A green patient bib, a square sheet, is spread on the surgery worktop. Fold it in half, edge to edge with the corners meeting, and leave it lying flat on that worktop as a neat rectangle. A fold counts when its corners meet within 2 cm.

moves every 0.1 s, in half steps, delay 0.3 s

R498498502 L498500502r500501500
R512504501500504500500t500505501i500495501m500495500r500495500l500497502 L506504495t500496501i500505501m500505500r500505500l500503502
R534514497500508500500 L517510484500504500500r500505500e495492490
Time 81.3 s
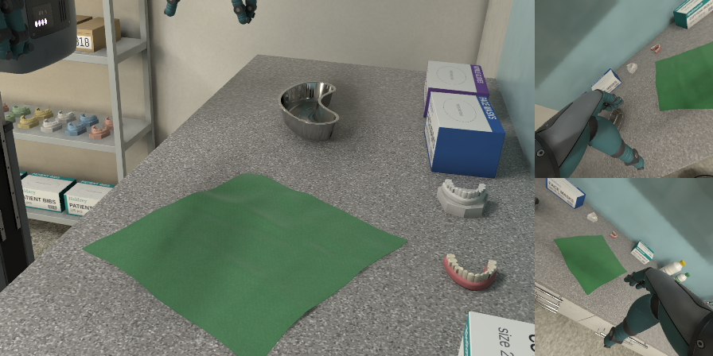C527 R429537392500600500597500474096t515488623i521606624m504606625r487607622l472604602e352527405 L481544471500600500403500525096t515512623i521394624m504394625r487393622l472396602e470511542

R557528491500514500500i500495501m500495500r500495500l500497502 L532518471500506500500t500496501i500505501m500505500r500505500l500503502e494494482
R577540487500520498500t500505500i500495500m500495500r500495500l500496502 L543526462500506498500t500494500i500505500m500505500r500505500l500504502
R585550485498522498500m500495500r500495500 L545534458498506498500t500497500i500501500m500501500r500505500l500504502
R583554485498522500500t500509501i500497500m500498500r500497500l500497501 L545536458498506498500t500490502i500504501m500502500r500503500
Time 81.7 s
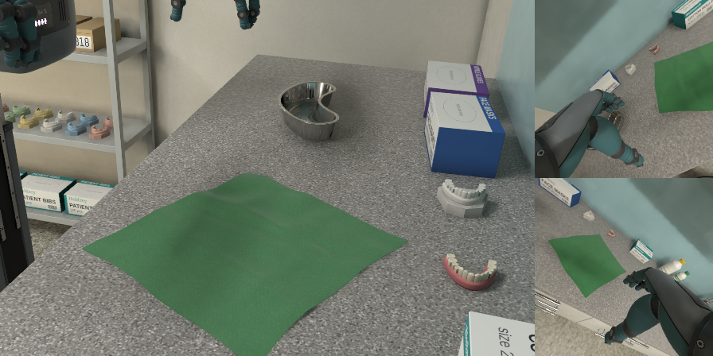C527 R436541390500600501595500468093t515493624i521600625m504601625r488601622l472601604e357528402 L485546467500600500404500527094t515508624i521400625m504399625r488399622l472399604e469510540

R577558487500522500500t500501500m500498500l500501500 L541538460498508498500t500499500i500501500m500502500l500499500
R573562490500520498500m500499500l500499500 L539542462500508500500t500493501i500504500l501500500
R569568490498518498500i500501500 L535546465500506500500t500487500i500506500m500504500
R565574488498518498500 L533550467498504498500t500503499i500498499m500501500
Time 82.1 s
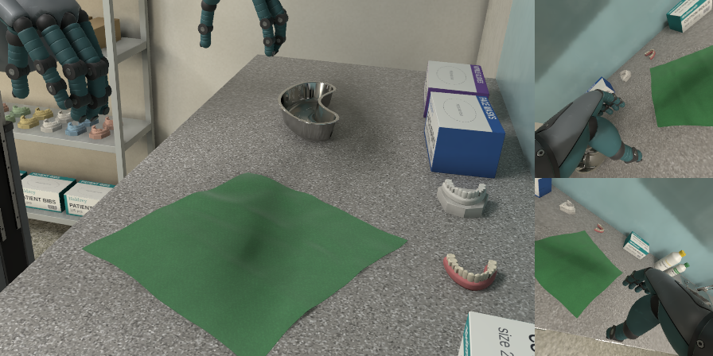C527 R455553386500600501588501453082t515500625i521596626m504597625r488597622l472598606e374537396 L495555456500600500405500533082t515500625i521404626m504402625r488403622l472402606e470516533

R559578491498516498500l501498501 L532552471498504498500t500507499i500497500
R554582493498514500500 L528554473498506498500
R548586494498512500500 L524558478i500499500
R542590494500512498500 L520560480500502498500
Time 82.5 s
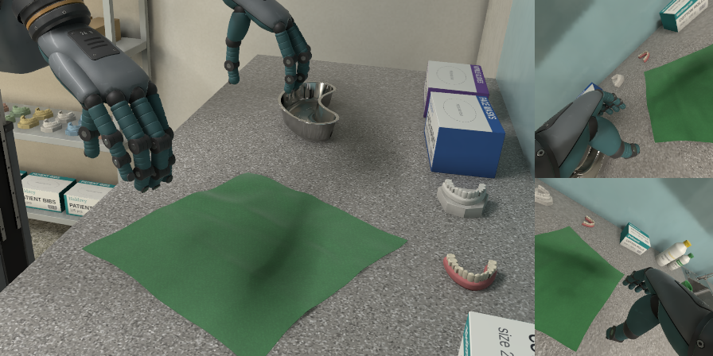C527 R470570383500600500581500441084t515497624i521597626m504597625r488597622l472596606e387546396 L503566448500600500407500536080t515499625i521404625m504404625r488403622l473402606e469524525

R530580495500510498500 L515554485500502498500
R520564498l500501500 L509544491
R510538501498502498500 L504526498498502500500
R502514502l500502499 L500508502
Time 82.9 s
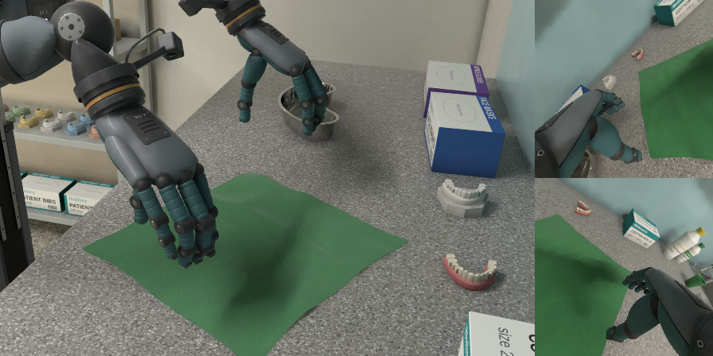C527 R480589381500600500575500434084t515497624i521597626m504597625r488597622l473595607e394554398 L509579443501600500408501539084t515503625i521404625m504404625r488403622l473402606e468532519

hold
R498498502500500500500
hold
Rl499503499
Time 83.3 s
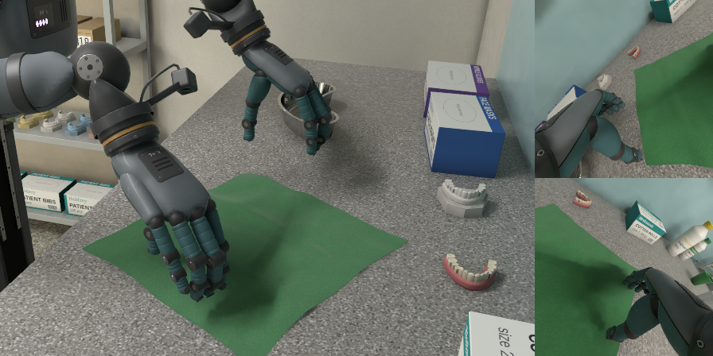C527 R481595381501600499575499434084t515497624i521597626m504597625r488597622l473595607e395557398 L510583442501600499408501540084t515503625i521403625m504404625r488403622l473402606e467534518

hold
R496496504 L496498504
R497494506 L495498506
L495498508
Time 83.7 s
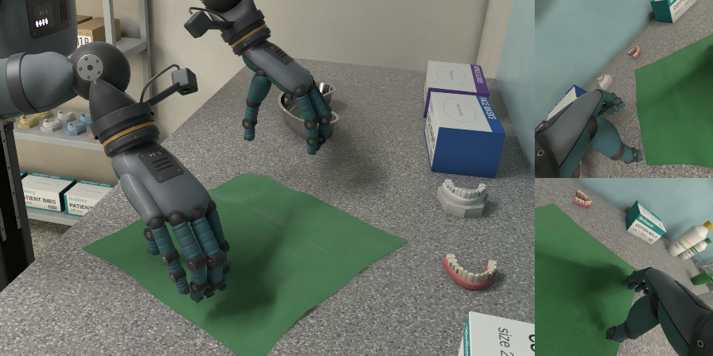C527 R481595380500600499575499434084t515497624i521597626m504597625r488597622l473596606e395557398 L510583442501600499408501540084t515503625i521403625m504404625r488403622l473402606e467534518

hold
hold
hold
R496500502 L496498502
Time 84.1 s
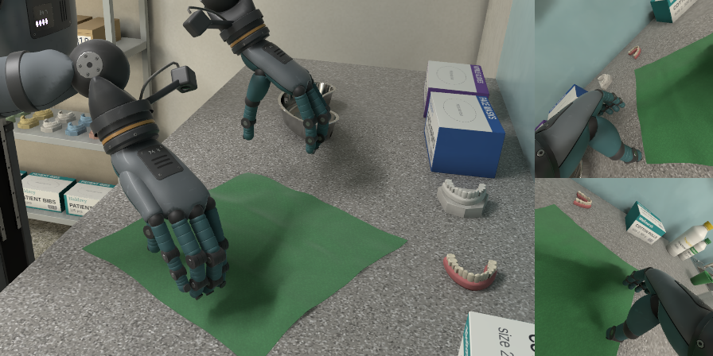C527 R481594381501600499575499434084t515497624i521597626m504597625r488597622l472597606e395556398 L509582443501600499408501540084t515503625i521403625m504404625r488403622l473402606e468534519

R496506502
R496508502
R496510504
R496510504
R498510502
R498508502
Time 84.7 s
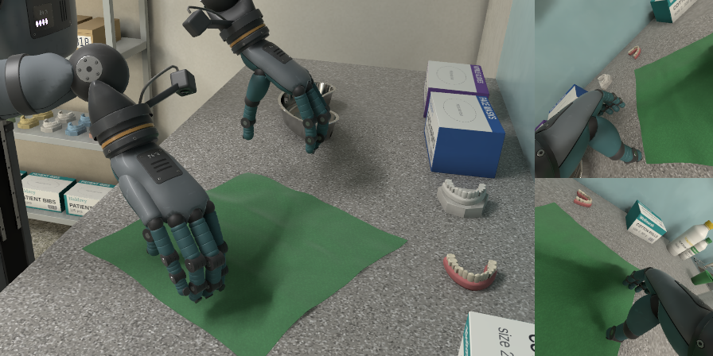C527 R481596381501600499575499434084t515497624i521597626m504597625r488597622l472597606e395557398 L509582442501600499408501540084t515503625i521403625m504404625r488403622l473402606e468534519

R498510502
R498510502
R498510502
R496514504
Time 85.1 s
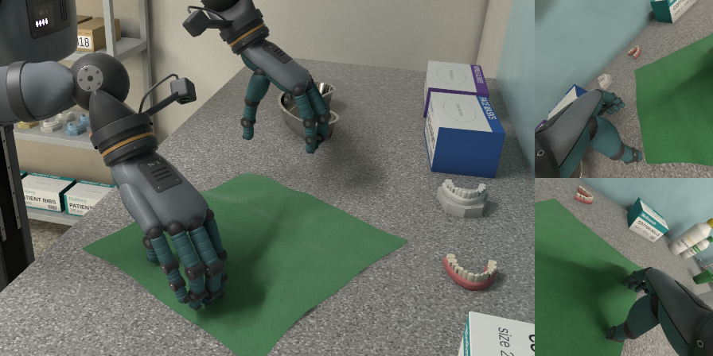C527 R481598381500600499575499434084t515497624i521597626m504597625r488597622l472597606e394558399 L509582442501600499408501540084t515503625i521403625m504404625r488403622l473402606e468534519

R498498502
hold
R498500502
hold
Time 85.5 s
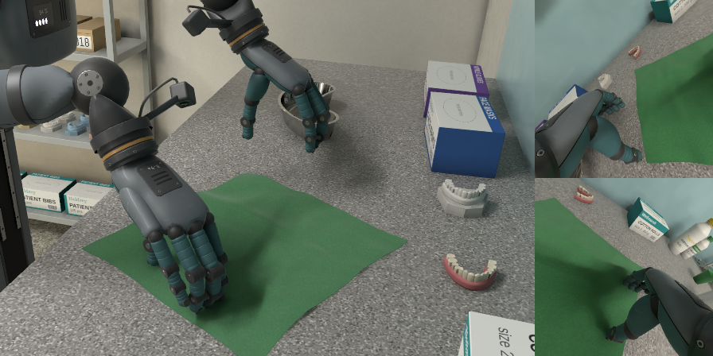C527 R481599381501600499575499433085t515497624i521597626m504596625r488597622l472597606e395558399 L509582443501600499408501540084t515503625i521403625m504404625r488403622l473402606e468534519

hold
hold
R501502510500494500500 L498506504
R506502520500486500500 L498516504
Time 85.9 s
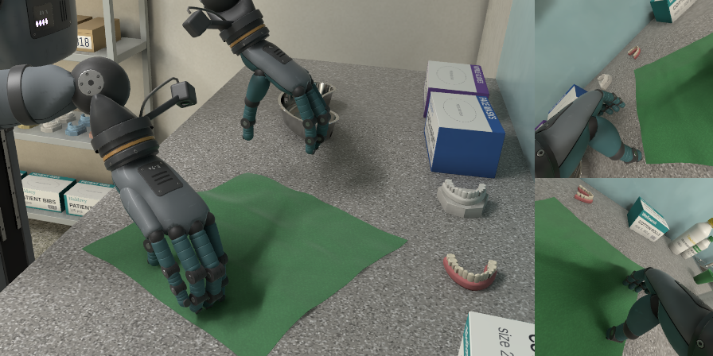C527 R481599381501600499575499434085t515497624i521597626m504597625r488597622l472597606e394558399 L509582442501600499408501540084t515503625i521403625m504404625r488403622l473402606e468534519

R513502529500480502500 L496524504
R517502535500474500500 L496530504
R519502536502472500500 L498534502
R517502535502474500500 L498530502
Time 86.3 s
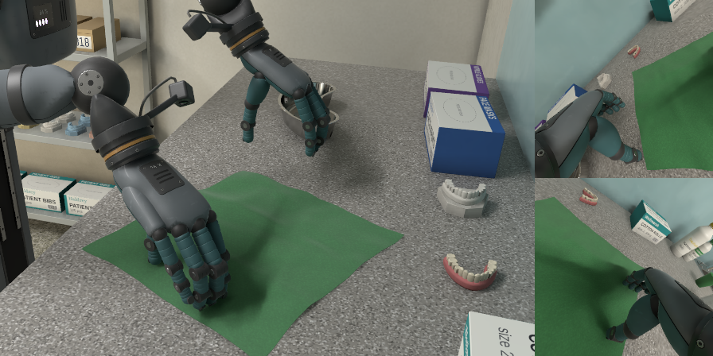C527 R482599383501600499579499439085t515497624i521597626m504597625r488597622l472597606e395558399 L509585442501600499408501540084t515503625i521403625m504404625r488403622l473402606e468536519

R513504531500478500500 L496526502
R508502525500482502500 L496518504
R505502516 L498508504
Rm501500501 L498502504
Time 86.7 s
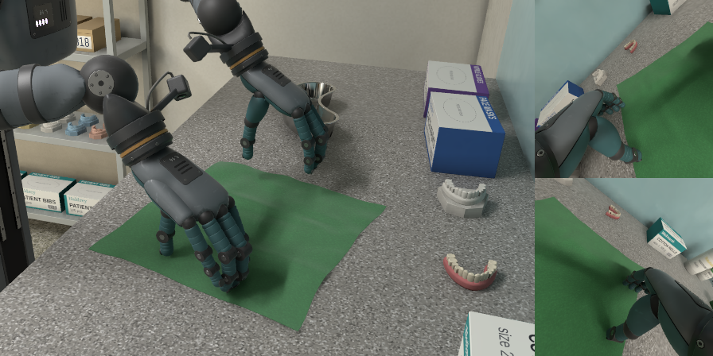C527 R486599390501600499589499455085t515497624i521597626m504596625r488597622l472597606e397559399 L509592442500600499408501540084t515503625i521403625m504404625r488403622l473402606e468540519

hold
hold
L498500504
R496504504 L498510504
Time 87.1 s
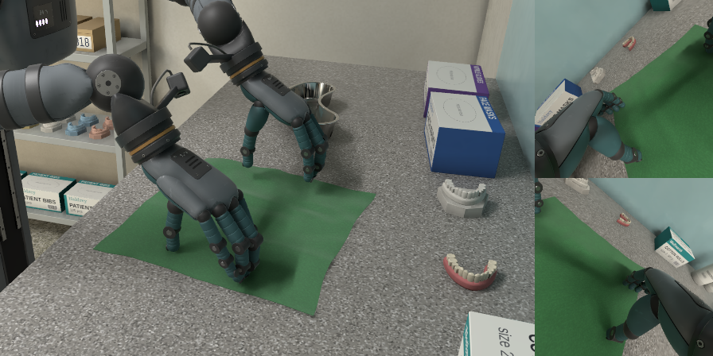C527 R488599392501600499592499460085t515497624i521597626m504596625r488597622l472597606e398559400 L509594442501600499408501540084t515503625i521403625m504404625r488403622l473402606e468540519

R496506504 L498518504
L498514502
L498506502
L498504502
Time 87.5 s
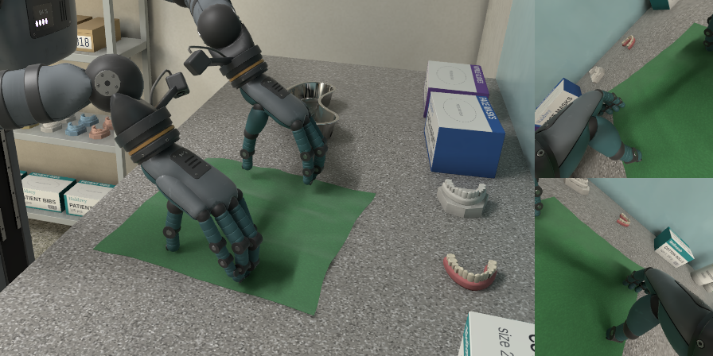C527 R488599392501600499592499460085t515497624i521597626m504597625r488597622l472597606e398559400 L509596443501600499408501540084t515503625i521403625m504404625r488403622l473402606e468542519

L498504504
R498508502 L498502504
Rm500499500 L498502504
R496506504
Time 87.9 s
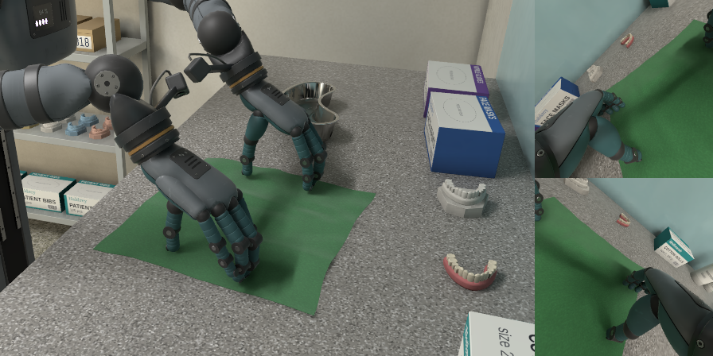C527 R488599392501600499592498460085t515497624i521597626m504597625r488597622l472597606e398559400 L509598442501600499408501540084t515503625i521403625m504404625r488403622l473402606e467543518

Rm499500500 L498502502
Rt500501501
hold
hold
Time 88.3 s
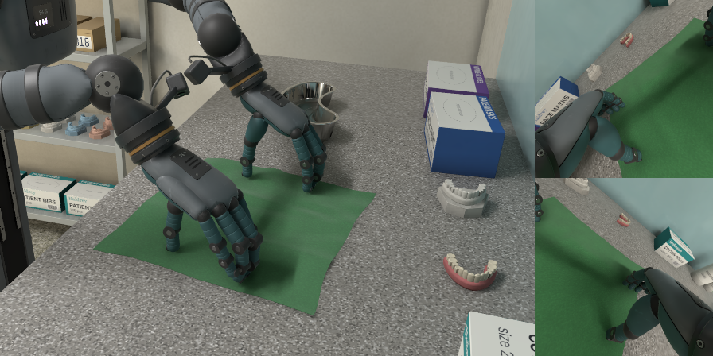C527 R488599392501600499592499460085t515497624i521597626m504596625r488597622l472597606e398559400 L509598442501600499408501540084t515503625i521403625m504404625r488403622l473402606e467543518

Rm500500501
Rt500502500i500499500m500499500r500495500l500496502
R496508502t501506501i500496501m500497501r500494500 L498502504
Rt501509501i500495501m501496500 L498504504
Rt501508501l500498501 L498504504
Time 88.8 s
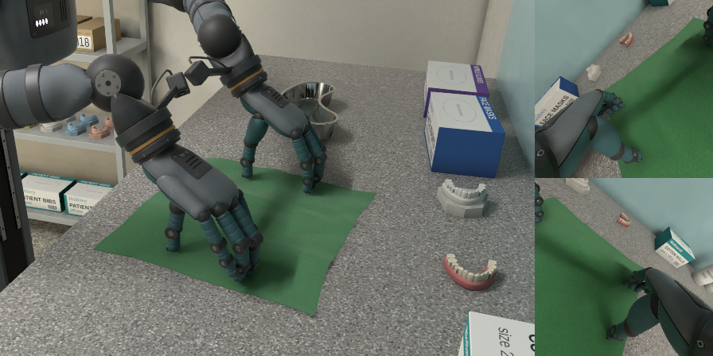C527 R488599392501600499592499460084t515497625i521597626m504596625r488597622l472597606e398559400 L509598442501600499408501540084t515503625i521403625m504404625r488403622l473402606e467543518

Ri500499500m500497500 L498504502
R498510502t500505500r500499500 L498506502
Rt500503500
Rt500501500i500501499m500499500r500499500l500499500
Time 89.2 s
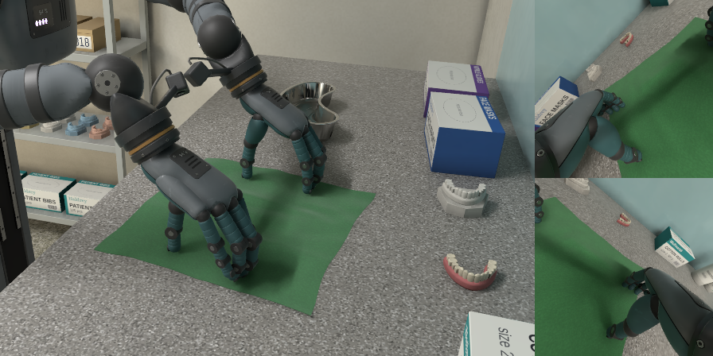C527 R487599392500600500592499460078t515500625i521592626m504594625r488591622l472593608e398559400 L509599443501600499408501540084t515503625i521403625m504404625r488403622l473402606e467543518

Rr500498500
Rt500501500l500499500
Rt500501500m500499500 Lt499499500
Rr500499500l500499501 Lm499499501
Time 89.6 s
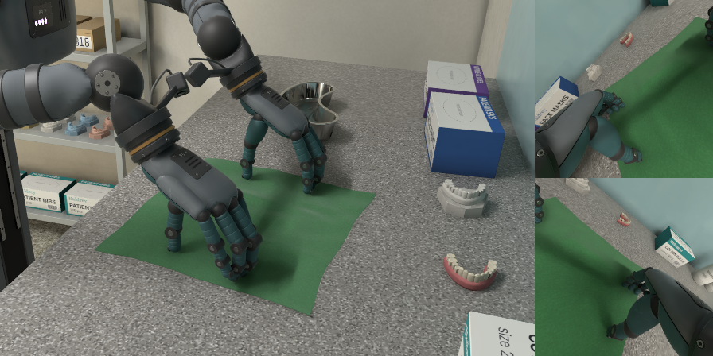C527 R488599392500600500592499460079t515500625i521593626m504594625r488590622l472591608e398559400 L509599442501600499408501540084t515503624i521403625m504404625r488403622l473402606e467543518

Rt500501500 L496508504
hold
L498510504t500499500
Rr500499500 Lm500499501
Rm500498501
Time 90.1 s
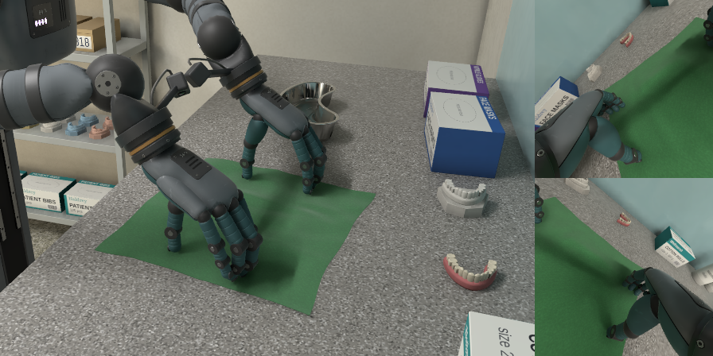C527 R488599392500600500592500460079t515499625i521593625m504594625r488589622l472590609e398559400 L509599442501600499408502540084t515503624i521403625m504404625r488403622l473402606e467543518

Lm500498500
Lt500498500
hold
Rt500503500i500499500 Lt500495500i500503500m500502500r500503500l500502501
Rt501512501i500494501m500496500 Lt500493501i500505500m500505501r500505500l500504502
Rt501523500i500489501m500493500 Lt500492501m500506501r500505500
Rt502532498i500485500m500490499r500499500l500499500 Li500505500r500505500l500504502
R500512502t502529497i500487499m500491499r500497500l500497500 Li500505500m500505500r500505500l500504502
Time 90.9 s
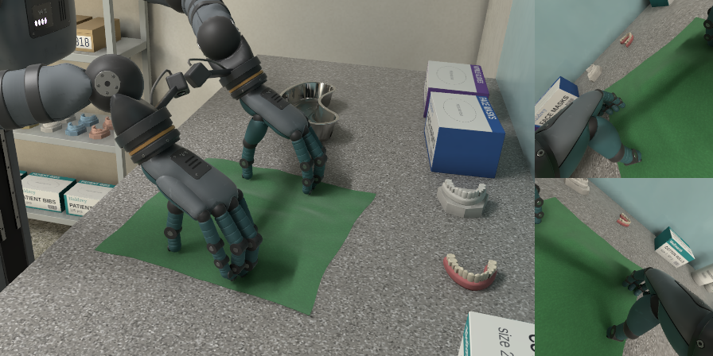C527 R488599392501600499592499460078t515500624i521592626m504593625r488588622l472590609e398560400 L509599442501600499408502540082t515502624i521406625m504404625r488406622l473404607e467544518

R500512502t502525495i499485498m500488499r500492500l500492500 Lt500495500i500505500m500505500r500505500l500504501
Rt501519494i499482497m500485499r500488500l500488500 Li500505500m500505500r500505500l500504501
Rt500514495i500483497m500486499r500486500l500486500 Lt500494500i500505500m500505500r500505500l500504500
Rt500511496i500486497m500489499r500487500l500488500 Lt500494500i500505500m500505500r500505500l499501499
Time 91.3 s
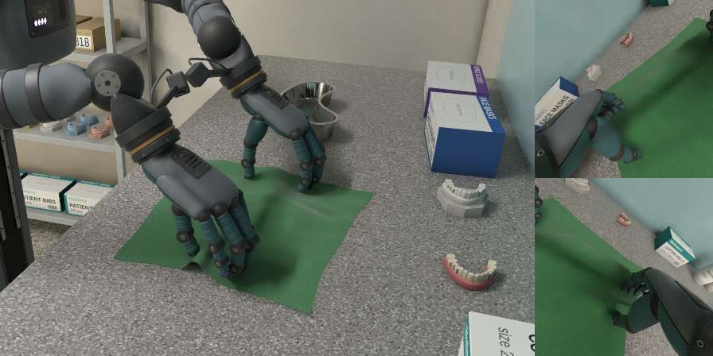C527 R488599392501600500592499460033t517531622i521578625m504581624r488584622l472585609e398560400 L510599442501600499408501540074t515500624i521412625m504408625r488412621l473410609e467543518

R494508503t500507498i500490498m500492499r500490500l500491500 L496508504t501493500i500505500m500505500r500505500l499499499
R496508502t500506499i500492499m500494500r500492500l500493500 Lt501493500i500505500m500505500r500505500l499497498
R496510502t500505499i500493499m500495500r500494500l500494500 Lt500493500i500505500m500505500r500505500
Rt500506498i500492499m500495500r500495500l500495500 Lt500493500i500505500m500505500r500505500l499496498
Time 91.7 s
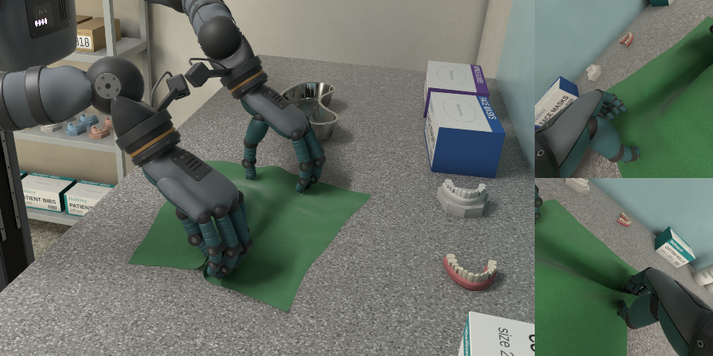C527 R488599392501600500592499460002t518546617i520560622m504564622r488568622l472570609e398560400 L510599442501600499408501540066t515496624i521417625m504413625r488418622l473418611e467543518

Rt500508497i500491498m500495499r500496500l500496500 L496510504t500493501i500505500m500505501r500505500l499492498
Rt500509497m500495499r500496500l500497500 Lt500493501i500505500m500504501r500505500
Rt500510496i500490497m500495499r500497500l500497500 Li500505500m500505500r500505500
Rt500511496i499489497r500497500l501497500 Li500505500m500505500r500505500
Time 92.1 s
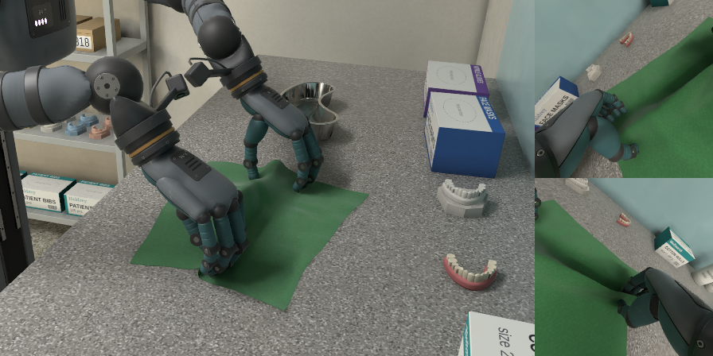C527 R488599392502600499592498460000t518545619i521559623m504559623r488561622l472563609e398560400 L509599442501600499408501540057t515492624i521421625m504419625r488425622l473416611e467543518

Rm500495499 Li500505500m500505500r500505500
Rt500512495i499488496m500495498r500498500l500498500 Li500505500m500505500r500505500
Rt500513495i500487496m500494498r500498500l500498500 Lt500495500i500505500m500505500r500505500
Rr500498500l500498500 Lt500499500i500505500m500505500r500505500
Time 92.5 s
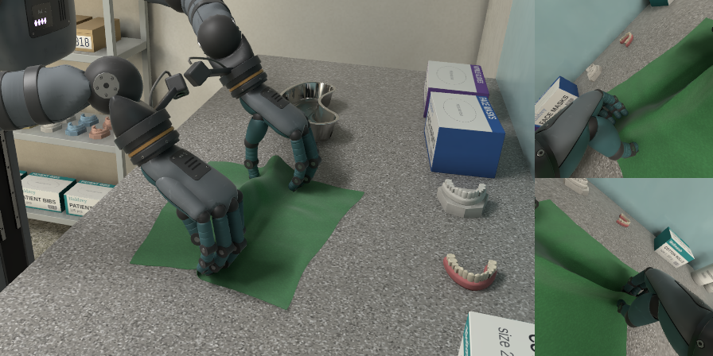C527 R488599392502600500592498460000t518546619i520559624m504558624r488557622l473559609e398560400 L509599443500600499408501540050t515490625i521427625m504424625r488431622l472410609e467543518

L498510502i500505500m500505500r500505500
Rt501514494i500486495m501493498r500498500l500498500 Li500505500m500505500r500505500
R496512504 Li500505500m500505500r500505500
Li500505500m500505500r500505500
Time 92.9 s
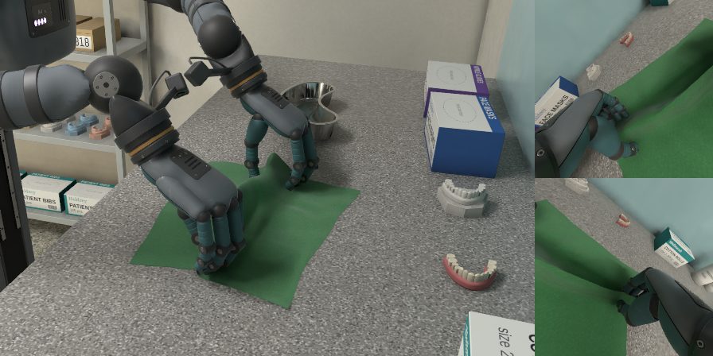C527 R488599392502600499592498460000t518545620i521559625m504558624r488556622l472557609e398560400 L509599442501600499408501540044t515491625i521433625m504430625r488437622l472410609e467543518

R496512504t500515493i499485495m500493497r500498499l500499500 Li500505500m500505500r500505500
Li500505500m500505500r500505500
Rt500516493 L496508504i500505500m500505500r500505500
Rl500499500 Li500505500m500505500r500505500
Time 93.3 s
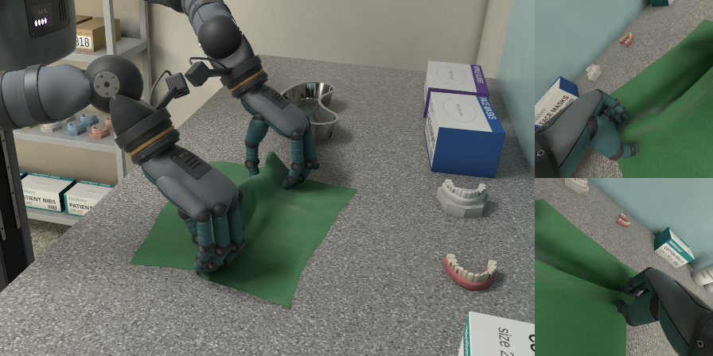C527 R488599392502600499592498460000t518545620i521559625m504557625r488554622l472555609e398560400 L509599442501600499408501540039t514491625i521438625m504435625r488443622l472410609e467543518

Ri499485494m501493497r500498500 L496510504i500505500m500505500r500505500
Li500505500m500505500r500505500
R496510504 Li500505500m500505500
Li500505500m500505500
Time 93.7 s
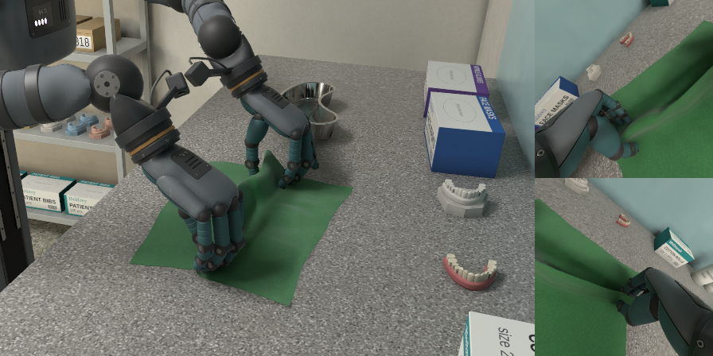C527 R488599392502600499592498460000t518545621i521559625m504557625r488553622l472554609e398560400 L509599442501600499408501540033t515491625i521444626m504441625r488449622l472410609e467543518

R496512504t500517492 Li500505499m500505500
Li500504499m500505500
Lm500505500
Lt500492500i500499500m500499500
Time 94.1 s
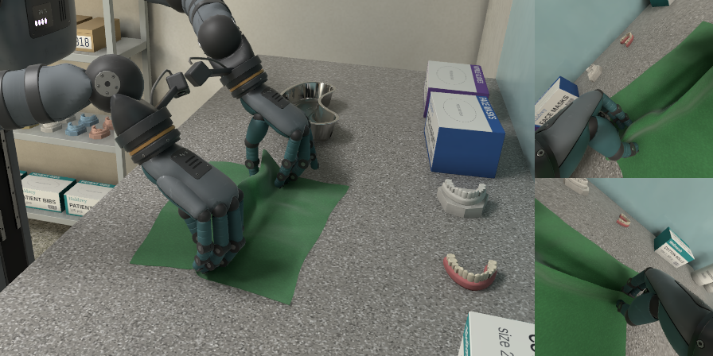C527 R488599392501600499592499460000t518545621i522559625m504556625r487553622l472554609e398560400 L509599442501600499408501540026t515491625i521451625m504448625r488453622l472410609e467543518

Lt501481498i499505498m500501499
Lt502470495i499511496m500504498l500501500
Lt503464491i499513493m501509496
Lt502474492i499509495m501509497l500501500
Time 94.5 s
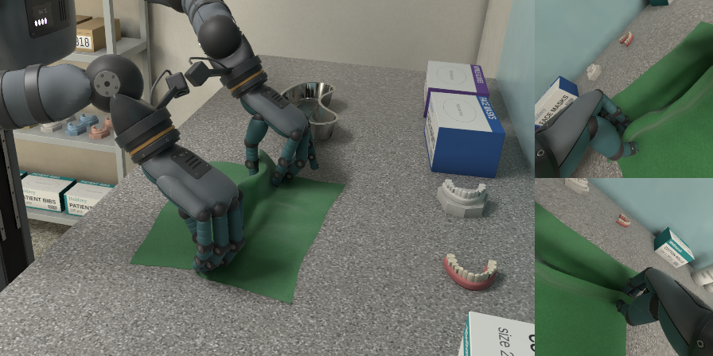C527 R488599392501600499592498460000t518545621i522559625m504556625r487553622l472554609e398560400 L509599443500600499408500540019t515487624i520455624m504450625r488453622l472410609e467543518

Lt502478493l500502501
L498508504
Lt502478493
Lt502478493l500499500
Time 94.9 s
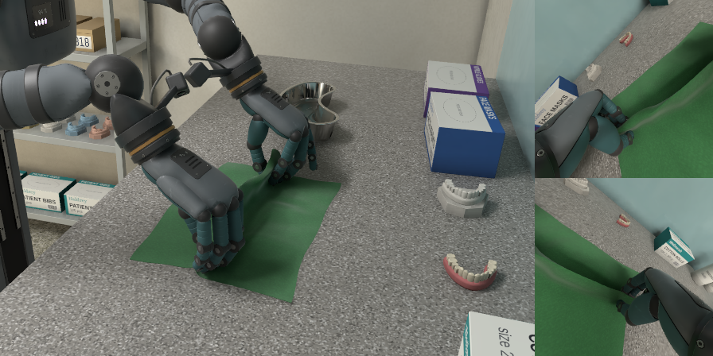C527 R488599392501600499592498460000t518545621i522559625m504556625r487552622l472554609e398560400 L509599442501600499408501540000t516471622i520458622m505456624r488453622l472411609e467544518

L498510504
Lt502478492
R496508502500500502500 L498506504
R496490502498500498500 L498488504498500496500
R498466502495500492500 L500464504495500490500t502478492e509496511
R504432500492500481500i498484494m500492497 L504432502492500481500e510486519
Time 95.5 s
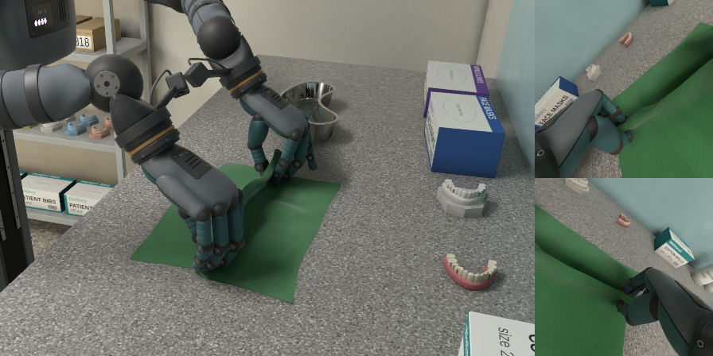C527 R488599392501600499592498460000t518545621i522559625m504556625r487552622l472554609e398560400 L509599442501600499408501540000t516469623i520457623m505456624r488453622l472412610e467544518

R508410499490500475500 L506412499490500475500i499512494e509468513
R516414495487498471500l500499500 L514414497487500471500
R525426492487498469500r500499500 L522426494487498469500t502478492
R527444490487500467500t501518492i500483494 L525444492487498469500
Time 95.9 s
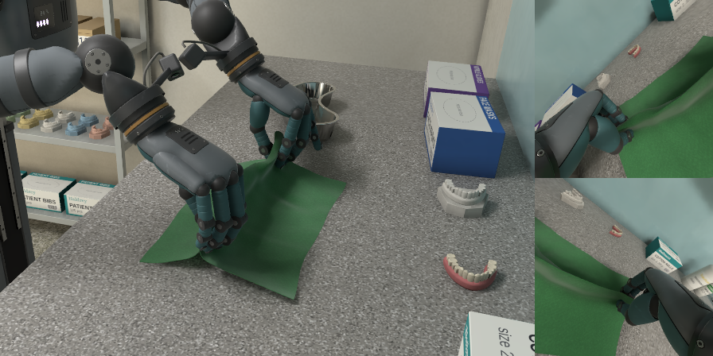C527 R490586391513599494591485461000t518545621i521559626m504555625r488552622l472554609e395556398 L511586442514599494409515539000t516468623i520456623m505456624r488453622l472412610e470539522

R525458492487500467500 L524460494487498467500
R522470494487498469500m500492496r500499500l500499500 L520470494487500467500
R520474494487498467500t500519491i498483493r500498500 L518476494487500467500e502524498
R518478494487500467500e496512504 L516482497487500469500e500538498
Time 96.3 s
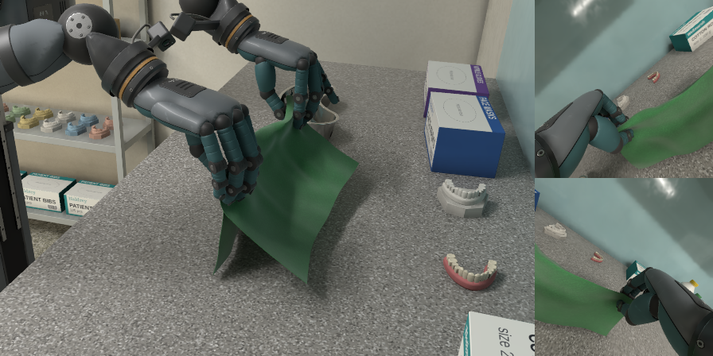C527 R497573388537592484584460464000t518545621i522558626m504555625r487551622l472553609e393556398 L518573439537592485416540535000t516468623i520456623m505456624r488453622l472412610e470535524

R518484494487500467500e495522508 L516484497485498469500e498540496
R516488497487500467500 L516488497485498467500e495532492
R514494497487500469500 L514492497487500467500e493536493
R512496497490500475500 L510494497490500473500e491538493
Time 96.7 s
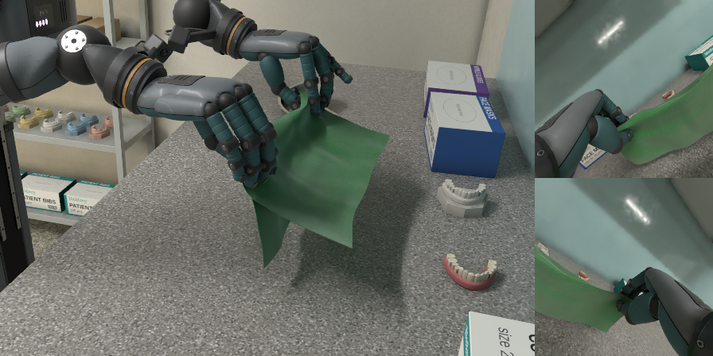C527 R502567386558578476572437471000t518545622i521558626m503555625r487550622l472552609e390559399 L523567437558578476428563530000t516468623i520456623m505456624r488453622l472412610e471541524

R506498499492500481500 L506498499492500481500e491528493
R502500502
R498498502498500496500 L498500504500500496500t502478492
hold
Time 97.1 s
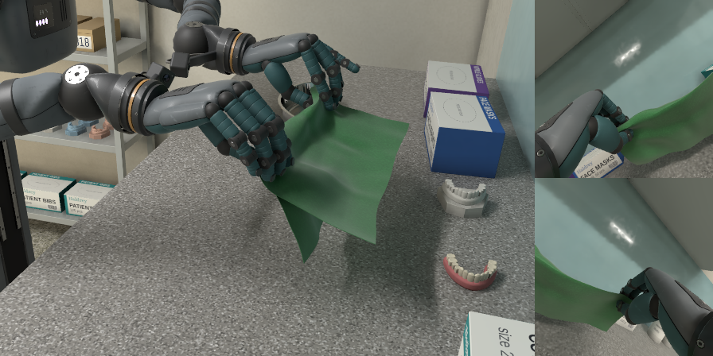C527 R506566385572563471558422476000t518545622i521558626m503555625r487550622l472552609e390568402 L526566435572563470442578524000t516468623i520456623m505456624r488453622l472412610e469548524

hold
R498498502 L498498504
hold
L500498504
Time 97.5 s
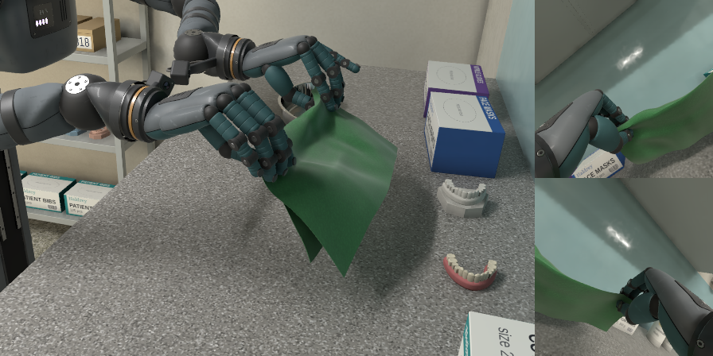C527 R506566384573561471557421477000t518545622i521558626m503554625r487550622l472552609e390569403 L526566435573561470443579524000t516468623i521456623m505456624r488453622l472412610e469549524

hold
hold
L498498504
hold
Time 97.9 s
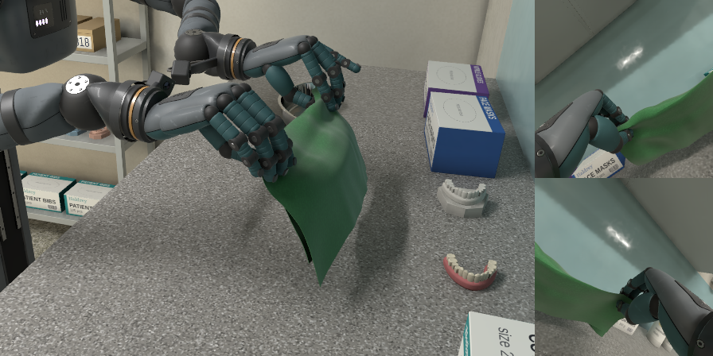C527 R506566384573561471557421477000t518545622i521558626m503554625r487550622l472552609e390569403 L526566436573561470443579524000t516468623i521456623m505456624r488453622l472412610e469549524

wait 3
R489516507500500504500 L489518507500500504500
R477536512503500510500 L477538512503500508500
R465544515505500512500 L465546517505500512500e497534510
R457548518505500512500 L456550520505500514500e495542514
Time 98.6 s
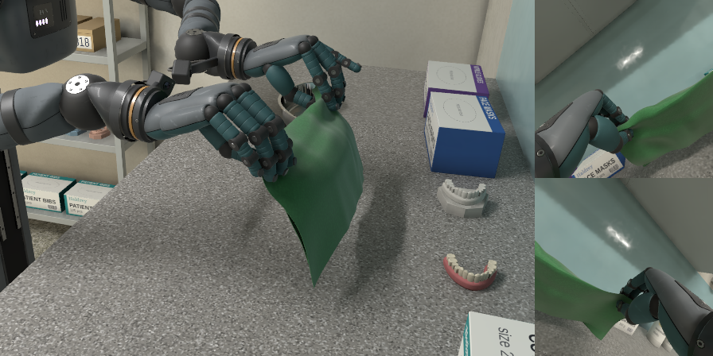C527 R505566385573562471557421477000t518545622i521558626m503554625r487550622l472552609e389569403 L526566436573562470443579524000t516468623i521456623m505456624r488453622l472412610e469549524

R454552520505500514500 L454552520505500514500e495536512
R454554520505500514500 L456552520505500512500e497524508
R459558518503500510500 L459556518503500510500
R465558515503500508500e473514510 L465560515503500508500
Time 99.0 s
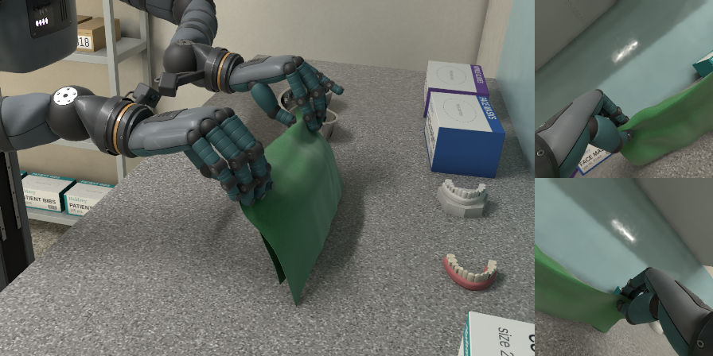C527 R498577388567569473564428474000t518545622i521558626m503554625r487550622l472552609e381569403 L518578439567569472436572526000t516468623i521456623m505456624r488453622l472412610e469557528

R473550512e481516512 L475550512e482544504
R483534510 L483536510
R491518507 L491518507
L496504502
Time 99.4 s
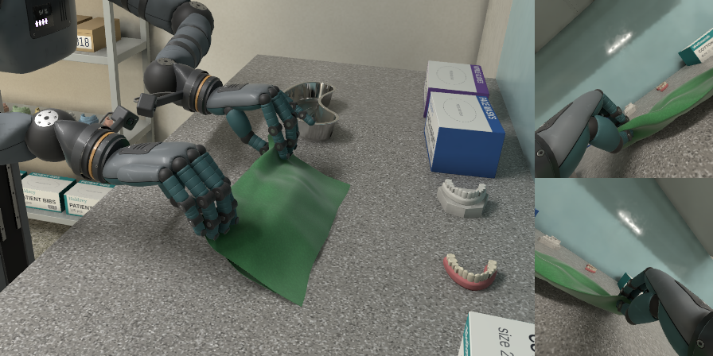C527 R489590391562574475569433472000t518545622i521558626m503555625r487550622l472552609e374571405 L510590442562574474432567528000t516467623i521456624m505456624r488453622l472412610e467564530

L498500502
hold
hold
hold
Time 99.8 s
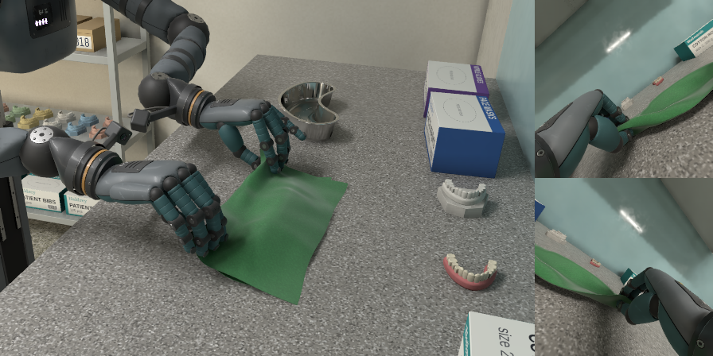C527 R488594392562574475569433472000t518545622i521558626m503555625r487550622l472552609e373573406 L508594443562574474431567528000t516467623i521456624m505456624r488453622l472412610e466567530

Rt500516492i499485494m501495497r500502500l500501500 Lt502481493i499509496m500502498r499498500
Rt499501499i500497498m501504500r499511501l499509501 Lt500493498i500492502m499490501r499491501l500506501
R496498502t498483502i501510499m501512500r500516501l499516501 Lt499506501i501480503m499478502r498480501l501514500
Rt497477503i501514500m501512500r500518500l500516500 Lt499512501i501476502m500476502r499480500l502514500
Rt498477502i500514500m500514500r501510499 Lt500514502i501478499m500485500r500484499l501507498
Rt499489501i500507500m500508500r500508499l501508499 Lt500508501i500488499m500491500
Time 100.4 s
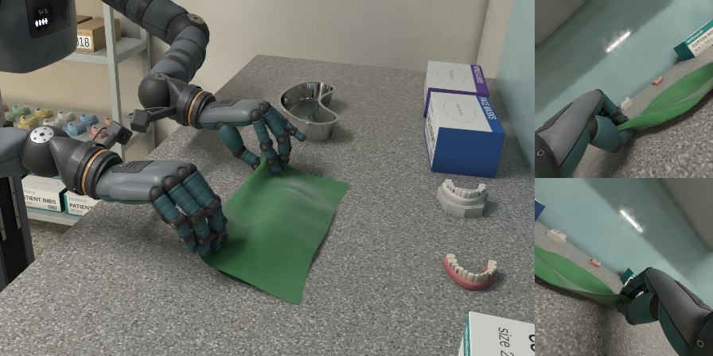C527 R488594392562575475569433472003t517542622i521559625m504560625r487559623l471561610e373573406 L508594443562574474431567528003t515466622i520448626m504446625r487444622l472419611e466567530

Ri500502500 Lr501495500l499498499
L496498502m500497500r501498500
hold
hold
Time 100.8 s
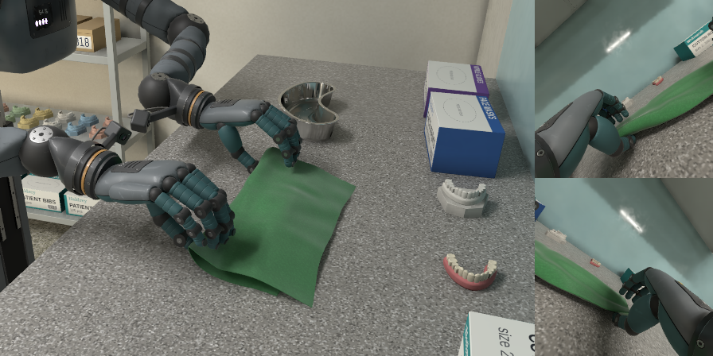C527 R487594392562575475569433472037t515521624i521573625m504572625r487572622l472573609e373573406 L508594443562574474431567528036t515479624i521428625m504429626r487428622l473426609e466567530

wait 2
L496498504
R496498504
hold
R496496502
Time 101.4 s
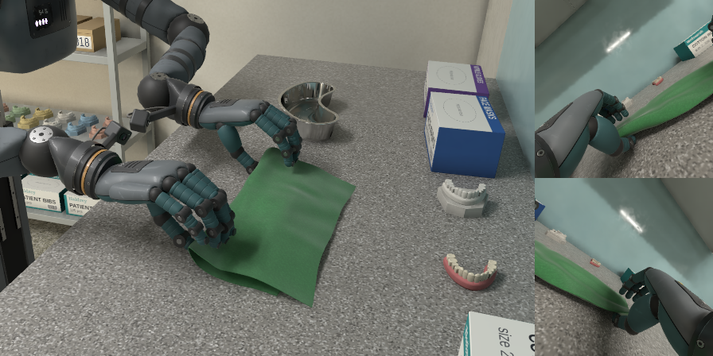C527 R487594392562575475569433472037t515521624i521573625m504572625r487573622l472574609e373573406 L508594443562574474431567528036t515479624i521428625m504428625r488427622l472425609e466567530

R490494503500500502500 L492494505500500502500
R483492508503500508500 L485490507503500508500
R475488512505500516500 L477486512505498516500
R469482515508500523500 L469482515510498523500
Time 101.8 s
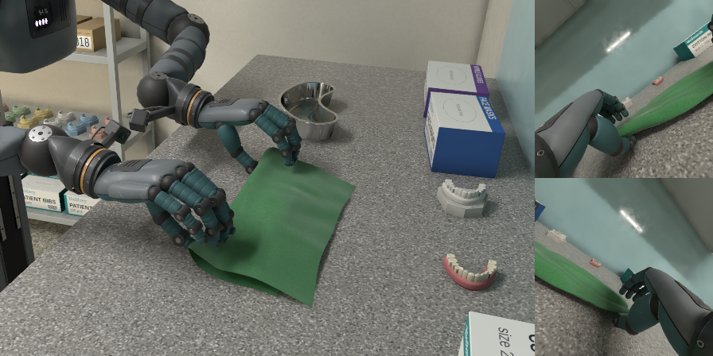C527 R487593392561575475570434472037t515521624i521573625m504572625r487573622l472574609e373572406 L507594443561575474431567529036t515479624i521428625m504428625r488427622l472425609e466567531

R469480515510500527500 L469480515510500527500
R475482512513500529500 L477482512511500529500
R483484508513500529500 L483484510513500529500
R486484505511500529500 L487486507513502529500
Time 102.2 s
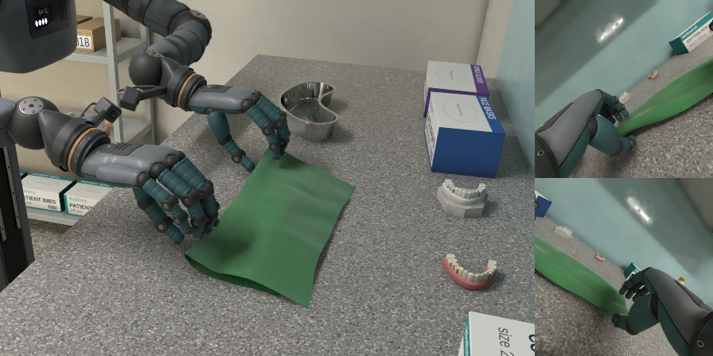C527 R480591395549585480579447468037t515521624i521573625m504572625r487573622l472574609e371556399 L501590446549585480421553532036t515479624i521428625m504428625r488427622l472425609e468564531

R488490503511502529500 L492490505510500527500e507470487
R494496505511500529500 L496496502510500527500e509460485
R498500504513498529500 L498498502511500529500e507460483
R500502504512500527500 L500502502511500529500e504460482
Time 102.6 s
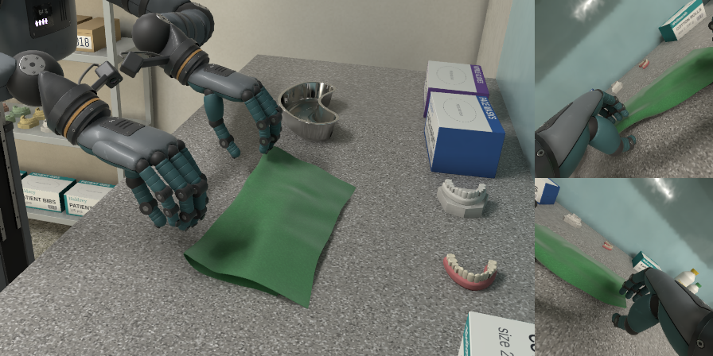C527 R477588396528595488588469464037t515521624i521573625m504572625r487573622l472574609e375548397 L498588447528595488412531536036t515479624i521428625m504428625r488427622l472425609e469559530

R502504504510500525500 L500504502510500527500e500466480
R502506502508498523500 L500506502508500523500e499472484
R500506502505500516500 L500506502505500516500
hold
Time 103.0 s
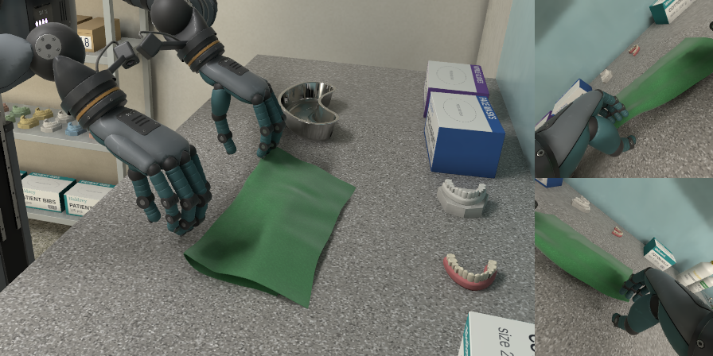C527 R477589396507600497592492462037t515521624i521573625m504572625r487573622l472574609e385556398 L497589448507600497408508538036t515479624i521428625m504428625r488427622l472425609e470551527

R496498502500500502500
R496498502
hold
hold
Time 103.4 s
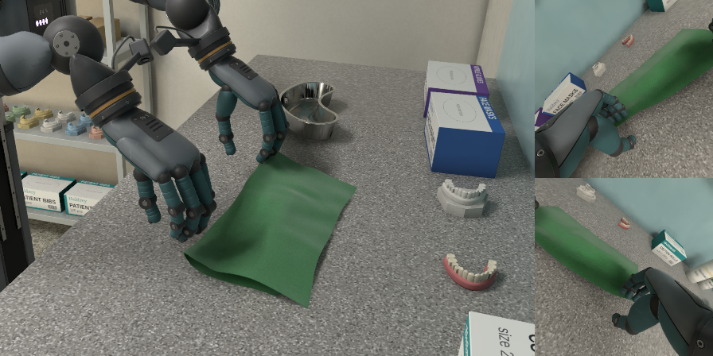C527 R476590396500600500593500463037t515521624i521573625m504572625r487573622l472574609e389558398 L497590447500600500407500538036t515479624i521428625m504428625r488427622l472425609e470549525

hold
R498500502 L498500502
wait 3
R504508502 L504510498
R514526501500500502500 L515526491500500502500
R516536503 L517534488500500504500
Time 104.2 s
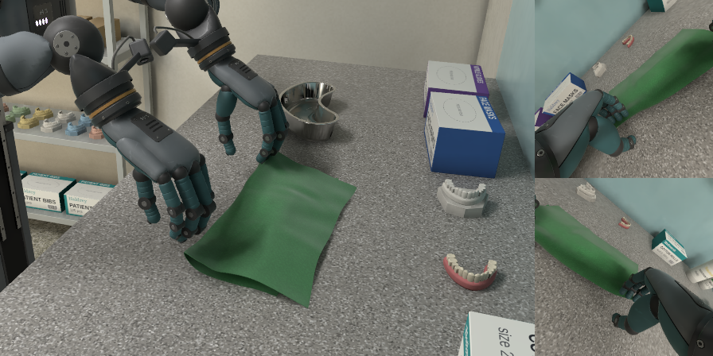C527 R476590396500600500593500463037t515521624i521573625m504572625r487573622l472574609e389558398 L497590447500600500407500538036t515479624i521428625m504428625r488427622l472425609e470549525

R510534503 L512524495
R502530502500500500500 L502512500
R498520502 L498506502
L498504504
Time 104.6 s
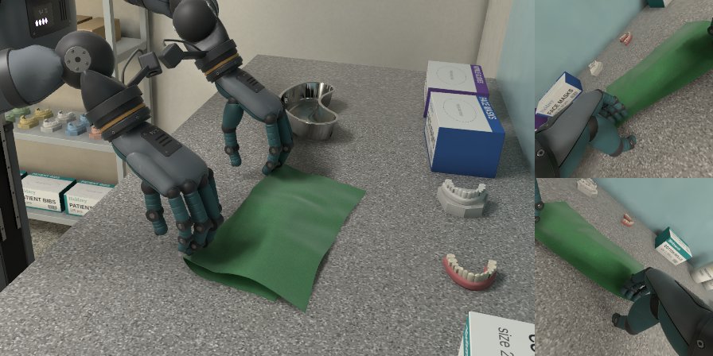C527 R479596396499600500593502463037t515521624i521573625m504572625r487573622l472574609e391562400 L500596445498600500407498538036t515479624i521428625m504428625r488427622l472425609e468551522

R496506504m500501501
L500502502
L500504502
L498502502
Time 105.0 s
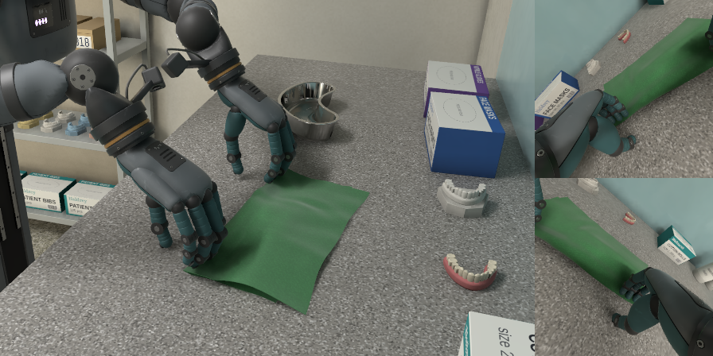C527 R480599396500600500593500463036t515521624i521572625m504572625r487573622l472574609e391562400 L501597445498600500407498538036t515479624i521428625m504428625r488427622l472425609e468552522

hold
hold
R496482502t500495500i500507501m500508501r500506500l501506500 L498474502t500505500i500494500m500495500r500495500l500495500e504476498
R494454503t500490500i500513500m500514501r500510500l501507500 L498446504t500509500i500488500m500490500r500490500l500490500e510446499
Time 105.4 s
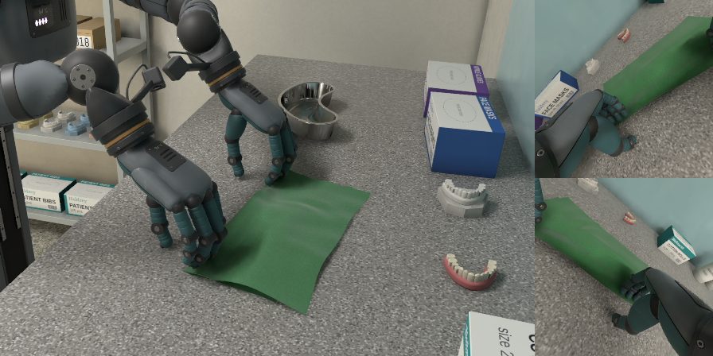C527 R480599396500600500593500463036t515521624i521572625m504572625r487573622l472574609e391562400 L501598445498600500407498538036t515479624i521428625m504428625r488427622l472425609e468552522

R492420501500500498500i500510500m500511500l501507500 L497420508500500496500i500490500e510428505
R486402499497500494500i500504500m500504500l500505500e503478494 L491406515497500492500i500495500e511424513
R471400492493500485500e473466486 L483408532495500484500t500502500e515440535
R461412485490500475500i500499500m500498500 L478418544490500477500i500501500e518462551
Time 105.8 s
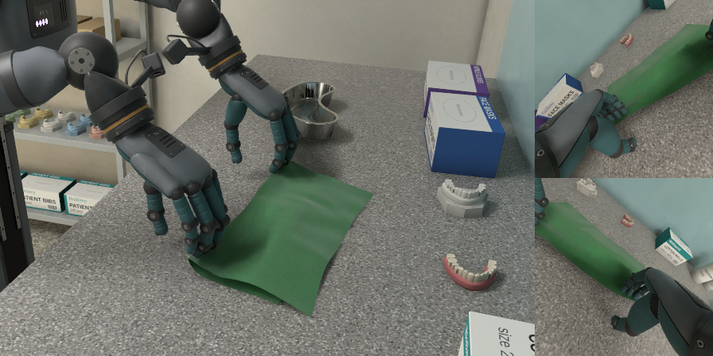C527 R479589396499600500593501463055t515513624i521583625m504583626r487581622l473581609e392559399 L501588445500600500407500538053t515486625i521418626m504419626r488419622l472417609e470542523

R460432483492500475500l500501500e423434487 L478436542490500477500e514474545
R469456491494500480500e431428496 L481460532492500481500
R484480495495500490500e464454501 L491484517
R496494500e494486499 L499496506500500498500
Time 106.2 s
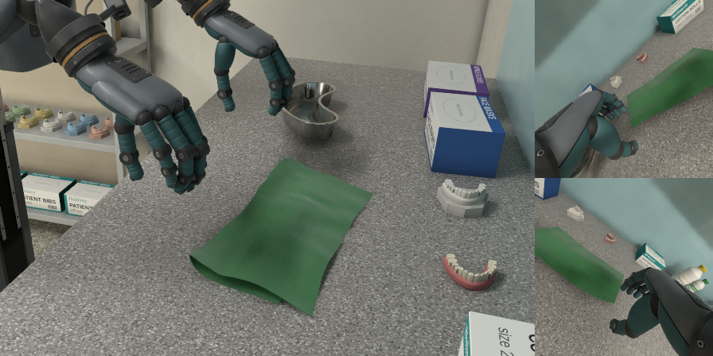C527 R473570392515599494592484463057t515511624i521582626m504583626r487583622l473585609e379547396 L497570452515599493409516537056t515489624i521418626m504418625r488417622l472415609e474531533

Re502504500
L498500502
hold
L496498504
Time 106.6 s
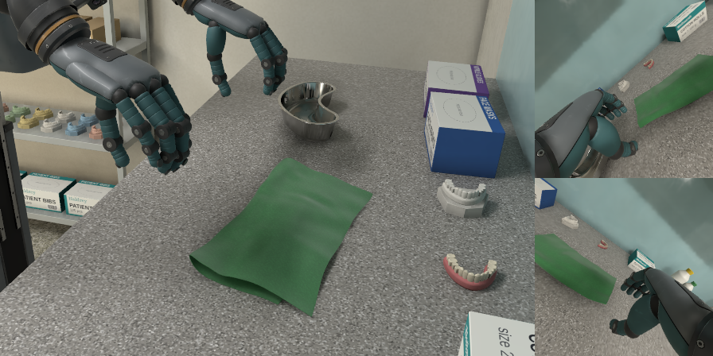C527 R472568392519598492591479464057t515511624i521582626m504582626r487583622l473585609e374540396 L497568454519598492409521537056t515489624i521418626m504418625r488417622l472415609e474531535

L496498504
hold
L498498502
hold
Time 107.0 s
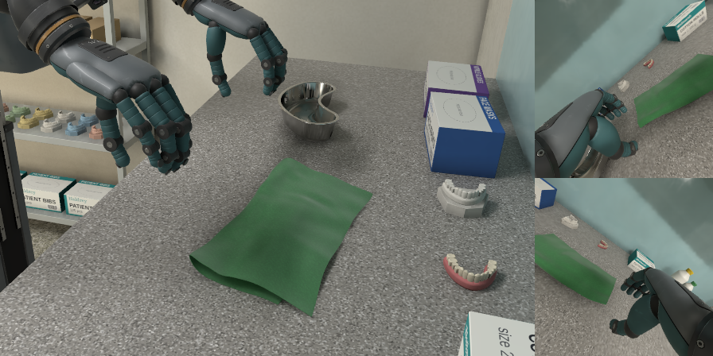C527 R471568392519598492591479463057t515511624i521582626m504582626r487583622l472585609e374539396 L497568454519598492409521537056t515489624i521418626m504418625r488417622l472415609e474530535

hold
Rt500499500i500503499m500500499
Rt500488501i500515498m500508499r500504500
Rt500471496i500530492m500523496r500517498l499508497
Rt500460486i500538486m500539488r500532492l498523490
Rt501467483i500532484m500537485r500539485l497533481
Rt499481487m500522489l499526483
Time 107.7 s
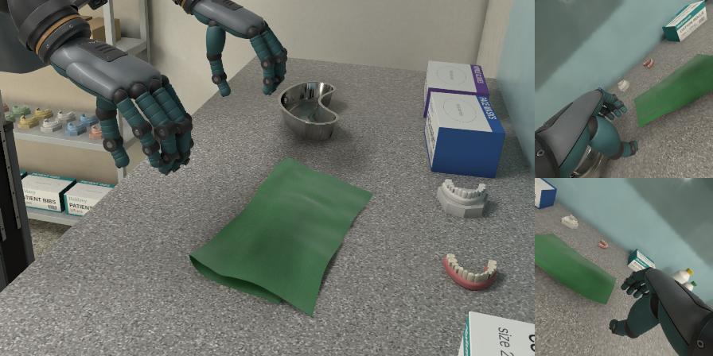C527 R471568392519598492591479463071t515504625i521592624m504587625r487585622l472585609e374539396 L497567454519598492409521537056t515489624i521418626m504418625r488417622l472415609e474530535

Rt500493493m500511493l499517485
Rt500497496r500507495
Rl499505494
Lt500502500i500497500
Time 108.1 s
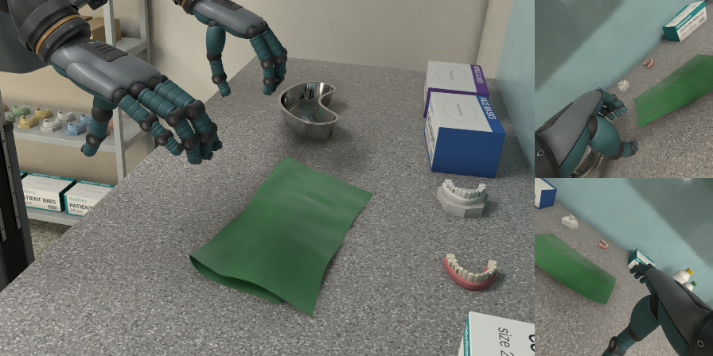C527 R471568392519598492591479463096t515466609i521629608m504627611r487626608l470619591e374539396 L497567454519598492409521537056t515489624i521418626m504418625r488417622l472415609e474530535

Lt500513500i500485497m500492499r500496500l500499500
Lt500530495i500470492m500477496r500483498l500491498
Lt500540486i500462485m500461488r500468492l499478491
Lt499531485i500468484m500464485r500461485l498470483
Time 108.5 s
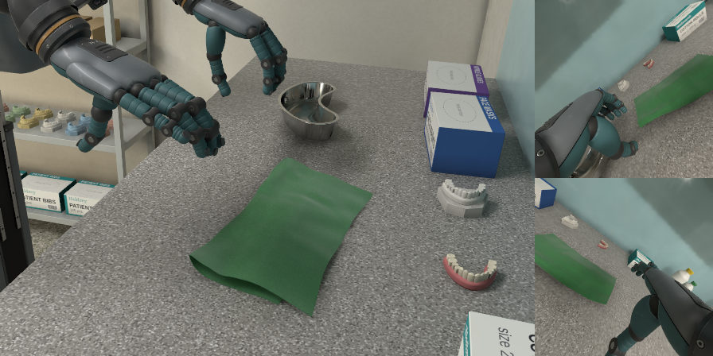C527 R471568392519598492591479463096t515464606i521630607m504630608r487631604l469625583e374539396 L497567454519598492409521537058t515490625i521416626m504417625r488417622l472415609e474530535

Lt499518487m500478489r500472487l499474482
Lt501507494m500489493l499484486
Lt501504496r500493495l499492491
Ll499496495
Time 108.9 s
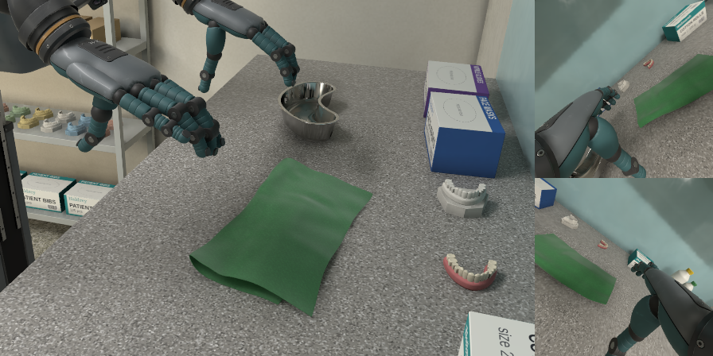C527 R471568392519598492591479463096t515464606i521630607m504630608r487631604l469625583e374539396 L497567454519598492409521537096t514531612i521374610m504377613r488380611l470389597e474530535

R504504500500500502500
R516518497501500508500
R532534493501502512500 Ll499497496
R545546492500502518500
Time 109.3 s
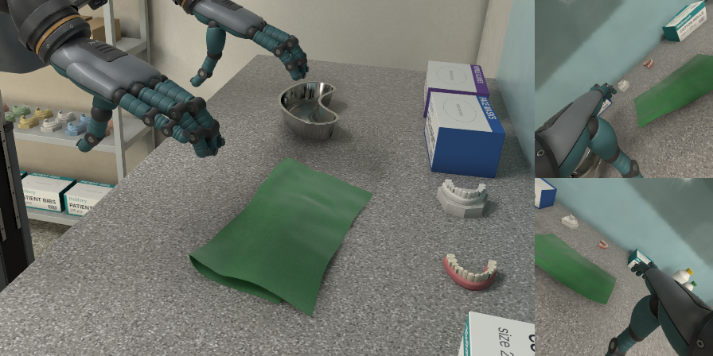C527 R472568391519598492591480463096t515464606i521630607m504630608r487631604l469625583e376542396 L497567454519598492409521537096t515536607i521371607m504370609r487370604l470378588e474530535

R551552492500500520500
R551554492502500518500
R551554488502500518500
R551552488501500516500
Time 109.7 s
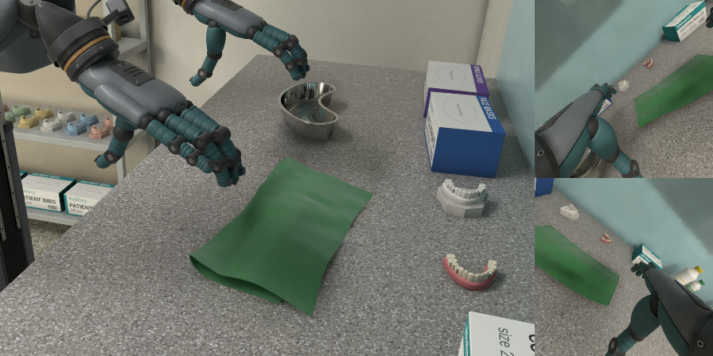C527 R480577389507599493592490463096t515464606i521630607m504630608r487631604l469625583e393557398 L497567454519598492409521537096t515536607i521371607m504370608r487369604l470377586e474530535

R549554488501500514500
R549556486503500514500
R537550489503500510500
R518538496
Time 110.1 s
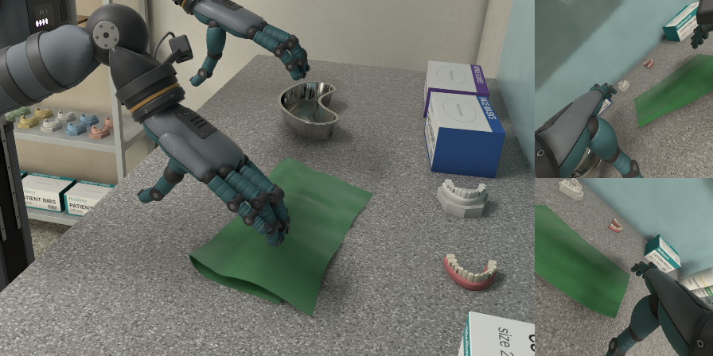C527 R491589386493600495593504463096t515464606i521630607m504630608r487631604l469625583e410561404 L497567454519598492409521537096t515536607i521371607m504370608r487369604l470377586e474530535

R502526498
R496516500
R496508502
R496506502
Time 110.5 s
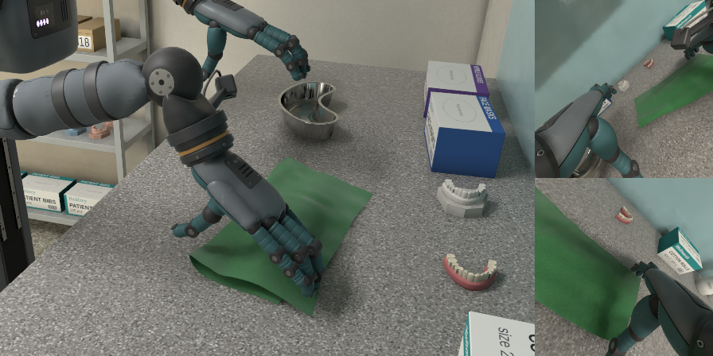C527 R498599384487599497592511463096t515464606i521630607m504630608r487631604l469625583e417562408 L497567454519598492409521537096t515536607i521371607m504370608r487369604l470377586e474530535

R498504502
hold
hold
R491502507 L503506510500496502500
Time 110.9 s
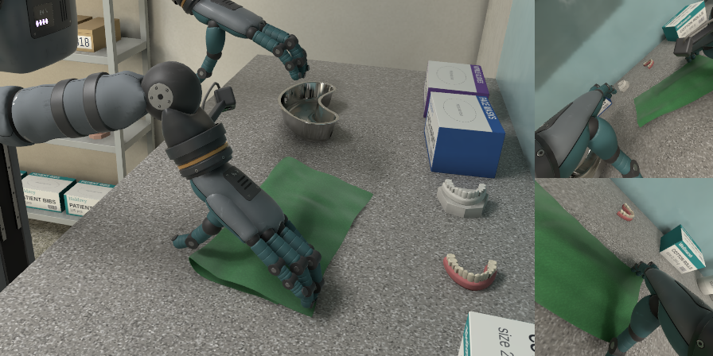C527 R498601384488599497592510463096t515464606i521630607m504631608r487631604l469625583e417563408 L496567454519598492409521537096t515536607i521371607m504370608r487369604l470377586e474530535

R483502514 L508516517503490506500
R474502522502498502500 L510530523507488511500
R463502533m500498501 L506540526509492515500
R453502540500496502500i500499500 L496544524512496517500
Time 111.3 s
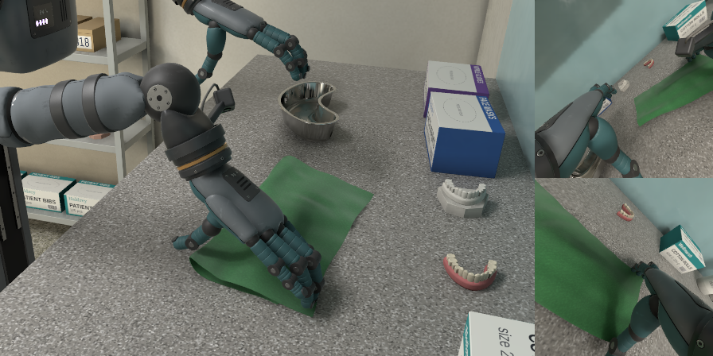C527 R497601384488599497592510463096t515464606i521630607m504632607r487631604l469625583e415563407 L497569455518598493408519535096t515536607i521371607m504370608r487369604l470377586e474531535

R447502543500496502500 L484544521512498517500
R447502543502496502500 L481542516509498515500
R447502543502496504500m501498502 L483542514507500513500
R450500545502496504500m501497502 L487542513507500513500
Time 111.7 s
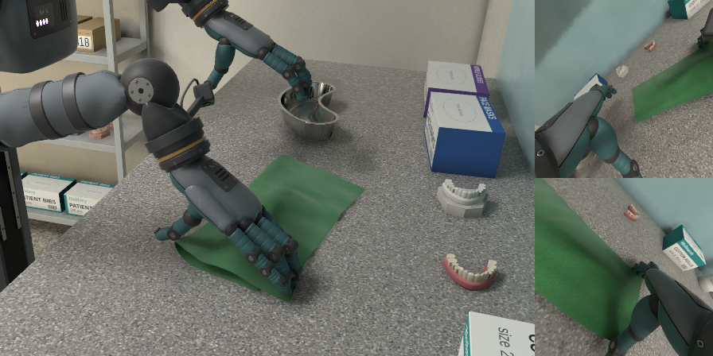C527 R489602391489599496593509465096t515464606i521630607m504631607r487631604l469625583e405566404 L497578460506600501405506531096t515536607i521371607m504370608r487369604l470377586e475535536

R452502544502496502500 L491542513507500511500
R457502536502496502500 L493534509505500508500e500508496
R466502527e479492494 L494524505503500506500e500506496
R481502516500498504500 L496510502
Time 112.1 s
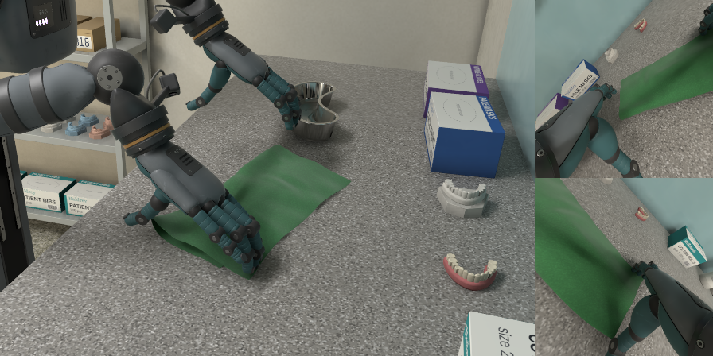C527 R479601400489599496594509468096t515464606i521630607m504631608r487631604l469625583e394565401 L494587463496600508405493530096t515536607i521371607m504370608r487369604l470377586e474540536

R493502507m501497502
hold
R496502504
hold
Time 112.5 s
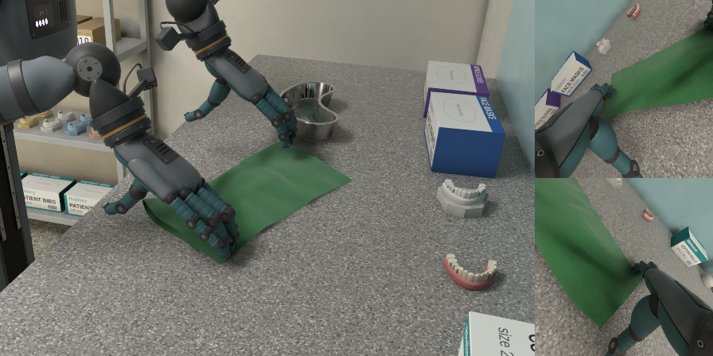C527 R474601404489599495595509470096t515464606i521629607m504631608r487631604l469625583e391563400 L493592464492599510405489530096t515536607i521371607m504370608r487369604l470377586e474541535

hold
L500498502
hold
Rm501497502
hold
L500500502
hold
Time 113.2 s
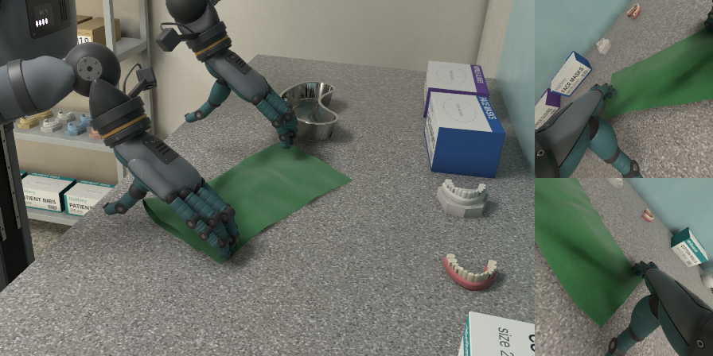C527 R474601404489599496595509470096t515464606i521629607m504631608r487631604l469625583e391563400 L493592464492599510405489530096t515536607i521371607m504370608r487369604l470377586e474541535

L508500503500504500500
L524500504498512500500
L545500504496522502500
Rm500496503 L564504502496530504500
L572510496496532504500
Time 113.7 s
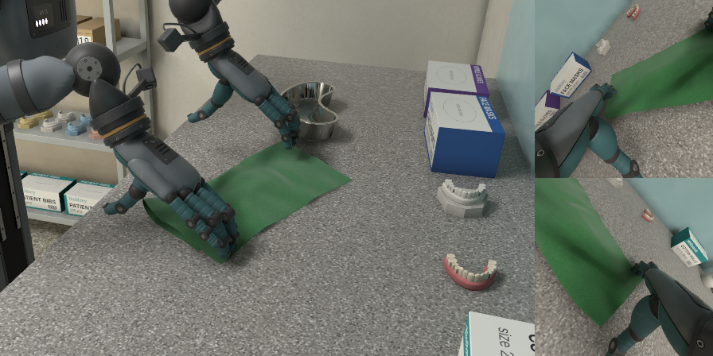C527 R474601404489599496595509470096t515464606i521629607m504631608r487631604l469625583e391563400 L496592464492599510407490535096t515536607i521371607m504370608r487369604l470377586e475541536

L569520488494530503500
L555526485494524503500
L535526487494516503500
Rm501497502 L517520490496510500500
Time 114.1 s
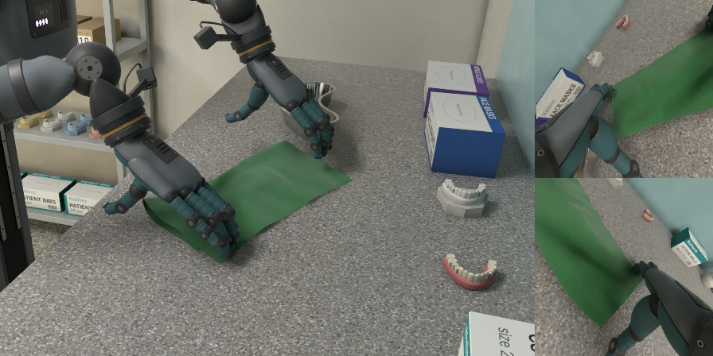C527 R474601405489599495595509470096t515464606i521629607m504630608r487631604l469625583e391563400 L511595462491599509418487555096t515536607i521371607m504370608r487369604l470377586e474544536

L506516497
L500510502
L498508502
L496506502
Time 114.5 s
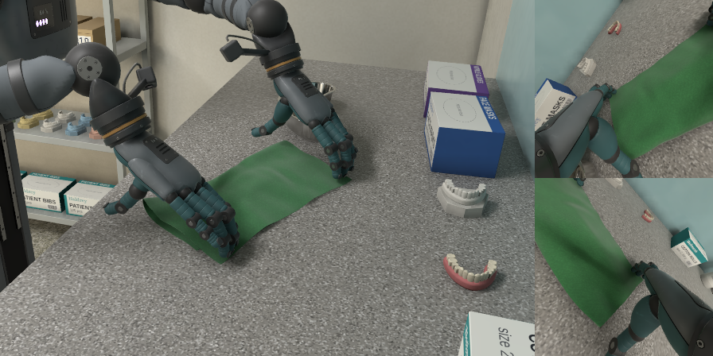C527 R474601405489599495595509470096t515464606i521629607m504630609r487631604l469625583e391563400 L517600459490599507423488562096t515536607i521371607m504370608r487369604l470377586e473547532

hold
Rm501497501 L493502507500498500500
L485502509500494500500
L473500512500488502500
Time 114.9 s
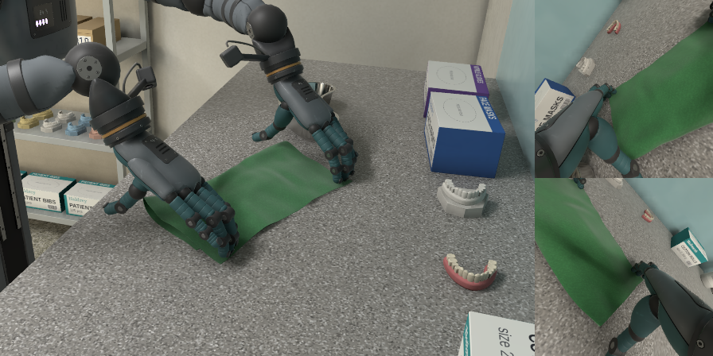C527 R474601405489599495595509470096t515464606i521629607m504630608r487631604l469625583e391563400 L517601459491599507423488562096t515536607i521371607m504369608r487369604l470377586e473547532

L461500515500484502500e506494520
L455500514502482500500m501502501
L455500514502482500500
L455500512500482502500
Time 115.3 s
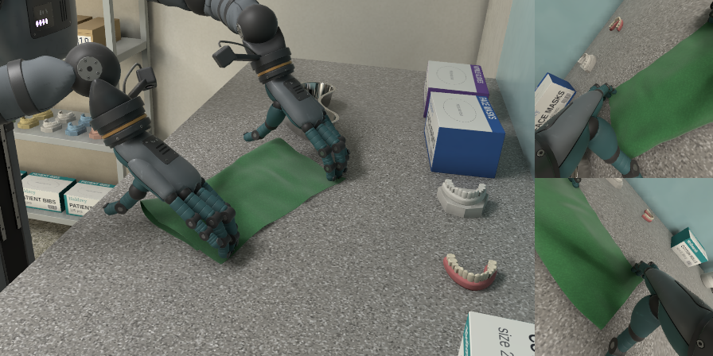C527 R474601404489599496595509470096t515464606i521629607m504630608r487631604l469625583e391563400 L512601461490599506418489556096t515536607i521371607m504368607r487369604l470377586e474547537

L455500510500480502500
L455500508500480502500m500502501
Rm500498502 L454500506500482502500
L460500505500484502500
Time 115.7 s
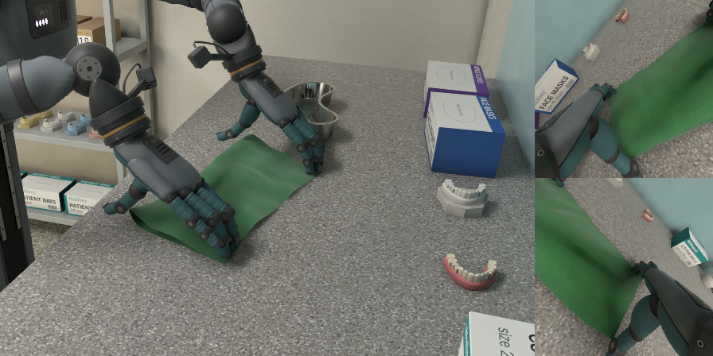C527 R474601405489599496595509470096t515464606i521629607m504630608r487631604l469625583e391563400 L502601463490599504410489543096t515536607i521371607m505369608r487369604l470377586e475547540

L468500503500488502500
L480500502500492502500m499501501
hold
L496502502
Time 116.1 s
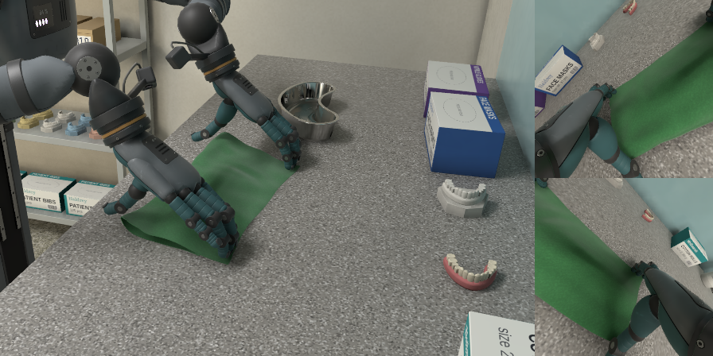C527 R473601405489599496595509470096t515464606i521629607m504630608r487631604l469625583e391564400 L494601464489599503406489532096t515536607i521371607m505370608r487369604l470377586e475548539

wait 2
R498492502508502505500 L498490504498500504500
R500480502517502507500 L500480504493500507500
R506480501522502502500 L512482497487498509500e503492512
R510486499526504498500m500501499 L517490490483496510500m500499500
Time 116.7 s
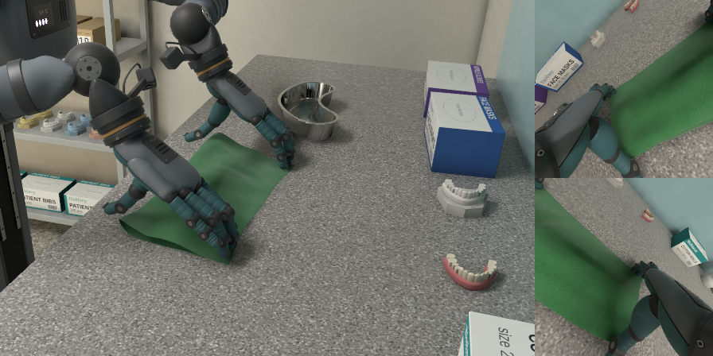C527 R473601405489599496595510470096t515464606i521629607m504630608r487631604l469625583e391563400 L492601464489599503405488530096t515536607i521371607m504369608r487369604l470377586e475548539

R510498497526504494500 L513500493481496508500m500499499
R506506497521504488500 L506508497482498502500
R500514500511502487500m500501499 L500514502488500495500
R496516502501500488500 L496516502493500489500
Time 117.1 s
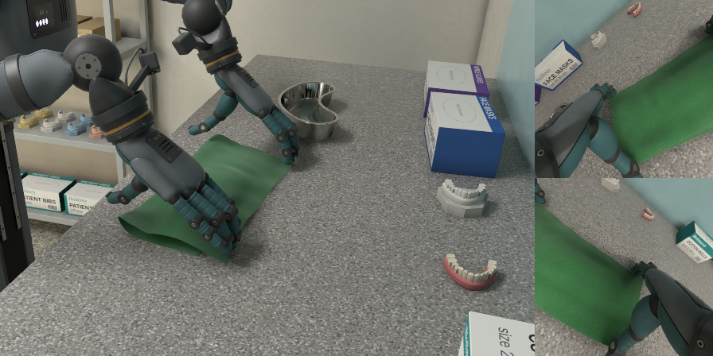C527 R475598405488598514594515470096t515464606i521629607m504629609r487631604l469625583e392563400 L495598462482598492406485530096t515536607i521371607m504370609r487369604l470377586e475548542

R496516504497500488500 L496516504495500486500
R496514504495500488500 L498512502497500488500
hold
R498504502m500500501 Lm500500501
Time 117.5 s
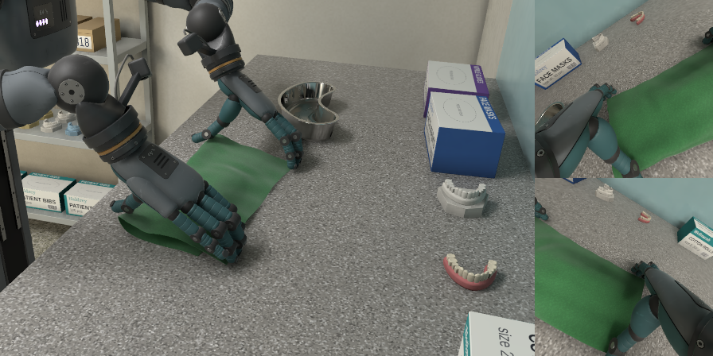C527 R476601405498598521595508470096t515464606i521629607m504630607r487631604l469625583e387564400 L495601461487598484405492531096t515536607i521371607m504370608r487369604l470377586e475552546

hold
hold
Rt500503503i500498503m499497504r500497503l501497503 Lt500497502i500502502m500503503r500503503l502504504
R498504502500500500500t500508508i500492508m499491508r500492507l503493508 L498504502498500500500t500492507i500508507m500509507r500508507l502508509
Rt500512509i500489509m500487510r500488510l503491510 L500506502498500498500t500488509i500511509m500513510r500512510l502512511
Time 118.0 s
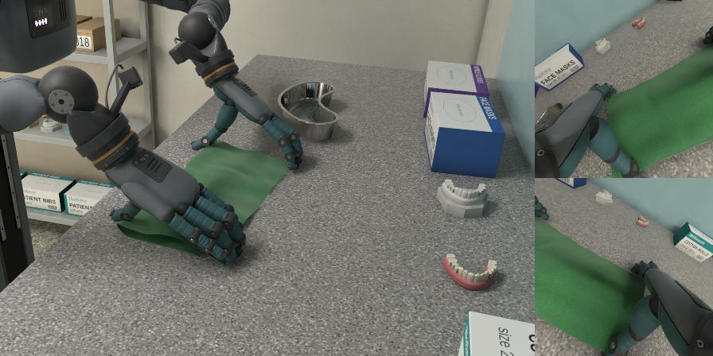C527 R476602405503598519595503470096t515464606i521629607m504631607r487631604l469625583e385564400 L496602461491598483405497530096t515536607i521371607m504369608r487369604l470377586e475552546

R500506502500500500500t500510508i500486510m500486510r500488509l502492508 L500506502t500490508i500512509m500513510r500512509l500505505
R502506502t500508505i500493505m500484510r500488508l501491508 L500508502500500502500t500492505i500511508m500515510r500512508l500504503
R500508504i500494504m500491505r500493504l500495504 L500508500t500495503i500505503m500511506r500507504
R500508504t500504502i500496502m500490504r500493504l500496503 L498508500t500496503i500504503m500510505r500507504
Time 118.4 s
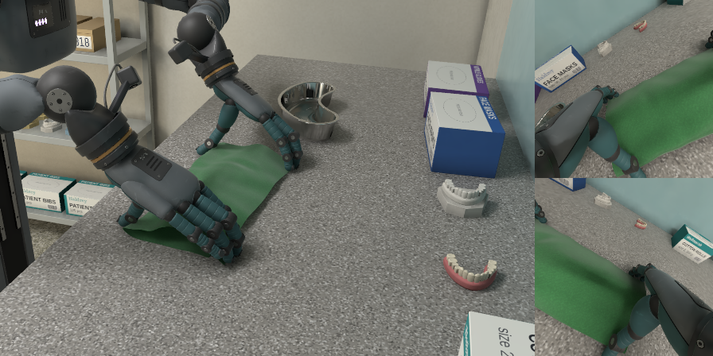C527 R477601404506598517595499470096t515474615i521619616m504626614r487622613l472616593e385564400 L497601461495598481405501530096t515526615i521381616m504374614r488377612l472388597e475552546

R500508504t500504502m500490504 L498508500t500496502m500510504
R500506504t500504502i500494502m500492502r500492505l500496503 L500508500i500506503m500508503r500508505l499501501
R500506504t500512504i500488505m500489504r500491505l500494504 L500508500t500486504i500515505m500513504r500511505l499504502
R502506502t501521505i500483505m500487504r500491504l500495504 L502508500t500479505i500518505m500515504l500504502
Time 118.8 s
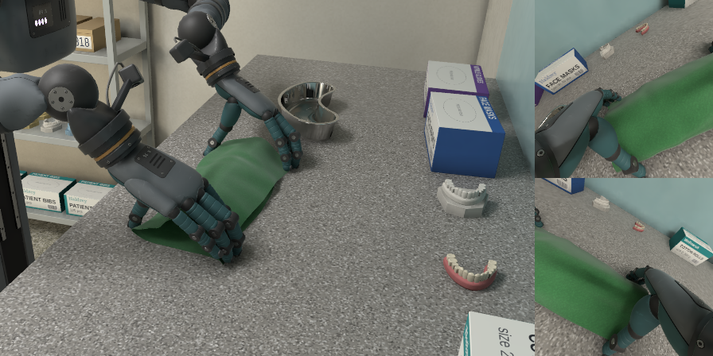C527 R479600404507598517595499470096t515480619i521612620m504619619r487616617l472610598e386564400 L498600461496598481405502530096t515521619i521387620m504379618r488383616l472392600e475552546

R502508502i500486504r501491503 L502508500t500483504i500513504m500511504r500509503l500503502
R500508504t500512502i500490503m500488504r500489502l500496503 L498508500t500490502i500508503m500511504r500511502l500503502
R500508504t499504501i500498502m500491504r500489501l500495503 L498510502t499497501i500502502m500507504r500510502l500504502
R500508502502500504500t499497499i500501500m500494503 L498510502t499504499i500499500
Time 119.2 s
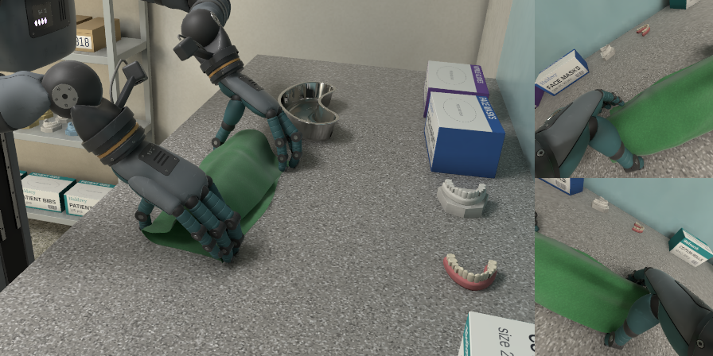C527 R480599403506598517595499470095t516494623i521596626m504610622r487610620l472605602e388565401 L500599460495598481405501530096t516507622i521403626m504390622r487390620l472396602e475551545

Rt500492498i500503499l500497501 Lt500508498i500497499m501504502r500505501
Rt500500502i500494498m499488501r500493500l500495503 Lt500508498i500495499l500500501
Rt500501502i500497498m499489501r500490500l500492503 Lt500507498m500502501
Rt500502502i500498498 Lt500505498i500494498
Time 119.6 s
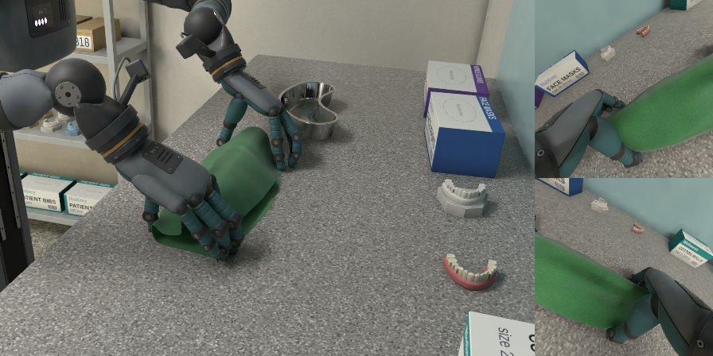C527 R481599403507598518595499470090t515495623i521593628m505606624r487600621l472599605e389565401 L500599460496598481405502530093t515508622i521406627m504393624r488398621l472401604e475551545

Rt500499500i500502499 L494512503t500504499
Rr500496501 Lt500503499i500497499
Rt500499500l500499501 Lm500501501
Rt500499500
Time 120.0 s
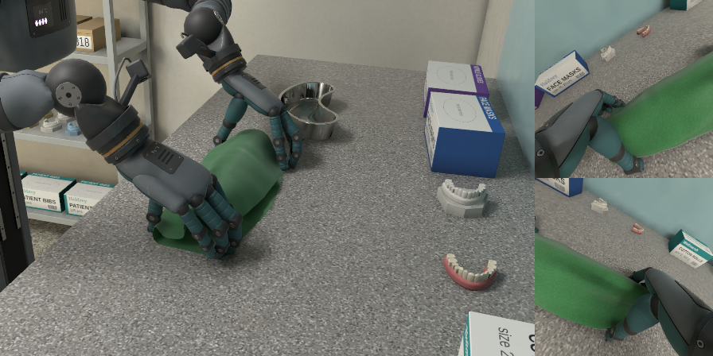C527 R481599403507598518595499470088t515494625i521591626m504602624r488591621l472591608e389565401 L500599460496598481405502530096t515516620i521402627m504393624r488399621l472401605e475551545

R495512506i500501500 Lt500501500i500496499
R495510506497500508500m500495501 L496510502508502505500
R497508506487500513500 L496504502518502502500
R499506506481500516500t500499500 L498502502524500502500
R499504508479500518500 L498500500526500504500
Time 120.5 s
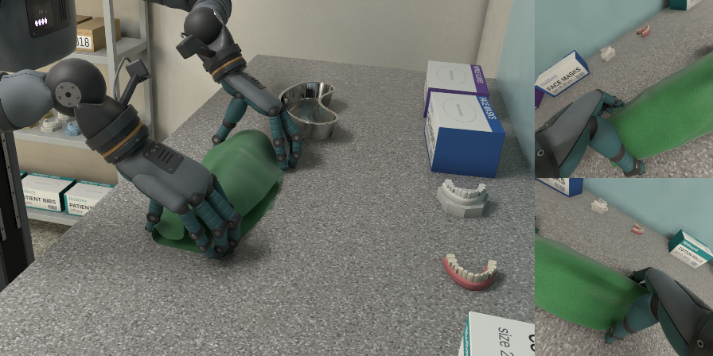C527 R481599403507598517595499470089t515492624i521592626m504600625r488591622l472591609e389565401 L500599460496598482405502530096t515518619i521400626m504393624r488399621l472401605e475550544

R499502506483500516500 L498498500520500504500
hold
R494504505 L496502504502500502500
L497502506
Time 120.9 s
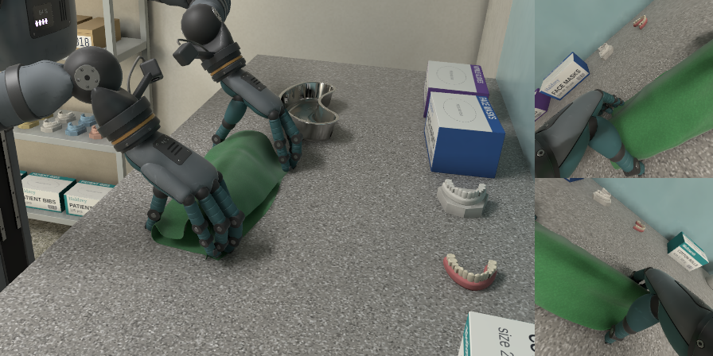C527 R481598403498600503595503470089t515492624i521592626m505599625r488589622l472590609e395565401 L500598460496600499405497531096t515518619i521398625m504392625r488401622l472401605e474547536

hold
hold
hold
Rt499488496
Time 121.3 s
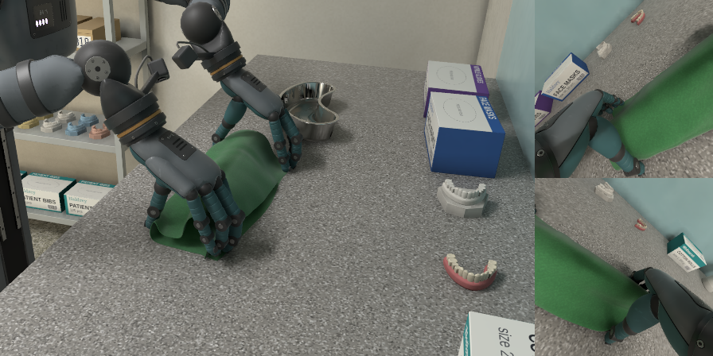C527 R481598403496600501595504470089t515491624i521592626m505597625r488589622l472590609e395565401 L500598460496600501405496531096t515518619i521397625m504392625r488401622l472401605e474547536

Rt498485494
Rt499488495
hold
hold
hold
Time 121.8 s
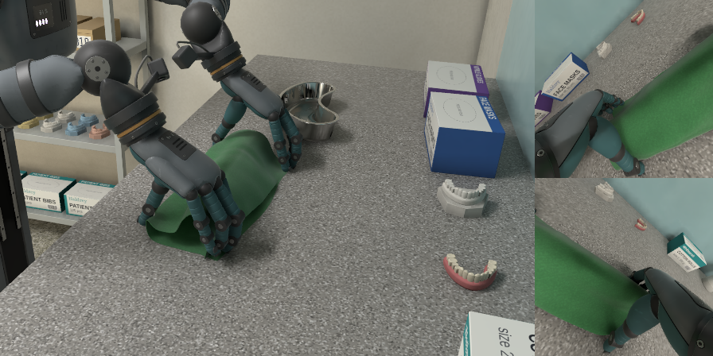C527 R481598403496600501595504470096t513478619i521592626m505597625r488589622l472590609e395565402 L500598460496600501405496531096t515518619i521397625m504392625r488401622l472401605e474547536

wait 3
R496504502506500501500 L499502506494500503500
R496502500510500499500 L501502506484498505500
R496504500514502499500 L501502508478498506500
R496502500516502499500 L499502508476500506500
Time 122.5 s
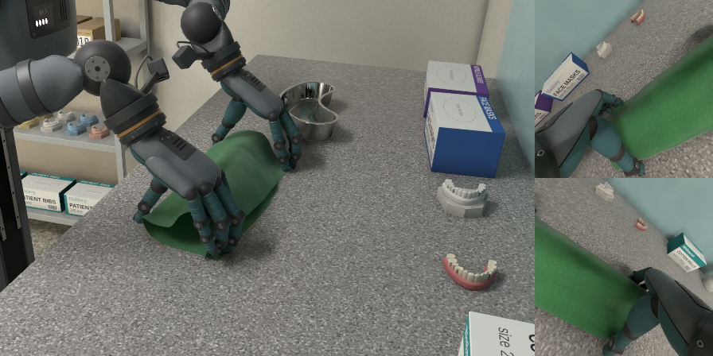C527 R481598403496600502595504470096t514477618i521592626m504597625r488589622l472590609e395565401 L500598460496600500405496531096t515518619i521397625m504392625r488401622l472401605e474547537

R496502500514500499500 L499502508478498506500
R496502500512500499500 L499502506480498506500
L498502504488500505500
hold
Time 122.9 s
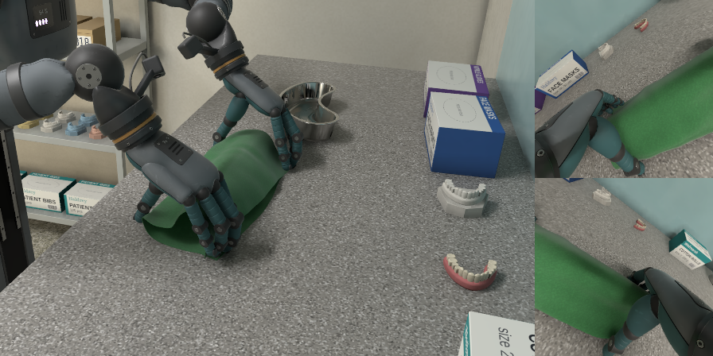C527 R481598403499599512595504470096t514477618i521592626m504597625r488589622l472590609e393565401 L501598461493598484405498531096t515518619i521397625m504393625r488401622l472401605e475551545

R496504502502500502500 L496504502
hold
hold
R497502506494500503500 L496502500508500499500
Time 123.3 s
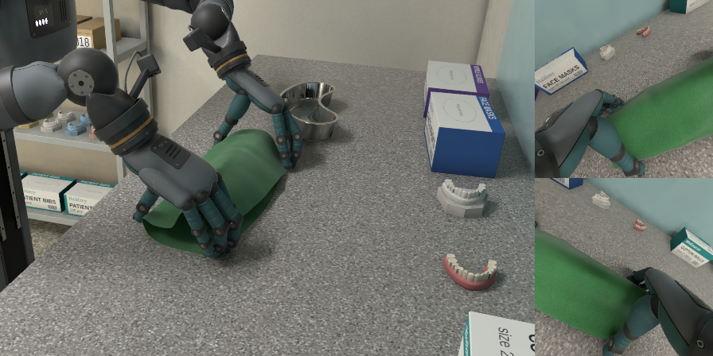C527 R481598403501599516595504470096t514477618i521592626m504597625r488589622l472590609e392565401 L501598461491597477405499530096t515518619i521397625m504393625r488401622l472401605e475552548

R499498508488500501500 L496500500516500497500e502480472
R499498508484500501500 L496498498520500494500
R497496508484498501500 L496498498521502492500
R497496506488498501500 L496498500519502492500
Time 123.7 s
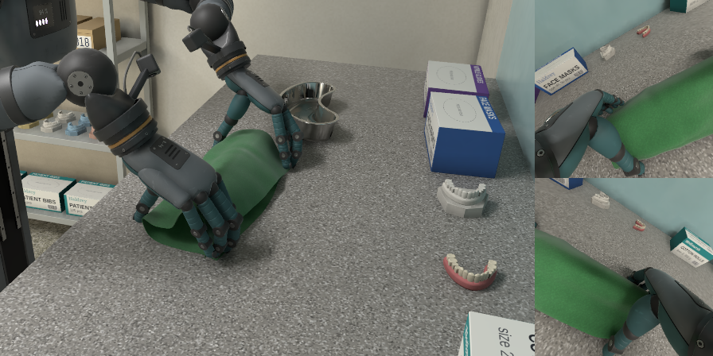C527 R481598403500599513595504470096t514477618i521592626m504597625r488589622l472590609e392565401 L500598461493598481405499530096t515518619i521397625m504393625r488400622l472401605e475550545

R498496504492500501500 L498498500514500495500
R498498504 L498498500508500497500
R498498502498500500500 L498498502
hold
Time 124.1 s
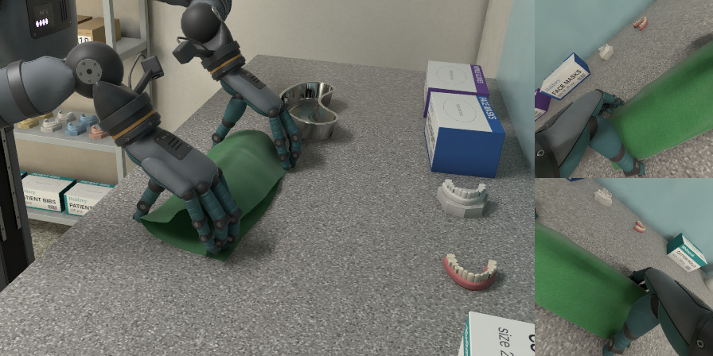C527 R481598403499600503595501470096t514477618i521592626m504595626r488589622l472590609e393565401 L500598461498600496405499531096t515518619i521397625m504394625r488401622l472401605e475547538

hold
R498502502498500502500 L498498502500500498500
R498504504498500504500 L496498502502500496500
R500504504498500504500 L496498502504500496500
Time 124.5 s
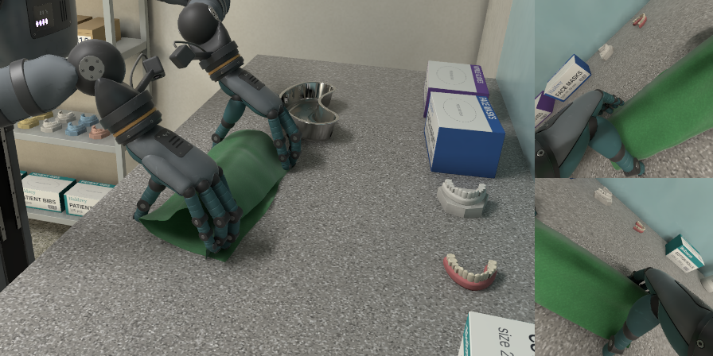C527 R481597403499600502595501470096t514477618i521592626m504595626r488589622l472590609e393565401 L500598460499600499405499531096t515518619i521397625m504394625r488401622l472401605e474547537

R500502502498500504500 L498498502504500496500
L498500502
hold
L498500502
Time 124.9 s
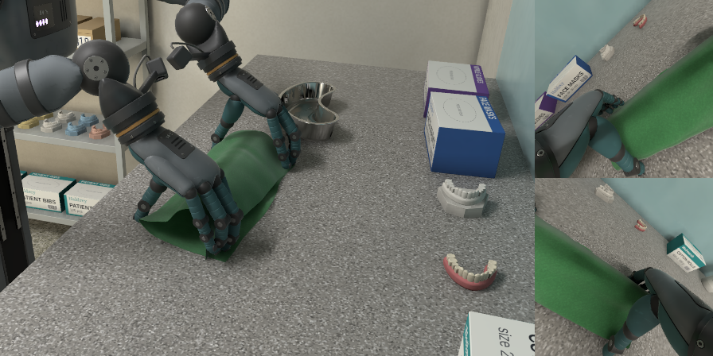C527 R481598403497600501595504470096t514477618i521592626m504595626r488589622l472590609e395565402 L500598460501600500405501531096t515518619i521397625m504394625r488401622l472401605e474546536

hold
Li501495498m500508500r500506500l500504502
Lm500512501r500508501l500506503
Lm500511501r500508500l500506503
Li500495498m500507500r500506500l501506502
hold
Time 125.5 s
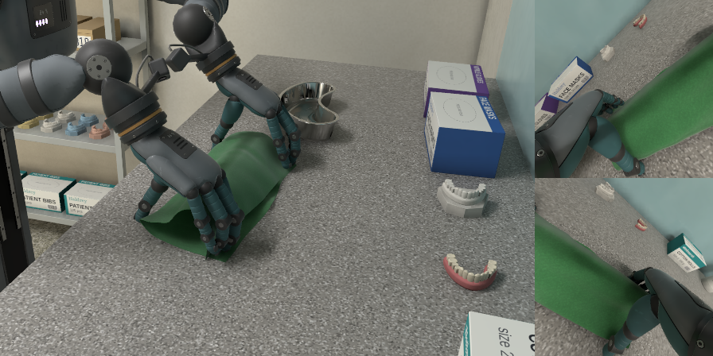C527 R481598403496600500595504470096t514477618i521592626m504595625r488589622l472590609e395565402 L500598460502600501405501531096t515518619i521396625m504398625r488404622l472403606e474546536

hold
hold
hold
hold
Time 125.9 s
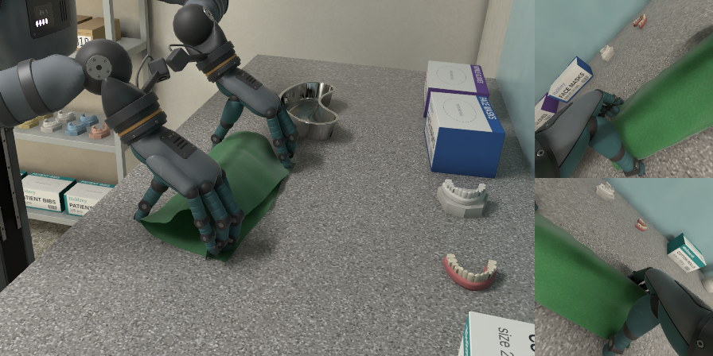C527 R481598403496600500595504470096t514477618i521592626m504595625r488589622l472590609e395565402 L500598460502600501405501531096t515518620i521394624m504407625r488412622l473410609e474546536

hold
Lm500504500r500504500l500503501
Li501498499
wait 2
Lm500501500
Li500495498
hold
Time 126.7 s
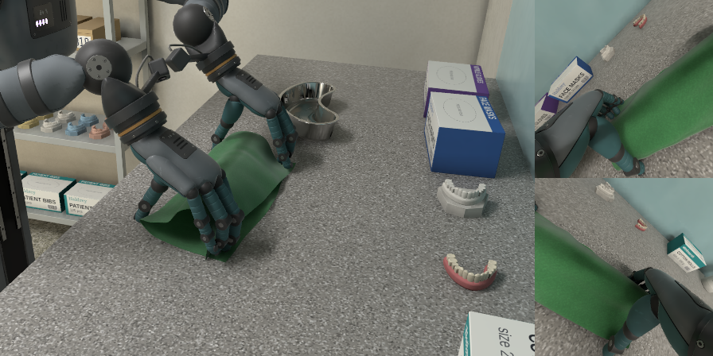C527 R481598403496600500595504470096t514477618i521592626m504595625r488589622l472590609e395565402 L500598460502600501405501531096t515518620i522396625m504411625r488415622l473413610e474546536

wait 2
L498498504488500503500i500497499
L499498506476500504500
L499498510472500504500i500498499
L499498508476500506500i500501500
L498498504486500503500i500503501
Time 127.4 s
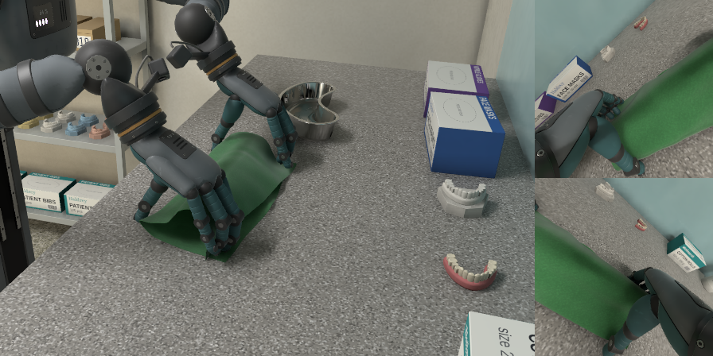C527 R481598403496600500595504470096t514477618i521592626m504595625r488589622l472590609e395565402 L500598460500600492405502531096t515518620i522393624m504412625r488415622l473413610e475548540

L498498502494500501500i500505502
Li500505501
Li500502500
Li500498499
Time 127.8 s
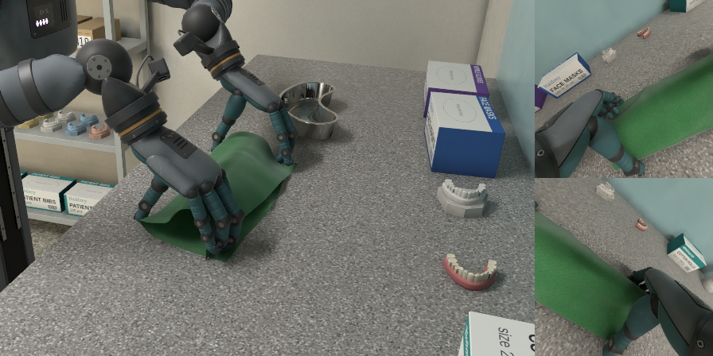C527 R481598403496600500595504470096t514477618i521592626m504595625r488589622l472590609e395565402 L500597461497598481405504530096t515518620i522395625m504412625r488415622l473413610e475551546

Li500504501
hold
hold
Li500503500
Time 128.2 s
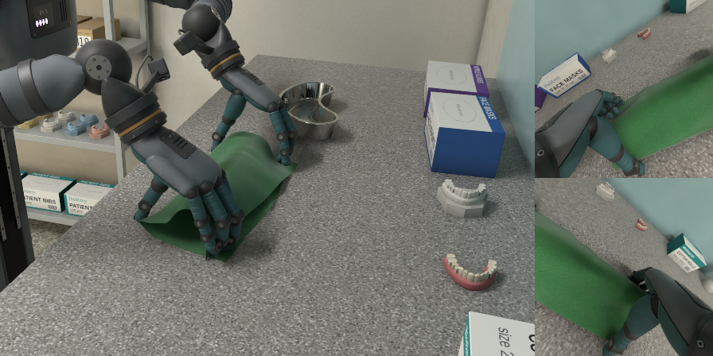C527 R481598403496600500595504470096t514477618i521592626m504595625r488589622l472590609e395565402 L500597461497598480405504530096t515518620i522398625m504412625r488415622l473413610e475551546

hold
Li500502500
Li500503500
Li500503500
Li500503500
Li500503500
Li500503500
Li500503500
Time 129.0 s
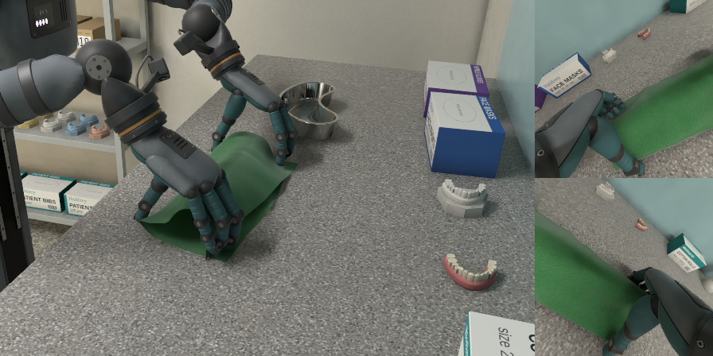C527 R481598403496600500595504470096t514477618i521592626m504595625r488589622l472590609e395565402 L500597461497598480405504530093t515518620i521409626m504412625r488415622l473413610e475551546

hold
hold
L498500502
L498502502
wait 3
R498502502 L498502500508500501500
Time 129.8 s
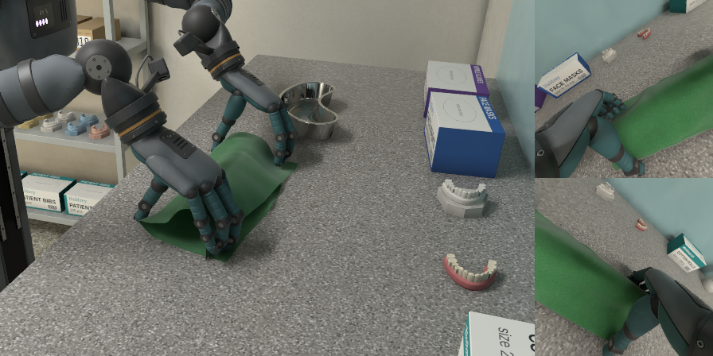C527 R481598403496600500595504470096t514477618i521592626m504595625r488589622l472590609e395565402 L500598461497598480405504530092t515518620i521411626m504412625r488415622l473413610e475551546

L500506498516500503500
L500504498518500500500
L498504500514500501500
R498502502500500502500 L498502502508500505500
R498502502501500506500 L500500502505500510500
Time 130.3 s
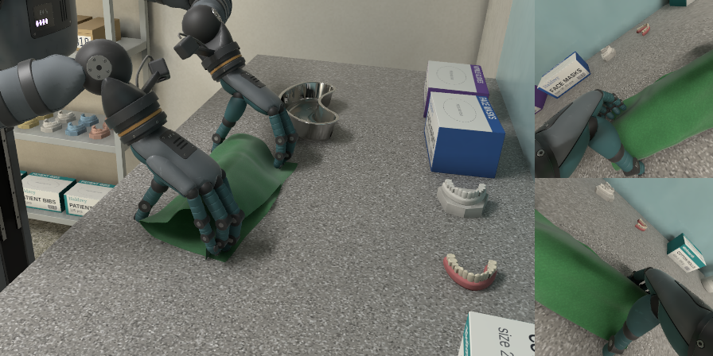C527 R481598403496600500595504470096t514477618i521592626m504595625r488589622l472590609e395565402 L500598460497599488405500530091t515518620i521411626m504412625r488415622l473413610e475549541

R500498502503500512500 L500498502503500516500
R502496500506500520500 L502498502506500520500
R504494500508500525500 L504496502506500526500
R504492500509502529500 L504494504507500530500e496486474
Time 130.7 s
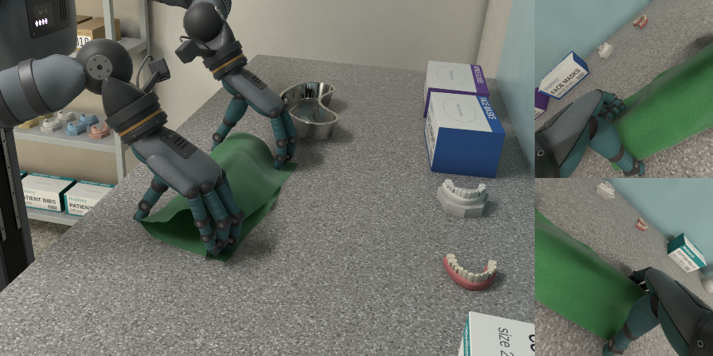C527 R481598403494600501595506470096t514477618i521592626m504595625r488589622l472590609e397565402 L501598460492600494405495530091t515518620i521411626m504412625r488415622l473413610e474548538

R506492499509502531500 L506494501509500531500
R506492499509500531500 L506494501509500531500
R504494500509500531500 L504496502507500532500
R502496502506500520500 L502498502504500520500e487488467
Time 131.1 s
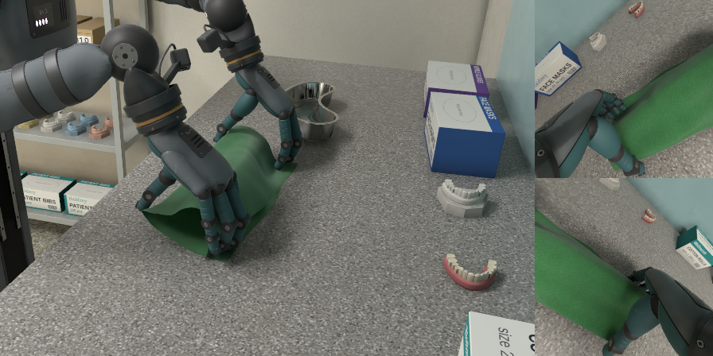C527 R482596403476597507592525470096t514477618i521592626m505595625r488589622l472590609e410563405 L501596460474597500408475530091t515518620i522411626m504412625r488415622l473413610e473545533

R498500504503500508500
hold
hold
R498498502500500500500 L498500504500500500500
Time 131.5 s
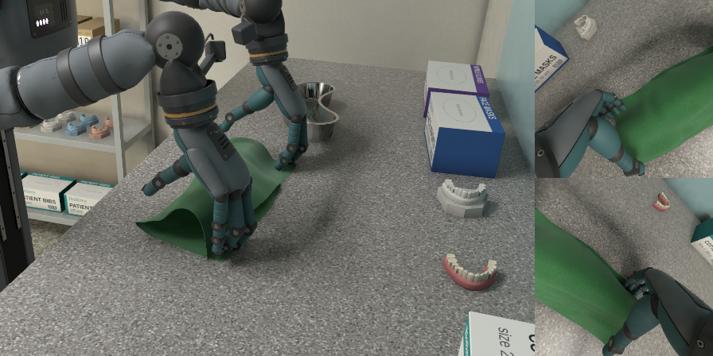C527 R483594403460591512587541472096t514477618i521592626m504594625r488589622l472590609e418560407 L502594460458591504413459528090t515518620i521412626m504413625r488415622l473413610e471542527

hold
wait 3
R498500504500500504500 L498500502500500504500
R500498502501500508500 L500500502503498508500
R502498502503500512500 L502498502505498512500
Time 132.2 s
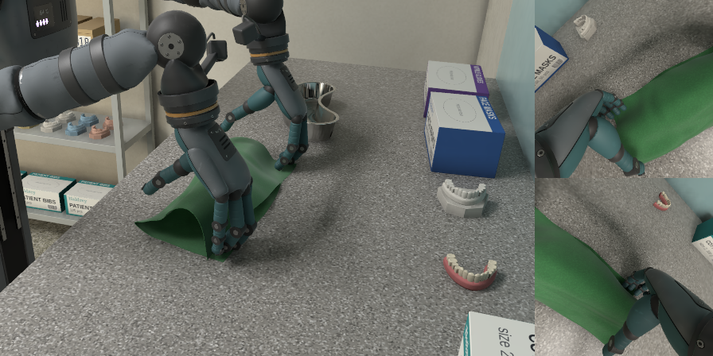C527 R483594403460591512587542472096t514477618i521592626m504594625r488589622l472590609e418560407 L502594460458591504413459528090t515518620i521412626m504413625r488415622l473413610e471542527

R504498502505500514500 L502498502505500514500
R502498502503500512500 L500498502503500512500
R500498502503500510500 L496500504503500510500
hold
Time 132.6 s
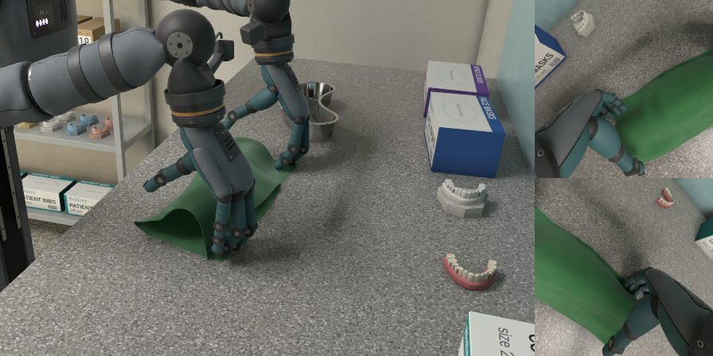C527 R484593403454588513584548473096t514477618i521592626m504594625r488589622l472590609e423557410 L503594459452587506416452526090t515518620i521413626m504413625r488415622l473413610e468541519

hold
hold
Lt500499501
R498500502 Lt501489504
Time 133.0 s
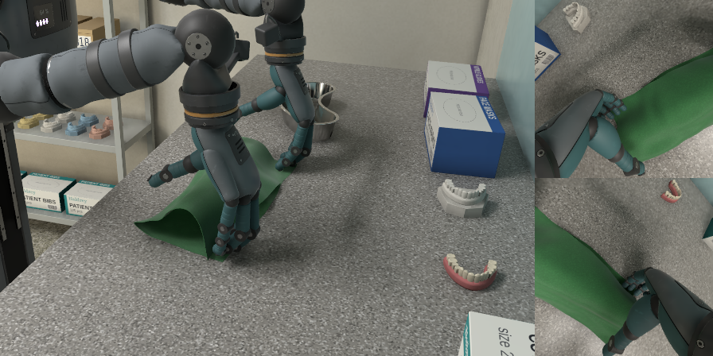C527 R484593403449585515581553474096t514477618i521592626m504594625r488589622l472590609e425556411 L504594459447585507419447526090t515518620i521413626m504413625r488415622l473413610e464539513

Lt502490503
Lt503481504
Lt503476504
Lt503476503
Lt503476500
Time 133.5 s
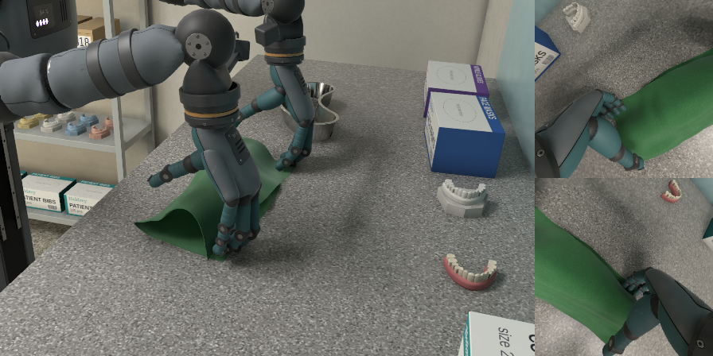C527 R484593402449585515581553474096t514477618i521592626m504594625r488589622l472590609e425556411 L504594459447585507419447526080t516509623i521413626m504413625r488415622l473413610e464539513

Lt502482499
Lt501488498
hold
hold
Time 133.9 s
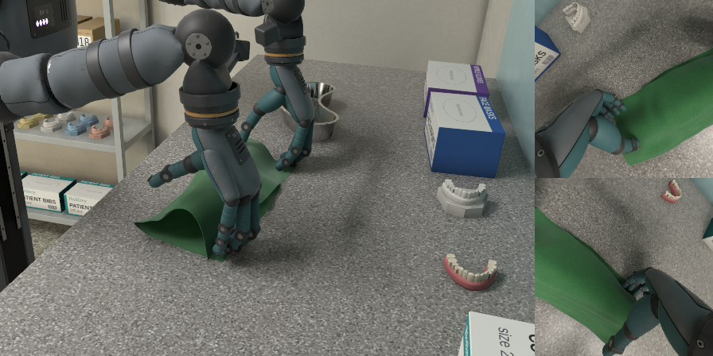C527 R484593402449585515581553474096t514477618i521592626m504594625r488589622l472590609e425556411 L504594459447585507419447526051t520479626i521413626m504413625r488415622l473413610e464539513

Rt501507503
Rt502514505
Rt503518506
Rt503527506
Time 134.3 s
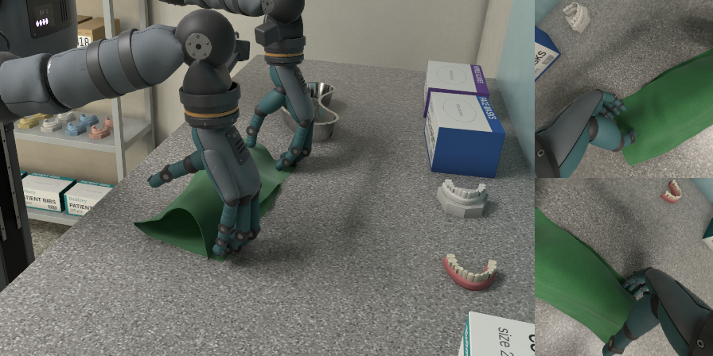C527 R484593402449585515581553474096t514478619i521592626m504594625r488589622l472590609e425556411 L504594459447585507419447526043t520471624i521413626m504413625r488415622l473413610e464539513

Rt503527504
Rt503522502
Rt502514500
Rt501510499
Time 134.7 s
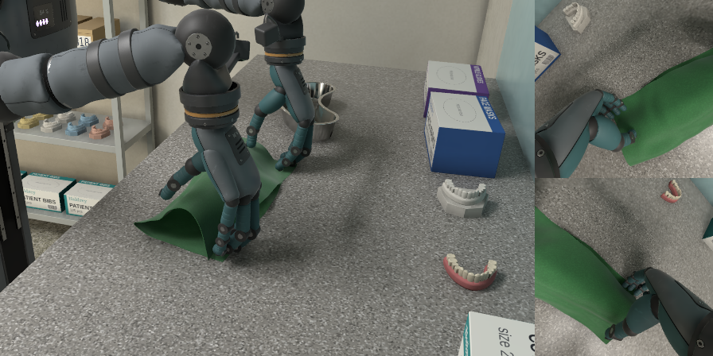C527 R484593402449585515581553474071t517507627i521592626m504594625r488589622l472590609e425556411 L504594459447585507419447526043t520471624i521413626m504413625r488415622l473413610e464539513

Rt501507498
Rt501506498
Rt501504499
hold
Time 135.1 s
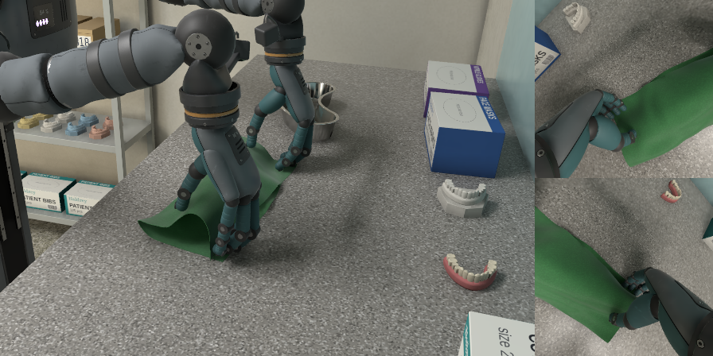C527 R484593402449585515581553474054t520524626i521592626m504594625r488589622l472590609e425556411 L504594459447585507419447526043t520471624i521413626m504413625r488415622l473413610e464539513

hold
R494502505497500494500 L494502505497500494500
R492504505495500486500 L491504507497500488500
R490506505494500482500 L487504511496500482500
R488508505494500478500 L487506509494500478500
R489510507492500475500 L487508507492500475500
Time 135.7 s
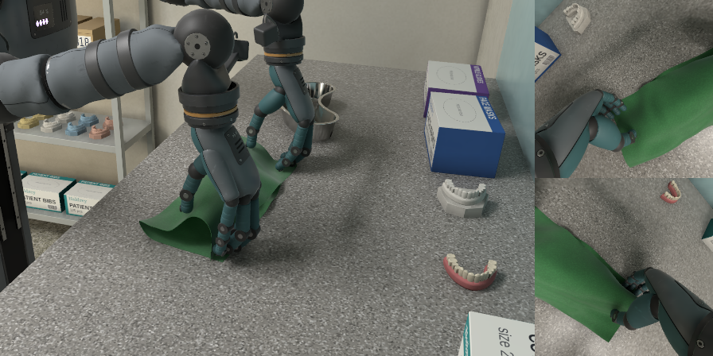C527 R484593402452587514583550473051t520526625i521591626m504594625r488589622l472590609e422558410 L504594459450586506417450526043t520471624i521413626m504413625r488415622l473413610e468541519

R489510507492500473500 L489508507492500475500
R488510505494500472500 L491508507494500474500
R490510505494500474500 L490508505494500476500
R492510505494500476500 L490508505494502478500e506500520
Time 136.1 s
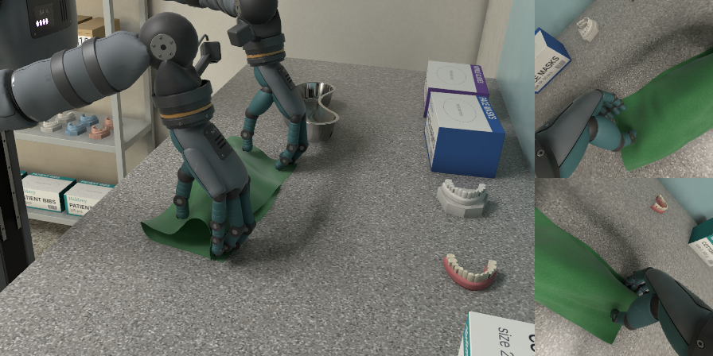C527 R483595403469595508590532471051t520526625i521591626m504593625r488589622l472590609e411563405 L502595460466594502410467528043t520471624i522412626m504413625r488415622l473413610e473544531

R492508505494500480500 L492508505494502482500
R494508505495500484500 L494506503495500486500
R496506504497500488500 L494504503497500490500
L496504502499500494500
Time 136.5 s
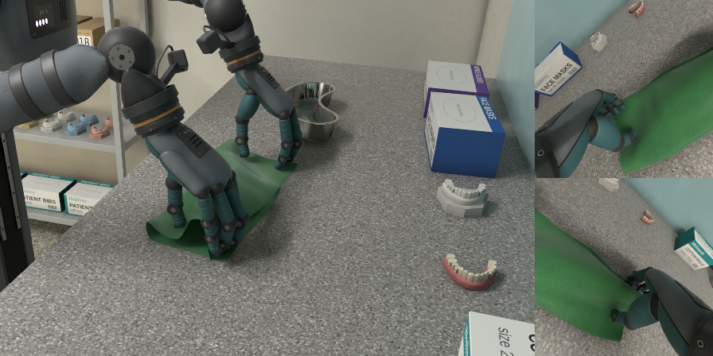C527 R482597403488599503595513470052t520526625i521592626m504593625r488589622l472590609e400565403 L501597460484599498406485530043t520471624i522412626m504413625r488415622l473413610e475544537

R498502502500500498500
hold
hold
R496502504500500500500
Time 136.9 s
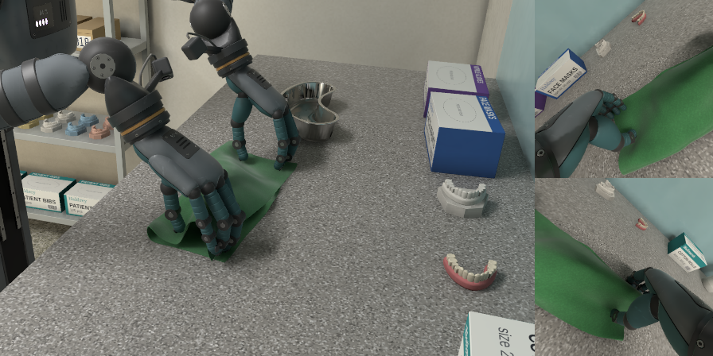C527 R482598403495600500595505470052t520526625i521592626m504594625r488589622l472590609e396566402 L501598460491599496405492530043t520471624i522412626m504413625r488415622l473413610e475544538

R494502505500500498500
R496502502500500496500
R496502502
hold
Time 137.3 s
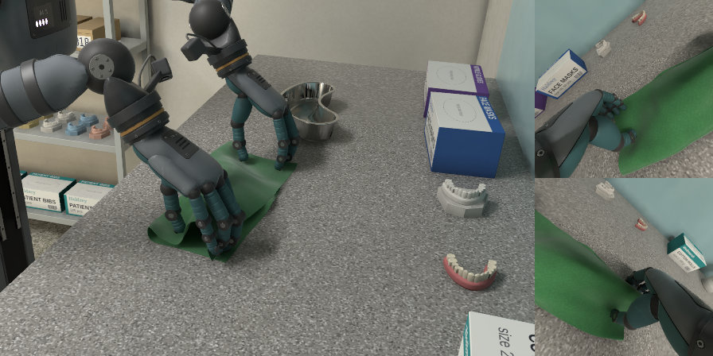C527 R482598403496600500595504470052t520527625i521592626m504594625r488589622l472590609e395566402 L501598460491599496405492530043t520471624i522412626m504413625r488415622l473413610e475544538

R498502502
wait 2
Rt498484500
Rt498481500
Rt498481499
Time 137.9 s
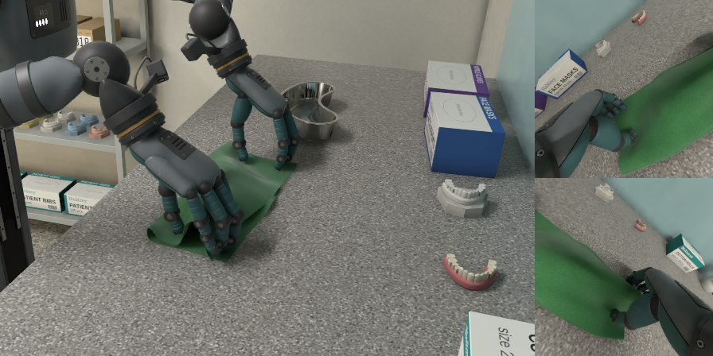C527 R481598403498600500595502470052t520527625i521592626m504595625r488589622l472590609e394566402 L501598460491599496405492530043t520471624i522412626m504413625r488415622l473413610e475544538

hold
hold
hold
hold
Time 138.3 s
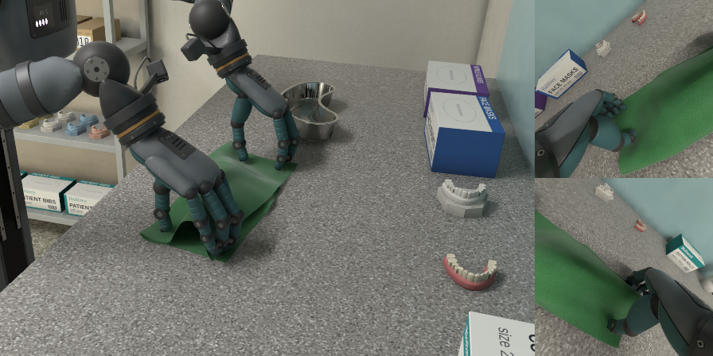C527 R481598403498600500595502470072t518507625i521592626m504595625r488589622l472590609e394566402 L501598460491599496405492530043t520471624i522412626m504413625r488415622l473413610e475544538

hold
hold
Lt497526501
hold
Lt498524499
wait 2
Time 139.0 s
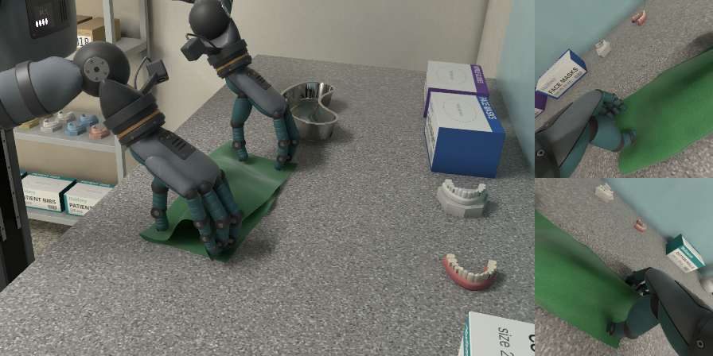C527 R481598403498600500595502470074t518505624i521592626m504595625r488589622l472590609e394566402 L501598460491599496405493530055t519483626i522412626m504413625r488415622l473413610e475544538

hold
hold
hold
hold
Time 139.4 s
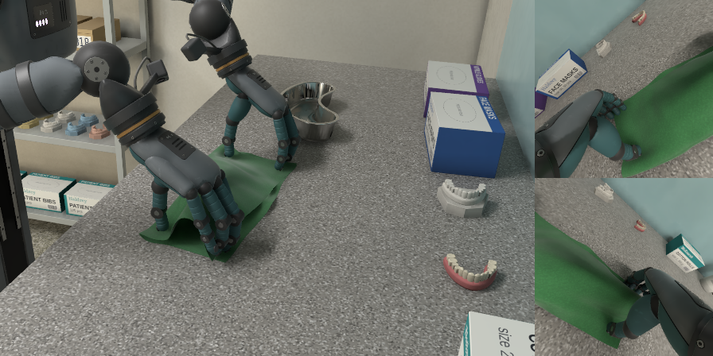C527 R481598403498600500595502470074t518505624i521592626m504594625r488589622l472590609e394566402 L501598460491599496405493530069t518497624i522412626m504414625r488415622l473413610e475544538

R496500504500500504500 L496502504498500498500
R496500504501500506500 L497502506496500496500
R498500502503500506500 L497504506496500496500
R498500502503500506500 L496504504498500496500
L496502502500500496500
L498502502
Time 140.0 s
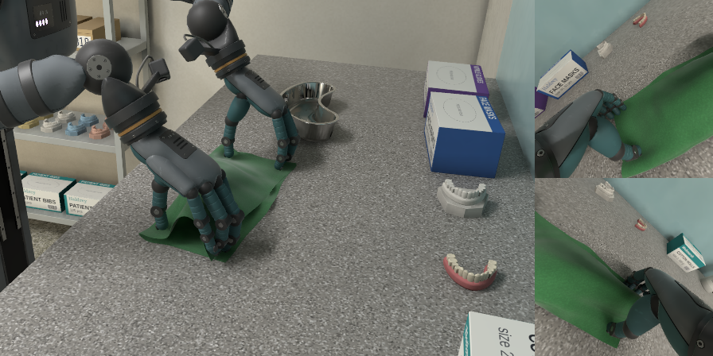C527 R481598403495600500595505470074t518505624i521592626m504595625r488589622l472590609e396566402 L501598460493600493405496530069t518497624i522412626m504414625r488415622l473413610e475545539

hold
hold
Rt501508500
Rt502521500
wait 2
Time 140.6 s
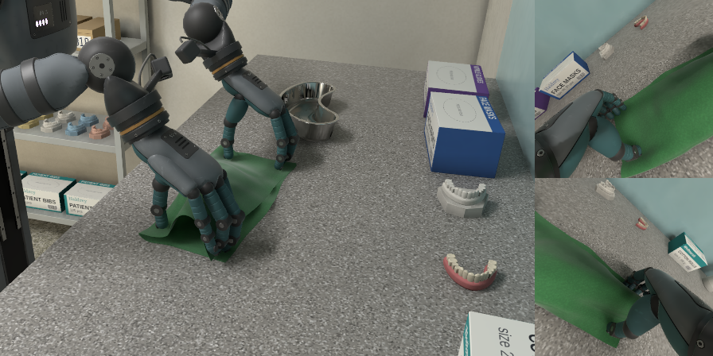C527 R481598403494600501595506470074t518505624i521592626m504595625r488589622l472590609e396566402 L501598460496600493405498530069t518497624i522412626m504414625r488415622l473413610e475545540

hold
hold
hold
hold
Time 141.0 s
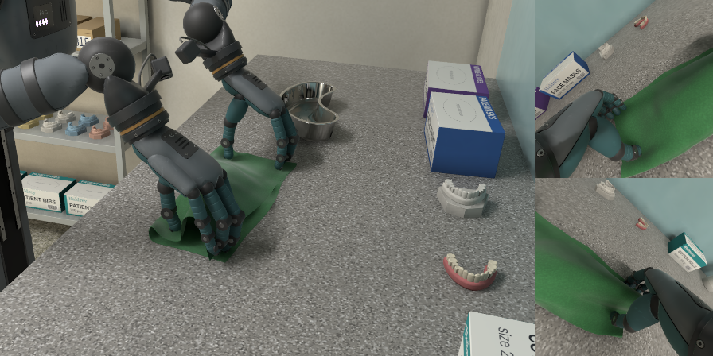C527 R481598403494600501595506470055t520525624i521592626m504595625r488589622l472590609e396566402 L501598460496600493405498530069t518497624i522412626m504414625r488415622l473413610e475545540

hold
Lt498507501
Lt498508500
Lt498512499
Lt498515496
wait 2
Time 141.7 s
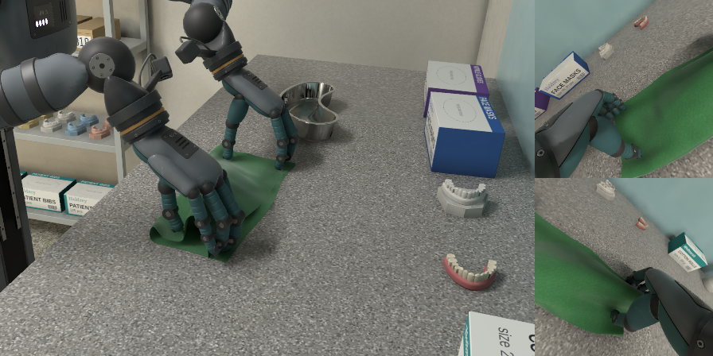C527 R481598403494600501595506470054t520525624i521592626m504595625r488589622l472590609e396566402 L501598460496600493405498530073t516502626i522412626m504414625r488415622l473413610e475545539

hold
hold
hold
R496504502498500496500
R494506503497500492500
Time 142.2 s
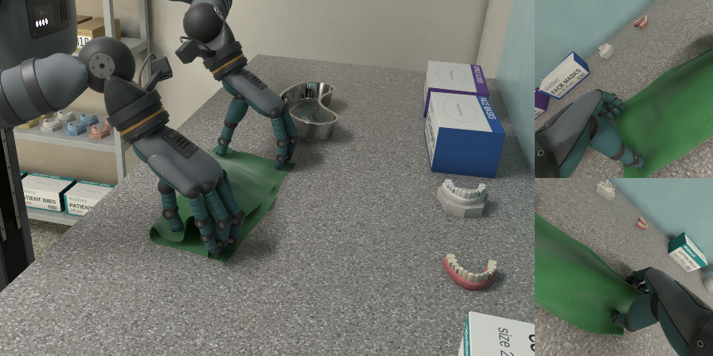C527 R481598403494600501595506470054t520525624i521592626m504595625r488589622l472590609e396566402 L501598460496600493405498530083t515511623i522412626m504415625r488415622l473413610e475545539

R494508503497500490500
R494508503497500490500
hold
R498508502
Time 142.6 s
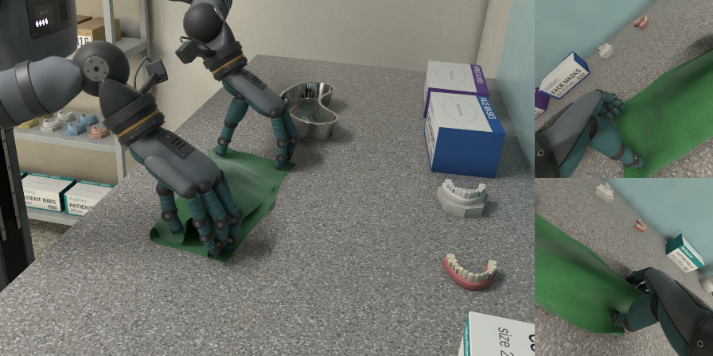C527 R481599403500600499595500470054t520525624i521592626m504595625r488589622l472590609e393566401 L501598460496600493405498530083t515511623i522412626m504415625r488415622l473413610e475545539

R500508502500500500500
R498508502
hold
Rt498483501
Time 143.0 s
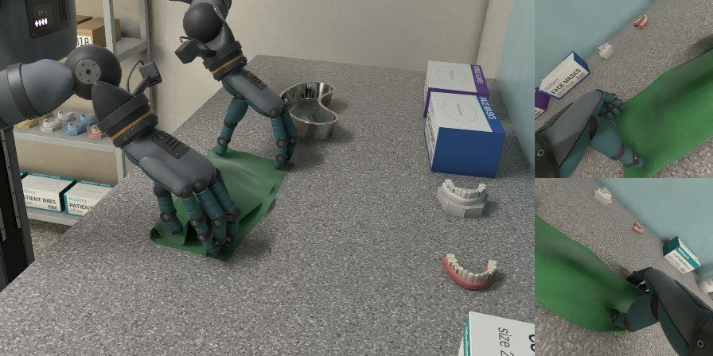C527 R481598403502600499595497470053t520526624i521592626m504595626r488589622l472590609e392566401 L501598460495600493405498530083t515511623i522412626m504415625r488415622l473413610e475545539

Rt497477501
Rt497478500
hold
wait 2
R496508502
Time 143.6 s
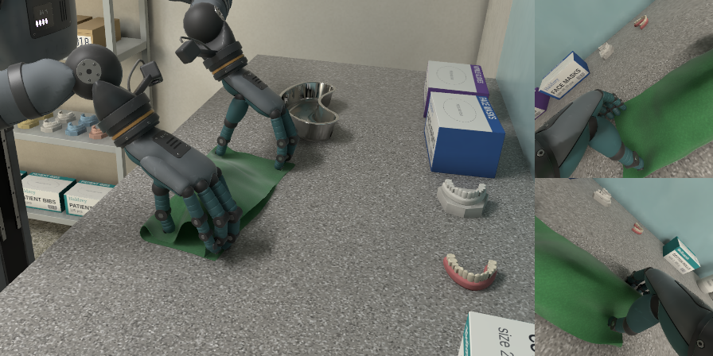C527 R481598403502600499595497470070t519509625i521592626m504595626r488589622l472590609e392566401 L501598460495600493405498530086t515514622i522412626m504414625r488415622l473413610e475545539

hold
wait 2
R496506502498500496500
R494506503497500494500
R494504503
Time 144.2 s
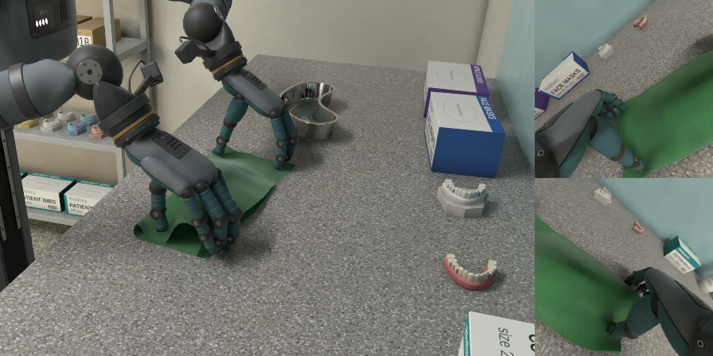C527 R481599403502600499595498469074t518505624i521592626m504595626r488589622l472590609e392566401 L501598460495600493405498531086t514514622i522412626m504414625r488415622l473413610e475545539

R496504502498500496500
hold
R496506502
hold
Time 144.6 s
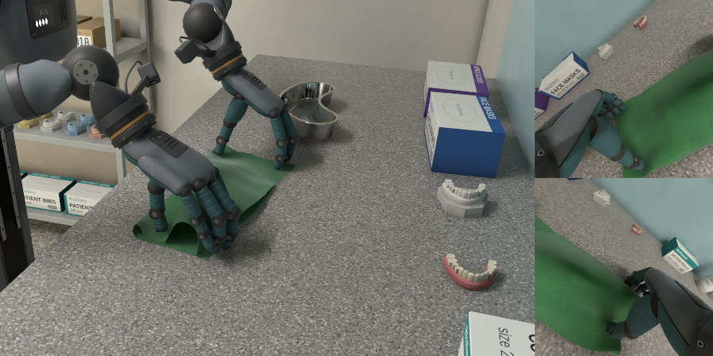C527 R481598403505600498595495469074t518505624i521592626m504595626r488589622l472590609e390565401 L501598460495600493405498531086t514514622i522412626m504414625r488415622l473413610e475545539

hold
Rt501517501
Rt502521501
Rt502521500
Rt501514500
hold
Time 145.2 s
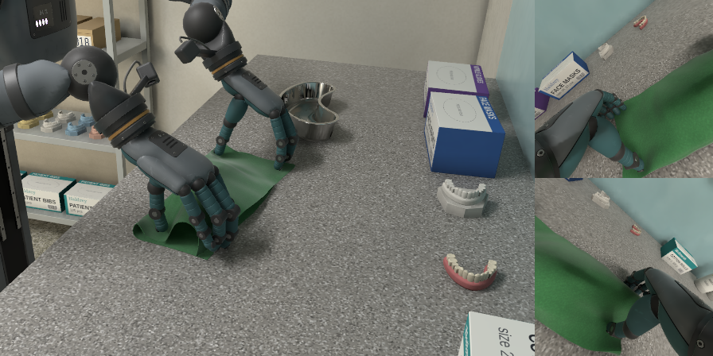C527 R481598403505600498595495469069t518510625i521592626m504595626r488589622l472590609e390565401 L500598460495600493405498531087t514514622i522412626m504413625r488415622l473413610e475545539

Rt500504500
hold
hold
hold
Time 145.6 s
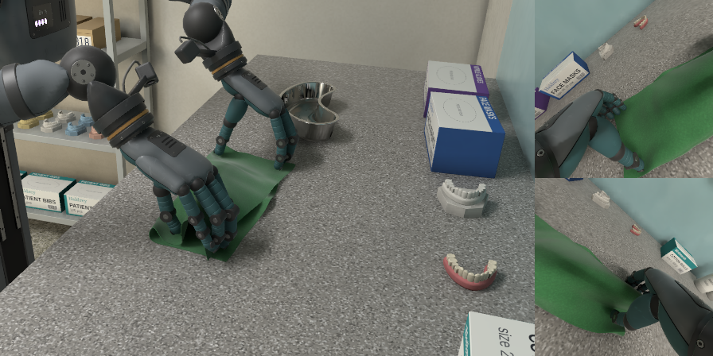C527 R481598403505600497595494469052t520527625i521592626m504595626r488589622l472590609e390565401 L501598460495600493405498530087t515514622i522412626m504413625r488415622l473413610e475545539

R500506502500500504500
R500506502501500508500
R500506502499500510500
R500506502499500510500
R500506502501500506500
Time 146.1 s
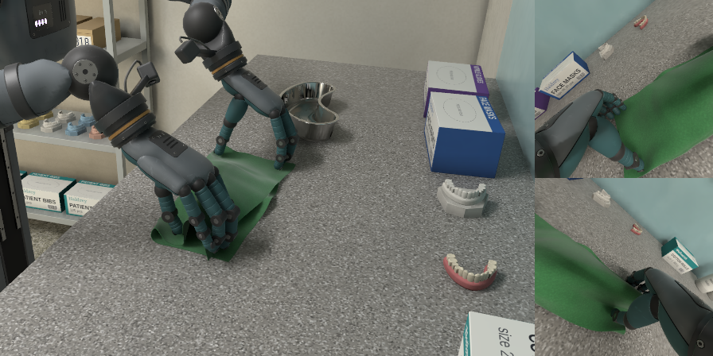C527 R481598403502600498595497469051t520528625i521592626m504595626r488589622l472590609e392566401 L501598460495600493405498530087t515514622i522412626m504413625r488415622l473413610e475545539

hold
hold
Rt498483500
hold
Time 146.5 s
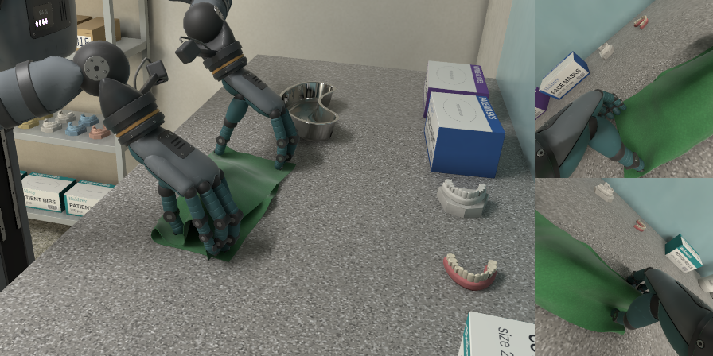C527 R481598403498600498595502469051t520528625i521592626m504595625r488589622l472590609e394566402 L501598460495600493405498530087t515514622i522412626m504413625r488415622l473413610e475545539

Rt498482500
hold
hold
hold
hold
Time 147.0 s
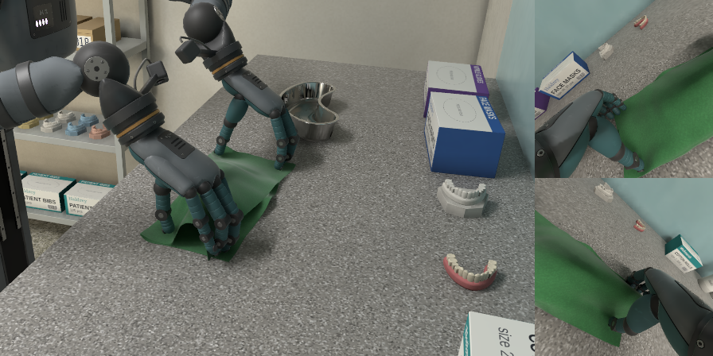C527 R481599403498600498595501469068t518511625i521592626m504594625r488589622l472590609e394566402 L501598460495600493405498530087t515514622i522412626m504413625r488415622l473413610e475545539

hold
hold
R496506504500500500500
R496506504500500498500
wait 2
Rt499488500
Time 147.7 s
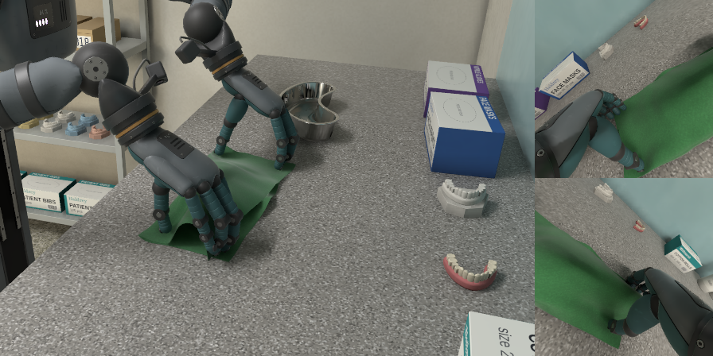C527 R481599403499600498595500469069t517510625i521592626m504595626r488589622l472590609e394566402 L501598460495600493405498530087t515514622i522412626m504413625r488415622l473413610e475545539

Rt498487500
Rt498487500
Rt499492499
hold
hold
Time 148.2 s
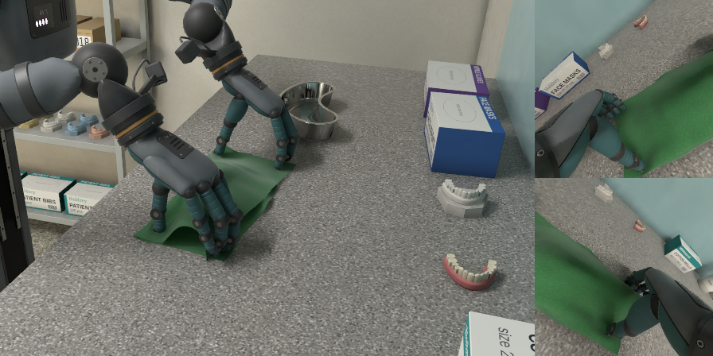C527 R481599403499600498595500469080t516499626i521592626m504594625r488589622l472590609e393566402 L501598460495600493405498530087t515514622i522412626m504413625r488415622l473413610e475545539

hold
hold
hold
Rt498490497
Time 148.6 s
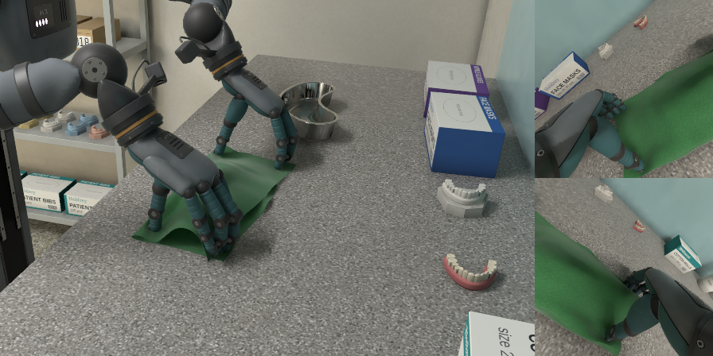C527 R481599403500600498595500469083t516495625i521592626m504594625r488589622l472590609e393566402 L501598460495600493405498530087t515514622i522412626m504413625r488415622l473413610e475545539

hold
hold
hold
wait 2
Rt500499500
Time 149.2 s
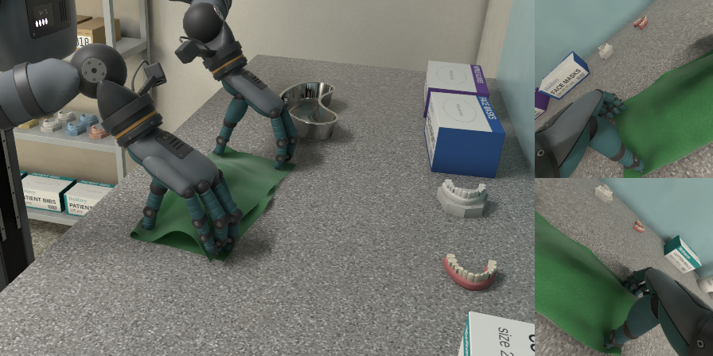C527 R481599403500600497595499469092t514486622i521592626m504594625r488589622l472590609e393566402 L501598460495600493405498530087t515515622i522412626m504413625r488415622l473413610e475545539

hold
hold
hold
Rt499495498
Rt499492497
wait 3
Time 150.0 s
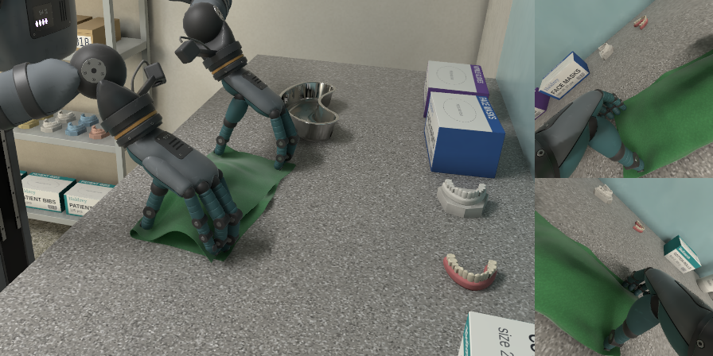C527 R481599403500600497595499469096t514482621i521592626m504594625r488589622l472590609e393566402 L501598460495600493405498530087t515515622i522412626m504413625r488415622l473413610e475545539

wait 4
Lt500505498
Lt500507497
hold
hold
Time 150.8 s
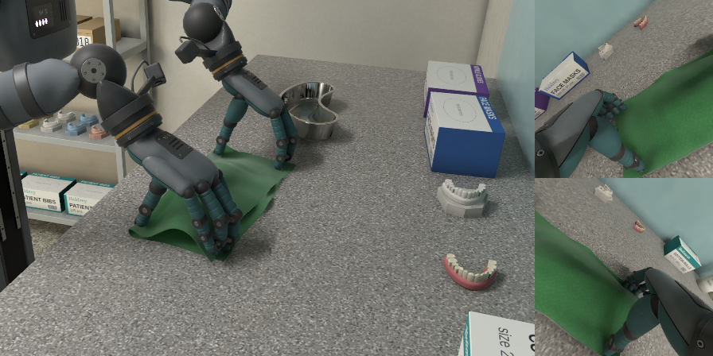C527 R481599403500600497595499469096t514478619i521592626m504594625r488589622l472590609e393566402 L501598460495600493405498530088t515516622i522412626m504413625r488415622l473413610e475545539

Lt499500500
Lt500499501
hold
Lt500501500
hold
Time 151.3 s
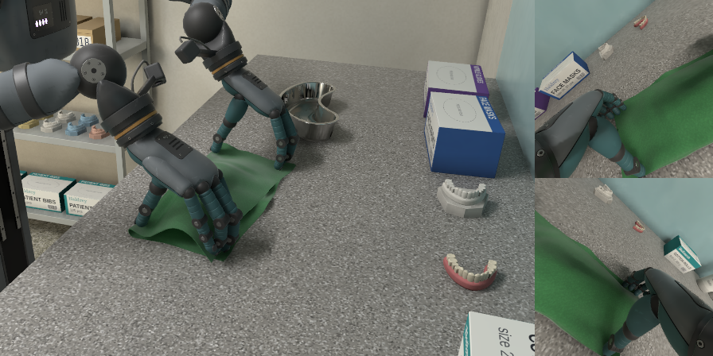C527 R481599403500600497595499469096t514478619i521592626m504594625r488589622l472590609e393566402 L501598460495600493405498530093t514521619i522412626m504413625r488415622l473413610e475545539

hold
hold
Lt499505497
Lt499506497
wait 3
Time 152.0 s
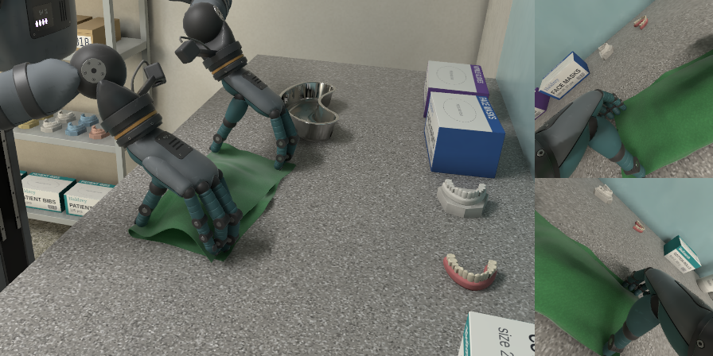C527 R481599403500600497595499469096t514478619i521592626m504594625r488589622l472590609e393566402 L501598460495600493405498530096t514525618i522412626m504413625r488415622l473413610e475545539

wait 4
L498500504500500496500
R496506502500500500500 L496498504501500492500
L496496504501500492500
R496506502500500500500 L494496503497500492500
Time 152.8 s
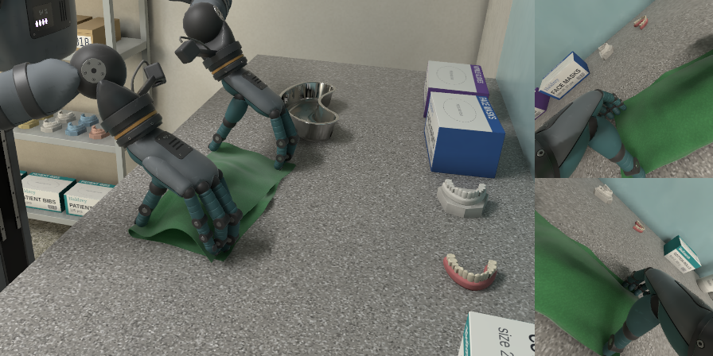C527 R481599403500600497595499469096t514478619i521592626m504594625r488589622l472590609e393566402 L501598460497600493405499530096t513525617i522412626m504413625r488415622l473413610e475545540

R496506502500500500500 L492496503497500492500
R496506502500500500500 L492498505497500494500
R496506502500500498500 L492500505498500496500
L492502505498500496500
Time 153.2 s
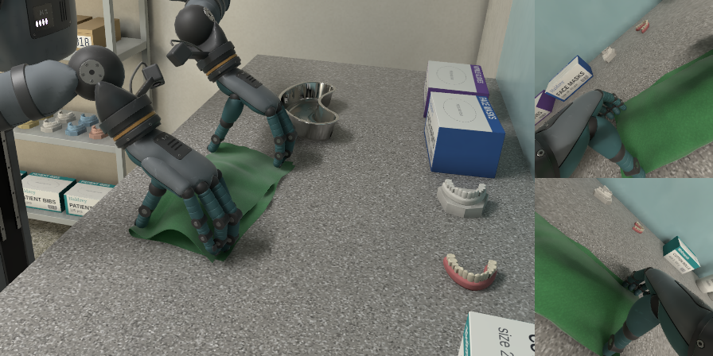C527 R481599403502600497595497469096t514478619i521592626m504594625r488589622l472590609e392566401 L500598461503600493405505530096t513525617i522412626m504412625r488415622l473413610e475545540

R498506502500500500500 L490502505499500494500
L492502505499500492500
R496506502500500500500 L492502503497500494500
L494502503498500496500
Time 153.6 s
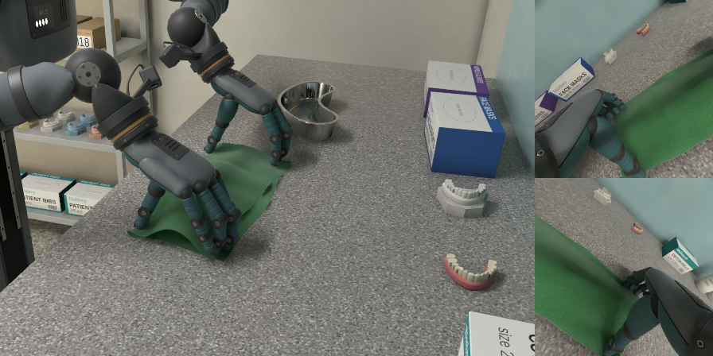C527 R481599403504600496595495469096t514477619i521592626m504594625r488589622l472590609e391566401 L499598461507599491405509530096t513526617i522412626m504412625r488415622l473413610e475546541

L496502502
L498502502500500498500
hold
Lt500502499
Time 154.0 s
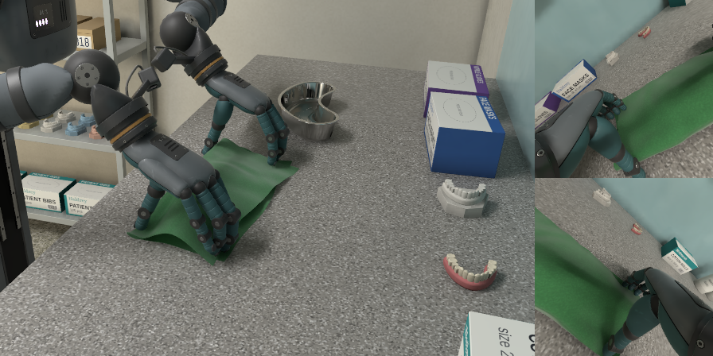C527 R481599403504600496595495469096t514477619i521593626m504594625r488589622l472590609e390566401 L498598461510599490405513530096t513526617i522412626m504412625r488415622l473413610e475546541

R498498502500500500500 Lt500503498
hold
Lt500504497
Lt500501499
L498498504t500499501
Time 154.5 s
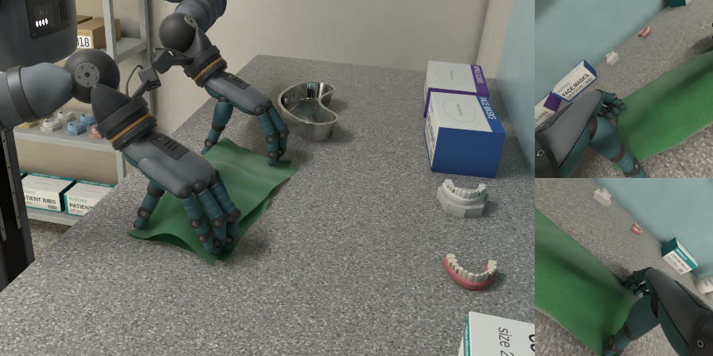C527 R481599403504600496595495469096t514477619i521593626m504595625r488589622l472590609e390566401 L498599461510599490406513530096t513528616i522412626m504412625r488415622l473413610e475547541

Lt500498502
R498502502 L492488505500500504500
R498504502 L480474506503500510500t498501499
R498504502 L463466509505500516500t499504497
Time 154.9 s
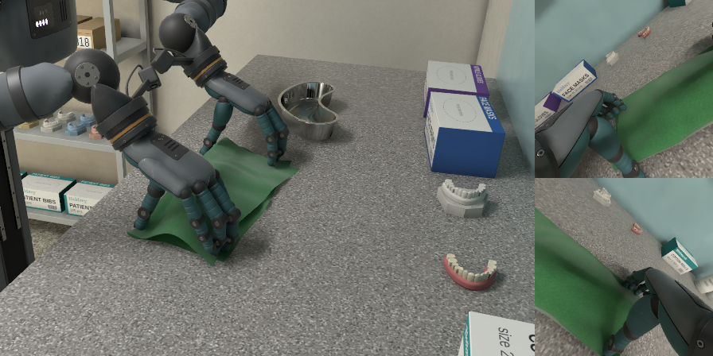C527 R481599403504600496595495469096t514478619i521593626m504595626r488589622l472590609e390566401 L498599461511599490406513530096t514526617i522412626m504412625r488415622l473413610e475547541

R498506502 L443466511506500520500t500503498
L441474511506500518500
L451486510505500512500
L465502509503500508500t500499501
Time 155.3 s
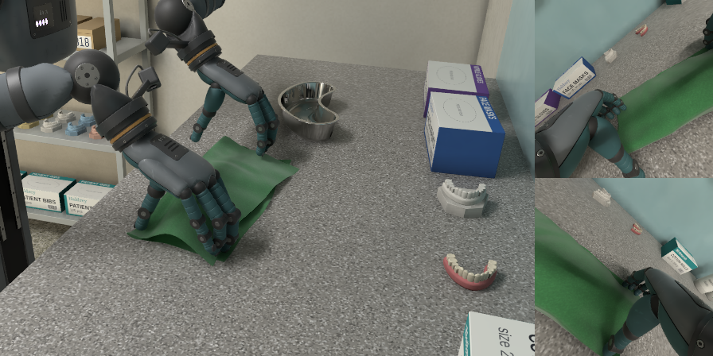C527 R481599403505600496595494469096t513477619i521592626m504595625r488589622l472590609e390566401 L490592463500600494405501530096t513527616i522412626m504412625r488415622l473413610e476543541

L476516506
L484522505t500501500e500506502
L488522505
L490518505
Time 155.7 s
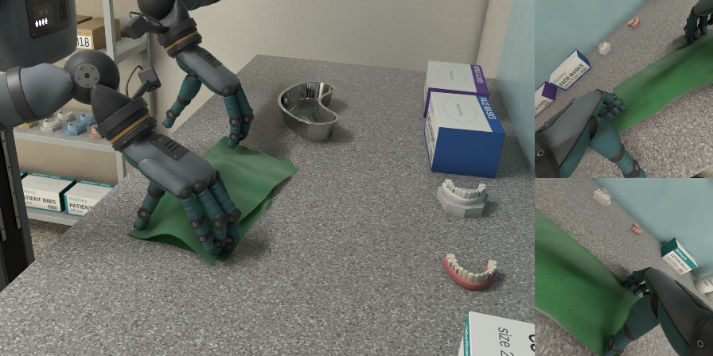C527 R481599403505600496595494469096t513477619i521592626m504595625r488589622l472590609e391566401 L481592465493600496405495530096t513525617i522412626m504412625r488415622l473413610e475544541

L492518505
L494514505
L494508505
L496504502
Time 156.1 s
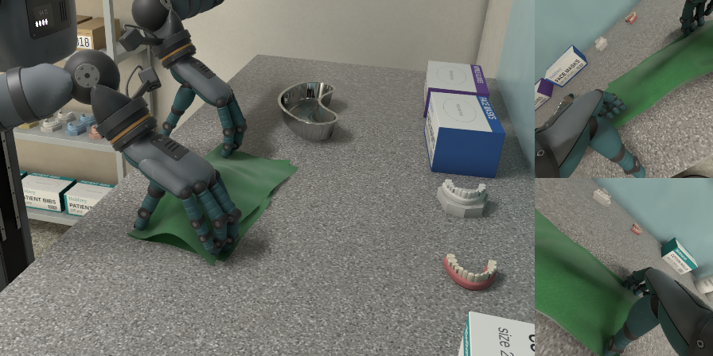C527 R481599403505600496595494469096t513477618i521592626m504595625r488589622l472590609e391566401 L479597465493600496405495530096t514524618i522412626m504412625r488415622l473413610e475545541

hold
hold
L494502505
L493500507
L491500509
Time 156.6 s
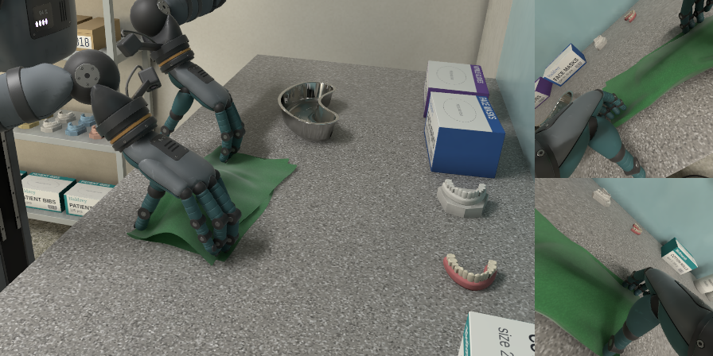C527 R481599403505600496595494469096t513477618i521592626m504595625r488589622l472590609e391566401 L479598465493600496405495530096t514525618i522412626m504412625r488415622l473413610e475546541

L491500507t500502499
L491502507
L491502507
L494500505500500500500
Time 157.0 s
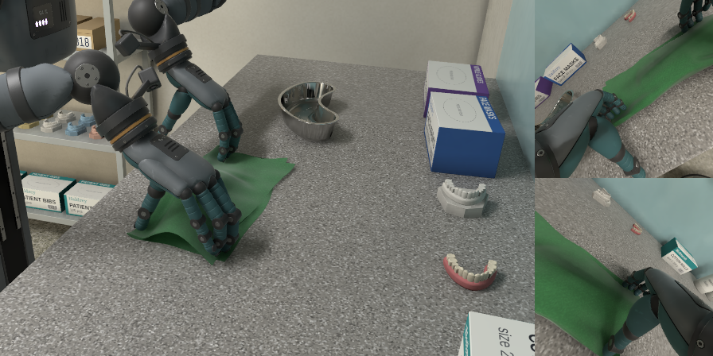C527 R481599403505600496595494469096t513477618i521592626m504595625r488589622l472590609e391566401 L477598466493600496405495530096t514525617i522411626m504411625r488415622l473413610e475546541

hold
hold
L496500504
L492500505
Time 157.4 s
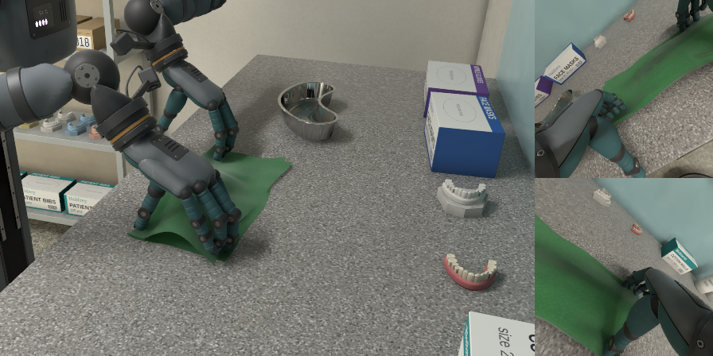C527 R481599403505600496595494469096t513477618i521592626m504595625r488589622l472590609e391566401 L476598467494600496405495531096t514525617i522411626m504411625r488415622l473413610e475546542

L492500505
L492500505
L493500507
L493500507
hold
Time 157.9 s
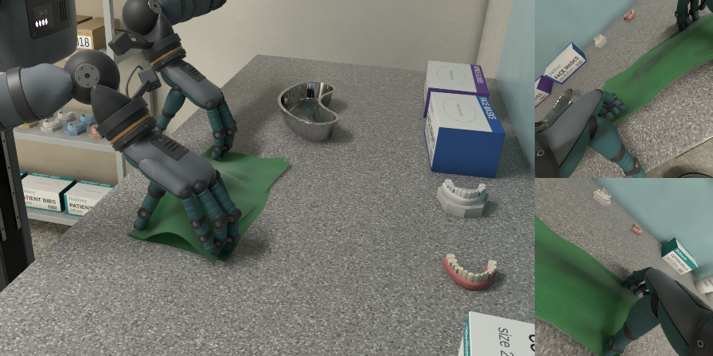C527 R481599403505600496595494469096t513477618i521592626m504595625r488589622l472590609e391566401 L475598467494600496405495530096t514525617i522411626m504411625r488415622l473413610e475546542

hold
hold
Lt501489505
Lt503484506
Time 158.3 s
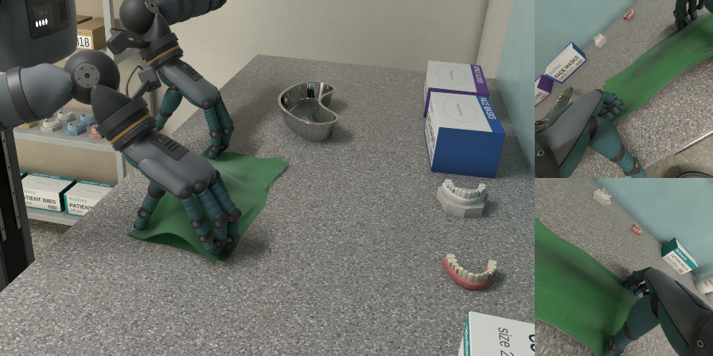C527 R481599403505600496595494469096t513477618i521592626m504595625r488589622l472590609e391566401 L474598468494600496405495530096t514526617i522411626m504411625r488415622l473413610e475546542

Lt503484505
Lt502486503
Lt502485501
Lt502486501
hold
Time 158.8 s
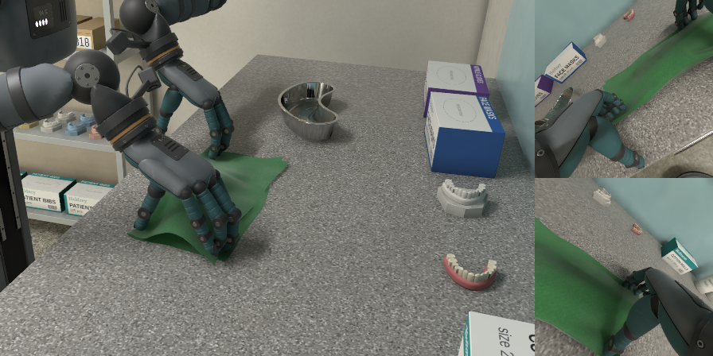C527 R481599403505600496595494469096t513477618i521592626m504595625r488589622l472590609e391566401 L474598468494600496405495530081t517508623i522411626m504411625r488415622l473413610e475546542

hold
hold
hold
Lt497494500i499503499m500506500r500505500l500504500
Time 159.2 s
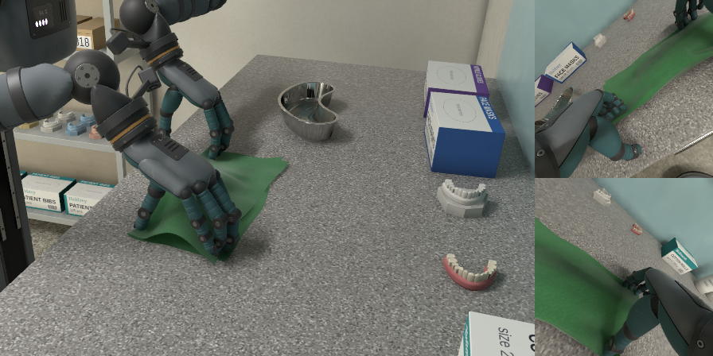C527 R481599403505600496595494469096t513477618i521592626m504595625r488589622l472590609e391566401 L474598468494600496405495530068t518494624i522411626m504411625r488415622l473413610e475546542

L500500502500500498500t497489500i499509499m500511500r500511500l500510500
L502502502t497488500i500511500m500512500r500512500l500510499
L502502500500500498500t499489500i500512500m500512500r500512500l500509499
L504502500500500498500t500490500i500512500m500512500r500506500l500510500
L504500500500500498500t500491500i500512500m500512500r500506500l500505500
L504500502500500498500t500499500i500501500m500501500r500502500l500503500
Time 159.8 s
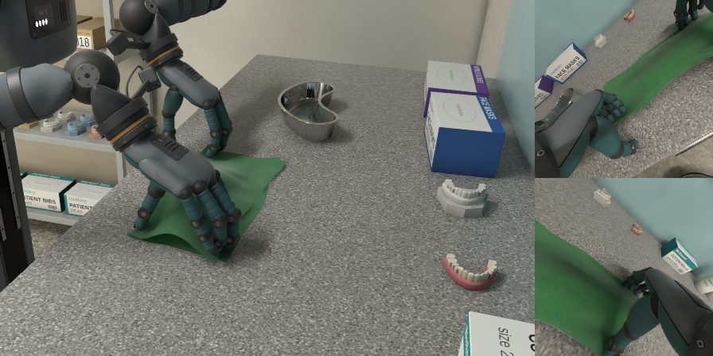C527 R481599403505600496595494469096t513477618i521592626m504595625r488589622l472590609e391566401 L475598468495600496405496530047t515483624i521421625m504422625r488426622l473424609e475547542

L504502502500500496500t501490498i500506499m500503499r500505500l500504500
L504502500t500497500i500504500m500503500r500502500l500503500
L504500500500500498500t500495499i500504499m500502500r500503500l500504500
L504500500500500498500t501486496i500508498m500504499r500504500l500504500
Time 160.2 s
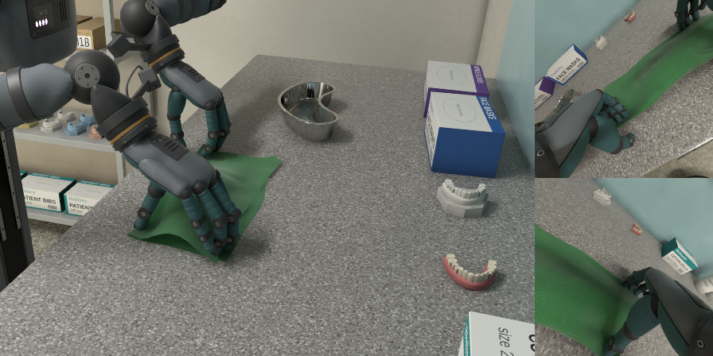C527 R481599403505600496595494470096t513477618i521592626m504595625r488589622l472590609e391566401 L476598467497600496405498531029t515475624i521430625m504432625r488433622l473430609e475547541

L504500500500500498500t500499500i500501500m499500500r500501500l500501500
L504500500500500498500t500494499i500504500m500502500r500503499l500503500
L504500500500500498500t499508502i500497501m500499501r500497499l500497500
L504500500500500496500i500498501r500497500
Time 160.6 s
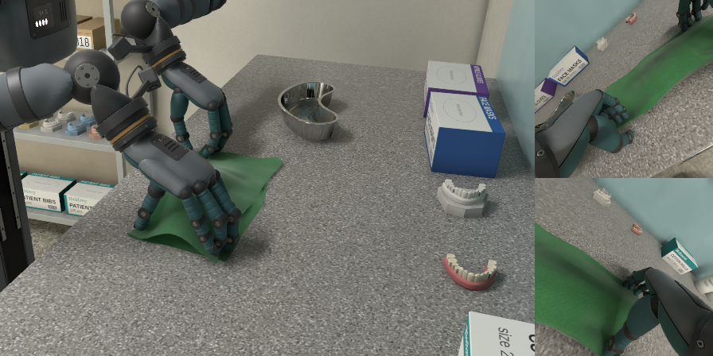C527 R481599403505600496595494469096t513477618i521592626m504595625r488589622l472590609e391566401 L477598467498600496405500530011t516464622i521438624m504436624r488438622l472436609e475547541

L504500502i500497501
L502500502500500498500i500498501
L502502502500500498500
hold
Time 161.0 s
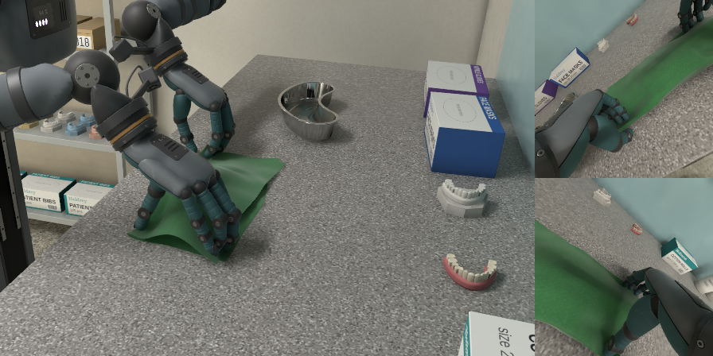C527 R481599403505600496595494469096t513477618i521592626m504595625r488589622l472590609e391566401 L478598466501600496405502530018t515469624i521436625m504436625r488435622l472433609e475547541

Li500499500
L498500502m500499501
hold
Lt500499501i500503500m500502501r500503500l500503500
Lt500496500i500506499m500505500r500505500l500505500
Lt500496500i500506500m500505500r500506500l500505500
Lt500495500i500505500m500505500r500506500l500505500
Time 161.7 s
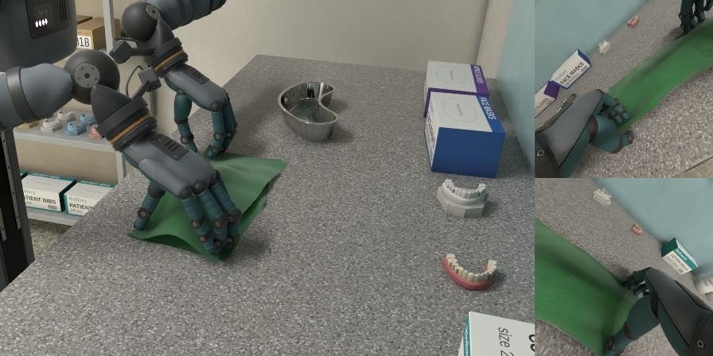C527 R481599403505600496595494469096t513477618i521592626m504595625r488589622l472590609e391566401 L479598466502600496405503530020t515471624i521436626m504436625r488435622l472434609e475547541

Lt500496500i500505500m500505500r500506500l500505500
Lt500496500i500506500m500505500r500506500l500505500
Lt500496500i500506500m500505500r500506500l500505500
Lt500495500i500506500m500505500r500506500l500505500
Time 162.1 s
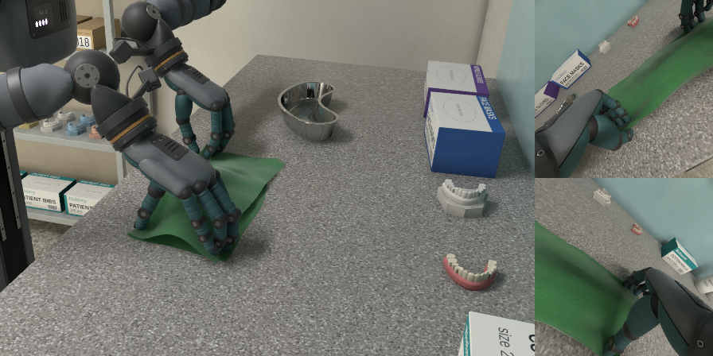C527 R481599403505600496595494469096t513477618i521592626m504595625r488589622l472590609e391566401 L479598466502600496405503531008t515465624i521443626m504443625r488443622l472440609e475546541

Lt500495500i500507499m500505500r500506500l501505500
Lt500493499i500507498m500505500l501506500
Lt500492499i500503499m500505500
Lt501485495i499509497m500503498
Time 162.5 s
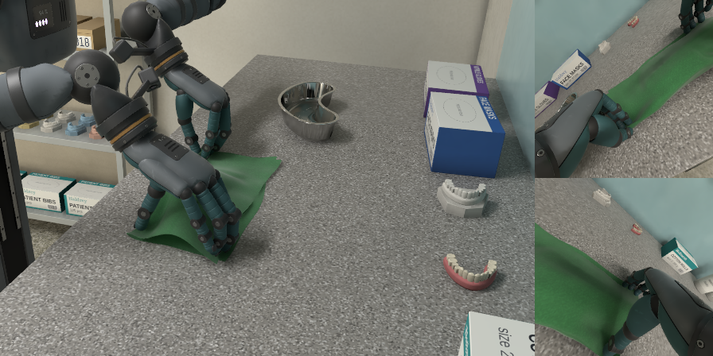C527 R481599403505600496595494470096t513477618i521592626m504595625r488589622l472590609e391566401 L479598466502600496405503530001t515464625i521447626m504449626r488451622l472447609e475546541

Lt502475490i498514494m501505496
Lt503467484i497519491m501507495
Lt503468485
hold
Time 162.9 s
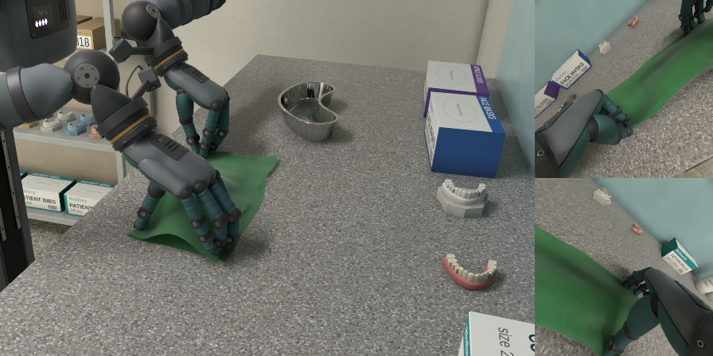C527 R481599403505600496595494470096t513477618i521592626m504595625r488589622l472590609e391566401 L479598466502600496405503530000t515462625i522449626m504451625r488453622l473451609e475546541

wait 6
L498500504497500492500
L500498504494500482500
L500494502494500476500e499494492
L500494502491500471500
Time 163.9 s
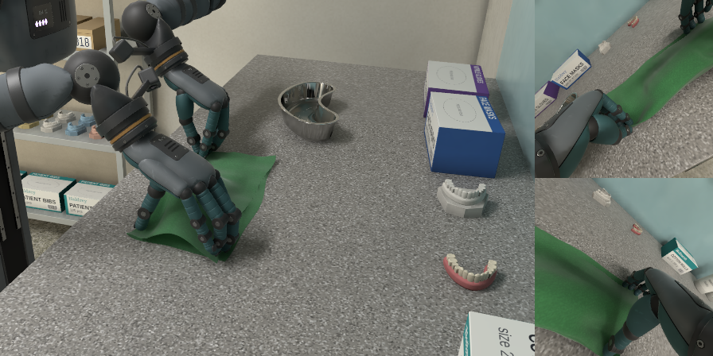C527 R481599403505600496595494470096t513477618i521592626m504595625r488589622l472590609e391566401 L479598466502600495405504531000t515460625i523449626m505450625r488453622l473451609e475547541

L502494502489500467500
L502498502489500467500i496518492
L500500500491500467500
L500500500491498467500e494510478
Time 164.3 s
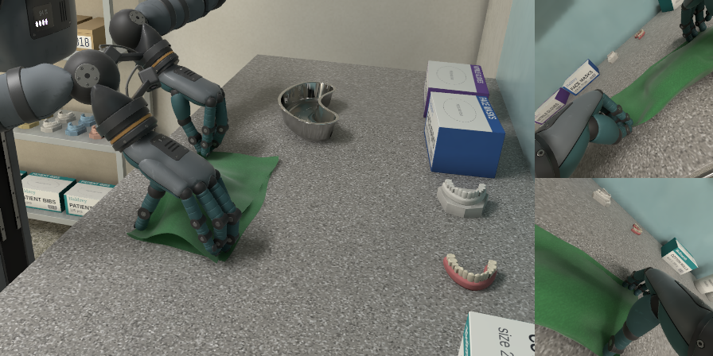C527 R481599403505600496595494470096t513477618i521592626m504595625r488589622l472590609e391566401 L480597466522597489408524530000t515459624i523450626m505450625r488453622l473451609e475547539

L500500502489500471500
L500502502492500477500
L500502502495500484500
L500500500497500488500
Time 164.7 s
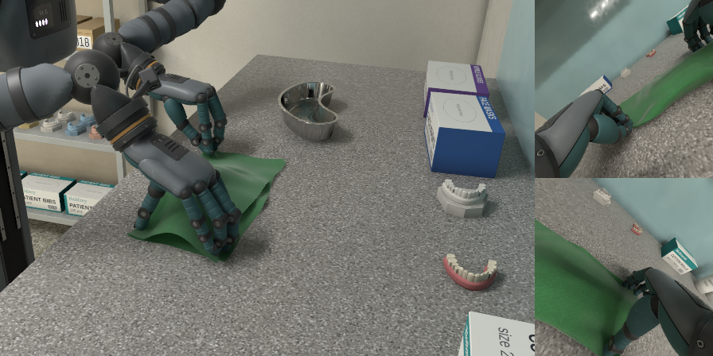C527 R481599403505600496595494469096t513477618i521592626m504595625r488589622l472590609e391566401 L482597465545587482417549527000t515459624i522450626m504451625r488453622l473451609e473549535

L500500502
hold
hold
hold
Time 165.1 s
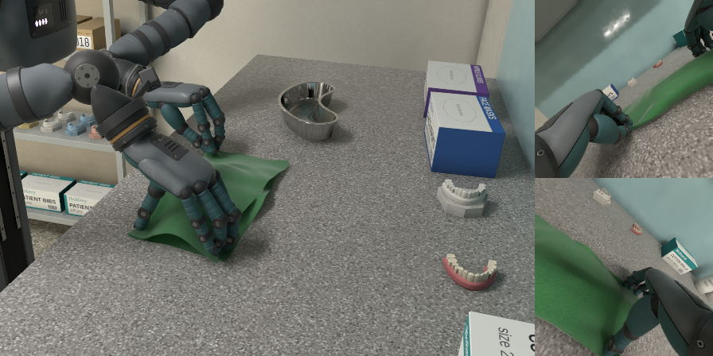C527 R481599403505600496595494469096t513477618i521592626m504595625r488589622l472590609e391566401 L482597465555581479423559525000t515459624i522450626m504451625r488453622l473451609e473551533

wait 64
L498498502503500510500t504473488i497516493m500506497r500499500l499499500e502492504
L498498500506500522500t502486494i498506497m500499499r499494500l499495500
L498498502508500527500t501503499i499492501m500491500r500490500l500489500
L496498502509500529500t500510500i498488500m500488500r500488500l500486501
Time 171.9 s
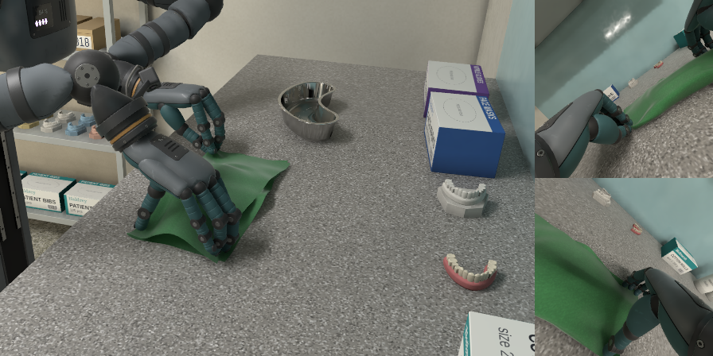C527 R481599403505600496595494469096t513477618i521592626m504595625r488589622l472590609e391566401 L482597465554582479422558525000t515459624i522450626m504451625r488453622l473451609e473550534

L494498503509500529500t501512500i499488499m500489500r501493499l500492500e505486514
L494500505511500529500t500509501i500492499m500494501r500494500l500494500
L492500505510500527500t500503501i500498500r500496500
L490500505508500525500
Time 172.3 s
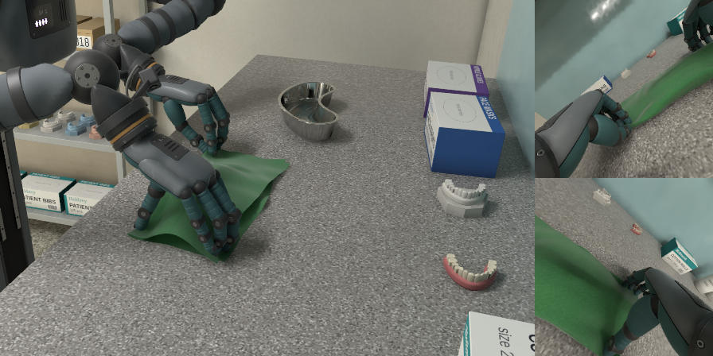C527 R481599403505600496595494469096t513477618i521592626m504595625r488589622l472590609e391566401 L481597465535592485412538528007t515464624i521441626m504441625r487442622l472439610e474547537

L490502505506500524500t500499500m500501500
L490504503506500522500
L492504503508500519500
L494504505505500516500
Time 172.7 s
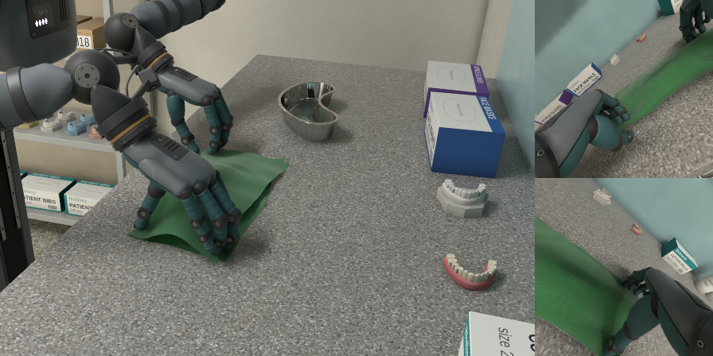C527 R481599403505600496595494469096t513477618i521592626m504595625r488589622l472590609e391566401 L479597466516598492406517530017t515469625i521437626m504437626r488437622l472435610e475546539

L496504504503500510500
L498504502503500508500
L498506502
hold
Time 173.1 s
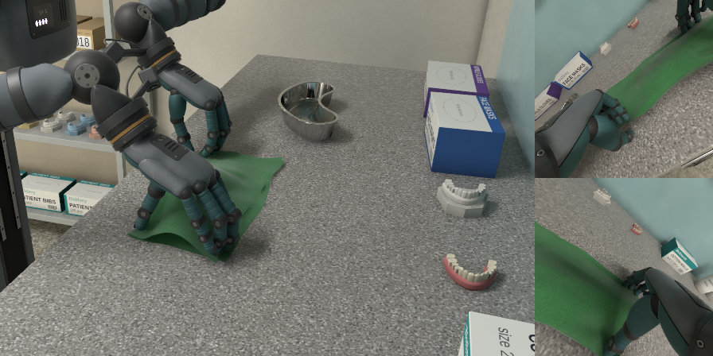C527 R481599403505600496595494469096t513477618i521592626m504595625r488589622l472590609e391566401 L477598467502600497405503531016t515469624i521437626m504437625r488437622l472435610e475547540

hold
R496488502500500498500
R498468504502500496500
R503452516507498489500
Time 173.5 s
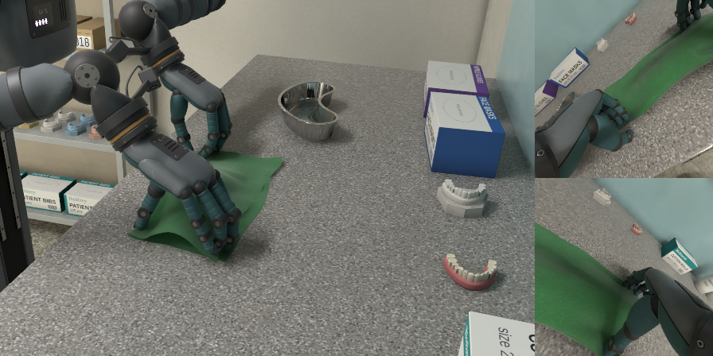C527 R481599403505600496595494469096t513477618i521592626m504595625r488589622l472590609e391566401 L477599466500600498405500531016t515469624i521438625m504438625r488437622l472435610e475547540

R509446531513498485500
R516460547517498484500 Lm499499501
R518478547515498489500 Lm499498501
R508492525
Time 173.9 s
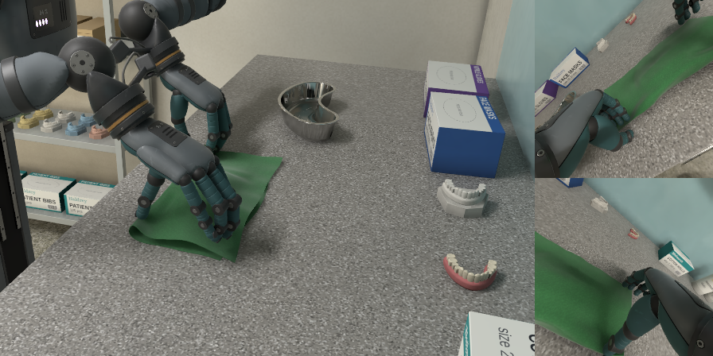C527 R482592406510599500595490470096t513478619i521592626m504595626r488589622l472590609e390564401 L477599466500600498405500531015t515469624i521438625m504438625r488437622l472435610e475547540

R501498508502500498500
hold
Lm500498501
L498500502500500500500
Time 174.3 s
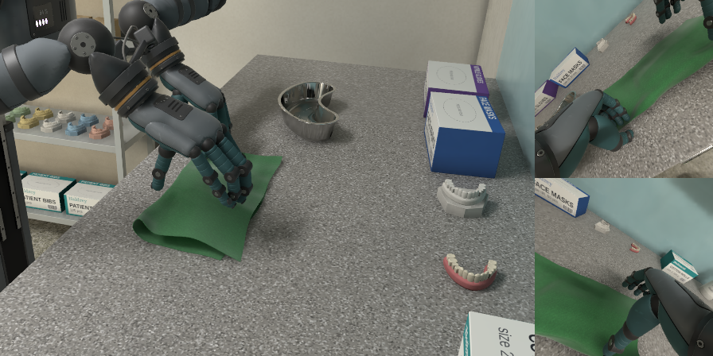C527 R485588413517598508594486470096t513478619i521592626m504595626r488589622l472590609e392566401 L477599466500600497405500531015t515469624i521438625m504438625r488437622l472435610e475547540

hold
Li501500500
hold
Lm501499501
Rt502512505i500497500m500497500r500497500l500497500
R496498502t502517506i500492500m500491500r500491500l500491500
R494498501498500500500t501518505i500489500m500488500r500489500l500488500 L498502502
R490498499i500489500m500488500r500488500l500489500 Li499500500
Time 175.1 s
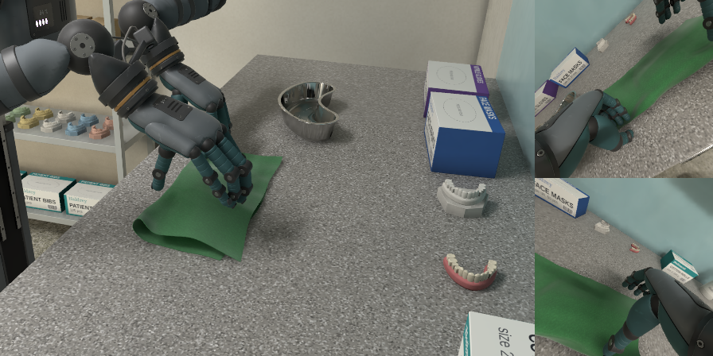C527 R485588413517598508594486470096t513478619i521592626m504595626r488588622l472590609e392566401 L477598466500600498405500531016t515469624i522438625m504438625r488437622l472435610e475547540

R488498497496500498500t500509500i500489500m500488500r500488500l500488500
R486498495496500498500t500510500i500488500m500488500r500494499l500495500 Lm499498501
R483496491496502498500t500510500i500489500m500487500r500494499l500495500
R479496492494502499500t500510500i500494500m500494500r500497500
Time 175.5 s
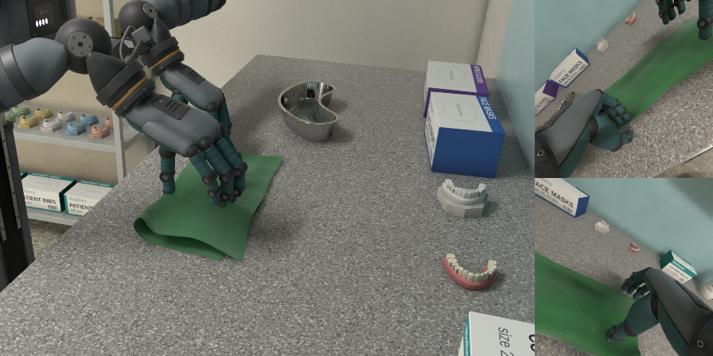C527 R484588412517598507594486470068t515498625i521580626m504582626r488575622l472576609e390565401 L477598466500600498405500531016t515469624i521438625m505438625r488437622l472435610e475547540

R477498492494500499500t500510500i500496500m500495500
R477500490494500499500t500511500
R479502490494502499500t500513500
R479502490494502499500t500504499m500499499
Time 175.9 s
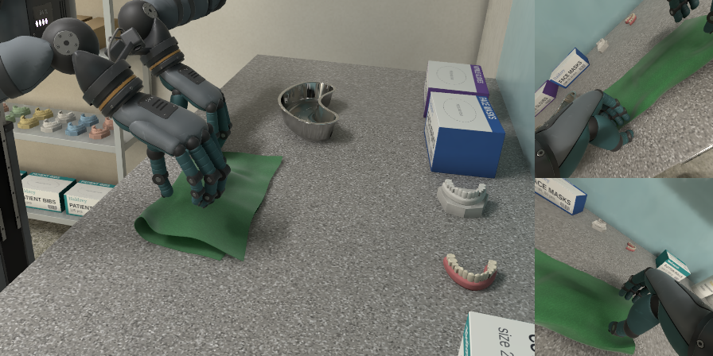C527 R480587410518598503594483470044t515510625i521568626m504569626r488568622l472570609e384562399 L477598466500600498405501531016t515469624i521437625m504438625r488437622l472435610e475547540

R479504490494500501500t501509498i500496499m500498499
R479504492494500501500t500505500i501500500m499500500
R481504494494500499500t500506499i500498499m500499500
R484504495t500510498i500496499m500498499
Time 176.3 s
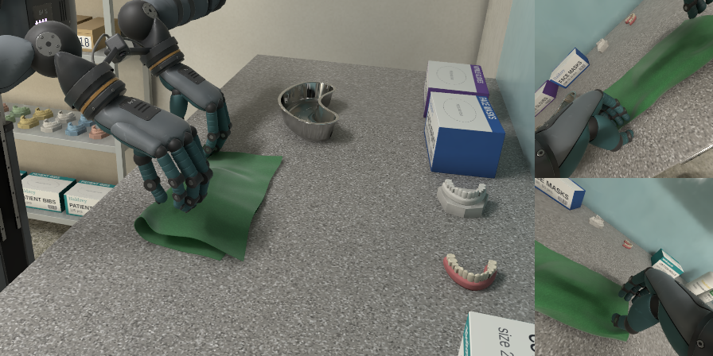C527 R476588407519598498593481470030t515521624i521566626m504566625r488568622l472569609e379557398 L477598466500600498405501531016t515469624i521437625m504438625r488437622l472435610e475547540

R488504497498500500500t500501500i500502500m500501500 Lm500498500
R492502499498502500500 Li500501499
R494500501 Lm501498500
R494498501498500500500
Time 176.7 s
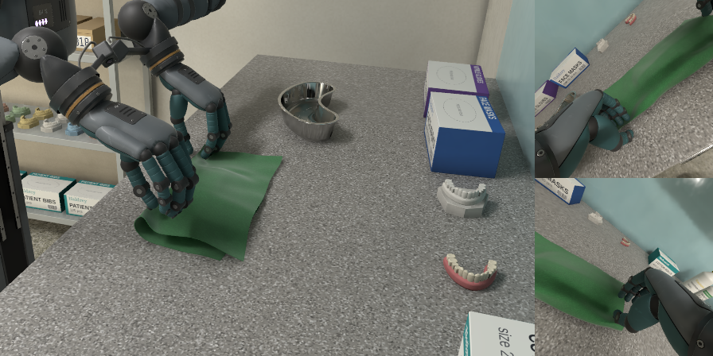C527 R473589405520598495593480471018t515531623i521562625m504565625r488568622l472569609e375552398 L477598466500600498405501531016t515469624i521437625m504438625r488437622l472435610e475547540

R496498502
Lm500499501
Li501500501
R498500502
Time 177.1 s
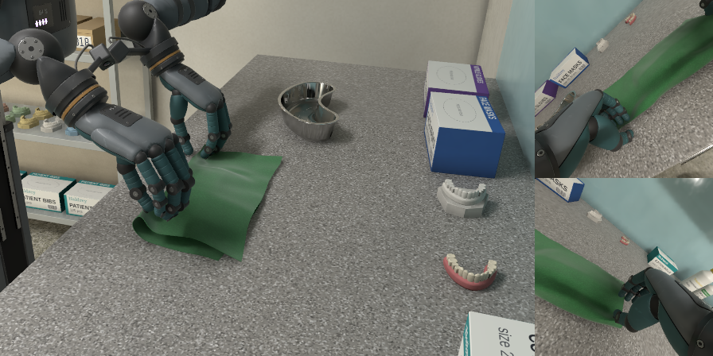C527 R472589404520598493593479470024t515528624i521567625m504567625r488568622l472569609e374551397 L477599466500600498405500531016t515469624i521438625m505437625r488437622l472435610e475547540

R496506502
R494514503 Lm499499501
R490516503
R486514505 Li499500500
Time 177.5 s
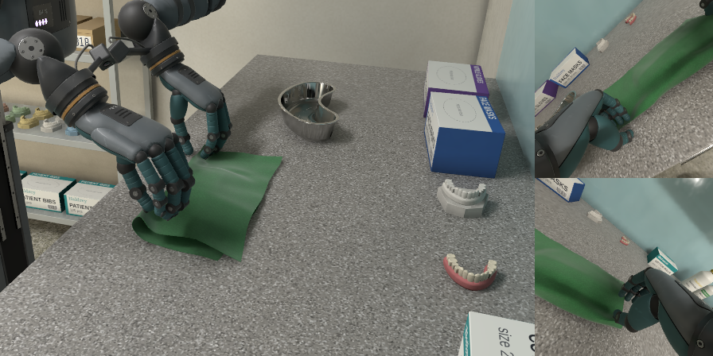C527 R472590404520598493593479470024t515528624i521567625m504567625r488568622l472569609e374552398 L477599466500600498405500531016t515469624i522438625m505437625r488437622l472435610e475547540

R484512505 Li499499500
R485512507e486490499
R485512507e488496501
R486510505e492502503
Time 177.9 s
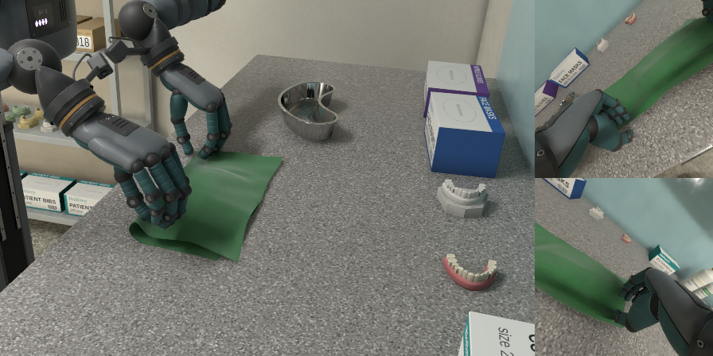C527 R470593405520598493593479470024t515528624i521567625m504567625r488568622l472569609e372551398 L477598466500600498405500531015t515469624i521438625m504438625r488437622l472435610e475547540

R490506503e496504502
Re498500500
hold
hold
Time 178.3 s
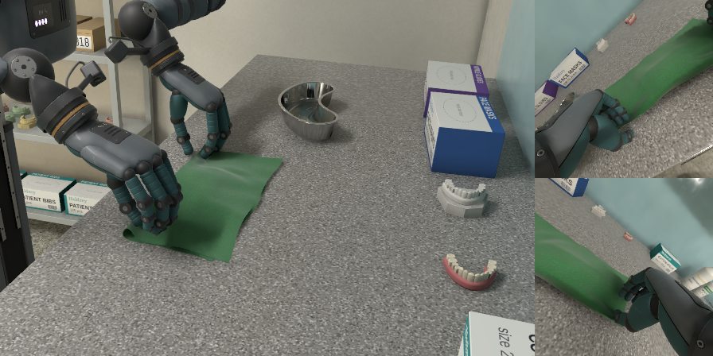C527 R468596406520598493593479470024t515528624i521567625m504567625r488568622l472569609e370551398 L477598466500600498405501531016t515469624i521438625m504438625r488437622l472435610e475547540

L498488504t500504500i500495500m500495501r500496500l500496500
L498472504t500510500i501489500m501488501r500491500l500491500
L500462502t500514500i500485500m501485500r500487500l500488500
L498462500t500517500i500484500m500485499r500485500l500484500
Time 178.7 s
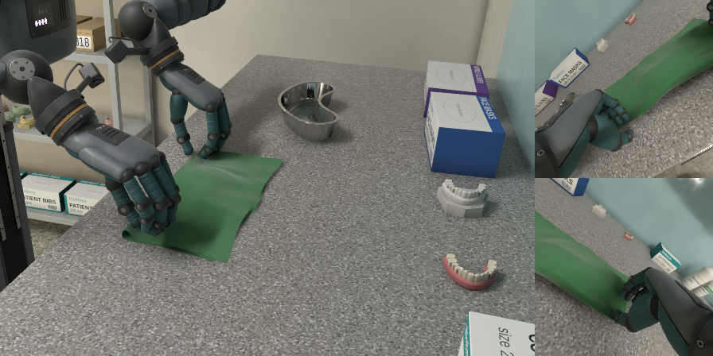C527 R467596406520598493593479470024t515528624i521567625m504567625r488568622l472569609e370551398 L477598466500600498405500531016t515469624i521438625m504437625r488437622l472435610e475546540

L500470496498500500500t500518500i500484500m500485499r500484500l501485500
L503478490t500518500i500484500m500484500r500482500l501487498
L506484479496500498500t500518500i500486500m500483500r500484500l501488496
L510488471494500497500i500489500r500488500l500491497
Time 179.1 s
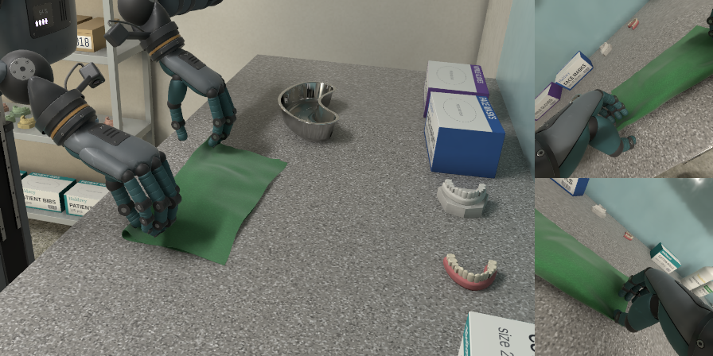C527 R468596406519598493593479470024t515528624i521567625m504567625r488568622l472569609e370551398 L477591466500600497405500531050t515485625i521420626m504420626r488421622l472418610e475543539

L511492469494500497500l500493497
L511492469494500499500l499494497
L511494469494500499500
L511496469494500499500l500498499
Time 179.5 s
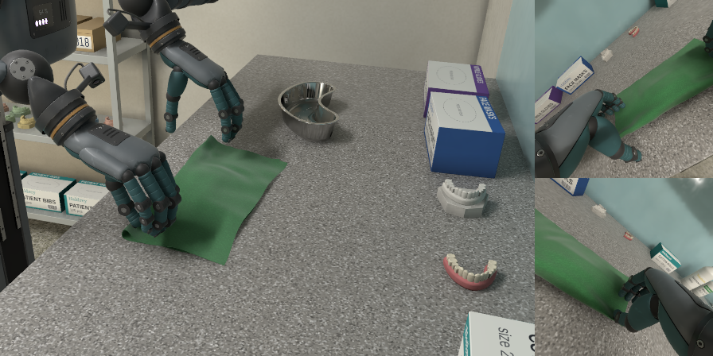C527 R468596406519598493593479470024t515528624i521567625m504567625r488568622l472569609e370551398 L479588460501600494405502531089t515506625i521402626m504401626r487402622l473405607e474542536

L511498469494500499500l500499500
L509498469492502497500e494496480
L511498469492502497500
L511498469494500499500
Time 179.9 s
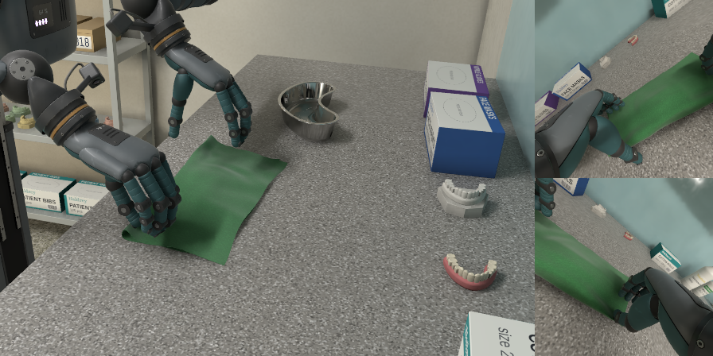C527 R468596406519598493593479470024t515528624i521567625m504567625r488568622l472569609e370551398 L482587453501600490405504531091t515506625i521401626m504401625r487401622l472401605e473543531

L511500469494500499500
L509500467494500497500
L511502469494500497500
L512502471494500499500
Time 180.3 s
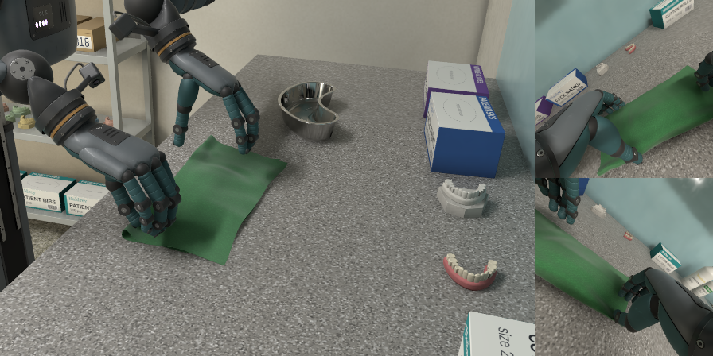C527 R468596406520598493593479470024t515528624i521567625m504567625r488568622l472569609e370551398 L485587445503599485405507531091t515506625i521401626m504401625r487401622l472400605e471542526

L508502475494500499500
L504500482
L503500494498500498500
hold
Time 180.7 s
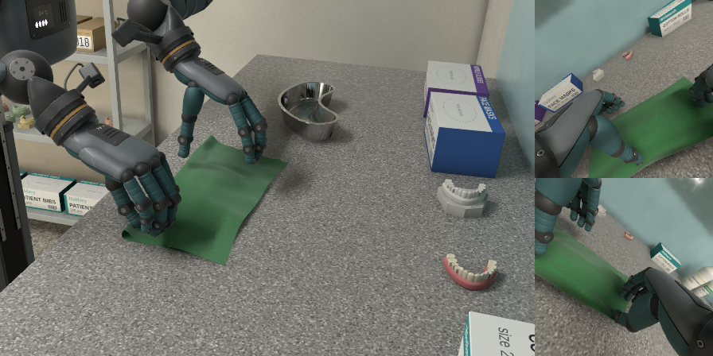C527 R468596406519598493593479470024t515528624i521567625m504567625r488568622l472569609e370551398 L488587437504598481405510531091t515506625i521401626m504401625r487401622l472400605e469544522

hold
hold
R498480502 L499484510
R500462502 L502468524
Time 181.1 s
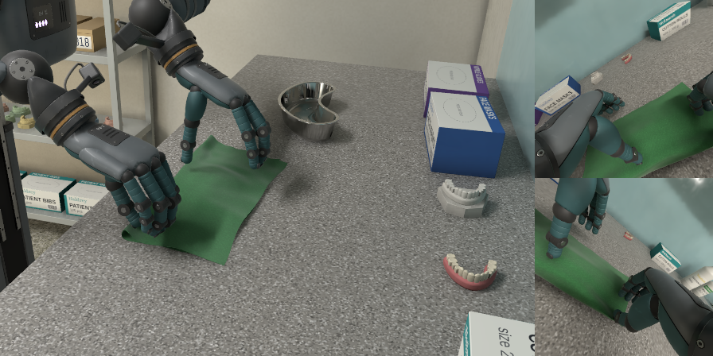C527 R468596406519598493593479470024t515528624i521567625m504567625r488568622l472569609e370551398 L488587435505598480405511531091t515506625i521401626m504401625r487401622l472400605e469544521

R501458506500500502500 L508460543
R499462512503500506500e515442491 L513462559e522480550
R500476522503500510500e529392489 L515476557e518484547
R502488528503500514500e544374496 L512486545
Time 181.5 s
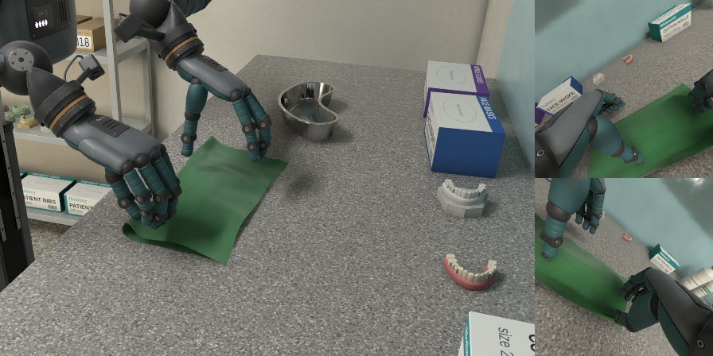C527 R468591406519598494593480470024t515528624i521567625m504567625r488568622l472569609e371548397 L489583438505598480405511531091t515506625i521401626m504401625r487401622l472400605e471541526

R501496532505500516500e549398506 L509494539
R503496538505500516500e553422511 L512494543
R505496554505500516500e560434515 L517490557
R504500570505500514500e566440520 L522490568
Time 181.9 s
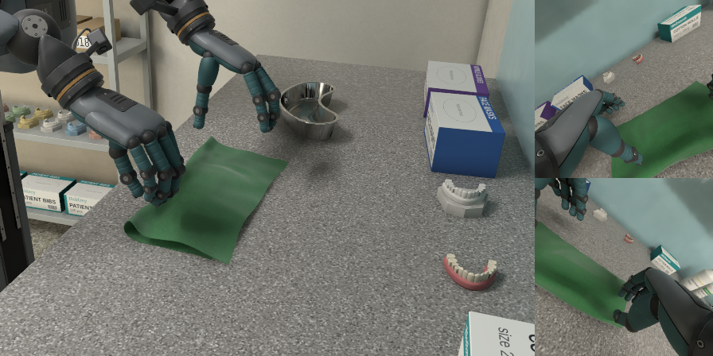C527 R468587410511599496595489470024t515528624i521567625m504567625r488568622l472569609e379525397 L492578449505598479405511531091t515506625i521401626m504401625r487401622l472400605e475539536

R505504578 L522496570
R504504574 L519500563
R501504558 L514506549
R501504540 L509508531
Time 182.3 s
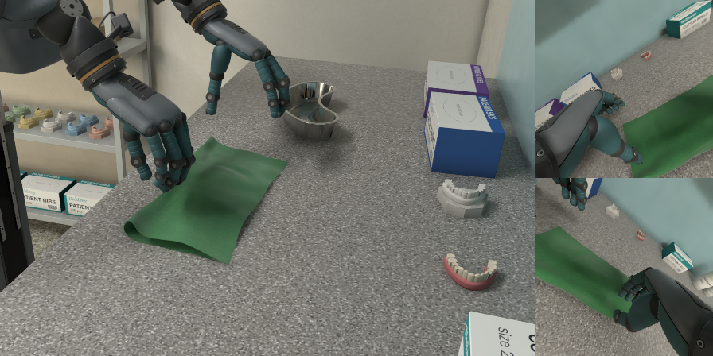C527 R470587423500600500595500469024t515528624i521567625m504567625r488568622l472569609e392512401 L497577462505598480405511531091t515506625i521401626m504401625r487401622l472400605e477539549

R500502520 L503504514
L500500504
hold
hold
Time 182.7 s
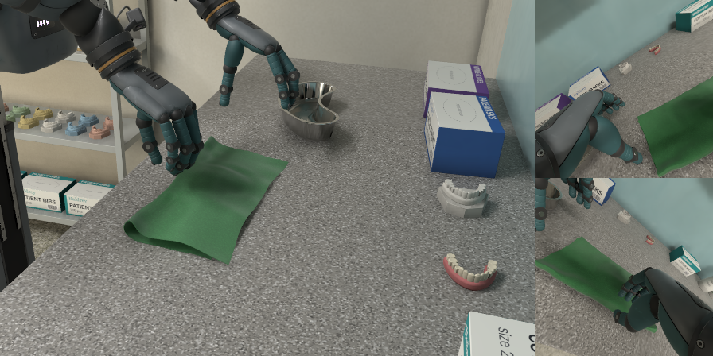C527 R471588434500600500595500469024t515528624i521567625m504567625r488568622l472569609e400509403 L500578471505598480405511531091t515506625i521401626m504401625r487401622l472400605e476540556

R498512502502500500500
R496524504502500498500
R494526505
R494524505500500498500
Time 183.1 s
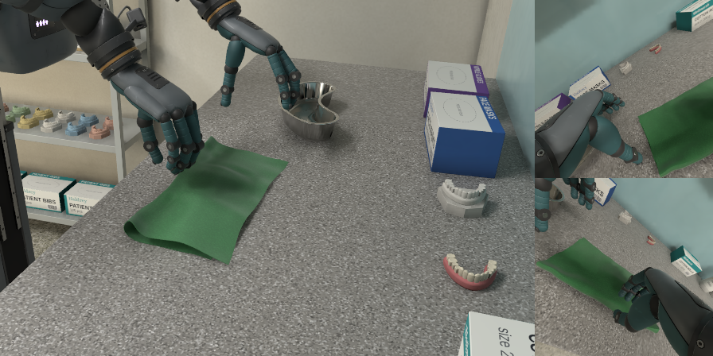C527 R471588434501600500595500469024t515528624i521567625m504567625r488568622l472569609e400510403 L501578471505598480405511531091t515506625i521401626m504401625r487401622l472400605e476540556

R494524503500500496500
R492522503
R492518505
R494514505
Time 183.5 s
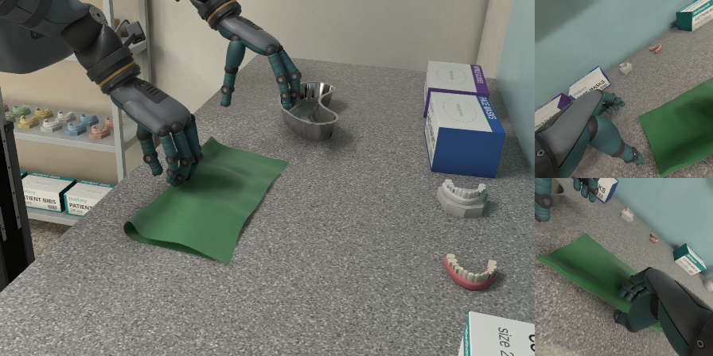C527 R470594435502600501595498470024t515528624i521567625m504567625r488568622l472569609e402514402 L501578471505598480405511531091t515506625i521401626m504401625r487401622l472400605e476540556

R496510504
R496506502
R496502502
hold
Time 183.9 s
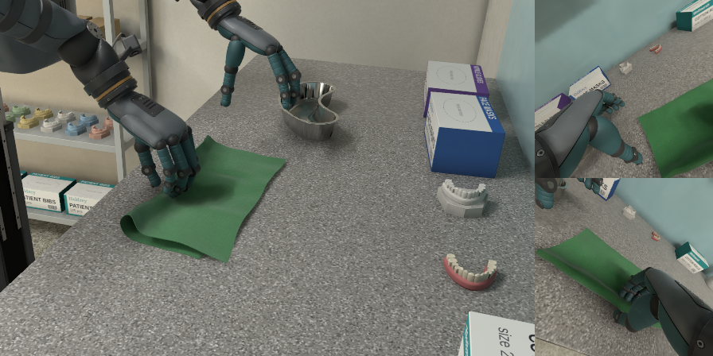C527 R469598435503600501595497470024t515528624i521567625m504567625r488568622l472569609e403516401 L501578471505598480405511531091t515506625i521401626m504401625r487401622l472400605e476540556

Rt500499500
hold
R496500502t499494501i500503500m500504500r500503500l500504500 Lt500498500i500502500m500502500r500502500l500502501
R496486502t499491501i500507500m500507500r500505500l500506500 L496500502t500493500i500507500m500508500r500507500l500507503
R498468500t499491501i500507500m500507500 L494500503t500489500i500511500m500512500r500511500l500510504
R498448498500500498500t500497500i500503500m500503500 L490500501t500490500i500510500m500512500r500511500l500509503
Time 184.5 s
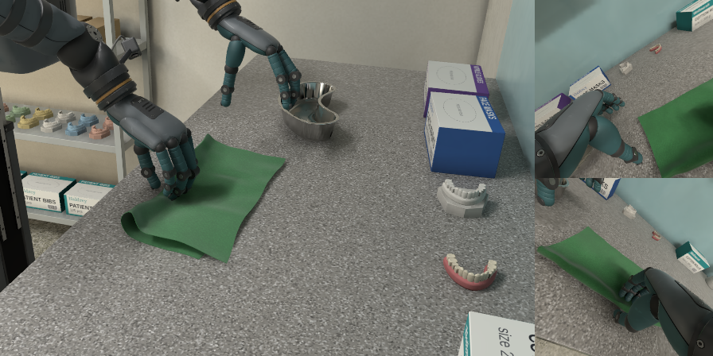C527 R469599435503600501595497470026t515527624i521567625m504567625r488568622l472570609e403516401 L501578471505598480405511531089t515506625i521401626m504401625r487401622l472401605e476540556

R495440494498500496500t501501500 L488500499502500502500t500491500i500510500m500512500r500511500l500509501
R491454471493500489500i500499500m500499500 L484502499504500502500t500491500i500511500m500512500r500511500l500511500
R485476447490500481500i500499500 L482502498504500502500t500491500i500511500m500512500r500512500l500512500
R484490435492500483500 L478504496504500502500t500491500i500511500m500512500r500512500l500513500
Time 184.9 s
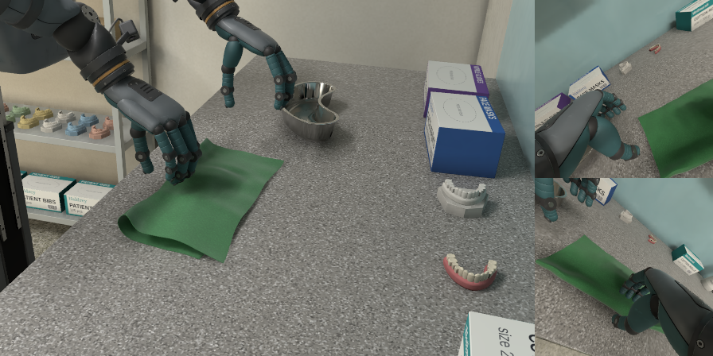C527 R469589434504600500595496469039t514520625i521573625m504573625r488573622l472575609e397512401 L499578471504598481405510531064t515494625i521414626m504415626r488415622l472413609e477540556

R484494433495500488500 L478506496506500501500t500491500i500511500m500506500r500506500l500506500
R489498439 L478506496506500501500t500490500i500507500m500506500r500506500l500505500
R490502449e452628502 L478506496504498502500t500498499i500503499m500502499
R490504453 L478508498504498502500t501489497i500508498m500505498
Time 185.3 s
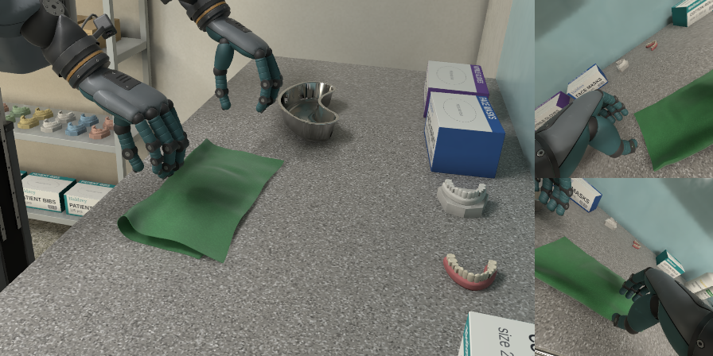C527 R466585420516599495594483470037t515521625i521572625m504573625r488573622l472575609e378528396 L495580469503599484405508531038t515483625i521429626m504430626r488428622l472428609e477540553

R488506459 L476512496506500501500t500496500i500501500m500501500e500492482
R490504473 L471514494506500501500t501492499i500503500m500501500e500494478
R493500489 L471514494506500501500t501487497i500505499m500503500e498504476
L474514496506500501500t499500500i500499500m499500500
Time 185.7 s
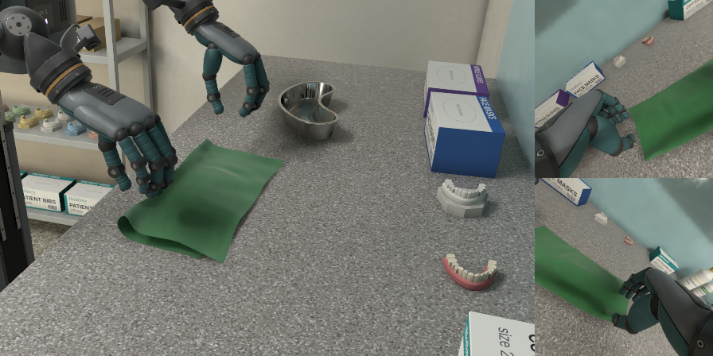C527 R464586409516599495594483470037t515521625i521572625m504573625r488573622l472575609e369551398 L490582468502599489405506531023t515473623i521436625m504434624r488432622l472430609e477539549

L476516496506500501500t499505502i500496501m500499501
L478516498506500501500t499508502
L480512498504500502500t500504501
L482512498504500502500
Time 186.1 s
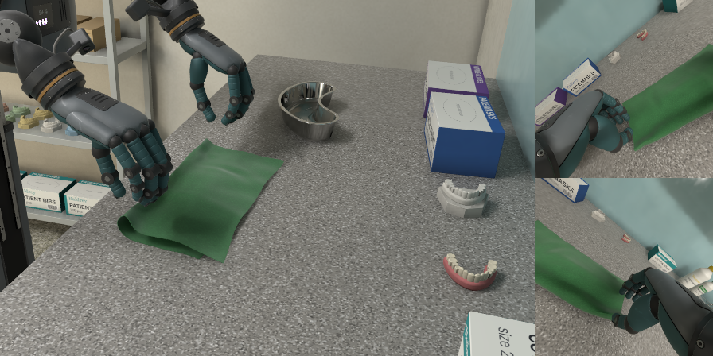C527 R464587408516599495594483470037t515521625i521572625m504573625r488573622l472575609e369553399 L484585467501600493405503531020t515470624i521435625m504434625r488432622l472430609e476540544

L486510497
L490508499502500502500
L492504501
L494502503
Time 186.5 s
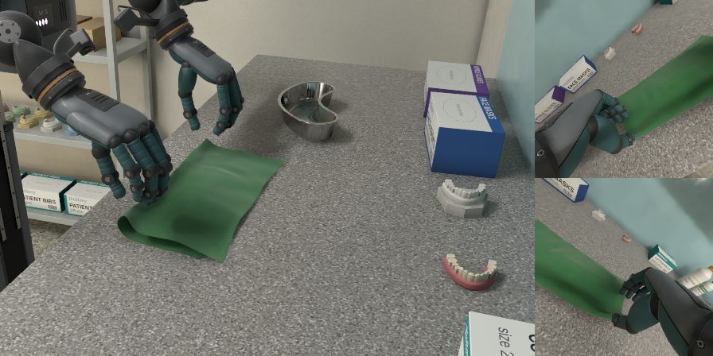C527 R464587408516599495594483470037t515521625i521572625m504573625r488573622l472575609e369553399 L480588466500600497405501531025t515474625i521433626m504433626r488432622l472430609e476541541

hold
hold
hold
R485508507497500488500t500506499i500496500m500495500r500494500l501495500 L496510502500500498500
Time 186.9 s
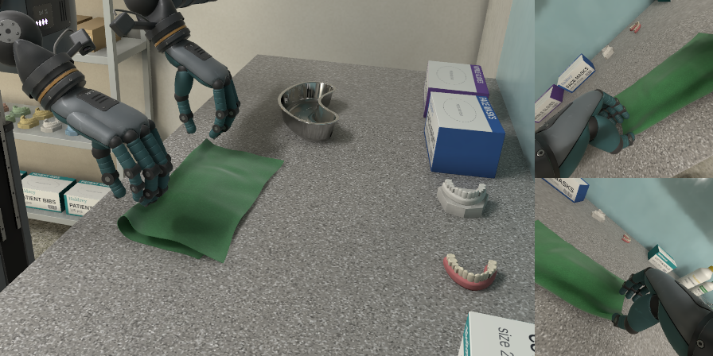C527 R464587408516599495594483470037t515521625i521572625m504573625r488573622l472575609e369553399 L479589466499600497405500531025t515474625i521433626m504433626r488432622l472430609e475542540

R473516512494500476500 L492522503498500498500
R473522510492500477500t500505500i500496500m500495500r500495500l500495500 L488526503498500498500
R482526506492500479500t500499500i500501500m500501500l500496500 L492524505
R494526503494500482500t500506499i500497500m500499500r500499500 L494522505498500498500
R502522502495500486500t500501500i500498500m500498500l500499500 L496518504
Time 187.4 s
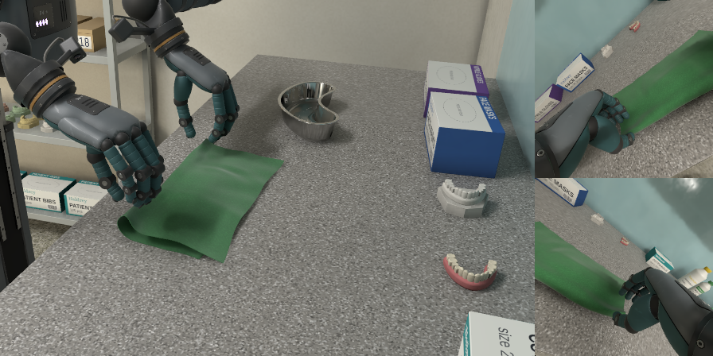C527 R461589409527596492591472471028t515526624i521569625m504568625r488567622l473571609e360568407 L478592466500600497405501531025t515474625i521433626m504433626r488432622l472430609e475544540

R506518501t500505499m500498499 L496514504500500498500
R504514502500500498500t501512497i500493498m500496499 L496512502
R504510500t500501500i500499500m500500501r500498500l500498500 L496508502
R502508500t500504499i500497499m500499500r500495500l500495500 L498506502
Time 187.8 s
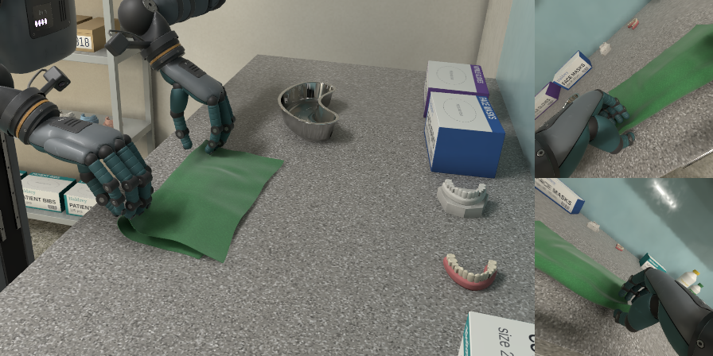C527 R461594409538591487587460472023t515529624i521567625m504567625r488566622l472568609e356575414 L478597466502600496405503531025t515474625i521433626m504433626r488432622l472430609e475547540

R500504502t500503500i500498500m500498500r500495500l500495500
Rt500503500
Rt500500501i500499500m500499500r500498500l500498500 Lm500499500
Rm500499500r500497500l500498500
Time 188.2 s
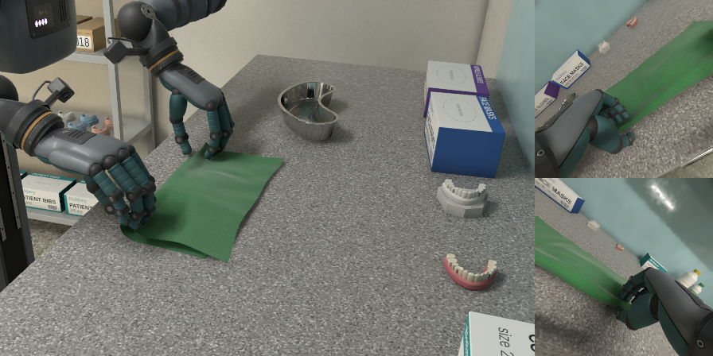C527 R462597409539591488587459472015t516534623i521563624m504565625r488563622l472565609e356576415 L477598466502600496405503531026t515474625i521433626m504433626r488432622l472430609e475548540

Rt500498500l500497500
Rt500498500
Ri500501501 Lm499499500
Rt500498501 Lt500497500i500504500m500503500r500504500l500503500
R502500502503500506500 Lt500494500i500506500m500505500r500506500l500505500
R504502500505500514500 Li500507500m500505500r500506500l500505500
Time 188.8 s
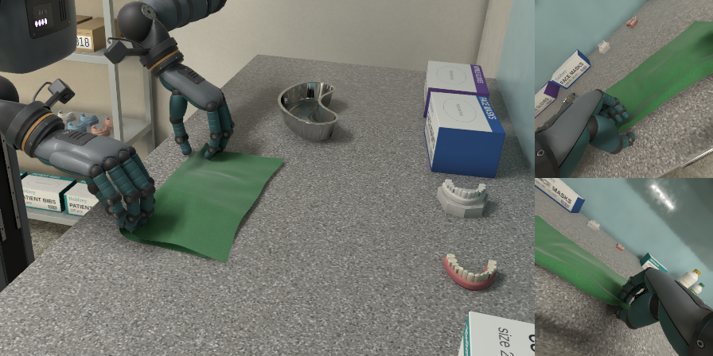C527 R462597409539591488587460472014t516534623i521562624m504563625r488559622l472560609e356576415 L477598466502600496405503531026t515474625i521433626m504433625r488432622l472430609e475548540

R504502500506500520500r500499500 Lt500494500i500507500m500505500r500506500l500505500
R504500502506500522500 L498500504t500494500i500507500m500505500r500506500l500505500
R504500502506500520500 Lt500494500i500507500m500505500r500506499l500505500
R502500502506500518500 Lt500494499i500507499m500505500r500506499l501505500
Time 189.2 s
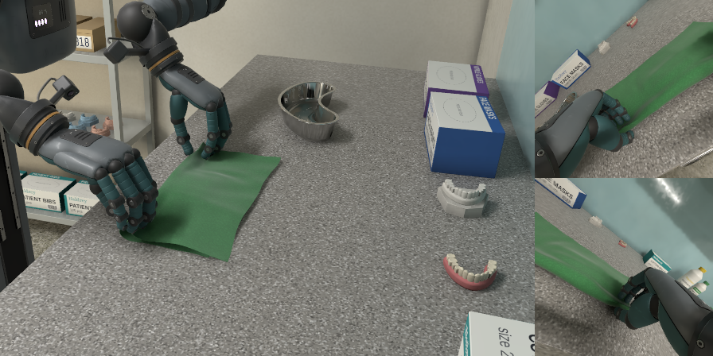C527 R462597408530595491590469471015t515532624i521562625m504563625r488558622l472560609e360572410 L477598466502600496405503531015t515469625i521440626m504438625r487439622l472436609e475548540

R498500502503500512500 Lt500493500i500508499m500505500r500506500l501505500
R498500502501500506500 Li500507499m500505500l500505500
L498500502t500493499i500506498m500505500r500505500l500505500
Lt500491499m500505500r500505500l500505500
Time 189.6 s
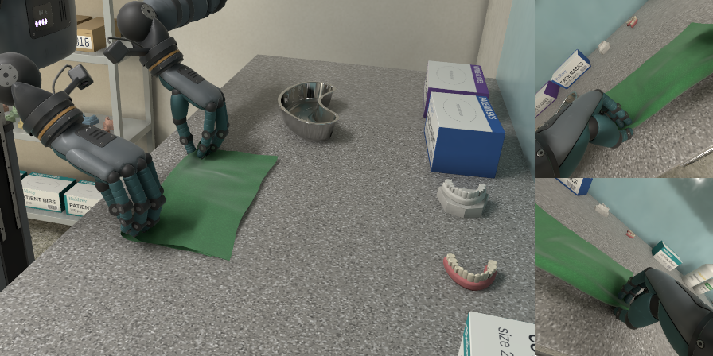C527 R463598408517598494594482470015t515532624i521562625m504563625r488558622l472560609e366566404 L477598466502600496405503531003t515464625i521447626m504445625r487446622l473442609e475548540

Lt500495499i499503499m500505500l500505500
Lt501488497i499507498m500502499l500504500
Lt502476491i498512495m501505497
Lt504467485i498518492m501507495
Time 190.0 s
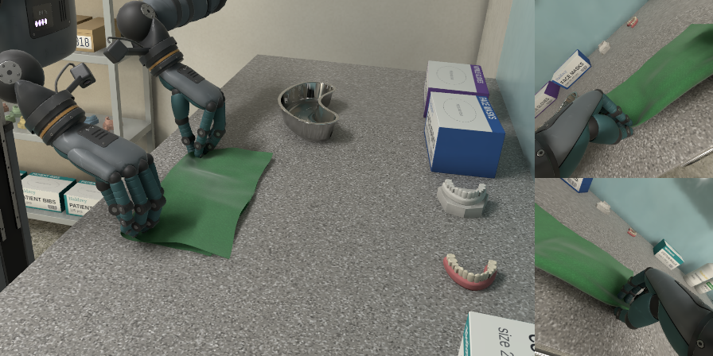C527 R463598408516598495594483470015t515532624i521562625m504563625r488558622l472560609e367565404 L477598466502600496405503531000t515463626i522450626m504450626r487452622l472448609e475548540

Lt504465484i497519491m501508495
R498498502500500498500t500498500i500501500m500501501r500502500l500502500
R500498502t500496500i500503500m500503501r500507500l500507500
R502498502500500500500t500494500i500505500m500504500r500508500l500508500
R504500500501500506500r500508500l500508500
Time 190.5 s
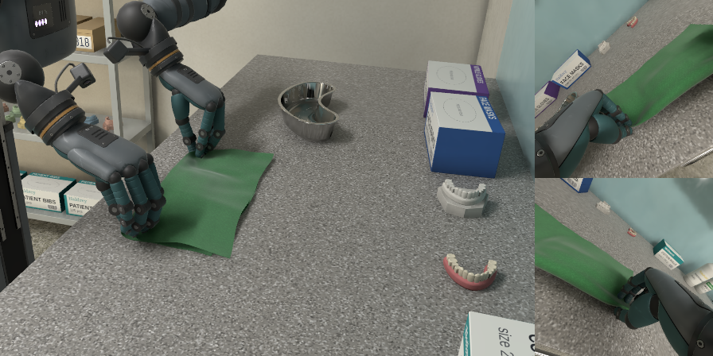C527 R463598408517598495594482470015t516532624i521562625m504563625r488558622l472560609e366565404 L477598466502600496405503531000t515462626i522449626m505449626r487453622l472451609e475548540

R506502501503500512500t500496500m500502500
R504502500505500516500t499497500
R502502500505500514500e527474486
R500500500503500512500t500498501
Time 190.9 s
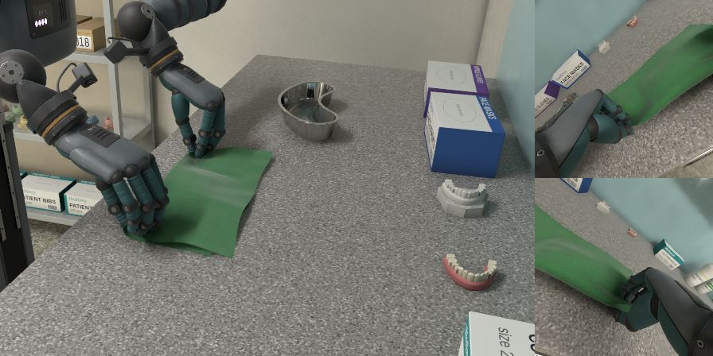C527 R464598408514599495594485470025t516527624i521567625m504567625r488567622l472569609e370563402 L477598466502600496405503531000t515462626i523449626m505449626r487453622l472451609e475548540

R498500502
hold
Rt500501500
hold
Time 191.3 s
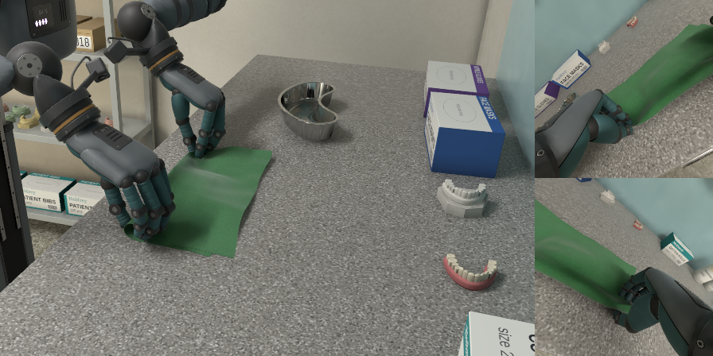C527 R464598408504600499595496470027t515525624i521567625m504567625r488568622l472570609e374559399 L477598466502600496405503531000t515462626i523449626m505449626r487453622l472451609e475548540

Rt500498500i500503500m500503500r500502500l500502500
R498498502497500492500t500495500i500504500m500505500r500504500l500504500
R500496502497500488500i500504500
R500498502t501495499e494498501
R502500500500500500500e506490495
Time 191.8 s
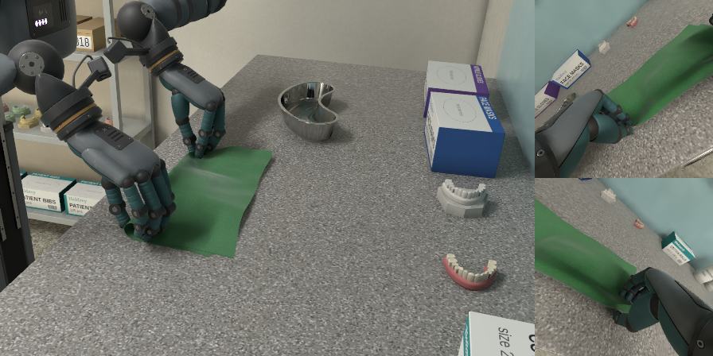C527 R464598408506600498595493470031t515524625i521570625m504570625r488570622l472572609e373559400 L477598466502600496405503531000t515462626i523449626m505449626r487453622l472451609e475548540

R502500500501500508500e516494495
R502500502503500512500e522502496
R502502502503500510500t500501501
R498502502503500510500t500502501
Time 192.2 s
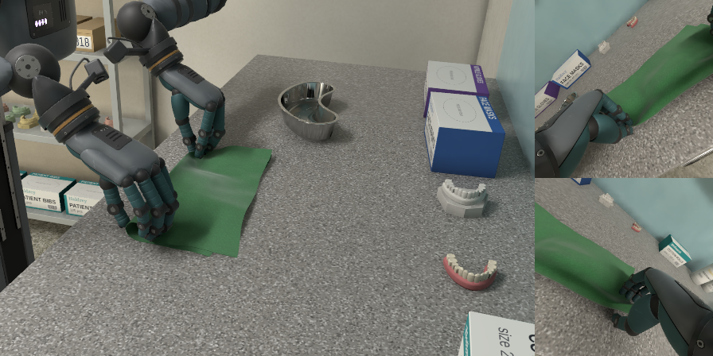C527 R465598408506600498595494470037t515520624i521572625m504572625r487572622l472574609e373558399 L477598466502600496405503531000t515462626i523449626m505449626r487453622l472451609e475548540

hold
R498500502
hold
hold
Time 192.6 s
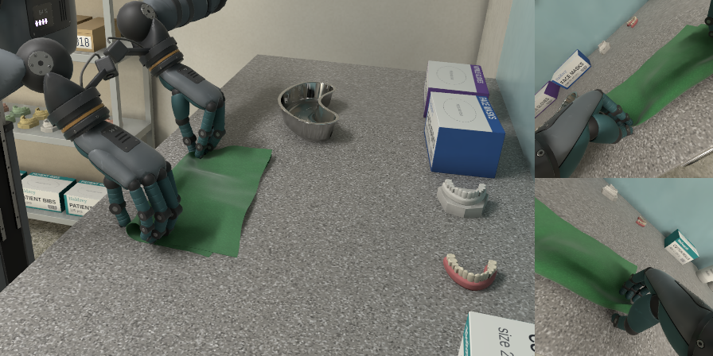C527 R465599408500600500595500470036t516521625i521572625m504572625r487572622l472574609e377559399 L477598466502600496405503531000t515462626i523449626m505449626r487453622l472451609e475548540

Rt499503500i500498500m500498500r500496500l501497500
Rt499505500i500496500m500495500r500494500l501495500
Rt500505500i500496500r500494500
Rt500505500i500496500m500496500r500494500l500495500
Rt500505500i500496500m500496500r500494500l500495500
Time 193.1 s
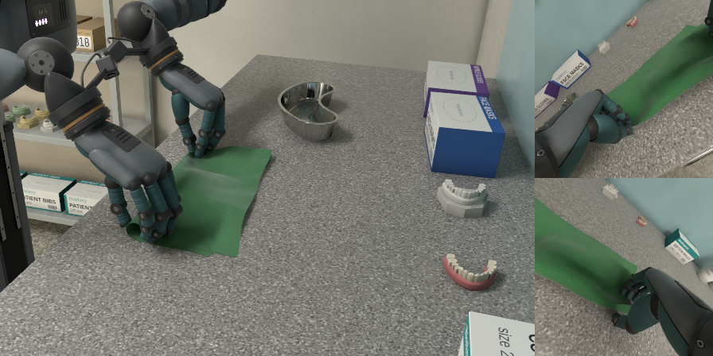C527 R465599408500600500595500470033t515523625i521571625m504571625r488570622l472572609e377559399 L477598466502600496405503531000t515462626i523449626m505449626r487453622l472451609e475548540

Rt500505500i500496500m500496500r500494499l500495500
Rt500505499i500496500m500496500r500494499l500495500
Rt500505499i500496500m500496500r500494500l500494500
Rt500505500i500496500m500496500l500494500
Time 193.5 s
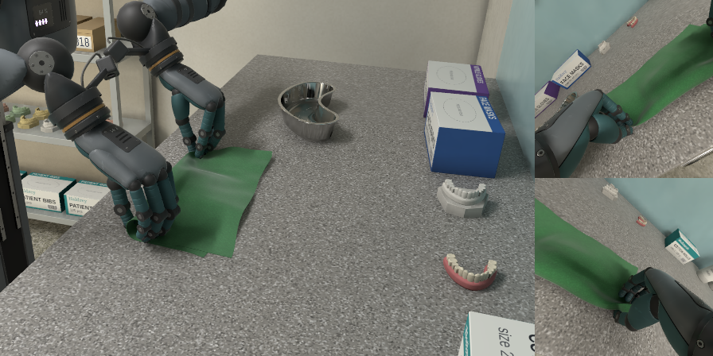C527 R465599408500600500595500470022t515529625i521565625m504565625r487562622l473566609e377559399 L477598466502600496405503531000t515462626i523449626m505449626r487453622l472451609e475548540

Ri500495500m500496500r500495500l500494500
Rt500504500i500495500m500496500r500494500l500494500
Rt500505500i500495500m500496500r500494500l500494500
Rt500505500i500495500m500496501r500495500l500494500
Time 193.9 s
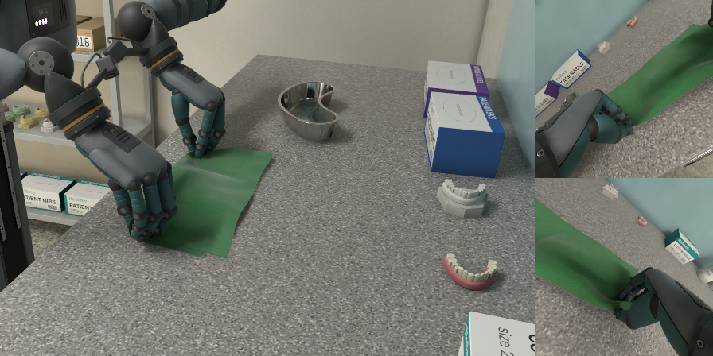C527 R465599408500600500595500470012t515534624i521561625m504560625r487556622l472559610e377559399 L477598466502600496405503531000t515462626i523449626m505449626r487453622l472451609e475548540

Rt500505500i500494500m500496501r500496500l500495500
Rt500506500i500494500m500495500
Rt500507499i500494499m500494500
Rt500508499i500493498m500494499
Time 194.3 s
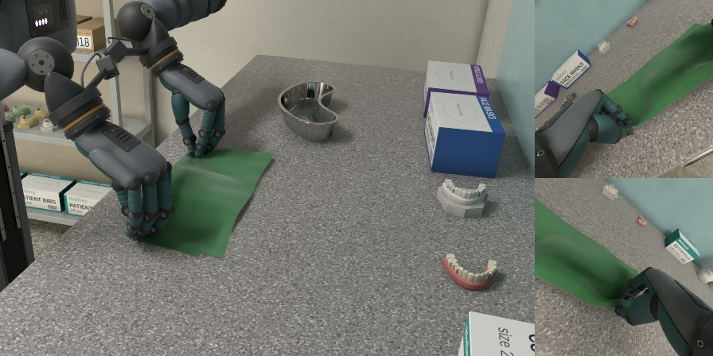C527 R465598408500600500595500470003t515538625i521556626m504556625r487549622l472551610e377559399 L477598466502600496405503531000t515462626i523449626m505449626r487453622l472451609e475548540

Rt500503499i500495499m500494500
Rt501515495i499491497m500496498
Rt502526490i498485494m501494496
Rt504536484i497482492m501492495
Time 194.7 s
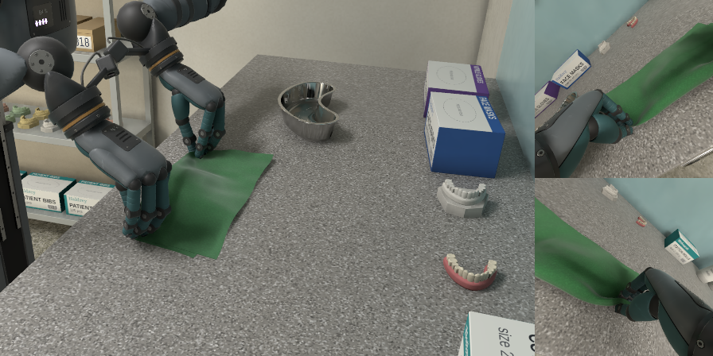C527 R465598408500600500595500470000t515538626i522552626m504552626r487547622l472549610e377559399 L477598466502600496405503531000t515462626i523449626m505449626r487453622l472451609e475548540

hold
hold
hold
hold
hold
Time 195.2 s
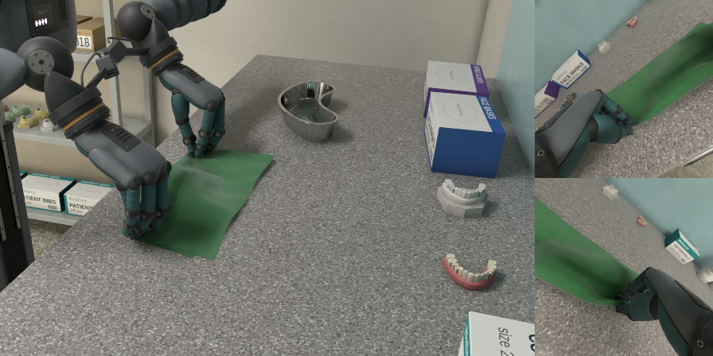C527 R465598408500600500595500470000t514540626i523550626m504551626r487547622l472549610e377559399 L477598466502600496405503531000t515462626i523449626m505449626r487453622l472451609e475548540

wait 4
R498496500t504530487i496485493m501493496r500502500l500501500
R498494500t502515494i498497499m501500498r500507500l499505500
R498494502t501498498i497508500m500508499r500511500l500512500
Rt501490499i496512500m500510500r500513500l500515501
Rt502488500i498511499m500509500r500510500l501510500
Rm500505500l501505499
Rt500497500i500503500m500501500
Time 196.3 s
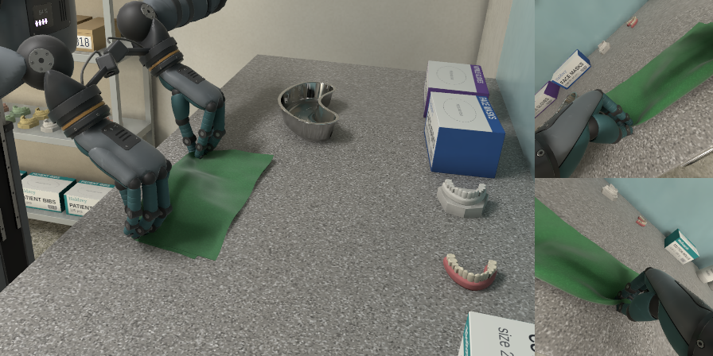C527 R465598408499600500595501470000t514541624i522554626m504557625r487555622l472557610e377558399 L477598466502600496405503531000t515462626i523449626m505449626r487453622l472451609e475548540

hold
Rt500501500i500499500m500499500
Rt500501500
Rt500497500i500503500m500503500r500504500l500504500
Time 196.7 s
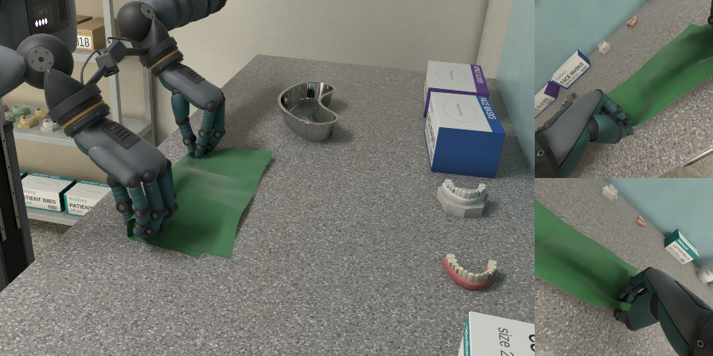C527 R465598408499600500595501470017t515531624i521563625m504563625r487563622l473565609e377558399 L477598466502600496405503531000t515462626i523449626m505449626r487453622l472451609e475548540

R498496502t500491500i500509500m500509500r500509500l500509500
R498490502t500486500i500514500m500514500r500513500l500513500
R498486502t500488500i500512500m500512500r500511500l500512500
R498482502r500507500
R496480502
R496482502
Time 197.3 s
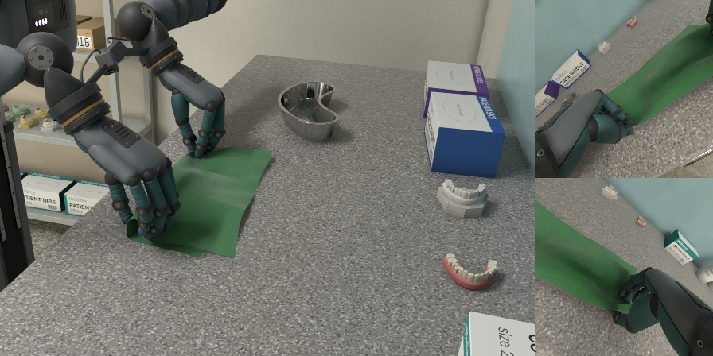C527 R465596408499600500595501470039t515520624i521574625m504574625r487574622l473576609e377558399 L477598466502600496405503531000t515462626i523449626m505449626r487453622l472451609e475548540

R498486502
hold
R498498500
hold
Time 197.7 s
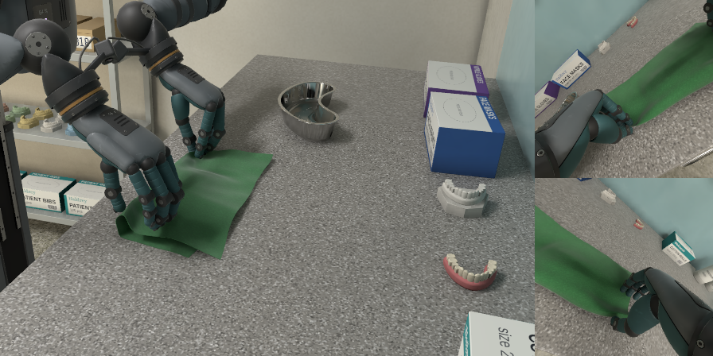C527 R465593408500600500595500470048t515516624i521578625m504578625r487578622l473581609e378557398 L477598466502600496405503531000t515462626i523449626m505449626r487453622l472451609e475548540

R498498502
hold
R496500504500500502500t500504500i500497500m500497500r500497500l500497500
R492502505503500510500t500506500i500495500m500495500r500495500l500495500
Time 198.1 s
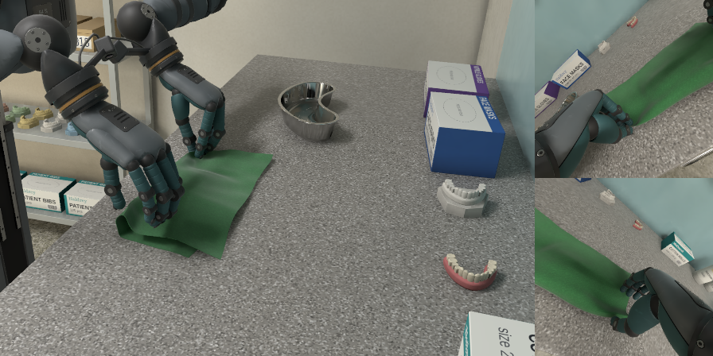C527 R465592407499600500595501470048t515516624i521578625m504578625r487578622l473581609e378556398 L477598466502600496405503531000t515462626i523449626m505449626r487453622l472451609e475548540

R490506505506500520500i500495500m500495500r500495500l500495500
R492510505508500527500t500504500i500495500m500495500r500496500l500495500
R495512506509500529500t500506499m500499499l500497500
R496510504508500525500t500501500m500498500
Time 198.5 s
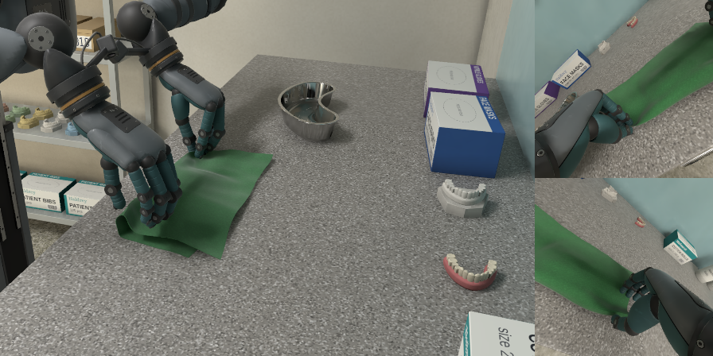C527 R464593408492600503595509470039t515520624i521574625m504574625r487574622l473576609e381558398 L477598466502600496405503531000t515462626i523449626m505449626r487453622l472451609e475548540

R498506502506500522500t500503500i500497500r500495500l500496500
R498502502503500512500t501509499i500494499m500496500r500494500l500494500
Rt500499500i500501500m500500501r500501500l500501500
Rm500501500
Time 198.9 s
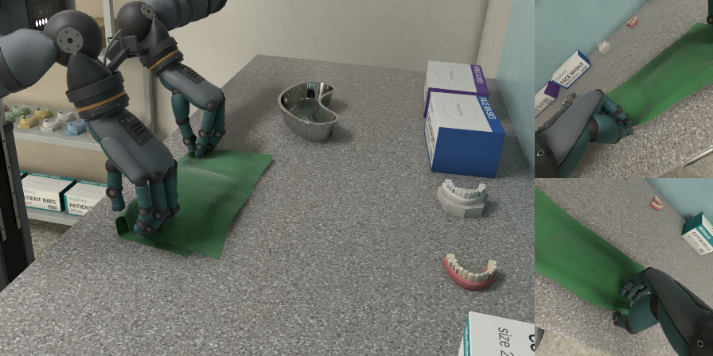C527 R463595409472596509591529471032t515524624i521570625m504571625r487571622l472572609e391562400 L477598466502600496405503531000t515462626i523449626m505449626r487453622l472451609e475548540

hold
hold
hold
R500500502501500506500t500502500i500497500m500497500r500496500l500497500
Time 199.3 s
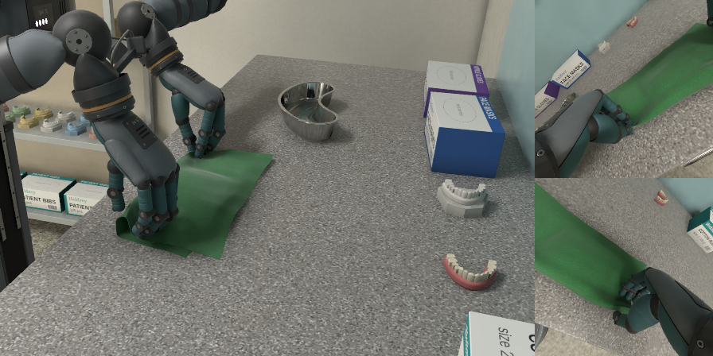C527 R462595409471595510591531471033t515523624i521571625m504571625r487572622l472573609e392562400 L477598466502600496405503531000t515462626i523449626m505449626r487453622l472451609e475548540

R500500502503500512500t500504500i500495500m500495500r500494500l500495500
R502500502503500514500t500504500i500495500r500494500l500495500
R502500502503500512500t500504500i500495500m500495500r500494500l500495500
Rt500503500i500495500m500495500r500494500l500495500
R498498502500500502500t500503500i500495500m500495500r500494500l500495500
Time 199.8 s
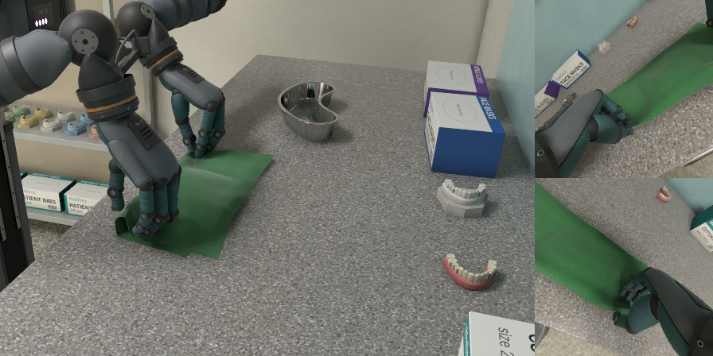C527 R463595409465593511589536472027t515526624i521567625m504567625r487567622l472570609e396563401 L477598466502600496405503531000t515462626i523449626m505449626r487453622l472451609e475548540

Rt500503500i500495500m500495500r500494500l500495500
Rt500504500i500495500m500495500r500494500l500495500
Ri500495500m500495500r500494500l500495500
Rt500504500i500494500m500495500r500494499l500495500
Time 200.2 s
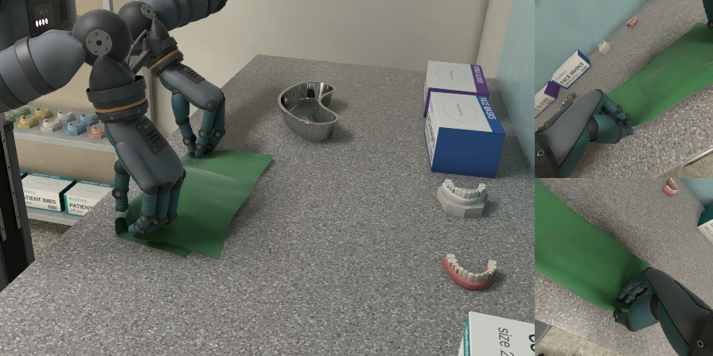C527 R463595409461591512587541472017t515529624i521561625m504561625r487560622l472564609e398563401 L477598466502600496405503531000t515462626i523449626m505449626r487453622l472451609e475548540

Rt500504500i500494500m500495500r500494499l500495500
Rt499504500i500494500m500495500r500494500l501495500
Rt499505500i500494499m500495500r500495500l501495500
Rt500505500i500494499m500494500l500495500
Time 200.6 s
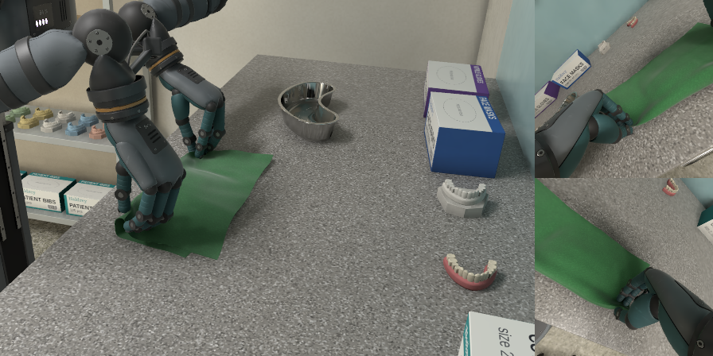C527 R463595409461591512587541472007t516533624i521555626m504555625r487553622l472557609e398563401 L477598466502600496405503531000t515462626i523449626m505449626r487453622l472451609e475548540

Rt500506500m500494500l500496500
Rt500507499m500496499l500497500
Rt500505499i499497499
Rt501517494i499492496m501495497
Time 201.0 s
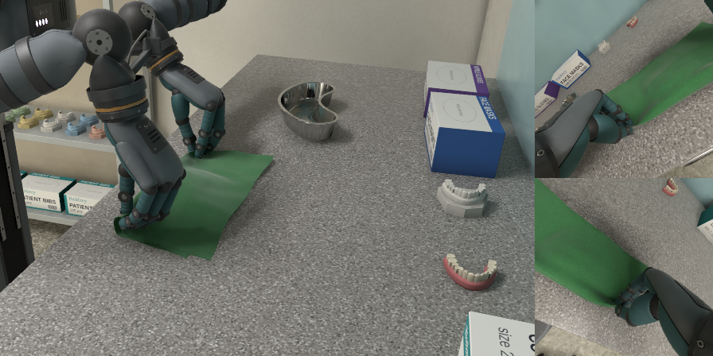C527 R463595409461591512587541472000t515536625i521549625m504550626r487547622l472551609e398563401 L477598466502600496405503531000t515462626i523449626m505449626r487453622l472451609e475548540

Rt503527489i498486494m501492496
Rt504532485i497483492m501491495
hold
hold
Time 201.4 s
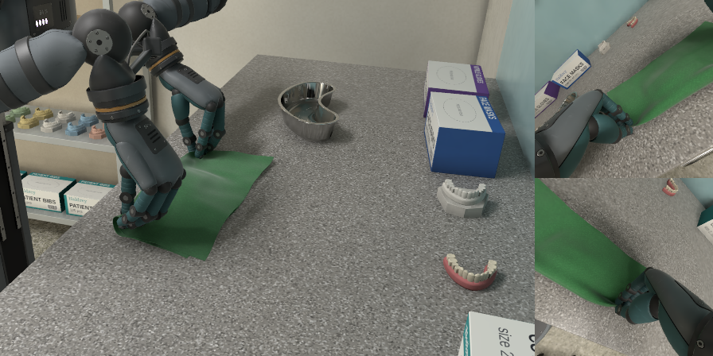C527 R463595409461591512587541472000t515538625i522549625m504548626r487547622l472549609e398563401 L477598466502600496405503531000t515462626i523449626m505449626r487453622l472451609e475548540

Ri496484492
Rt504529486
Rt503522490i497490495m501497497r500504501l499504500
R496500502t501504497i499505500m500510500r499514502l498512501
Rt500488500i499513500m500516500r500517500l500521500
Rt501483501i499518501m501519501r500516499l501517500
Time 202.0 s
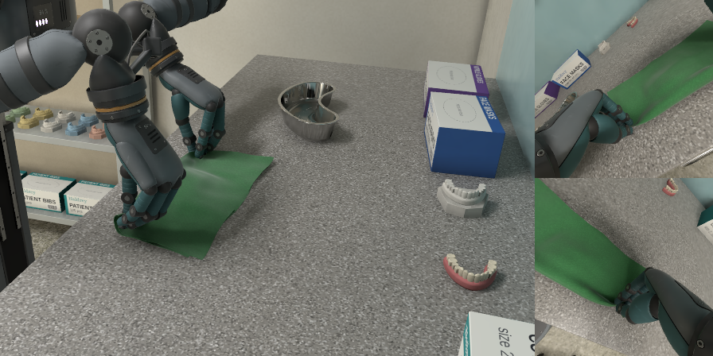C527 R463595409461591512587541472000t515540624i523549625m503548625r487548622l472549609e398563401 L477598466502600496405503531000t515462626i523449626m505449626r487453622l472451609e475548540

Rt501483501i499518500m501514500r501510499l501509499
Rt500492500i499510500r501507500l501505499
Rt500498500i500503500m500502500
hold
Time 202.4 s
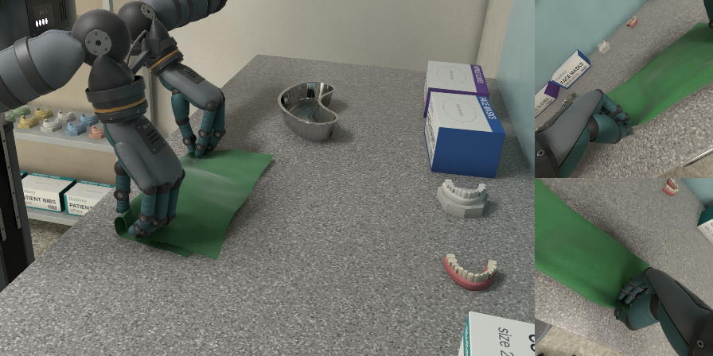C527 R463595408461591512587541472026t515526624i521567626m504567626r487567622l472569609e398563401 L477598466502600496405503531000t515462626i523449626m505449626r487453622l472451609e475548540

R498498504499500494500t500501500i500499500
R496498504497500486500
R492498503494500480500
R492500503492500477500
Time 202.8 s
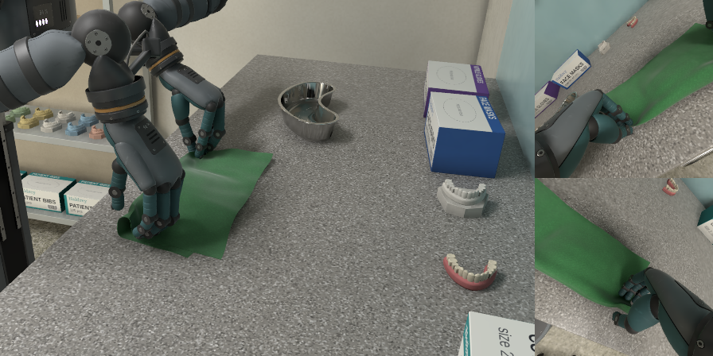C527 R463595409463592512588539472031t515524624i521570626m504569626r488570622l473572609e397563401 L477598466502600496405503531000t515462626i523449626m505449626r487453622l472451609e475548540

R492502505492500475500
R492504505492500475500
R494506503492500475500
R494508503492500475500
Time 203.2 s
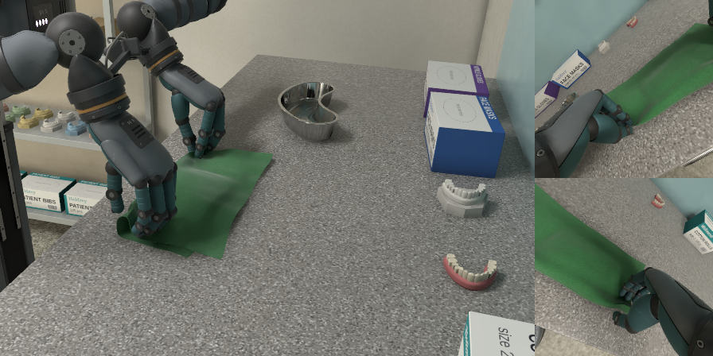C527 R462596409479598507593522470030t515524624i521569625m504569626r488570622l473572609e386561399 L477598466502600496405503531000t515462626i523449626m505449626r487453622l472451609e475548540

R496506504494500478500
R496504504497500486500
hold
R498500502
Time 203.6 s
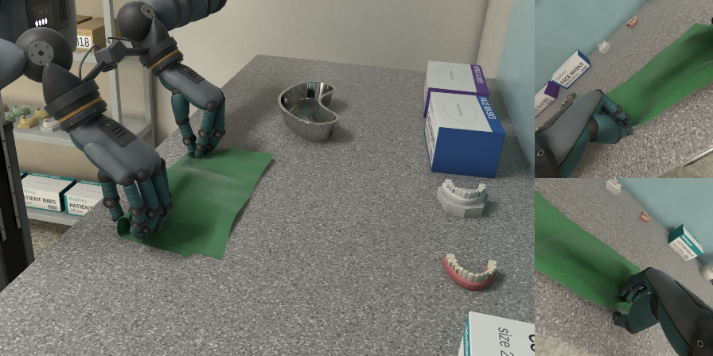C527 R462597409497600501595503470030t515524624i521569625m504569626r488570622l473572609e375554398 L477598466502600496405503531000t515462626i523449626m505449626r487453622l472451609e475548540

hold
hold
hold
hold
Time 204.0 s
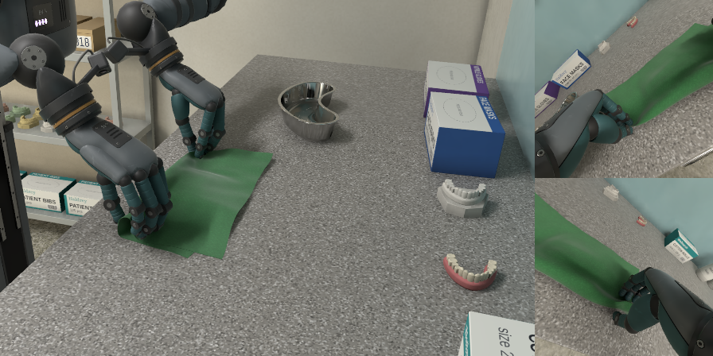C527 R462598409500600500595500470030t515524624i521569625m504569626r488570622l473572609e374553398 L477598466502600496405503531000t515462626i523449626m505449626r487453622l472451609e475548540

Rt500504500i500495500m500495500r500495500l500495500
Rm500494500r500494500
Rt500504500i500494500m500494500r500494500l500495500
Rt500504501i500494500m500494500r500494500l500495500
Rt500503500i500494500m500494500r500494500
Rt500504500i500494500m500494500r500494500l500496500
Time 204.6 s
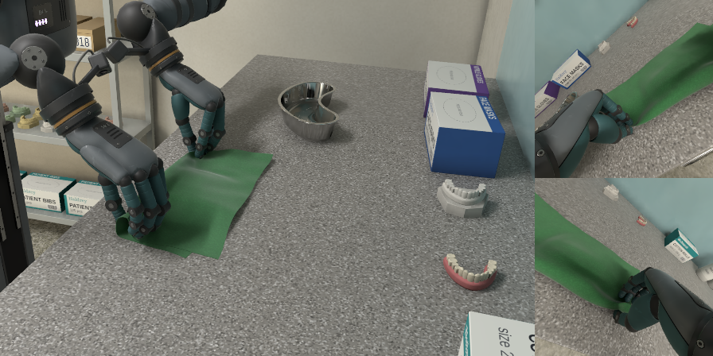C527 R462598409500600500595500470021t515528624i521564626m504564626r488565622l472567609e374553398 L477598466502600496405503531000t515462626i523449626m505449626r487453622l472451609e475548540

Rt500506500i500494500m500494500r500494500l500496500
Ri500494500m500494500r500494500l500496500
Rt499505500i500494500m500494500r500494500l500496500
Rt499506499i500494499m500493499r500494499l500496500
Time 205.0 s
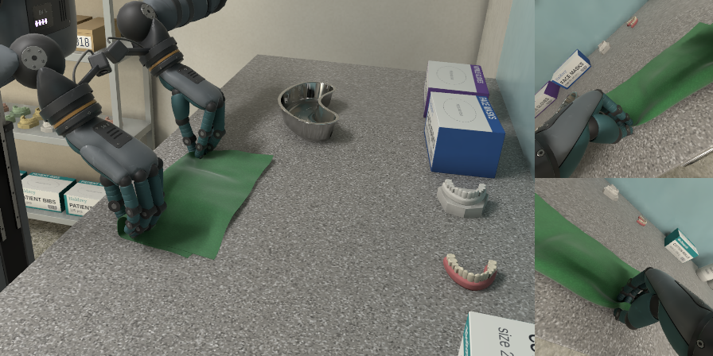C527 R462598409500600500595500470010t516532625i521557626m504557626r488557622l472562609e374553398 L477598466502600496405503531000t515462626i523449626m505449626r487453622l472451609e475548540

Rt500507499i500493498m500493499r500494499l500496500
Rt500507499r500495500l500496500
Rt501510497i499495498m500496498l500493500
Rt502522492i498489496m501493496l501493500
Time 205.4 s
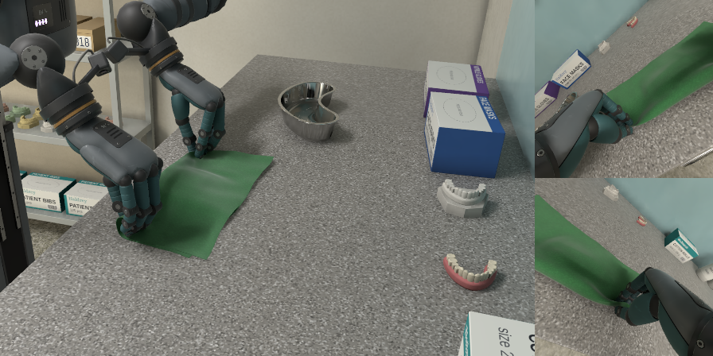C527 R462598409500600500595500470000t515536625i521550626m504551626r488550621l472557609e374553398 L477598466502600496405503531000t515462626i523449626m505449626r487453622l472451609e475548540

Rt504531486i498484493m501490494l501495500
Rt504531486
Ri499483492
hold
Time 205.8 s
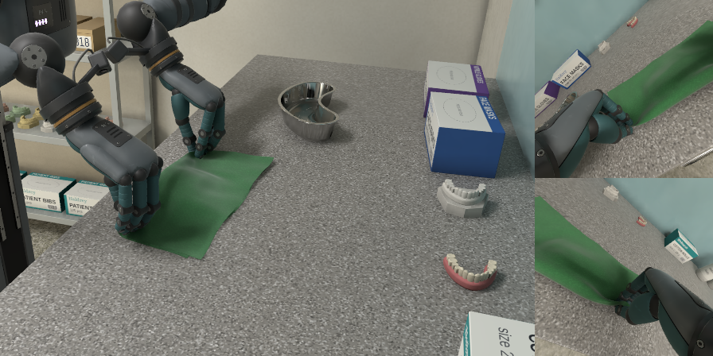C527 R462597409500600500595500470000t515538625i520550625m504549626r488547622l472549609e374553398 L477598466502600496405503531000t515462626i523449626m505449626r487453622l472451609e475548540

hold
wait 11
R500488500501500506500 L502486502505500508500
R504472498503500514500 L508466499509500515500
R508456499506500520500e559538505 L512446497510500521500e501462490
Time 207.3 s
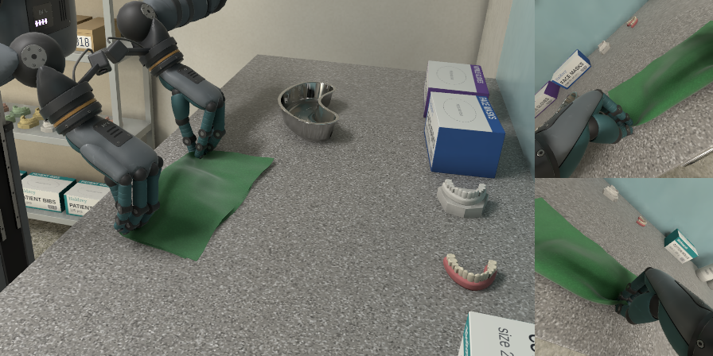C527 R463597409500600500595500470000t515539625i521550626m503547625r488547622l473549609e374553398 L477598466502600496405503531000t515462626i523449626m505449626r487453622l472451609e475548540

R506444501508500525500e579538509 L512432497510500527500e501456488
R506436501509500529500e593514508 L512422499511500529500e499458484
R504432502509500529500e591488506 L510422499509500529500e494460478
R502430502509500529500e583470505 L510422499509500529500
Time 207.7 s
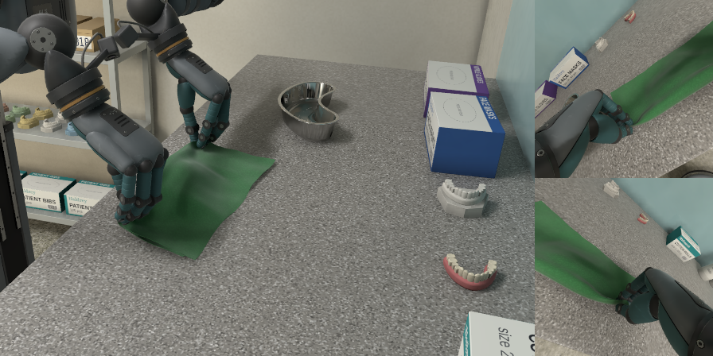C527 R463591408488599504594512470000t515539624i521550626m503547625r488547622l473549609e386559399 L479590466489599503405488530000t515461626i523449626m505449626r487453622l472451609e475540538

R500432502509500529500e573456506 L508424499509500529500e487454469
R498440502506500524500e557452505 L504436500506502526500e487450471
R496452502504500518500e534450501 L502450502504500518500e488456479
R496474502503500510500e516466499 L498472502503500510500e491474485
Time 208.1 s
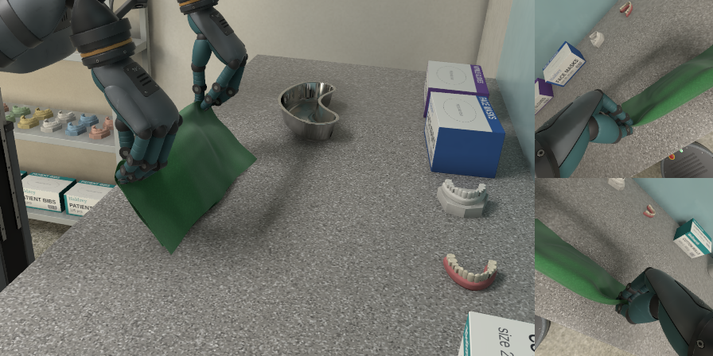C527 R464576409466593511589536472000t516540624i521551626m503547625r488547622l473549609e404553399 L481572465466594510411465528000t515461626i523449626m505449626r487453622l472451609e473531533

L498490502
hold
hold
hold
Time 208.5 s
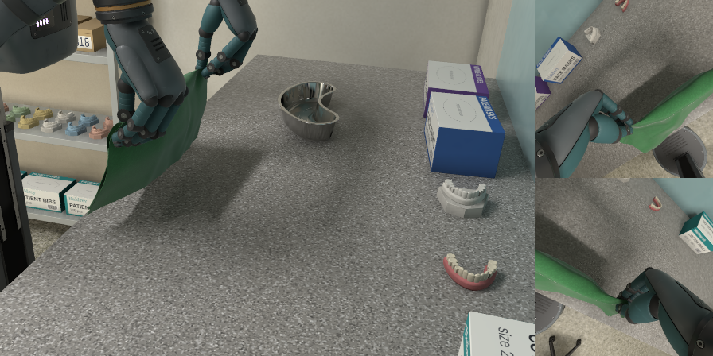C527 R463568409455588514584547473000t516540624i522551626m503547625r488547622l473549609e407546399 L481563465455588514416453528000t516461626i523448626m505449626r487453622l472451609e472524531

hold
R498498502
hold
hold
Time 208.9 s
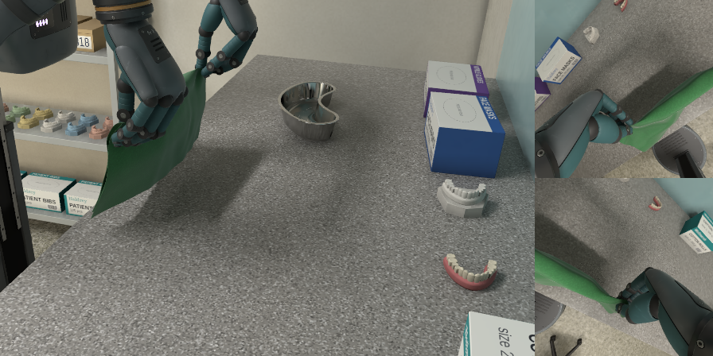C527 R463568409455588515584547473000t516540624i522551626m503547625r488547622l473549609e407546399 L481563465455588514416453528000t516461626i523448626m505449626r487453622l472451609e472524531

hold
hold
hold
hold
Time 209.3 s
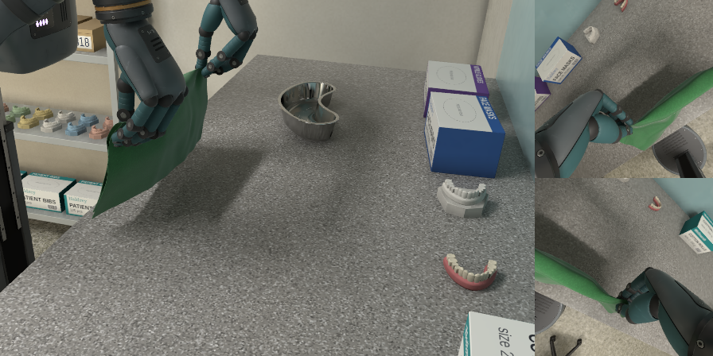C527 R463568408455588515584547473000t516540624i522551626m503547625r488547622l473549609e407546399 L481563465455589514416453528000t516461626i523448626m505449626r487453622l472451609e472524531

hold
hold
hold
hold
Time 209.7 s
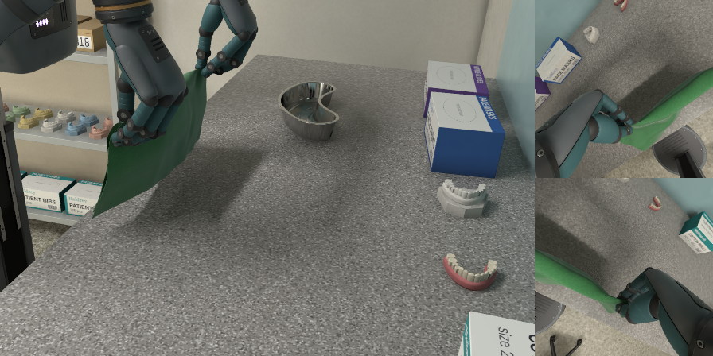C527 R463568408455588515584547473000t516540624i522551626m503547625r488547622l473549609e407546399 L481563465455589514416453528000t516461626i523448626m505449625r487453622l472451609e472524531

hold
hold
hold
hold
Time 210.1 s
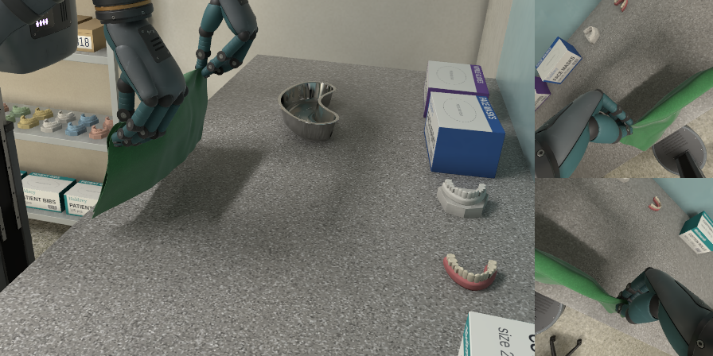C527 R463568408455588515584547473000t516540624i522551626m503547625r488547622l473549609e407546399 L481563465455589514416453528000t516461626i523448626m505449625r487453622l472451609e472524531

hold
hold
hold
hold
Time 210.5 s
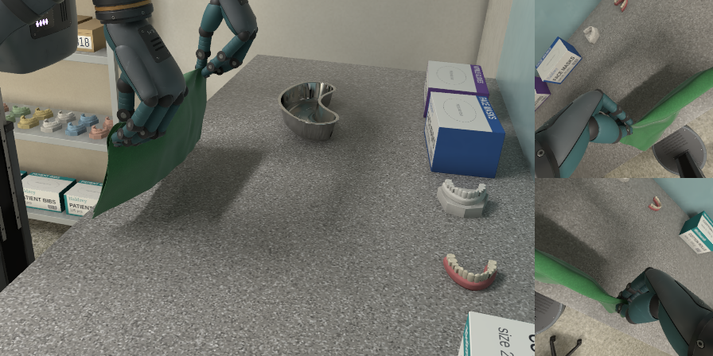C527 R463568408455588515584547473000t516540624i522551626m503547625r488547622l473549609e407546399 L481563465455589514416453528000t516461626i523448626m505449625r487453622l472451609e472524531

hold
hold
hold
hold
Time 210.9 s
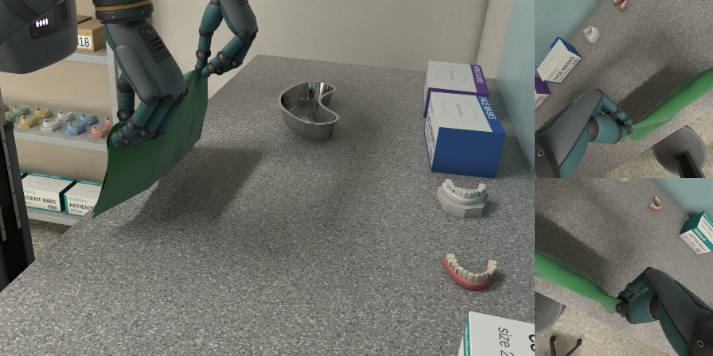C527 R463568408455588515584547473000t516540624i522551626m503547625r488547622l473549609e407546399 L481563465455589514416453528000t516461626i523448626m505449625r487453622l472451609e472524531

hold
hold
hold
R508512501e504500502 L508514501
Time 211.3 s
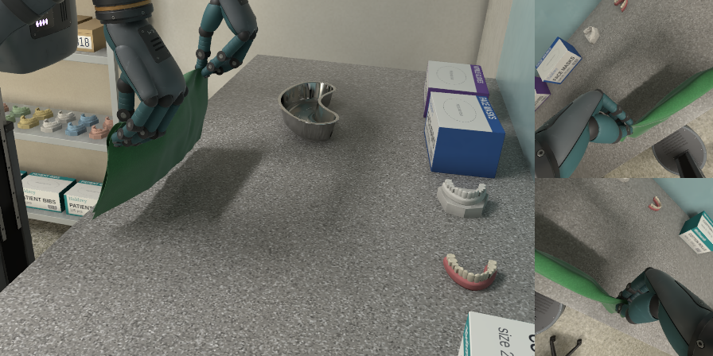C527 R463568408455588515584547473000t516540624i522551626m503547625r488547622l473549609e407546399 L481563465455589514416453528000t516461626i523448626m505449625r487453622l472451609e472524531

R520526496e506496501 L522526496
R528532494e510494503 L534534493e495504484
R533532491498500496500e514496505 L541536490500500496500e492502483
R535530491497500492500e517504507 L543530490497500492500
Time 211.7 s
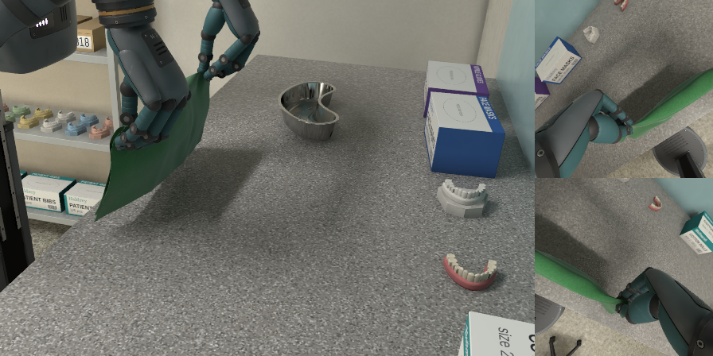C527 R466571408455588514584547473000t516540624i522551626m503547625r488547622l473549609e408546399 L484566464455588514416453528000t516461626i523448626m505449625r487453622l472451609e472526530

R535528491497500488500e510508505 L541530488495500488500
R534528493495500484500 L539532491495498484500
R530528493492500479500 L536534493494500480500
R524526496492500475500 L528532494494500478500
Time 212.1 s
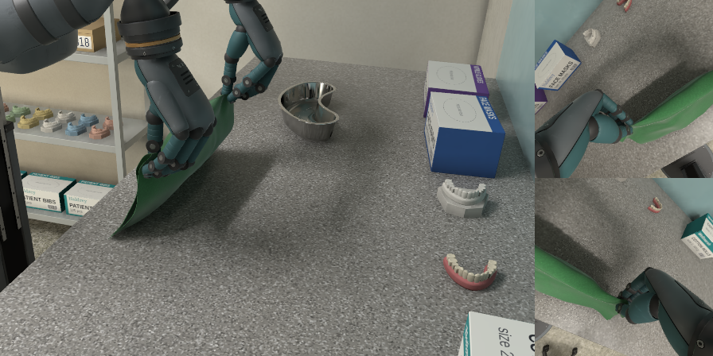C527 R474578405459590513586543473000t516540624i522551626m503547625r488547622l473549609e410546400 L494574461460591512414458528000t516461626i523448626m505449625r487453622l472451609e471527527

R520524496492500473500 L522530496492500479500m500509496
R518522496492500473500 L522528496492500477500
R516522497492500473500 L522528498492500477500
R516524497492502473500 L518528498492500477500
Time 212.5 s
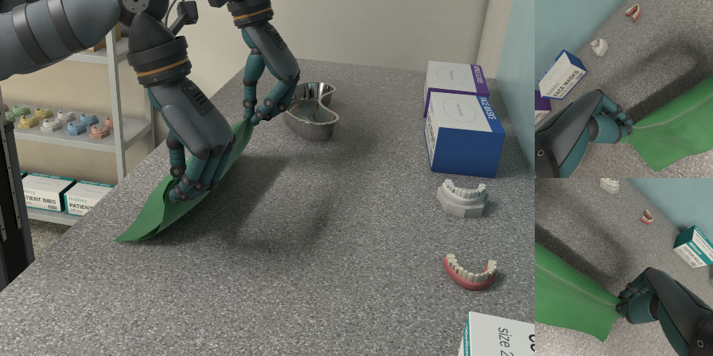C527 R481584403476597507592525471000t516540624i522551626m503547625r488547622l473549609e406549399 L502581458474596508409473530000t516461626i523448626m505449625r487453622l472451609e472531528

R514522497492502475500 L516528497492500477500
R510518499494500476500 L512524497492500479500
R506516501494498480500m501494497 L508518499494500482500
R502508502 L504510502497500488500
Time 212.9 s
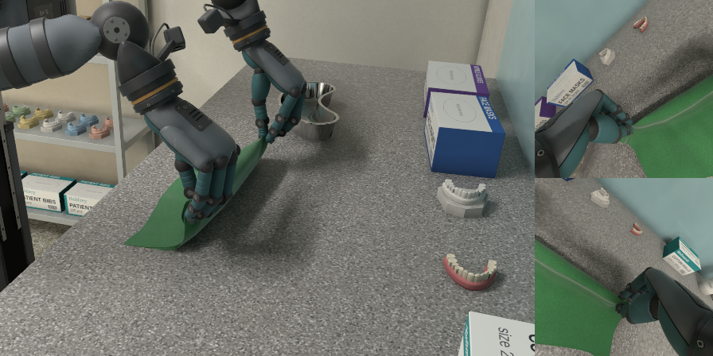C527 R486590401496600501595504469000t516540624i522551626m503547624r488547622l473549609e398552398 L507588457492600502405491531000t516461626i523448626m505450626r487453622l472451609e473534531

hold
hold
R498500502500500498500
hold
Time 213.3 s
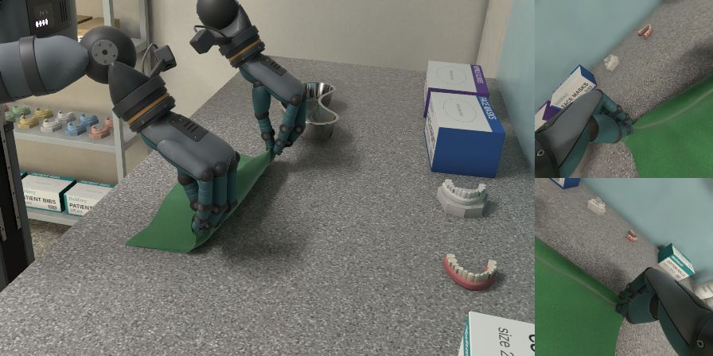C527 R487592401505600498595495470000t516540624i522551626m503547624r488547622l473549609e395553397 L509591456501600499405501531000t516461626i523448626m505450626r487453622l472451609e473536532

hold
hold
hold
R502506502497502492500 L502508502497498494500
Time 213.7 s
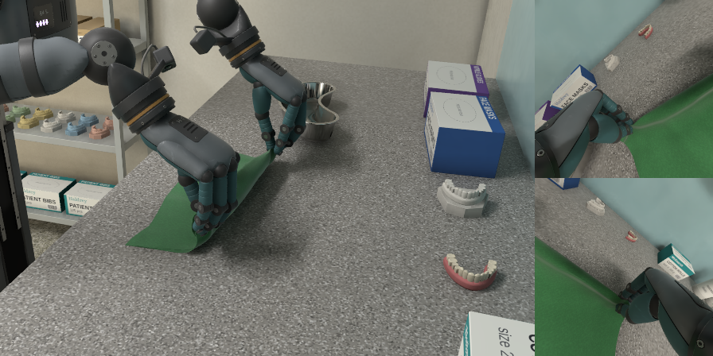C527 R487592401505600498595494470000t516540624i522551626m503547624r488547622l473549609e395553397 L509591456500600499405501531000t516461626i523448626m505450626r487453622l472451609e473536532

R506514499495502486500 L508518501497498488500
R506518499495500484500 L508522501497500486500
R504518502494500482500 L506520499495502488500
R502516502495500484500 L504516500495500490500
R502512502497500486500 L502512502497500490500
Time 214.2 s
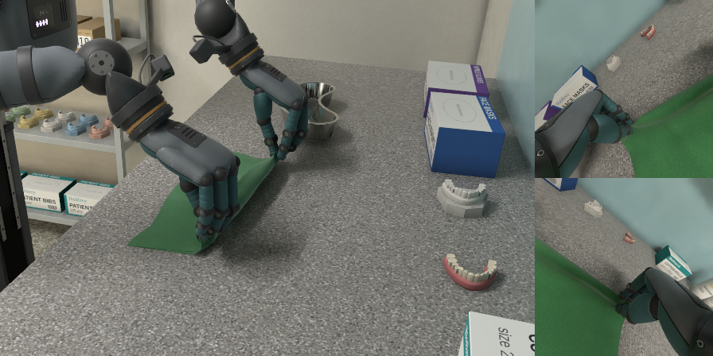C527 R489595400513599495594486470000t516540624i522551626m503547624r488547622l473549609e393554397 L511594456507600497405508530000t516461626i523448626m505450626r487453622l472451609e473538532

L500508502
L498502502
hold
hold
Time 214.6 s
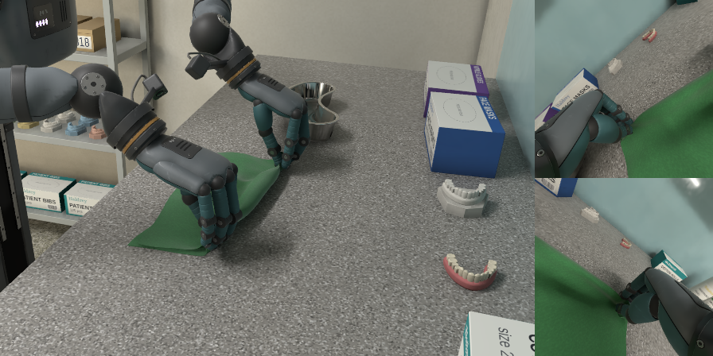C527 R490597400523597493592476470000t516540624i522551626m503547625r488547622l473549609e390554397 L512597455513599495406514531000t516461626i523448626m505450626r487453622l472451609e473540532

hold
hold
hold
hold
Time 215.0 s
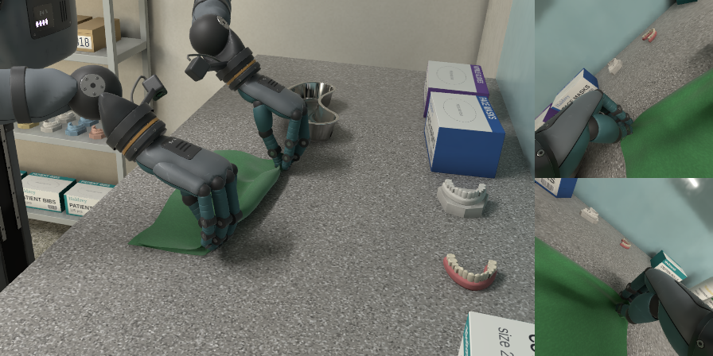C527 R490597400523597493592476470000t516540624i522551626m503547625r488547622l473549609e390554397 L512597455513599495406514531000t516461626i523448626m505450626r487453622l472451609e473540532

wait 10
R500502500501500508500t502523489i498486494m501497498r499504500l499503501 L500500502500500504500t502472487i497516493m500504497r500497500l499498501
R502502500503500514500t501504497i500505500m500512501r499513502l497513503 L502498502501500508500t500494496i499496500m499490500r499486502l497488502
R504500500506500518500t500479501i500524501m500531503r498529501l498526502 L502498502503500510500t499519499i498477501m499471502r498467502l498475502
R504498500506500518500t500470501i500528500m500532501r499531501l499529500 L504498502503500512500t499531500i497470500m500470501r499469499l501469499
R506494501505500516500t499468500i499522499m501522499r501518499l502521498 L504494502503500512500t499532501i497476499m501478499r501479498
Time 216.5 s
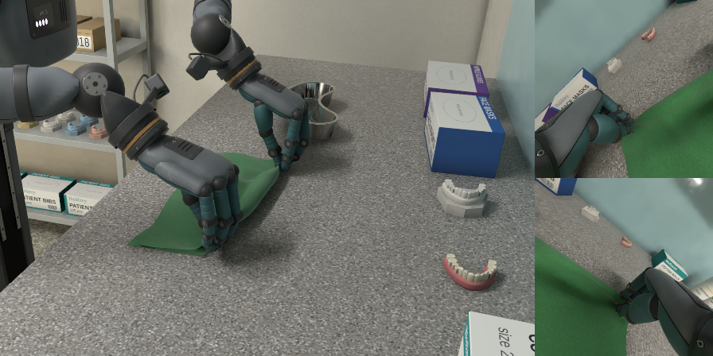C527 R490597400518598494593481470000t515540624i521553626m503549625r487551622l471553610e392555398 L512597455510599496405511531000t516458624i527448626m504447625r487448622l471447610e473540532

R506494501503500516500t499481498i500512498m501510498r502509498 L504494502503500512500t500516500i497488498m501492498
R508492501503500516500t500493499i500505499r501504498l502505498 L504494500503500510500t500505500i498496499m500498499r501498499l501496499e492512483
R510492501503498514500t500501501m500501500 L504494500503500510500
R510490499503498510500t500504501 L504492502503500508500
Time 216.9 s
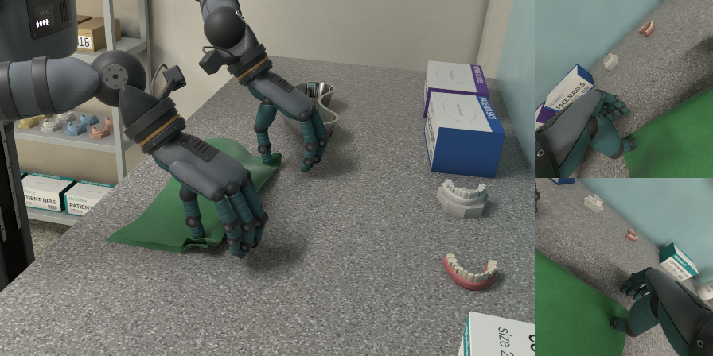C527 R491597399504600499595495469056t515509624i521580625m504581625r487579622l471582610e399555399 L513596455501600499405501531055t515489624i522419626m504418625r487417622l472417610e473540529

R508488499503500508500 L504488502500500504500
R506484501503500506500 L504482502500500502500
R504478502501500506500 L502478502500500504500
R502470502501500506500 L500472502503500506500
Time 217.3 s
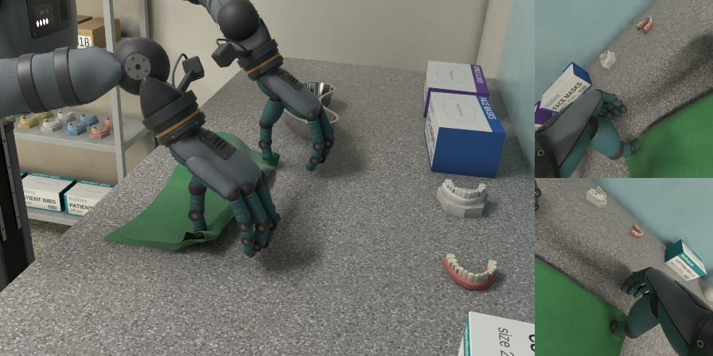C527 R494595399496600502595505470057t515511624i521582625m504582625r487583621l472585609e406555400 L515595454495600501405495531056t515489625i521418625m504418625r487417621l472415609e472541527

R500466502503500508500 L496466504503500508500
R494458503503500508500 L492458505503500508500
R490452505503500508500 L487452507503500508500
R484450505501500508500 L481452508503500508500
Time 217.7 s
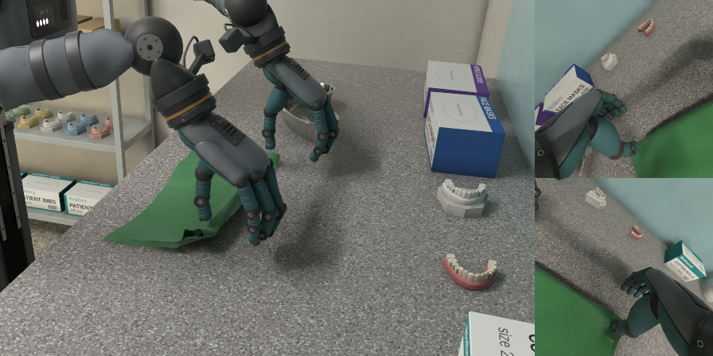C527 R494590399490599503595510470056t515511624i521582625m504582625r487583621l472585609e410553401 L515589454491600502405490531056t515489625i521418625m504418625r487417621l472415609e471538525

R481454508501500508500 L477456510503500508500
R483466510 L479466510e498480498
R487478507 L483478510500500502500e499482506
R490490505 L489490507
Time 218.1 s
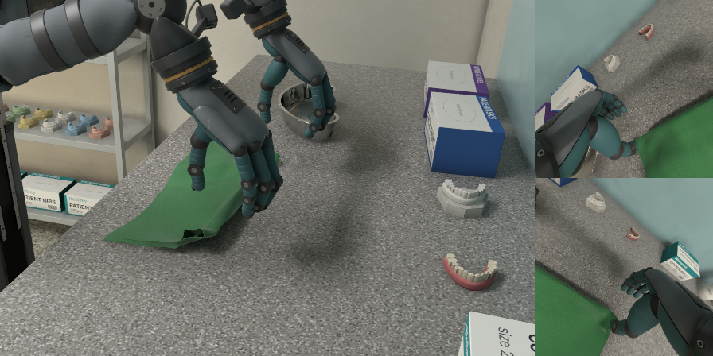C527 R491579399484599505594517470056t515511624i521582625m504582625r487583621l472585609e412548401 L512579455485599504406484531056t515489625i521418625m504418625r487417621l472415609e470532524

hold
R498500502
hold
R496500502500500498500t500503500i500497500m500497500r500497500l500496500 L496500504498500498500t500496500i500503500m500503500r500503500l500502500
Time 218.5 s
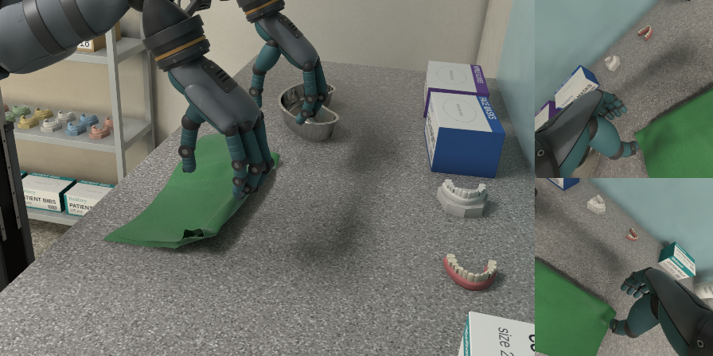C527 R490577400484599505594517470056t515511624i521582625m504582625r487583621l472585609e411548401 L509576456484599505406483531056t515489625i521418625m504418625r487417621l472415609e471530526

R490508503501502488500t500505500i500495500m500495500r500495500l500493500 L485510507493498491500t500494500i500505500m500505500r500505500l500505500
R482520504500502478500t500505500i500495500m500495500r500495500 L473522512488498481500i500505500m500505500
R476532506496500472500t500504500i500495500m500495500r500495500l500496500 L469534513486500473500t500495500i500505500m500505500r500505500l500504500
R475540508493500468500t500504500i500496500 L471542511487500471500t500498500i500501500m500501500l501503500
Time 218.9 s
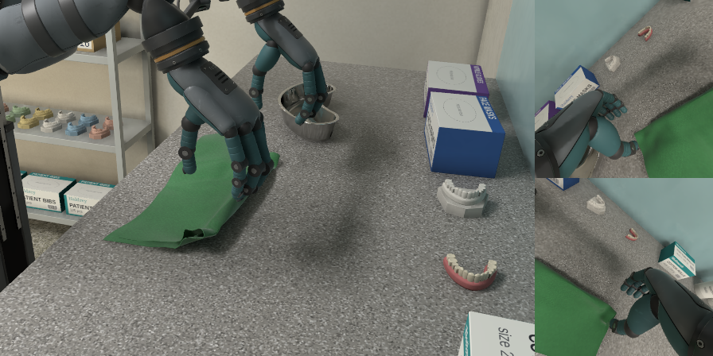C527 R489578400488599505594513470051t515513624i521580625m504580625r487580621l472581609e409549400 L509577456487599502406487530051t515486625i521420625m504420625r487420621l472418609e472530528

R475546508491500469500t500506500 L473548510491500471500t500489498i500506499m500503499
R475548510491500471500t500501500 L475548510491500471500t500499500i500501500m500501500
R479544510492500473500t500504500i500497500m500498500 L479544508492500473500t500492499i500505500m500503500l500501500
R485536509494500474500t500499500i500500501m500499500 L485538507492500477500t500504501i500499501m500501501
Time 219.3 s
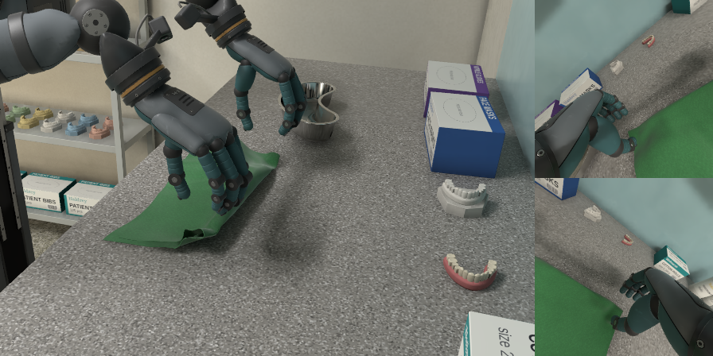C527 R485586401510599500595490470041t515519624i521574625m504575625r487576621l472577609e391550396 L503586458509599493405510530041t515480624i521425625m504424625r487425621l473422609e475535537

R491528507496500480500i500501500 L490530505494500482500i500499500
R494520505497500488500m500501500 L494520505497500488500
R496514504 L496514502e497504492
R496508502e500504500 L498508502
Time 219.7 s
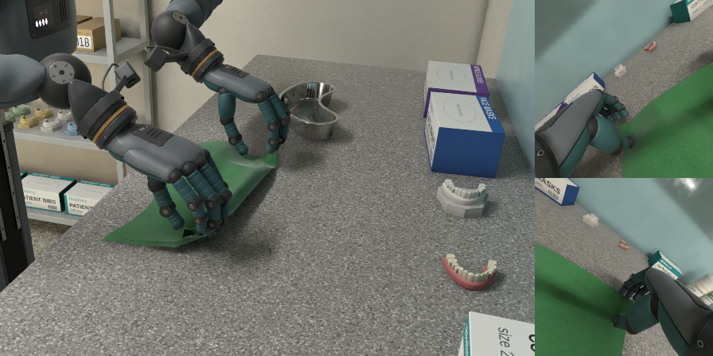C527 R482595402528596495591471471039t515520625i521574626m504574625r487575621l472577609e381548396 L501594459526596487409529529037t515479625i521427626m504426626r487425621l473423609e475541538

R498504502
hold
hold
Rt500498500
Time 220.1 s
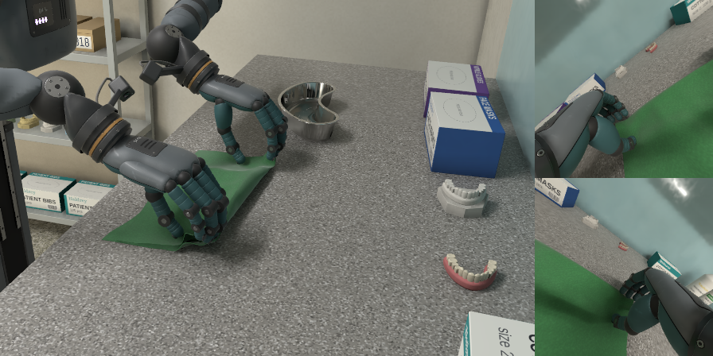C527 R482596402531595494591469471039t515521624i521575625m504575625r487575621l472577609e380549396 L500596459529595487410531529038t515479625i521426625m504426626r487425621l473423609e475542538

R498502500500500502500 L498502502t500497500i500502500m500503500r500502500l500502500
R500498500503500514500 L498502502500500502500i500501500m500501499r500507500l500506500
R502492500508500527500t500497500 L498504502500500504500t501489498i500505499m500503499l500506500
R502488502511500533500t500498500 L498504504499500508500t500499500i500503500m500502500r500502500l500502500
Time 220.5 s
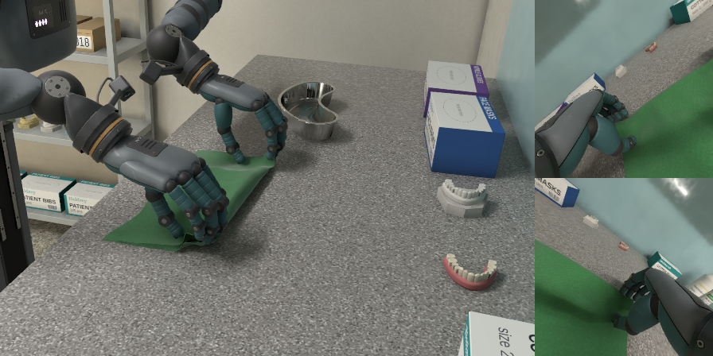C527 R482597402530595494591470471039t515521624i521575625m504575625r487575621l472577609e380549396 L500596459528595487410531529038t515479625i521426625m504427626r487425621l473424609e475542538

R500488504513500533500t500500501 L498502504499502512500t500495499m500502500r500503500l500503500
R498492504515500531500t500501500 L498500504499502516500t500491498i500504499m500504499r500503500l500503500e500494502
R496494504513498529500e549512508 L500502502501500516500i500505499r500504500l500504500
R494500503510498521500 L502502502503500516500t500496500i500503500m500503500r500503500l500503500
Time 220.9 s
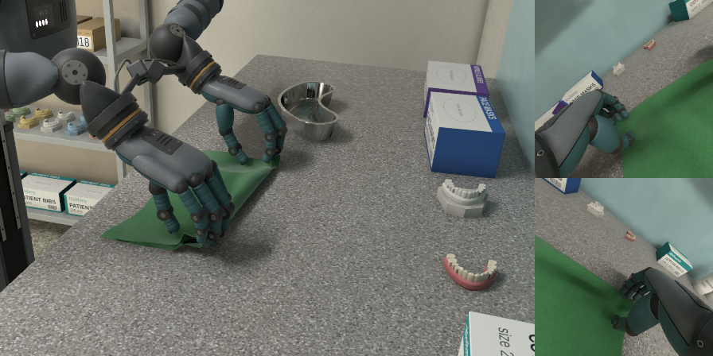C527 R482595402507600503595494469042t515518624i521575625m504575625r487575621l472577609e389551396 L500597459522597487408525530027t515472624i521430625m504430625r487431621l472429609e475543539

R494504503509500513500 L502502502504502518500t500502501i500500501r500503500e500496498
R494504503505502506500 L502500502502500518500l500502500
R494510505 L500502502502500518500t500503501m500501500r500503500l500503500
R494512505 L500504502503500516500
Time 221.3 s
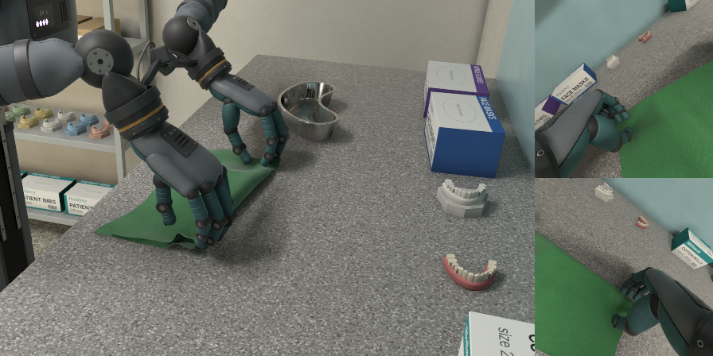C527 R481595403490599512595513470041t515519624i521575625m504575625r487575621l472577609e395553398 L500598459509599489406512531017t515466623i521434625m504433625r487435621l472433609e475542539

R496510502 L500502502503500514500t500503501
L498502502503500510500m500500501
R498504502 L498504502501500506500l500501500
hold
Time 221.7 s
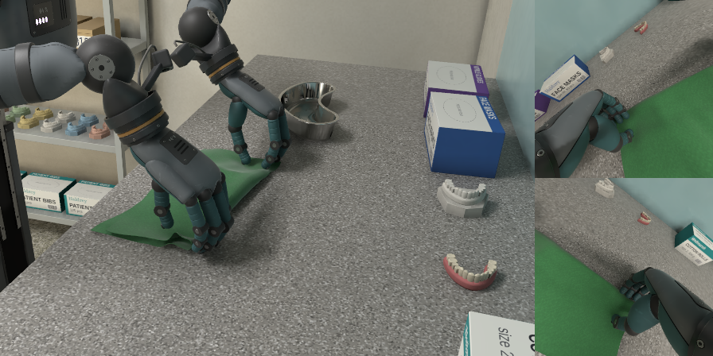C527 R480598403490599512594514470041t515519624i521574625m504574625r487575621l472577609e395553398 L501599459497600491405500531019t515468624i521433625m504434624r487438621l472436609e475541538

Lr500501500
hold
Lt500501500
R498502502t500502500i500498500m500498501r500498500l500496500 Lm500499501
R504496502t500504500i500495500m500496500r500495500l500494500
R508488499t500504500l500494500
R512476499498500500500t500504500i500496500m500495500r500495500l500494500
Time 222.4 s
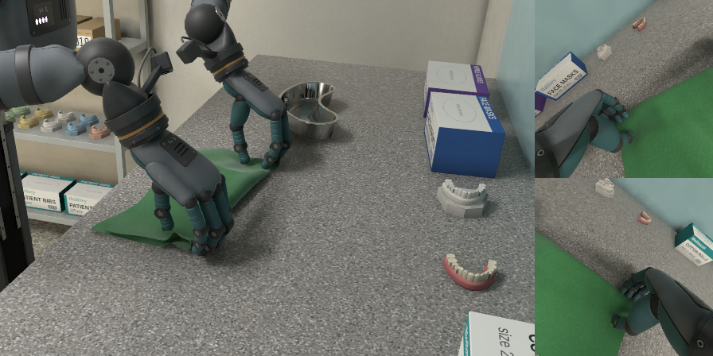C527 R480598403490599512594513470040t515519624i521574625m504574625r487575621l472577609e395553398 L501598458494599491405497531020t515470624i521433625m504435624r487439621l472437609e475541538

R512466499496500496500t500504500i500496500m500496500r500495500l500495500
R506464501495500494500i500496500m500496500r500495500l500495500
R502466504495500492500t500504500i500496500m500495500r500495500l500495500
R502476502495500492500t500504500i500496500r500495500l500495500
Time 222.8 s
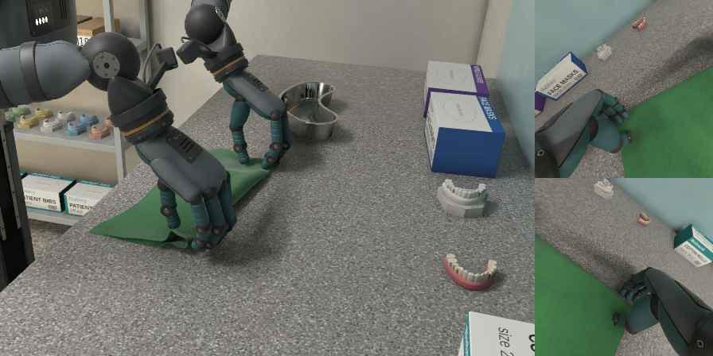C527 R482595402490599511594513470030t515524624i521569625m504568625r487569621l472569609e398553398 L501598458494599491405497531021t515470624i521433625m504436624r487439621l472437609e475541538

R500486502495498492500t500504500i500496500m500496500r500495500l500495500
R498492502495500488500t500504500i500495500m500495500r500495500l501496500
R496498502495500488500t499504500i500495500r500495500l501496500
Rt499504500i500495500m500495500r500495500l500496500
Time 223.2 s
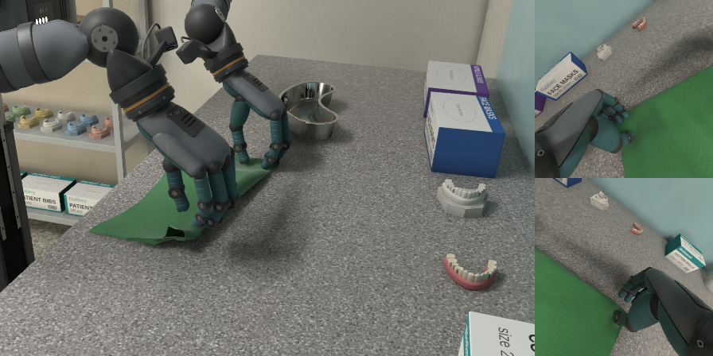C527 R484589402495600508595507470021t516528624i521564625m504563625r487563621l472563609e397551398 L501598458494599491405497531021t515470624i521433625m504436624r487439621l472437609e475541538

Rt500504500i500495500m500495500r500495500l500496500
R500498504500500498500t500505500i500495500m500495500r500495500l500496500
Rt500505500i500495500m500495500r500495500l500496500
Rt500505500i500495500m500495500
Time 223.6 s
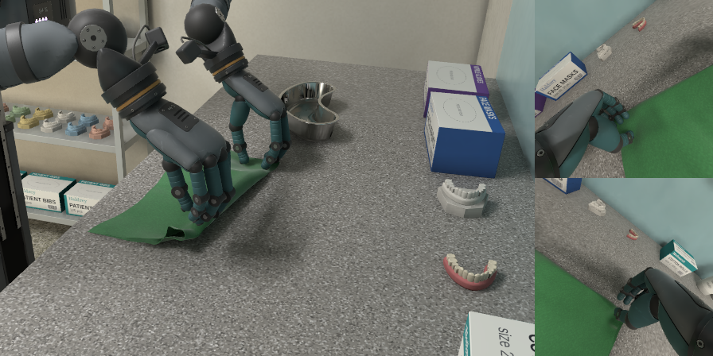C527 R484588402501600505595501470010t515533624i521558625m504557625r487557622l472557609e394551397 L501598458494599491405497531021t515470624i521433625m504436624r487439621l472437609e475541538

Rt500505500m500497500
Rt500505500
Rt500503499i500497499m500499500
R496500500t501512495i499492497m500497498
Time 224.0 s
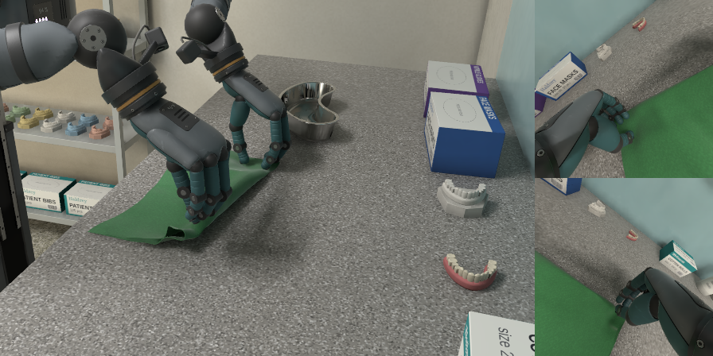C527 R484588402502600505595500470000t515539624i521552626m504551625r487551622l472553609e394551397 L501598458494599491405497531021t515470624i521433625m504436624r487439621l472437609e475541538

R491506493498500500500t502514494i499491496m500496498
R487512487496500502500t501505499i500496499m500499500
R487516487t501502500i500497499
R491518491
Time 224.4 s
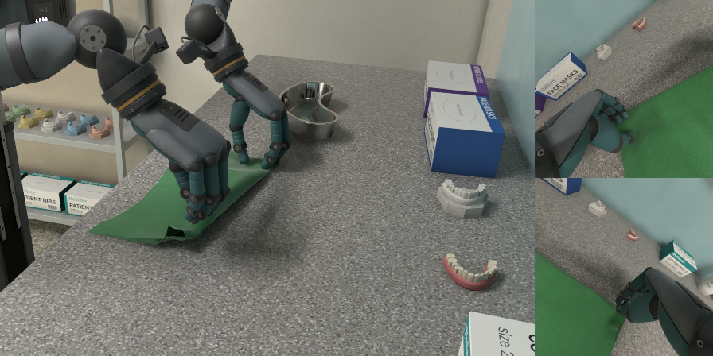C527 R484588401502600505595500470000t515542624i521551626m504550625r487551622l472553609e393551397 L501598458494599491405497531021t515470624i521433625m504436624r487439621l472437609e475541538

R496516496t500502499i499498499
R498512500t501504499i499496499m500498500r500498500l500499500
R498510502t502513495i499491497m500496498r500496500l500496500
R496510504t503523490i499485494m501493497
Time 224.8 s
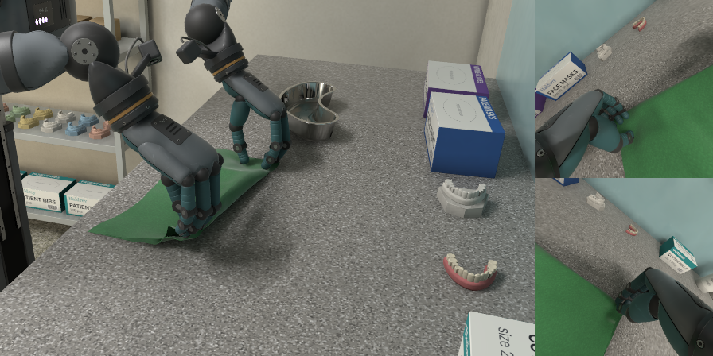C527 R482592399501600504595500470000t515541624i521551626m504550625r487551622l472553609e391551397 L501598458494599491405497531021t515470624i521433625m504436624r487439621l472437609e475541538

R494508505t504527487i498482492m501492496
R490506505
R488508505i495485493
R488510505i496484493
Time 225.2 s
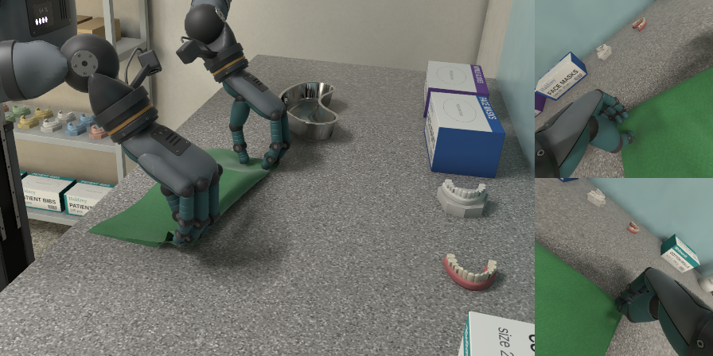C527 R481595399501600504595500470000t515545623i524549625m504548625r487547622l472549609e390551397 L501598458494599491405497531021t515470624i521433625m504436624r487439621l472437609e475541538

R490510505
R492508505
R496508504
R498508502500500504500
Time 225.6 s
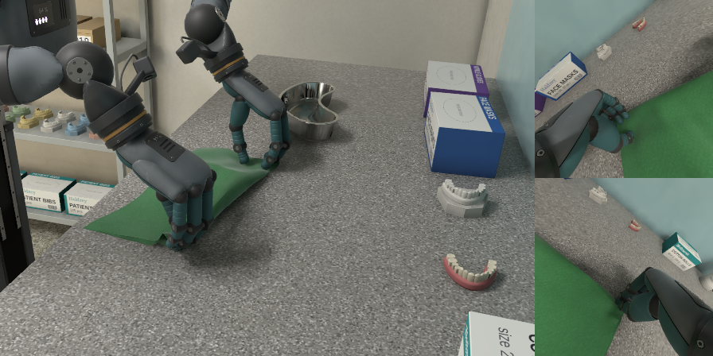C527 R479597399501600504595500470000t514547622i523549625m504548625r487547622l472549609e388551397 L501598458494599491405497531021t515470624i521433625m504436624r487439621l472437609e475541538

R498506502
R498506502500500504500
hold
hold
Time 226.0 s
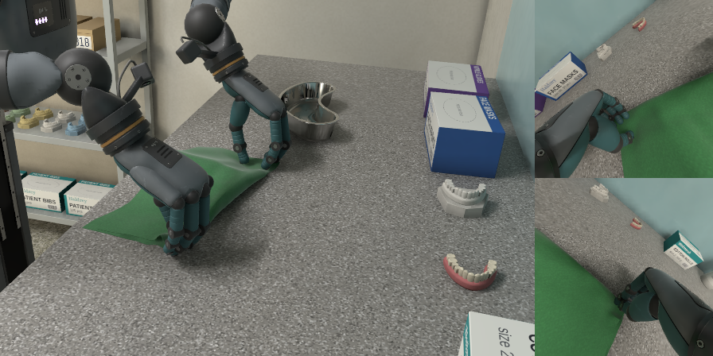C527 R479599399499600504595502470000t514547622i524548625m504548625r487547622l472549609e389551397 L501598458494599491405497531021t515470624i521433625m504436624r487439621l472437609e475541538

hold
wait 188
R508506499500496502500 L500504504500496500500
R518506496500492502500 L502504502500492500500
R527504492502490500500 L504504500502488500500
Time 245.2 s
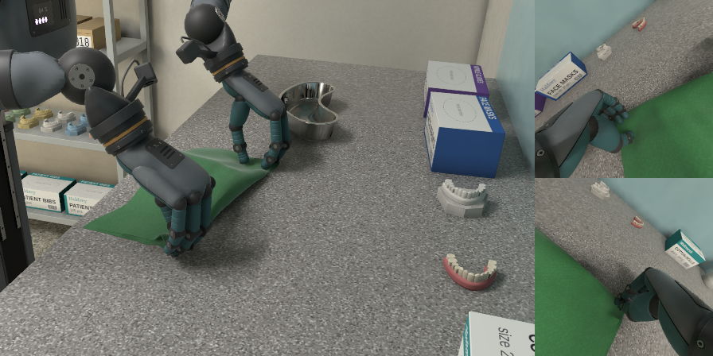C527 R479599399498600504595503470000t514547622i524548625m504547625r487547622l472549609e389552397 L501598458494599491405497531021t515470624i521433625m504436624r487439621l472437609e475541538

R531504491502488500500 L506504499500486500500
R530504493500488500500 L506504499500488500500
R524504496498490500500 L504504502500490500500
R514500499 L500500502
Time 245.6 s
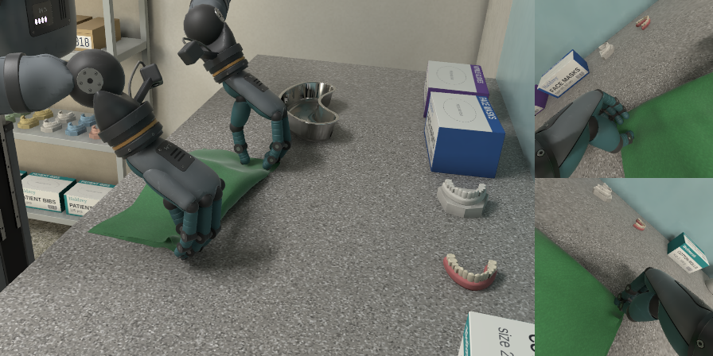C527 R484599397498600504597503476000t514547623i524547625m504547624r487547622l472549609e395554398 L501598458495600492403497525020t515471624i521433625m504437624r487439621l472437609e474542536

R502494502500498500500 L498492504
R498480502 L498480504
R498466502 L498468504e502478496
R498456504e508488497 L498458504
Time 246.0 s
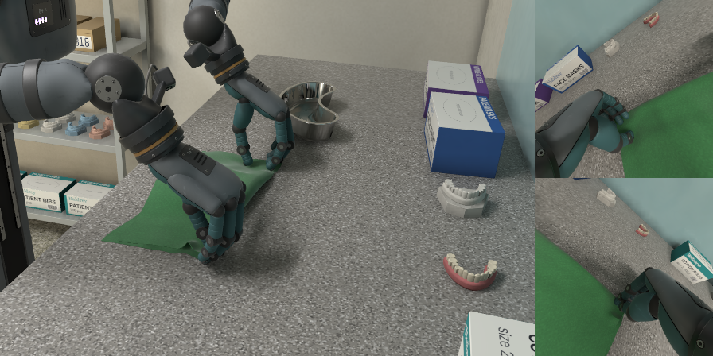C527 R488599396497600504598504481000t514547623i524548625m504547625r487547622l472549609e399555399 L502598457495599491402497519021t515471624i521433625m504436624r487439621l472437609e474541535

R496454504 L496454502t500504500i500499500m500497500r500492500l500493500
R496470502 L496470502t500506500i500497500m500496500r500490500l501491500
R498490502 Lm500496500l500492500
Rt501502499i497498499m500500499r500502500l500501500
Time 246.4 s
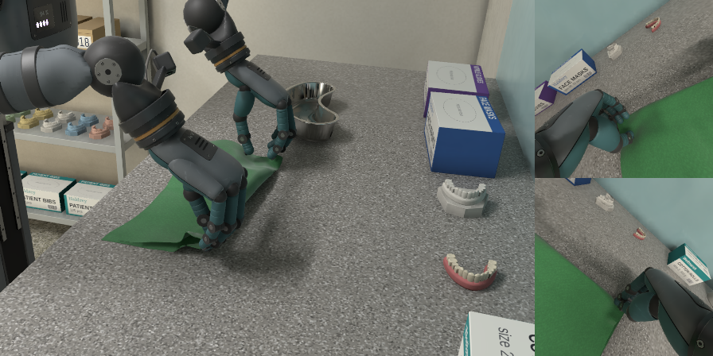C527 R488591396497600504598503481000t514547622i524548625m504548625r487547622l472549609e399552398 L502591458495599491402497519022t515471624i521433625m504435625r487439621l472437609e474536535

Ri497499499m500501499r500504500l500504500 Ll500499500
Rt502504499i497497499m500500499
Rt502508497i499496498
Rt501505498i500497499m499500500
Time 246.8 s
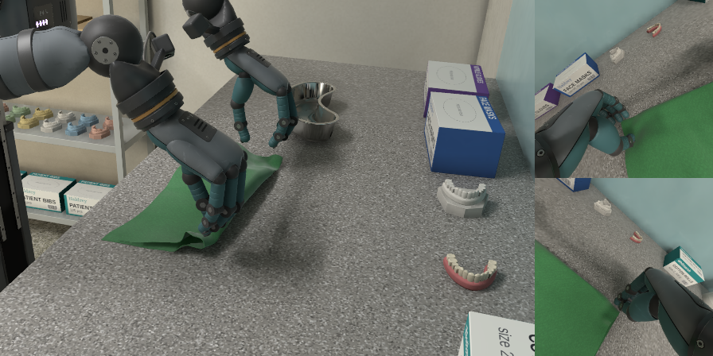C527 R488589396497600504598503481000t514545623i522549625m504548625r487548621l472549609e399552398 L502589457495599491402497519031t515476624i521430625m504430625r487430621l472428609e474535535

Rt501499499i500499499m499501500
R498498502i500498499
R496498502
R491498507
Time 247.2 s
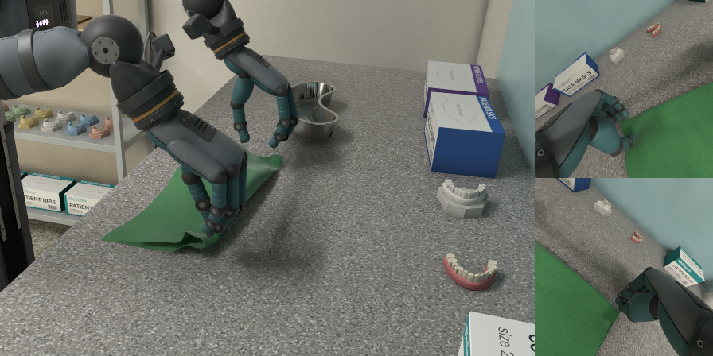C527 R488589396497600504598503482000t514546622i522552626m503550625r487551622l472553609e399552398 L502589457495599491402497519031t515476624i521430625m504430625r487429621l472428609e474535535

R485500509
R481500512i500499500
R479502512
R477504512
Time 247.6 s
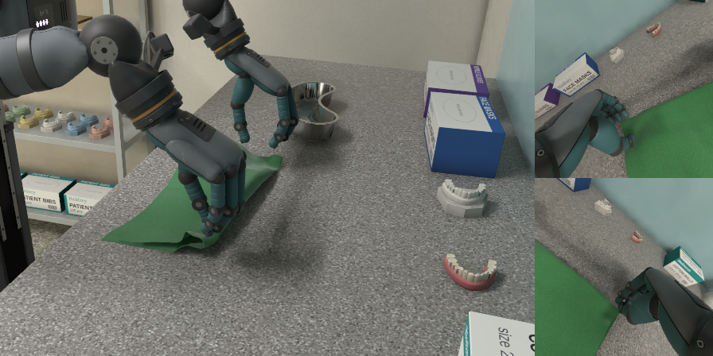C527 R487589397497600504598503482000t514544622i522551626m503550625r487551622l472553609e398552398 L502589457495599491402497519031t515476624i521430625m504430625r487429621l472428609e474535535

R479506512
R485508509
R489508507
R494504505 L498498502
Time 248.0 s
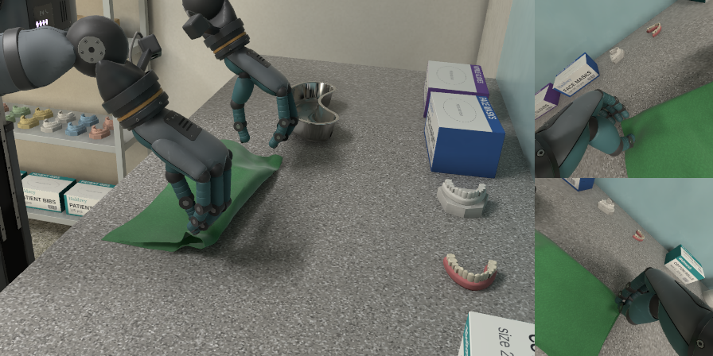C527 R483590399497600504598503481000t514544622i523552626m503550625r487551622l472553609e393551397 L502589458495599491402497519031t515476624i521430625m504430625r487429621l472428609e474535535

hold
hold
R496502502m501500500
R494506505
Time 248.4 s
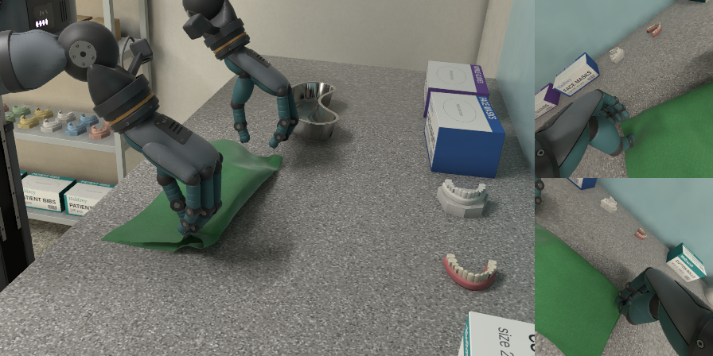C527 R481591399497600504598503481000t514544622i523552626m503550625r487551622l472553609e392551397 L502589457495599491402497519031t515476624i521430625m504430625r487429621l472428609e474535535

R496512504
R496514502t501510497i499491497m500495499r500496500l500496500
R498516502t503520492i498485494m500492497
R498516502t503524489i497483492m501491496
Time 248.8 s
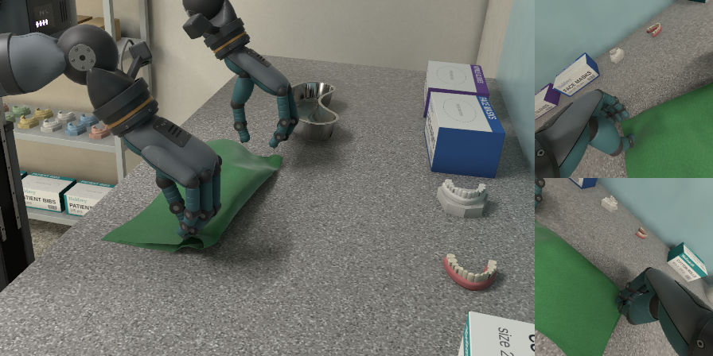C527 R481593400497600504598503482000t514544622i523552626m504550625r487551622l472553609e391551397 L502589457495599491402497519031t515476624i521430625m504430625r487429621l472428609e474535535

R498518502i495486493l501499500
R498516502t503517491i495490495
R498512504i499487494
R498510504t505517492i499486494
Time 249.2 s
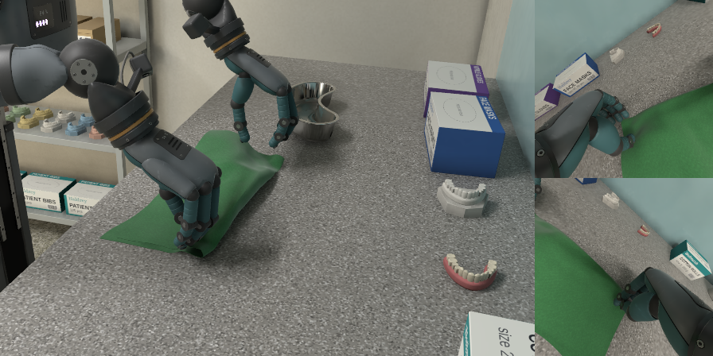C527 R481597399497600504598503481000t513552620i520547624m503549625r487547622l472549609e391552397 L502589457495599491402497519031t515476624i521430625m504430625r487429621l472428609e474535535

hold
R496504502
hold
Rt504517491
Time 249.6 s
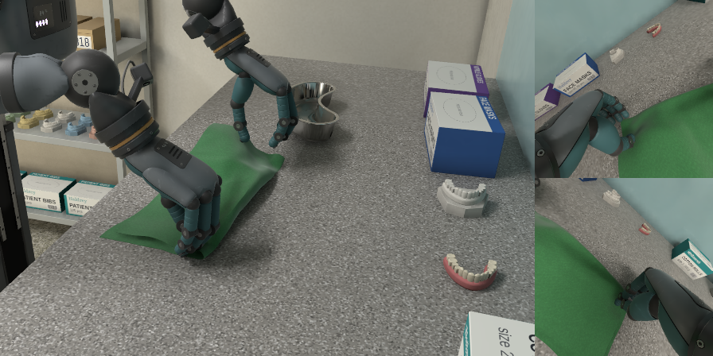C527 R481599399498600504598503481000t514552621i522547625m503549625r487547622l473549609e391552397 L502589458495599491402497519031t515476624i521430625m504430625r487429621l472428609e474535535

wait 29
R496498504
R496492504
R498482502
R500474502
R502472502
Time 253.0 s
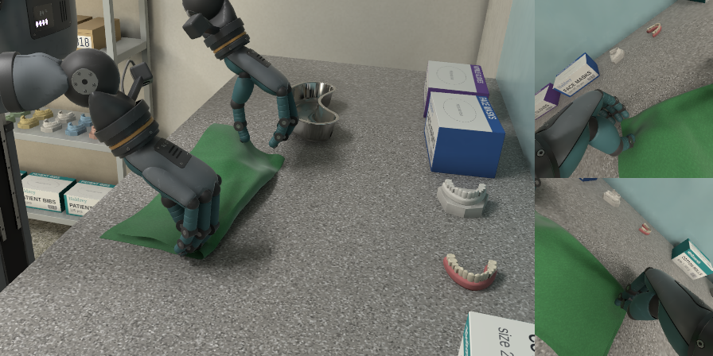C527 R480598400497600504598503482000t514552621i522547625m503549626r487547622l473549609e391552397 L502589457495599491402497519031t515476624i521430625m504430625r487429621l472428609e474536535

R506474501
R512478499
R514480499
R516482497
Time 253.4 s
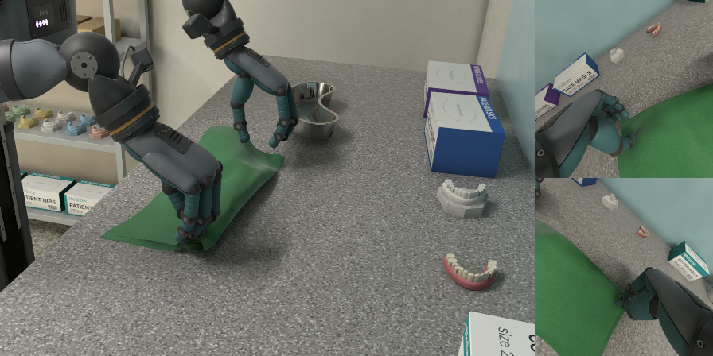C527 R481593399497600504598503481000t514552621i522547625m503549626r487547622l473549609e392551397 L502589457495599491402497519031t515476624i521430625m504430625r487429621l472428609e474535535

R518484496
R516490497t501493502i499501500m500501499r500504500l500504500
R512494499t500492503i500502501m500501500
Rt500491502i501502501
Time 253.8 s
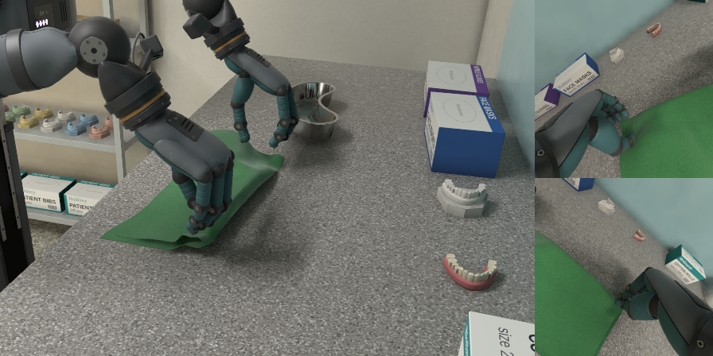C527 R485589398497600504598503482000t514552621i522547625m503549626r487547622l473549609e397552397 L502589457495599491402497519031t515476624i521430625m504430625r487429621l472428609e474535535

Rt500493501
R498498502t499493501
Rt499494501i501501500
Rt498494501i501502501 L498500504
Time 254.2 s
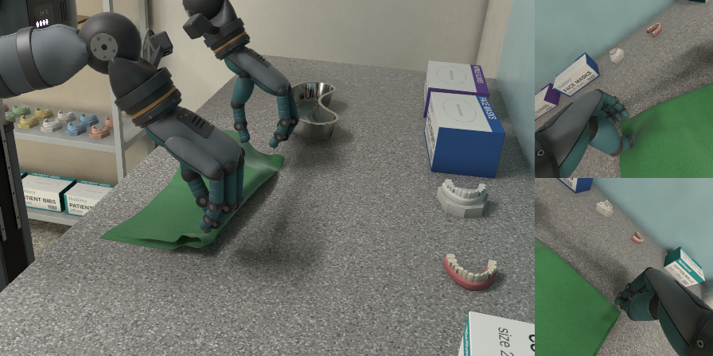C527 R487588397497600504598503482000t514551620i523549625m503550625r487551622l473553609e399552398 L502589457495599491402497519031t515476624i521430625m504430625r487429621l472428609e474535535

L501500508
Ri502504501 L503502512
Rt497494501 L503506514
L503510516
Ri502505502 L501514512
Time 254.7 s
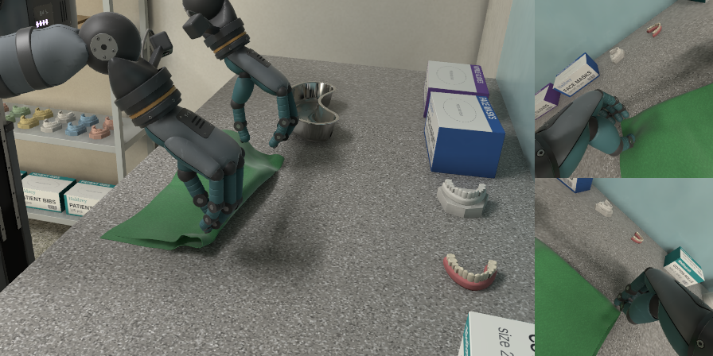C527 R487588397497600504598503481000t514549619i523547625m503549625r487551622l473553609e399552398 L503589458495599491402497519031t515476624i521430625m504430625r487429621l472428609e475536536

Rt496494501 L499516506
Ri503506502 L494516505
Rt496494501 L492516503
Rm499502501 L492518503
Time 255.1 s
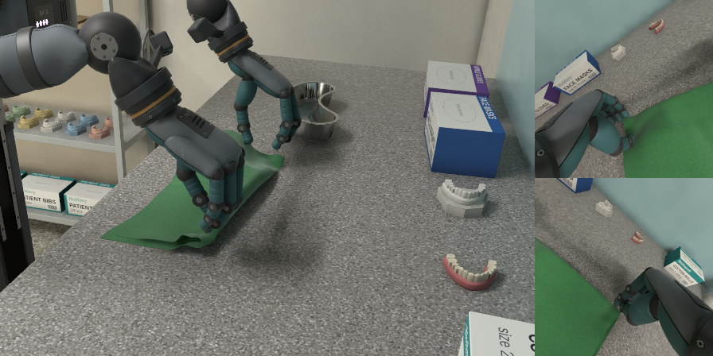C527 R487588397497600504598503482000t514549619i524547625m503548625r487551622l473553609e399552398 L503592460495599491402497519031t515476624i521430625m504430625r487429621l472428609e475537538

L492518503
Rt495495501 L490516503
Ri499499500 L488514503
Ri498498499m500502501 L490512503
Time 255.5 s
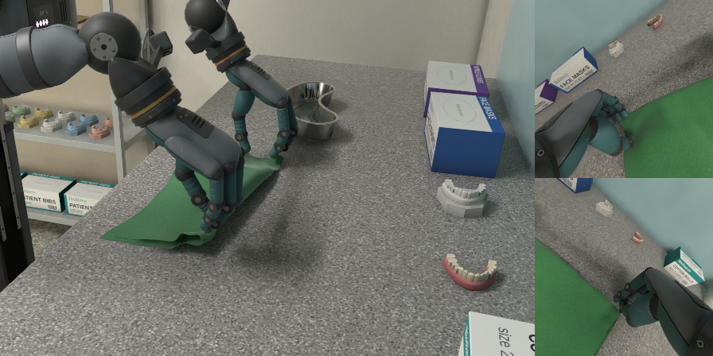C527 R487588397497600504598503482000t514547618i527552626m503548624r487551622l473553609e399552398 L502596460495599491402497519031t515476624i521430625m504430625r487429621l472428609e475540538

Ri497498499 L492510503
hold
Rt496499501i498499500
Rt497488502i499501501m501500500
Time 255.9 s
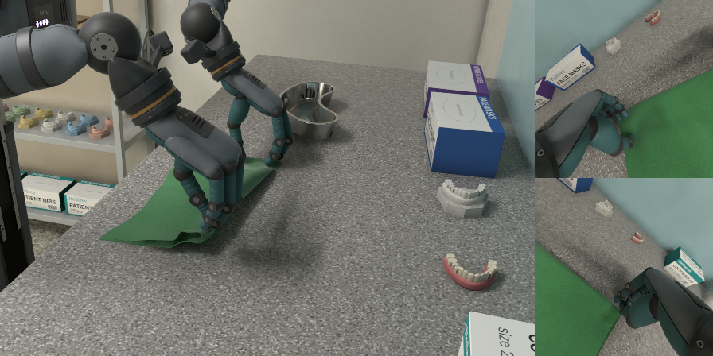C527 R487588397497600504598503481000t513545619i525551626m503549625r487551622l473553609e399552398 L501598460496599491402497519031t515476624i521430625m504430625r487429621l472428609e475541538

Rt498491502i499501500
Ri499500500 Lm499499501
R494496505t501496501 L496500502
R492494505 L496496502m500499502
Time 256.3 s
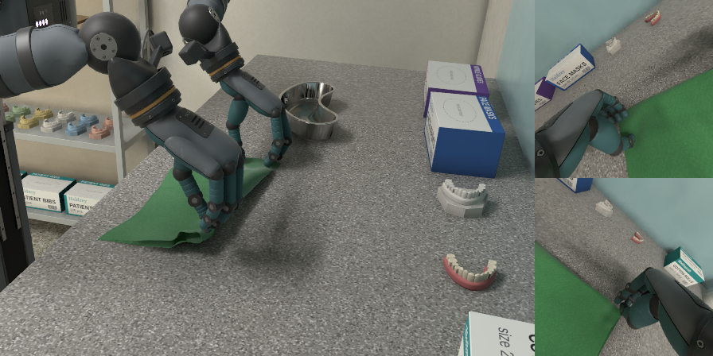C527 R487588397497600504598503482000t510538620i523551626m503551626r487551622l473553609e399552398 L501598460496600491402498519031t515476624i521430625m504431624r487429621l472428609e475541537

R490494505t502499501 L498492504
R490496505t503500502i499500500 L498490504m500499501
R490496505t503498502 L498488502
R490494505t503506499i499495498m500497498 L498488502m500500499
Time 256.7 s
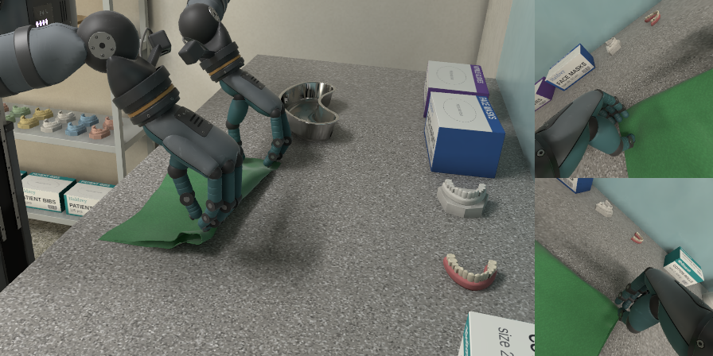C527 R487588398497600504598503482003t510533621i522551626m504551626r487551622l473553609e398552398 L500598460495600491402497519031t515476624i521430625m504430626r487429621l472428609e475541537

R492494505t503518494i499489495m501494497 L498488502
R492496505t504525490i499486493m501493496 L498488502
R490496505t503517493i499491496m500496498 L498488502
R490496505t502506498i501495498m500499499 L498486504
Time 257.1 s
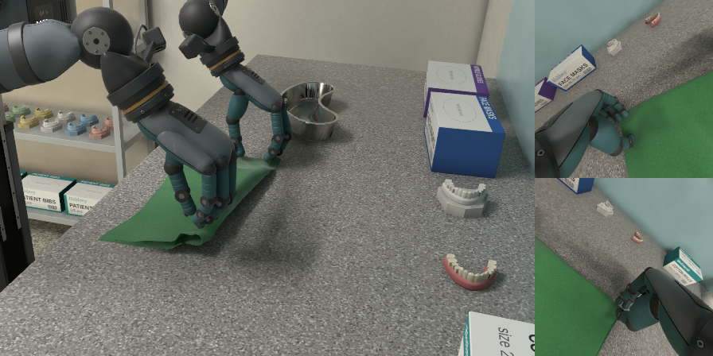C527 R485587398497600504598503482000t513535622i521547625m504549625r487551622l473553609e396551397 L500596460495599491402497519031t515476624i521430625m504430626r487429621l472428609e475540538

R492494505t502497501i503499500m500501501 L498484504
R492494505t501493502i500502501m500502501 L498484502e498486498
R492496505e496494498 L498482502
R490496505e496490498 L498480502
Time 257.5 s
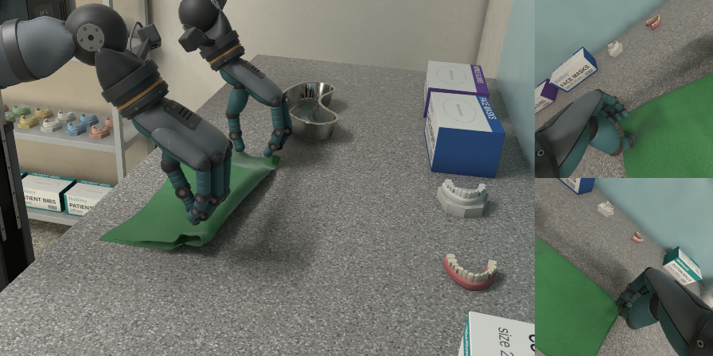C527 R483586399497600504598503481000t513540621i522547624m504548624r487551622l473553609e395551397 L500593460495599491402497519031t515476624i521430625m504430625r487429621l472428609e475538538

R490494505t501509497i499495497m500498498e498498500 L498480502
R492496505t502520493i499489495m501495497 L498482504
Rt503523491i499488494m501494497 L498488504
Rt502511496i499493497m500497499
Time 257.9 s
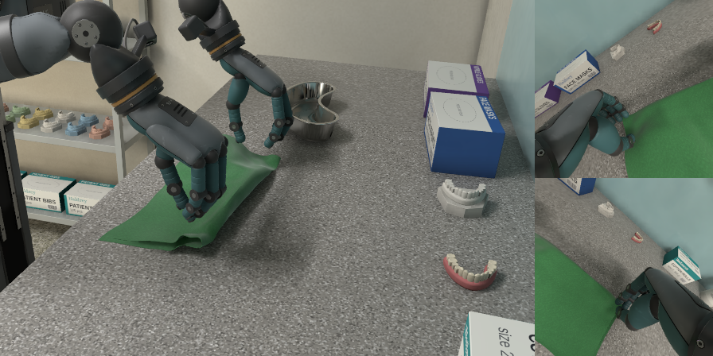C527 R482586399497600504598503482000t514534623i521549625m504549625r487551622l473553609e393549396 L500589460495599491402497519031t515476624i521430625m504430625r487429621l472428609e475535538

Rt501501499i500497499m500499500
Rt501493502i503501501m500502501
R496496502 L496498498
R495490494t500495501 L492498479
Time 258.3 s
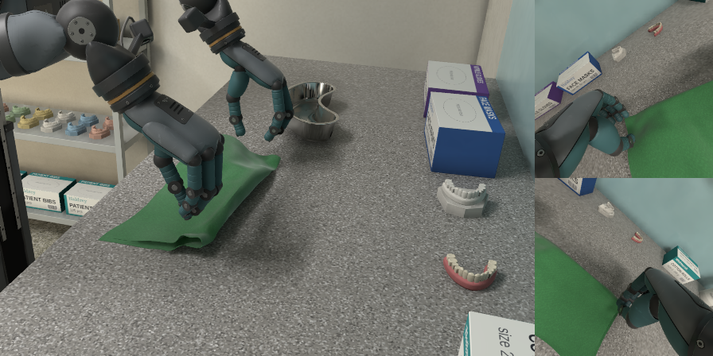C527 R481585399497600504598503481000t513541621i520548625m504547624r487551622l473553609e393549396 L500587460495599491402497519031t515476624i521430625m504430625r487429621l472428609e475534538

R497482486t501507498i500495498m500498499 L486500457
R496476480t503519493i499489495m500495497 L483504445
R494476478t503522491i498488494m500494497 L485506447
R494478482t503515494i498491496m500496498 L489510463
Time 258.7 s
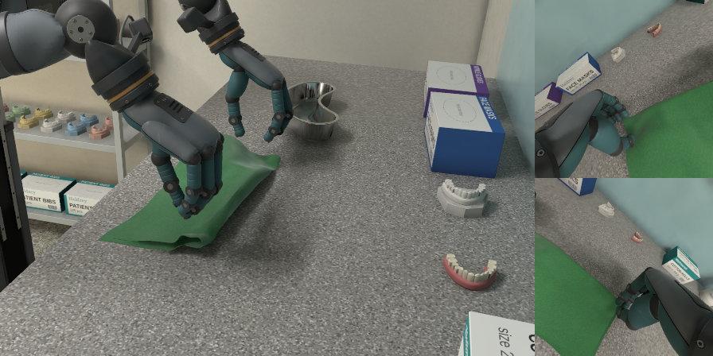C527 R481584398497600504598503482000t514535623i521549625m504549625r487551622l473553609e393549396 L500587457495599491402497519031t515476624i521430625m504430625r487429621l472428609e474534533

R495480486t502505498i500495498m501499500 L490518479
R497484492t502496501i503499500m501501501e506502501 L493522493e493528485
R498490496t501492502i501502501m500502501e506500501 L498522502e499530494
L498524504e497522494
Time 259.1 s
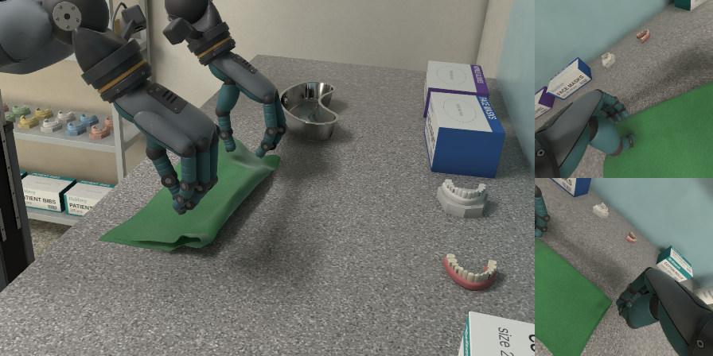C527 R480579393497600504598503482000t513541621i519548625m504547624r487551622l473553609e393548396 L497589446495600491402497519031t515476624i521430625m504430625r487429621l472428609e470537523

R498498500t500496501i500501500 L498522502e495520494
Rt501508497i500494497m500498498 L496518502e496516496
Rt502520493i499489495m501495497 L498516504e498510496
Rt503522491i498489495m501494497 L498516504e498510496
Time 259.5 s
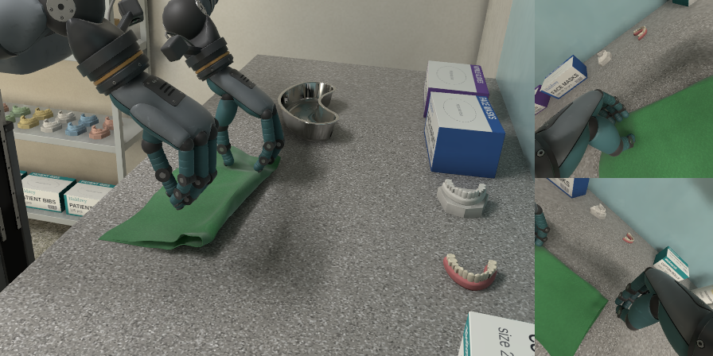C527 R480578392497600504598503482000t514534623i521550626m504549625r487551622l473553609e393547396 L497595445495600491402497519031t515476624i521430625m504430625r487429621l472428609e470542523

Rt502515494i498492496m500496498 L500510504e497506492
Rt502505498i499495498m500499499 L498506502
Rt501496501i501499500m500501501
Rt501492502i501502501m500502501
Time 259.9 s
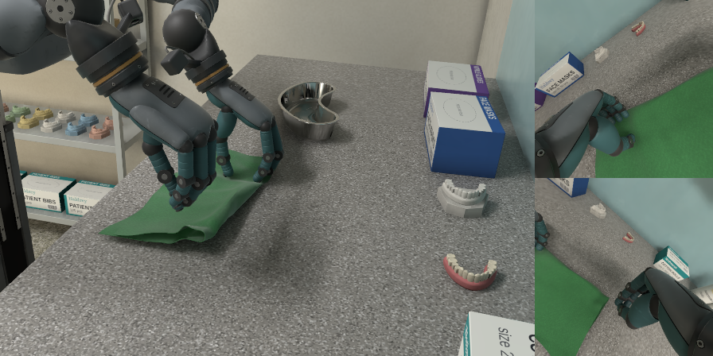C527 R480578392497600504598503482000t514542621i521548625m505547624r487551622l473553609e393547396 L497598445495599491402497519031t515476624i521430625m504430625r487429621l472428609e470543523

Lm500499501
Rt500496501i500501500
Rt501508498i499495498m500498499 L496498504i500500501
Rt502519493i498489495m501495497 L496494504m500498502
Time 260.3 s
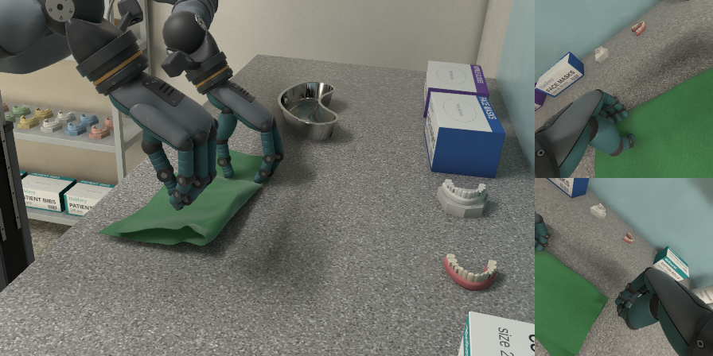C527 R480578392497600504598503481000t514536622i522549625m504549624r487551622l473553609e393547396 L497598445496600491402498519031t515476624i521430625m504431624r487429621l472428609e470543523

Rt503522491i498488494m501494497 L496490502
Rt502515493i499491495m500496498 L498486502
Rt502505498i501495498m500499500 L498486504m500500499
Rt501496501i502499500m500501501 L498486504i500500499m500501499
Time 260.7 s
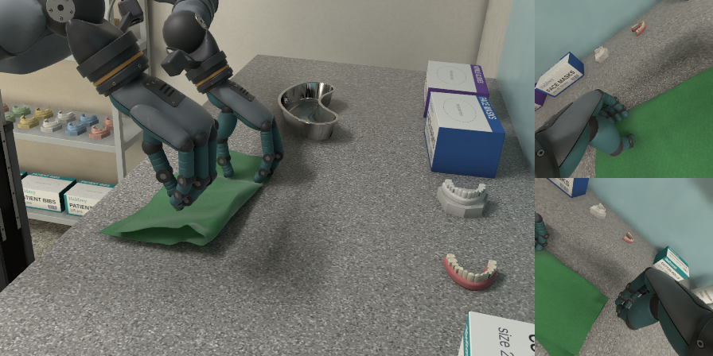C527 R480578392497600504598503482000t514540621i521548624m504547623r487551622l473553609e393547396 L497598445495600491402497519031t515476624i521430626m504430626r487429621l472428609e470543523

Rt500492502i500502501m500502501 L496484502
Rt499493503i500504501m500503501 L496480502
Rt500497502i500503501 L498478502
L499478506
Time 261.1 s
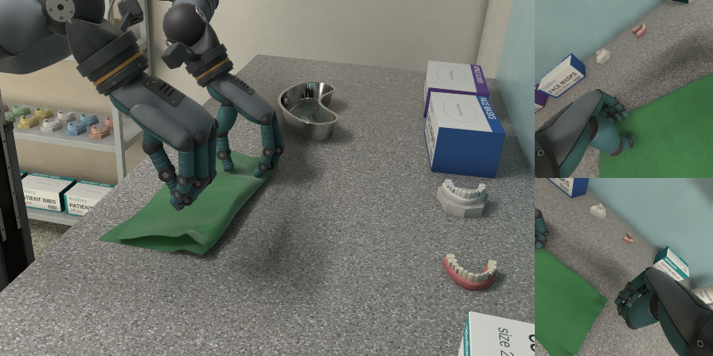C527 R480578392497600504598503482000t515539621i522549625m504548624r487551622l473553609e393547396 L497595445495599491402497519031t515476624i521431625m504430625r487429621l472428609e470541523

Rt501503500 L499478516
Rt500503501i499499500 L502478528
R498498504 L505480540
Rt500503500 L506484550
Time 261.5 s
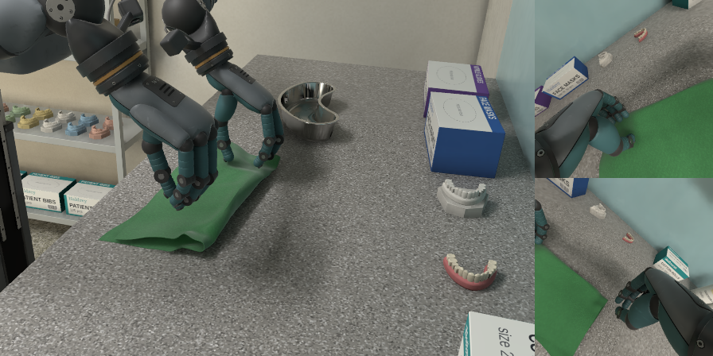C527 R480578392497600504598503482002t514534623i522552626m504550625r487551622l473553609e393547396 L496590446495599491402497519031t515476624i521430625m504430625r487429621l472428609e471539524

Rt501505500i500499499 L506488546
Rt501505500 L505494536
L502498520
Rt501505499i499496499m500499500
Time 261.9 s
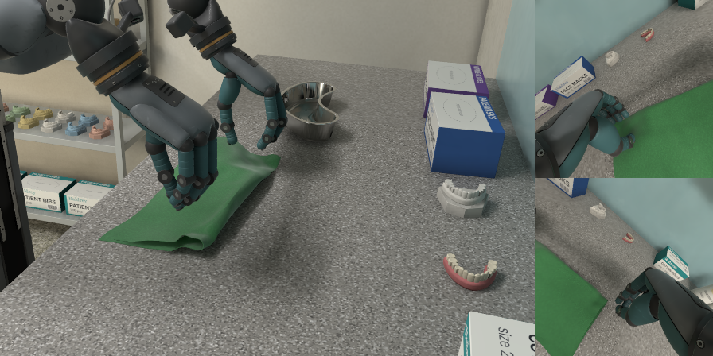C527 R480578392497600504598503482000t514538624i521551626m504550625r487551622l473553609e393547396 L498586455495599491402497519031t515476624i521430625m504430625r487429621l472428609e474538533

Rt502515494i499490497m500496498
Rt502517493i499489496m500495498 L498498504
Rt501508497i499494498m500498499 L499500506500502500500
Rt501501500i499497499m500499500 L505506514504512496500e503498510
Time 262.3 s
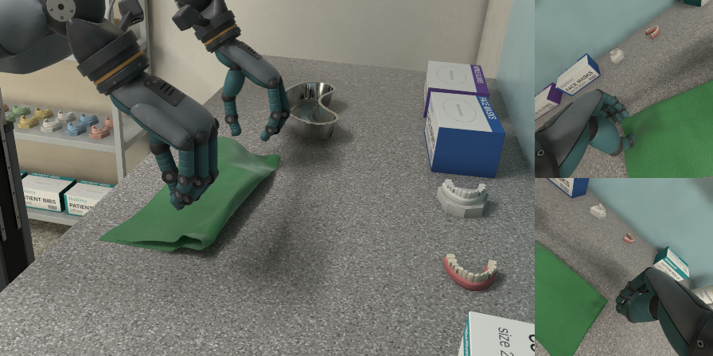C527 R480578392497600504598503482000t515541624i521552626m504550625r487551622l473553609e393547396 L499586458495599491402497519031t515476624i521430625m504430625r487429621l472428609e474538535

Rm500499500 L510514521507522493500e506500518
Rt501501499i500497499m500500499 L508520517509518491500e503504508
Rt500502499i500498499m500500499 L501526512509506491500e499506492
L496524504507500493500
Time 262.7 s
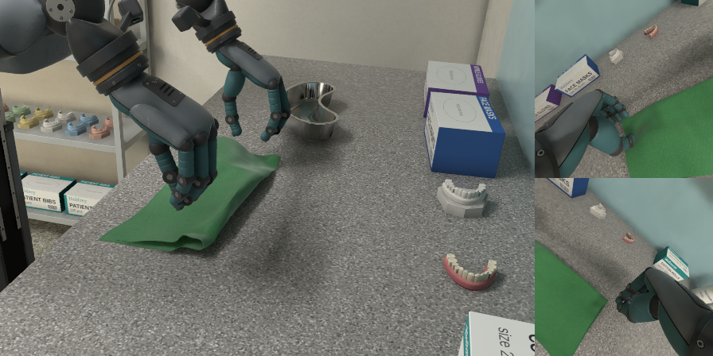C527 R480578392497600504598503482000t515542624i521551626m504549625r487551622l473553609e393547396 L500587459497600493403499525031t515476624i521430625m504430625r487429621l472428609e475537538

Rt501504498 L494520503
Rt501504499 L492522505500500500500
L492522505
Rt501504499 L494520505
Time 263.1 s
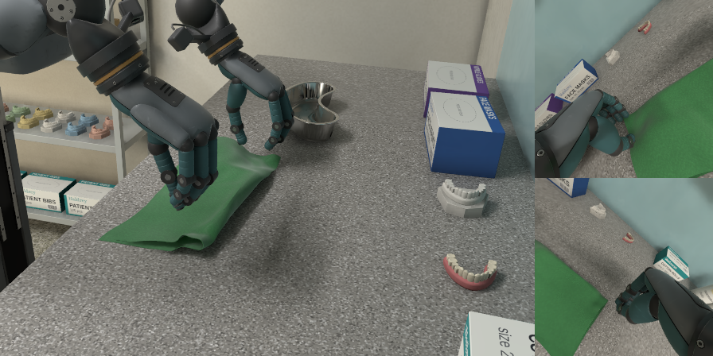C527 R480578392497600504598503482000t514540624i521549625m504550624r487551622l473553609e393547396 L501592461502600500405502530031t515476624i521430625m504430625r487429621l472428609e475539537

L492518505
L494514503
L496510502
hold
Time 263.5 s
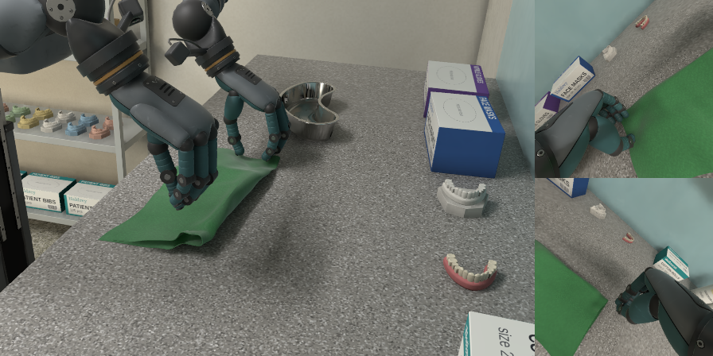C527 R480578392497600504598503482000t514540624i521549625m504550624r487551622l473553609e393547396 L500597462502600500405502530031t515476624i521430625m504430625r487429621l472428609e475542538

Ri501501500 L496506504
Rt501503498
Lt501500501
hold
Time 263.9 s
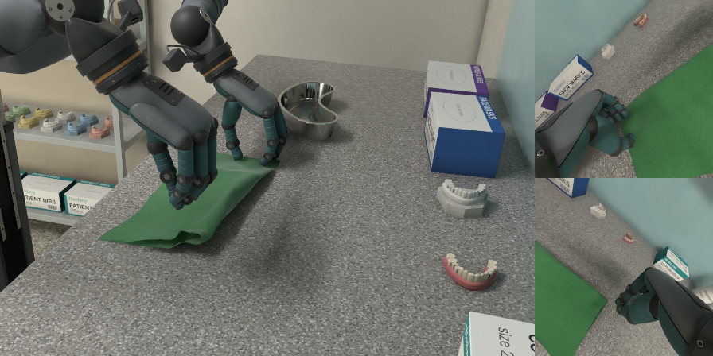C527 R480578392497600504598503481000t514540624i521549625m504550624r487551622l473553609e393547396 L499599462502600499405502530031t515476624i521430625m504430625r487429621l472428609e475542538

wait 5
L498504504
Lt501501500
hold
L496506504
hold
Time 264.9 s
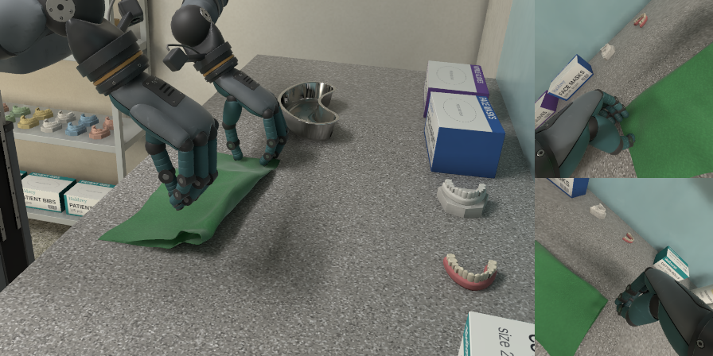C527 R480578392497600504598503482000t514539623i522548625m504549624r487551622l473553609e394547396 L499598462502600500405502530031t515476624i521430625m504430625r487429621l472428609e475542538

Ri500502500
Rt500503499 L498506502
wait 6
Lt502501501
hold
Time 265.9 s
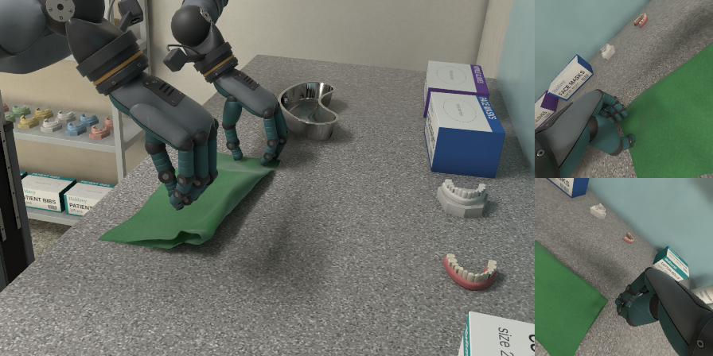C527 R480578392497600504598503482000t514539623i521548625m504549624r487551622l473553609e394547396 L499598462502600499405502530031t515476625i521430625m504430625r487429621l472428609e475542538

hold
L496508504
hold
L496506504t502501500
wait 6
L498508502t502502500
hold
L496506502m499499501
hold
Rt501504499
L496506504
Lm500499500
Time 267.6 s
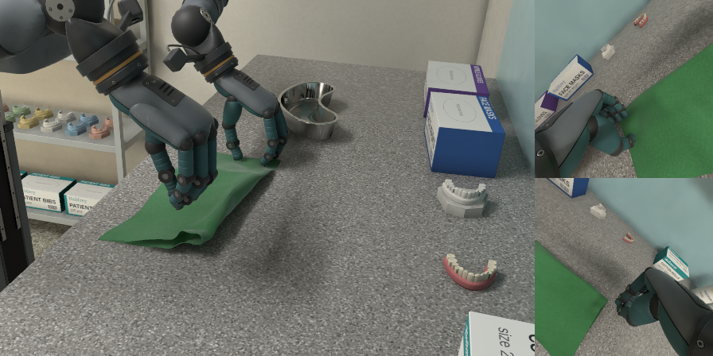C527 R480578392497600504598503481000t514539623i521548625m504549624r487551622l473553609e394547396 L499598462502600500405502530031t515477624i521430625m504430625r487429621l472428609e475542538

hold
L496508504m501499500
Lt501501501
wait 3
L498506502
hold
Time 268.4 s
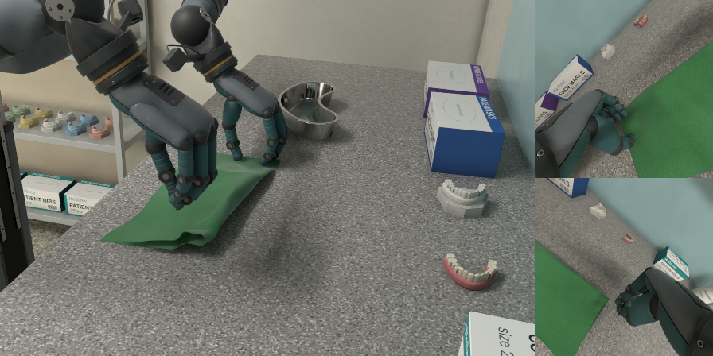C527 R480578392497600504598503481000t514540623i521548625m504549624r487551622l473553609e394547396 L499598462502600499405502530031t515476625i521430625m504430625r487429621l472428609e475542538

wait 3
L496508504
hold
L496506504
hold
Rt500503499 Lt500501500
hold
Lm499500500
Rt501503499
hold
hold
L498500502
L498504504m501500500
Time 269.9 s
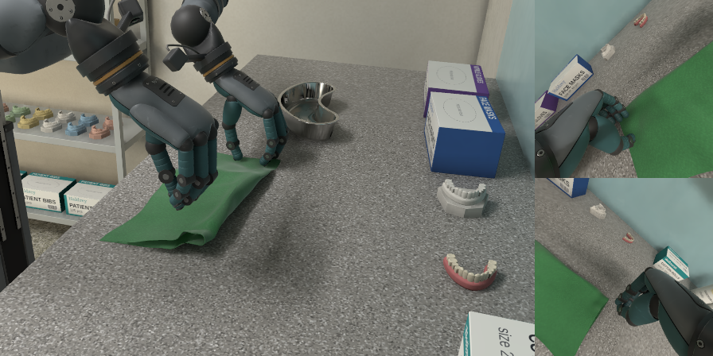C527 R480578392497600504598503481000t514539623i521548625m504549624r487551622l473553609e394547396 L499598462502600500405502530031t515476624i521430625m503430625r487429621l472428609e475542538

L498506504
L496506504
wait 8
Lt500502500
hold
hold
hold
hold
Lm499500501
hold
Lt500501501
hold
hold
hold
hold
Lt501501500m501500499
hold
Ri500501500
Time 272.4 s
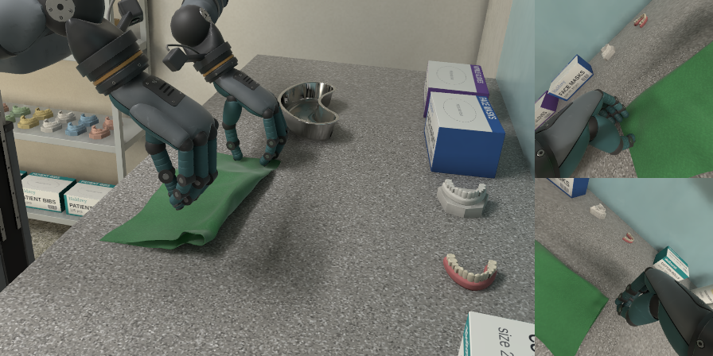C527 R480578392497600504598503482000t514539623i521548625m504549624r487551622l473553609e394547396 L499598462502600499405502530031t515476624i521430625m504431625r487429621l472428609e475542538

hold
hold
Rt501504499
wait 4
Lt501502500
Rt501503499
hold
hold
hold
Ri501502500
Lm499499501
hold
hold
Ri500502500 Lt500501501
hold
hold
hold
Lm501499500
hold
hold
hold
Lt501502500
hold
hold
L498498502
Rt500503499
Lm499499500
Lt500499500m499500500
hold
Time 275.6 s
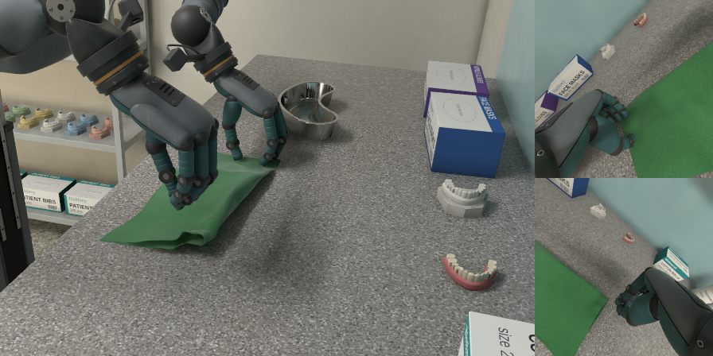C527 R480578392497600504598503482000t514539623i522548625m504549624r487551622l473553609e394547396 L499598462501600500405501530032t516477624i521430625m504430625r487429621l472428609e475542538

L498500504t499499500
L498502504
L498504504
Rt501503499 Lm501500500
L498504504
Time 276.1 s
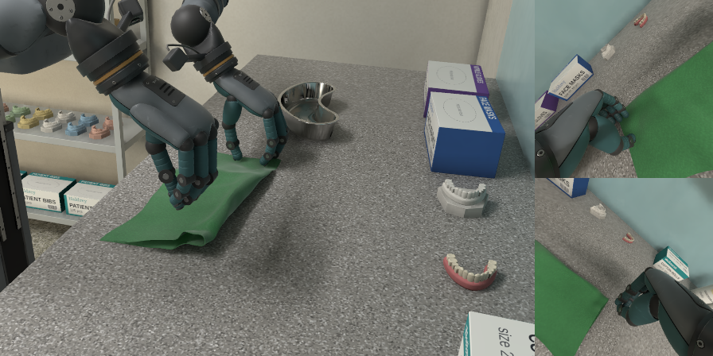C527 R480578392497600504598503482000t513539623i522548625m504549624r487551622l473553609e393547396 L499598462502600499405502530031t515476624i521430625m503430625r487429621l472428609e475542538

hold
hold
hold
hold
hold
hold
hold
Lm499501500
hold
hold
hold
Lm500499500
hold
hold
hold
hold
hold
hold
hold
hold
hold
hold
hold
hold
Lt499501500
hold
hold
hold
Lm501500500
hold
hold
hold
hold
Rt501504499
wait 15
Li500499500m500499500l500499500
L498506504
hold
hold
Ri500501500 Lt501490500i500505500m499506501r500506501l499509500
hold
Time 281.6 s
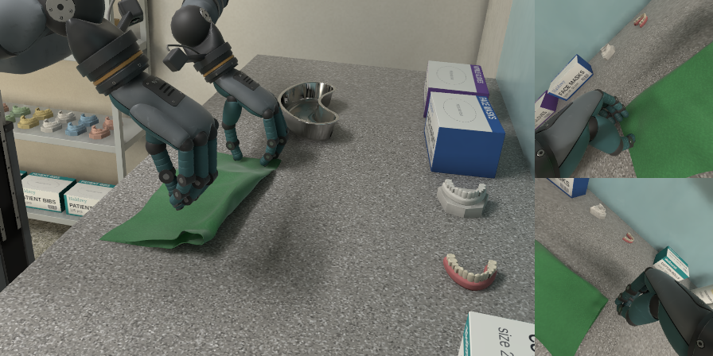C527 R480578392497600504598503482000t514540623i522549625m504550624r487551622l473553609e394547396 L499598462502600499405502530031t515476624i521430625m504430625r487429621l472427609e475543538

Li500505501m500506501r500506501l500508500
Li500505500m500507499r500506499l501504500
Li500505500m500506499
Rt501503499 Li500505500
Lr500501500
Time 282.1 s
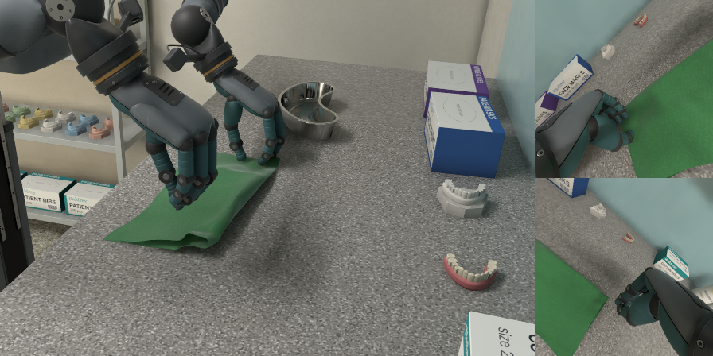C527 R480578392497600504598503481000t514540623i522548625m504550624r487551622l473553609e394547396 L499598462502600499405502530019t515469625i521435626m504435626r487436622l472436609e475543538

hold
hold
Ri500502500 L496502504
L496496504
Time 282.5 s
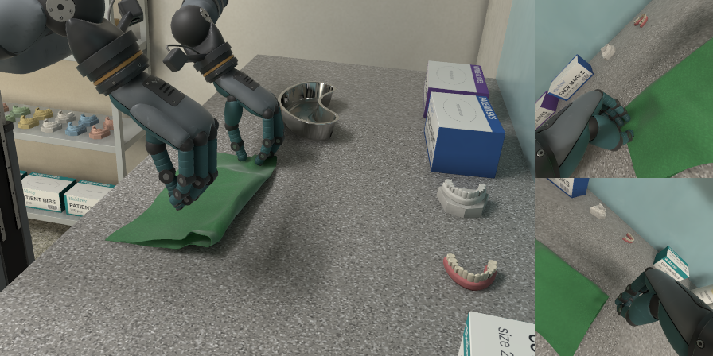C527 R480578392497600504598503482000t514539623i522548625m504550624r487551622l473553609e394547396 L499598462502600499405502530014t515468625i521439626m504440625r487440621l472438610e475543538

L496492502
L498488502
L498486502
L498484504
L498482504
L498480502
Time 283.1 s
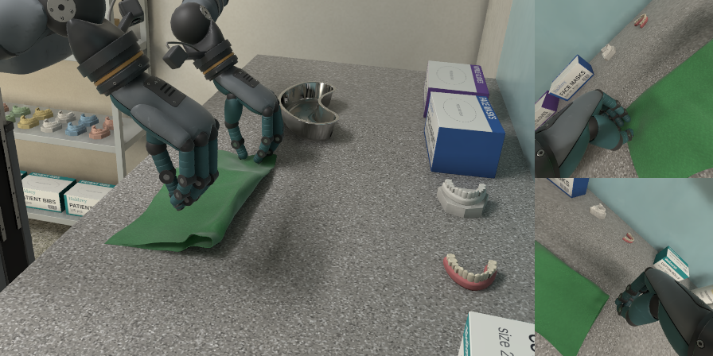C527 R480578392497600504598503482000t514539623i521548625m504550624r487551622l473553609e393547396 L499597462502600500405502530011t516467624i521440626m504440625r487440621l472438609e475542538

L498480502
L498488502
hold
hold
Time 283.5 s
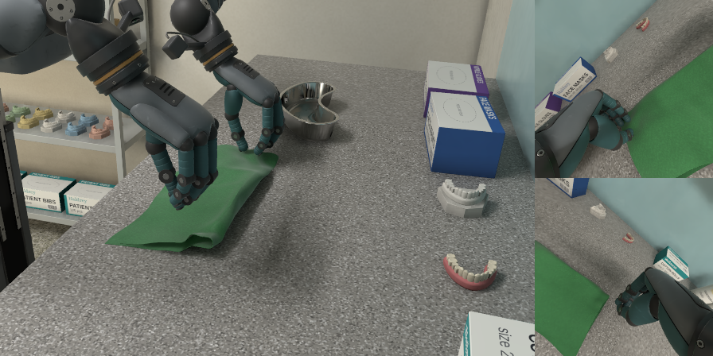C527 R480578392497600504598503482000t514539623i521548625m504550624r487551622l473553609e393547396 L499593462502600499405502530011t516467624i521440626m504440625r487440621l472438610e475540538

hold
Ri501502500
Lt499501500i500499499m500498500r500499500l500499500
Rt500498500i501510503m500505502r500505501l499504501 L496490502t499507500i500493499m500493500r500493500l500493500
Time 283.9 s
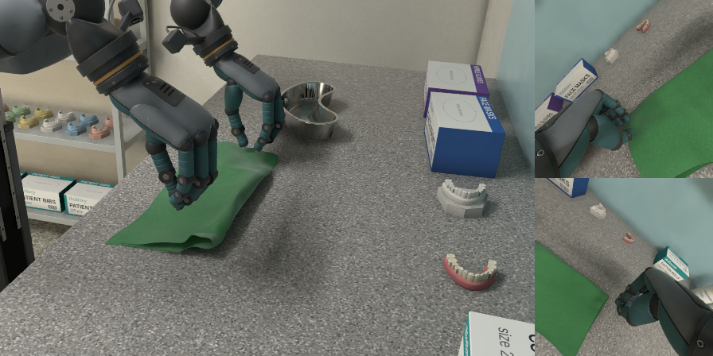C527 R480578392497600504598503481000t514539623i521548625m504550624r487551622l473553609e393547396 L499592462502600500405502530011t516467624i521440626m504440625r487440621l472438609e475539538

Rt500483501i503521503m500519502r499519502l498516502 L496476502t499512500i500487500m500487500r500490500l500491500
Rt500470501i501534502m500529502r500529501l499526501 L498464502t500516500i500483500m500486500r500486500l500488500
Rt500472500i500529498m500528499r501523499l501525499 L498458504t500518500i500483500m500485500r500484500l500485500
Ri498518497m500517499l502516498 L498456504i500488500m500487500r500487500l500485500
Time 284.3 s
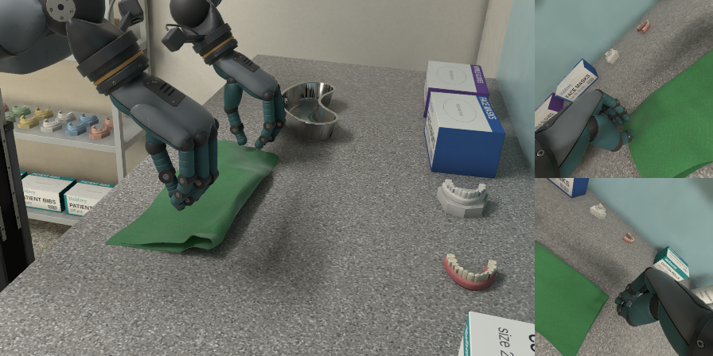C527 R480578392497600504598503482006t514536624i523557627m504556626r487558623l471559610e393547396 L499590462502600500405502530024t515472624i521434625m504434625r487434621l472432610e475538538

Rt501494500r500508499l501509499 L498454502r500491500
Ri499502499 L498462502
Rm500501500 L498474502
L498486502
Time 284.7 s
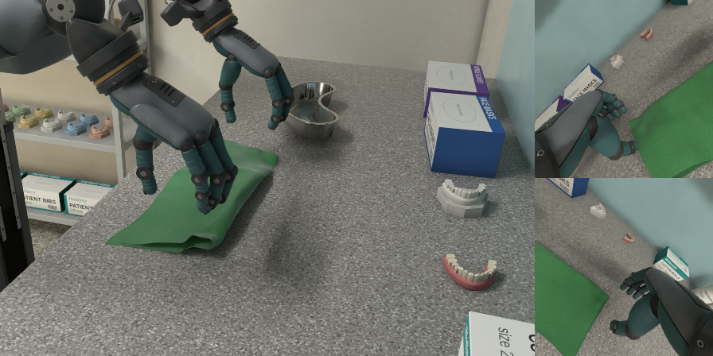C527 R480578392497600504598503482061t514508624i522585626m504583625r488581622l472584609e393547396 L499580462502600499405502530058t515490624i521417625m504417625r487417622l472414610e475534538

hold
Rt500501500i499499500
hold
L498500504
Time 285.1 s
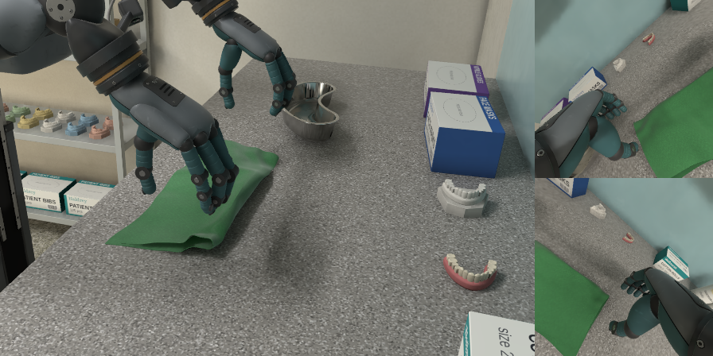C527 R480578392497600504598503482061t515509624i521585625m504584625r487585622l472586610e393547396 L499576462502600500405502530060t515491624i521416625m504416625r487415622l472413610e475532538

R502502526500500504500 L501496514
R507508556503500508500 L504492526
R511518575 L507490532
R509528580500500502500 L509490533e502490528
R506538566 L506492528
R504544548 L502494520
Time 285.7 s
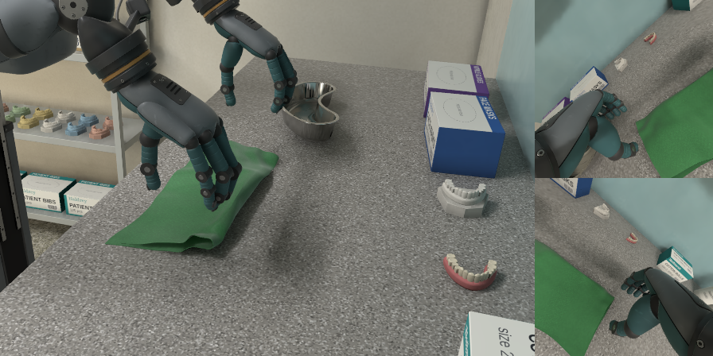C527 R482579399494600505598507482061t515509624i521584625m504584625r487585622l472586610e397549397 L500575465502600499405502530060t515491624i521416625m504416625r487415622l472413610e476532542

R502542526 L499496512
R499536510
R498528504
R498522502
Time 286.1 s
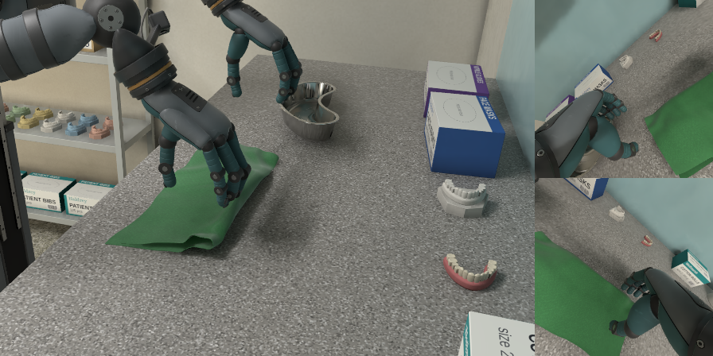C527 R483588412493600505598508482061t515509624i521584625m504584625r487585622l472586610e399553398 L501574470502600499405502530060t515491624i521416625m504416625r487415622l472413610e476530546

R498520502
R498518502
R498514502
R498512502
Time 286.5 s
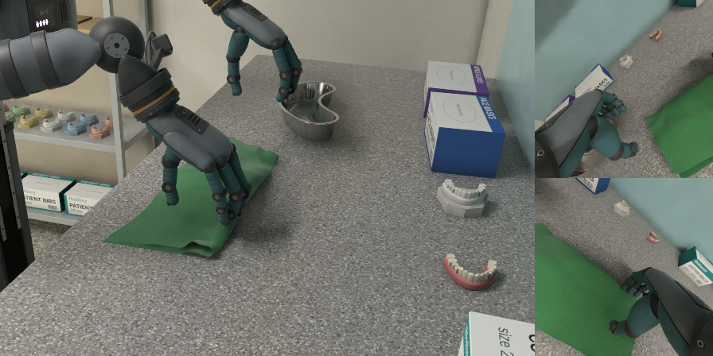C527 R483595412493600505598508482061t515509624i521584625m504584625r487585622l472586610e398554398 L502574470502600500405502530060t515491624i521416625m504416625r487415622l472413610e476530546

R498508504
R498506504
Ri501500500
hold
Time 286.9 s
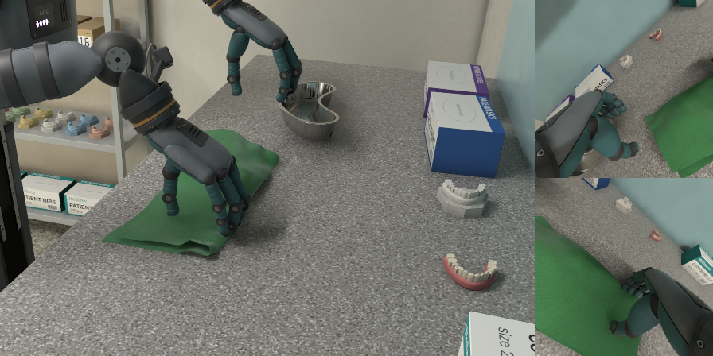C527 R484598412494600505598507482060t515509624i521584625m504584625r487585622l472586610e397555398 L502574470502600500405502530060t515491624i521416625m504416625r487415622l472413610e476530546

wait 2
R496498502i500501500m500502501
R496490502
R498484502m501502500
R498480502m501500500
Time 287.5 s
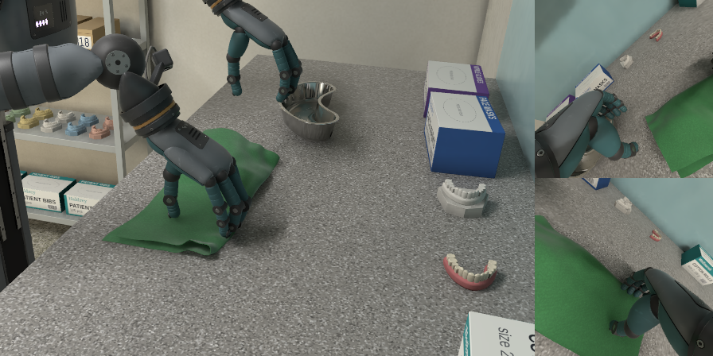C527 R484598412494600505598507481060t515509624i521584625m504583625r487585622l472586610e397555398 L502574470502600500405502530060t515491624i521416625m504416625r487415622l472413610e476530546

R498476504m500499500
R496472502
R498466498
R497456490
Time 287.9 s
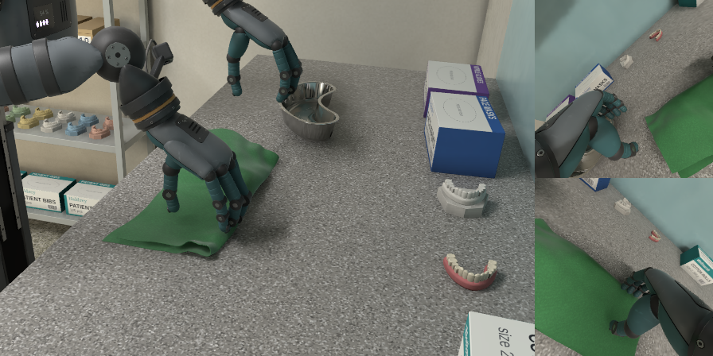C527 R483595412493600505598507481061t515509624i521585625m505585626r487585622l472586610e398554398 L502574470502600500405502530060t515491624i521416625m504416625r487415622l472413610e476530546

R494446472
R490440453
R487446439
R486458435
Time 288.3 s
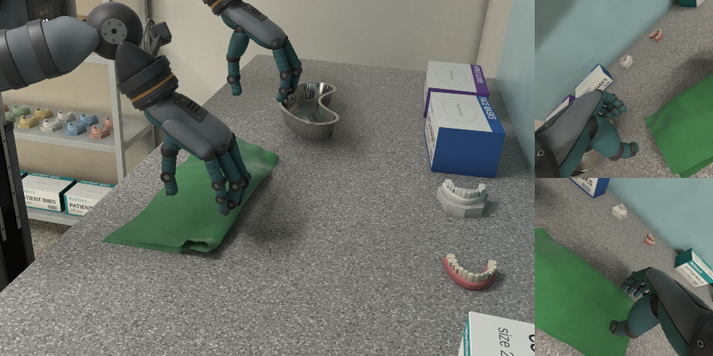C527 R483586410494600505598507482061t515509624i521585625m504584626r487585622l472586610e398551398 L502574470502600500405502530060t515491624i521416625m504416625r487415622l472413610e476530546

R489472443
R492482457
R494490478
hold
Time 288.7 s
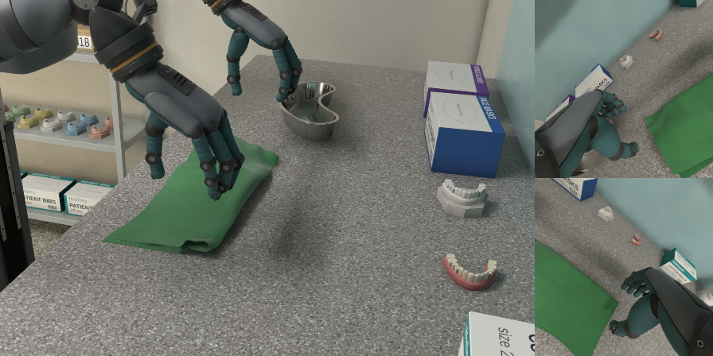C527 R481576397494600505598507482061t515509624i521585625m504584626r487585622l472586610e397548397 L502574470502600500405502530060t515491624i521416625m504416625r487415622l472413610e476530546

R498498502
hold
L498502500t500496500i500503500m500503500r500503500l500502500
L495512488t500490500i500509500m500508500r500508500l500507500
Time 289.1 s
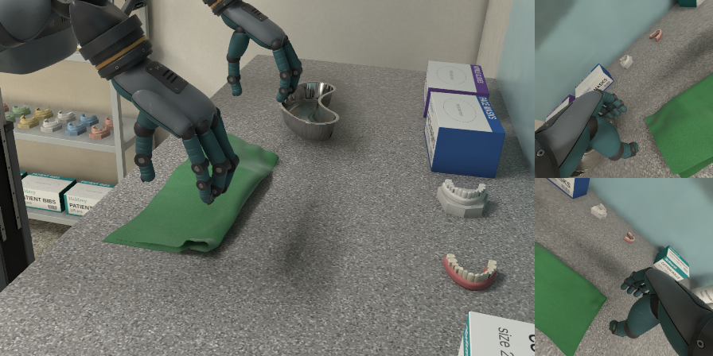C527 R480574392493600505598507482061t515509624i521585625m504584626r487585622l472586610e397547397 L502574470502600500405502530060t515491624i521416625m504416625r487415622l472413610e476530547

L490526475t500487500i500512500m500512500r500512500l500510500
L489540471t500499500i500501500m500501500r500506500l500506499
L492550475t501493499i500503500m500501500r500505500l500506499
L494552482t501500500i500503500m500502500l501500500
L495550490t500497500r500503500l500503500
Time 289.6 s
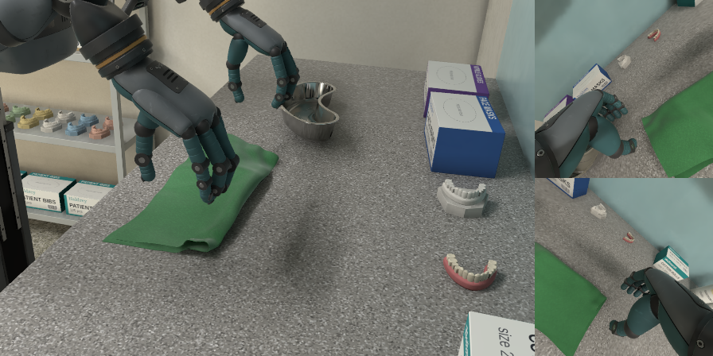C527 R480574392493600505598507482061t515509624i521585625m504584626r487585622l472586610e397547397 L500578466502600500405502530040t515480624i521426625m504425625r487425622l472422610e476533542

L494544499t500498500i500503500m500505500
L494534501t500493499i500503499m500501500
L494528503t501484496i500508498m500503499r500504500l500504500
L494526505t500499500i500501500m500501500r500502500l500502500
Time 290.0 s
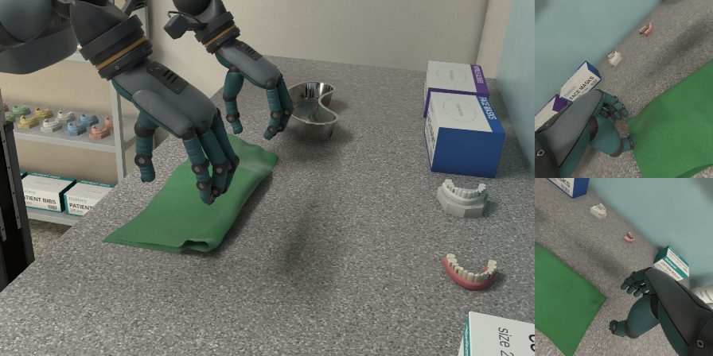C527 R480574392493600505598508482061t515509624i521585625m504584626r487585622l472586610e397547397 L500590462502600500405502530037t515479624i521428625m504426625r487428622l472425609e475540539

L494522505t499505501i500497501r500499500l500499500e500504496
Re504496500 L494520505t499509502e498504496
L496512502
L496510504
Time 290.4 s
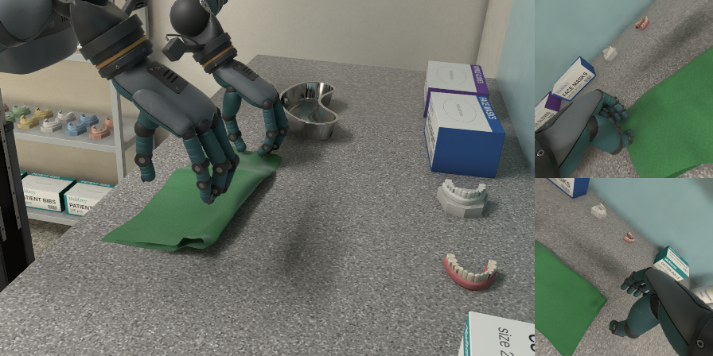C527 R480574392493600505598507482061t515509624i521585625m504584626r487585622l472586610e397548397 L499596462502600500405502530025t516471623i521432625m504429625r487431622l472429609e475542538

hold
hold
hold
Lt502490501i500505501m500506501r500506501l499508500
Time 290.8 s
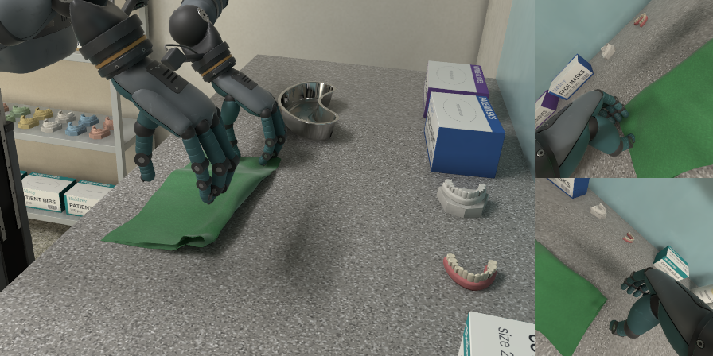C527 R480574392493600505598507482061t515509624i521585625m504584626r487585622l472586610e396547397 L498598462502600499405502530032t515476624i521429625m504429625r487429622l472427609e475543538

hold
Li500505501m500506501r500507500l500507500
Li500508499m500507499r500507499l501505500
Lm500507499
hold
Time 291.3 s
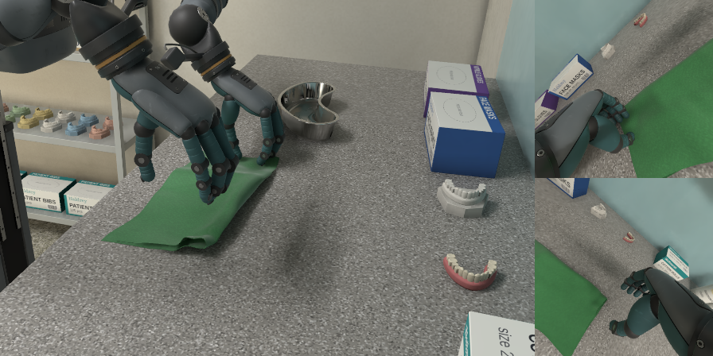C527 R480574392493600505598507482061t515509624i521585625m504584626r487585622l472586610e397547397 L498598462502600499405502530022t515470625i521433626m504433626r487434623l471434609e475543538

Ll501501500
hold
hold
Lt501494499i500505500m500504500r500503500l500503500
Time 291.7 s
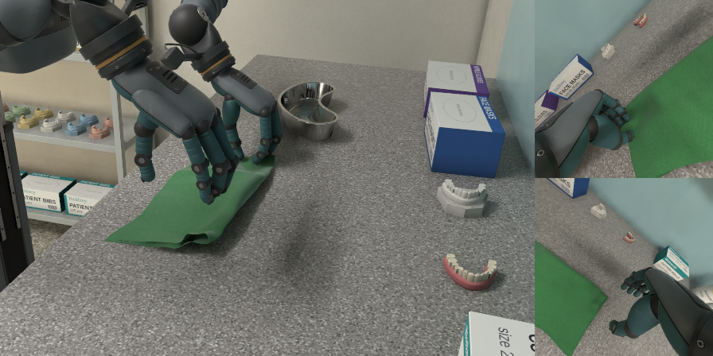C527 R480574392493600505598507482061t515509624i521585625m504584626r487585622l472586610e397547397 L498598462502600499405502530015t515469625i521438626m504439625r487440622l472438609e475543538

hold
hold
hold
hold
hold
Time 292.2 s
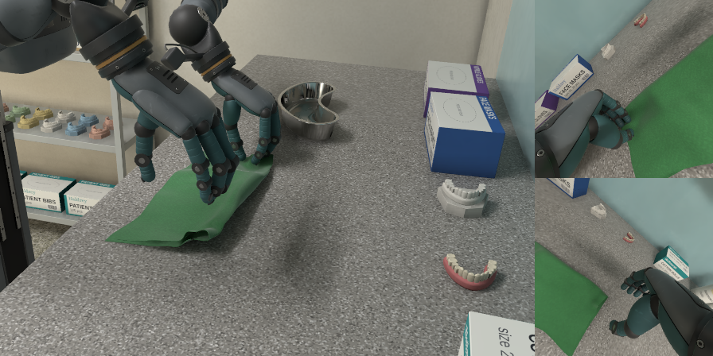C527 R480574392493600505598507482061t515509624i521585625m504584626r487585622l472586610e397547397 L498598462502600499405502530009t516467625i521442626m504443625r487442622l472441609e475543538

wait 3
L496504504t499503499i500495499m501494500r500494500l500494500
L496500504t499509499i500488499m501487500r500489500l499489500
L498498504t499517499i500481498m501480499r501489500l499486500
L498494504t500523498i499480498m501476498r501488500l499485500
L498490504t500521499i500486500m500485500r500486500l501487500
L498488502t500508500i500494501m499495501r500488500l502492500
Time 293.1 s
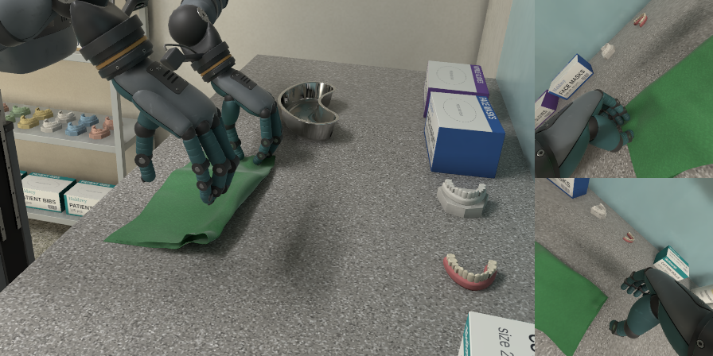C527 R480574392493600505598508482061t515509624i521585625m504584626r487585622l472586610e397547397 L498598462502600500405502530029t515474624i521431625m505431625r487433622l472431609e475543538

L498486502t500500501l501495500
L496484502t500494501i500503500m500501500r500501500l500502500
L496478502t501488500i500507500m500502500r500504500
L498472504t500499500i500500501m500501500r500499500l500498500
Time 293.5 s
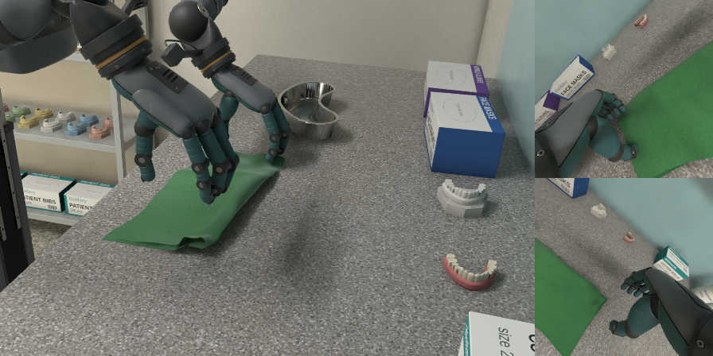C527 R480574392493600505598507482061t515509624i521585625m504584626r487585622l472586610e397547397 L498596462502600500405502530059t515491624i521417625m504417625r488419622l473417609e475542539

L501462506i500498500
L501454506i500497500
L503444512
L506440518
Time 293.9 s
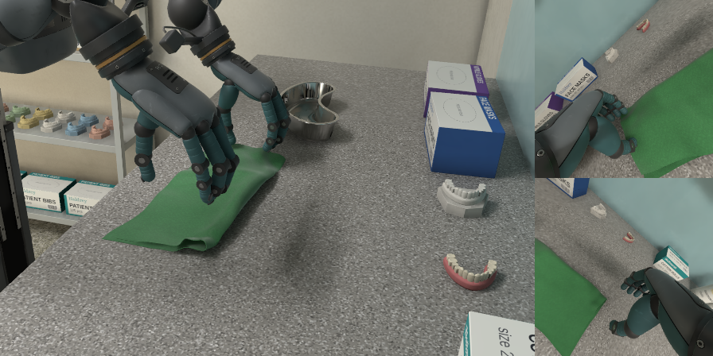C527 R480574392493600505598507482061t515509624i521585625m504584626r487585622l472586610e396547397 L498590463502600499405502530052t515486624i521419626m504418625r488419622l472416609e475539539

L506444522e499466516
L506452522
L503470514
hold
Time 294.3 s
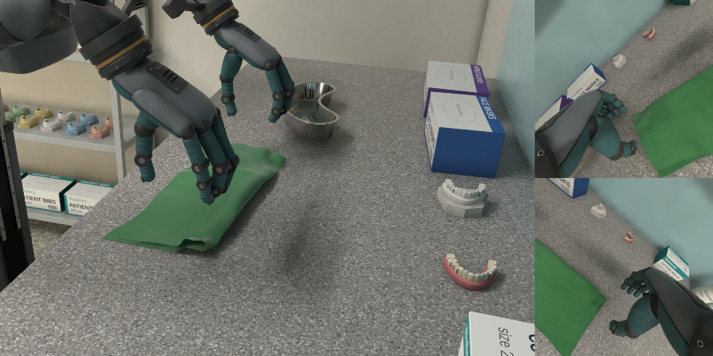C527 R480574392493600505598508482061t515509624i521585625m504584626r487585622l472586610e397547397 L500578465502600499405502530054t515488624i521418625m504418625r488418622l472415609e476532542

hold
hold
R488472503t500495500i500505500m500505500r500505500l501504499 L491474509t500505500i500495500m500495500r500495500l500495500
R476444504 L481446516t500507500i500493500m500493500r500493500
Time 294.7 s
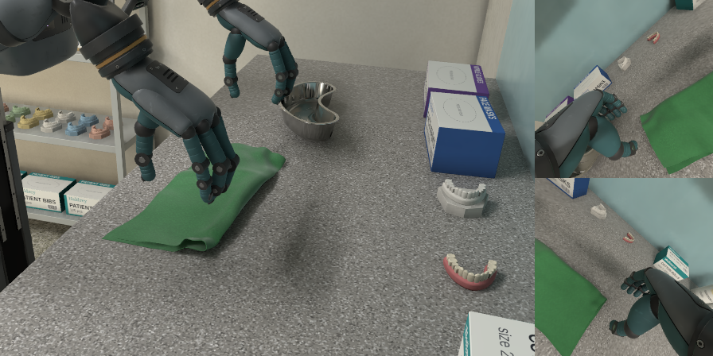C527 R480574392493600505598507482061t515509624i521585625m504584626r487585622l472586610e397547397 L500574467502600500405502530054t515488624i521418625m504418625r488418622l472415609e475530543

R470434505 L475434518
R472442504l500502500e500476498 L475442516l500499500
R482466504l500501500e502486500 L485466511
R494490503l500501500e508500501 L494490505
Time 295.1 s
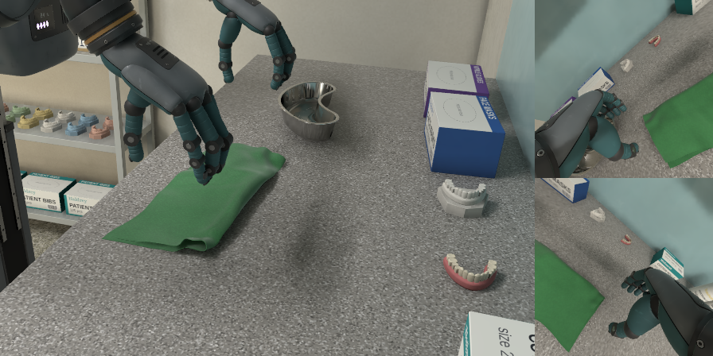C527 R476565392494600505598507482069t514505624i521589625m504589626r487590622l473590609e396545396 L497565469502600499405502530066t515494624i521412625m504412625r488412622l472410609e475526545

R500500502e508502501
Re504496500
hold
hold
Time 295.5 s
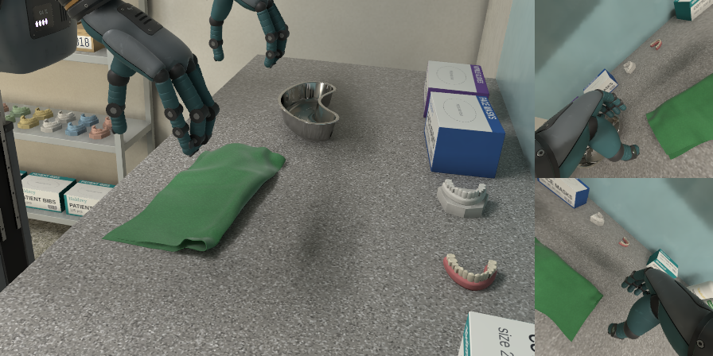C527 R474560392493600505598507482070t515504624i521589625m504589626r487590622l473591609e396543396 L495560470502600500405502530068t515495624i521412625m504412625r488411622l472410609e475523545

hold
hold
hold
hold
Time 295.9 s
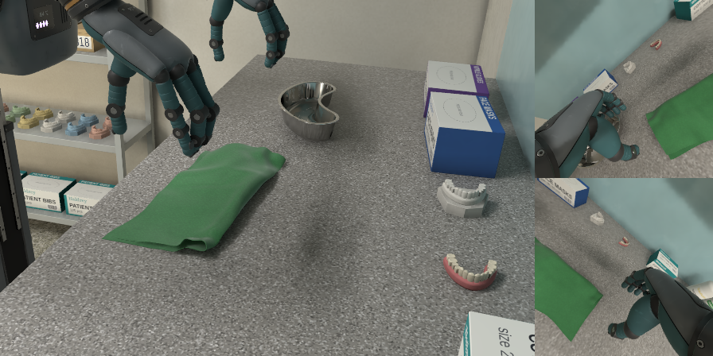C527 R474560392493600505598508482070t515504624i521589625m504589626r487590622l473591609e395542396 L495560470502600500405502530068t515495624i521412625m504412625r488411622l472410609e474523545

hold
hold
hold
hold
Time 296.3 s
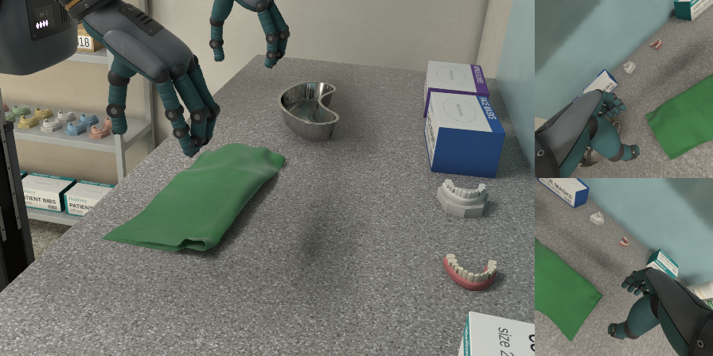C527 R474560392493600505598508482070t515504624i521589625m504589626r487590622l473591609e395542396 L495560470502600500405502530068t515495624i521412625m504412625r488411622l472410609e474523545

hold
hold
hold
hold
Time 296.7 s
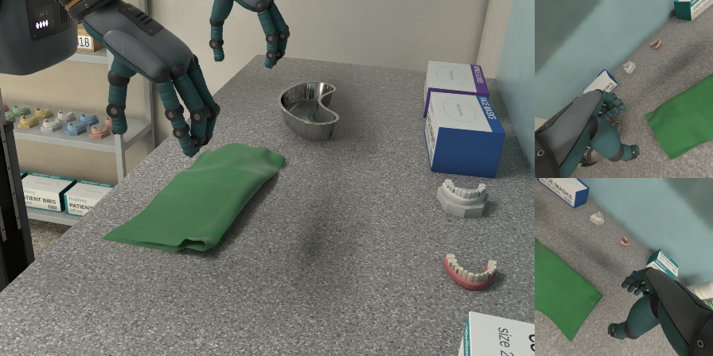C527 R474560392493600505598508482070t515504624i521589625m504589626r487590622l473591609e395542396 L495560470502600500405502530068t515495624i521412625m504412625r488411622l472410609e474523545

done
